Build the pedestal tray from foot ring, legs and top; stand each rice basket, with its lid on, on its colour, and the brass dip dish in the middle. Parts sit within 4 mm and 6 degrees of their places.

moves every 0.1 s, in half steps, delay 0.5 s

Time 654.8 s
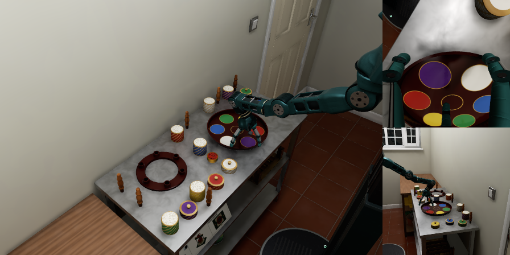C541 R572788561500600500411500546148t500416653i573542653m427542653e602707527

hold
R495498502501494503500t500506500i495497500m505497500
R485494505504486506500t500512500i490494500m510494500
R474492507508478507500t500511500i490494500m510494500
R462490510509470510500t500509500i491495500m509495500
R458490510509464510500t500506500i491495500m509495500
R458490510509460510500t500505500i491495500m509495500
R459490508512460509500t500505500i491495500m509495500
R459492506512462509500t500507500i491495500m509495500
R460492505510462508500t500508500i491495500m509495500
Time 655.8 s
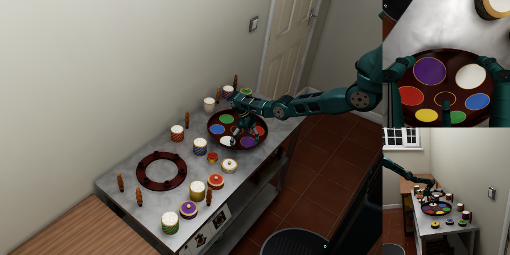C541 R568787562496600503407495536128t500428653i562536653m438536653e602709525

R460490505509462505500t500508500i490494500m510494500
R461490503509462503500t500508500i490494500m510494500
R459490502511460504500t500508500i490494500m510494500
R461492501512460502500t500508500i489494500m511494500
R464492500510460502500t500509500i489494500m511494500
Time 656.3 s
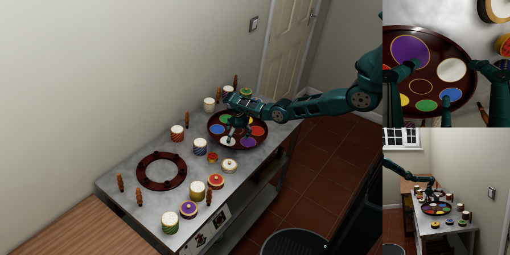C541 R557785564485599509401485501101t500438653i549528653m451528653e599710520

R464490500511462500500t500512500i495497500m505497500
R464490500511462500500t500512500i495497500m505497500
R463490497511462498500t500512500
R465490496511460498500t500508498i487493496m513493496
R466490494511462498500t500503500i499500500m501500500
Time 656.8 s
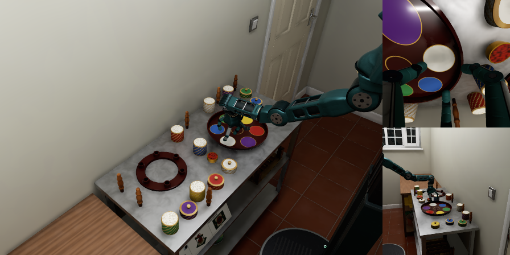C541 R547782565479597511408484465069t500450653i534520653m466520653e597710517

R468492495512462496500t500502500i502501500m498501500
R468490495515462495500
R466490494515462495500t500501500
R469492493513462494500
R467490492514462492500
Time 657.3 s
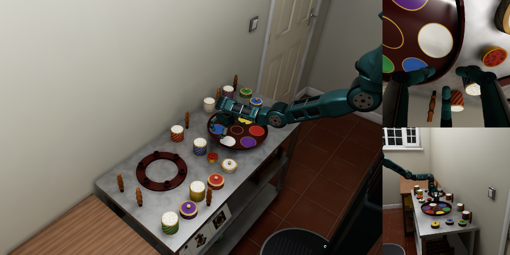C541 R538780564477596512425490434041t500467652i523513651m477513651e594710513

R469490491515464493500
R469490491516464491500
R471492492516464491500
R469490491516464491500
R470492489516466491500
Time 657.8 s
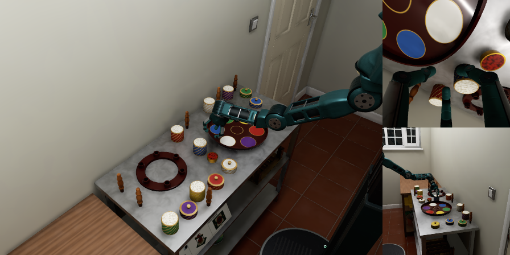C541 R530777563477596516452503412047t500468653i528516652m472516652e592710509

R470492489519466490500
R473494492516470491500
R479496492514476492500
R487498495508486495500
hold
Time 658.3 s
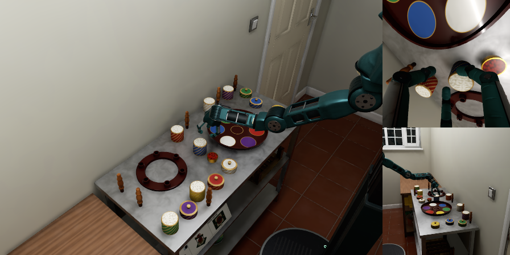C541 R522775560479595522483519403048t500468653i528516652m472516652e590710506

R498500499500498500500
hold
hold
R502500501
B498500496
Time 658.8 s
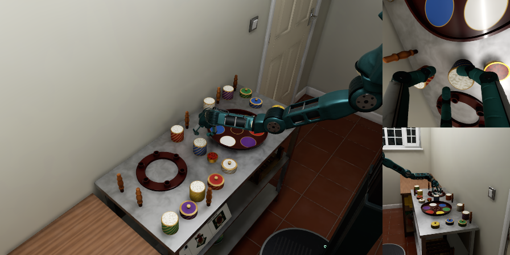C541 R516774559481594529505530405048t500468653i528516652m472516652e589709503

B492500486
B484500470
R506498502 B475501455
B468502443
R508494501 B463502433
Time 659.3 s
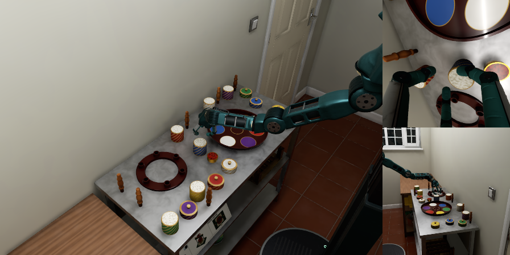C541 R516774559480594528505530405048t500468653i528516652m472516652e589709503

R504496499 B460503428
B457503423
B456503422
B458503426
R501498498 B462503431
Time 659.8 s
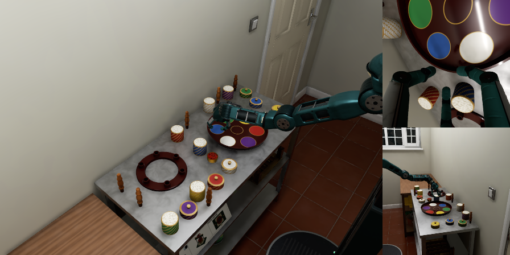C541 R540774574485594531492530405048t500468653i528516652m472516652e601709508

B466502439
B472502451
B479501464
R494502500 B487501478
B496501491
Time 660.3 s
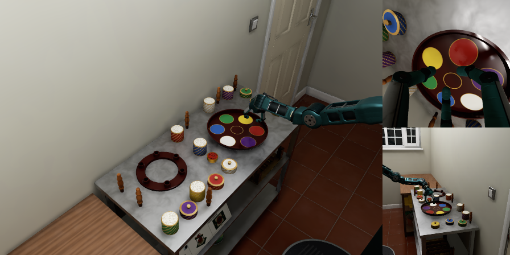C541 R591773593493594534466530411048t500468653i528516652m472516652e632709512

R494502500 B507500493
B519500486
B530500474
R499506508 B540499464
R501506509 B549498455
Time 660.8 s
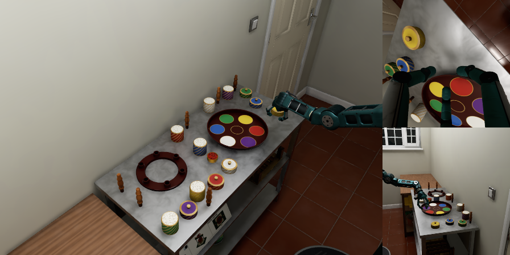C541 R619773596498594535454530416048t500468653i528516652m472516652e651709511

B557498450
B563497447
R501502503 B568496442
B570496440
B571496441
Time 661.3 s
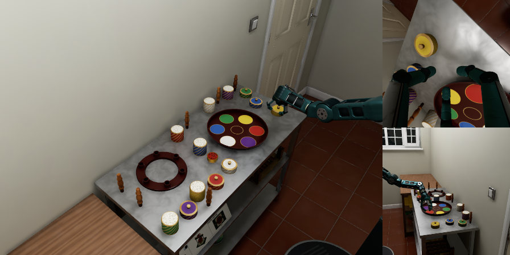C541 R624773613501594535448530420048t500468653i528516652m472516652e649710523

B569496443
B567496444
B561497450
B554497456
B546498463
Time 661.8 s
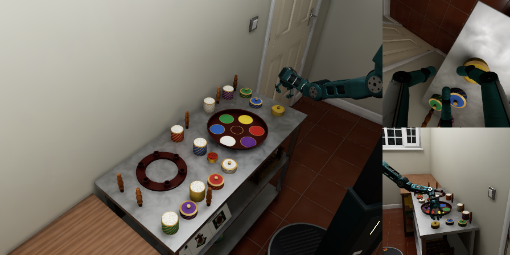C541 R645774656508594534434530432048t500468653i528516652m472516652e652709561

R499496496 B536498471
B525499481
R498496495 B513499490
B504499502
R496494492 B500499514
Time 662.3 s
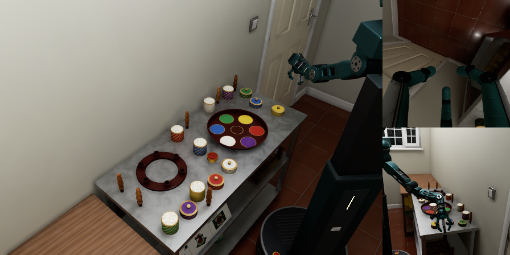C541 R673774692514594532422530445048t500468653i528516652m472516652e662709598

B499499529
R496500499 B500499544
B500499556
R494502504 B501499566
B500499573
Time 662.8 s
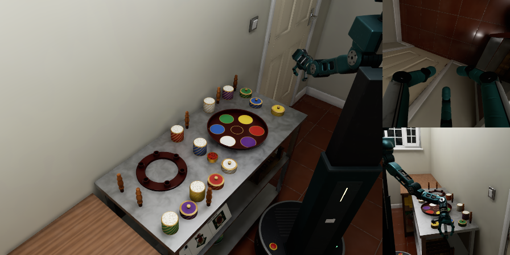C541 R680774701515594531420530448048t500468653i528516652m472516652e667709610

B500499577
B500499576
B500499572
B500499566
B501499556
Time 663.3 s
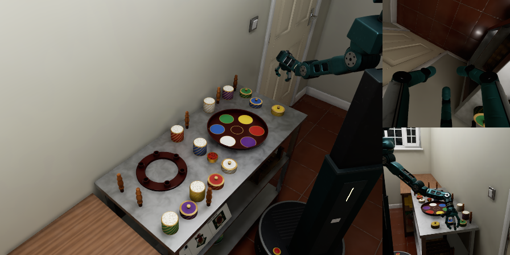C541 R646774698509594533430530435048t500468653i528516652m472516652e653709607

R502500501 B501499543
R502500501 B501499528
R504500501 B500499513
R506500502
hold
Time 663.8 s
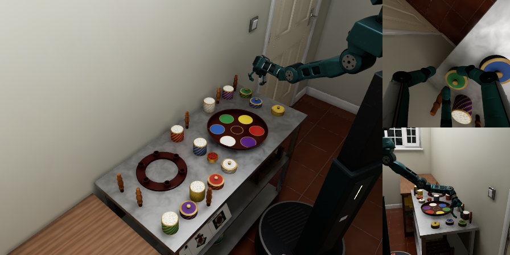C541 R602774684500594535449530419048t500468653i528516652m472516652e631709598

hold
hold
hold
hold
hold
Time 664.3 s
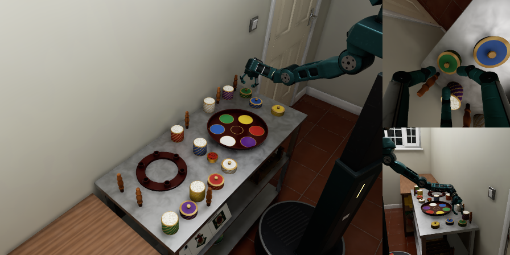C541 R592774678498594535455530416048t500468653i528516652m472516652e625709593

hold
B500500500
hold
hold
R500498500e503514497
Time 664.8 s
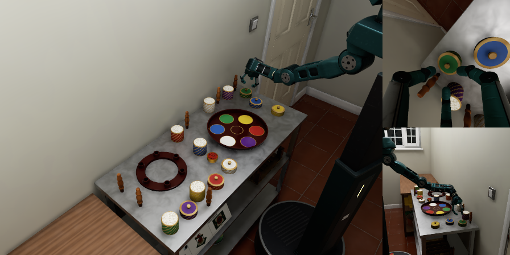C541 R592774679498594535455530416048t500468653i528516652m472516652e625709593

Re503522497
Re504526495
Re503526497
Re503530497
Re501532496
Re501534498
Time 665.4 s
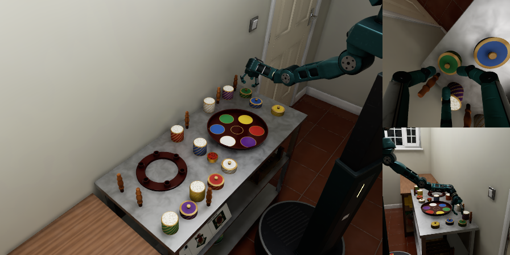C541 R592774679498594535455530416048t500468653i528516652m472516652e625710593

Re501536498
Re501538498
Re500538500
R500498500e499540502
Re499540502
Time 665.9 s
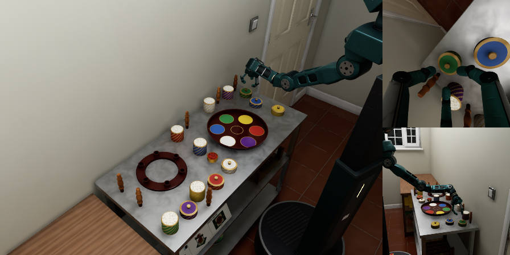C541 R592773679498594535455530416048t500468653i528516652m472516652e626717592

Re497538503
Re497536503
Re496536505
Re496536505
Re495534507
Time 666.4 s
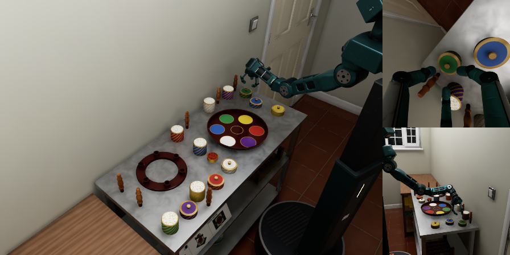C541 R592773679498594535455530416048t500468653i528516652m472516652e626727592

Re495532507
Re495532507
Re495532507
Re493530508
Re493528508
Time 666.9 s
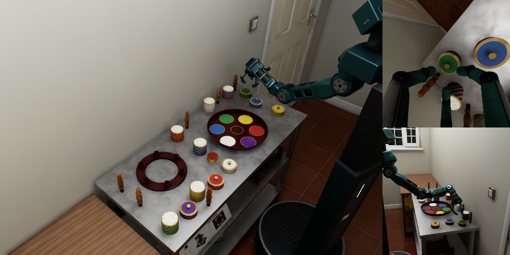C541 R592773679498594535455530416048t500468653i528516652m472516652e626737593

Re493528508
Re493528508
R500500500e492526510
Re492526510
Re492526510
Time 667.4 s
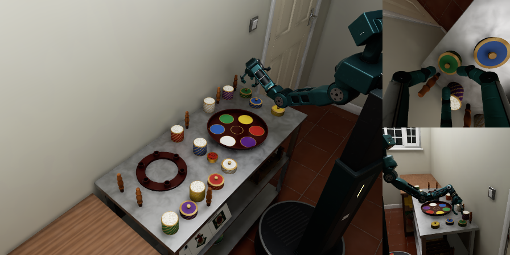C541 R592773679498594535455530416048t500468653i528516652m472516652e624745595

Re492524510
Re493520508
Re495516507
R500502500e495514507
Re496512505
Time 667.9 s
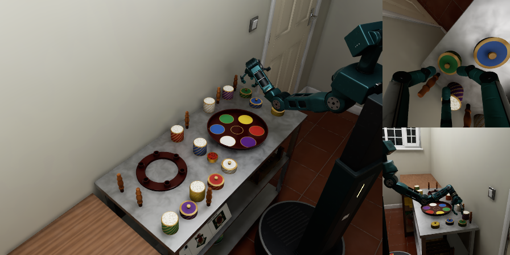C541 R592773679498594535455530416048t500468653i528516652m472516652e622753597

Re496510505
hold
Re499506502
hold
hold
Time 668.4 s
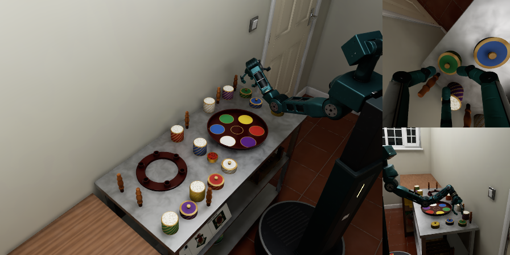C541 R592773679498594535455530416048t500468653i528516652m472516652e621758599

hold
hold
R493500508500492500500
R483496517502484501500
R473492526504476501500
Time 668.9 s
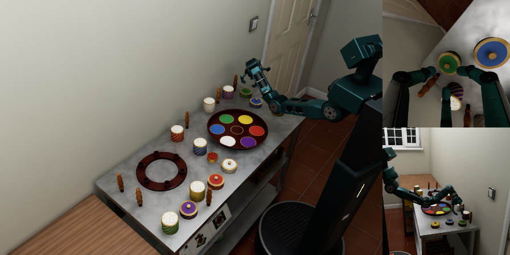C541 R592773679498594535455530416048t500468653i528516652m472516652e620759600

R467492533504470501500
R463490538504468501500
R460488539504466501500
R461490537504466501500
R461490537504464501500
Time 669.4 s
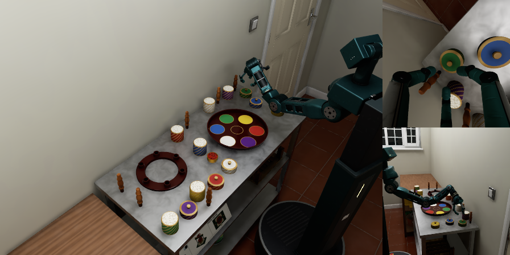C541 R590773681495594535461531413048t500468653i528516652m472516652e620758600

R463490538505466504500
R463490538503466503500
R469494531503472503500
R479496522504480501500
R488502510
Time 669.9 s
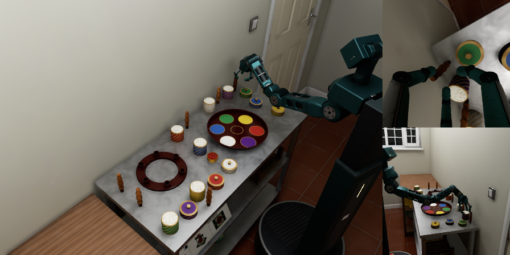C541 R579770690484593534488533406048t500468653i528516652m472516652e621752605

hold
hold
hold
R508502496499500502500t500503500i498499500m502499500
R511508493t500505500i496498500m504498500
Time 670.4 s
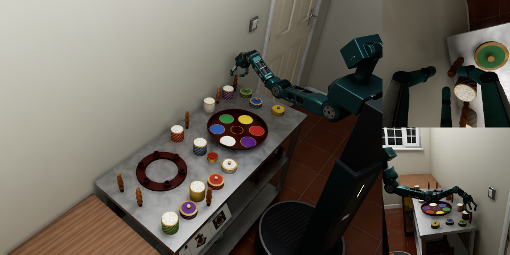C541 R572769698475591532510535407048t500468653i528516652m472516652e622741610

R510534495t500505500
R503560497t500505500i496498500m504498500
R501576498t500505500i496498500m504498500
R500572500t500505500i496498500m504498500
R500552500t500505500i496498500m504498500
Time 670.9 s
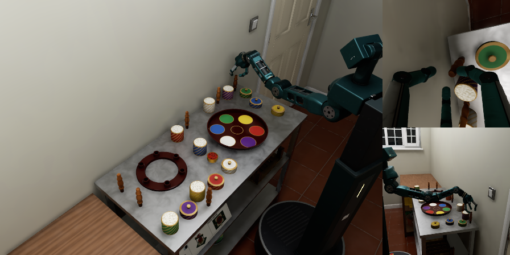C541 R572769698474591532510535407045t500469653i527516652m473516652e622741610

R500534500t500505500i496498500m504498500
R500516500t500505500i496498500m504498500
R500510500t500505500i496498500m504498500
Rt500505500i498499500m504497500
Rt500505497i493496496m507496496
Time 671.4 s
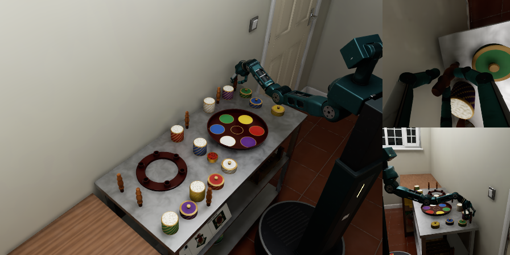C541 R573784697474591532510535407031t500478652i521512652m479512652e624750608

Rt500511494i485492492m515492492
R500500500t500516491i480488488m521488487
R500494500t500515492m520489488
R501484498t500514493
R498464495500498500500
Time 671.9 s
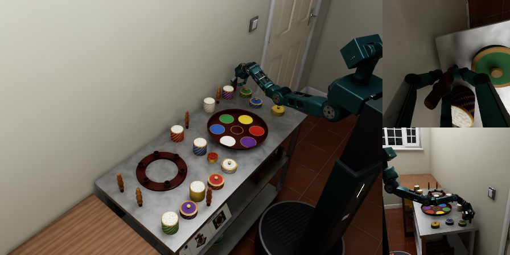C541 R573787697474591532510535407022t500483653i518510653m482510653e624751607

R494444487500496500500
R487420472500494500500
R480412455498490499500
R473428441499486497500
R468456429499484497500
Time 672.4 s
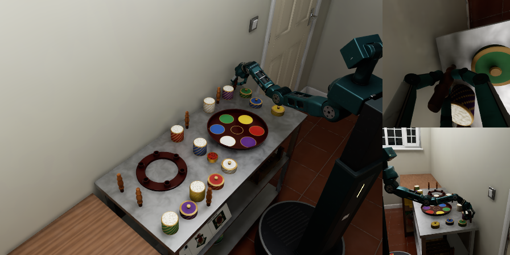C541 R573786697474591532510535407019t500485651i517510652m483510652e624751607

R461482413497482497500
R455494401496478499500
R453500396496476499500
R452500393497476497500
R452500391497476497500
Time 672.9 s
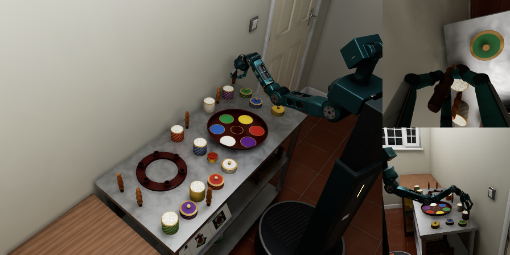C541 R568767687472592529518535408019t500485651i517510652m483510652e622750606

R452500393497476497500
R452502393497476497500
R452500393497476497500
R452500391497476497500
R452498393497476497500
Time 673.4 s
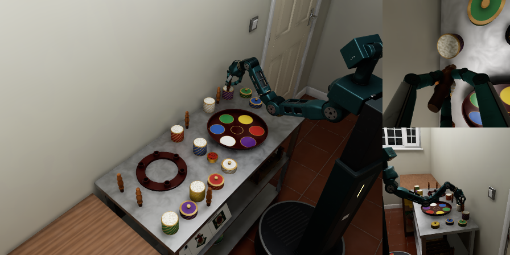C541 R557766660469593522536533413019t500485651i517510652m483510652e616760596

R454500394497476497500
R452500393497476497500t500513493i481490489m520489488
R452500393499478497500i481490489m520489488
R452498393499478497500i480490489m520490488
R454500394499476496500i480490489m520490488
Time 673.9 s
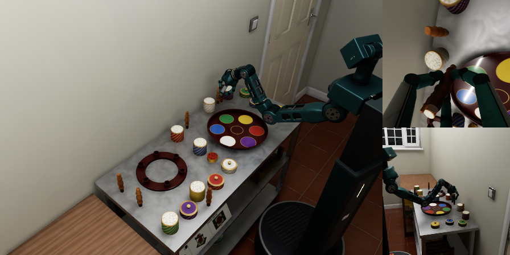C541 R545766632468594514555530422019t500485651i517510652m483510652e610765585

R451498395499476497500i480491489m520490488
R452498393499476497500i480491489m520490488
R452500393499476497500i480491489m520490489
R452500393499476496500i480491489m520490489
R452498393499476497500t500513494i480491489m520490489
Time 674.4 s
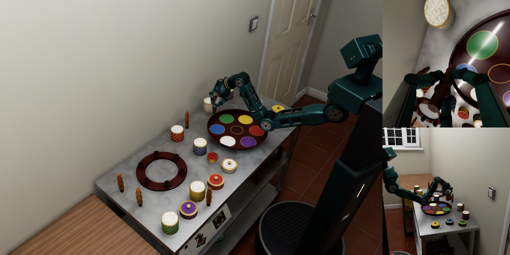C541 R532766604469595506571528435019t500485651i516510652m483510652e603766572

R454498394499476497500i480491489m520490488
R454500394499478497500i480491489m520490488
R452498393501478498500i480491489m520490488
R452500393501476498500t500511495i483493491m517492491
R454508394501476498500t500509496i485494493m516493492
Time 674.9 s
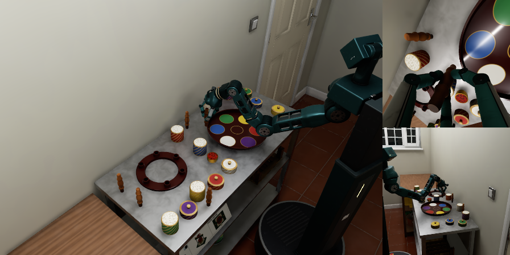C541 R520766576472596500584525451019t500485651i516510652m483510652e596764559

R453516396499476497500t500511495i483493491m518492491
R453524396501478498500t500513494i481492490m519491489
R453526396501478498500t500513493i480491489m520490488
R455528396501478498500i480491489m520490488
R455528401501478498500i480491489m520490488
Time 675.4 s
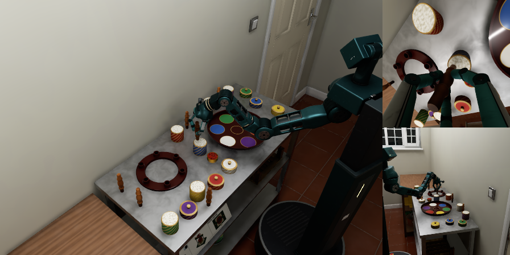C541 R508766548475597494593522470019t500484652i517510652m483510652e590757545

R463528421500482500500i480491489m520490489
R474526442500486500500i480491489m520490489
R487516472i480491489m520490489
R495504492i480491489m520490489
Rt500510495i483493491m518492491
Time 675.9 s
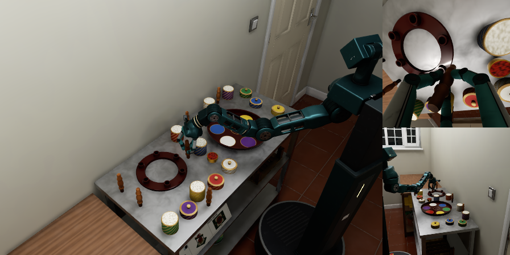C541 R496773521480597490598519490019t500485651i516510652m483510652e586747532

Rt500508497i486495493m515494493
Ri485495493m515494492
Rt500508496i485495493m515494492
R497502501496500505500i485495493m515494493
R497504503490500511500i485495493m515494493
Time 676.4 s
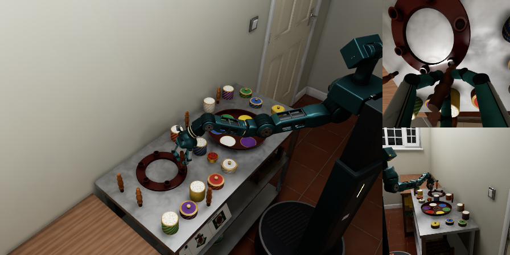C541 R492777511481598489598519498019t500485651i517510652m483510652e584736527

R496508505488500510500i485495493m515494493
R499514504i485495493m515494492
R499518502i485495493m515494492
R501524498i485495493m515494492
R501522498499500502500i485495493m515494493
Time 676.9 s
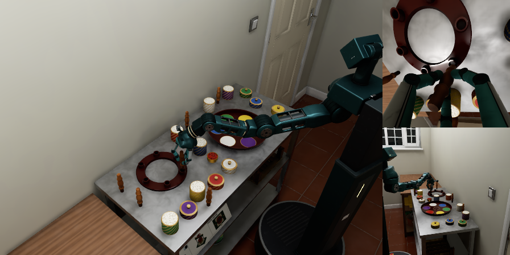C541 R491777510479597487598521497020t500484652i517510652m483510652e584738527

R500520500i485495493m515494493
R500516500i485495493m515494493
R500510500i485495493m515494493
R500506500i485495493m515494493
Ri485495493m515494493
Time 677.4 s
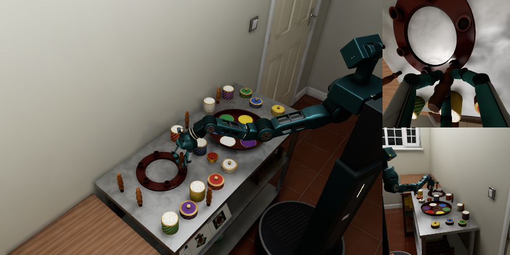C541 R491782511475595483597524496020t500484652i517510652m483510651e586745529

Ri485495493m515494493
R500500500i485495493m515494493
Ri485495493m515494493
Rt500504498i492498497m508497497
R500498500t500501500i499500500m501500500
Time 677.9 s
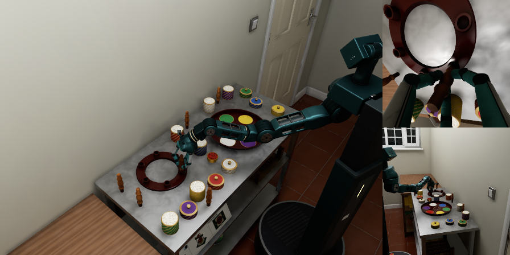C541 R491785511475595483597525496020t500484652i517510652m483510652e587747529

Rt500499500i501500500m499500500
Rt500498500i501501500m499501500
R500486500t500498499i502501499m499501499
R500462500t500497500i502501500m498501500
R500432500t500490500i507504500m493504500
R502410501t500488501i509505501m491505501
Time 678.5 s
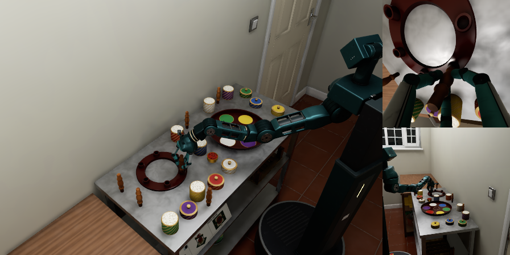C541 R491785511475595483597525496022t500483652i517510652m482510652e587747529

R504410506501502498500t500490500m493504500
R506428517501504498500t500495500
R513458539501512498500t500498500m499501500
R523482566499520497500
R531498590499526497500
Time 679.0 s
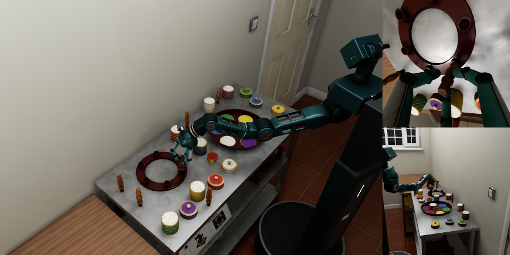C541 R491775511475595483597525496034t500475652i522513652m477513652e586744529

R535502602499530497500
R538504605499532497500
R538504605499532497500
R538504605499532496500
R538502605499532496500
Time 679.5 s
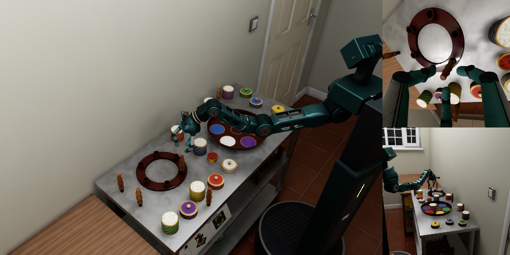C541 R494762521474595485596524486047t500468652i528516653m472516652e584740531

R538502605499532497500
R538504605499532497500
R538504605499532497500
R536502605499532497500
R536502605499532497500
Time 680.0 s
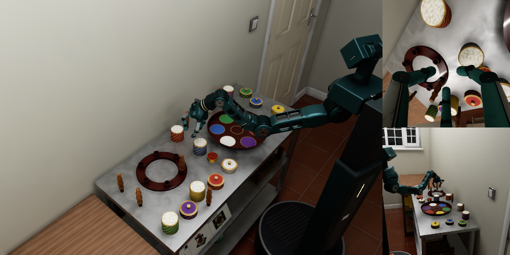C541 R504763548473596491589522459047t500468652i528516653m472516652e587751542

R538502605499532497500
R538502605499532497500
R537502607499532497500
R536502605498532499500
R536504605498532499500
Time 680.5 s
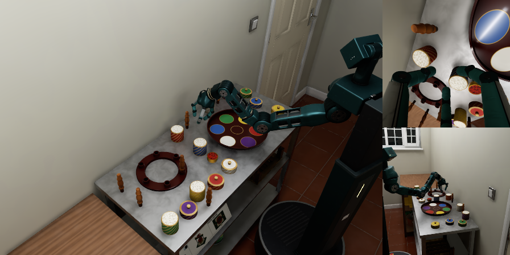C541 R513764576473596498574519435047t500468652i528516653m472516652e590755554

R536502605498532499500
R538502605498532499500
R538502605498532499500
R537502607498532499500
R537502607498532499500
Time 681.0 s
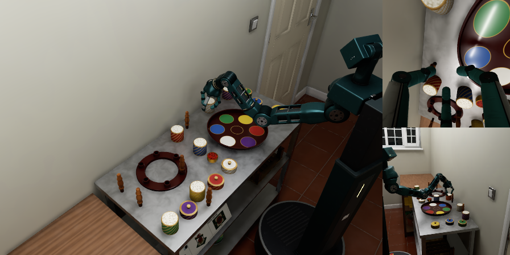C541 R523764603474597503553517417047t500468652i528516653m472516652e594754567

R538502605498534499500
R537504603497532501500
R536504605499532502500
R534504593500528500500
R526506574500522500500
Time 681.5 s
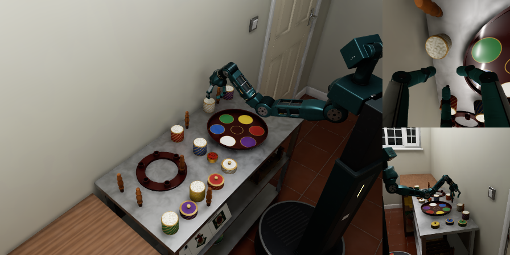C541 R532765631477597508527514405047t500468652i528516653m472516652e597749580

R515506546500514500500
R506504519
R501500504
hold
hold
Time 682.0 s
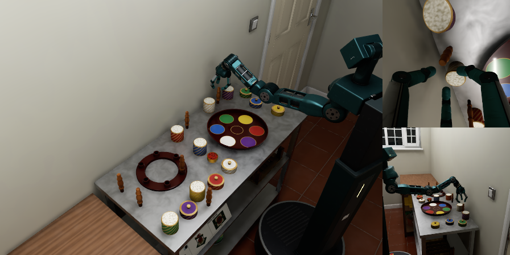C541 R541766657479597512500512401047t500468652i528516653m472516652e601736592

R501536498500502500500t500504500i495497500m504498500
R501570498
R501588498t500504500m504498500
R500576500t500504500i495497500m504498500
R501558498t500504500i495497500m504498500
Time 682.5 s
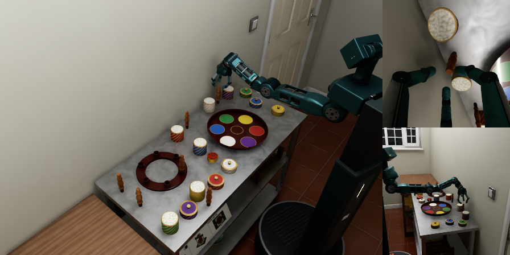C541 R543767661480597513496512401047t500468652i528516653m472516652e602730595

R501536498t500504500i495497500m504498500
R500518500t500504500i495497500m504498500
Rt500504500i495497500m504498500
R499502502t500504500i495497500m504498500
Rt500504500i495497499m504498500
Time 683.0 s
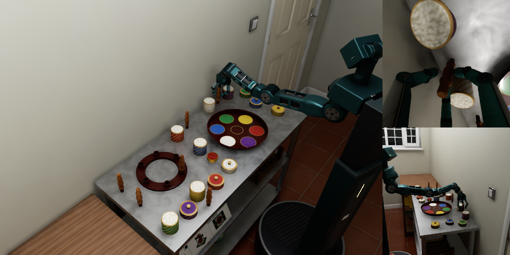C541 R543784661480597513495512401035t500474652i522513653m477513652e603739594

Rt500501500i498499499m501499500
Rt500506497i491495495m508495496
Rt500512494i484491490m516491491
Rt500515492i480488487m521488487
R500494500t500510496i486492493m514492493
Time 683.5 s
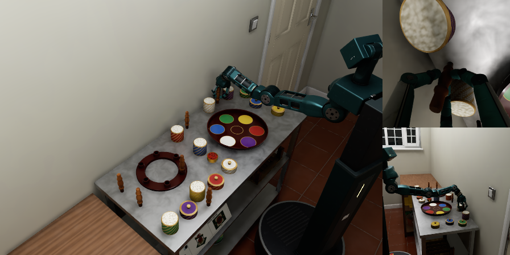C541 R543787661480597513495512401023t500479652i515509653m482510653e604741594

R503486499t500509496
R509474499
R522466497502502501500
R543466494503504503500
R564470489505504504500t500510495i486492491m514492492
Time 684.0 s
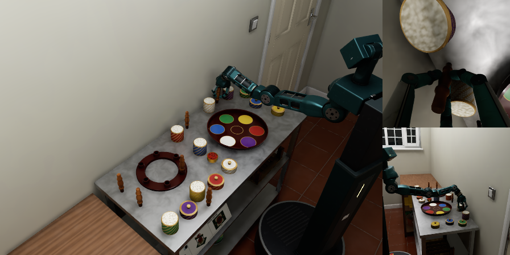C541 R543787661480597513495512401019t500481651i513508652m484510652e604741594

R581474487505506504500t500512494i484491490m516490491
R595472486507508505500t500513494i482490489m518489490
R601472486506508506500t500514493i481489488m519489489
R604472485508508507500
R590474488507506505500
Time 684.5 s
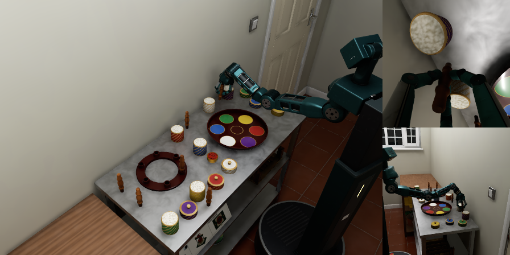C541 R549780660478597515493514401019t500481652i514508652m483510652e606747593

R572482490506506502500
R543490494
R518498498
R502498501t500509496i487493493m513492493
hold
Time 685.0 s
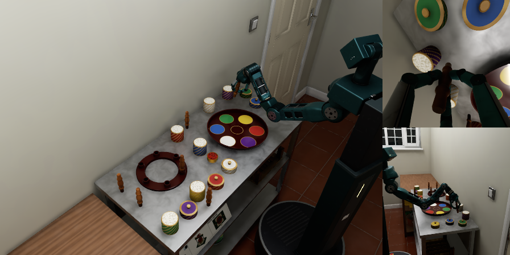C541 R573773657474594523486520403019t500481651i513508652m484510652e617767592

hold
B498500503
B491500510
B481500521
B471499533
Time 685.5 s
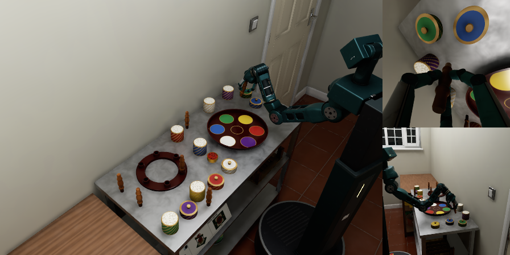C541 R581771656474593525484522404019t500481651i513508652m483510652e622771592

R501494492 B463499544
B455498553
B447497560
R501498498 B440496568
B435496573
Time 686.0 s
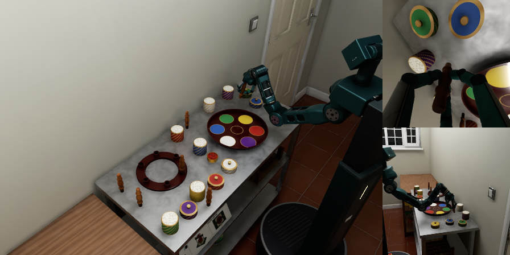C541 R578772649473593524487521403019t500481651i513508652m483510652e622771587

R502496494 B432495577
B429495581
B427494582
B427494582
B428494581
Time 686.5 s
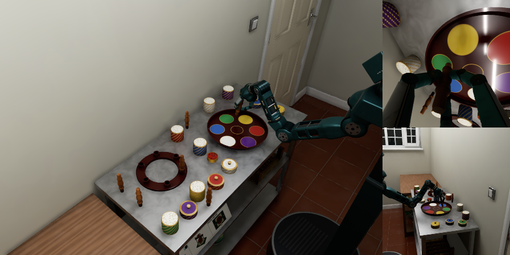C541 R569771603469593518508521403019t500481651i513508652m483510652e624771555

B431495577
B434495574
B440496569
R499502504 B445496561
B452497553
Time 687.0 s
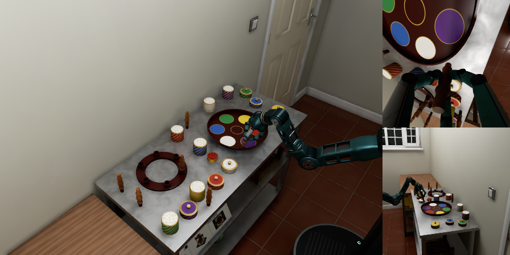C541 R574771539465593508536522409019t500481651i513508652m483510652e640771510

R499502504 B460497544
R499500504 B469498534
B478499523
R496502505 B488499512
R496502505 B498499505
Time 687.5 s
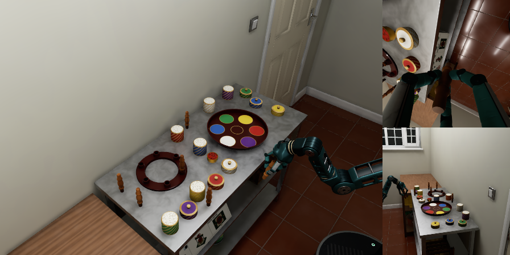C541 R593771488464593499558522421019t500481651i513508652m483510652e665771475

B506499504
B514499507
B521499512
B529500517
B536500521
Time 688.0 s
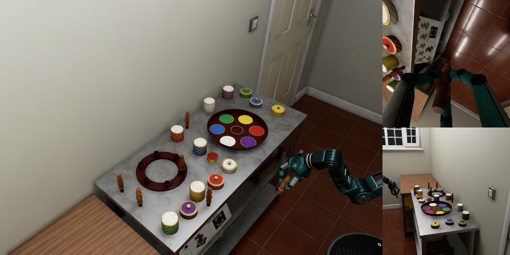C541 R605771471464593496565522427019t500481651i513508652m483510652e680771463

B543500522
B550501523
R498502499 B556501527
B560502527
B564502528
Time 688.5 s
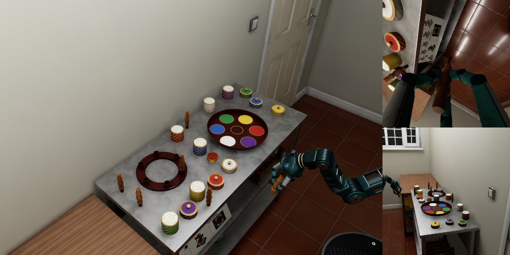C541 R595771470464593495566522428019t500481651i513508652m483510652e672771463

Rm513491493 B568503529
Rm513491493 B572503529
Rm513491493 B574503528
Rm513491493 B576503527
Rm513491493 B576503527
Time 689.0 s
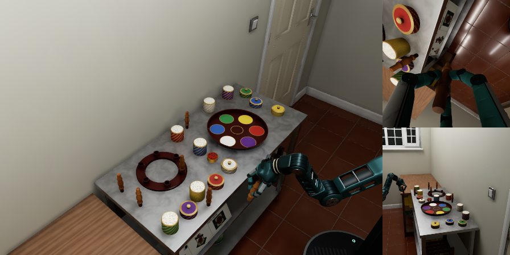C541 R567771460464593492571522433019t500481651i513508652m483510652e646771459

Rm513491493 B576503527
Rm513491493 B575503525
Rm513491493 B574503524
Rm513491493 B571502523
Rm513491493 B568502522
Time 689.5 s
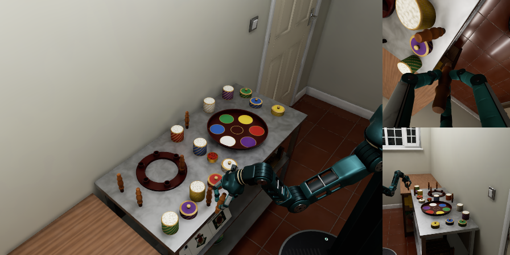C541 R530771444465593489577521440019t500481651i513508652m483510652e610771451

Rm513491493 B563502521
Rm513491493 B559502520
Rm513491493 B553502517
R501498503m513491493 B547501514
R501498503m513491493 B541501512
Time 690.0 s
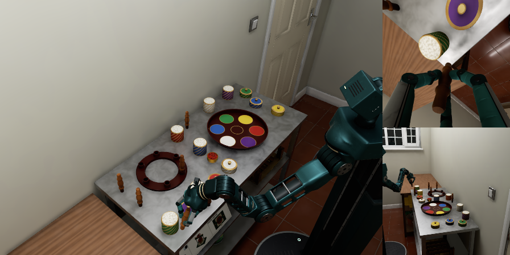C541 R495771425467593486583521448019t500481651i513508652m483510652e574771439

Rm513491493 B534501510
Rm513491493 B527501509
Rm513491493 B519501505
Rm513491493 B511501503
Rm513491493
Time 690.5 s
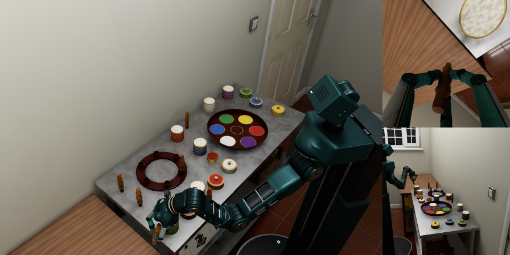C541 R471771409468593484586521453019t500481651i513508652m483510652e547771427

Rm513491493
Rm513491493
Rm513491493
Rm513491493
Rm513490493
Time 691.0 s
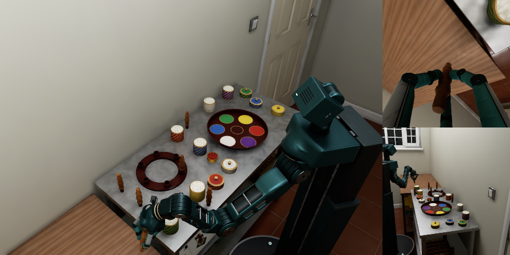C541 R461771403468593483587521455019t500481651i513508652m483510652e535771422

Rm513490493
Rm513490493
Rm513490493
Rm513490493
Rm513490493 B500500500
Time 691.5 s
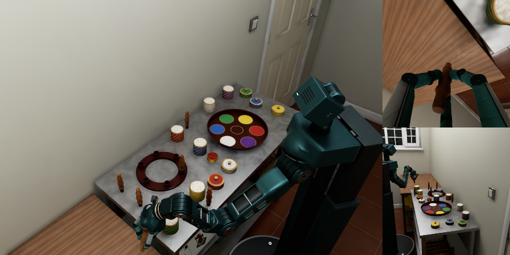C541 R462771402468593483587521456019t500481651i513508652m483510652e535771422

R496494518500502500500m513490493
R489486541501504498500m513490493
R480476572501508496500m513490493
R473468592501510496500m513490493
R470464606501512496500m513490493
R471464609501512496500m513490493
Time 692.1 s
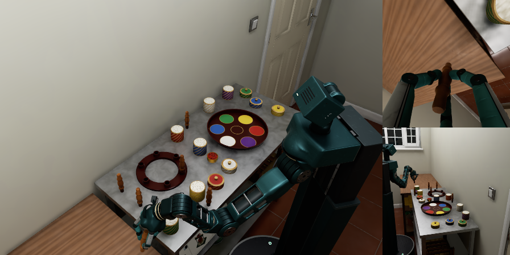C541 R462771402468593483587521456019t500481651i513508652m483510652e535771422

R473462609501512496500m513490492
R475462608502512494500m513490492
R479464610502512494500m513490493
R482466608501512496500m513490493
R483472611501512496500m513490493
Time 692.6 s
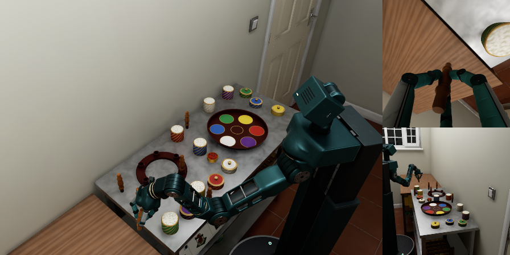C541 R456764424470594486584519449019t500481651i513508652m483510652e529766431

R486482614501512496500m513490493
R490498615501512496500m513490493
R495516613501512496500m513490492
R499526613501514496500m513490492
R502532611501514496500m513490492
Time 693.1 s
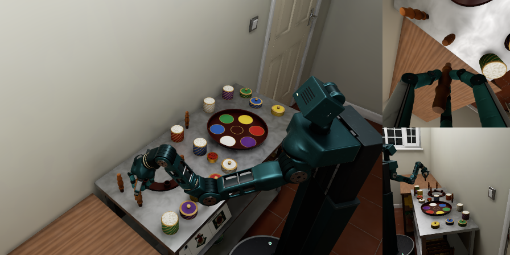C541 R450755452473596490579517440019t500481651i513508652m483510652e521756447

R506534611501512496500m513490493
R508534612502512494500m512490493
R513534611501512496500m512490493
R515532610501512496500m513490493
R518534609499512496500m513490493
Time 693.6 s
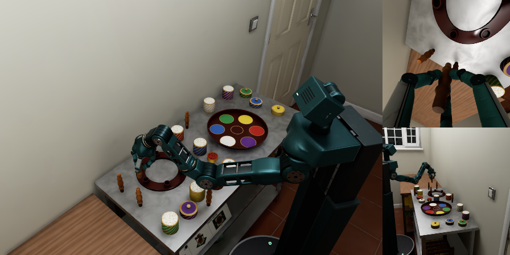C541 R448757482476597494572514432019t500481651i513508652m483510652e520751463

R520532609499512496500m513490493
R522532610501512496500t500511495i485491491m515488491
R522532608501512496500t500513494i483490489m517487489
R520532592501510496500t500514493i481489488m518487488
R515528569501508498500m518487488
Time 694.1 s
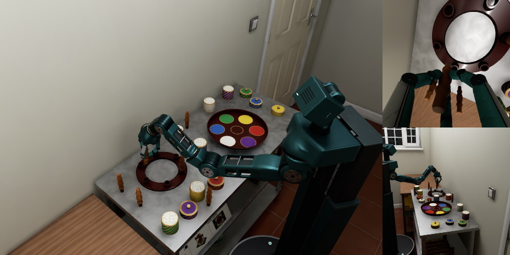C541 R451766510480598497565511425019t500481651i513508652m483510652e523751478

R508520537i482489489m518487489
R503508514t500511495i485492491m514489491
Rt500509496i487493493m512490493
Rm512490493
Rm512490493
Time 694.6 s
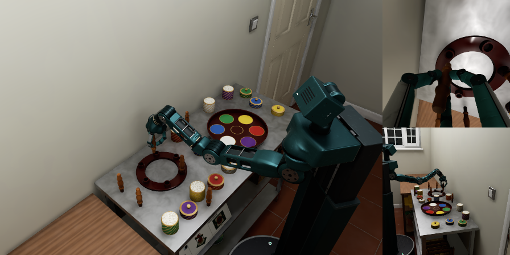C541 R456775537484599498558508419018t500481651i513508652m484509651e528745491

R501500498501500498500m512490493
R503504499m512490493
R503508499501500498500m512490493
R503514499m512490493
R501520498m512490493
R500524500m512490493
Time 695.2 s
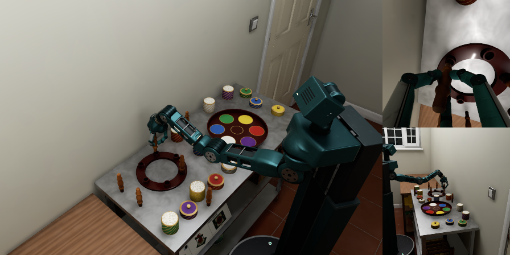C541 R457777540483599499557508418019t500481651i513508652m484510652e529745494

R500524500m512490493
R500520500m512490493
R500514500m512490493
R500510500m512490493
Rm512490493
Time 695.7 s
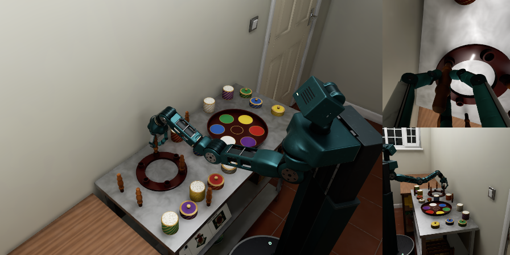C541 R457780540485599499557508418019t500481651i513508652m484510652e529746493

Rm512490493
Rm512490493
Rm512490493
Rt500509497i489493494m511490494
Rt500504499i495497498m505496498
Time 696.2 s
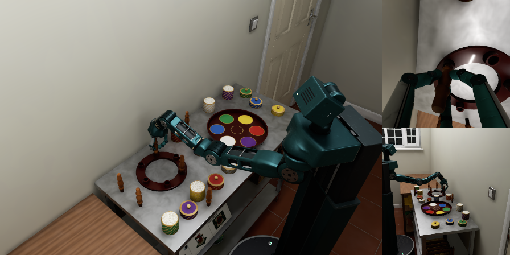C541 R457784540485599499557508418019t500481651i513508652m484510652e530748493

Rt500500499i501500500m499500500
R501498498t500499500
Rt500498500i501501500m499501500
R500482500t500498500i502501500m499501500
R500456500t500496500i503502500m497502500
R500426500t500490500i511506500m492505500
R501406498i511507500m492505500
R495414490
R487438478500496500500
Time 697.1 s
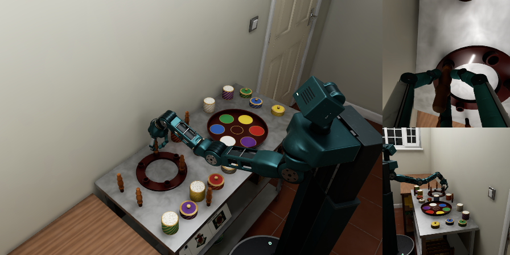C541 R457784540485599499557508418023t500479652i515509653m482511652e530749493

R470470453502490501500
R456488429505486504500
R445500412507484505500
R441506406506484506500t500499500
R440508402506482506500
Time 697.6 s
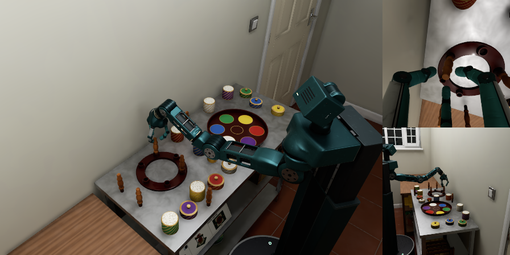C541 R457767539484599499557508418044t500469652i526515653m474515652e527739494

R442508402505482508500m499500500
R441504404505482508500
R441506404504482508500
R439506403504482508500
R441506404504482508500
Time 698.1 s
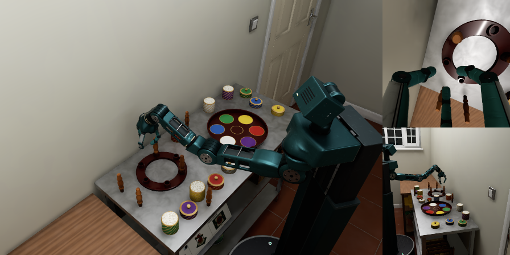C541 R446763521481598501566513426047t500468652i528516653m473516652e522739484

R449508418504484508500
R463512438504488506500
R477508464
R490502486499498502500
hold
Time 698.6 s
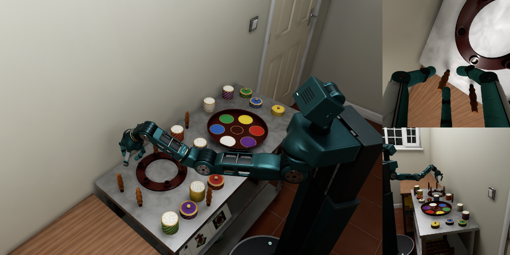C541 R430765496475597502576521438048t500468652i528516653m472516652e517739470

hold
R502536501500498500500i499499500m501500500
R502572501t500504500i495497500m504498500
R502590501
R499578502t500504500i495497500m504498500
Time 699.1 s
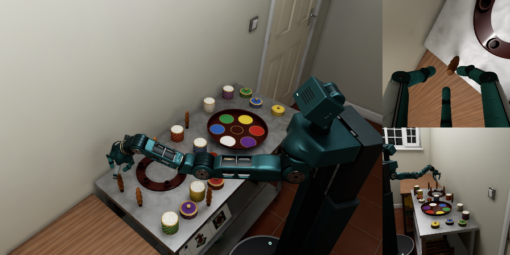C541 R422767482471596502580525445048t500468652i528516653m472516652e515735462

R502560501t500504500i495497499m504498500
R502538501t500504501i495497500m504498501
R500518500t500504500i496497500m504498500
R500508500t500504500i496498500m505497500
Rt500505500i496497500m505497500
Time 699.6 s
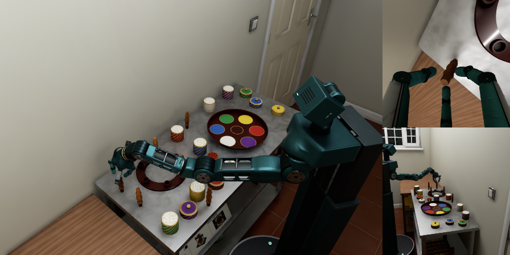C541 R422778482471596501580525446041t500470652i524514653m475515652e517742463

Ri496497500m505497500
R500500500t500505500i496497500m505497500
Rt500501499i498499499m502499499
Rt500507497i491495495m509495495
R500500500t500513494i484491490m517490490
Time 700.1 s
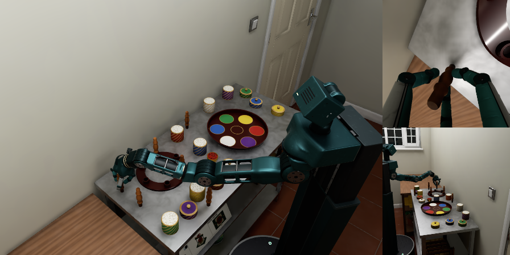C541 R422787483471596501580525446028t500476652i518510653m480512653e518746463

R500494500t500516492i480488487m521488487
R502486501
R505474510
R511466523501504498500t500514493
R523468549499510496500
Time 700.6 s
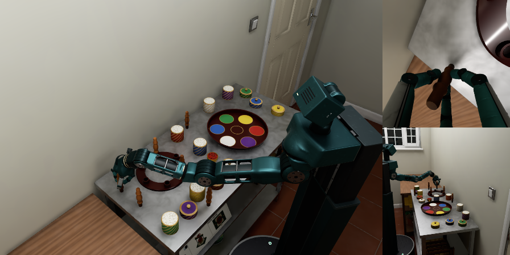C541 R422788483471596501580525446021t500480652i515509653m483510653e518746463

R535474572500514494500
R543478592498516493500
R545478597498516493500
R548480601499518491500
R546482596499518491500
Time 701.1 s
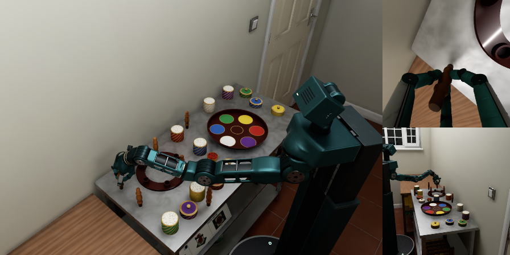C541 R423783485471596502580525445019t500481651i514508652m484509652e518746464

R538492578498514493500
R528502557499510496500
R516506531
R505502510501502498500
hold
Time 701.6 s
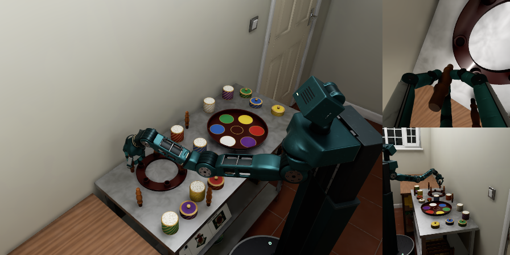C541 R434777507478597504573520435019t500481651i514508652m484509652e520744474

hold
hold
hold
R502510501501500504500
R504520499499500508500
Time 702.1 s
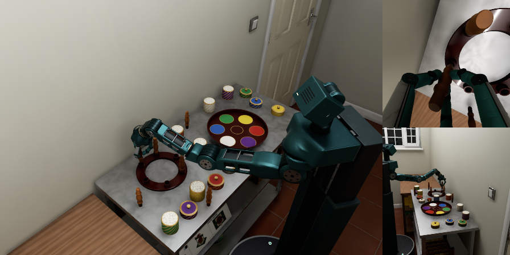C541 R440777520482598505568516429019t500481651i514508652m484509652e522742481

R504528499
R500524500499500504500
R500522500
R500518500
R500514500
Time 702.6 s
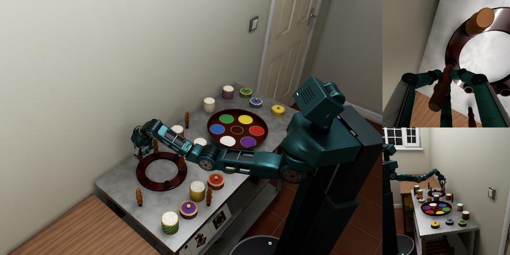C541 R440778520480598505568518429019t500481651i514508652m484509652e522743481

R500508500
R501504498
hold
hold
Rt500507497i490494495m511494495
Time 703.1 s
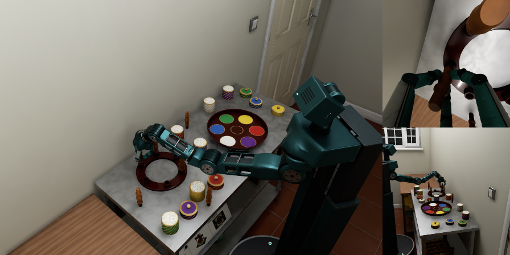C541 R440784520478597505568519429019t500481651i514508652m484509652e524749481

R500498500t500499500i499500500m501500500
Ri501500500m499500500
R500494500t500499500i501501500m499501500
R500472500t500499499i502501499m499501499
R500444500t500498499i502501499m498501499
R500416500t500491500i509505500m492505500
R501406496t500489501i511506500m490506500
R502422484501502498500t500492501i509505501
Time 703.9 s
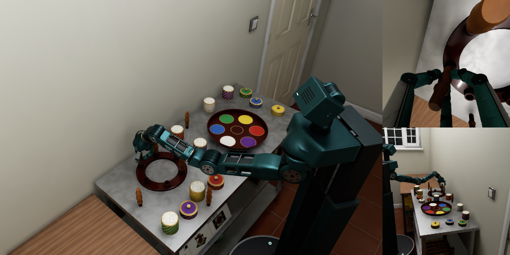C541 R440785520478597505568519429022t500479652i515509652m483510653e524750481

R502450465499502496500
R504480431499504491500
R506496407498504489500
R509508388496506488500
R510508385497506486500
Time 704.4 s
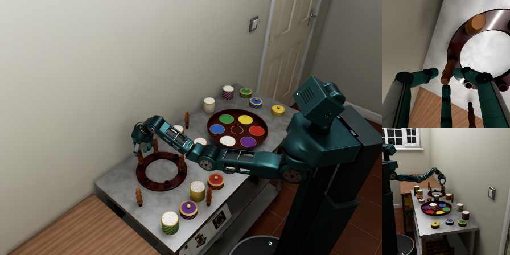C541 R440770520478597505567519429038t500471652i523513652m476514652e522742481

R509508382497506486500
R509508382497506486500
R508510384494508487500
R509510388494508487500
R507514411497506490500
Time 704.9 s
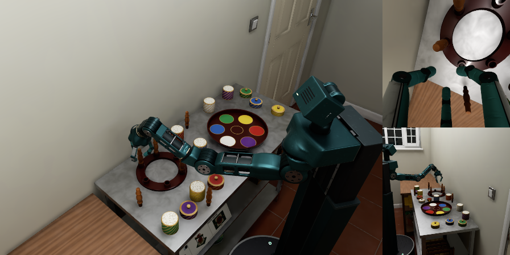C541 R442764502484599504566513426047t500468652i527516653m472516652e518742472

R506520436498502493500
R503516467498502495500
R502506490
hold
hold
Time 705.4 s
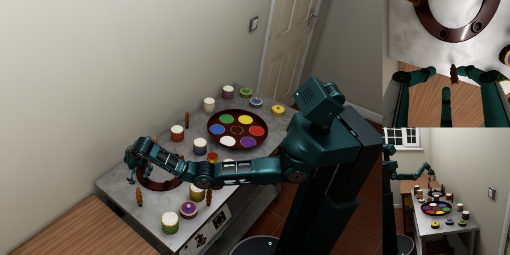C541 R445766471496600501562503422047t500468652i527516653m472516652e516741454

hold
R500540500500498500500t500502500i497499500m502499500
R499578502t500504500i496497500m504498500
R499590502t500504500
R500570500t500504500i495497500m504498500
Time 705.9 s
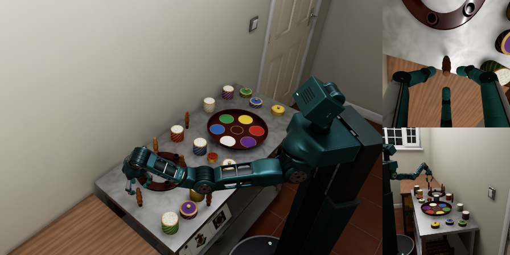C541 R446769463500600500561500421047t500468652i527516653m472516652e515741449

R501546498t500504500i495497500m504498500
R500524500t500504500m504498500
R500508500t500504500i495497500m504498500
Rt500504500i495497500m504498500
R500500500t500504500i495497500m504498500
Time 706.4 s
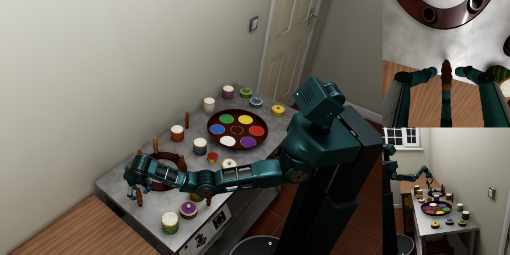C541 R446781463500600500561500421040t500472652i524514653m475515652e518748450

R500500500t500504500i495497499m504498500
Rt500504500i495497499m504498500
Rt500502499i496498498m503498499
Rt500508496i489494494m511494494
Rt500514493i482490489m518489489
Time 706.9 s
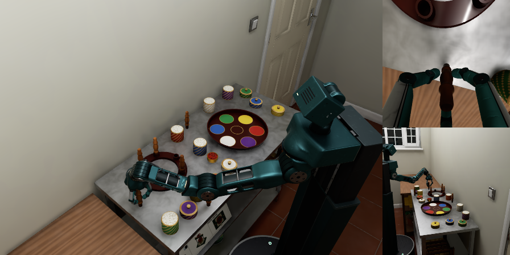C541 R446787463500600500561500421027t500478652i517510653m480512652e519752450

R500494500t500515492i481489488m520489488
R499486502
R500472511
R502464529
R506464560
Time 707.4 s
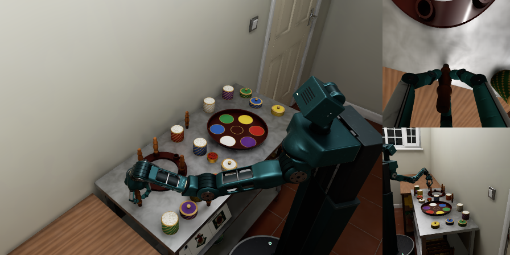C541 R446787463500600500561500421020t500481652i513508652m483510652e519752450

R509468591500498500500
R511472610
R510476612
R509488593
R507498569
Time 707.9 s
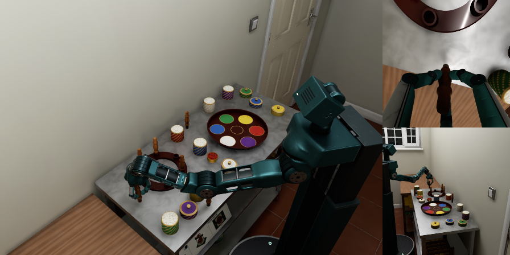C541 R446782467500600500561500421018t500482651i513507652m483510652e518750451

R504504536
hold
hold
R498500499
hold
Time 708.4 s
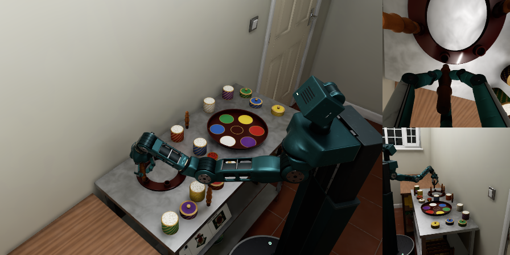C541 R448776492500600500562500422018t500482651i513507652m483510652e518746466

hold
R504502501499500502500
R508506501499500504500
R508512501499500504500
R502518501
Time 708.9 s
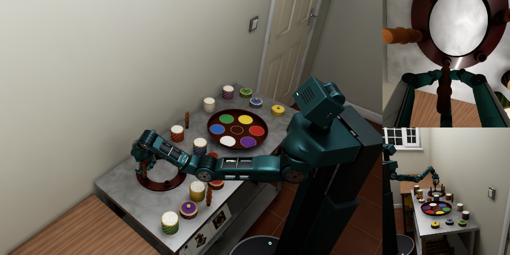C541 R448777495500600500562500422018t500482651i513507652m483510652e519746468

R500524500
R500524500
R500522500
R500518500
R500514500
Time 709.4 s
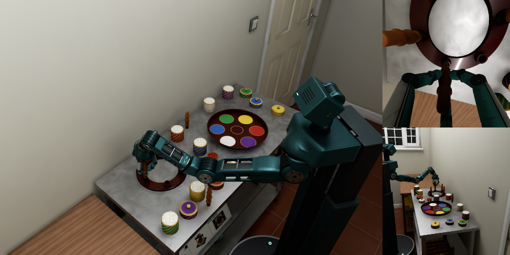C541 R449779495497600499562501422018t500482651i513507652m483510652e520749469

R500508500
hold
hold
Rt500507497i491495495m510494495
R500500500t500501500i499500500m501500500
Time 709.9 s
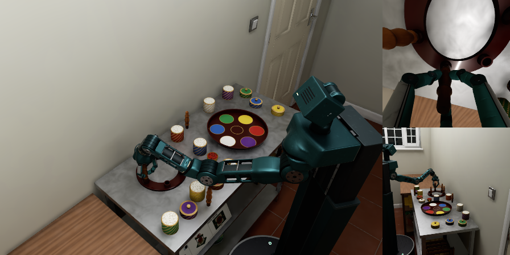C541 R449784495498600499562501422018t500482651i513507652m483510652e521752468

Rt500499500i501500500m499500500
R500494500t500499500i501501500m499501500
R500474500t500498500i502501500m499501500
R500448500t500498500i502501500m498501500
R500418500t500491500i510506500m493504500
R502404501t500490500i512507500m492505500
R505414510
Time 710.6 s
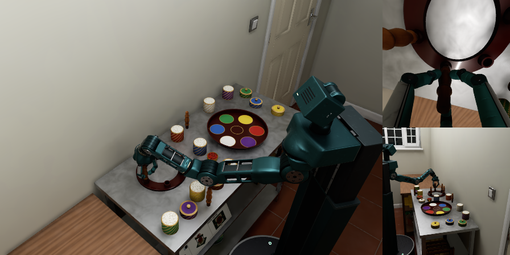C541 R449785495498600499562501422022t500480652i514508652m481511652e521752468

R512442526500502500500
R524470551501504503500
R536488577502504505500t500499500
R544498595504506508500
R548502603504506508500
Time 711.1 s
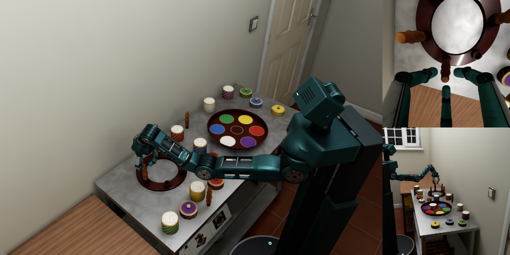C541 R449767496497600499562501422041t500470652i524514652m475515652e518744469

R549502605504508508500
R549502605504508506500
R547502604504506506500
R548504603504506506500
R548504603505506508500
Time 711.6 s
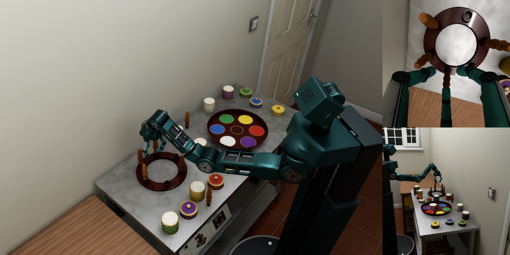C541 R457762513493600501559505419047t500468652i527516652m472516652e521743478

R550502603505508508500
R549502605506508506500
R547502604506508506500
R548502603506506506500
R548500603505506508500
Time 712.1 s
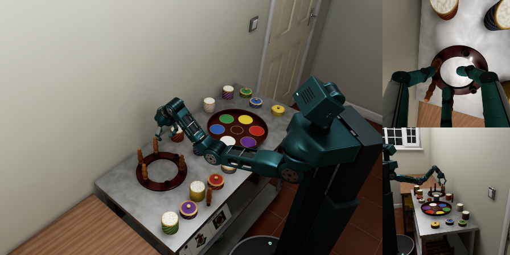C541 R469762540488599505554511416047t500468652i527516652m472516652e529747493

R548502603505508508500
R548502603506508506500
R548504601506506506500
R546506596506506506500
R536516577504506506500
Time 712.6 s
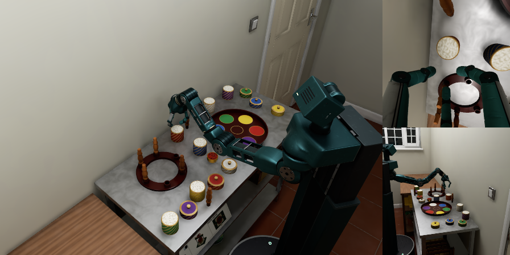C541 R481763567482598511547518414047t500468652i527516652m472516652e539746506

R523520553503504503500
R512516526
R504506508
hold
hold
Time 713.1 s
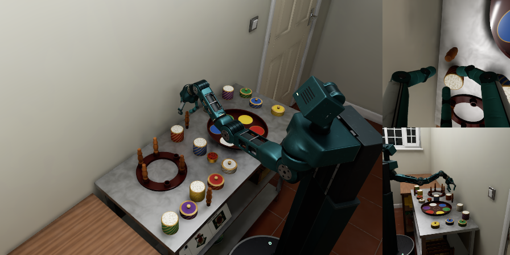C541 R493764593477596516541524412047t500468652i527516652m472516652e549738518

hold
hold
R498536499t500504500i496498500m504498500
R498570499501502503500
R499588497m504498500
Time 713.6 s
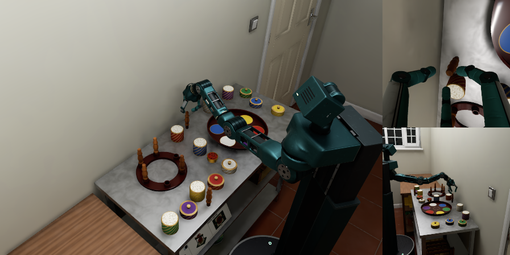C541 R495767598476596517540525412047t500468652i527516652m472516652e551735520

R498576499t500504500i496498500m504498500
R500558500i496498500m504498500
R500538500t500504500i496498500m504498500
R502516501500500500500t500504500i496498500m504498500
R500508500i496498500m504498500
R500502500t500504500i496498500m504498500
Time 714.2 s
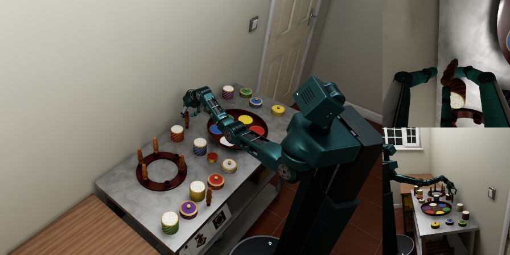C541 R495778598475595517539526412040t500472652i524514652m476514652e552742519

Rt500504500i496498500m504498500
Ri496498500m504498500
Rt500499500i499499499m501499499
Rt500505497i492495495m509495495
Rt500512494i485491491m516491491
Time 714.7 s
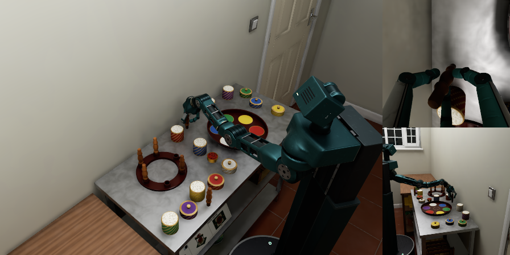C541 R495787598476595517539526411027t500477652i519511652m481511652e553745518

R500494500t500516493i481489489m519489489
R501486498
R504474489
R507468475
R515472448499502497500
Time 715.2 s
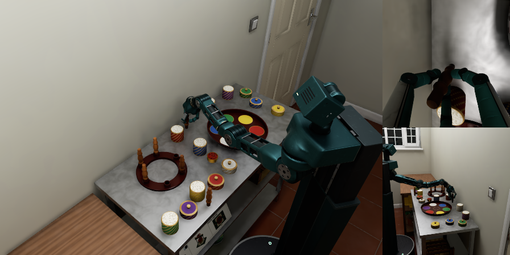C541 R495787598476595517539526412022t500479652i516509652m484509652e553745518

R519480424497504497500
R520488403496504494500
R516488391496504494500
R506488383496506494500
R493490380495506496500
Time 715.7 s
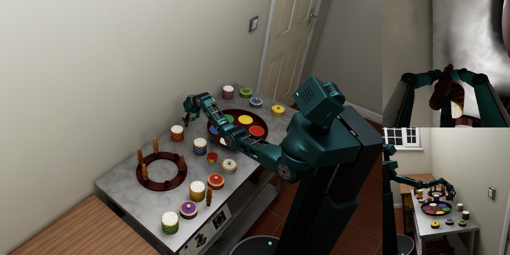C541 R496783596475595517539526412019t500481651i515509651m485509652e553748517

R474490384494506494500
R458490389494506494500
R442488396496506494500
R434490401495504496500
R438494418495504496500
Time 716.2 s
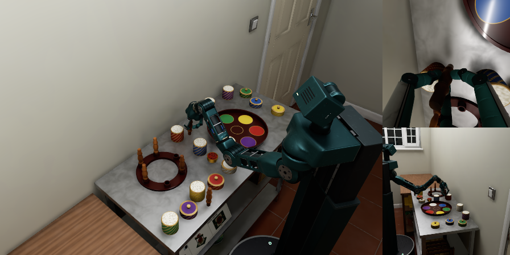C541 R500779572479596517536523410019t500481651i515509651m485509652e552767506

R451502437
R471506464499502497500
R488502487
R498500499
hold
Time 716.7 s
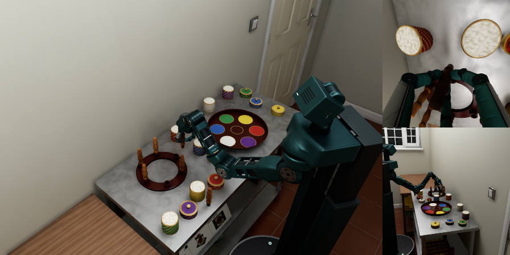C541 R489776544484598514532519407019t500481651i515509651m485509652e542770492

hold
R501508498
R503518499503500503500
R503524499505500504500
R503526499
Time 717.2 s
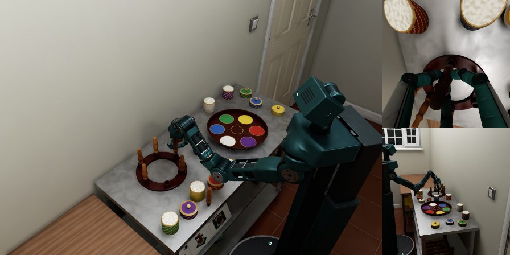C541 R482777535486598513531517406019t500481651i515509651m485509652e538768486

R500524500
R500522500
R500514500
R500508500
R500506500
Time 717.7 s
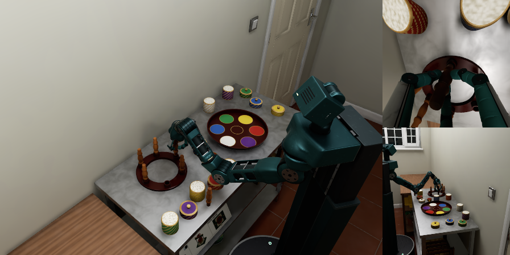C541 R483780535484598515530519407019t500481651i515509651m485509652e539771485

hold
Rt500514493i483489490m518489489
hold
Rt500513494i485490492m516490491
R500500500t500506498i493495497m507495497
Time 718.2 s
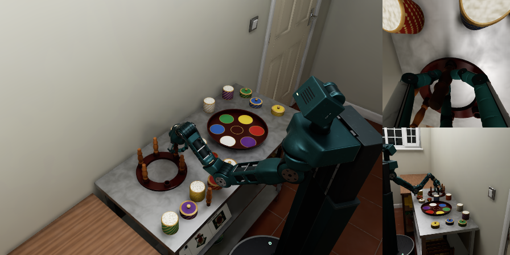C541 R483784535484598515530520407019t500481651i515509651m485509652e541774484

Rt500499500i500500501m500500501
R500500500t500499500i501500500m499500500
R500498500t500499499i501501499m499501499
R500482500t500498499i502501499m498501499
R499460502t500496500i503502500m497502500
R500430500t500490501i510506501m490506501
R500410500
R508416496
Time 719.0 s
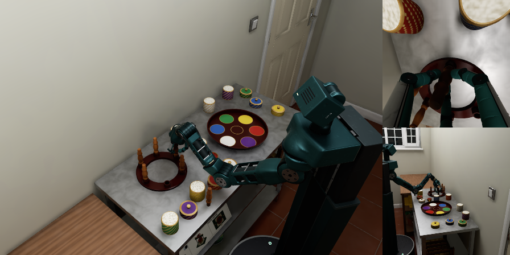C541 R483784535484598515530520407023t500479652i516509652m483510652e541774484

R517440494499500502500t500497500i504502500
R542470483501502504500m498501500
R565490473501504509500
R582504457503506514500
R583510441504506518500
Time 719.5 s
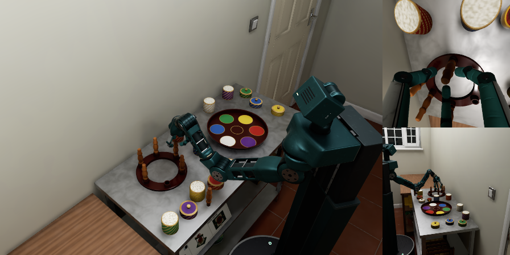C541 R483769535484597515530520407043t500470652i525515652m474515653e537767487

R568514425506506519500
R545518412506506519500
R520530405503506516500
R501544403498506510500
R492546416498504506500
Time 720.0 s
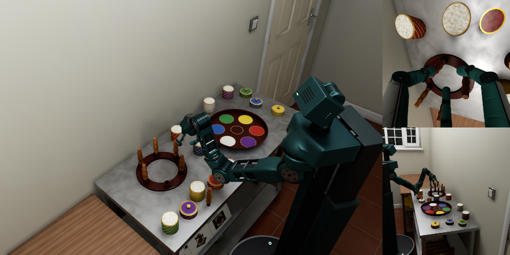C541 R497764528476595518526524406048t500468652i528516652m472516653e539770487

R491536437497504501500
R493522466497502501500
R498510487
R501502498500500500500
hold
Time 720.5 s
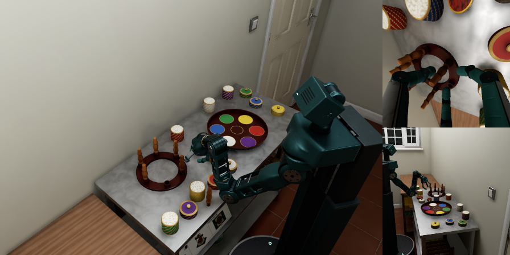C541 R504771506464591522517529406048t500468652i528516652m472516653e547786471

hold
hold
R500502500
hold
Re509496499
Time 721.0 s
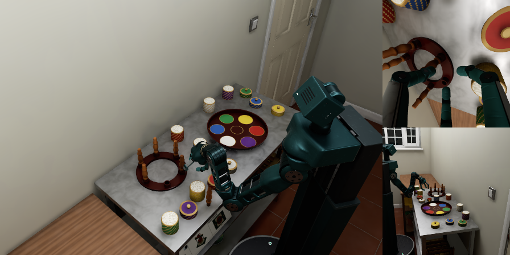C541 R504775499463590522515529406048t500468652i528516652m472516653e550790464

Re514494497
Re517492495
R500502500e519492494
Re521490495
Re526488493
Re529486491
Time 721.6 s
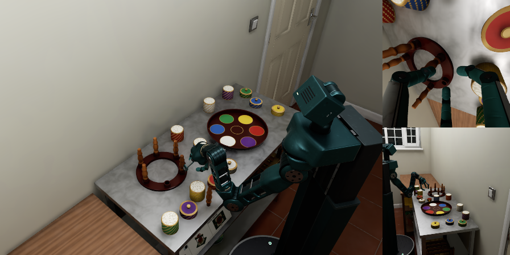C541 R503775499463590522515529406048t500468652i528516652m472516653e551790464

Re533482491
Re533480491
Re536478490
R500502500e536476490
Re536474490
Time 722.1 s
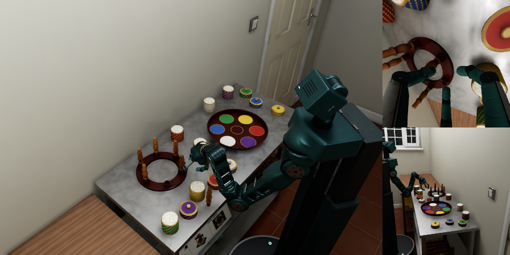C541 R503775499463590522515529406048t500468652i528516652m472516653e556787462

Re535472491
Re535470491
Re533468491
Re533468491
Re531466492
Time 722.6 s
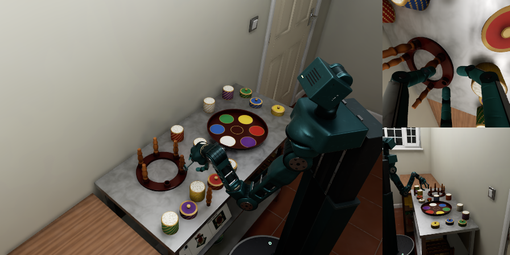C541 R503775499463590522516529406048t500468652i528516652m472516653e564782460

Re531466492
Re529464491
Re528464493
Re526464493
Re524464494
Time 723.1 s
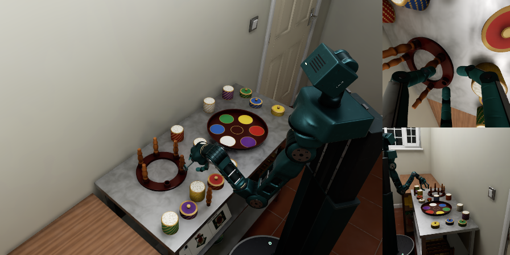C541 R503775499463590522515529406048t500468652i528516652m472516653e573774457

Re522462493
Re521462495
Re519462494
Re518462496
Re515464495
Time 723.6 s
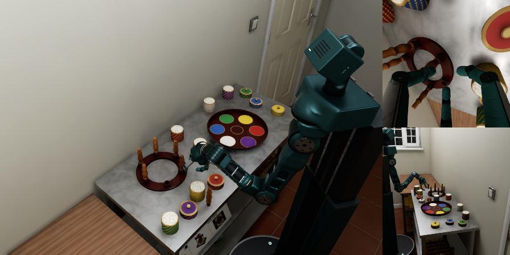C541 R503775499463590522515529406048t500468652i528516652m472516653e580765455

Re512470496
R500498500e507478498
Re505482498
hold
Re503490499
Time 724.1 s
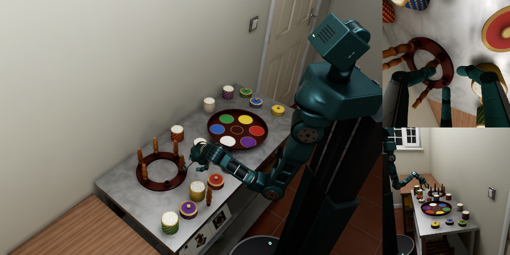C541 R503775499463590522515529406048t500468652i528516652m472516653e585755454

hold
hold
hold
hold
R509490482497502497500
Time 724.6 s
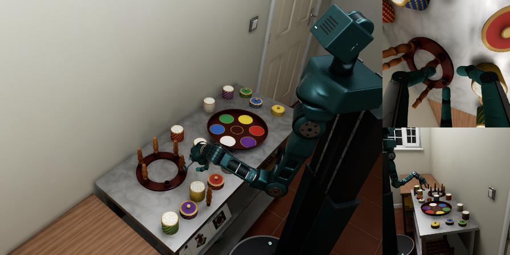C541 R503775499463590522515529406048t500468652i528516652m472516653e588749453

R520482463494502494500
R533472440491504490500
R542468426490506488500
R547464417487506484500
R548466415487506484500
R545474416487508484500
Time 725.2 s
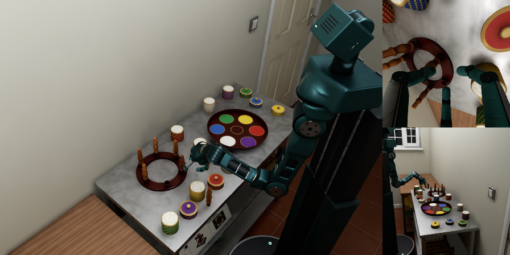C541 R504775498464591521515528405048t500468652i528516652m472516653e588749453

R541486421486508486500
R534500436487506489500
R525512454491502490500
R515512478
hold
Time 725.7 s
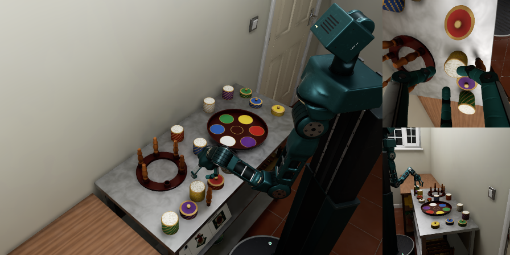C541 R515767480474596514513518403048t500468652i528516652m472516653e589749451

R500500500
hold
R498506499t500502500i498499500m503498499
R498534499t500504500i496498500m505497499
R498566499500502500500m505497500
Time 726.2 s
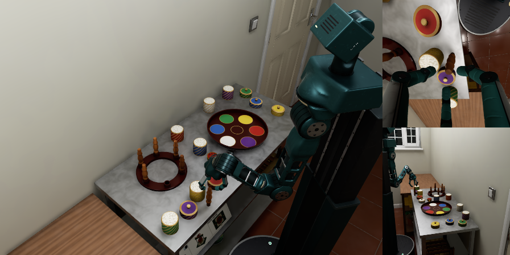C541 R523767465483598508510509401048t500468652i528516652m472516653e589749449

R501580498t500504500i496498500
R501576498t500504500i496498500m504498500
R500556500t500504500i496498500m504498500
R500536500t500504500i496498500m504498500
R500518500t500504500i496498500m504498500
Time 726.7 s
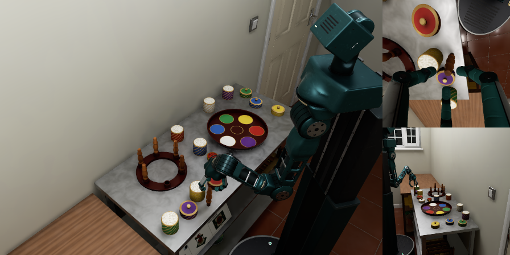C541 R523770465484598507510509401044t500469652i527515652m474515652e590749449

R500508500t500504500i496498500m504498500
Rt500504500i496498500m504498500
Rt500504500i496498500m504498500
R500500500t500504500i496497500m504497500
Rt500504498i493496496m507496496
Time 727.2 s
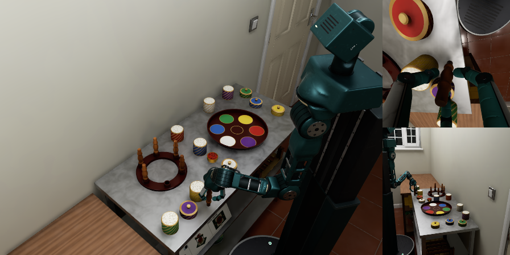C541 R523786465484598507510509401031t500476652i521512652m480512652e597749450

Rt500510495i486492492m515492492
R500500500t500515492i480488487m520488487
R500494500m519489488
R500486500i481489489
R499468502
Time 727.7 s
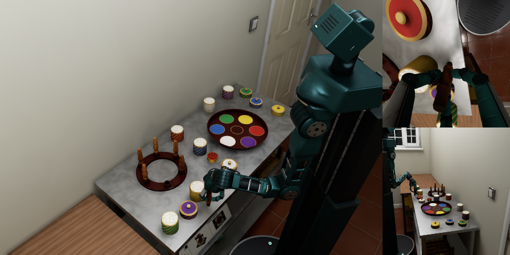C541 R523787465484598507510509401022t500480653i517510653m484509653e597749450

R497450501
R492426504
R486416508
R471428515499498497500
R456450522499496497500
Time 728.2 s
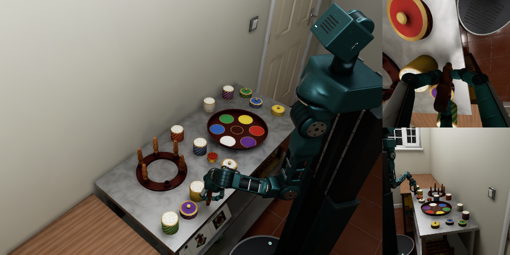C541 R523786465484598507510509401019t500482652i516509652m486508652e597749450

R435472534499496497500
R418490545501496498500
R408502549499494497500
R405510550499494497500
R406520549500494500500
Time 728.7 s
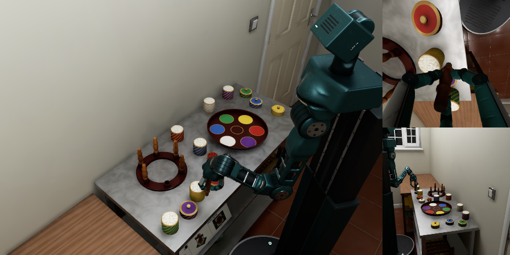C541 R520769467484598507510509401019t500482652i516509652m486508652e587749449

R408528547500494500500
R411534546500494500500
R413534545500496500500
R432534535500496500500
R452528525
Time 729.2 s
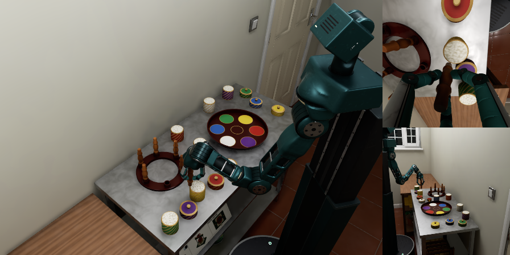C541 R499767477487599505515507401019t500482652i516509652m486508652e567743453

R475518510
hold
hold
hold
R500512500
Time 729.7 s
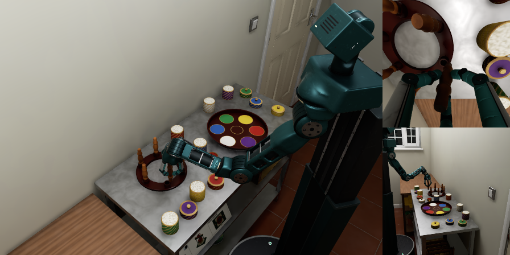C541 R478774489488599504519506402019t500482652i516509652m486508652e551734459

R502522501502500501500
R503528499
R501526498
R501522498i482488489m517489489
R500518500
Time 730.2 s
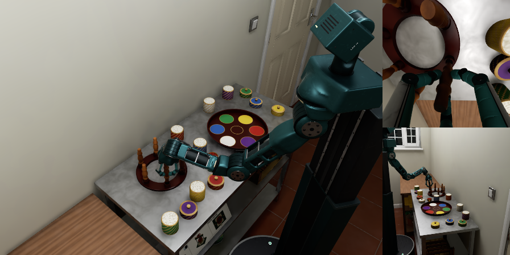C541 R474777490488599504520506402019t500482652i516509652m486508652e549733459

R500512500
R500508500i482488489m517489489
Ri482488489m517489489
Ri482488489m517489489
Ri482488489m517489490
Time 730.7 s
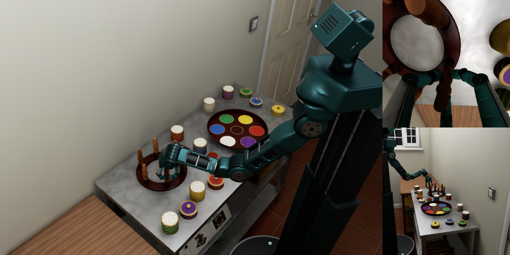C541 R475783490487599505520507402019t500482652i516509652m486508652e550734459

Ri482488489m517489490
Rt500511495i486491493m513492493
Rt500504499i495497498m505497498
Rt500499500i501500500m499500500
R500498500t500499500
R500494500t500498500i501501500m499501500
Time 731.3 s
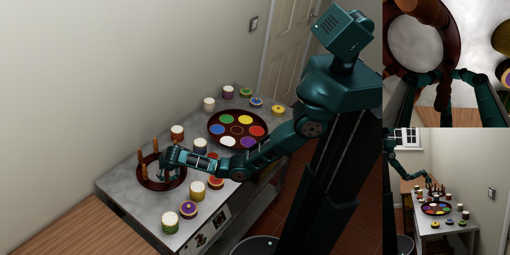C541 R475785490487599505520507402019t500482651i516509652m486508652e550734459

R499472502t500498500i502501500m498501500
R499444502t500494500i505503500m494504500
R499416502t500489500i510506500m489506500
R503406503t500490500i510506500m490506500
R507424515497506501500i507504500m493504500
R516452533494512500500
R526478558489522502500
R538490578486530503500
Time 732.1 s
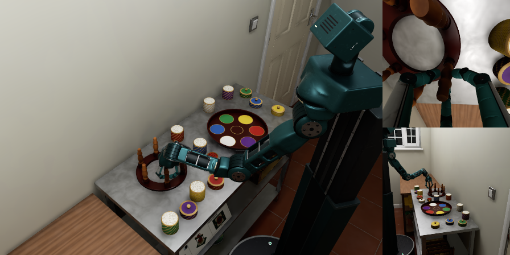C541 R475779490487599505520507402027t500477652i519511652m482511652e550734459

R548498585485536505500
R553498588485538507500
R556504584483538506500
R558506581485536507500
R561510578485536507500
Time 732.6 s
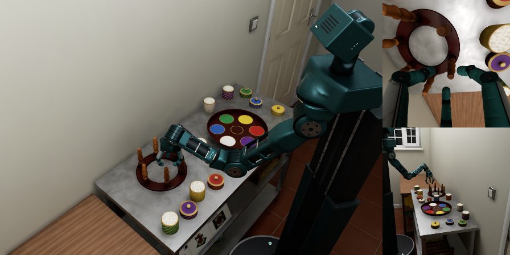C541 R477763497486599502512504401049t500467652i529517652m472516652e547731463

R564512576486538508500
R567514573486538508500
R568514570486536508500
R572514567486536510500
R574514565486538510500
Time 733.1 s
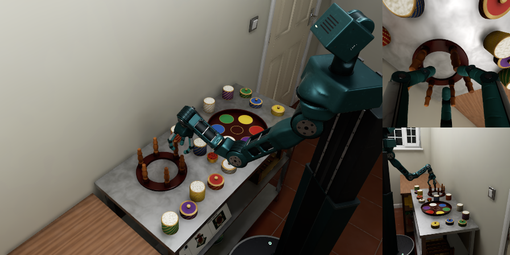C541 R491763518480598493479489403049t500467652i529517652m472516652e552731476

R577516562488538510500
R577514558488536510500
R580514555488536510500
R583514552490538511500
R585514548490538511500
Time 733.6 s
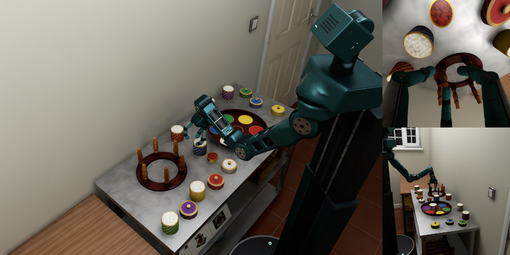C541 R507766537469594489451474417049t500467652i529517652m472516652e561732486

R586514544490536511500
R587514542490536511500
R588516539491538514500
R591514535491538514500
R595514532491538512500
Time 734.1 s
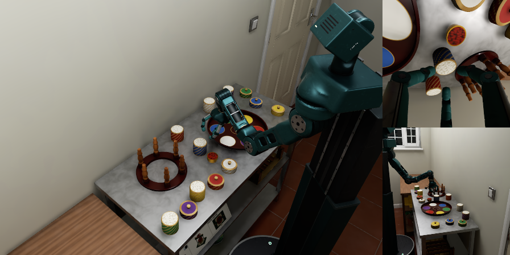C541 R527770552456589491430460441049t500467652i529517652m472516652e573733494

R594514528491536512500
R595516524493536514500
R597514520493536514500
R598514517493538514500
R598514510495538515500
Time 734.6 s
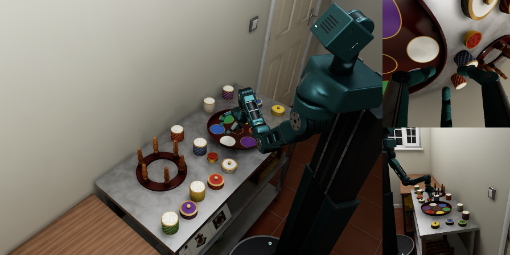C541 R550774563444583499421446471049t500467652i529517652m472516652e585734497

R600514507495538515500
R601516503495536515500
R597516501495536515500
R584520499498530512500
R561520497499522508500
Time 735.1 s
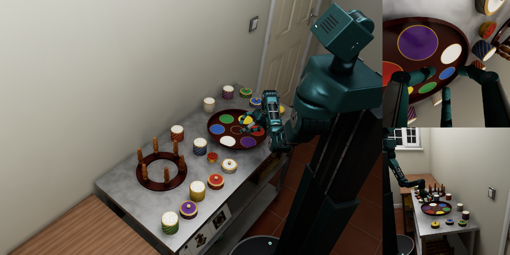C541 R575777570436576513424435502049t500467652i529517652m472516652e598735498

R533514497499512504500
hold
R500500500
hold
R498504499t500502500i498499500m502499500
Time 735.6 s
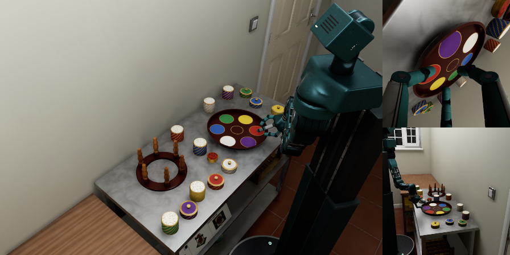C541 R599781572433568531438427527049t500467652i529517652m472516652e610736495

R498528499t500504500i496498500m504498500
R498552499t500504500
R498554499t500504500i496498500m504498500
R497540501t500504500i496498500m504498500
R497526501t500504500i496498500m504498500
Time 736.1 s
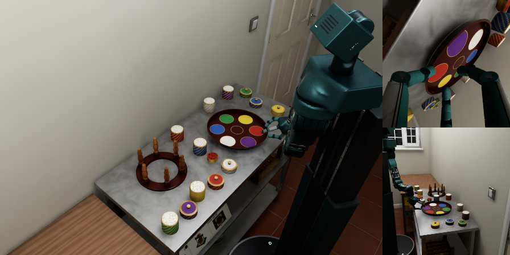C541 R603783571434567534441426531049t500467652i529517652m472516652e612736494

R497514501t500504500i496498500m504498500
R497508501t500504500i496498500m504498500
R497506501t500504500i496498500m504498500
R497506501t500504500i496498500m504498500
R497506501t500504500i496498500m504498500
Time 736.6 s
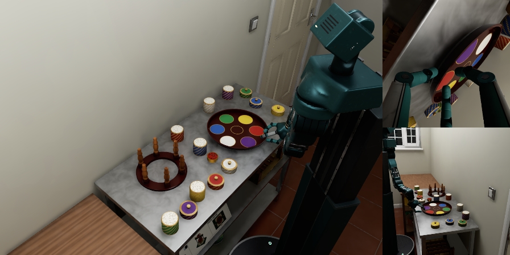C541 R603793571434567534441426530038t500473652i524514652m476514652e612736494

Rt500504500i496498500m504498500
R500504500t500504500i496498500m504498500
R500502500t500499500i496498500m504498500
Ri496497500m504498500
Ri496497500m504497500
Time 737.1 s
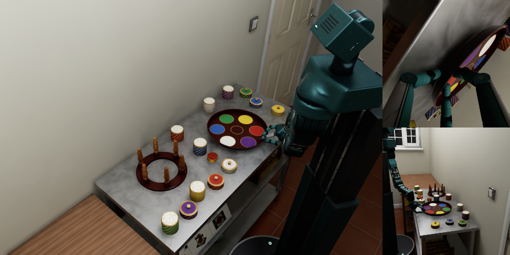C541 R602796572434567534440426530025t500479652i518511652m482510652e611736494

Ri495497500m504497500
Ri495497500m505497500
R500500500i495497500m505497500
Ri494497499m505497499
Rt500504499i494496497m505497497
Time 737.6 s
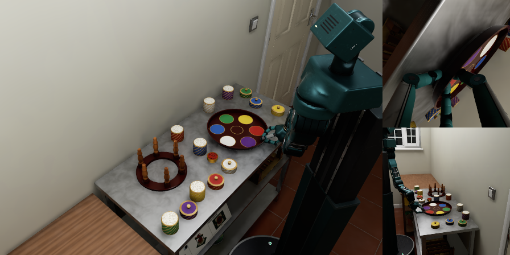C541 R602796572434567534440426530015t500481652i513507653m487507653e611736495

Rt500516493i480489486m519489486
Rt500526486i468482472m530482473
Rt500530481i464479464m534480466
Ri465480465m533481467
Rm533481468
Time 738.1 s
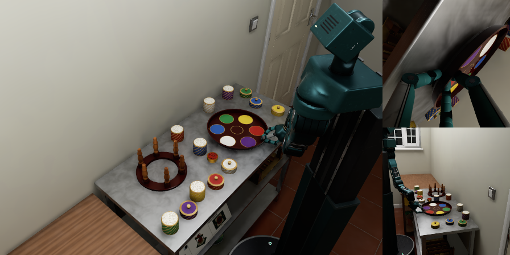C541 R602796572434567534440426530008t500480652i508504654m493504653e611736495

hold
R500502500500502500500
R500496500503502510500
R500490500510500519500
R500480500514500524500
R502472501514500524500
R502462501511500521500i466480467
R502460501509500516500
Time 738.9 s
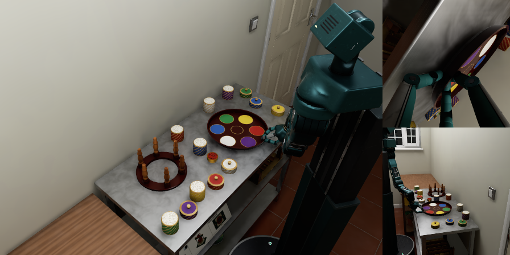C541 R602796572434566535441425530002t500484652i506503652m496502651e612736495

R500464500506500513500
R501472498
R501482498
hold
hold
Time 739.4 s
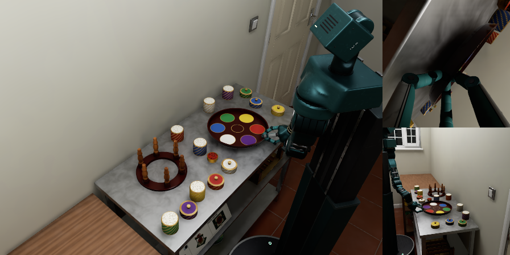C541 R602791572424552539454414524003t500483651i506503651m496502651e615737492

hold
R501496498506500506500
R501496498505500508500
R501486496505500508500e503490497
R501472498e503474499
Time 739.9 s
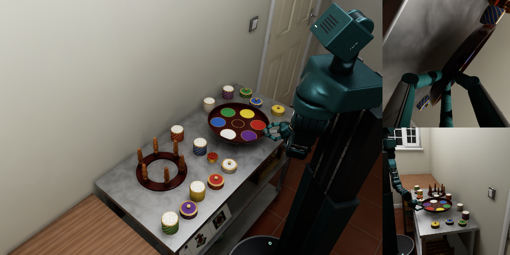C541 R602786572422549540457413523002t500483651i506503652m496502651e615737492

R501462498e501464498
R501466498504500508500e501468498
Re501482498
hold
hold
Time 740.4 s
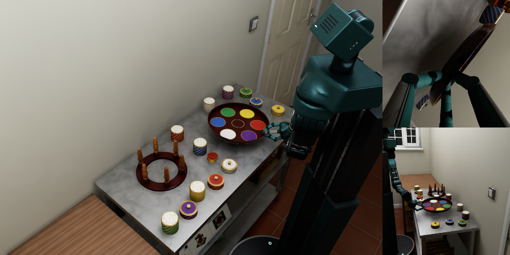C541 R602785572422548540458412522003t500483651i506503652m496502651e615736491

hold
R499494497504500506500
hold
R486490493504498506500
R468482488504496506500
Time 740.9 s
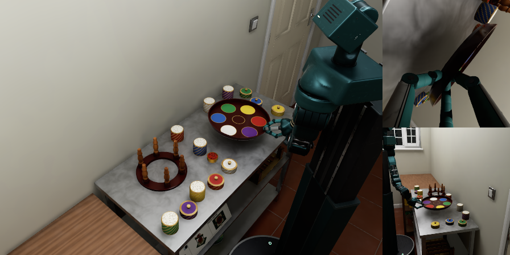C541 R602780572422547541459412522003t500483651i506503652m496502651e615730491

R447474483504494506500
R429464478502492505500i465480466
R416460474502490505500
R412458472504490508500
R413458470504490508500
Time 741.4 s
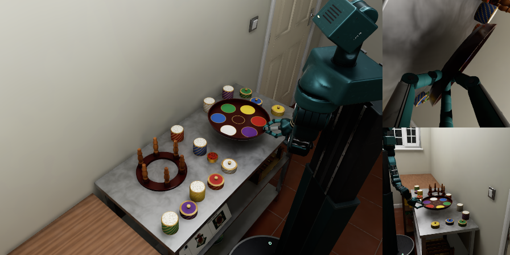C541 R601779572421547541459411521003t500483651i506503652m496502651e615731491

R415456469504490508500
R415456465504490506500
R416456463504490506500
R416458461504488508500
R417460459502488507500
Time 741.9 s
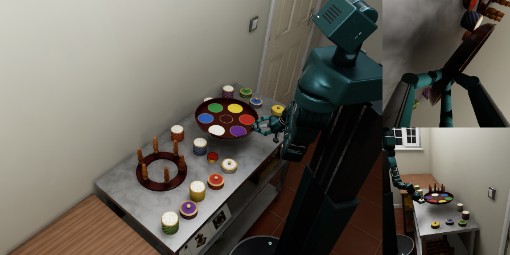C541 R583771566419547535457412519003t500482651i506503652m496502651e607735485

R418464455502488507500
R420468450502490505500
R422476446504490506500
R421482441504488508500
R423490438502488507500
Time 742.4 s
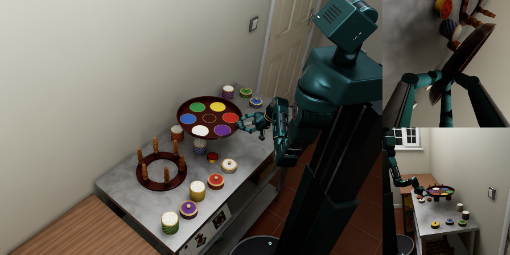C541 R560761557417547529455412514003t500482651i506503652m496502651e599737480

R425494437502488507500
R427496433502488507500
R429494432502490507500
R430494430502490507500
R432496429502490507500
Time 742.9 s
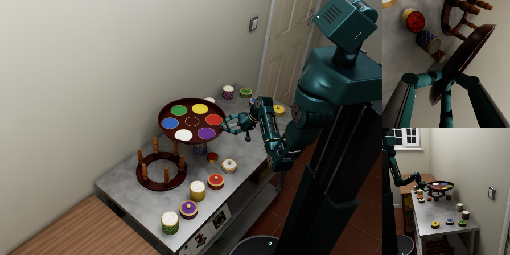C541 R539754544415548521453412510003t500482651i506503652m496502651e593739475

R436498430502490507500
R443500434502490507500
R455502447502492507500
R469506463502494507500
R486504480
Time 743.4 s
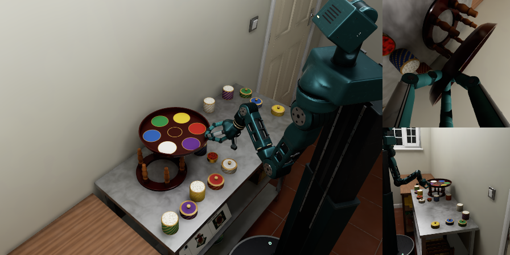C541 R520754527413548513452412506003t500482651i506503652m496503651e589740468

R496500492
hold
hold
R502496501500500506500
hold
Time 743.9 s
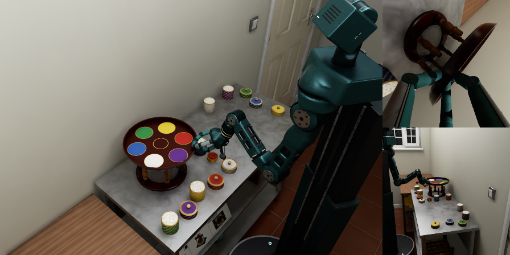C541 R506755512412548507452412502003t500482651i506503652m496503651e587741463

R504498501497500508500
R504504501
R504516501497498508500
R503526499
R503532499500500506500
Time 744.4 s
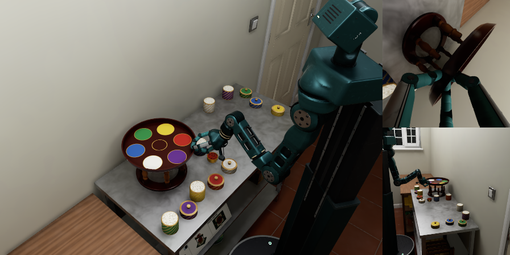C541 R505756511413548507452412502003t500482651i506503652m496503651e587741463

R503532499
R503526499
R503518499
R503510499
R503504499
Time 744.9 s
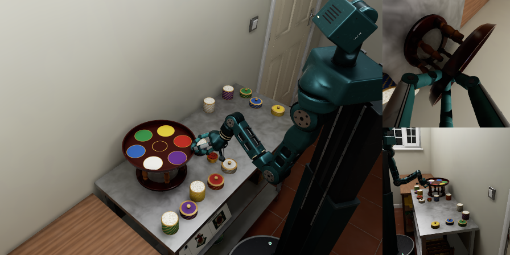C541 R506759511412548505453412504003t500482651i506503652m496502651e588741463

R503502499
hold
hold
hold
R500500500500500500500t500526486i469482472m529483473
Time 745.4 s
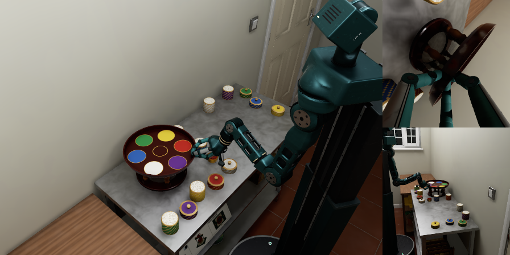C541 R506766511412548505452412504003t500482651i506503652m496502651e589742461

R500502500t500504497i493496492m505497493
Rt500474503i528516502m471517503
R501500498t500462502i537521502m460523503
R501498498499500502500t500462501i541524502m455526502
R501496498t500481499i526515499m474515499
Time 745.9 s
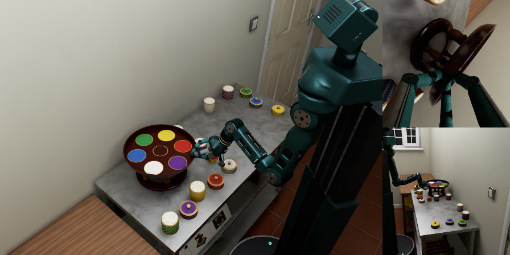C541 R506766511412548505453412504003t500483651i506503652m496502651e590742461

R500494500t500495499i512507498m489506498
R502492501t500501500i504502499
R502490501
R503490499
R505488498
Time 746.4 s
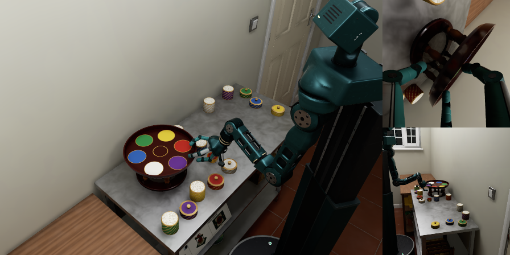C541 R506766511412548505452412504086t500444653i542524654m456525654e589742461

R511488498
R524484498
R537480497
R549478494
R552478491500498500500
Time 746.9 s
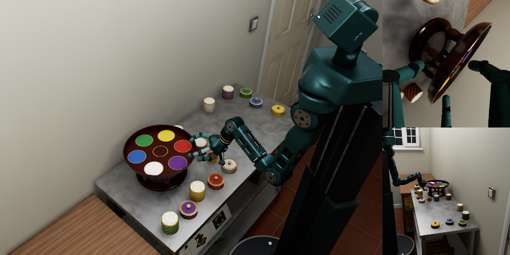C541 R506764511412548505452412504096t500444652i549528652m451528652e589742461

R541488487502494494500
R524498481506486489500
R517506472513478488500
R519510466519472488500
R522512463524472487500
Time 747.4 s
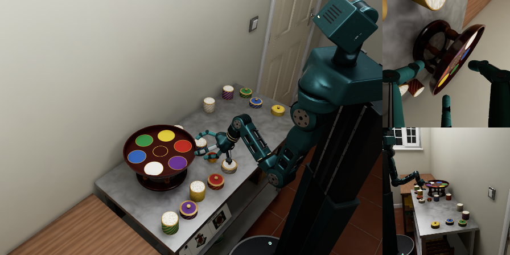C541 R515759510412548505452412504096t500444652i549528652m451528652e592742459

R520510463524472486500
R516508461525474484500
R511508464526474482500
R506510466526476482500
R499510468524476481500
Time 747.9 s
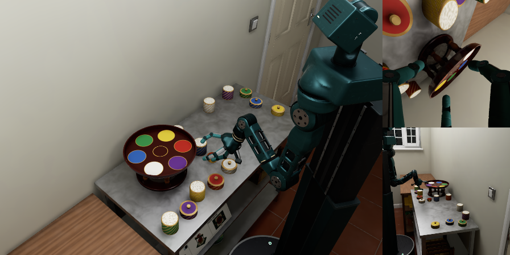C541 R522760503417556496445417486096t500444652i549528652m451528652e595742456

R495508468525478479500
R490508469525478479500
R486508469525478479500
R481510470525478479500
R474510471527478480500
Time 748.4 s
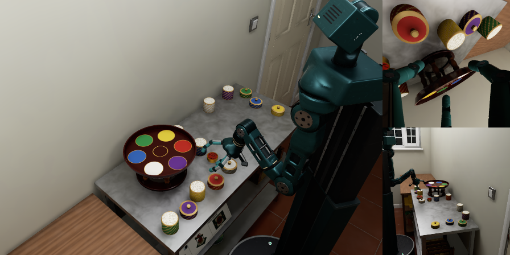C541 R525762494428569493441433455096t500444652i549528652m451528652e598743451

R470510472527478480500
R467508473527478480500
R467510475525478479500
R465514479523480478500
R468520482518482475500
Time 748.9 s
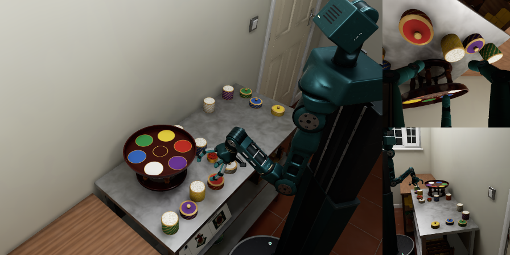C541 R522765486443582497442457431096t500444652i549528652m451528652e597743451

R474532484511486470500
R479542488505488468500
R484542492502490471500
R489534496499494478500
R495518496498496487500
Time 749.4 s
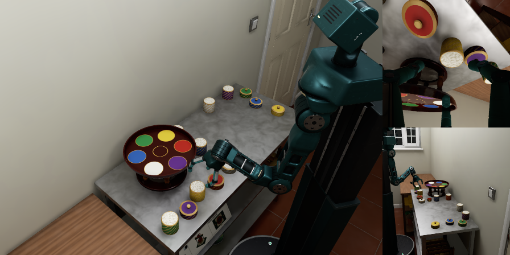C541 R514769480460591507451485414096t500444652i549528652m451528652e589742452

R499506497499498496500
hold
hold
R500526500501500503500t500505500i495497500m505497500
R499554502
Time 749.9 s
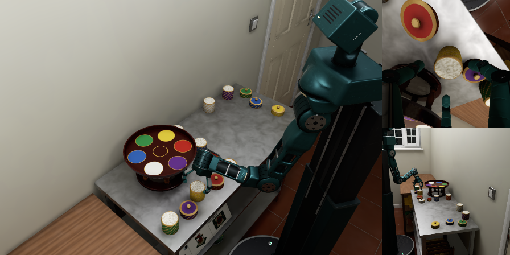C541 R510778478482598508457499410096t500444652i549528652m451528652e577740452

R500560500t500505500
R500548500499500502500t500505500i495497500m505497500
R500532500t500505500
R500518500t500505500i496497500m504497500
Rt500505500i496498500m504498500
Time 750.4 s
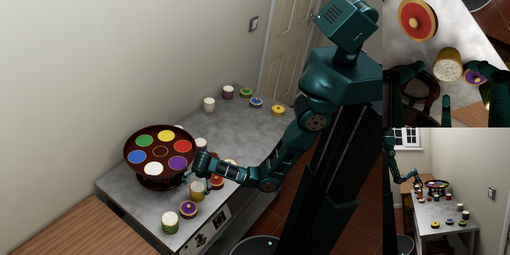C541 R511782478482598508458500409091t500446652i547527652m453527652e577740452

Rt500505500i496498500m504498500
Rt500505500i496498500m504498500
Rt500505500i496498500m504498500
Rt500499500i500500501m500500501
Rt500504499i495497499m505497499
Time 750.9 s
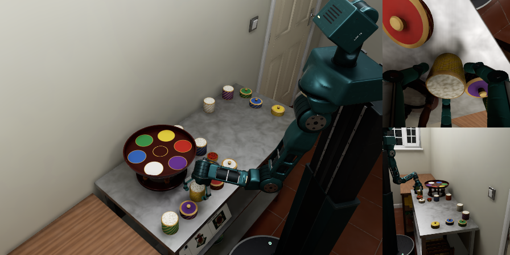C541 R510791478481598508458499409077t500454652i541523652m459524652e579741452

Rt500508498i489494498m511494498
Rt500512497i485491496m515491496
R500494500
R502484501
R501462503
R504440508502498501500
R509412516504498508500
R518398528505498515500
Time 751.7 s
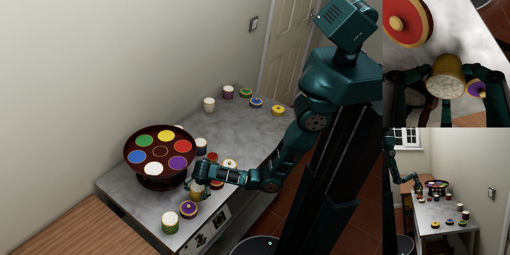C541 R510791478481598508458499409067t500459652i536521652m463521652e579741452

R528408544505498510500
R535428562503496503500
R540448583498494493500
R543460597495492485500
R545468604495492485500
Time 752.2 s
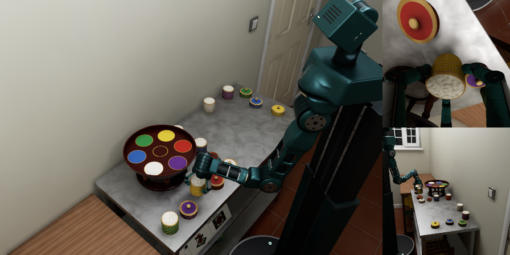C541 R511779479479597509459500409067t500459652i536521652m463521652e579741452

R544468608496492492500
R539468608499492496500
R530466609501490498500
R512470602503490499500
R492474593503490499500
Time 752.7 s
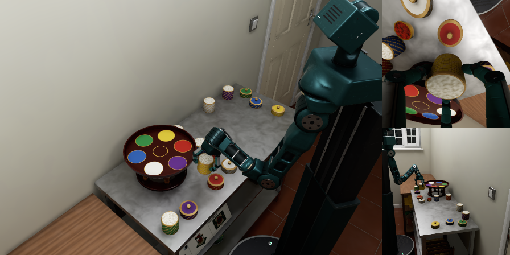C541 R520762496479597508463499407067t500459652i536521652m463521652e579740457

R469476578501490498500
R448474566501490498500
R428474552501490498500
R411474540501490498500
R396480528501492498500
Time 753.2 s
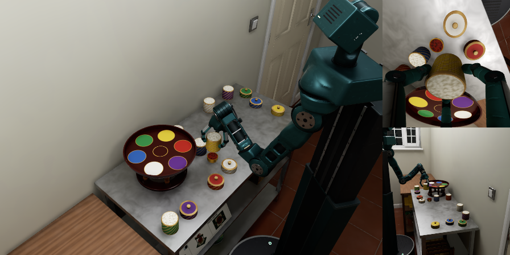C541 R529754524482598504470499404067t500459652i536521652m463521652e574737471

R384488520502492501500
R380496509502492501500
R382500504500492500500
R383504500500492500500
R389512500502494501500
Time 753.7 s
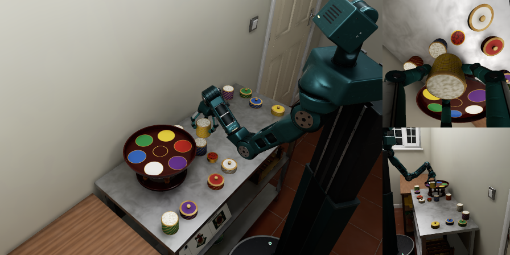C541 R514748541484599502479499402067t500459652i536521652m463521652e561726484

R411522498502494501500
R439528497
R470522495
hold
R500500500
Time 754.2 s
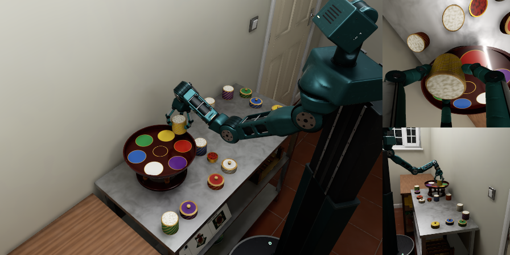C541 R484747544486599501487499401067t500459652i536521652m463521652e542708489

hold
hold
R503510499500500506500
R505520498500500511500
R507520498
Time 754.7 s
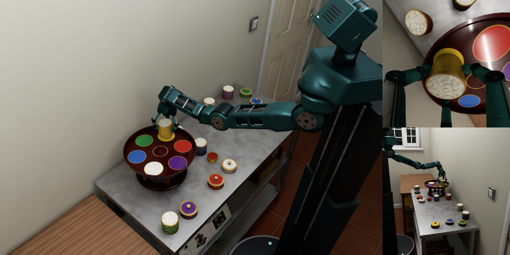C541 R470752543486599501489500401067t500459652i536521652m463521652e533695490

R503508499
R501504498
hold
R500500500
hold
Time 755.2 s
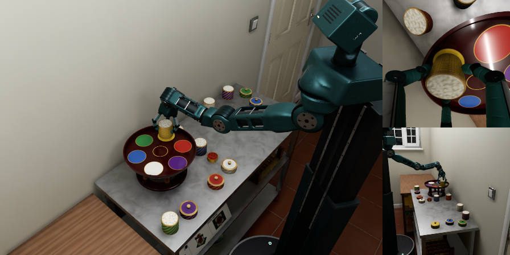C541 R471755543482598501489499401067t500459652i536521652m463521652e535700490

hold
Rt500505499i493496498m507496498
Rt500499500i499500500m501500500
Ri501500500m499500500
R500494500t500499500i501501500m499501500
R500474500t500498500i502501500m498501500
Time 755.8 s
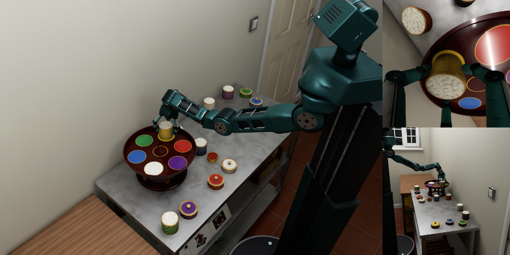C541 R471756543481598501489499401067t500459652i536521652m463521652e536701489

R500450500t500497500i502501500m498501500
R503434503t500491500i507504500m493504500
R510432508500504500500t500488500i510506500m491505500
R525454524499512502500
R540482542499520502500
R557506555501530503500m498501500
R571520558501536503500
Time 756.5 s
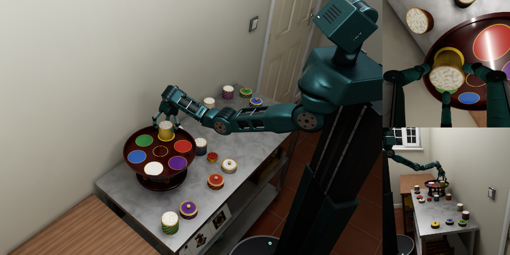C541 R471749543481598501489499401074t500455652i539523652m460523652e536700490

R580536544501538503500
R583544528503538503500
R588552504503538503500
R588556487503538503500
R577562475501534503500
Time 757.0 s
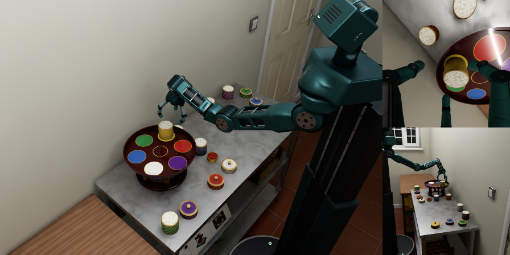C541 R480742552479598505473500404095t500444652i549528652m452528652e538700494

R565568473502528501500
R549582475502520501500
R537594480502514501500
R526584486500510500500
R519564490500508500500
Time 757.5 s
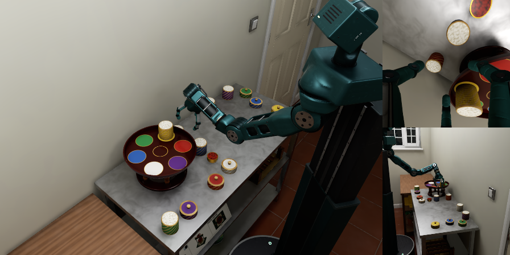C541 R502755556479597514442500418095t500444652i549528652m452528652e550714492

R510534495
hold
hold
hold
hold
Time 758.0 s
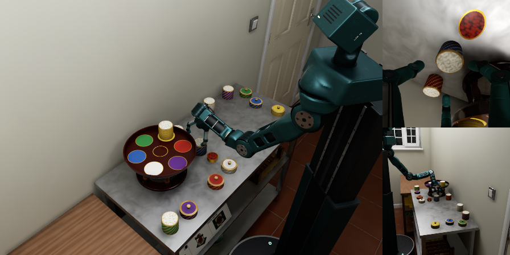C541 R513775551481596518431500428095t500444652i549528652m452528652e560726484

R498526499t500503500i498499500m503498500
R496550499t500506500i496497500m505497500
R499558497
R500546500t500505500i496497500m504497500
R500532500t500505500i496497500m504497500
R500516500t500505500i496497500m504498500
Rt500505500i496498500m504498500
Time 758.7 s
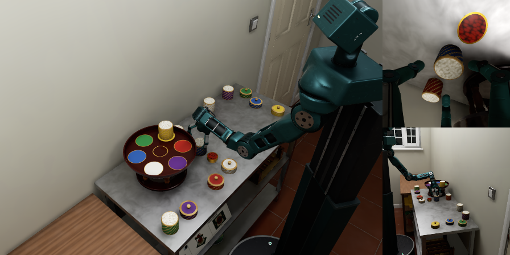C541 R514780551481596519430500429095t500444652i549528652m452528652e562727483

R501502498t500505500i496498500m504498500
Rt500504500i496498500m504498500
Rt500504500i496498500m504498500
Rt500499500i496497500m501500500
Rt500503499i495497499m505497499
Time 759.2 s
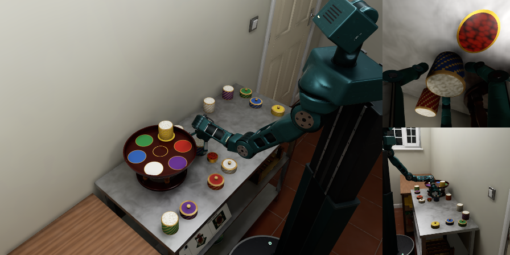C541 R513791550481596519430500429079t500453652i542524652m459524652e561727484

Rt500508499i490494498m510494498
R500498500t500513497i486492496m515491496
R500494500t500512498
R500484500
R500464500
R498442499
R496416499501498498500
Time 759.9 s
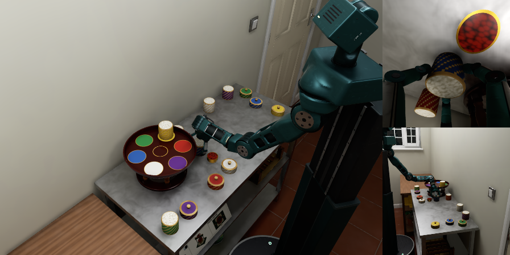C541 R513791550481596519430500429069t500458652i537522652m463521652e561727483

R493396495501496498500
R491386495500496500500
R491388495500496500500
R489394494500496500500
R484400492498492499500
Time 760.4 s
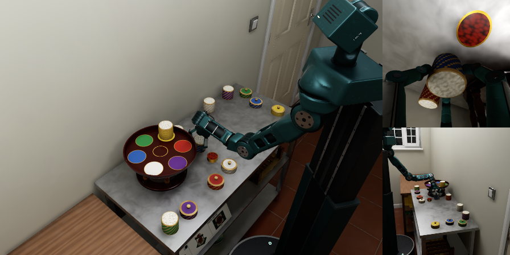C541 R513782550481596519430500429067t500459652i537521652m464521652e561727483

R466418481498484499500
R447432470499476497500
R432444458499470497500
R422446452499464497500
R416454450499462497500
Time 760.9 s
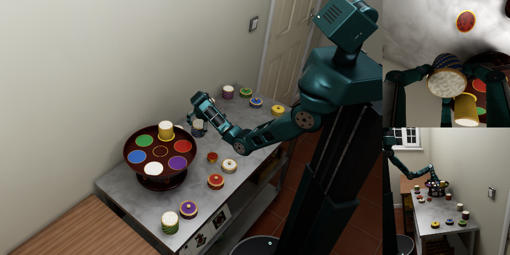C541 R511755549481596518432500426067t500459652i537521652m464521652e558724485

R416460450498460499500
R418476451498460499500
R418488451499462497500
R415500452499462497500
R417506453500462500500
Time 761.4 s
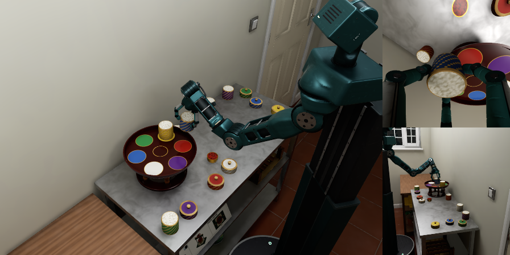C541 R495738539479597512453501412067t500459652i537521652m464521652e548717485

R422526452500464500500
R425546454500466500500
R427562456501466498500
R430566459501468498500
R442558466500474500500
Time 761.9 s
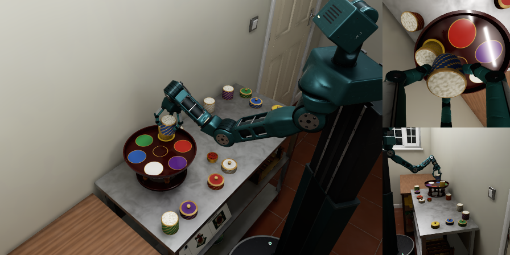C541 R473735526479598503486500401066t500459652i537521652m464521652e537708481

R458544476499482502500
R477522487499490502500
hold
hold
R504500501502500501500
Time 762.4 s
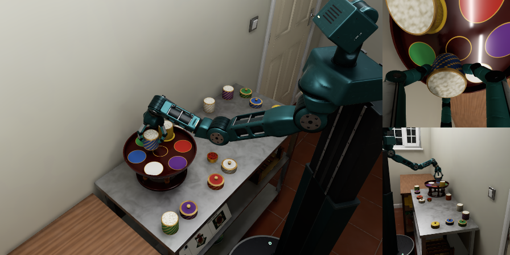C541 R454748515481598497516500401066t500459652i537521652m464521652e530702476

R502500501
hold
Ri488492497m512492497
hold
R502496501i488492497m512492497e499504502
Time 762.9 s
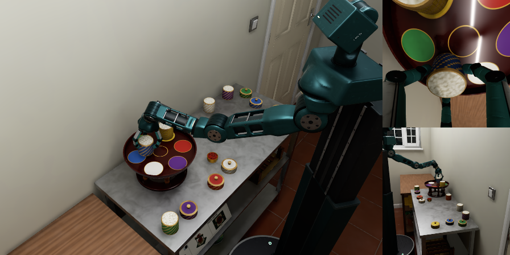C541 R450752512481598495523500403066t500459652i537521652m464521652e527698476

Ri488491497m512492497e499510502
Re499516502
Re497520501
Ri488491497m512492497e497522501
R500496500i488491497m512492497e497524503
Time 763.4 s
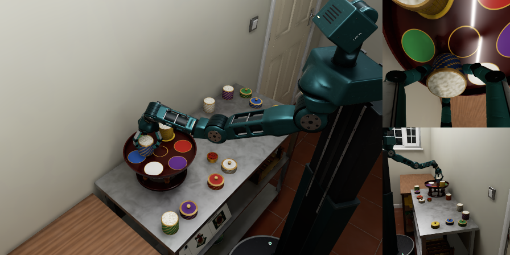C541 R450753512481598496523501403067t500459652i537521652m464521652e528698475

Ri488491497m512491497e495526502
Ri488491497m512491497e495528502
Ri488491497m512491497e495528502
Ri488491497m512491497e493528502
Ri488491497m512491497e492528504
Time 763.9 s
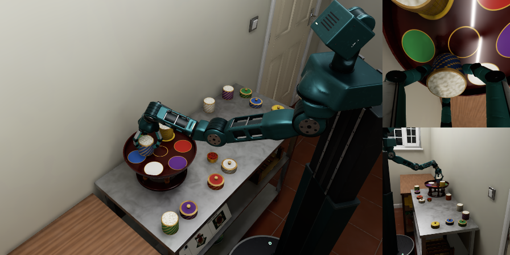C541 R450753512481598496523501403067t500459652i537521652m464521652e527702475

Ri488491497m512491497e492528504
Ri488491497m512491497e492526504
Ri488491497m512491497e492524504
Ri488491497m512491497e492522504
Ri488491497m512491497e492522504
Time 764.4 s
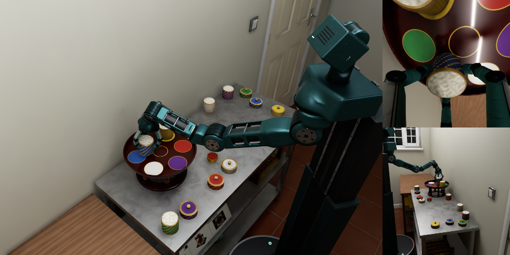C541 R450752512481598496523501403066t500459652i537521652m464521652e526710476

Ri488491497m512491497e492520504
Ri488491497m512491497e492520504
R500498500i488491497m512491497e492518504
Ri488491497m512491497e492518504
Ri488491497m512491497e492518504
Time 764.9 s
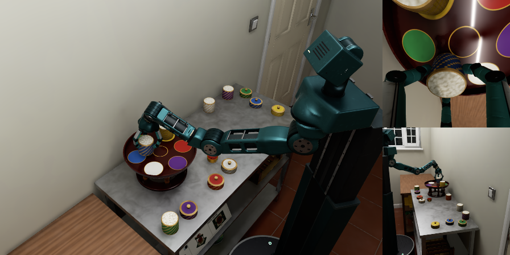C541 R450752512481598496523501403066t500459652i537521652m464521652e524717477

Ri488491497m512491497e492516504
R501500498i488491497m512491497e493512502
Ri488491497m512491497e495508502
Ri488491497m512491497
Ri488491497m512491497e497504501
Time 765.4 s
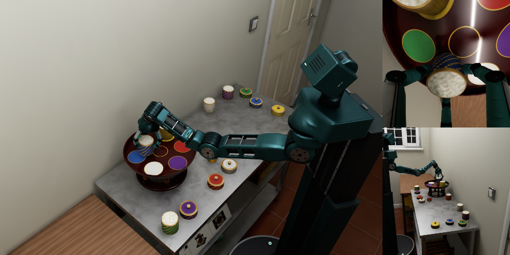C541 R450752512481598496523501403066t500459652i537521652m464521652e522722477

Rt500511497i488491497m512491497
Ri488491497m512491497
Ri488491497m512491497
Ri488491497m512491497
Ri488491497m512491497
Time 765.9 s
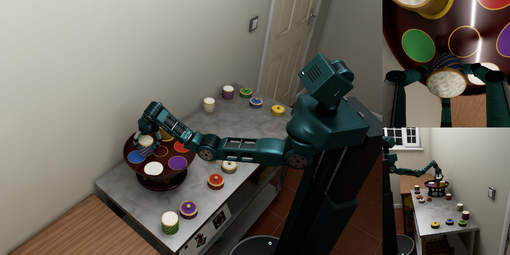C541 R450752512481598496523500403066t500459652i537521652m464521652e521725478

Ri488491497m512491497
R495496496500498500500i488491497m512491497
R484492490500492500500i488491497m512491497
R471490481500486500500i488491497m512491497
R458492474498480499500i488491497m512491497
R455496473498480499500i488491497m512491497
R463504478500482500500i488491497m512491497
R480508486i488491497m512491497
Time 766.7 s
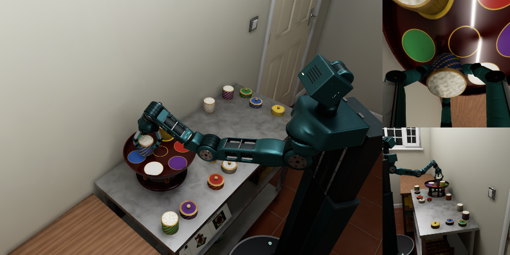C541 R450752512481598496523500403066t500459652i537521652m464521652e521725478

R491504495500496500500i488491497m512491497
Ri488491497m512491497
Ri488491497m512491497
Ri488491497m512491497
R503500499i488491497m512491497
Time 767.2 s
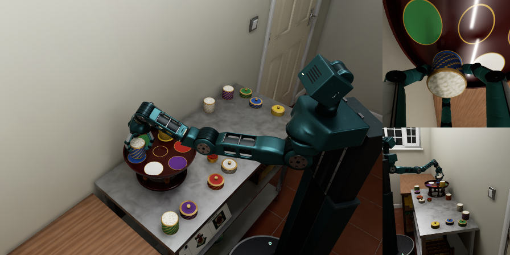C541 R441752506483598492538499407066t500459652i537521652m464521652e518714476

R503502499499500496500i488491497m512491497
R503506499i488491497m512491497
R501506498i488490497m512491497
R501510498i488490497m512491497
R500508500i488490497m512491497
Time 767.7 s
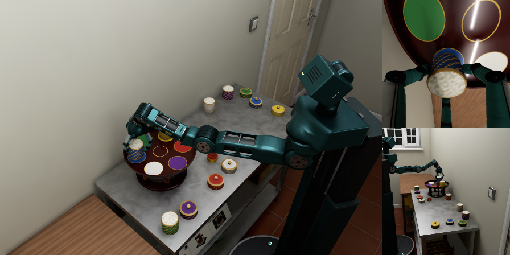C541 R439752506483598492539499408066t500459652i537521652m464521652e517712475

R502508501i488490497m512491497
R502504501i488490497m512491497
Ri489490497m512491497
R500504500i489491497m512491497
Ri489491497m512491497
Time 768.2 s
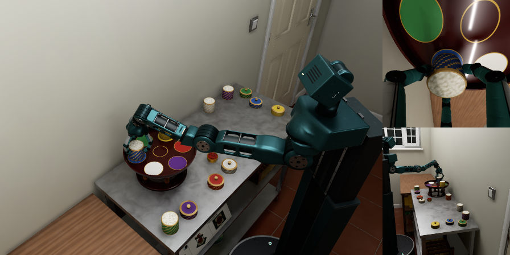C541 R440754506485599492539498408066t500459652i537521652m464521652e517711475

Ri489491498m512491497
Ri489491498m512491497
Rt500505499i494495499m506495499
Rt500499500i499500500m500500501
R500502500i501500500m499500500
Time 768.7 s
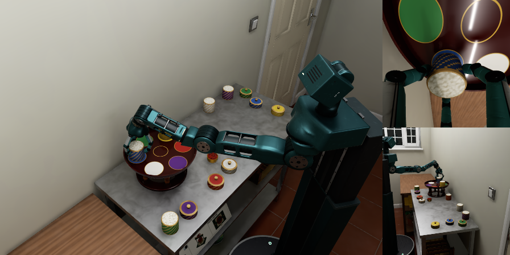C541 R440755506485599492539498408066t500459652i537521652m464521652e517712475

Rt500499500i501501500m499501500
R500486500t500499500i502501500m499501499
R501460498t500498500i502501500m498501500
R504442495t500491500i507504500m493504500
R509442486502500501500t500488500i510506500m490506500
R517460470504500501500t500490500
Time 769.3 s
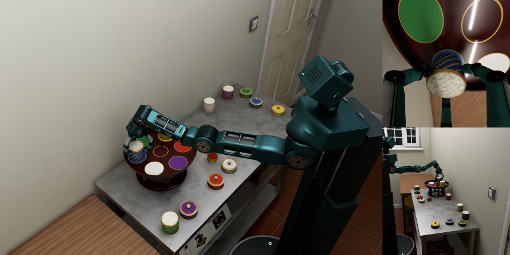C541 R440755506485599492539498408070t500457652i538522652m462522653e517711475

R526482452506500502500i505503500
R535500438508500501500
R546510421510500502500
R555516407509500503500
R560528400509498503500
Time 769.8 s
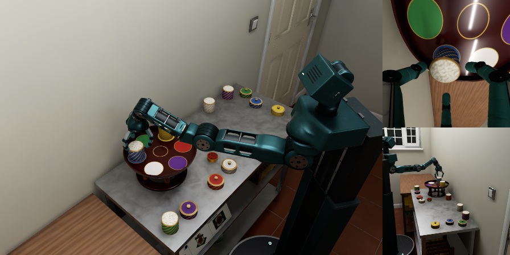C541 R441745504485599493539499408089t500447652i546526652m455526652e517708475

R556538404509498503500
R556546405509500503500
R555550407509500503500
R555552407512500502500
R555552407512500502500
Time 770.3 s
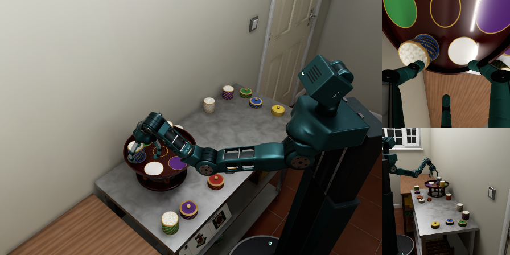C541 R452745485481598500539508408095t500444652i549528652m452528652e519731463

R553556408509500503500
R551562412509500503500
R550566416509500503500
R548564420509500503500
R539556433506500502500
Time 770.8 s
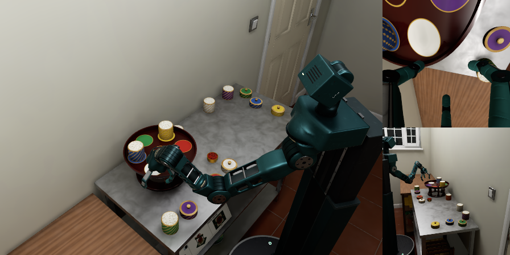C541 R466757462477597510539518410095t500444652i549528652m452528652e529752446

R529544451504500501500
R516526474
hold
hold
hold
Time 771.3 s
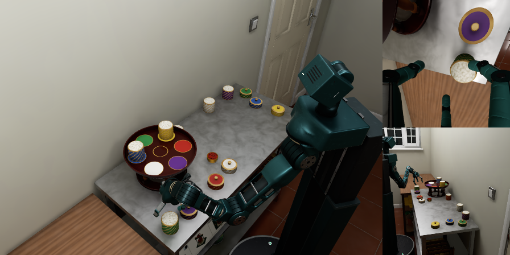C541 R479773440473595518538528412095t500444652i549528652m452528652e546767432

R498528499501500498500t500506500i495497500m505497500
R496556499
R498564499
R499550502t500505500i495497500m504497500
R500534500t500505500m504497500
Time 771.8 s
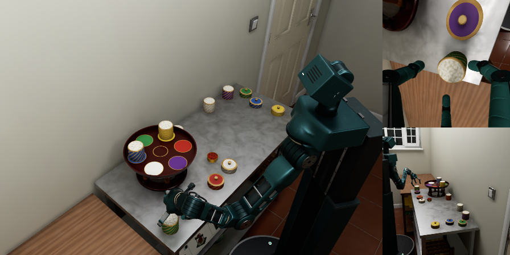C541 R482778435473594519538529412095t500444652i549528652m452528652e552770430

R500518500t500505500i496498500m504498500
Rt500505500i496498500m504498500
Rt500505500i496498500m504498500
Rt500499500i496498500m504498500
Rt500499500i501500500m504498500
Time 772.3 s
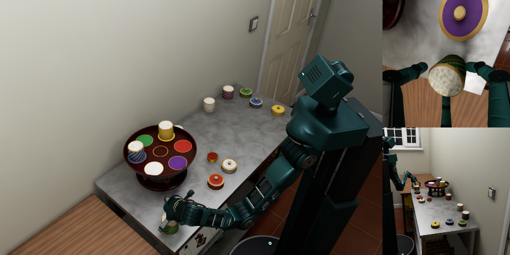C541 R482790435473594520538529412081t500452652i543525652m457525652e556773431

Rt500503500i498499500m502499500
Rt500508499i492495499m508496499
Rt500512498i486492497m513493497
Rt500512497i485491496m515491496
R500494500
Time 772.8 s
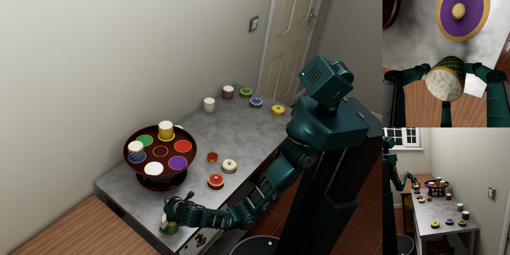C541 R482791435473594519538529412072t500456652i539522652m462522652e557774432

R500486500i486492497
R499464504
R496442511t500510498
R489418530498500499500
R483404547499500497500
R479398556
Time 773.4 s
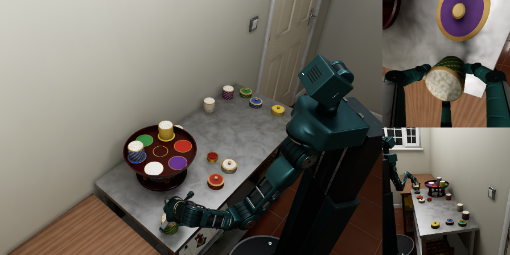C541 R482791435473594519538529412068t500458652i537522652m463521652e556774432

R478400560
R478400560498500499500
R478402560i486494497
R473410567499498497500i486494497
R470426576i486494497
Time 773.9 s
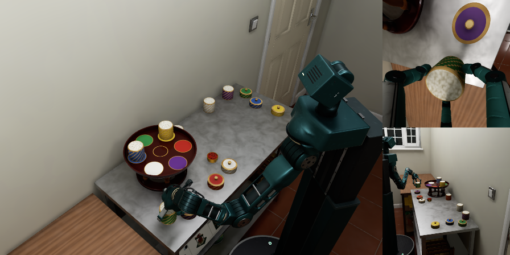C541 R480775441474595519538528412068t500458652i537521652m463521652e548768432

R467444590499500497500i486494497
R464456600499500497500i486494497
R462460605i486494497m515492496
R460462605498498499500i486495497m515492496
R460464605498498499500i486495497m515492496
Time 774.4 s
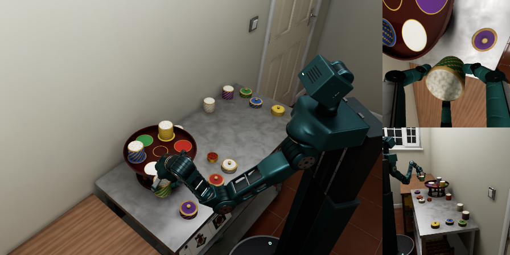C541 R474750457475595518539526412068t500458652i537521652m463521652e532754438

R462464605498498499500i486495497m515492496
R461472607498500499500i486495497m515492496
R458480608498500499500i486495497m515492496
R458492608499498497500i486495497m515492496
R459498606i486495497m515492496
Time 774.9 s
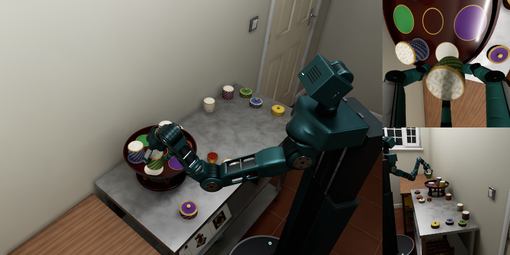C541 R464738482478596516540524412067t500459652i537521652m463521652e522740455

R462512597500498500500i486496497m515492496
R466530588500500500500i486496497m515492496
R471558573500500500500i486496497m515492496
R478580556i486496497m515492496
R484582532i485496497m515492496
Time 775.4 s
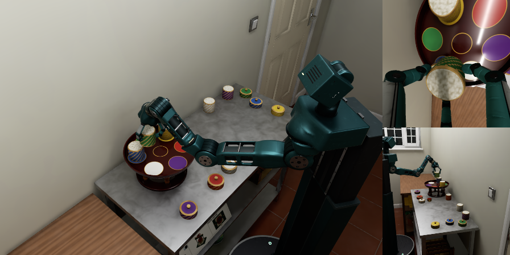C541 R453732510481597514542521412067t500459652i537521652m463521652e519724473

R490566516499500502500i485496497m515492496
R494538504i485496497m515492496
Ri485496497m515492496
Ri485496497m515492496
Ri485496497m515492496
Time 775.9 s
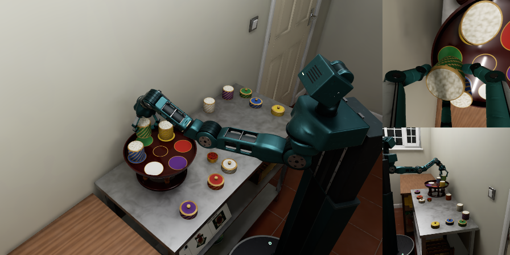C541 R446743531482598513543519412067t500459652i537521652m463521652e520713484

R501500498i485497497m515492496
Ri485497497m515492496
R501504498503500499500i485497497m515492496
R503510497507500498500i485497497m515492496
R503514497508500496500i485497497m515492496
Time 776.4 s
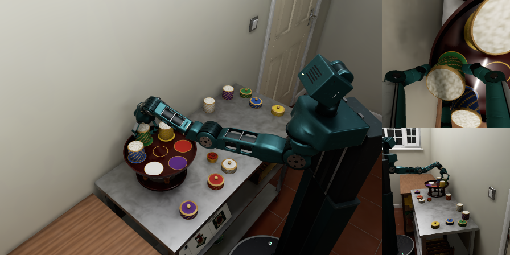C541 R444752533482598512543519412067t500459652i537521652m463521652e521714485

R501512498i485497497m515492496
R500506500i485497497m515492496
R500504500t500509498i485497497m515492496
Ri485497497m515492496
Ri485497497m515492496
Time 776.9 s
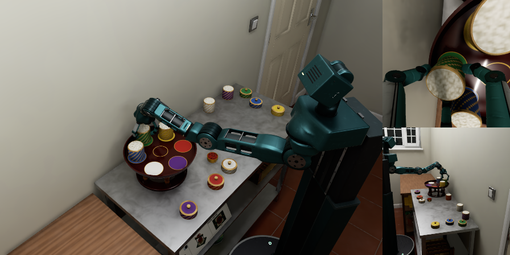C541 R444754533482597514543521412067t500459652i537521652m463521652e521716484

R501502498i485497497m515492496
Ri485497497m515492496
Ri485498497m515492496
Rt500505500i493499499m508496499
R500500500t500501500i499500500m500500501
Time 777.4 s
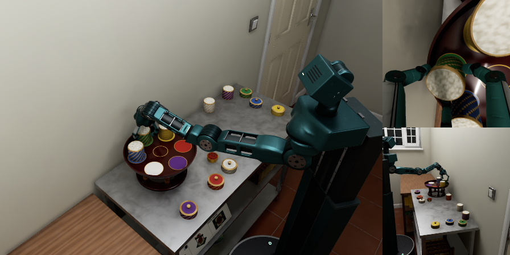C541 R444756533483597516543522413067t500459652i537521652m463521652e521717483

Rt500499500i501500500m499500500
Rt500498500i501501500m499501500
R500486500t500498500i502501500m499501500
R500462500t500497500i502501500m498501500
R499440497t500492500i507504500m493504500
R501430492500498500500t500489500i510506500m490506500
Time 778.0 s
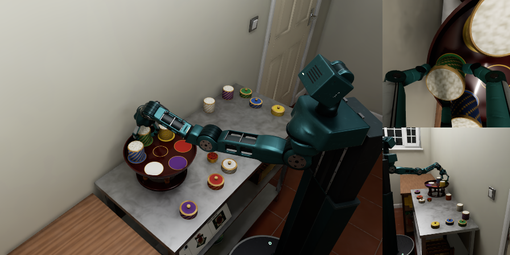C541 R445755533484597516543522413069t500458652i537522652m462522653e521718483

R499440474501494503500t500491500
R497462450501492504500
R494488423501488504500t500498500
R493496404502484505500
R492502388502480505500
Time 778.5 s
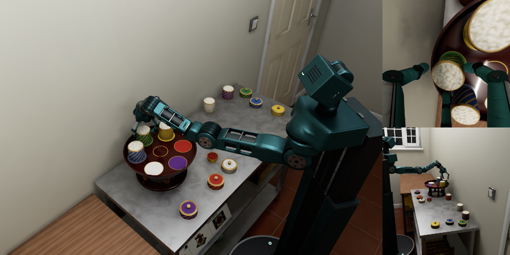C541 R444747533483597516543522413081t500451652i542524652m458524653e520714483

R492502387502480505500
R494506389500480506500
R493514391500480506500
R493524391500482506500
R491530390500482506500
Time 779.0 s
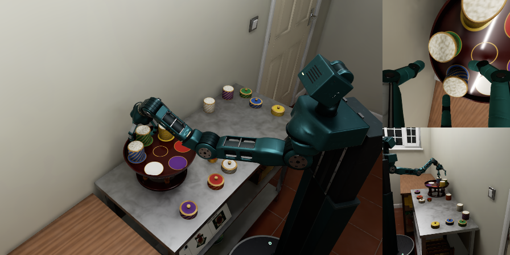C541 R443740515477596516551525418096t500444652i549528652m451528653e519721477

R492536393500482506500
R492538395500482506500
R493546404500482506500
R494560417499484504500
R496576430499488504500
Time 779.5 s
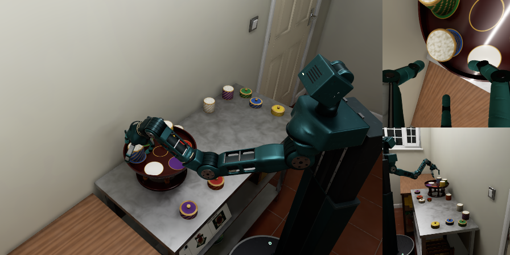C541 R441744487469594512563529428096t500444652i549528652m451528653e520735462

R495586438499490504500
R496584447499490504500
R498568459499492502500
R498542476499496502500
R500518489499498502500
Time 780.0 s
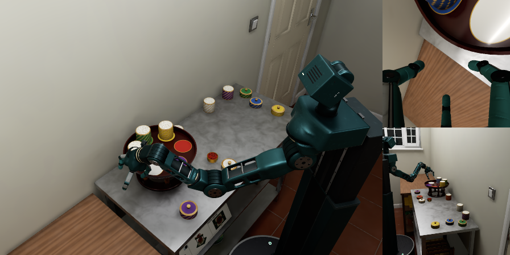C541 R439756462464593507572533438096t500444652i549528652m451528653e526746449

hold
hold
hold
hold
hold
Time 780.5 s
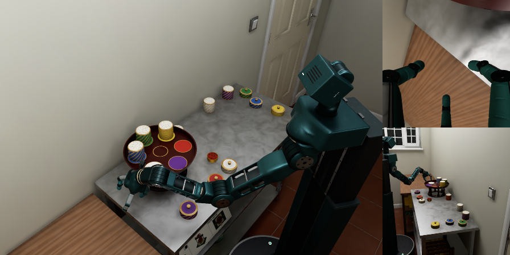C541 R438773451461592504575534443096t500444652i549528652m451528653e533756444

B496500501
B488500502
B478500505
B469500507
B461500509
B454500510
B447499512
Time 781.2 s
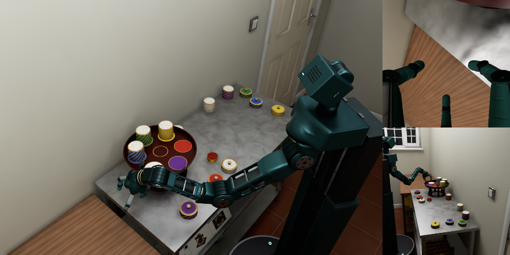C541 R439773451461592504575534443096t500444652i549528652m451528653e533756444

B441499513
B436499513
B432499512
B429499514
B426499515
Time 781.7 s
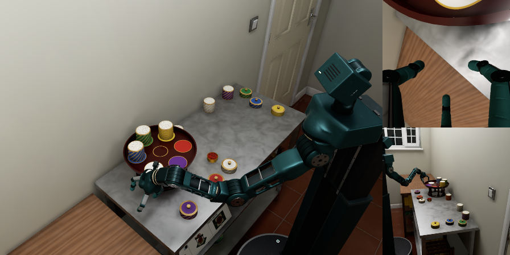C541 R455773451461592503576534445096t500444652i549528652m451528653e550756447

R500500500 B426499515
B426499515
B428499515
B431499514
B435499513
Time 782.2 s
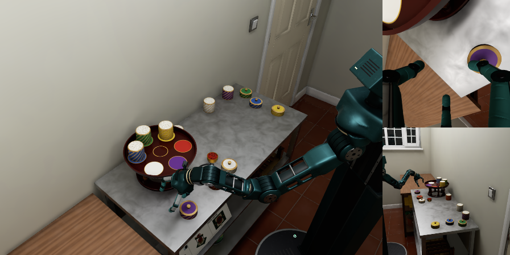C541 R488773452461592501579534448096t500444652i549528652m451528653e582756452

B439499512
B445499511
B452499510
B459500508
B467500506
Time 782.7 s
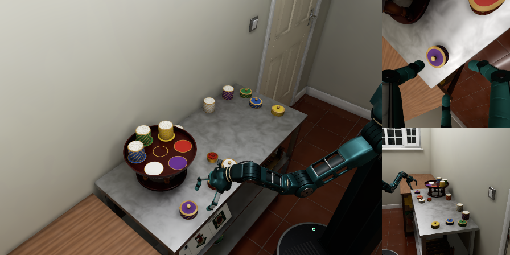C541 R525773455460592499581534453096t500444652i549528652m451528653e619756460

B476500504
B485500504
hold
B499500494
B501500481
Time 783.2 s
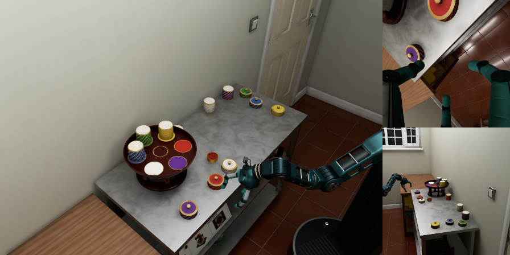C541 R551773458460592497583534456096t500444652i549528652m451528653e645756467

R497502501 B500500465
R501498504 B500500452
R502498507 B500500441
B500500432
B500500426
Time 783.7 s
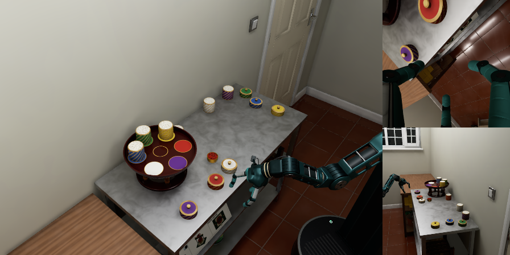C541 R558773460461592497583534457096t500444652i549528652m451528653e652756469

B500500422
B500500421
R501498503 B499500422
B500500427
B500500434
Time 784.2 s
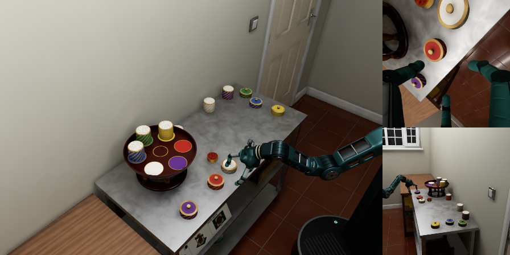C541 R554773492461592504574534443096t500444652i549528652m451528653e648756484

R499500497 B500500443
B500500455
R499500496 B500500469
B500500483
R499500496 B503500491
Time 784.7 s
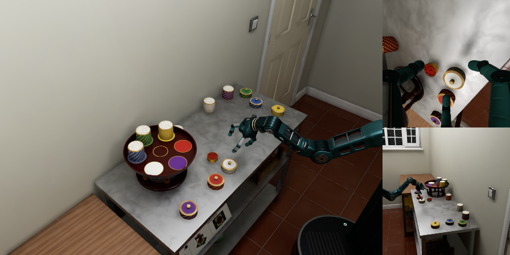C541 R560773541463592514556534424096t500444652i549528652m451528653e649756508

R498500495 B512500487
B525499474
R494504504 B538498459
R495506509 B549497448
B557497439
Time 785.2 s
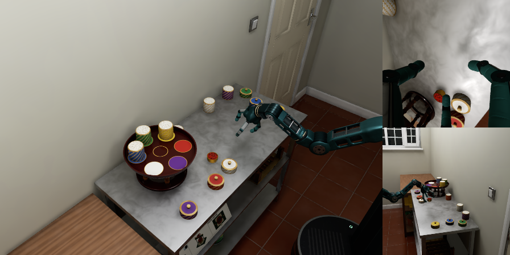C541 R569773566466592520544534417096t500444652i549528652m451528653e652756520

R499504504 B563496432
R501500503 B566495428
B567495428
B564496433
B558497439
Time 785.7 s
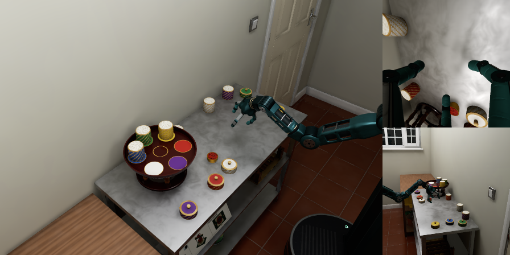C541 R564773587468592524535535413096t500444652i549528652m451528653e641756532

B548497447
B538498458
R504496495 B525499473
R502496494 B512499488
R498496493
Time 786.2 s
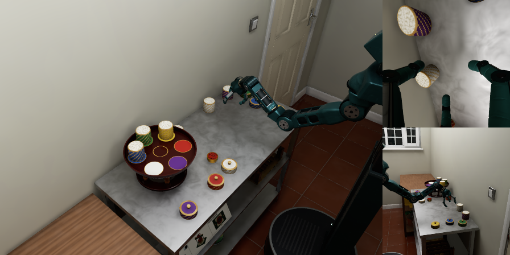C541 R560773637475592531512534407096t500444652i549528652m451528653e622756565

hold
hold
hold
hold
hold
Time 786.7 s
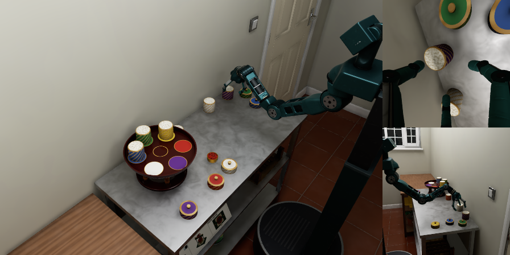C541 R563774663480592533500534406096t500444652i549528652m451528653e615756583

hold
hold
R497502514498500499500 B500500500
R490508533496502499500
R485514554494504498500
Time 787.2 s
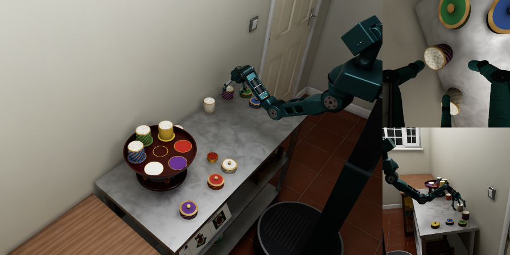C541 R564773662479592534500534406096t500444652i549528652m451528653e615756583

R481518563493504495500
R486514557493504495500
R489510541
R494506521
R497502508500500500500
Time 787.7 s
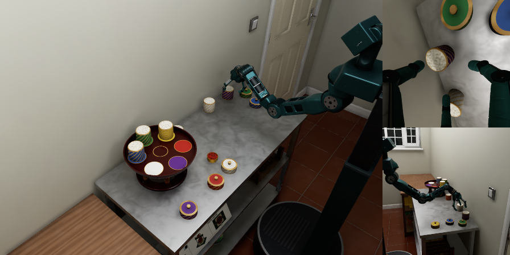C541 R563774665480592532499533406096t500444652i549528652m451528653e614753585

hold
hold
R500528500t500503500i497498500m502499500
R498556499t500505500i495497500m504498500
R498564499t500505500
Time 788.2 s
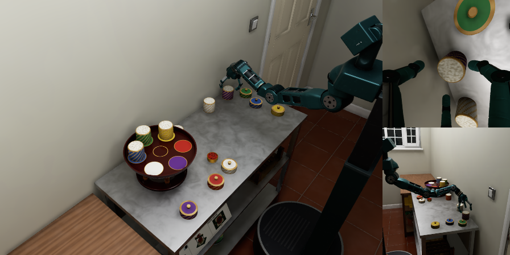C541 R560777677484594529498529404096t500444652i549528652m451528653e610739594

R498550499t500505500i496497500m504498500
R500534500t500505500i496497500m504498500
R503518499t500505500i496497500m504498500
R500506500t500505500i496498500m504498500
Rt500505500i496498500m504497500
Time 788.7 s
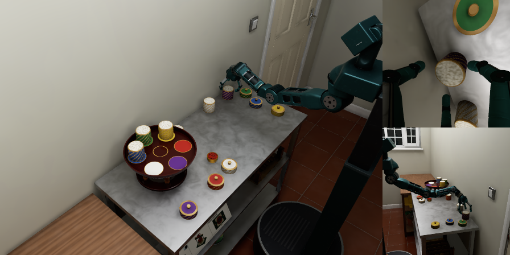C541 R560783677484594528498528404091t500446652i547527652m453527653e610739593

Rt500505500i496498500m505497500
Rt500499500i496498500
Rt500499500i501500500m505497500
Rt500502500i499499500m502499500
Rt500507499i493496499m507496498
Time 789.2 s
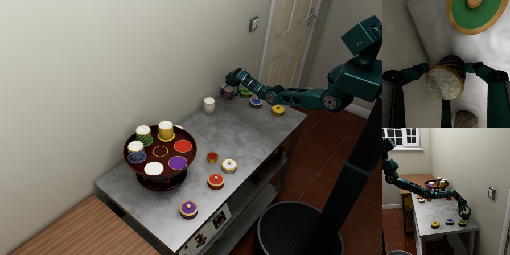C541 R559791677484594529498529404077t500454653i541523652m458524653e611740593

R502498501t500512498i487493498m512493497
R502494501t500513497i485491496m515491496
R501486498
R495470490502498501500
R489456477502496501500
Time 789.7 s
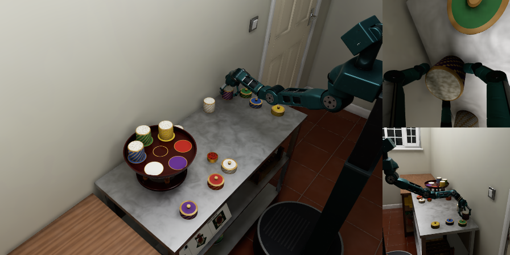C541 R559791677484594529498529404072t500455653i539523652m463522653e611740593

R480446450500490500500
R470442425498486499500
R465442410498484499500
R460444405498482499500
R460452400498480499500
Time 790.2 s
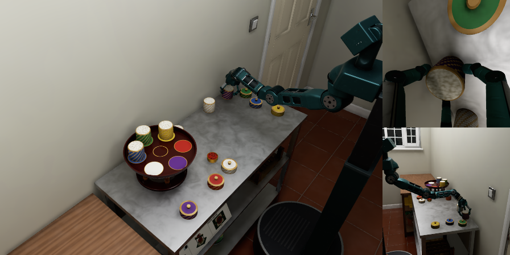C541 R559788677483594529498529404068t500458652i537521652m464521653e611741593

R460456400498480499500
R459464398497480497500
R457470395497480497500
R456474392498480499500
R456474394498480499500i486493497m515492496
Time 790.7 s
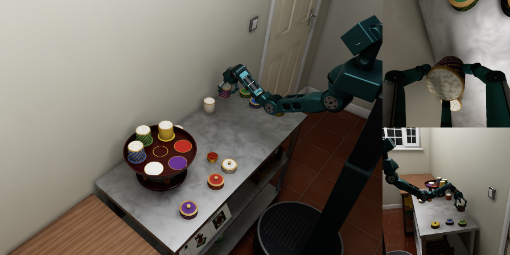C541 R552774658480594526509528405068t500458652i537521652m464521653e609749584

R457474395498480499500i486493497m515492496
R457474395499480497500i486494497m515492496
R457474395499480497500i486494497m515492496
R457474395498480499500i486494497m515492496
R459474396498480499500i486494497m515492496
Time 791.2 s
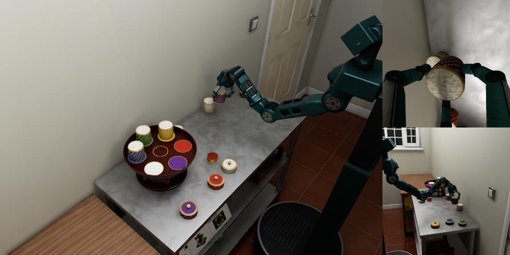C541 R541766632477595521526527407068t500458652i537521652m464521653e603754572

R459474396497480497500i485494497m515492496
R457472397499480497500i485494497m515492496
R457474395498480499500i485494497m515492496
R457476395498482499500i485494497m515492496
R457474395498480499500i485494497m515492496
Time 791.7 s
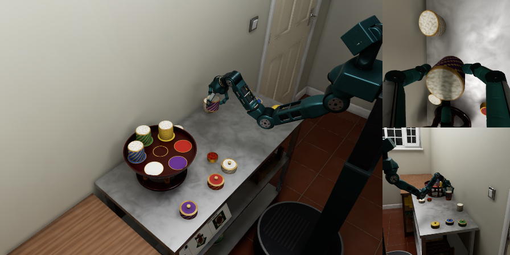C541 R530759604475595516543526413068t500458652i537521652m464521653e597753561

R457474395498480499500i485494497m515492496
R457474395498480499500i485495497m515493496
R457476395499480497500i485495496m515493496
R457478395499480497500i485495496m515493496
R457486395498480499500i485495496m515493496
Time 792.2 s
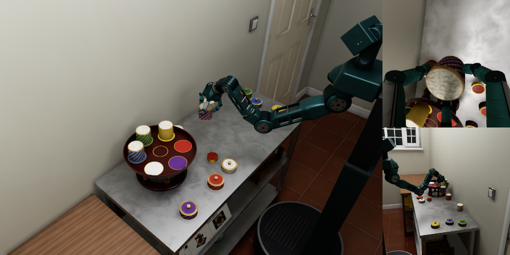C541 R519753577475596511558524422068t500458652i537521652m464521653e590749548

R458492393500480500500i485495497m516493496
R458496393500480500500i485495497m516493496
R458498393498480499500i485495497m516493496
R457504395498480499500i485495496m516493496
R457510395501480498500i485495496m516493496
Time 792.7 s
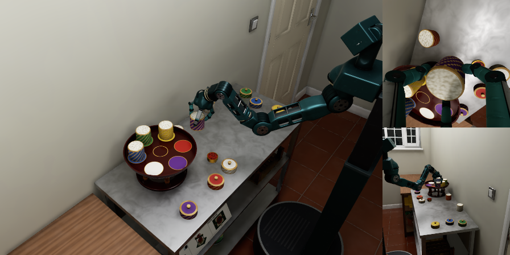C541 R508747549475597506571522433068t500458652i537521652m463521653e583740534

R457512395501480498500i485495496m516493496
R459514398498480499500i485496497m516493496
R466516417497484501500i485496497m516493496
R476518442499488502500i485496497m516493496
R487512472i485496497m516493496
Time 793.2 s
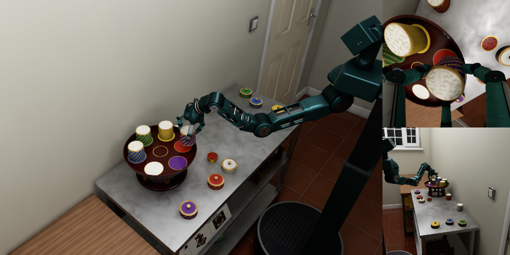C541 R497747522476597501582521447068t500458652i537521652m464521653e580731521

Ri484496496m516493496
Ri484496496m516493496
R502498501i484496497m516493496
Ri484496497m516493496
Ri484496497m516493496
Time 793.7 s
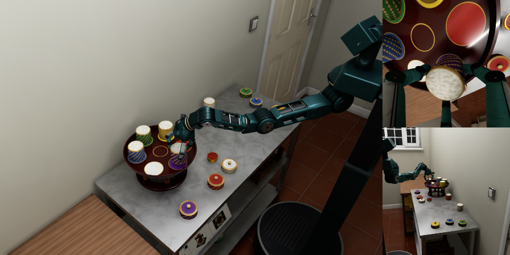C541 R488752498478597497590520460068t500458652i537521652m464521653e578715511

R500500500i484496496m516493496
R502508501503500503500i484496496m516493496
R502516501504500506500t500510498i484496496m516493496
R503518499502500505500i484496497m516493496
R500510500i484496497m516493496
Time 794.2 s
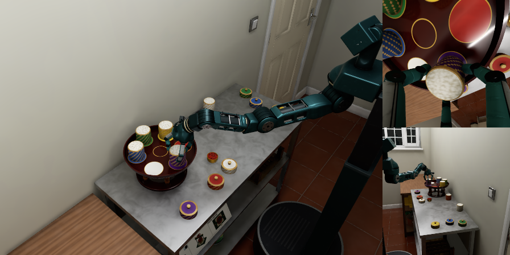C541 R487752497477597497590520461068t500458652i537521652m464521653e578714510

R502504501i484496497m516493496
Ri484496496m517493495
Ri484496496m516493496
Ri484496496m516493496
Ri484496496m515493496
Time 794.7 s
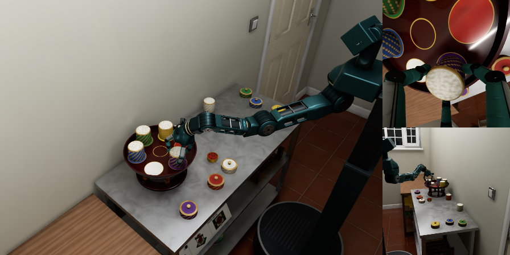C541 R487755497474597499589523461068t500458652i537521652m464521653e579719510

Ri484496496m515493496
R499502502t500508499i488497498m512495498
Rt500503499i496499499m504498499
R499500502t500499500i501500500m499500500
R500500500t500499500i501501500
R500494500t500498500i501501500m499501500
R500474500t500498500i502501500m498501500
R502450501t500494500i505503500m495503500
R504438506t500490500i509505500m491505500
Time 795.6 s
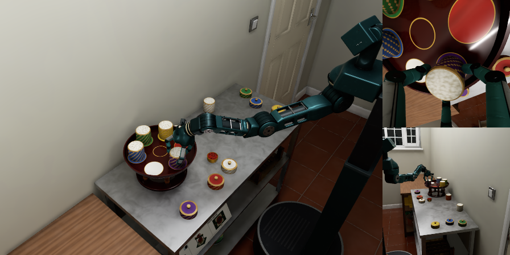C541 R487756497474596499589524461068t500458652i537521652m463521653e579720510

R509440516500502500500t500488500i511506500m489506500
R520462539500508500500
R533486561501512498500
R546508583501514498500
R552514596501516498500
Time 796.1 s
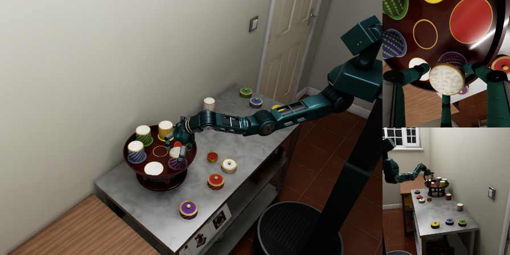C541 R487751497474597499589524461076t500454652i540523652m460523653e579717510

R555520599499516497500
R555522599499518497500
R555524599501518496500
R555524599501518496500
R555524601501518498500
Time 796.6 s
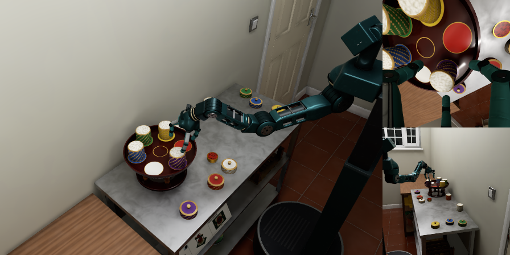C541 R494743509474597501586524455099t500442652i550529652m450529653e579725514

R553526600499518497500
R554524598499516497500
R554524598499516497500
R554524598501518498500
R554524598501518498500
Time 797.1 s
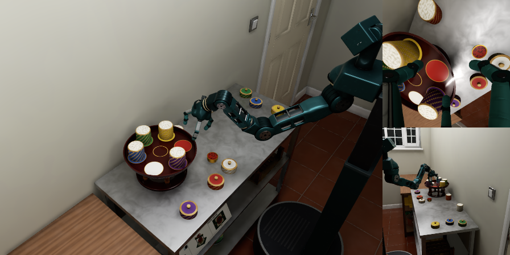C541 R508748534476597504579522442100t500442652i550529652m450529653e584741527

R555524599501518498500
R555524599499516497500
R554524598499516497500
R554524598499518497500
R554524598501518498500
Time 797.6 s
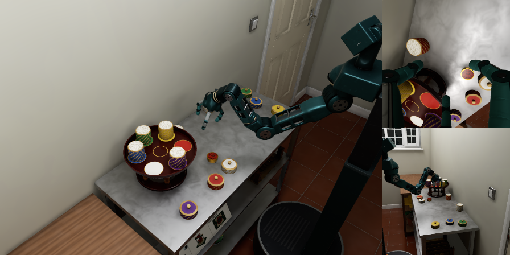C541 R522755560477597507569521431100t500442652i550529652m450529653e590752540

R554524596501518498500
R554522596501516498500
R554524598499516497500
R554524598498518499500
R554524598500518500500
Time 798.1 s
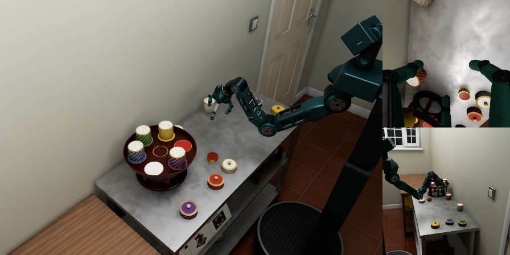C541 R536761586480598509558519421100t500442652i550529652m450529653e598758554

R554524596500516500500
R554524596501516498500
R554524598501518498500
R554522598500518500500
R554522598500518500500
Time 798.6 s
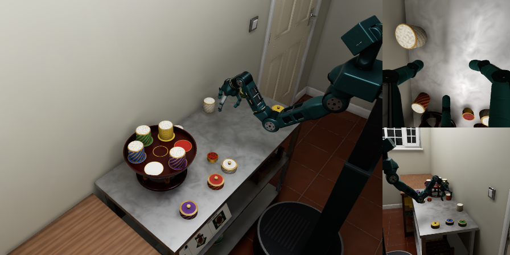C541 R550767611483598511545518413100t500442652i550529652m450529653e607761566

R554522598500518500500
R554524598500518500500
R554524596500516500500
R554522596501516498500
R554522598501518498500
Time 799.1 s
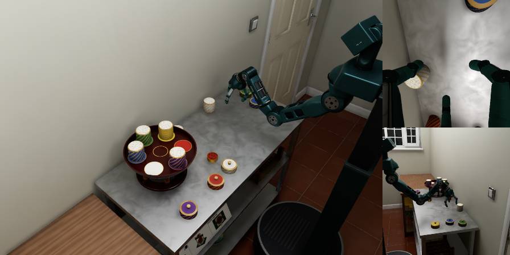C541 R563773637486598513532517407100t500442652i550529652m450529653e615761577

R554524598500518500500
R552524596500516500500
R544518578500514500500
R533512557500510500500
R515506529502506501500
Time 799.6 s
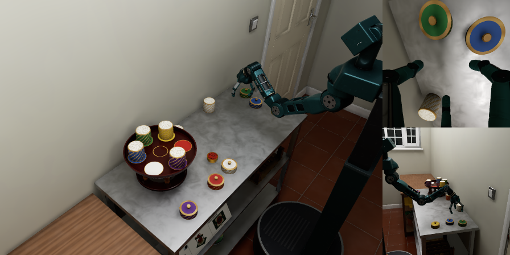C541 R577780662488598513517515403100t500442652i550529652m450529653e621755589

hold
R498500499
hold
R500504500t500504500i497498500m502499500
R498526499501500498500t500506500i495497500m504498500
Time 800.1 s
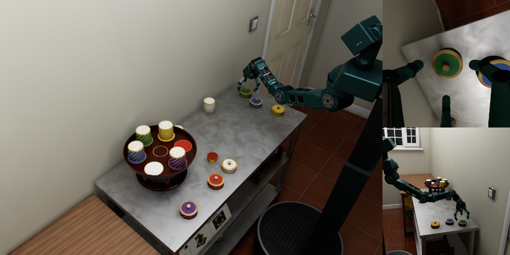C541 R589785684490599513504514401100t500442652i550529652m450529653e625743601

R498550499
R498556499t500505500i495497500m504498500
R498546499t500504500i495497500m504498500
R500530500t500504500m504498500
R500518500t500505500i496497500m504498500
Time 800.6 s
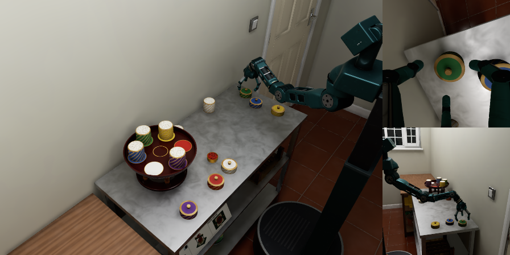C541 R590785685490598514503515401099t500443652i550529652m450529653e625742601

Rt500505500i496498500m504498500
Rt500505500i496498500m504497500
Rt500500501i500500501m504497500
Rt500503500i496498500
Rt500508498i490494498m509495498
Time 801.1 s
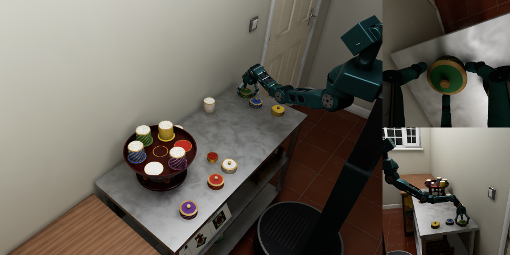C541 R590797685491599514503515401083t500451652i543525652m456526653e625744600

Rt500513497i484491496m514492497
R500494500m514492497
R500486500t500511498
R499466497
R498444493500502500500
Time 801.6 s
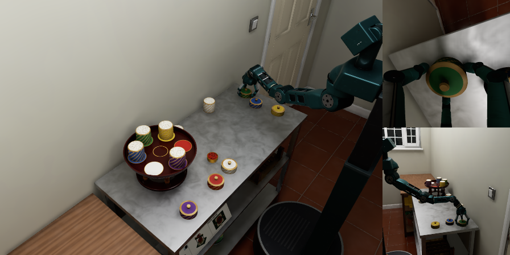C541 R589798685491599515503515401077t500454653i541524653m459524653e625744601

R495416485500504500500
R493398478500508500500
R490388475498508499500
R490386475498510499500
R490386475499510497500
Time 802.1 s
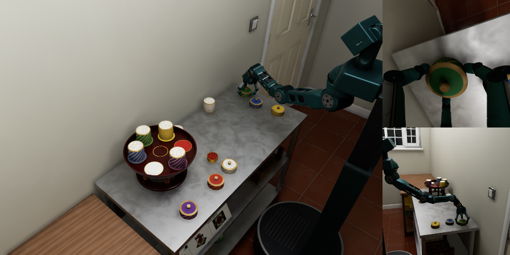C541 R589794685491599515503515401074t500456652i539523652m460523652e625744600

R490388475498508499500
R493388474498508499500
R493392474498508499500
R493410478498508499500
R493434485498506499500
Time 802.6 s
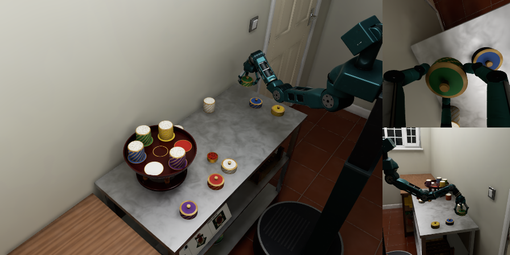C541 R588769680492599515497515401074t500456652i539523652m460523652e622740601

R497464490
hold
R500500500
hold
B499500501
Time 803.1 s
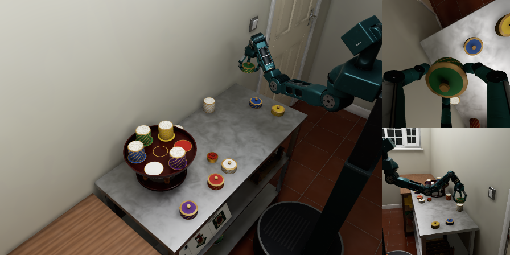C541 R586742674493599515490514402074t500456652i539523652m460523652e616727603

B495500506
B486500517
B475499531
R502496494 B464499544
R503494491 B454498554
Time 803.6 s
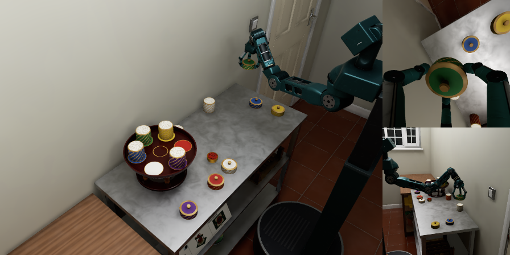C541 R585737672494599515488514402074t500456652i539523652m460523652e615724603

R503496492 B446497562
R501498496 B441496571
B437496575
B433495579
B432495580
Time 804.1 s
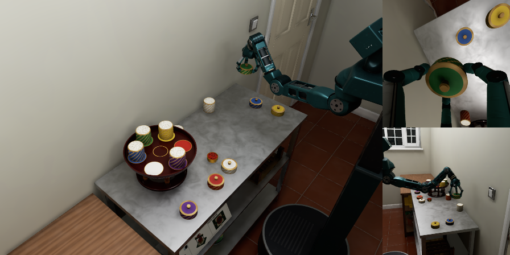C541 R580738657493599514498514401074t500456652i539523652m460523652e616724593

R503498499 B432495580
B435495576
B439496572
R499502504 B445496565
B452497555
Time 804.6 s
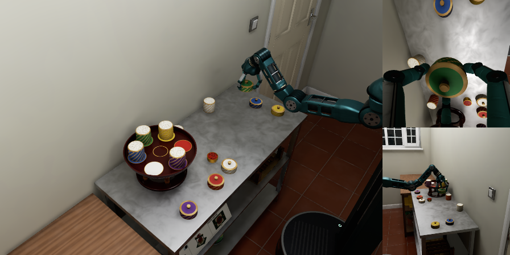C541 R575738609489599511524514404074t500456652i539523652m460523652e625724559

R499502504 B461498545
B471498533
R496502505 B482499521
B493499509
R494504504 B503499503
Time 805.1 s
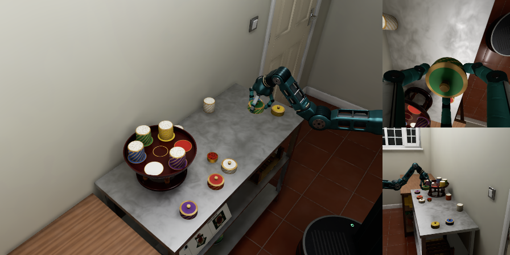C541 R583737563486599508548514414074t500456652i539523652m460523652e645724527

B511499506
B519499512
B528500519
B535500524
B542501527
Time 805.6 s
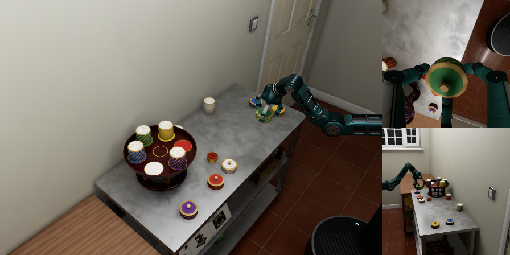C541 R589737550486599507555514418074t500456652i539523652m460523652e656724517

B549501529
B555501532
Ri486491497 B560502534
Ri486490497 B565502537
Ri486490497 B569503539
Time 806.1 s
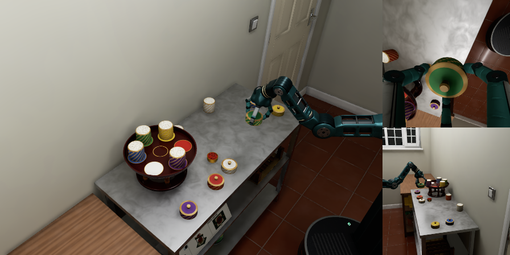C541 R574737543485599506559514420074t500456652i539523652m460523652e644724513

R497500497i486490497 B572503539
Ri486490497 B574503540
Ri486490497 B575503539
R501500498i486490497 B575504540
Ri486490497 B575504539
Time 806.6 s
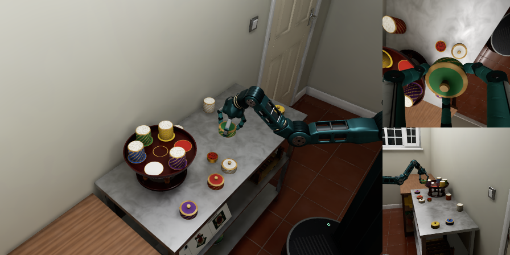C541 R539737521485599505567514427074t500456652i539523652m460523652e614724500

Ri486490497m514493497 B574503536
Ri486490497m514493497 B572503534
Ri486490497 B568503534
Ri486490497 B563503531
R504498501i486490497 B558502527
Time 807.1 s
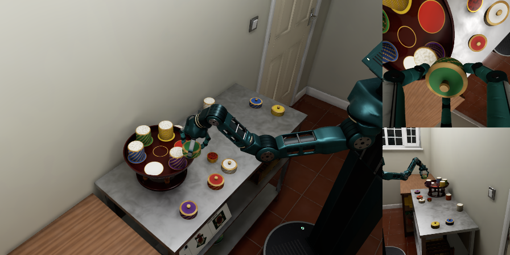C541 R499737486485599503577514437074t500456652i539523652m460523652e577724476

Ri486490497m514493498 B553502525
Ri486490497m514493498 B547502522
Ri486490497m514493498 B540502519
R501498503i486490497m514493497 B533501514
Ri486490497m514493497 B525501510
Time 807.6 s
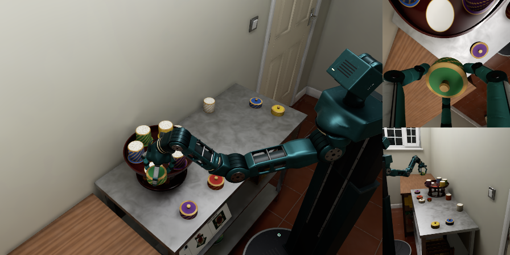C541 R467738451485599501584514447074t500456652i539523652m460523652e545724450

Ri486490497m514493497 B517501507
Ri486490497m514493497 B508501505
Ri486490497m514493497 B503501498
Ri486490497m514493497 B500501488
R504498501i486490497m514493497 B500501474
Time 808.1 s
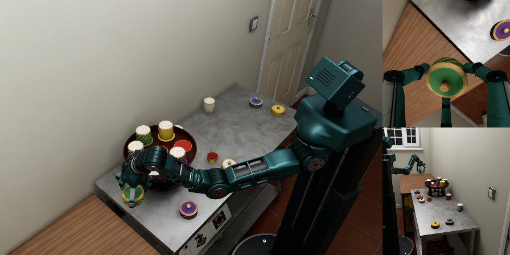C541 R449738428484599500588514454074t500456652i539523652m460523652e526724432

R499500502500502500500i487490497m514493497 B499501459
R499502504i487490497m514493497 B500501447
R498500506i487490497m514493497 B500501437
Ri487490497m514493497 B500501429
R501498503i487490497m514493497 B500501423
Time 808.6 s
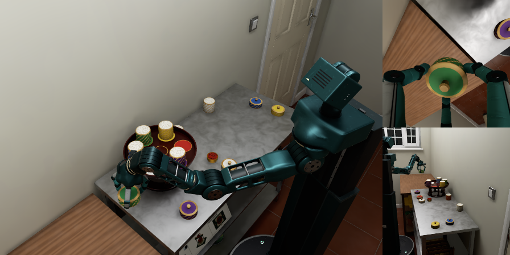C541 R447737429484599500587514452074t500456652i539523652m460523652e522724430

Ri487490497m514493498 B501501421
Ri487490497m514493498 B501501422
Ri487490497m514493497 B500501424
Ri487490497m514493497 B500501431
Ri487490497m514493497 B501501440
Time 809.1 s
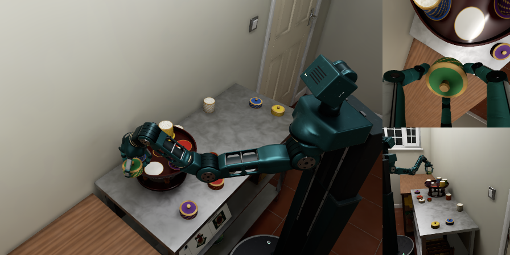C541 R445737468485599504574514434074t500456652i539523652m460523652e519724450

Ri487490497m514493497 B501501451
Ri487490497m514493497 B501501463
R498500495i487490497m514493497 B501501477
Ri487490497m514493497
R498500495i487490497m514493497
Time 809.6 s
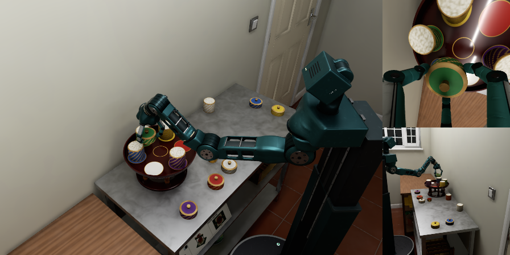C541 R454737514486599507554514417074t500456652i539523652m460523652e521724478

Ri487489497m514493497
Ri487489497m514493497
Ri487489497m514493497
Ri487489497m514493497
Ri487489497m514493497
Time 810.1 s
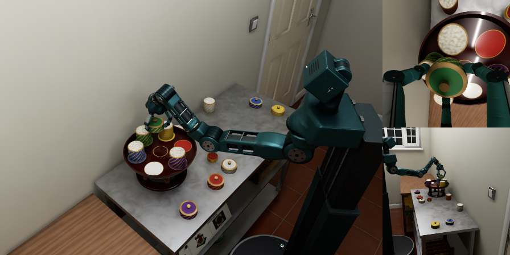C541 R460737529487599508546514412074t500456652i539523652m460523652e524724489

Ri487489497m514493498
Ri487489497m514493498
Ri487489497m514493497
Ri487489497m514493497 B500500500
R490502503500496500500i487489497m514493497
R474506507500492500500i487489497m514493497
R453510517498486499500i487489497m514493497
R436514524498480499500i487489497m514493497
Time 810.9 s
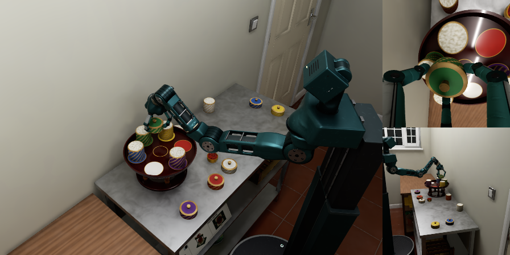C541 R460737528487599509546514412074t500456652i539523652m460523653e523724489

R439518522497480501500i487489497m514493498
R451520516499484502500i487489497m514493498
R471514509499490502500i487489497m514493498
Ri487489497m514493497
R497500501i487489497m514493497
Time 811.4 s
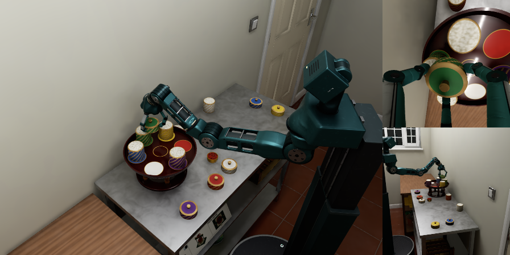C541 R453739530487599507553513416074t500456652i539523652m460523652e523720489

Ri487489497m514493497
Ri486489497m514493497
R499500502501500503500i486489496m514493497
R497504501i486489496m514494497
R498510499i486489497m513494497
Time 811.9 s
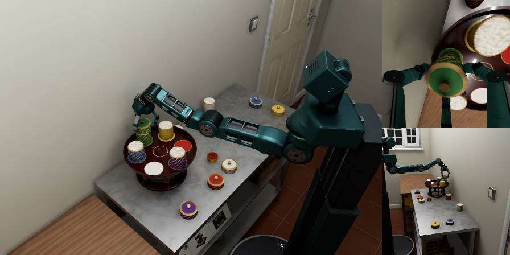C541 R445742533486599504561512422074t500456652i539523652m460523653e521705492

R498512499i487489497m513494497
R500520500i487489497m514493498
R500528500i487489497m514493498
R502532501i487489497m513494498
R500528500i486489497m514493498
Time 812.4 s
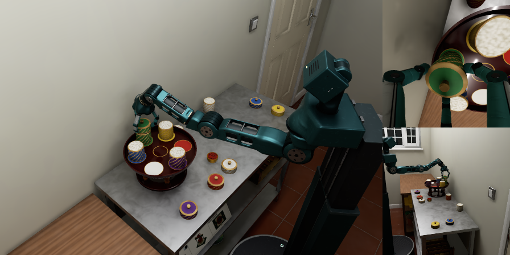C541 R444743533485599505561513422074t500455652i539523652m460523653e522707492

R500524500i487489497m514493498
R500518500i487489496m514493497
R500510500i487489497m514494497
Ri486489497m513494497
Ri487489497m513494497
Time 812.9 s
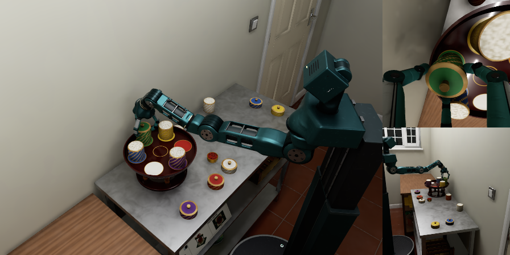C541 R444749533485599505561513422074t500456652i539523652m460523653e522711491

Ri487489497m513494498
Ri487489497m513494498
Rt500505499i494495499m506497499
R500498500t500499500i500500501m501500500
Ri501500500m499500500
Rt500499500i501501500m499501500
R500484500t500498500i502501500m498501500
R500462500t500497500i503502500m497502500
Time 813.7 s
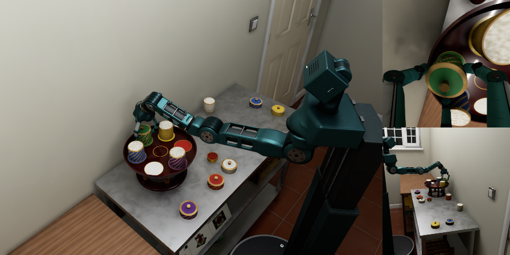C541 R444752533485599505561513422074t500455652i539523652m460523652e522714491

R503442503t500491500i507504500m493504500
R506436506500502500500
R518446519497508501500t500494500i505503500m496502500
R535464538497512501500
R552488557497518501500
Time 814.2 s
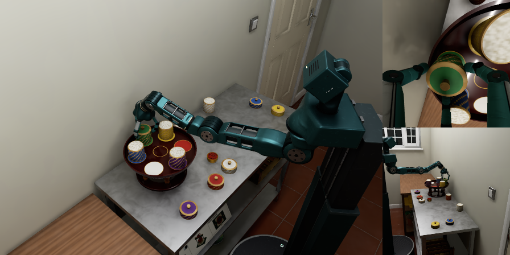C541 R444750533485599505561513422080t500453652i542524653m457525652e522713491

R565502573497524503500
R571512579497526503500
R573518580497526503500
R572522577497526503500
R571528575497526503500
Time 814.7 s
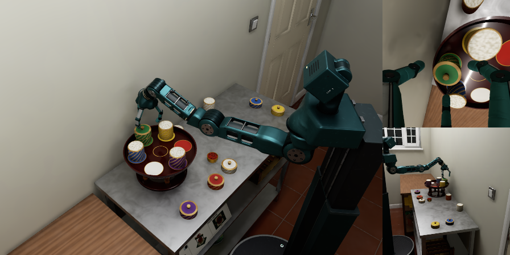C541 R449738539485599505556513418095t500444652i548528653m451528653e523706494

R564542570499522504500
R555560560499518504500
R540580547499516502500
R530594534499512502500
R523602525500508500500
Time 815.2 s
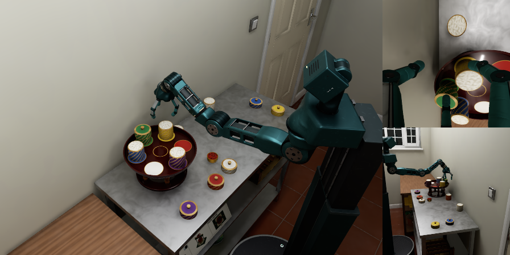C541 R467742559482598506535512407095t500444652i549528653m451528653e530717505

R520602522500508500500
R517588519499508502500
R514570514
R510542508500502500500
hold
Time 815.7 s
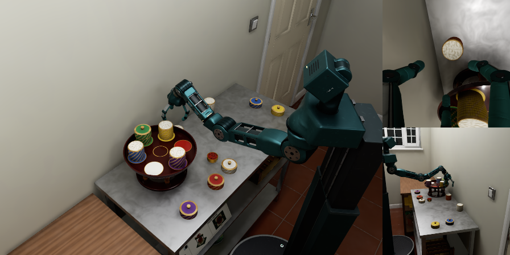C541 R479761572481598507521511403095t500444652i549528653m451528653e539729511

R500502500
R500500500
Rt500501500
R500516500t500505500i496498500m504498500
R501542498
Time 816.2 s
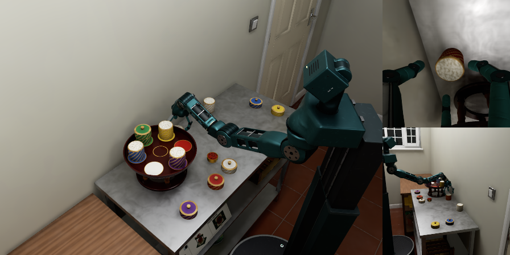C541 R482778576481598507517510402095t500444652i549528653m451528653e543738511

R501556496t500505500i496498500m504498500
R501552498t500505500i496498500m504498500
R500538500t500505500i496498500m504498500
R500522500t500505500i496498500m504498500
R500508500t500505500i496497500m504497500
Rt500505500i496497500m504497500
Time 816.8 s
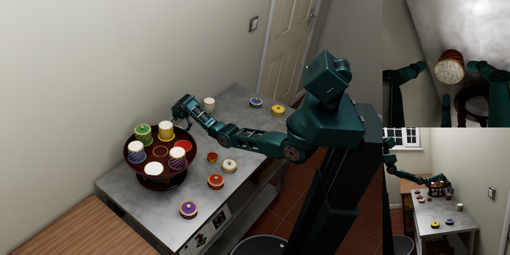C541 R482782576481598507516510402089t500448652i546527653m454527653e544739510

R500500500t500505500i496497500m504497500
Rt500505500i496497500m504497500
Rt500499500i499500500m504497500
Rt500502499i496498499m503498499
Rt500507498i491495498m509495498
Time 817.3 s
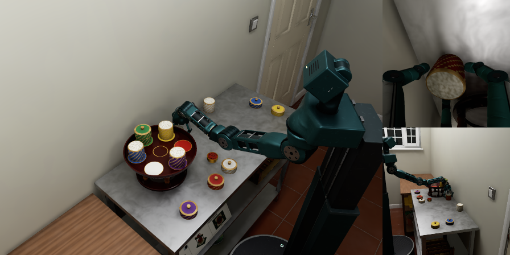C541 R482791576481598507516510402076t500455652i541524653m459524653e544741510

Rt500512497i486492496m513492496
R500496500t500512497i485491496m514492496
R500490500t500512498
R500470500
R500448500
R501420498
R503396497
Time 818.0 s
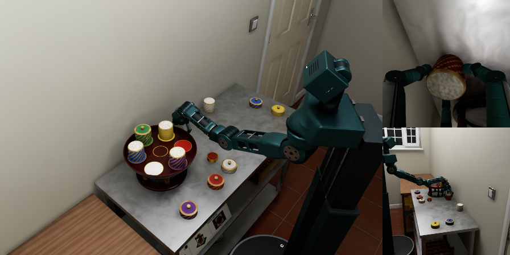C541 R482791576481598507516510402067t500459652i537521652m463521652e544741510

R511384487500498500500
R523384477498494499500
R535394464499488497500
R542400456499486497500
R547418442499484497500
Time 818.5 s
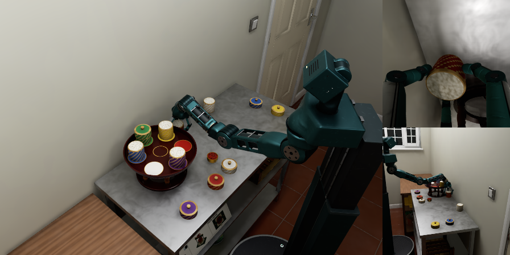C541 R482779576481598507516511402067t500459652i537521652m464521652e544739510

R552440427497480497500
R546466408498476495500
R534484395498472495500
R512496385499470496500
R490500381501472498500
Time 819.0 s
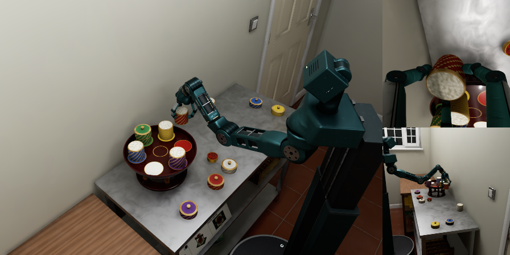C541 R490751568481598506524510404067t500459652i537521652m464521652e543736511

R474508390502474501500
R468516407502478501500
R475530435499484497500
R483540464495492492500
R492534486
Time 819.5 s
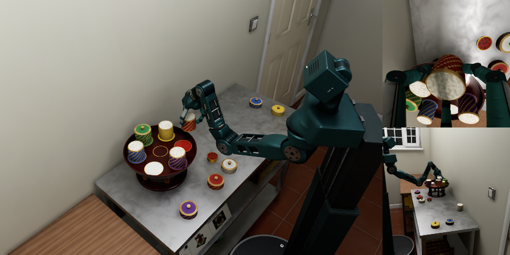C541 R498744543483598502545510411067t500459652i537521652m464521652e543745505

R498516495
hold
hold
hold
hold
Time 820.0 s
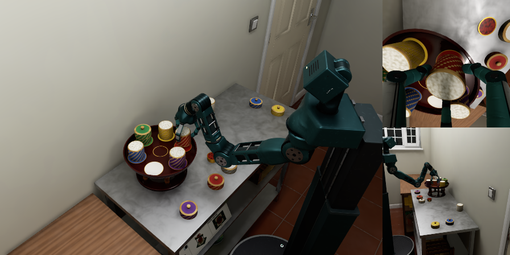C541 R492751525485599499558508419067t500459652i537521652m464521652e541751494

R501502503501500504500
R502504501500500511500
R503510499
R501514498
R500514500
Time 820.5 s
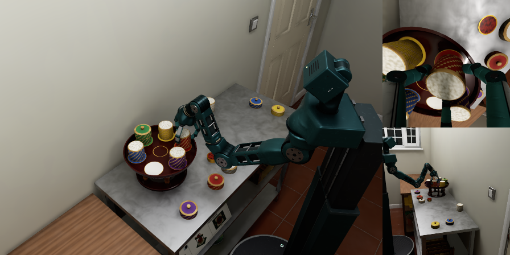C541 R492752525486599499558507419067t500459652i537521652m464521652e541752493

R500510500
R500506500i486491497
Ri486491497
Ri486491497
R500500500i486491497
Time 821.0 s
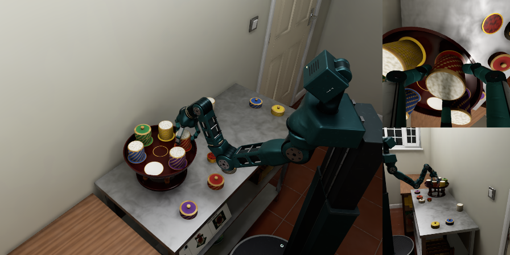C541 R492755525481598499557510419067t500459652i537521652m464521652e543755493

Ri486491496
Ri486490496
Rt500509498i490493498m510494498
Rt500503499i496498499m503498499
Rt500499500i501500500m499500500
R500498500t500499500i501501500
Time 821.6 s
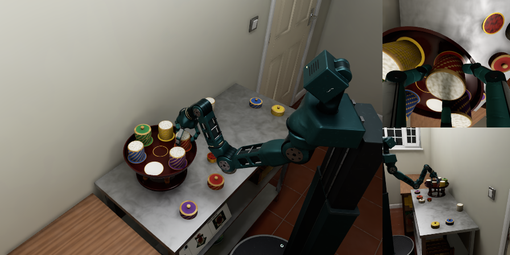C541 R492756525481598499557510419067t500459652i537521652m464521652e544756492

R500494500t500498500i501501500m499501500
R500476500501500503500t500498500i502501500m498501500
R500452500t500494500i505503500m495503500
R501434503506500506500t500489500i509505500m491505500
R500428506509500512500t500487500i511506500m489506500
R500442513512502515500t500490500i507504500
R499460521513504516500
R496478522516504514500
R498488518512504513500
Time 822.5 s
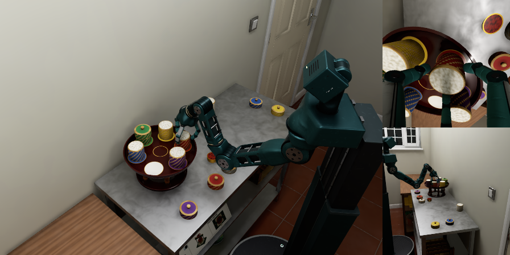C541 R492751525480598500557511419075t500455652i540523652m460523652e542754493

R499494508508502507500
hold
hold
hold
B497500498
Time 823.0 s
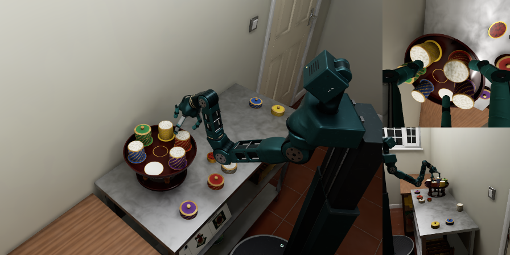C541 R491738529468594511553527420099t500442652i550529653m450529652e540750495

B489500493
B478500485
B465501476
R510494502 B454501469
B445502464
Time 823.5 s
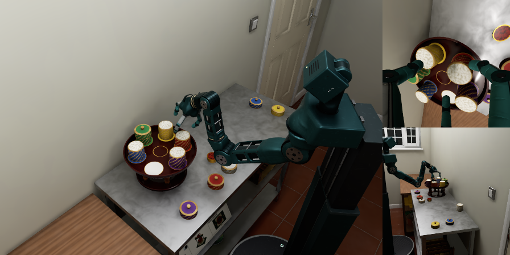C541 R491737530465593514551531420099t500442652i550529653m450529652e541751495

B439502459
R503500499 B434503455
B431503454
B431503454
B433503456
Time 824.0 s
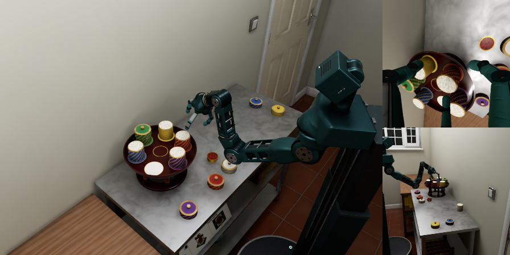C541 R508738537467593516546531417099t500442652i550529653m450529652e556751499

B437502458
R496500501500502500500 B443502463
B453502468
R496502501500500500500 B463501474
R494504500 B474501483
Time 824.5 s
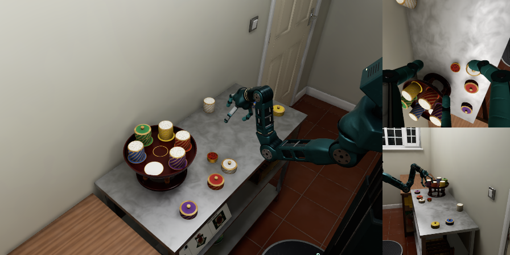C541 R557737549469593521532531411099t500442652i550529653m450529652e598751503

R492504499 B486500492
R492502499 B500500494
B513500486
B526500470
R495504507 B538499453
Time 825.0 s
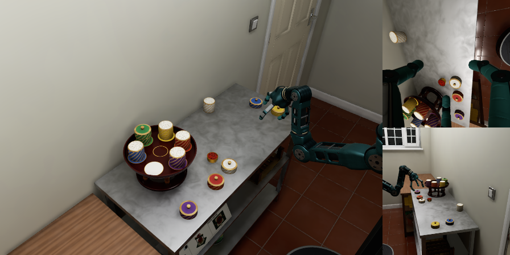C541 R597737552472593525520532407099t500442652i550529653m450529652e631751502

R499504508 B548498441
B556497431
B563496426
R499500502 B567495421
B568495420
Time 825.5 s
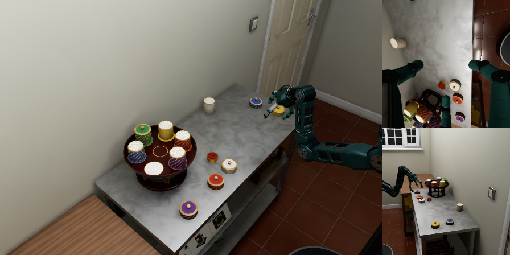C541 R601737556473592527516532407099t500442652i550529653m450529652e632751505

B567495422
B563495427
B557496434
B548497445
B538498458
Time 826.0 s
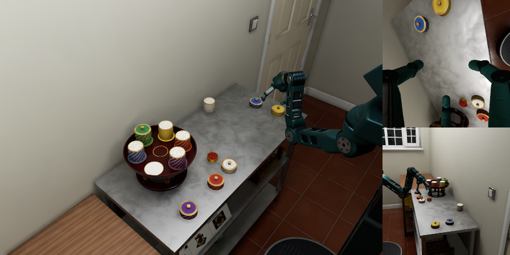C541 R607737591480593532493531405099t500442652i550529653m450529652e626751533

B526498471
R500498494 B513499486
R498498493
R498496493
hold
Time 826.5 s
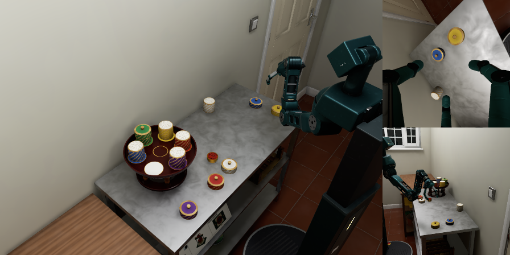C541 R621738626489593536470531410099t500442652i550529653m450529652e626751564

hold
hold
hold
hold
hold
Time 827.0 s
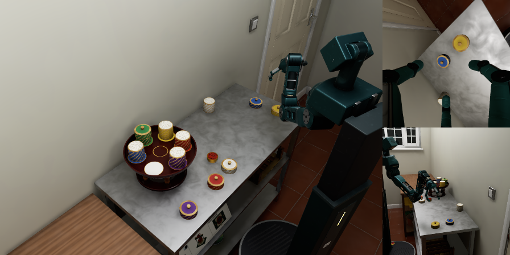C541 R625737632491593536465531412099t500442652i550529653m450529652e626751571

hold
hold
R504526506496502499500 B500500500
R509554510490502498500
R514584514484504496500
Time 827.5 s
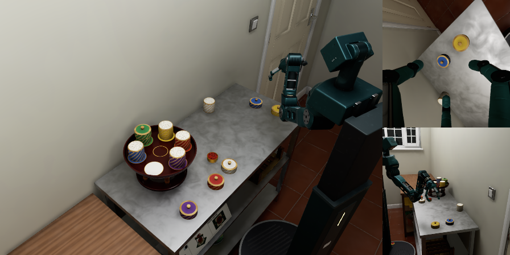C541 R625737632491593536465531412099t500442652i550529653m450529652e626751571

R517600517481504495500
R518614519479504494500
R520614522479506494500
R520614520481506495500
R518608519482506496500
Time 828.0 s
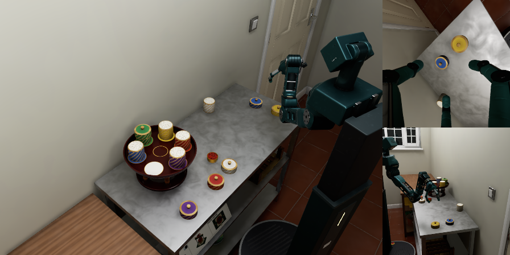C541 R626743633492594533465529411099t500442652i550529653m450529652e627753569

R516590514484504496500
R511566510488502498500
R506536506
hold
hold
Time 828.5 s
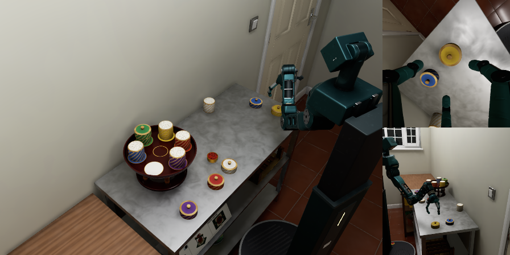C541 R631770637497599516462513409099t500442652i550529653m450529652e628760563

hold
hold
R501526498t500503500i498499500m503498500
R501552498498502499500t500506500i496498500m505497500
R501560498
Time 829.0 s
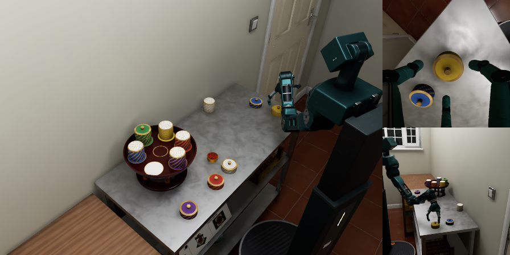C541 R634785639499600507460506408099t500442652i550529653m450529652e629761562

R498546499t500504500i496498500m505497500
R498530499t500504500i496498500m505497500
R500516500t500504500i496498500
Rt500505500i496498500m504497500
Rt500505500i496498500m504498500
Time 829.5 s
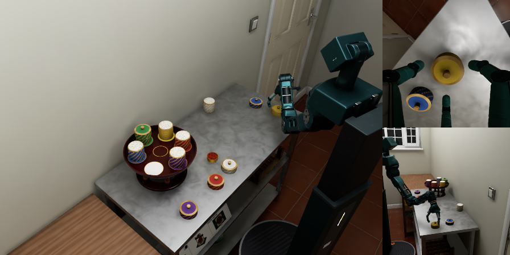C541 R634790639499600507460506409095t500444652i548528653m452528652e629763560

R500500500t500505500i496497500m504498500
Rt500505500i496497500m504498500
Rt500502500
Rt500506499i491495499m509495499
R500494500t500511498i486492497m514492497
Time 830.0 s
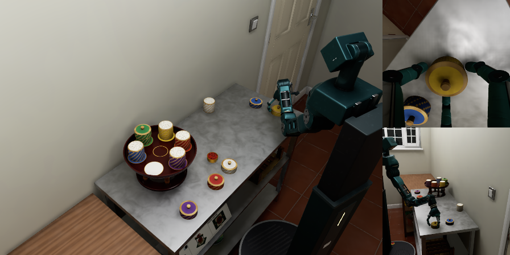C541 R634798639499600506459505409081t500451652i543525653m458524652e629765558

R498486499t500512498i485491497m515491497
R491474495501498498500
R477464487501494498500
R453460472500490500500
R428462459499486502500
R412466449500484500500
R405466446500482500500
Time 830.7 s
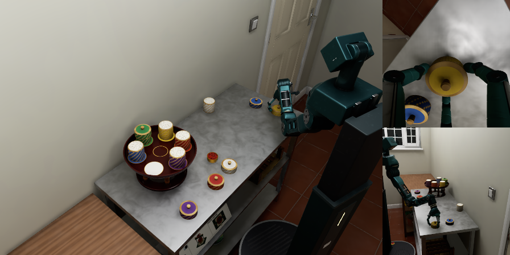C541 R634796639499600506459505409074t500455652i540523653m461522652e629765558

R405466444498482499500
R405468444497482501500
R405468444499480502500
R405466444500480500500
R405466446498482499500
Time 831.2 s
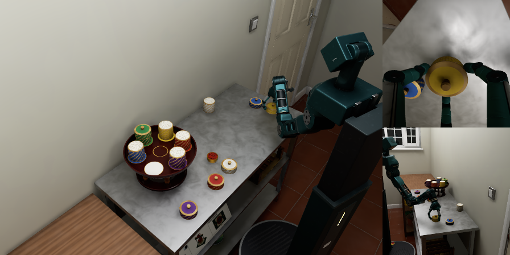C541 R620787631499600507468506405074t500455653i540523653m461522652e623767556

R405466446498482499500
R405466446497482501500
R407466445499482502500
R407466445499482502500
R405466444500480500500
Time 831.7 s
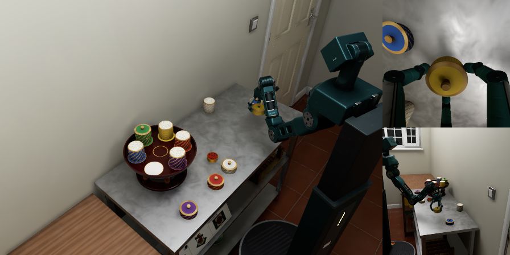C541 R596779617498600507485507401074t500455653i540523653m461522652e611768551

R405466446498480499500
R405466446498482499500
R405468446499482502500
R405468444499482502500
R405466444500482500500
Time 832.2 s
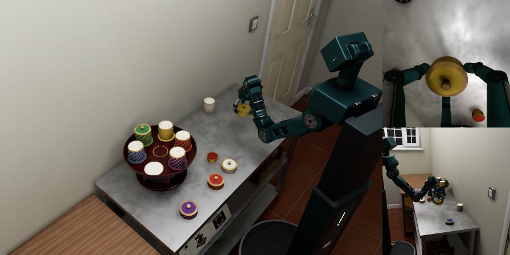C541 R571770602497600506501506400074t500455653i540523653m461522652e597765547

R405464444500482500500
R405466446500480500500
R405466446499480502500
R407466447499482502500
R407466445499482502500
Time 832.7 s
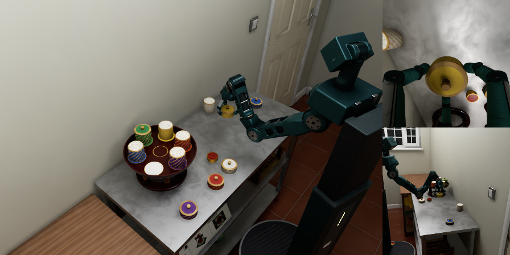C541 R547761588496600505517506402074t500455653i540523653m461522652e582758542

R407466445500482500500
R405466444500482500500
R405466444499482502500
R405468444499480502500
R405470446499480502500
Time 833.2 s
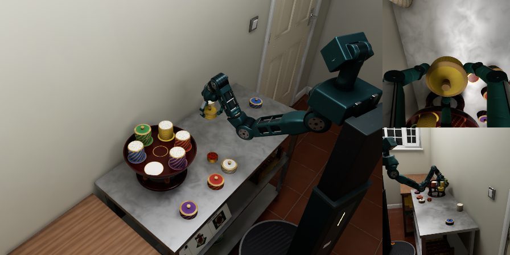C541 R522753574496600505534506406074t500455653i540523653m461522652e567747535

R405476446499482502500
R403484445499482502500
R405494446501482503500
R421502454501484503500
R444510467499488502500
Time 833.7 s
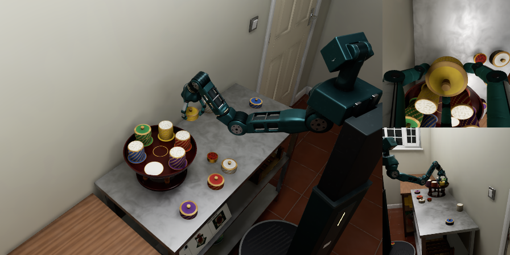C541 R498744559495600503549505413074t500455653i540523653m461522652e555732526

R471508485499494502500
hold
R499500504
R499500502
hold
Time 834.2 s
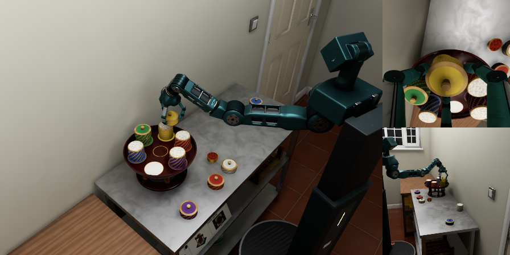C541 R474741545495600503562505422074t500455653i540523653m461522652e547710518

R500502500
R500510500
R500520500
R500528500499500502500
R500532500
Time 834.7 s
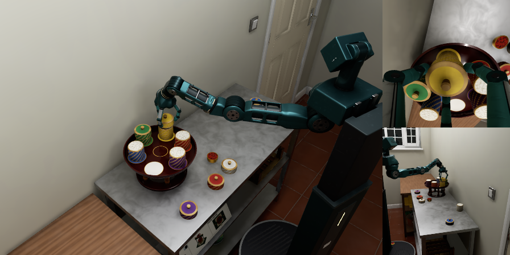C541 R470742543495600502564505423074t500455653i540523653m461522652e547705516

R500532500
R500526500
R500520500
R500514500
hold
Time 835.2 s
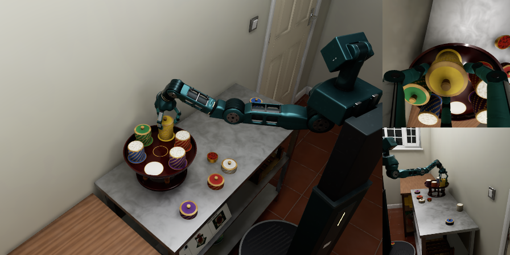C541 R470746543494600502564505423074t500455653i540523653m461522652e547709516

hold
hold
Rt500508499i489494498m511494498
Rt500503500i496498500m504498500
R500498500t500499500i501500500m499500500
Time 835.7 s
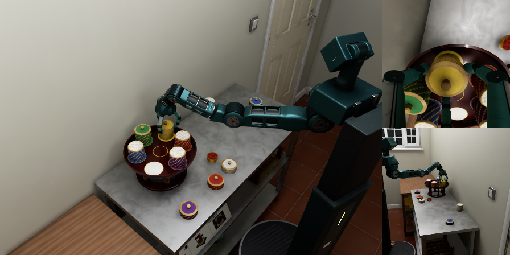C541 R470752543494600502564505423074t500455653i540523653m461522652e547713516

R500494500t500499500i501501500m499501500
R500474500t500498500i501501500m499501500
R501452503t500498500i502501500m498501500
R507440509502502501500t500494500i505503500m495503500
R514446520502504501500t500491500i508504500m492505500
R528464546501508503500i505503500
R540482570502514505500
R551506587502518505500
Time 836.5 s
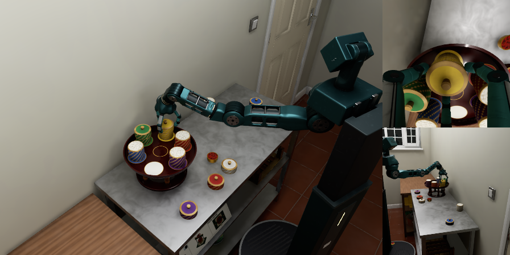C541 R470749543494600502564506423079t500453653i542524653m459524653e547712516

R554518592502518505500
R556530593502518505500
R554536590504518506500
R554542590504518506500
R553542589504518506500
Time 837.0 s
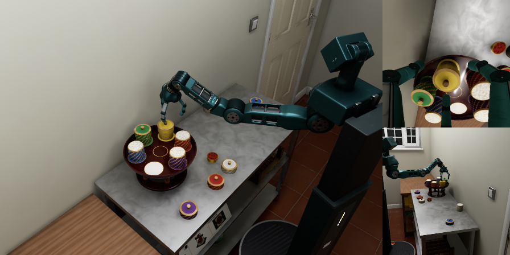C541 R476739553491599504558509419095t500444653i548528653m451528653e548712521

R553540589504518506500
R553540589504518506500
R553540589505518504500
R553540589505518504500
R553542589507518505500
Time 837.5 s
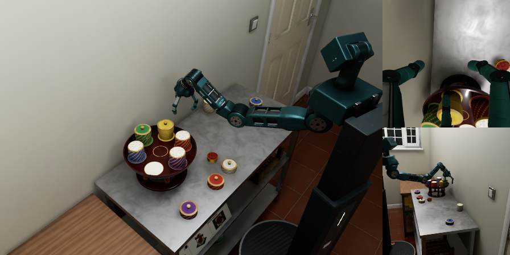C541 R490748577487599509543514411095t500444653i548528653m451528653e556727533

R554542590506518506500
R555542588507518505500
R554538590507518505500
R553540589505518504500
R553540589505518504500
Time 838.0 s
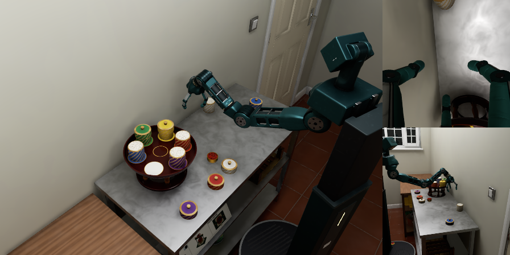C541 R503758601484598515528519406095t500444653i548528653m451528653e565736543

R551540587507518505500
R550540584507516505500
R542534571505514504500
R530526551506510502500
R514514524
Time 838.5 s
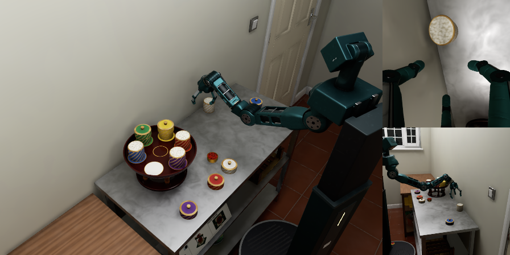C541 R517769624483596522512524404096t500444653i548528653m451528653e574740552

R506506506502502501500
hold
hold
R498528499t500502500i498499500m502499500
R498554499t500505500i496498500m504498500
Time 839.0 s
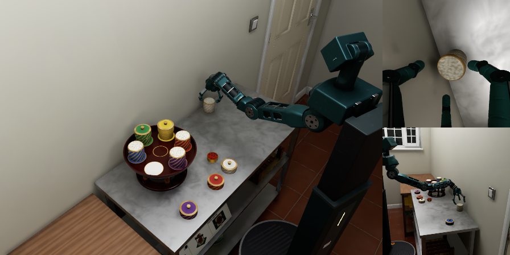C541 R528777643483594528499528404096t500444653i548528653m451528653e580737559

R498564499
R498550499t500504500i496498500m504498500
R500532500t500504500i496498500m504498500
R500516500t500505500i496498500m504498500
Rt500505500i496498500m504498500
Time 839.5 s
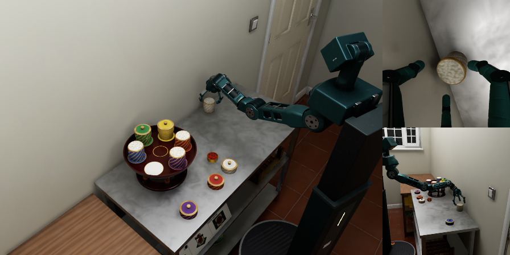C541 R528781643483594528499529404094t500445653i548528653m452528653e580738560

R500502500t500505500i496497500m504497500
R500500500t500505500i495497500m504497500
Rt500505500m504497500
Rt500500499i500500499m504497500
Rm505497500
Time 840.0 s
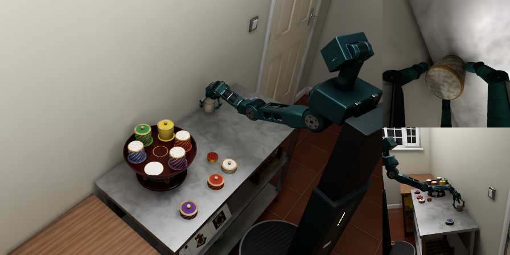C541 R528791643483594528499529404080t500452653i542524653m458525653e580738559

Rt500505499i495497499m504498499
R500498500t500510498i489493498m508496498
R500494500t500515498i484490497m512493497
R500486500i484490496m513492496
R495470492500496500500i485491496
R489456477501494498500m514492496
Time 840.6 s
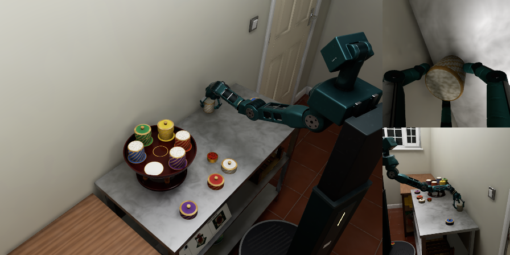C541 R528791643483594528499529404072t500455652i540523652m463521653e580738559

R478444449501486498500
R470442425498480499500
R463442410498476499500
R460442406498474499500
R458442404498474499500
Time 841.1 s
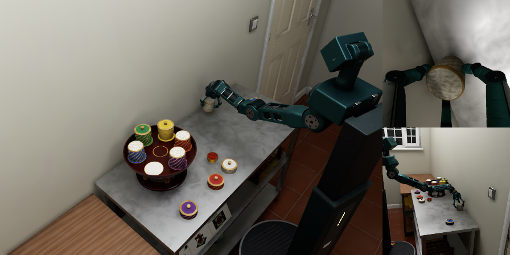C541 R527788642483594528500529404068t500458652i537522652m464521652e581739559

R458442406496474499500
R458444406497474497500
R458442406499474497500
R458442404498474499500
R460442405498474499500
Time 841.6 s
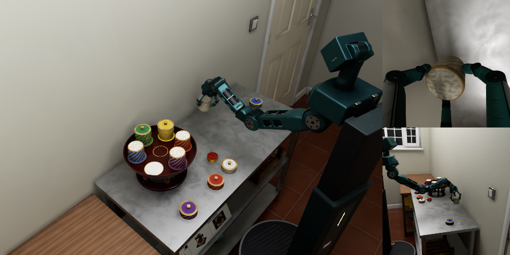C541 R520774624479595525516528405068t500458653i537521652m464521652e579748550

R460442406499474497500
R460442406499474497500
R458440406496474499500
R460442406496474499500
R460442406499474497500
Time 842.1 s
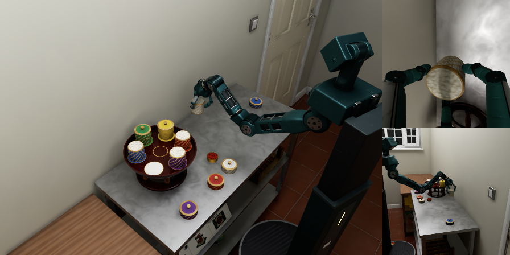C541 R509760599476595518538527411068t500458653i537521652m464521652e573749542

R460444406499474497500
R458446406499474497500
R457450403498474499500
R457460401498472499500
R456470399498472499500
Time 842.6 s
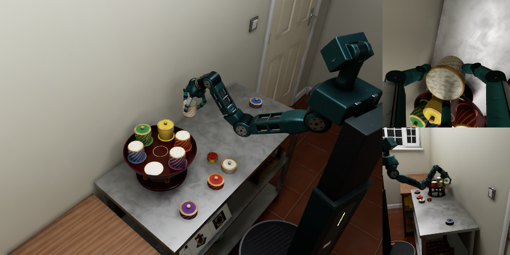C541 R498745575474596511558525422068t500458653i537521652m464521652e564743534

R456486394501472498500
R454500394501472498500
R454510394501470498500
R454514394498470499500
R454516394498472499500
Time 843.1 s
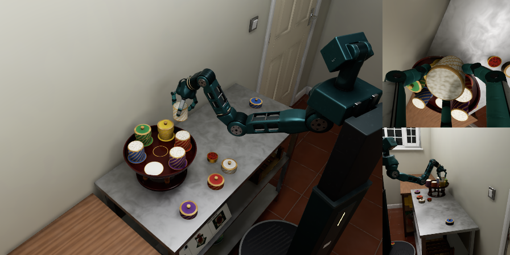C541 R487732550474596504575523438068t500458653i537521652m464521652e555733524

R455516396500472500500
R456520399501472498500
R458530404501474498500
R463550414500476500500
R468568424500480500500
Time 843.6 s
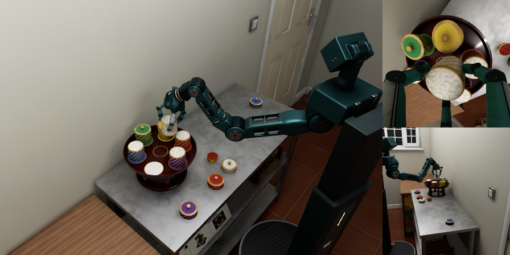C541 R475733522476597498589521459068t500458653i537521652m464521652e550729511

R477570447498486499500
R484554467499490502500i486491497
R493530485
R499510496
hold
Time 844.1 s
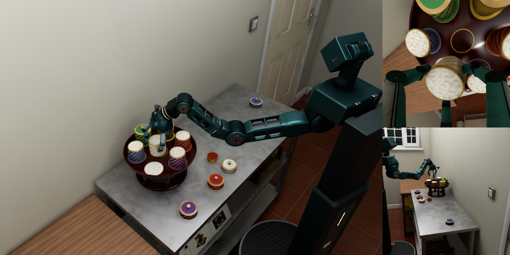C541 R464740496479597493596520482068t500458653i537521652m464521652e549725499

hold
hold
hold
R503506499501500504500
R503514499504500508500
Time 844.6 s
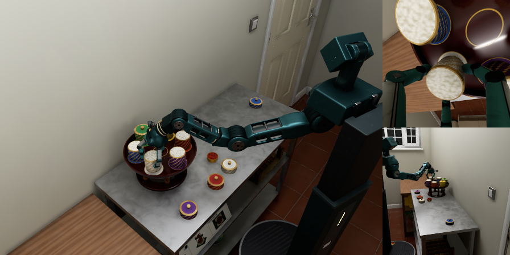C541 R461752488479597491597520490068t500458653i537521652m464521652e550728495

R503516499
R501510498
R502506501
hold
R502500501
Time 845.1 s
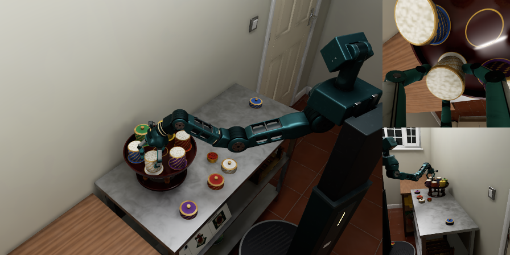C541 R461753488477597491597522489068t500458653i537521652m464521652e550729495

hold
hold
Rt500506499i493495499m507496499
Rt500499500i499500500m500500501
R500498500i501500500m499500500
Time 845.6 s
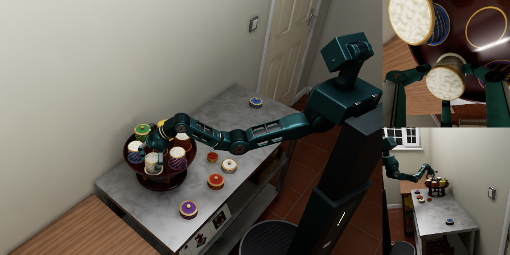C541 R461756488476597493597524490068t500458652i537521652m464521652e551733495

R500494500t500499500i501501500m499501500
R500472500t500499500i502501500m498501500
R502450501t500498500i502501500m498501500
R508436501t500491500i507504500m493504500
R522438504500502500500t500487500i511506500m489506500
R549456507501506496500t500489500m490506500
R576478508503508492500
R598496510502510490500
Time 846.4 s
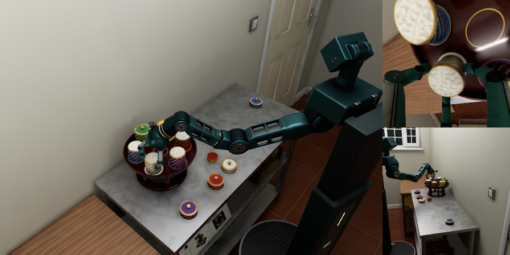C541 R461752487476597493597524490073t500456653i539523653m461522653e551732495

R610504513502512490500
R617510513501512498500
R617514513500512506500
R619518513500512513500
R616520515499512515500
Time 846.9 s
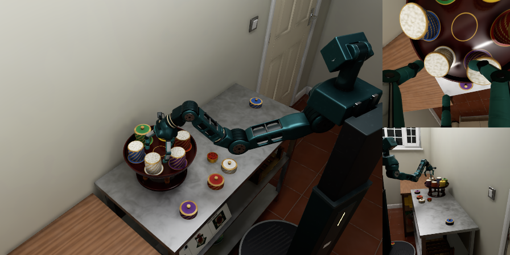C541 R473741489478597495597521486098t500442653i550529653m450529653e551731494

R608532514498510512500
R596548512497510508500
R582570509499508497500
R571586509500508489500
R557600508501506479500
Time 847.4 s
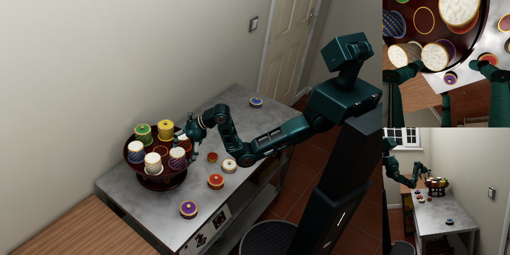C541 R502744493472596497593527475099t500442653i550529653m450529653e561750493

R543606505501504473500
R533606503501504468500
R526600503500504470500
R519576505501502475500
R512550502500500483500
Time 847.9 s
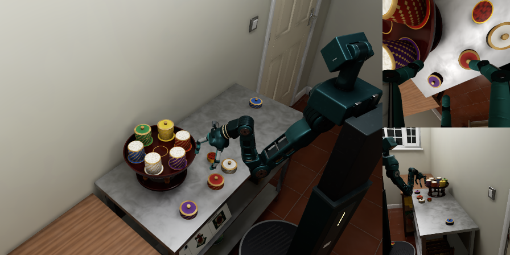C541 R524759496470595498591527468099t500442653i550529653m450529653e579769494

R506522500499500491500
hold
hold
hold
hold
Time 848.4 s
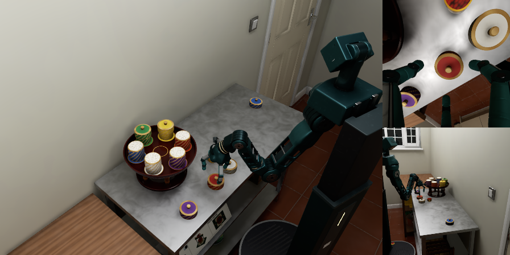C541 R532783497494600499594505466099t500442653i550529653m450529653e592778496

R497526501502500501500t500503500i498499500m501499500
R497552501t500505500i496498500m503498500
R500562500
R501548498t500503500i496498500m504498500
R500530500t500504500i496498500m504498500
R500516500t500504500i496498500m504498500
R500508500t500504500i496498500m504498500
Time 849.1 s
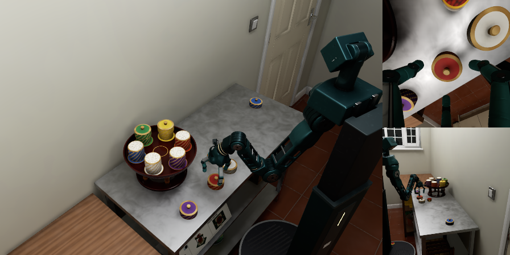C541 R532786497497600499594503466098t500443653i550529653m450529653e594779496

Rt500505500i496498500m504498500
R502500501t500505500i496497500m504498500
Rt500505500i496497500m504497500
Rt500505500i496497500m505497500
R500498500t500503499i496498499m504498499
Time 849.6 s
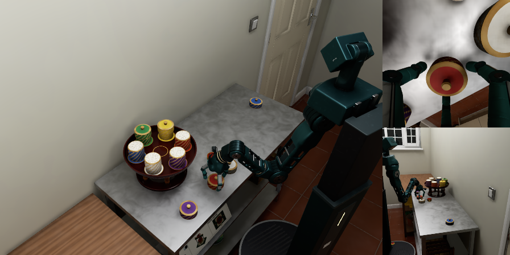C541 R532797497497600500594503466085t500450653i544526653m455526653e601782497

R500494500t500507498i491495498m509495498
R498484499t500511497i485492496m515492496
R498464499t500512498i485491497m515491497
R496444499501502503500
R493418495501502509500
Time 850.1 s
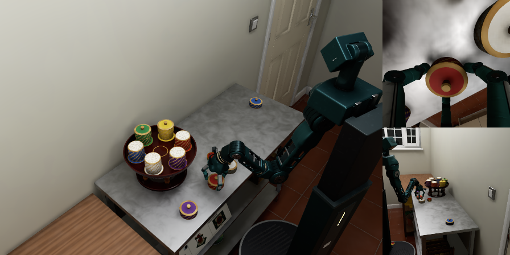C541 R532798497497600500594503466076t500455653i540523653m459524653e602782497

R489398490498502516500
R480392484498502523500
R470400478498504523500
R454410468498508518500
R440416459495510513500
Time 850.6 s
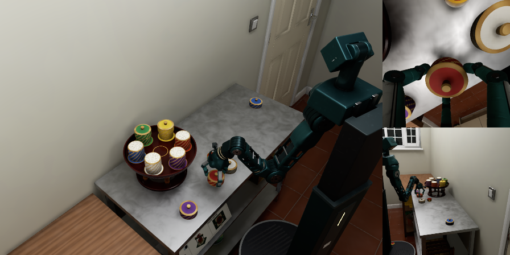C541 R532789496495600500593505465074t500456652i539523652m460523652e598780496

R432420454495510509500
R426426452495512502500
R418438451496514492500
R412448451497516484500
R409460458499518480500
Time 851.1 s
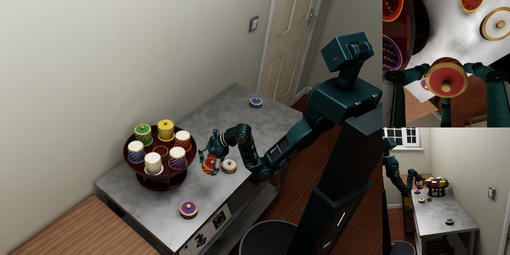C541 R523763491477597499590520461074t500456652i539523652m460523652e583771491

R409466469501520479500
R419474488501522481500
R433478508501522485500
R452486538501524492500
R468490565501524496500
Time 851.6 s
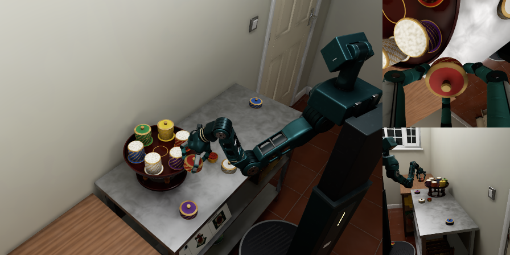C541 R503747478483599498585514449073t500456652i539523652m460523652e564751481

R484496590500524500500
R500498606500522500500
R513500616499520502500
R521500616499518502500
R527500614500516500500
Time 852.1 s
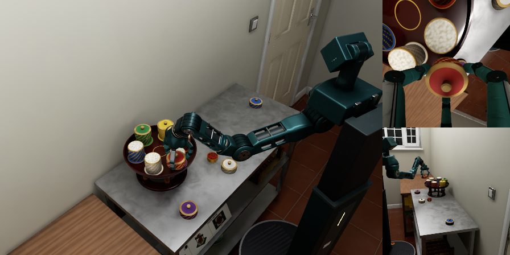C541 R486741479497600501574503433073t500456652i539523652m460523652e552726479

R527500608501516498500
R523506589501514498500
R518510566500510500500
R510508536
R504502512
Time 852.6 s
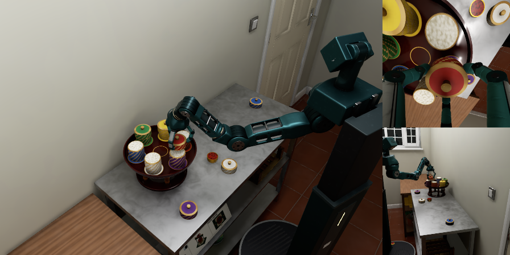C541 R487741507497600501561503421073t500456652i539523652m460523652e549727494

R500500500503500499500
hold
hold
R501510503
R501520503
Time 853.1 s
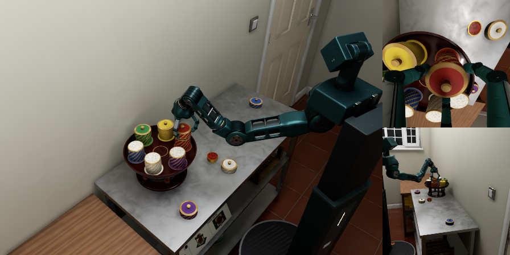C541 R492742525497600501554502416073t500456652i539523652m460523652e550730506

R501530503
R500532500
R500532500
R500526500
R502520501
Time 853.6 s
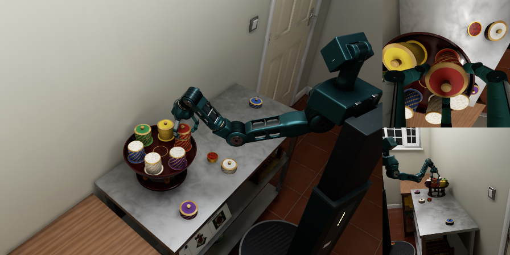C541 R492743525498600502554503416073t500456652i539523652m460523652e551731506

R500514500
hold
hold
hold
Rt500508498i489494498m511494498
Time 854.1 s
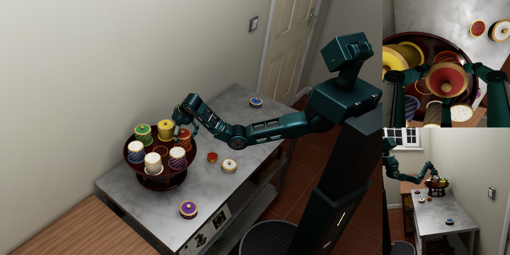C541 R492751525498600502554503416073t500456652i539523652m460523652e553736506

R502498501t500503500i496498500m504498500
Rt500499500i501500500m499500500
R500494500t500499500i501501500m499501500
R500472500t500498500i501501500m499501500
R501448498t500498500i502501500m498501500
R501436492499500504500t500494500i505503500m495503500
R503440480500500506500t500489500i509505500m491505500
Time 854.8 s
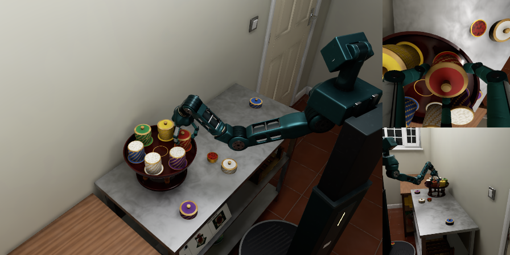C541 R492752525498600502554503416074t500456652i540523652m460523653e553737506

R508458454502498513500t500490500m493504500
R512480428502498518500
R514500403500496523500
R514508390497496525500
R516512387496496524500
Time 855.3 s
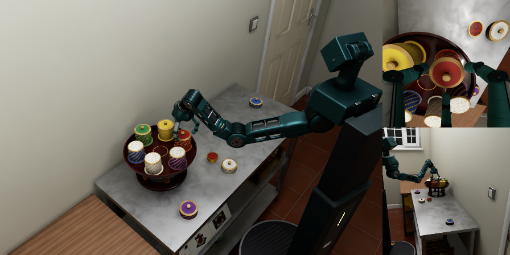C541 R492744524497600502554503416082t500452653i543525653m457525653e551732506

R518514387494496521500
R518514387491496518500
R515516388491496514500
R511524400492496505500
R509540412495496496500
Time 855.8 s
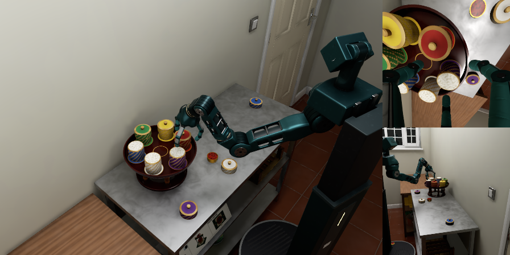C541 R494739505480598502554513417099t500442653i550529653m450529653e554738493

R506564426497496484500
R504586436500498477500
R503600450504498472500
R504606461507498470500
R503610469506498472500
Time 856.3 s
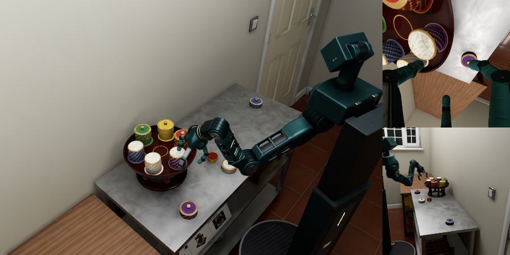C541 R498743476466594495555515418099t500442653i550529653m450529653e562746477

R502606471507498475500
R502588477505500481500
R500564483502500490500
R501536492
R501512498500500500500
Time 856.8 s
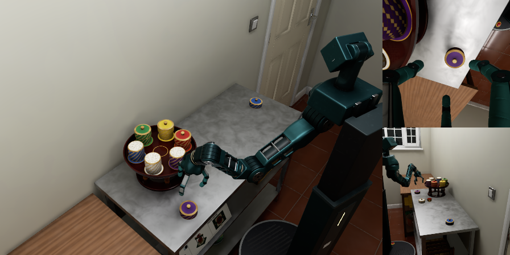C541 R500765461485599496559505419099t500442653i550529653m450529653e566749471

hold
hold
hold
hold
R500526500t500505500i496498500m504498500
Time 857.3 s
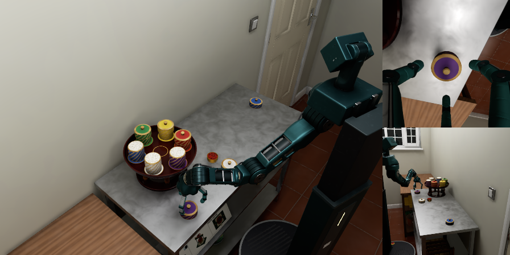C541 R501785456500600500560500420099t500442653i550529653m450529653e567749469

R500552500
R502560501501500498500t500505500i496498500m504498500
R500546500t500504500i496498500m504498500
R500530500t500504500i496498500m504498500
R500516500t500504500i496498500m504498500
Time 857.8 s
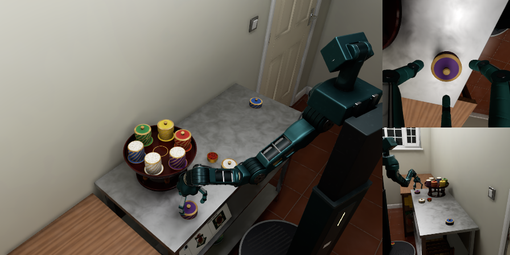C541 R500785456500600500559500420099t500442653i550529653m450529653e567749469

R500506500t500505500i496498500m504498500
Rt500505500i496498500m504497500
Rt500505500i496497500m504497500
Rt500505500i496497500m504497500
Rt500502499i497498499m503498499
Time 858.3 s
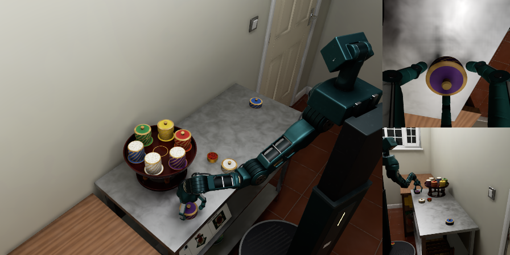C541 R500797456501600500559500420085t500450653i544526653m456525653e569752470

Rt500506498i492495498m508495498
R500494500t500511498i486492497m514492497
R500484500t500512498i485491497m515491497
R500466500
R500448500
R499424502
R500404506
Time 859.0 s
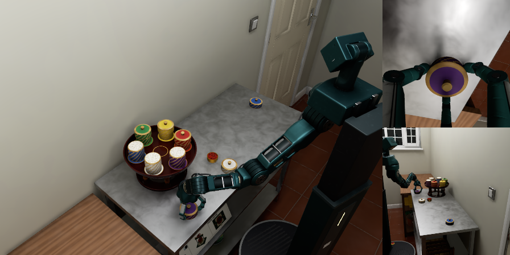C541 R500798456500600500559500420075t500455652i540523652m460523652e569752470

R497392509500498500500
R495394515
R492398529499498502500
R489404543501496504500
R485408554498496512500
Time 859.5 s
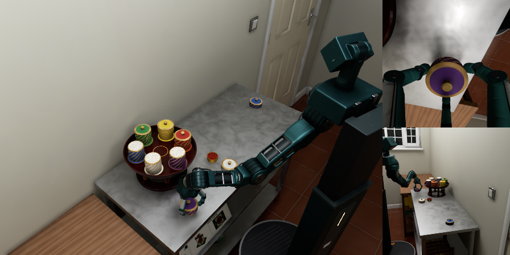C541 R500787456500600500559500420074t500456652i540523652m460523652e567750469

R483410560498496518500
R484416562498494516500
R483424564501494509500
R478446573503494499500
R472468581504492489500
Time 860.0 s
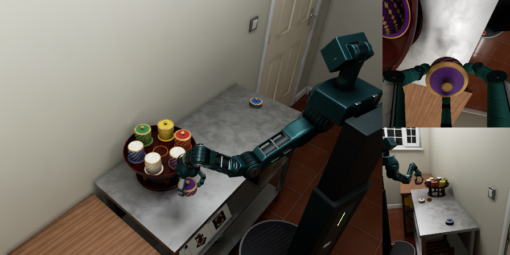C541 R499761462498600500561501421074t500456652i540523652m460523652e561740470

R468488588504492482500
R468498586502492484500
R477512568500494489500
R488518545
R495514519
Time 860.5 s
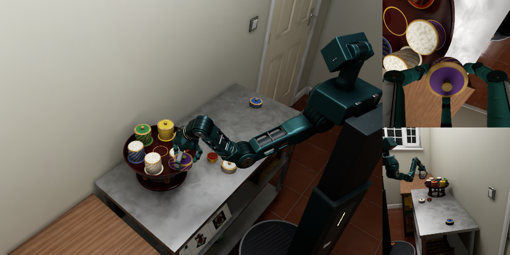C541 R494741478489599499565506424074t500456652i540523652m460523652e554733478

R499506504
hold
hold
R500510500
R499522497
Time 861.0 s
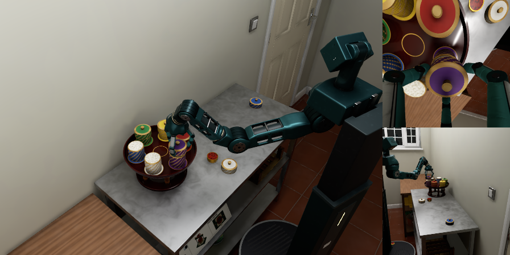C541 R487741497501600500569499428074t500456652i540523652m460523652e549726490

R499532497
R501532498
R500530500
R500526500
R500520500
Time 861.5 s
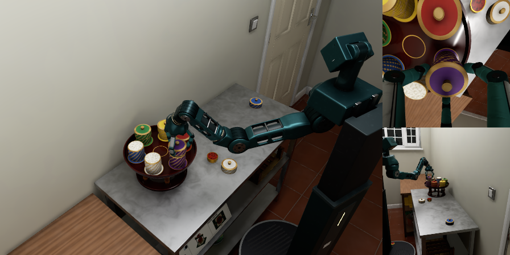C541 R487743497500600500569500428074t500456652i540523652m460523652e550727491

R500514500
R500508500
hold
hold
Rt500508499i489494498m511494498
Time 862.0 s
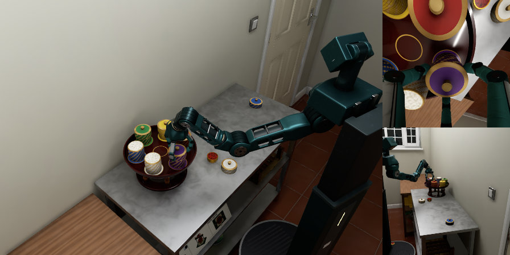C541 R487750497500600500569500428074t500456652i540523652m460523652e552732491

R500498500t500503500i496498500m504498500
Rt500499500i501500500m499500500
R500494500t500499500i501501500m499501500
R502472501501500503500t500498500i501501500m499501500
R503448503502500507500t500498500i502501500m498501500
R509440510500500513500t500494500i505503500m495503500
R520448522499504519500t500489500i509505500m491505500
R538464548500508523500t500490500i507504500
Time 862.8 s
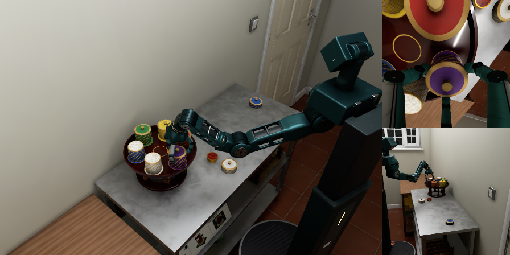C541 R487752497500600500569500428077t500455652i541524652m459524653e552733491

R556482574501512526500
R567498590503516527500
R572506594506518525500
R572516594505518521500
R570524594505518515500
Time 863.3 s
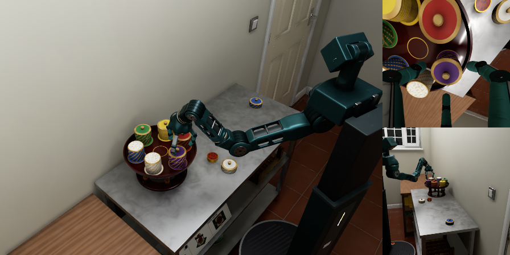C541 R489740500489599500568508427093t500446653i548528653m453527653e551732492

R568530593506518506500
R566532592506516500500
R566532592505516498500
R566532592505518498500
R566530592504518495500
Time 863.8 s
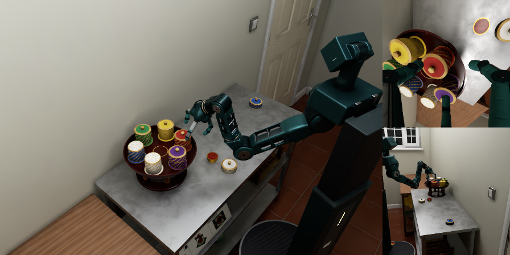C541 R506741523467594506553524419099t500442652i550529652m450529653e560749503

R567530590501518492500
R566530592500518489500
R566530592498518487500
R566530592495516483500
R564530592492516482500
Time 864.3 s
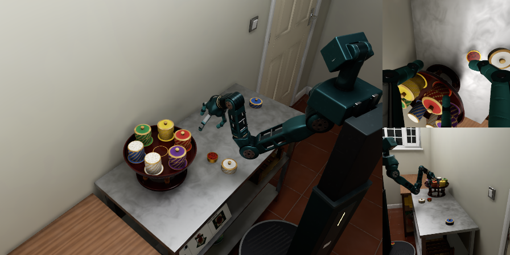C541 R523749547468593516540528413099t500442652i550529652m450529653e571760515

R564530594490516481500
R564530594486516480500
R566530594483518481500
R566528594485518484500
R566528594491516490500
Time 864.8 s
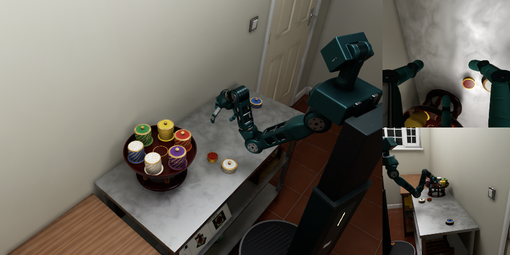C541 R540757571481597517529522407099t500442652i550529652m450529653e580764529

R566530592497516497500
R567530590500516500500
R567530590502516501500
R566530592504516499500
R566530592504516499500
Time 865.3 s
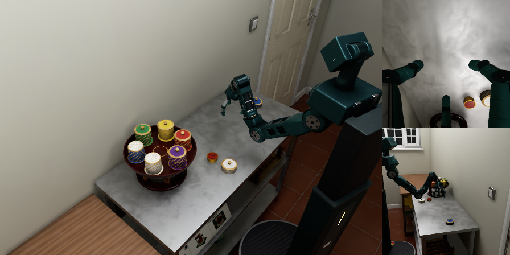C541 R557764595499600505517505402099t500442652i550529652m450529653e588761545

R566530592504516501500
R568530593502516501500
R568530593503516499500
R566530592504516499500
R566530592504516499500
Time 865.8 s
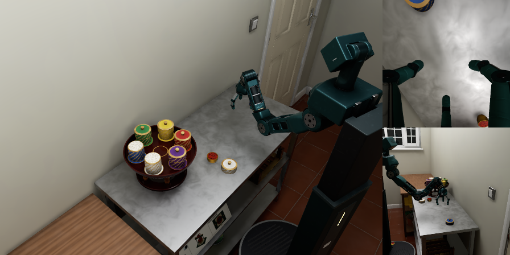C541 R575772619500600505503505400099t500442652i550529652m450529653e599759555

R563528589504516499500
R552522574503514499500
R538516554502510501500
R519508530
R507502511
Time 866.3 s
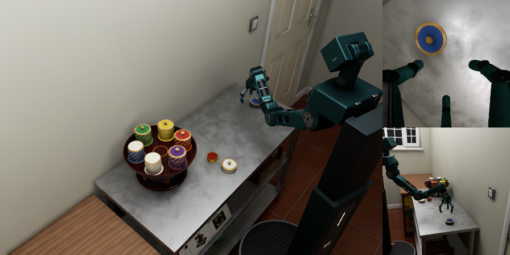C541 R592781643501600506488506401099t500442652i550529652m450529653e608753565

R497498501503500499500
hold
hold
R500528500t500503500i497499500m502499500
R500552500t500506500i496497500m504498500
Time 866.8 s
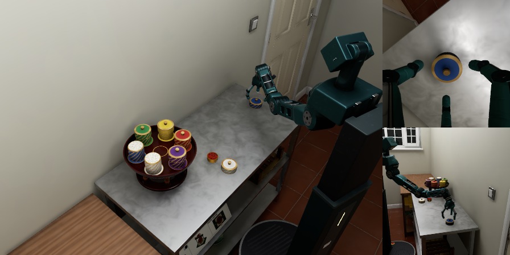C541 R603785658501600506479506402099t500442652i550529652m450529653e613742574

R501560498t500505500
R498546499t500504500i496497500m504498500
R498532499t500504500i496497500m504498500
R500518500t500504500i496497500m504498500
Rt500505500i496497500m504498500
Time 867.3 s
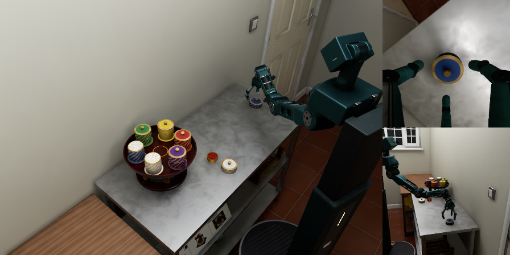C541 R602789658502600507479507402097t500443652i549528652m450529653e613743574

R500502500t500505500i496498500m504498500
Rt500505500i496498500m504497500
Rt500505500i496498500m504497500
Rt500501500i499499500m501499500
R500498500t500505499i493496499m507496499
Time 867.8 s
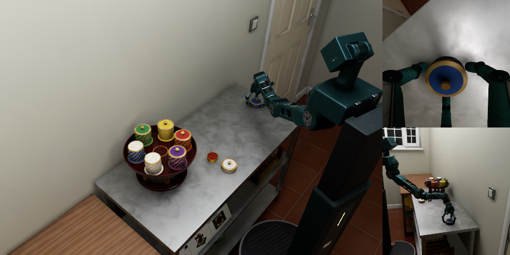C541 R602798658502600507479507402083t500451652i543525652m456525653e613745573

R500494500t500509498i487493497m513493497
R502484501t500512498i485491497m515491497
R506466502
R511446504t500511498
R522424510499500502500
R533406514
R543396518
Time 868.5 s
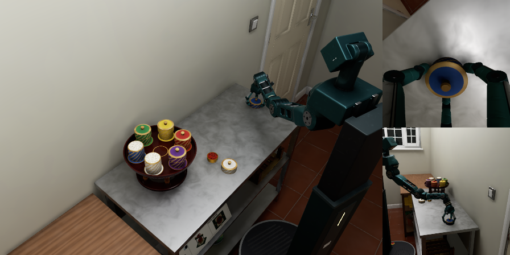C541 R602797658502600507479507402075t500455652i539523652m459523652e613745572

R543396518
R543396518500498500500
R543398518
R543398518
R543396518498500499500
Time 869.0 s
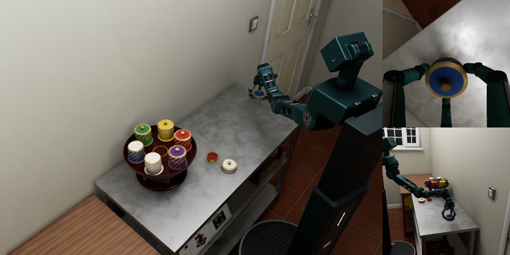C541 R606782660501600507479507402074t500456652i539523652m460523652e615740575

R543398518498498499500
R541402517
R536418513
R526440510
R517470506
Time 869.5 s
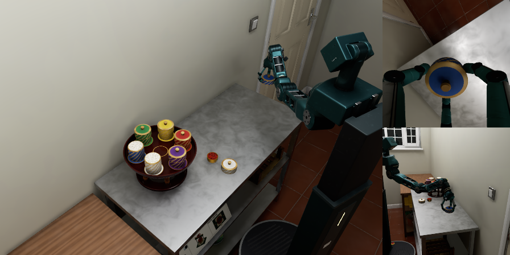C541 R617755664501600507480507402074t500456652i539523652m460523652e621725583

R505490504
hold
hold
hold
hold
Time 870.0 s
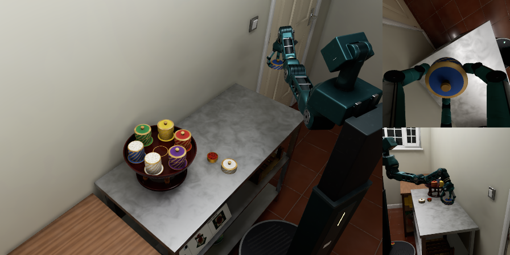C541 R627733668501600506481506402074t500456652i539523652m460523652e626702586

B498500503
B491500513
B481500528
R499496496 B471499544
R499492491 B463498557
R499494491502498501500 B456497566
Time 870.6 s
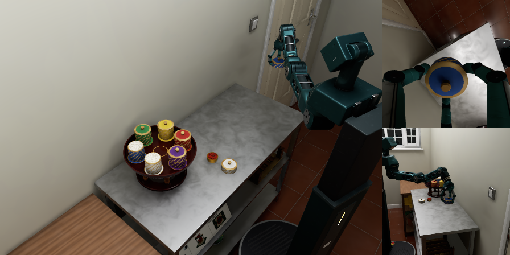C541 R628732669501600506481506402074t500456652i539523652m460523652e627700586

R498498495 B451497572
B449497575
B449496576
B450496575
B454497568
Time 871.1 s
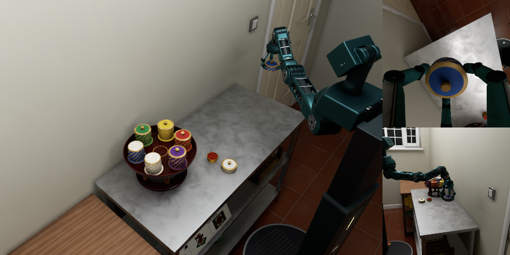C541 R613732658501600506492506400074t500456652i539523652m460523652e621699575

B460498557
R501502504 B468498547
R500504506 B476499535
R500502506 B487499519
B497499508
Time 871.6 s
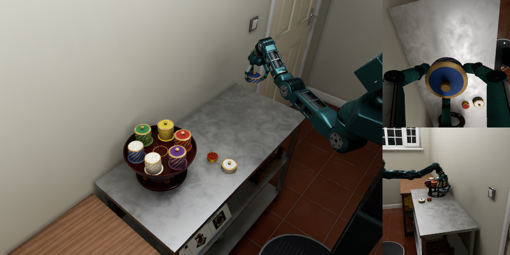C541 R584732623498600507520507402074t500456652i539523652m460523652e614701547

R500502506 B506499511
B513500523
R494502500 B520500537
B527501549
R491502495 B533501560
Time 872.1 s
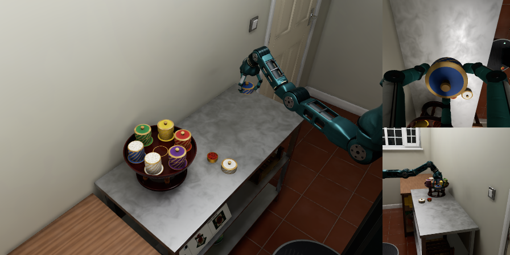C541 R573732600497600507535507406074t500456652i539523652m460523652e614701529

B538502570
B542503576
R496500499 B545503581
B547503583
B547504584
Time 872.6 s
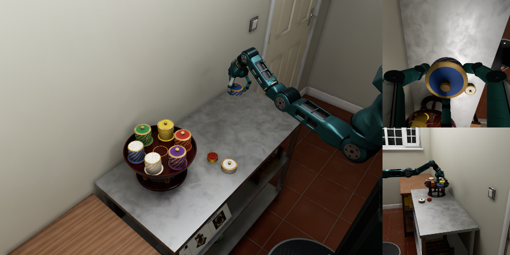C541 R554732594497600506543507410074t500456652i539523652m460523652e601700527

B546504584
B544504579
B541503572
B537503565
R504498501 B532502555
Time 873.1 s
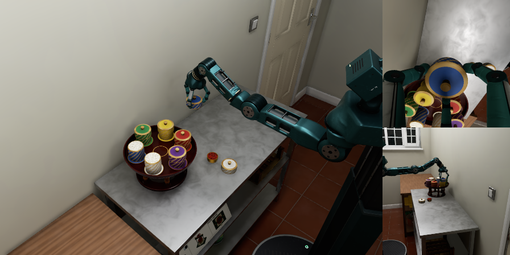C541 R499732564496600505565506424074t500456652i539523652m460523652e563700511

B526502545
B519501532
R505498504 B512501520
hold
R506496506
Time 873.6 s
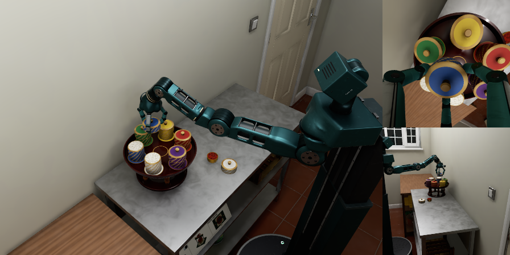C541 R454732518495600504583506444074t500456652i539523652m460523652e529700485

hold
hold
hold
hold
hold
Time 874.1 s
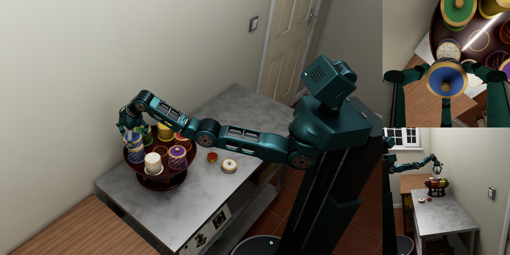C541 R439732497494600503588507453074t500456652i539523652m460523652e518700472

hold
R501502503
R499518515
R498538529
R498548535500502500500
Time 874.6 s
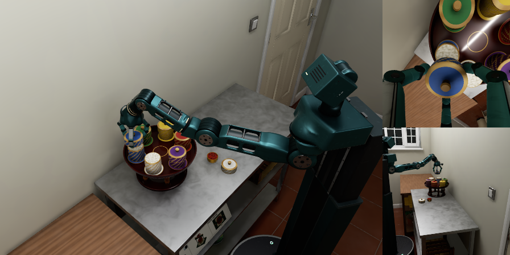C541 R440732498494600503588507453074t500456652i539523652m460523652e519700473

R497546533
R498528518
R500508506
hold
hold
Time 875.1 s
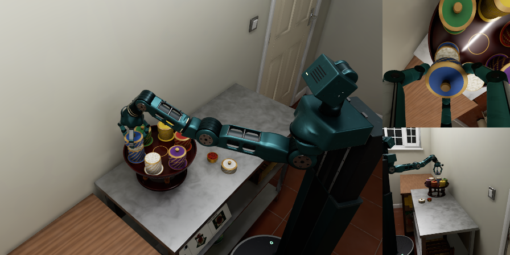C541 R440736501494600503588507453074t500456652i539523652m460523652e519701474

R500512500503500499500
R497524501
R498532499
R498532499
R501532498
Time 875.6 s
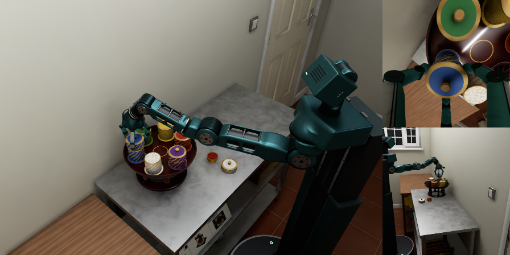C541 R440742505494600503588507452074t500456652i539523652m460523652e520702476

R500526500
R500520500
R500512500
R500508500
hold
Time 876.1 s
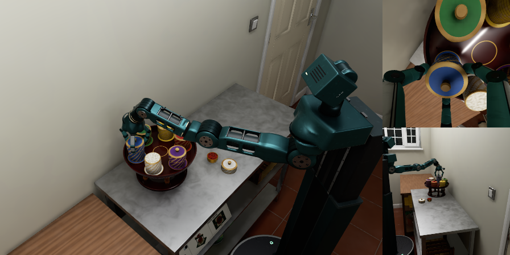C541 R439748506495600504588507453074t500456652i539523652m460523652e520706476

hold
hold
Rt500506499i493496499m507496499
R501498498t500501500i500500501m500500501
Rt500499500i501500500m499500500
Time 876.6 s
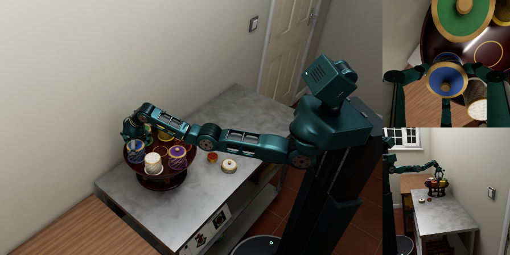C541 R439752506495600504588507453074t500456652i539523652m460523652e520710476

R500494500t500498500i501501500m499501500
R500474500t500498500i501501500m499501500
R502450501t500497500i502501500m498501500
R510440502502502501500t500492500i507504500m493504500
R525446503500506500500t500489500i509505500m492505500
R545466506500510500500
R564484511499514497500
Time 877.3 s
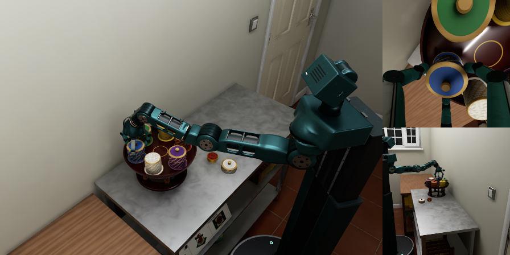C541 R439752505495600504588507453078t500454652i541524653m458524653e520709476

R581496512500518500500
R591498514502520505500
R600500513503522510500
R608498514505522515500
R612498513508524520500
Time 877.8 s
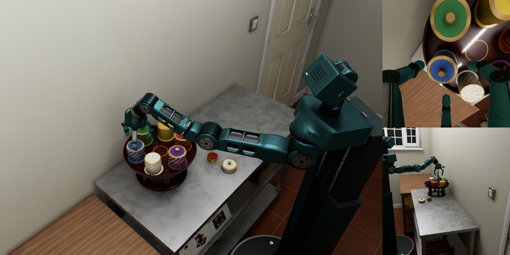C541 R444740506494600505586508449097t500443653i549528653m451529653e520710477

R614500514509524522500
R616500515509524522500
R616504515511524523500
R615510517511526523500
R612522515510524521500
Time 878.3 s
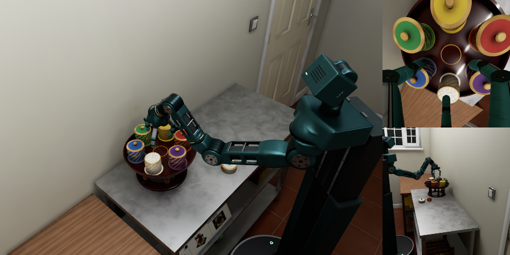C541 R467739510487599508575515435100t500442653i550529653m450529653e528735479

R607538516507524515500
R597556514501522504500
R589570513495520496500
R580578514491518488500
R578582514488518485500
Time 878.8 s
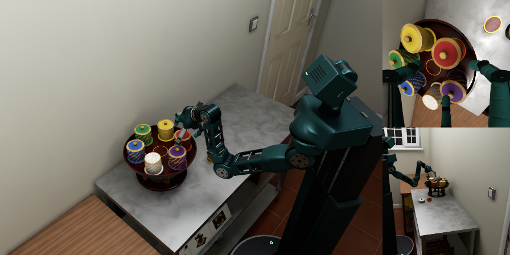C541 R496739514469592522554536424100t500442653i550529653m450529653e541755480

R576582513485518482500
R576582513482518481500
R574582512480516480500
R572580513480516480500
R562568512481514482500
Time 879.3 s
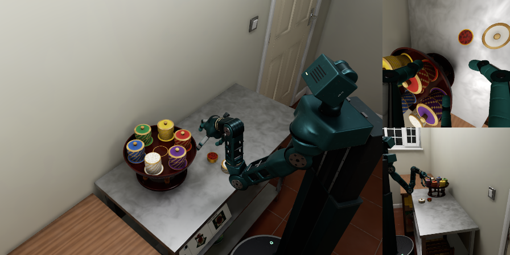C541 R521754518470591527538538415100t500442653i550529653m450529653e560771477

R550554510482512485500
R538540506485508488500
R528530504487506489500
R514516503492504493500
R504504501
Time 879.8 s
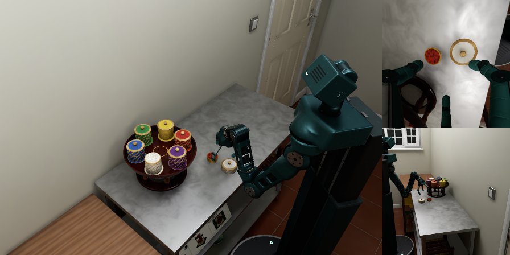C541 R541775521488598515529518406100t500442653i550529653m450529653e576780474

hold
hold
R500526500t500504500i498499500m502499500
R500552500502498501500t500506500i496498500m504498500
R500560500t500505500
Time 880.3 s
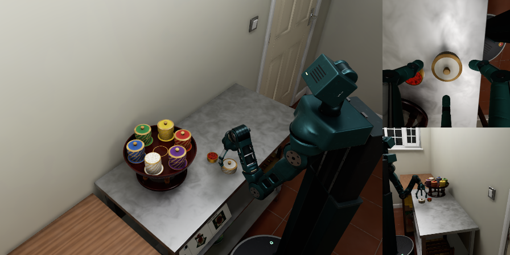C541 R550785522499600503523503403100t500442653i550529653m450529653e581781474

R500548500t500504500i496498500m504498500
R500532500t500504500i496498500m504498500
R500518500t500504500i496498500m504498500
Rt500505500i496498500m504498500
Rt500505500i496498500m504498500
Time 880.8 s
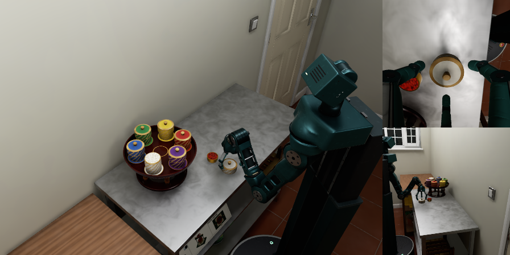C541 R550792522500600504523503403093t500446653i548528653m452528653e584783471

Rt500505500i496497500m504498500
Rt500505500i496497500m504497500
Rt500501500i499500500m501500500
Rt500504499i494497499m506496499
R500494500t500509498i488493497m512493497
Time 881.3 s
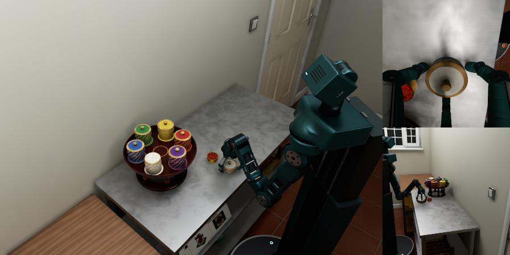C541 R550798522499600504523504403081t500452653i543525653m457525653e588785466

R500486500t500512497i484491496m516491496
R494466504
R488448509t500511498i486492497
R470428519501500503500
R453416530503500503500
R441412538508500507500
R436416541511500510500
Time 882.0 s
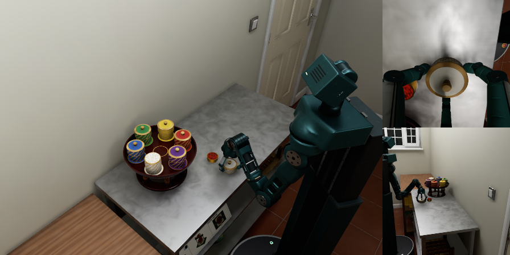C541 R550796522499600504523504403074t500456652i540523652m460523652e587784467

R434418540511500510500
R432418539510498508500
R432418539510498508500
R431418537508500507500
R429420536503500503500
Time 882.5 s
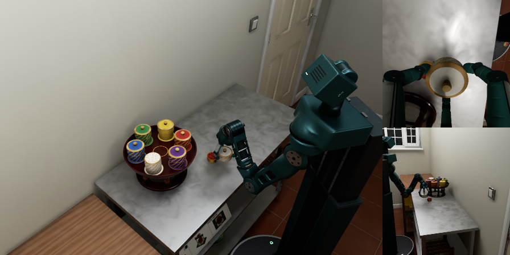C541 R541778528497600507523507403074t500456652i540523652m460523652e573777480

R426422535494500498500
R416434533488498491500
R406446530485498488500
R406462519488500487500
R409470505491500490500
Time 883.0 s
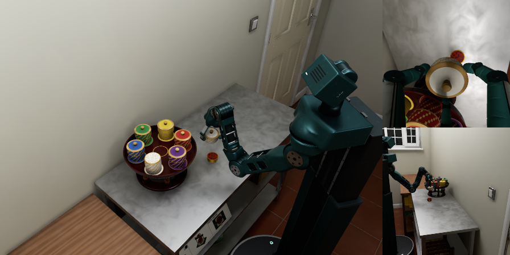C541 R524757538489598515523517404074t500456652i540523652m460523652e557762492

R412476489495498496500
R416478474
R420484456
R426488441
R434498425
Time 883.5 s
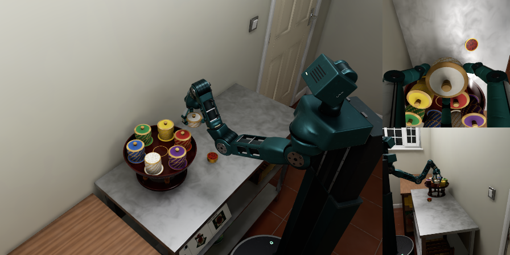C541 R502741546497600505524506403074t500456652i540523652m460523652e540736500

R441504410
R447508400500498500500
R455510396
R460510394
R464510393
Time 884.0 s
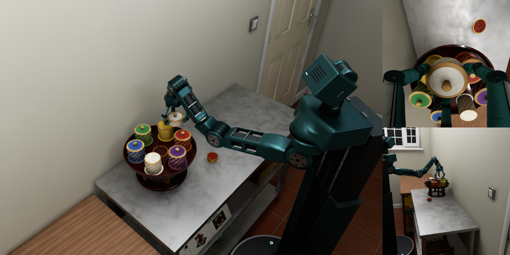C541 R481736538499600503525503403074t500456652i540523652m460523652e529721493

R467510392500498500500
R470512395
R478514413
R484516439
R492510469
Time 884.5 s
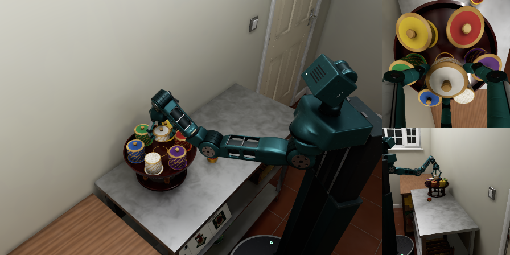C541 R468738512499600503526503404074t500456652i540523652m460523652e522722477

hold
R500500500
R500500500
hold
R500510500
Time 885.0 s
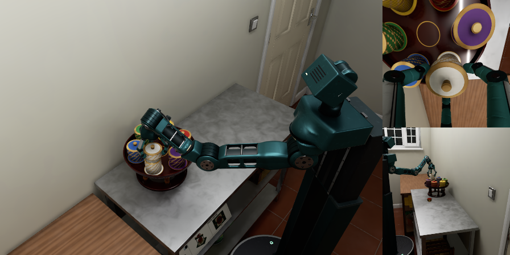C541 R461742489499600504527504404074t500456652i540523652m460523652e519723462

R501522503502500501500
R501530503
R499532502
R500530500
R500528500
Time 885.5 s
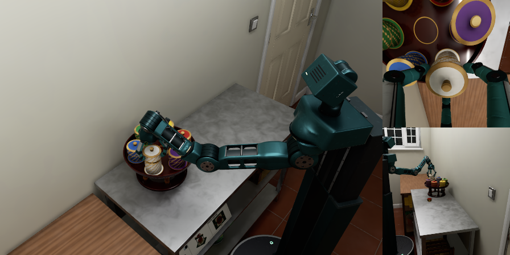C541 R461742487499600503527503404074t500456652i540523652m460523652e519723462

R500520500
R500514500
hold
hold
R501500498
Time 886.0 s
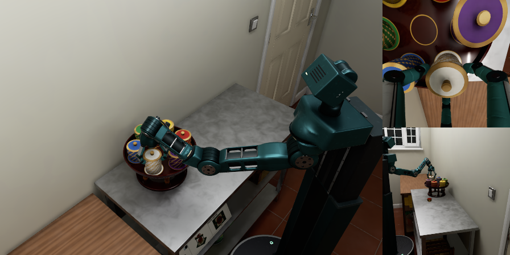C541 R461749488499600504527504404074t500456652i540523652m460523652e521728461

hold
Rt500508498i490494498m511493498
Rt500503500i496498500m504498500
R500498500t500499500i501500500m499500500
Rt500499500i501501500m499501500
R500494500499500502500t500498500i502501500m499501500
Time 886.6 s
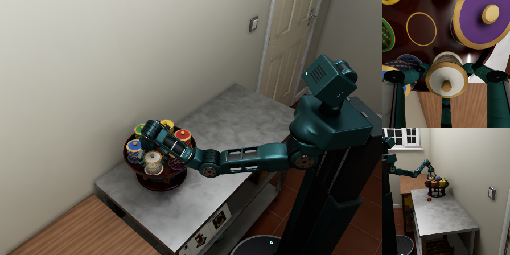C541 R461752488499600504527504404074t500456652i540523652m460523652e522731461

R500472500502500507500t500498500i502501500m498501500
R502448501504500512500t500494500i504503500m495503500
R508428503506500519500t500493500i505503500m495503500
R514426507505500521500t500494500
R535444521507500522500
R558468538508500520500
R581488553510498521500
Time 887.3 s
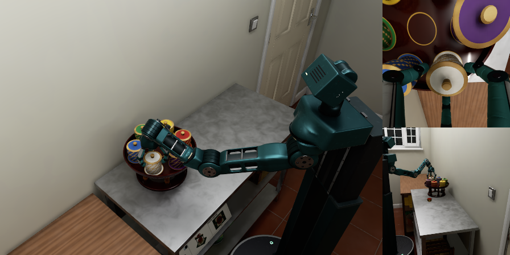C541 R461750488497600504527505404079t500453652i542524652m458524652e521730461

R594496562513498524500
R599502566515500523500
R601504567518500519500
R599506566519500513500
R599508566516500508500
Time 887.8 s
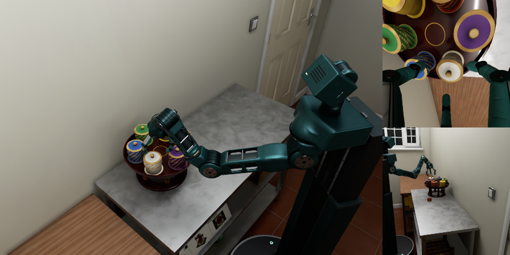C541 R467735492479597510525515404091t500446652i547527652m453527652e523734463

R596516565514502503500
R594524564513502498500
R591534561509502493500
R585544559505502485500
R571564549497500480500
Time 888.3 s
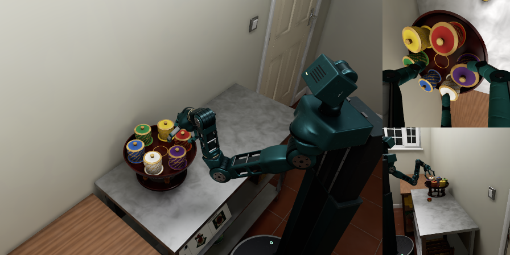C541 R491735509461589522522533408091t500446652i547527652m453527652e536752473

R556582540491500478500
R540598530485500477500
R528604523483500477500
R519594518482500481500
R515580512483502483500
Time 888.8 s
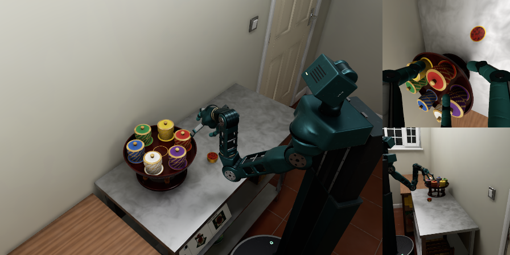C541 R515742525464588531522541411091t500446652i547527652m453527652e552763484

R513574511480502480500
R512574513477500477500
R510564512478500479500
R507548509482500485500
R505526504
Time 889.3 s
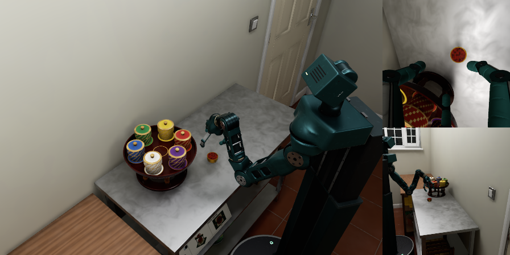C541 R526766533482596519529524407091t500446652i547527652m453527652e566772483

hold
R501500498500500500500
hold
hold
R499526502t500503500i498499500m502499500
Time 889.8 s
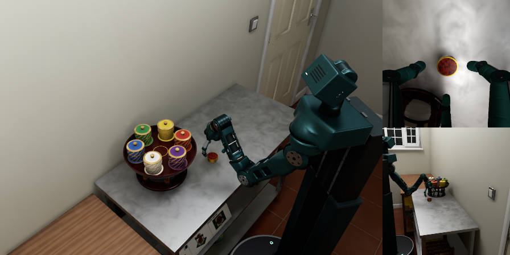C541 R529783535499600501531501405091t500446652i547527652m453527652e568773485

R500550500t500505500i496497500m504498500
R501558498t500505500
R500546500502500501500t500505500i496497500m504498500
R500530500t500505500i496497500m504498500
R500518500t500505500i496498500m504497500
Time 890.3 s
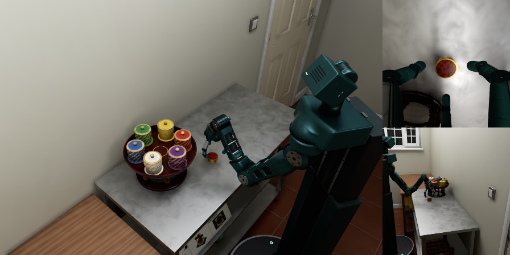C541 R529784535500600500531500405091t500446652i547527652m453527652e568773485

Rt500505500i496498500m504497500
Rt500505500i496497500m504497500
Rt500505500i496497500m504497500
Rt500505500i496497500m504497500
Rt500505500i496497500m504497500
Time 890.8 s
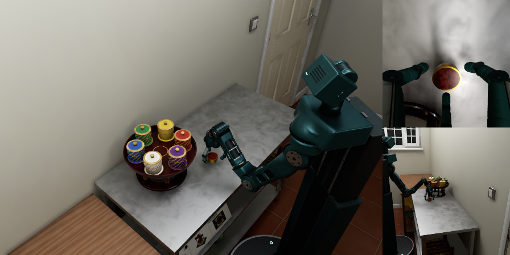C541 R529796535500600500531500405079t500453652i541524652m458524652e573777480

Rt500505500i496497500m504497500
Rt500505500i496497500m505497500
Rt500505500i495497500m505497500
Rt500505500i496497500m505497500
Rt500502499i498499499m502499499
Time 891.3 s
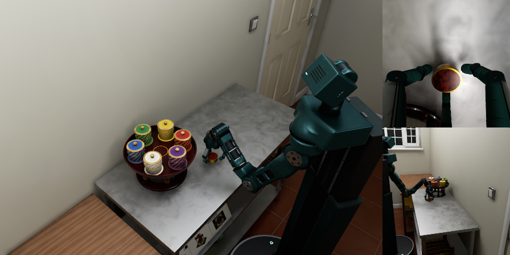C541 R529797535500600500531500405065t500461652i536521653m464521653e573777480

Rt500506498i492496497m508496497
Rt500510496i487492495m513493495
R500494500t500511496i485492495m515492495
R500484500
R500464500
R497446501t500510497
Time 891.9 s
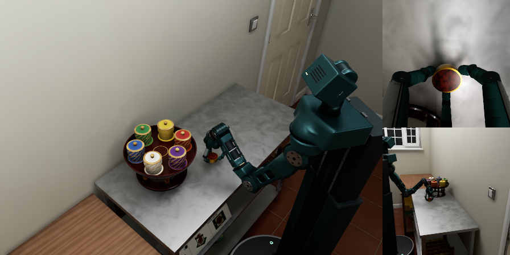C541 R529797535500600500531500405053t500467653i531518653m469518653e573777480

R495418502
R492398505
R486388510505500504500
R478390513510498508500
R468396518513500511500
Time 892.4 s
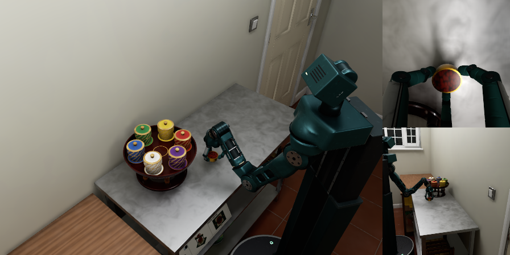C541 R529793535500600500531500405051t500468652i530517652m470517652e572776481

R457402525511500510500
R440416536501500503500
R425428543492500493500
R414440543487500489500
R407446539489500490500
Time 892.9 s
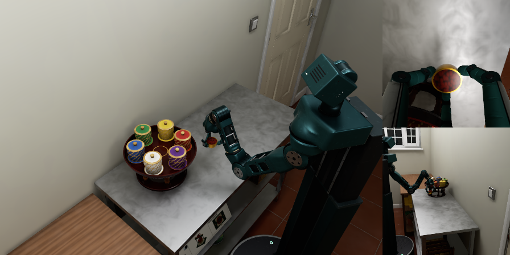C541 R526769537497600504531505405051t500468652i530517652m470517652e561765491

R405450527
R405452510
R410456491
R413458470501502503500
R419470449
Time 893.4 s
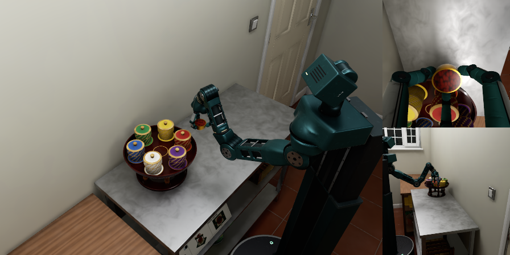C541 R510748546498600503531504405051t500468652i530517652m470517652e546744501

R425482430
R435500417500500500500
R444516409
R453536413
R463554421
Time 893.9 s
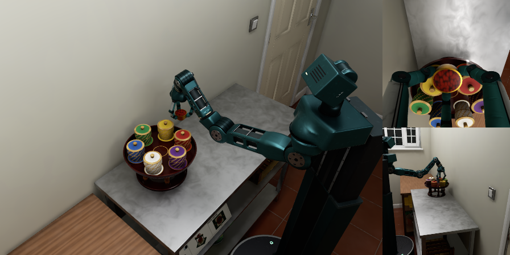C541 R487736547500600500530500405051t500468652i530517652m470517652e534720500

R472576437
R479588452
R488580470
R495562485
R499532497
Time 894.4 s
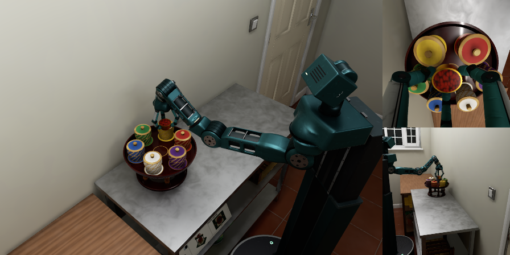C541 R470737526500600500530500405051t500468652i530517652m470517652e525717487

R500510500
hold
hold
hold
R500510500
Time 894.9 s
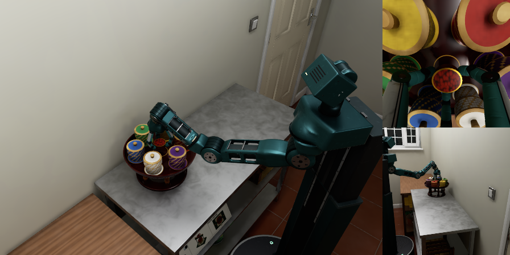C541 R465757515500600500530500405051t500468652i530517652m470517652e526730479

R502520501
R503522499
R500512500
R500506500
R500502500
hold
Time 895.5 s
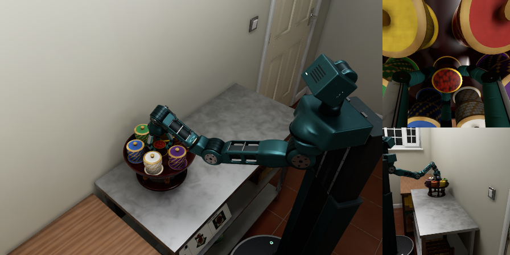C541 R465760515500600500530500405051t500468652i530517652m470517652e526731478

hold
Rt500505499i493496498m507496498
R500500500t500499500i499500500m501500500
Ri501500500m499500500
R500496500t500499500i501501500m499501500
R500478500t500498500i502501500m498501500
R501454498t500497500i502501500m498501500
R503426492501500503500t500490500i507504500m493504500
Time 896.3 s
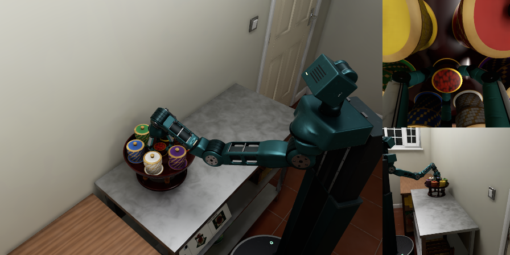C541 R466762515500600500530500405053t500467652i531518652m469518652e527733478

R505414485502498505500t500486500i512507500m489507500
R512418466505494510500t500487500
R520434446507490515500
R529452426510486521500
R535462411510484525500
R539474406511484528500
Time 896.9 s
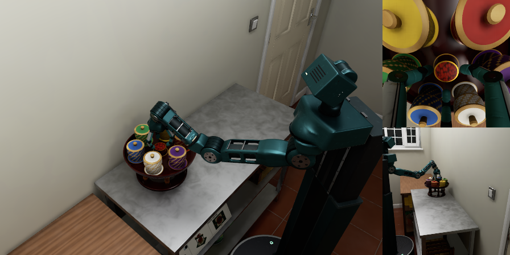C541 R466751515499600501530501405065t500459652i536521652m464521652e525729478

R539482404509484529500
R538488403509482529500
R537488405506482530500
R536490407506482530500
R535490409505482527500
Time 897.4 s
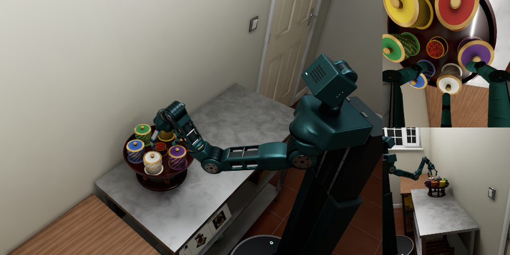C541 R472736498480598507539514409085t500449652i544526652m456525652e525736471

R527492425504486523500
R520494446502490518500
R510498472
hold
hold
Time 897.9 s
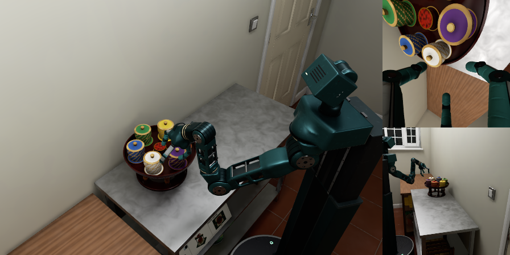C541 R481732474453588509546533417085t500449652i545526652m456525652e531750455

hold
hold
hold
hold
hold
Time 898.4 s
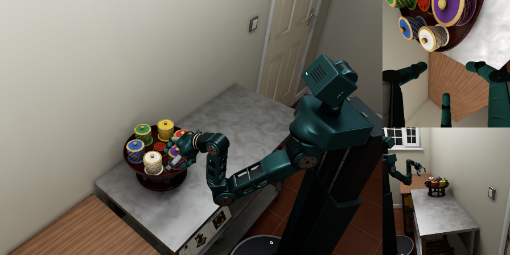C541 R484731464444582507547539421085t500449652i545526652m456525652e535756447

hold
hold
hold
hold
hold
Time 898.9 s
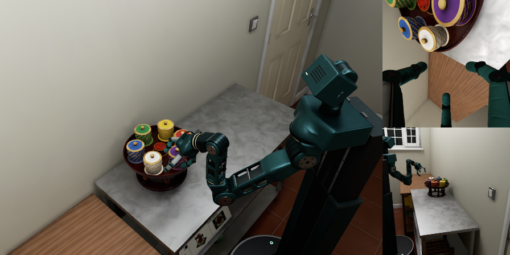C541 R484731464444583507547538421085t500449652i545526652m456525652e535756447

hold
hold
hold
hold
hold
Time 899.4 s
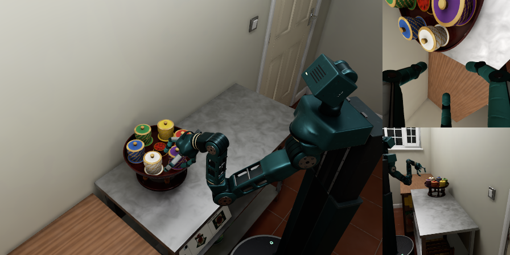C541 R484731464444583507547538421085t500449652i545526652m456525652e535756447

done
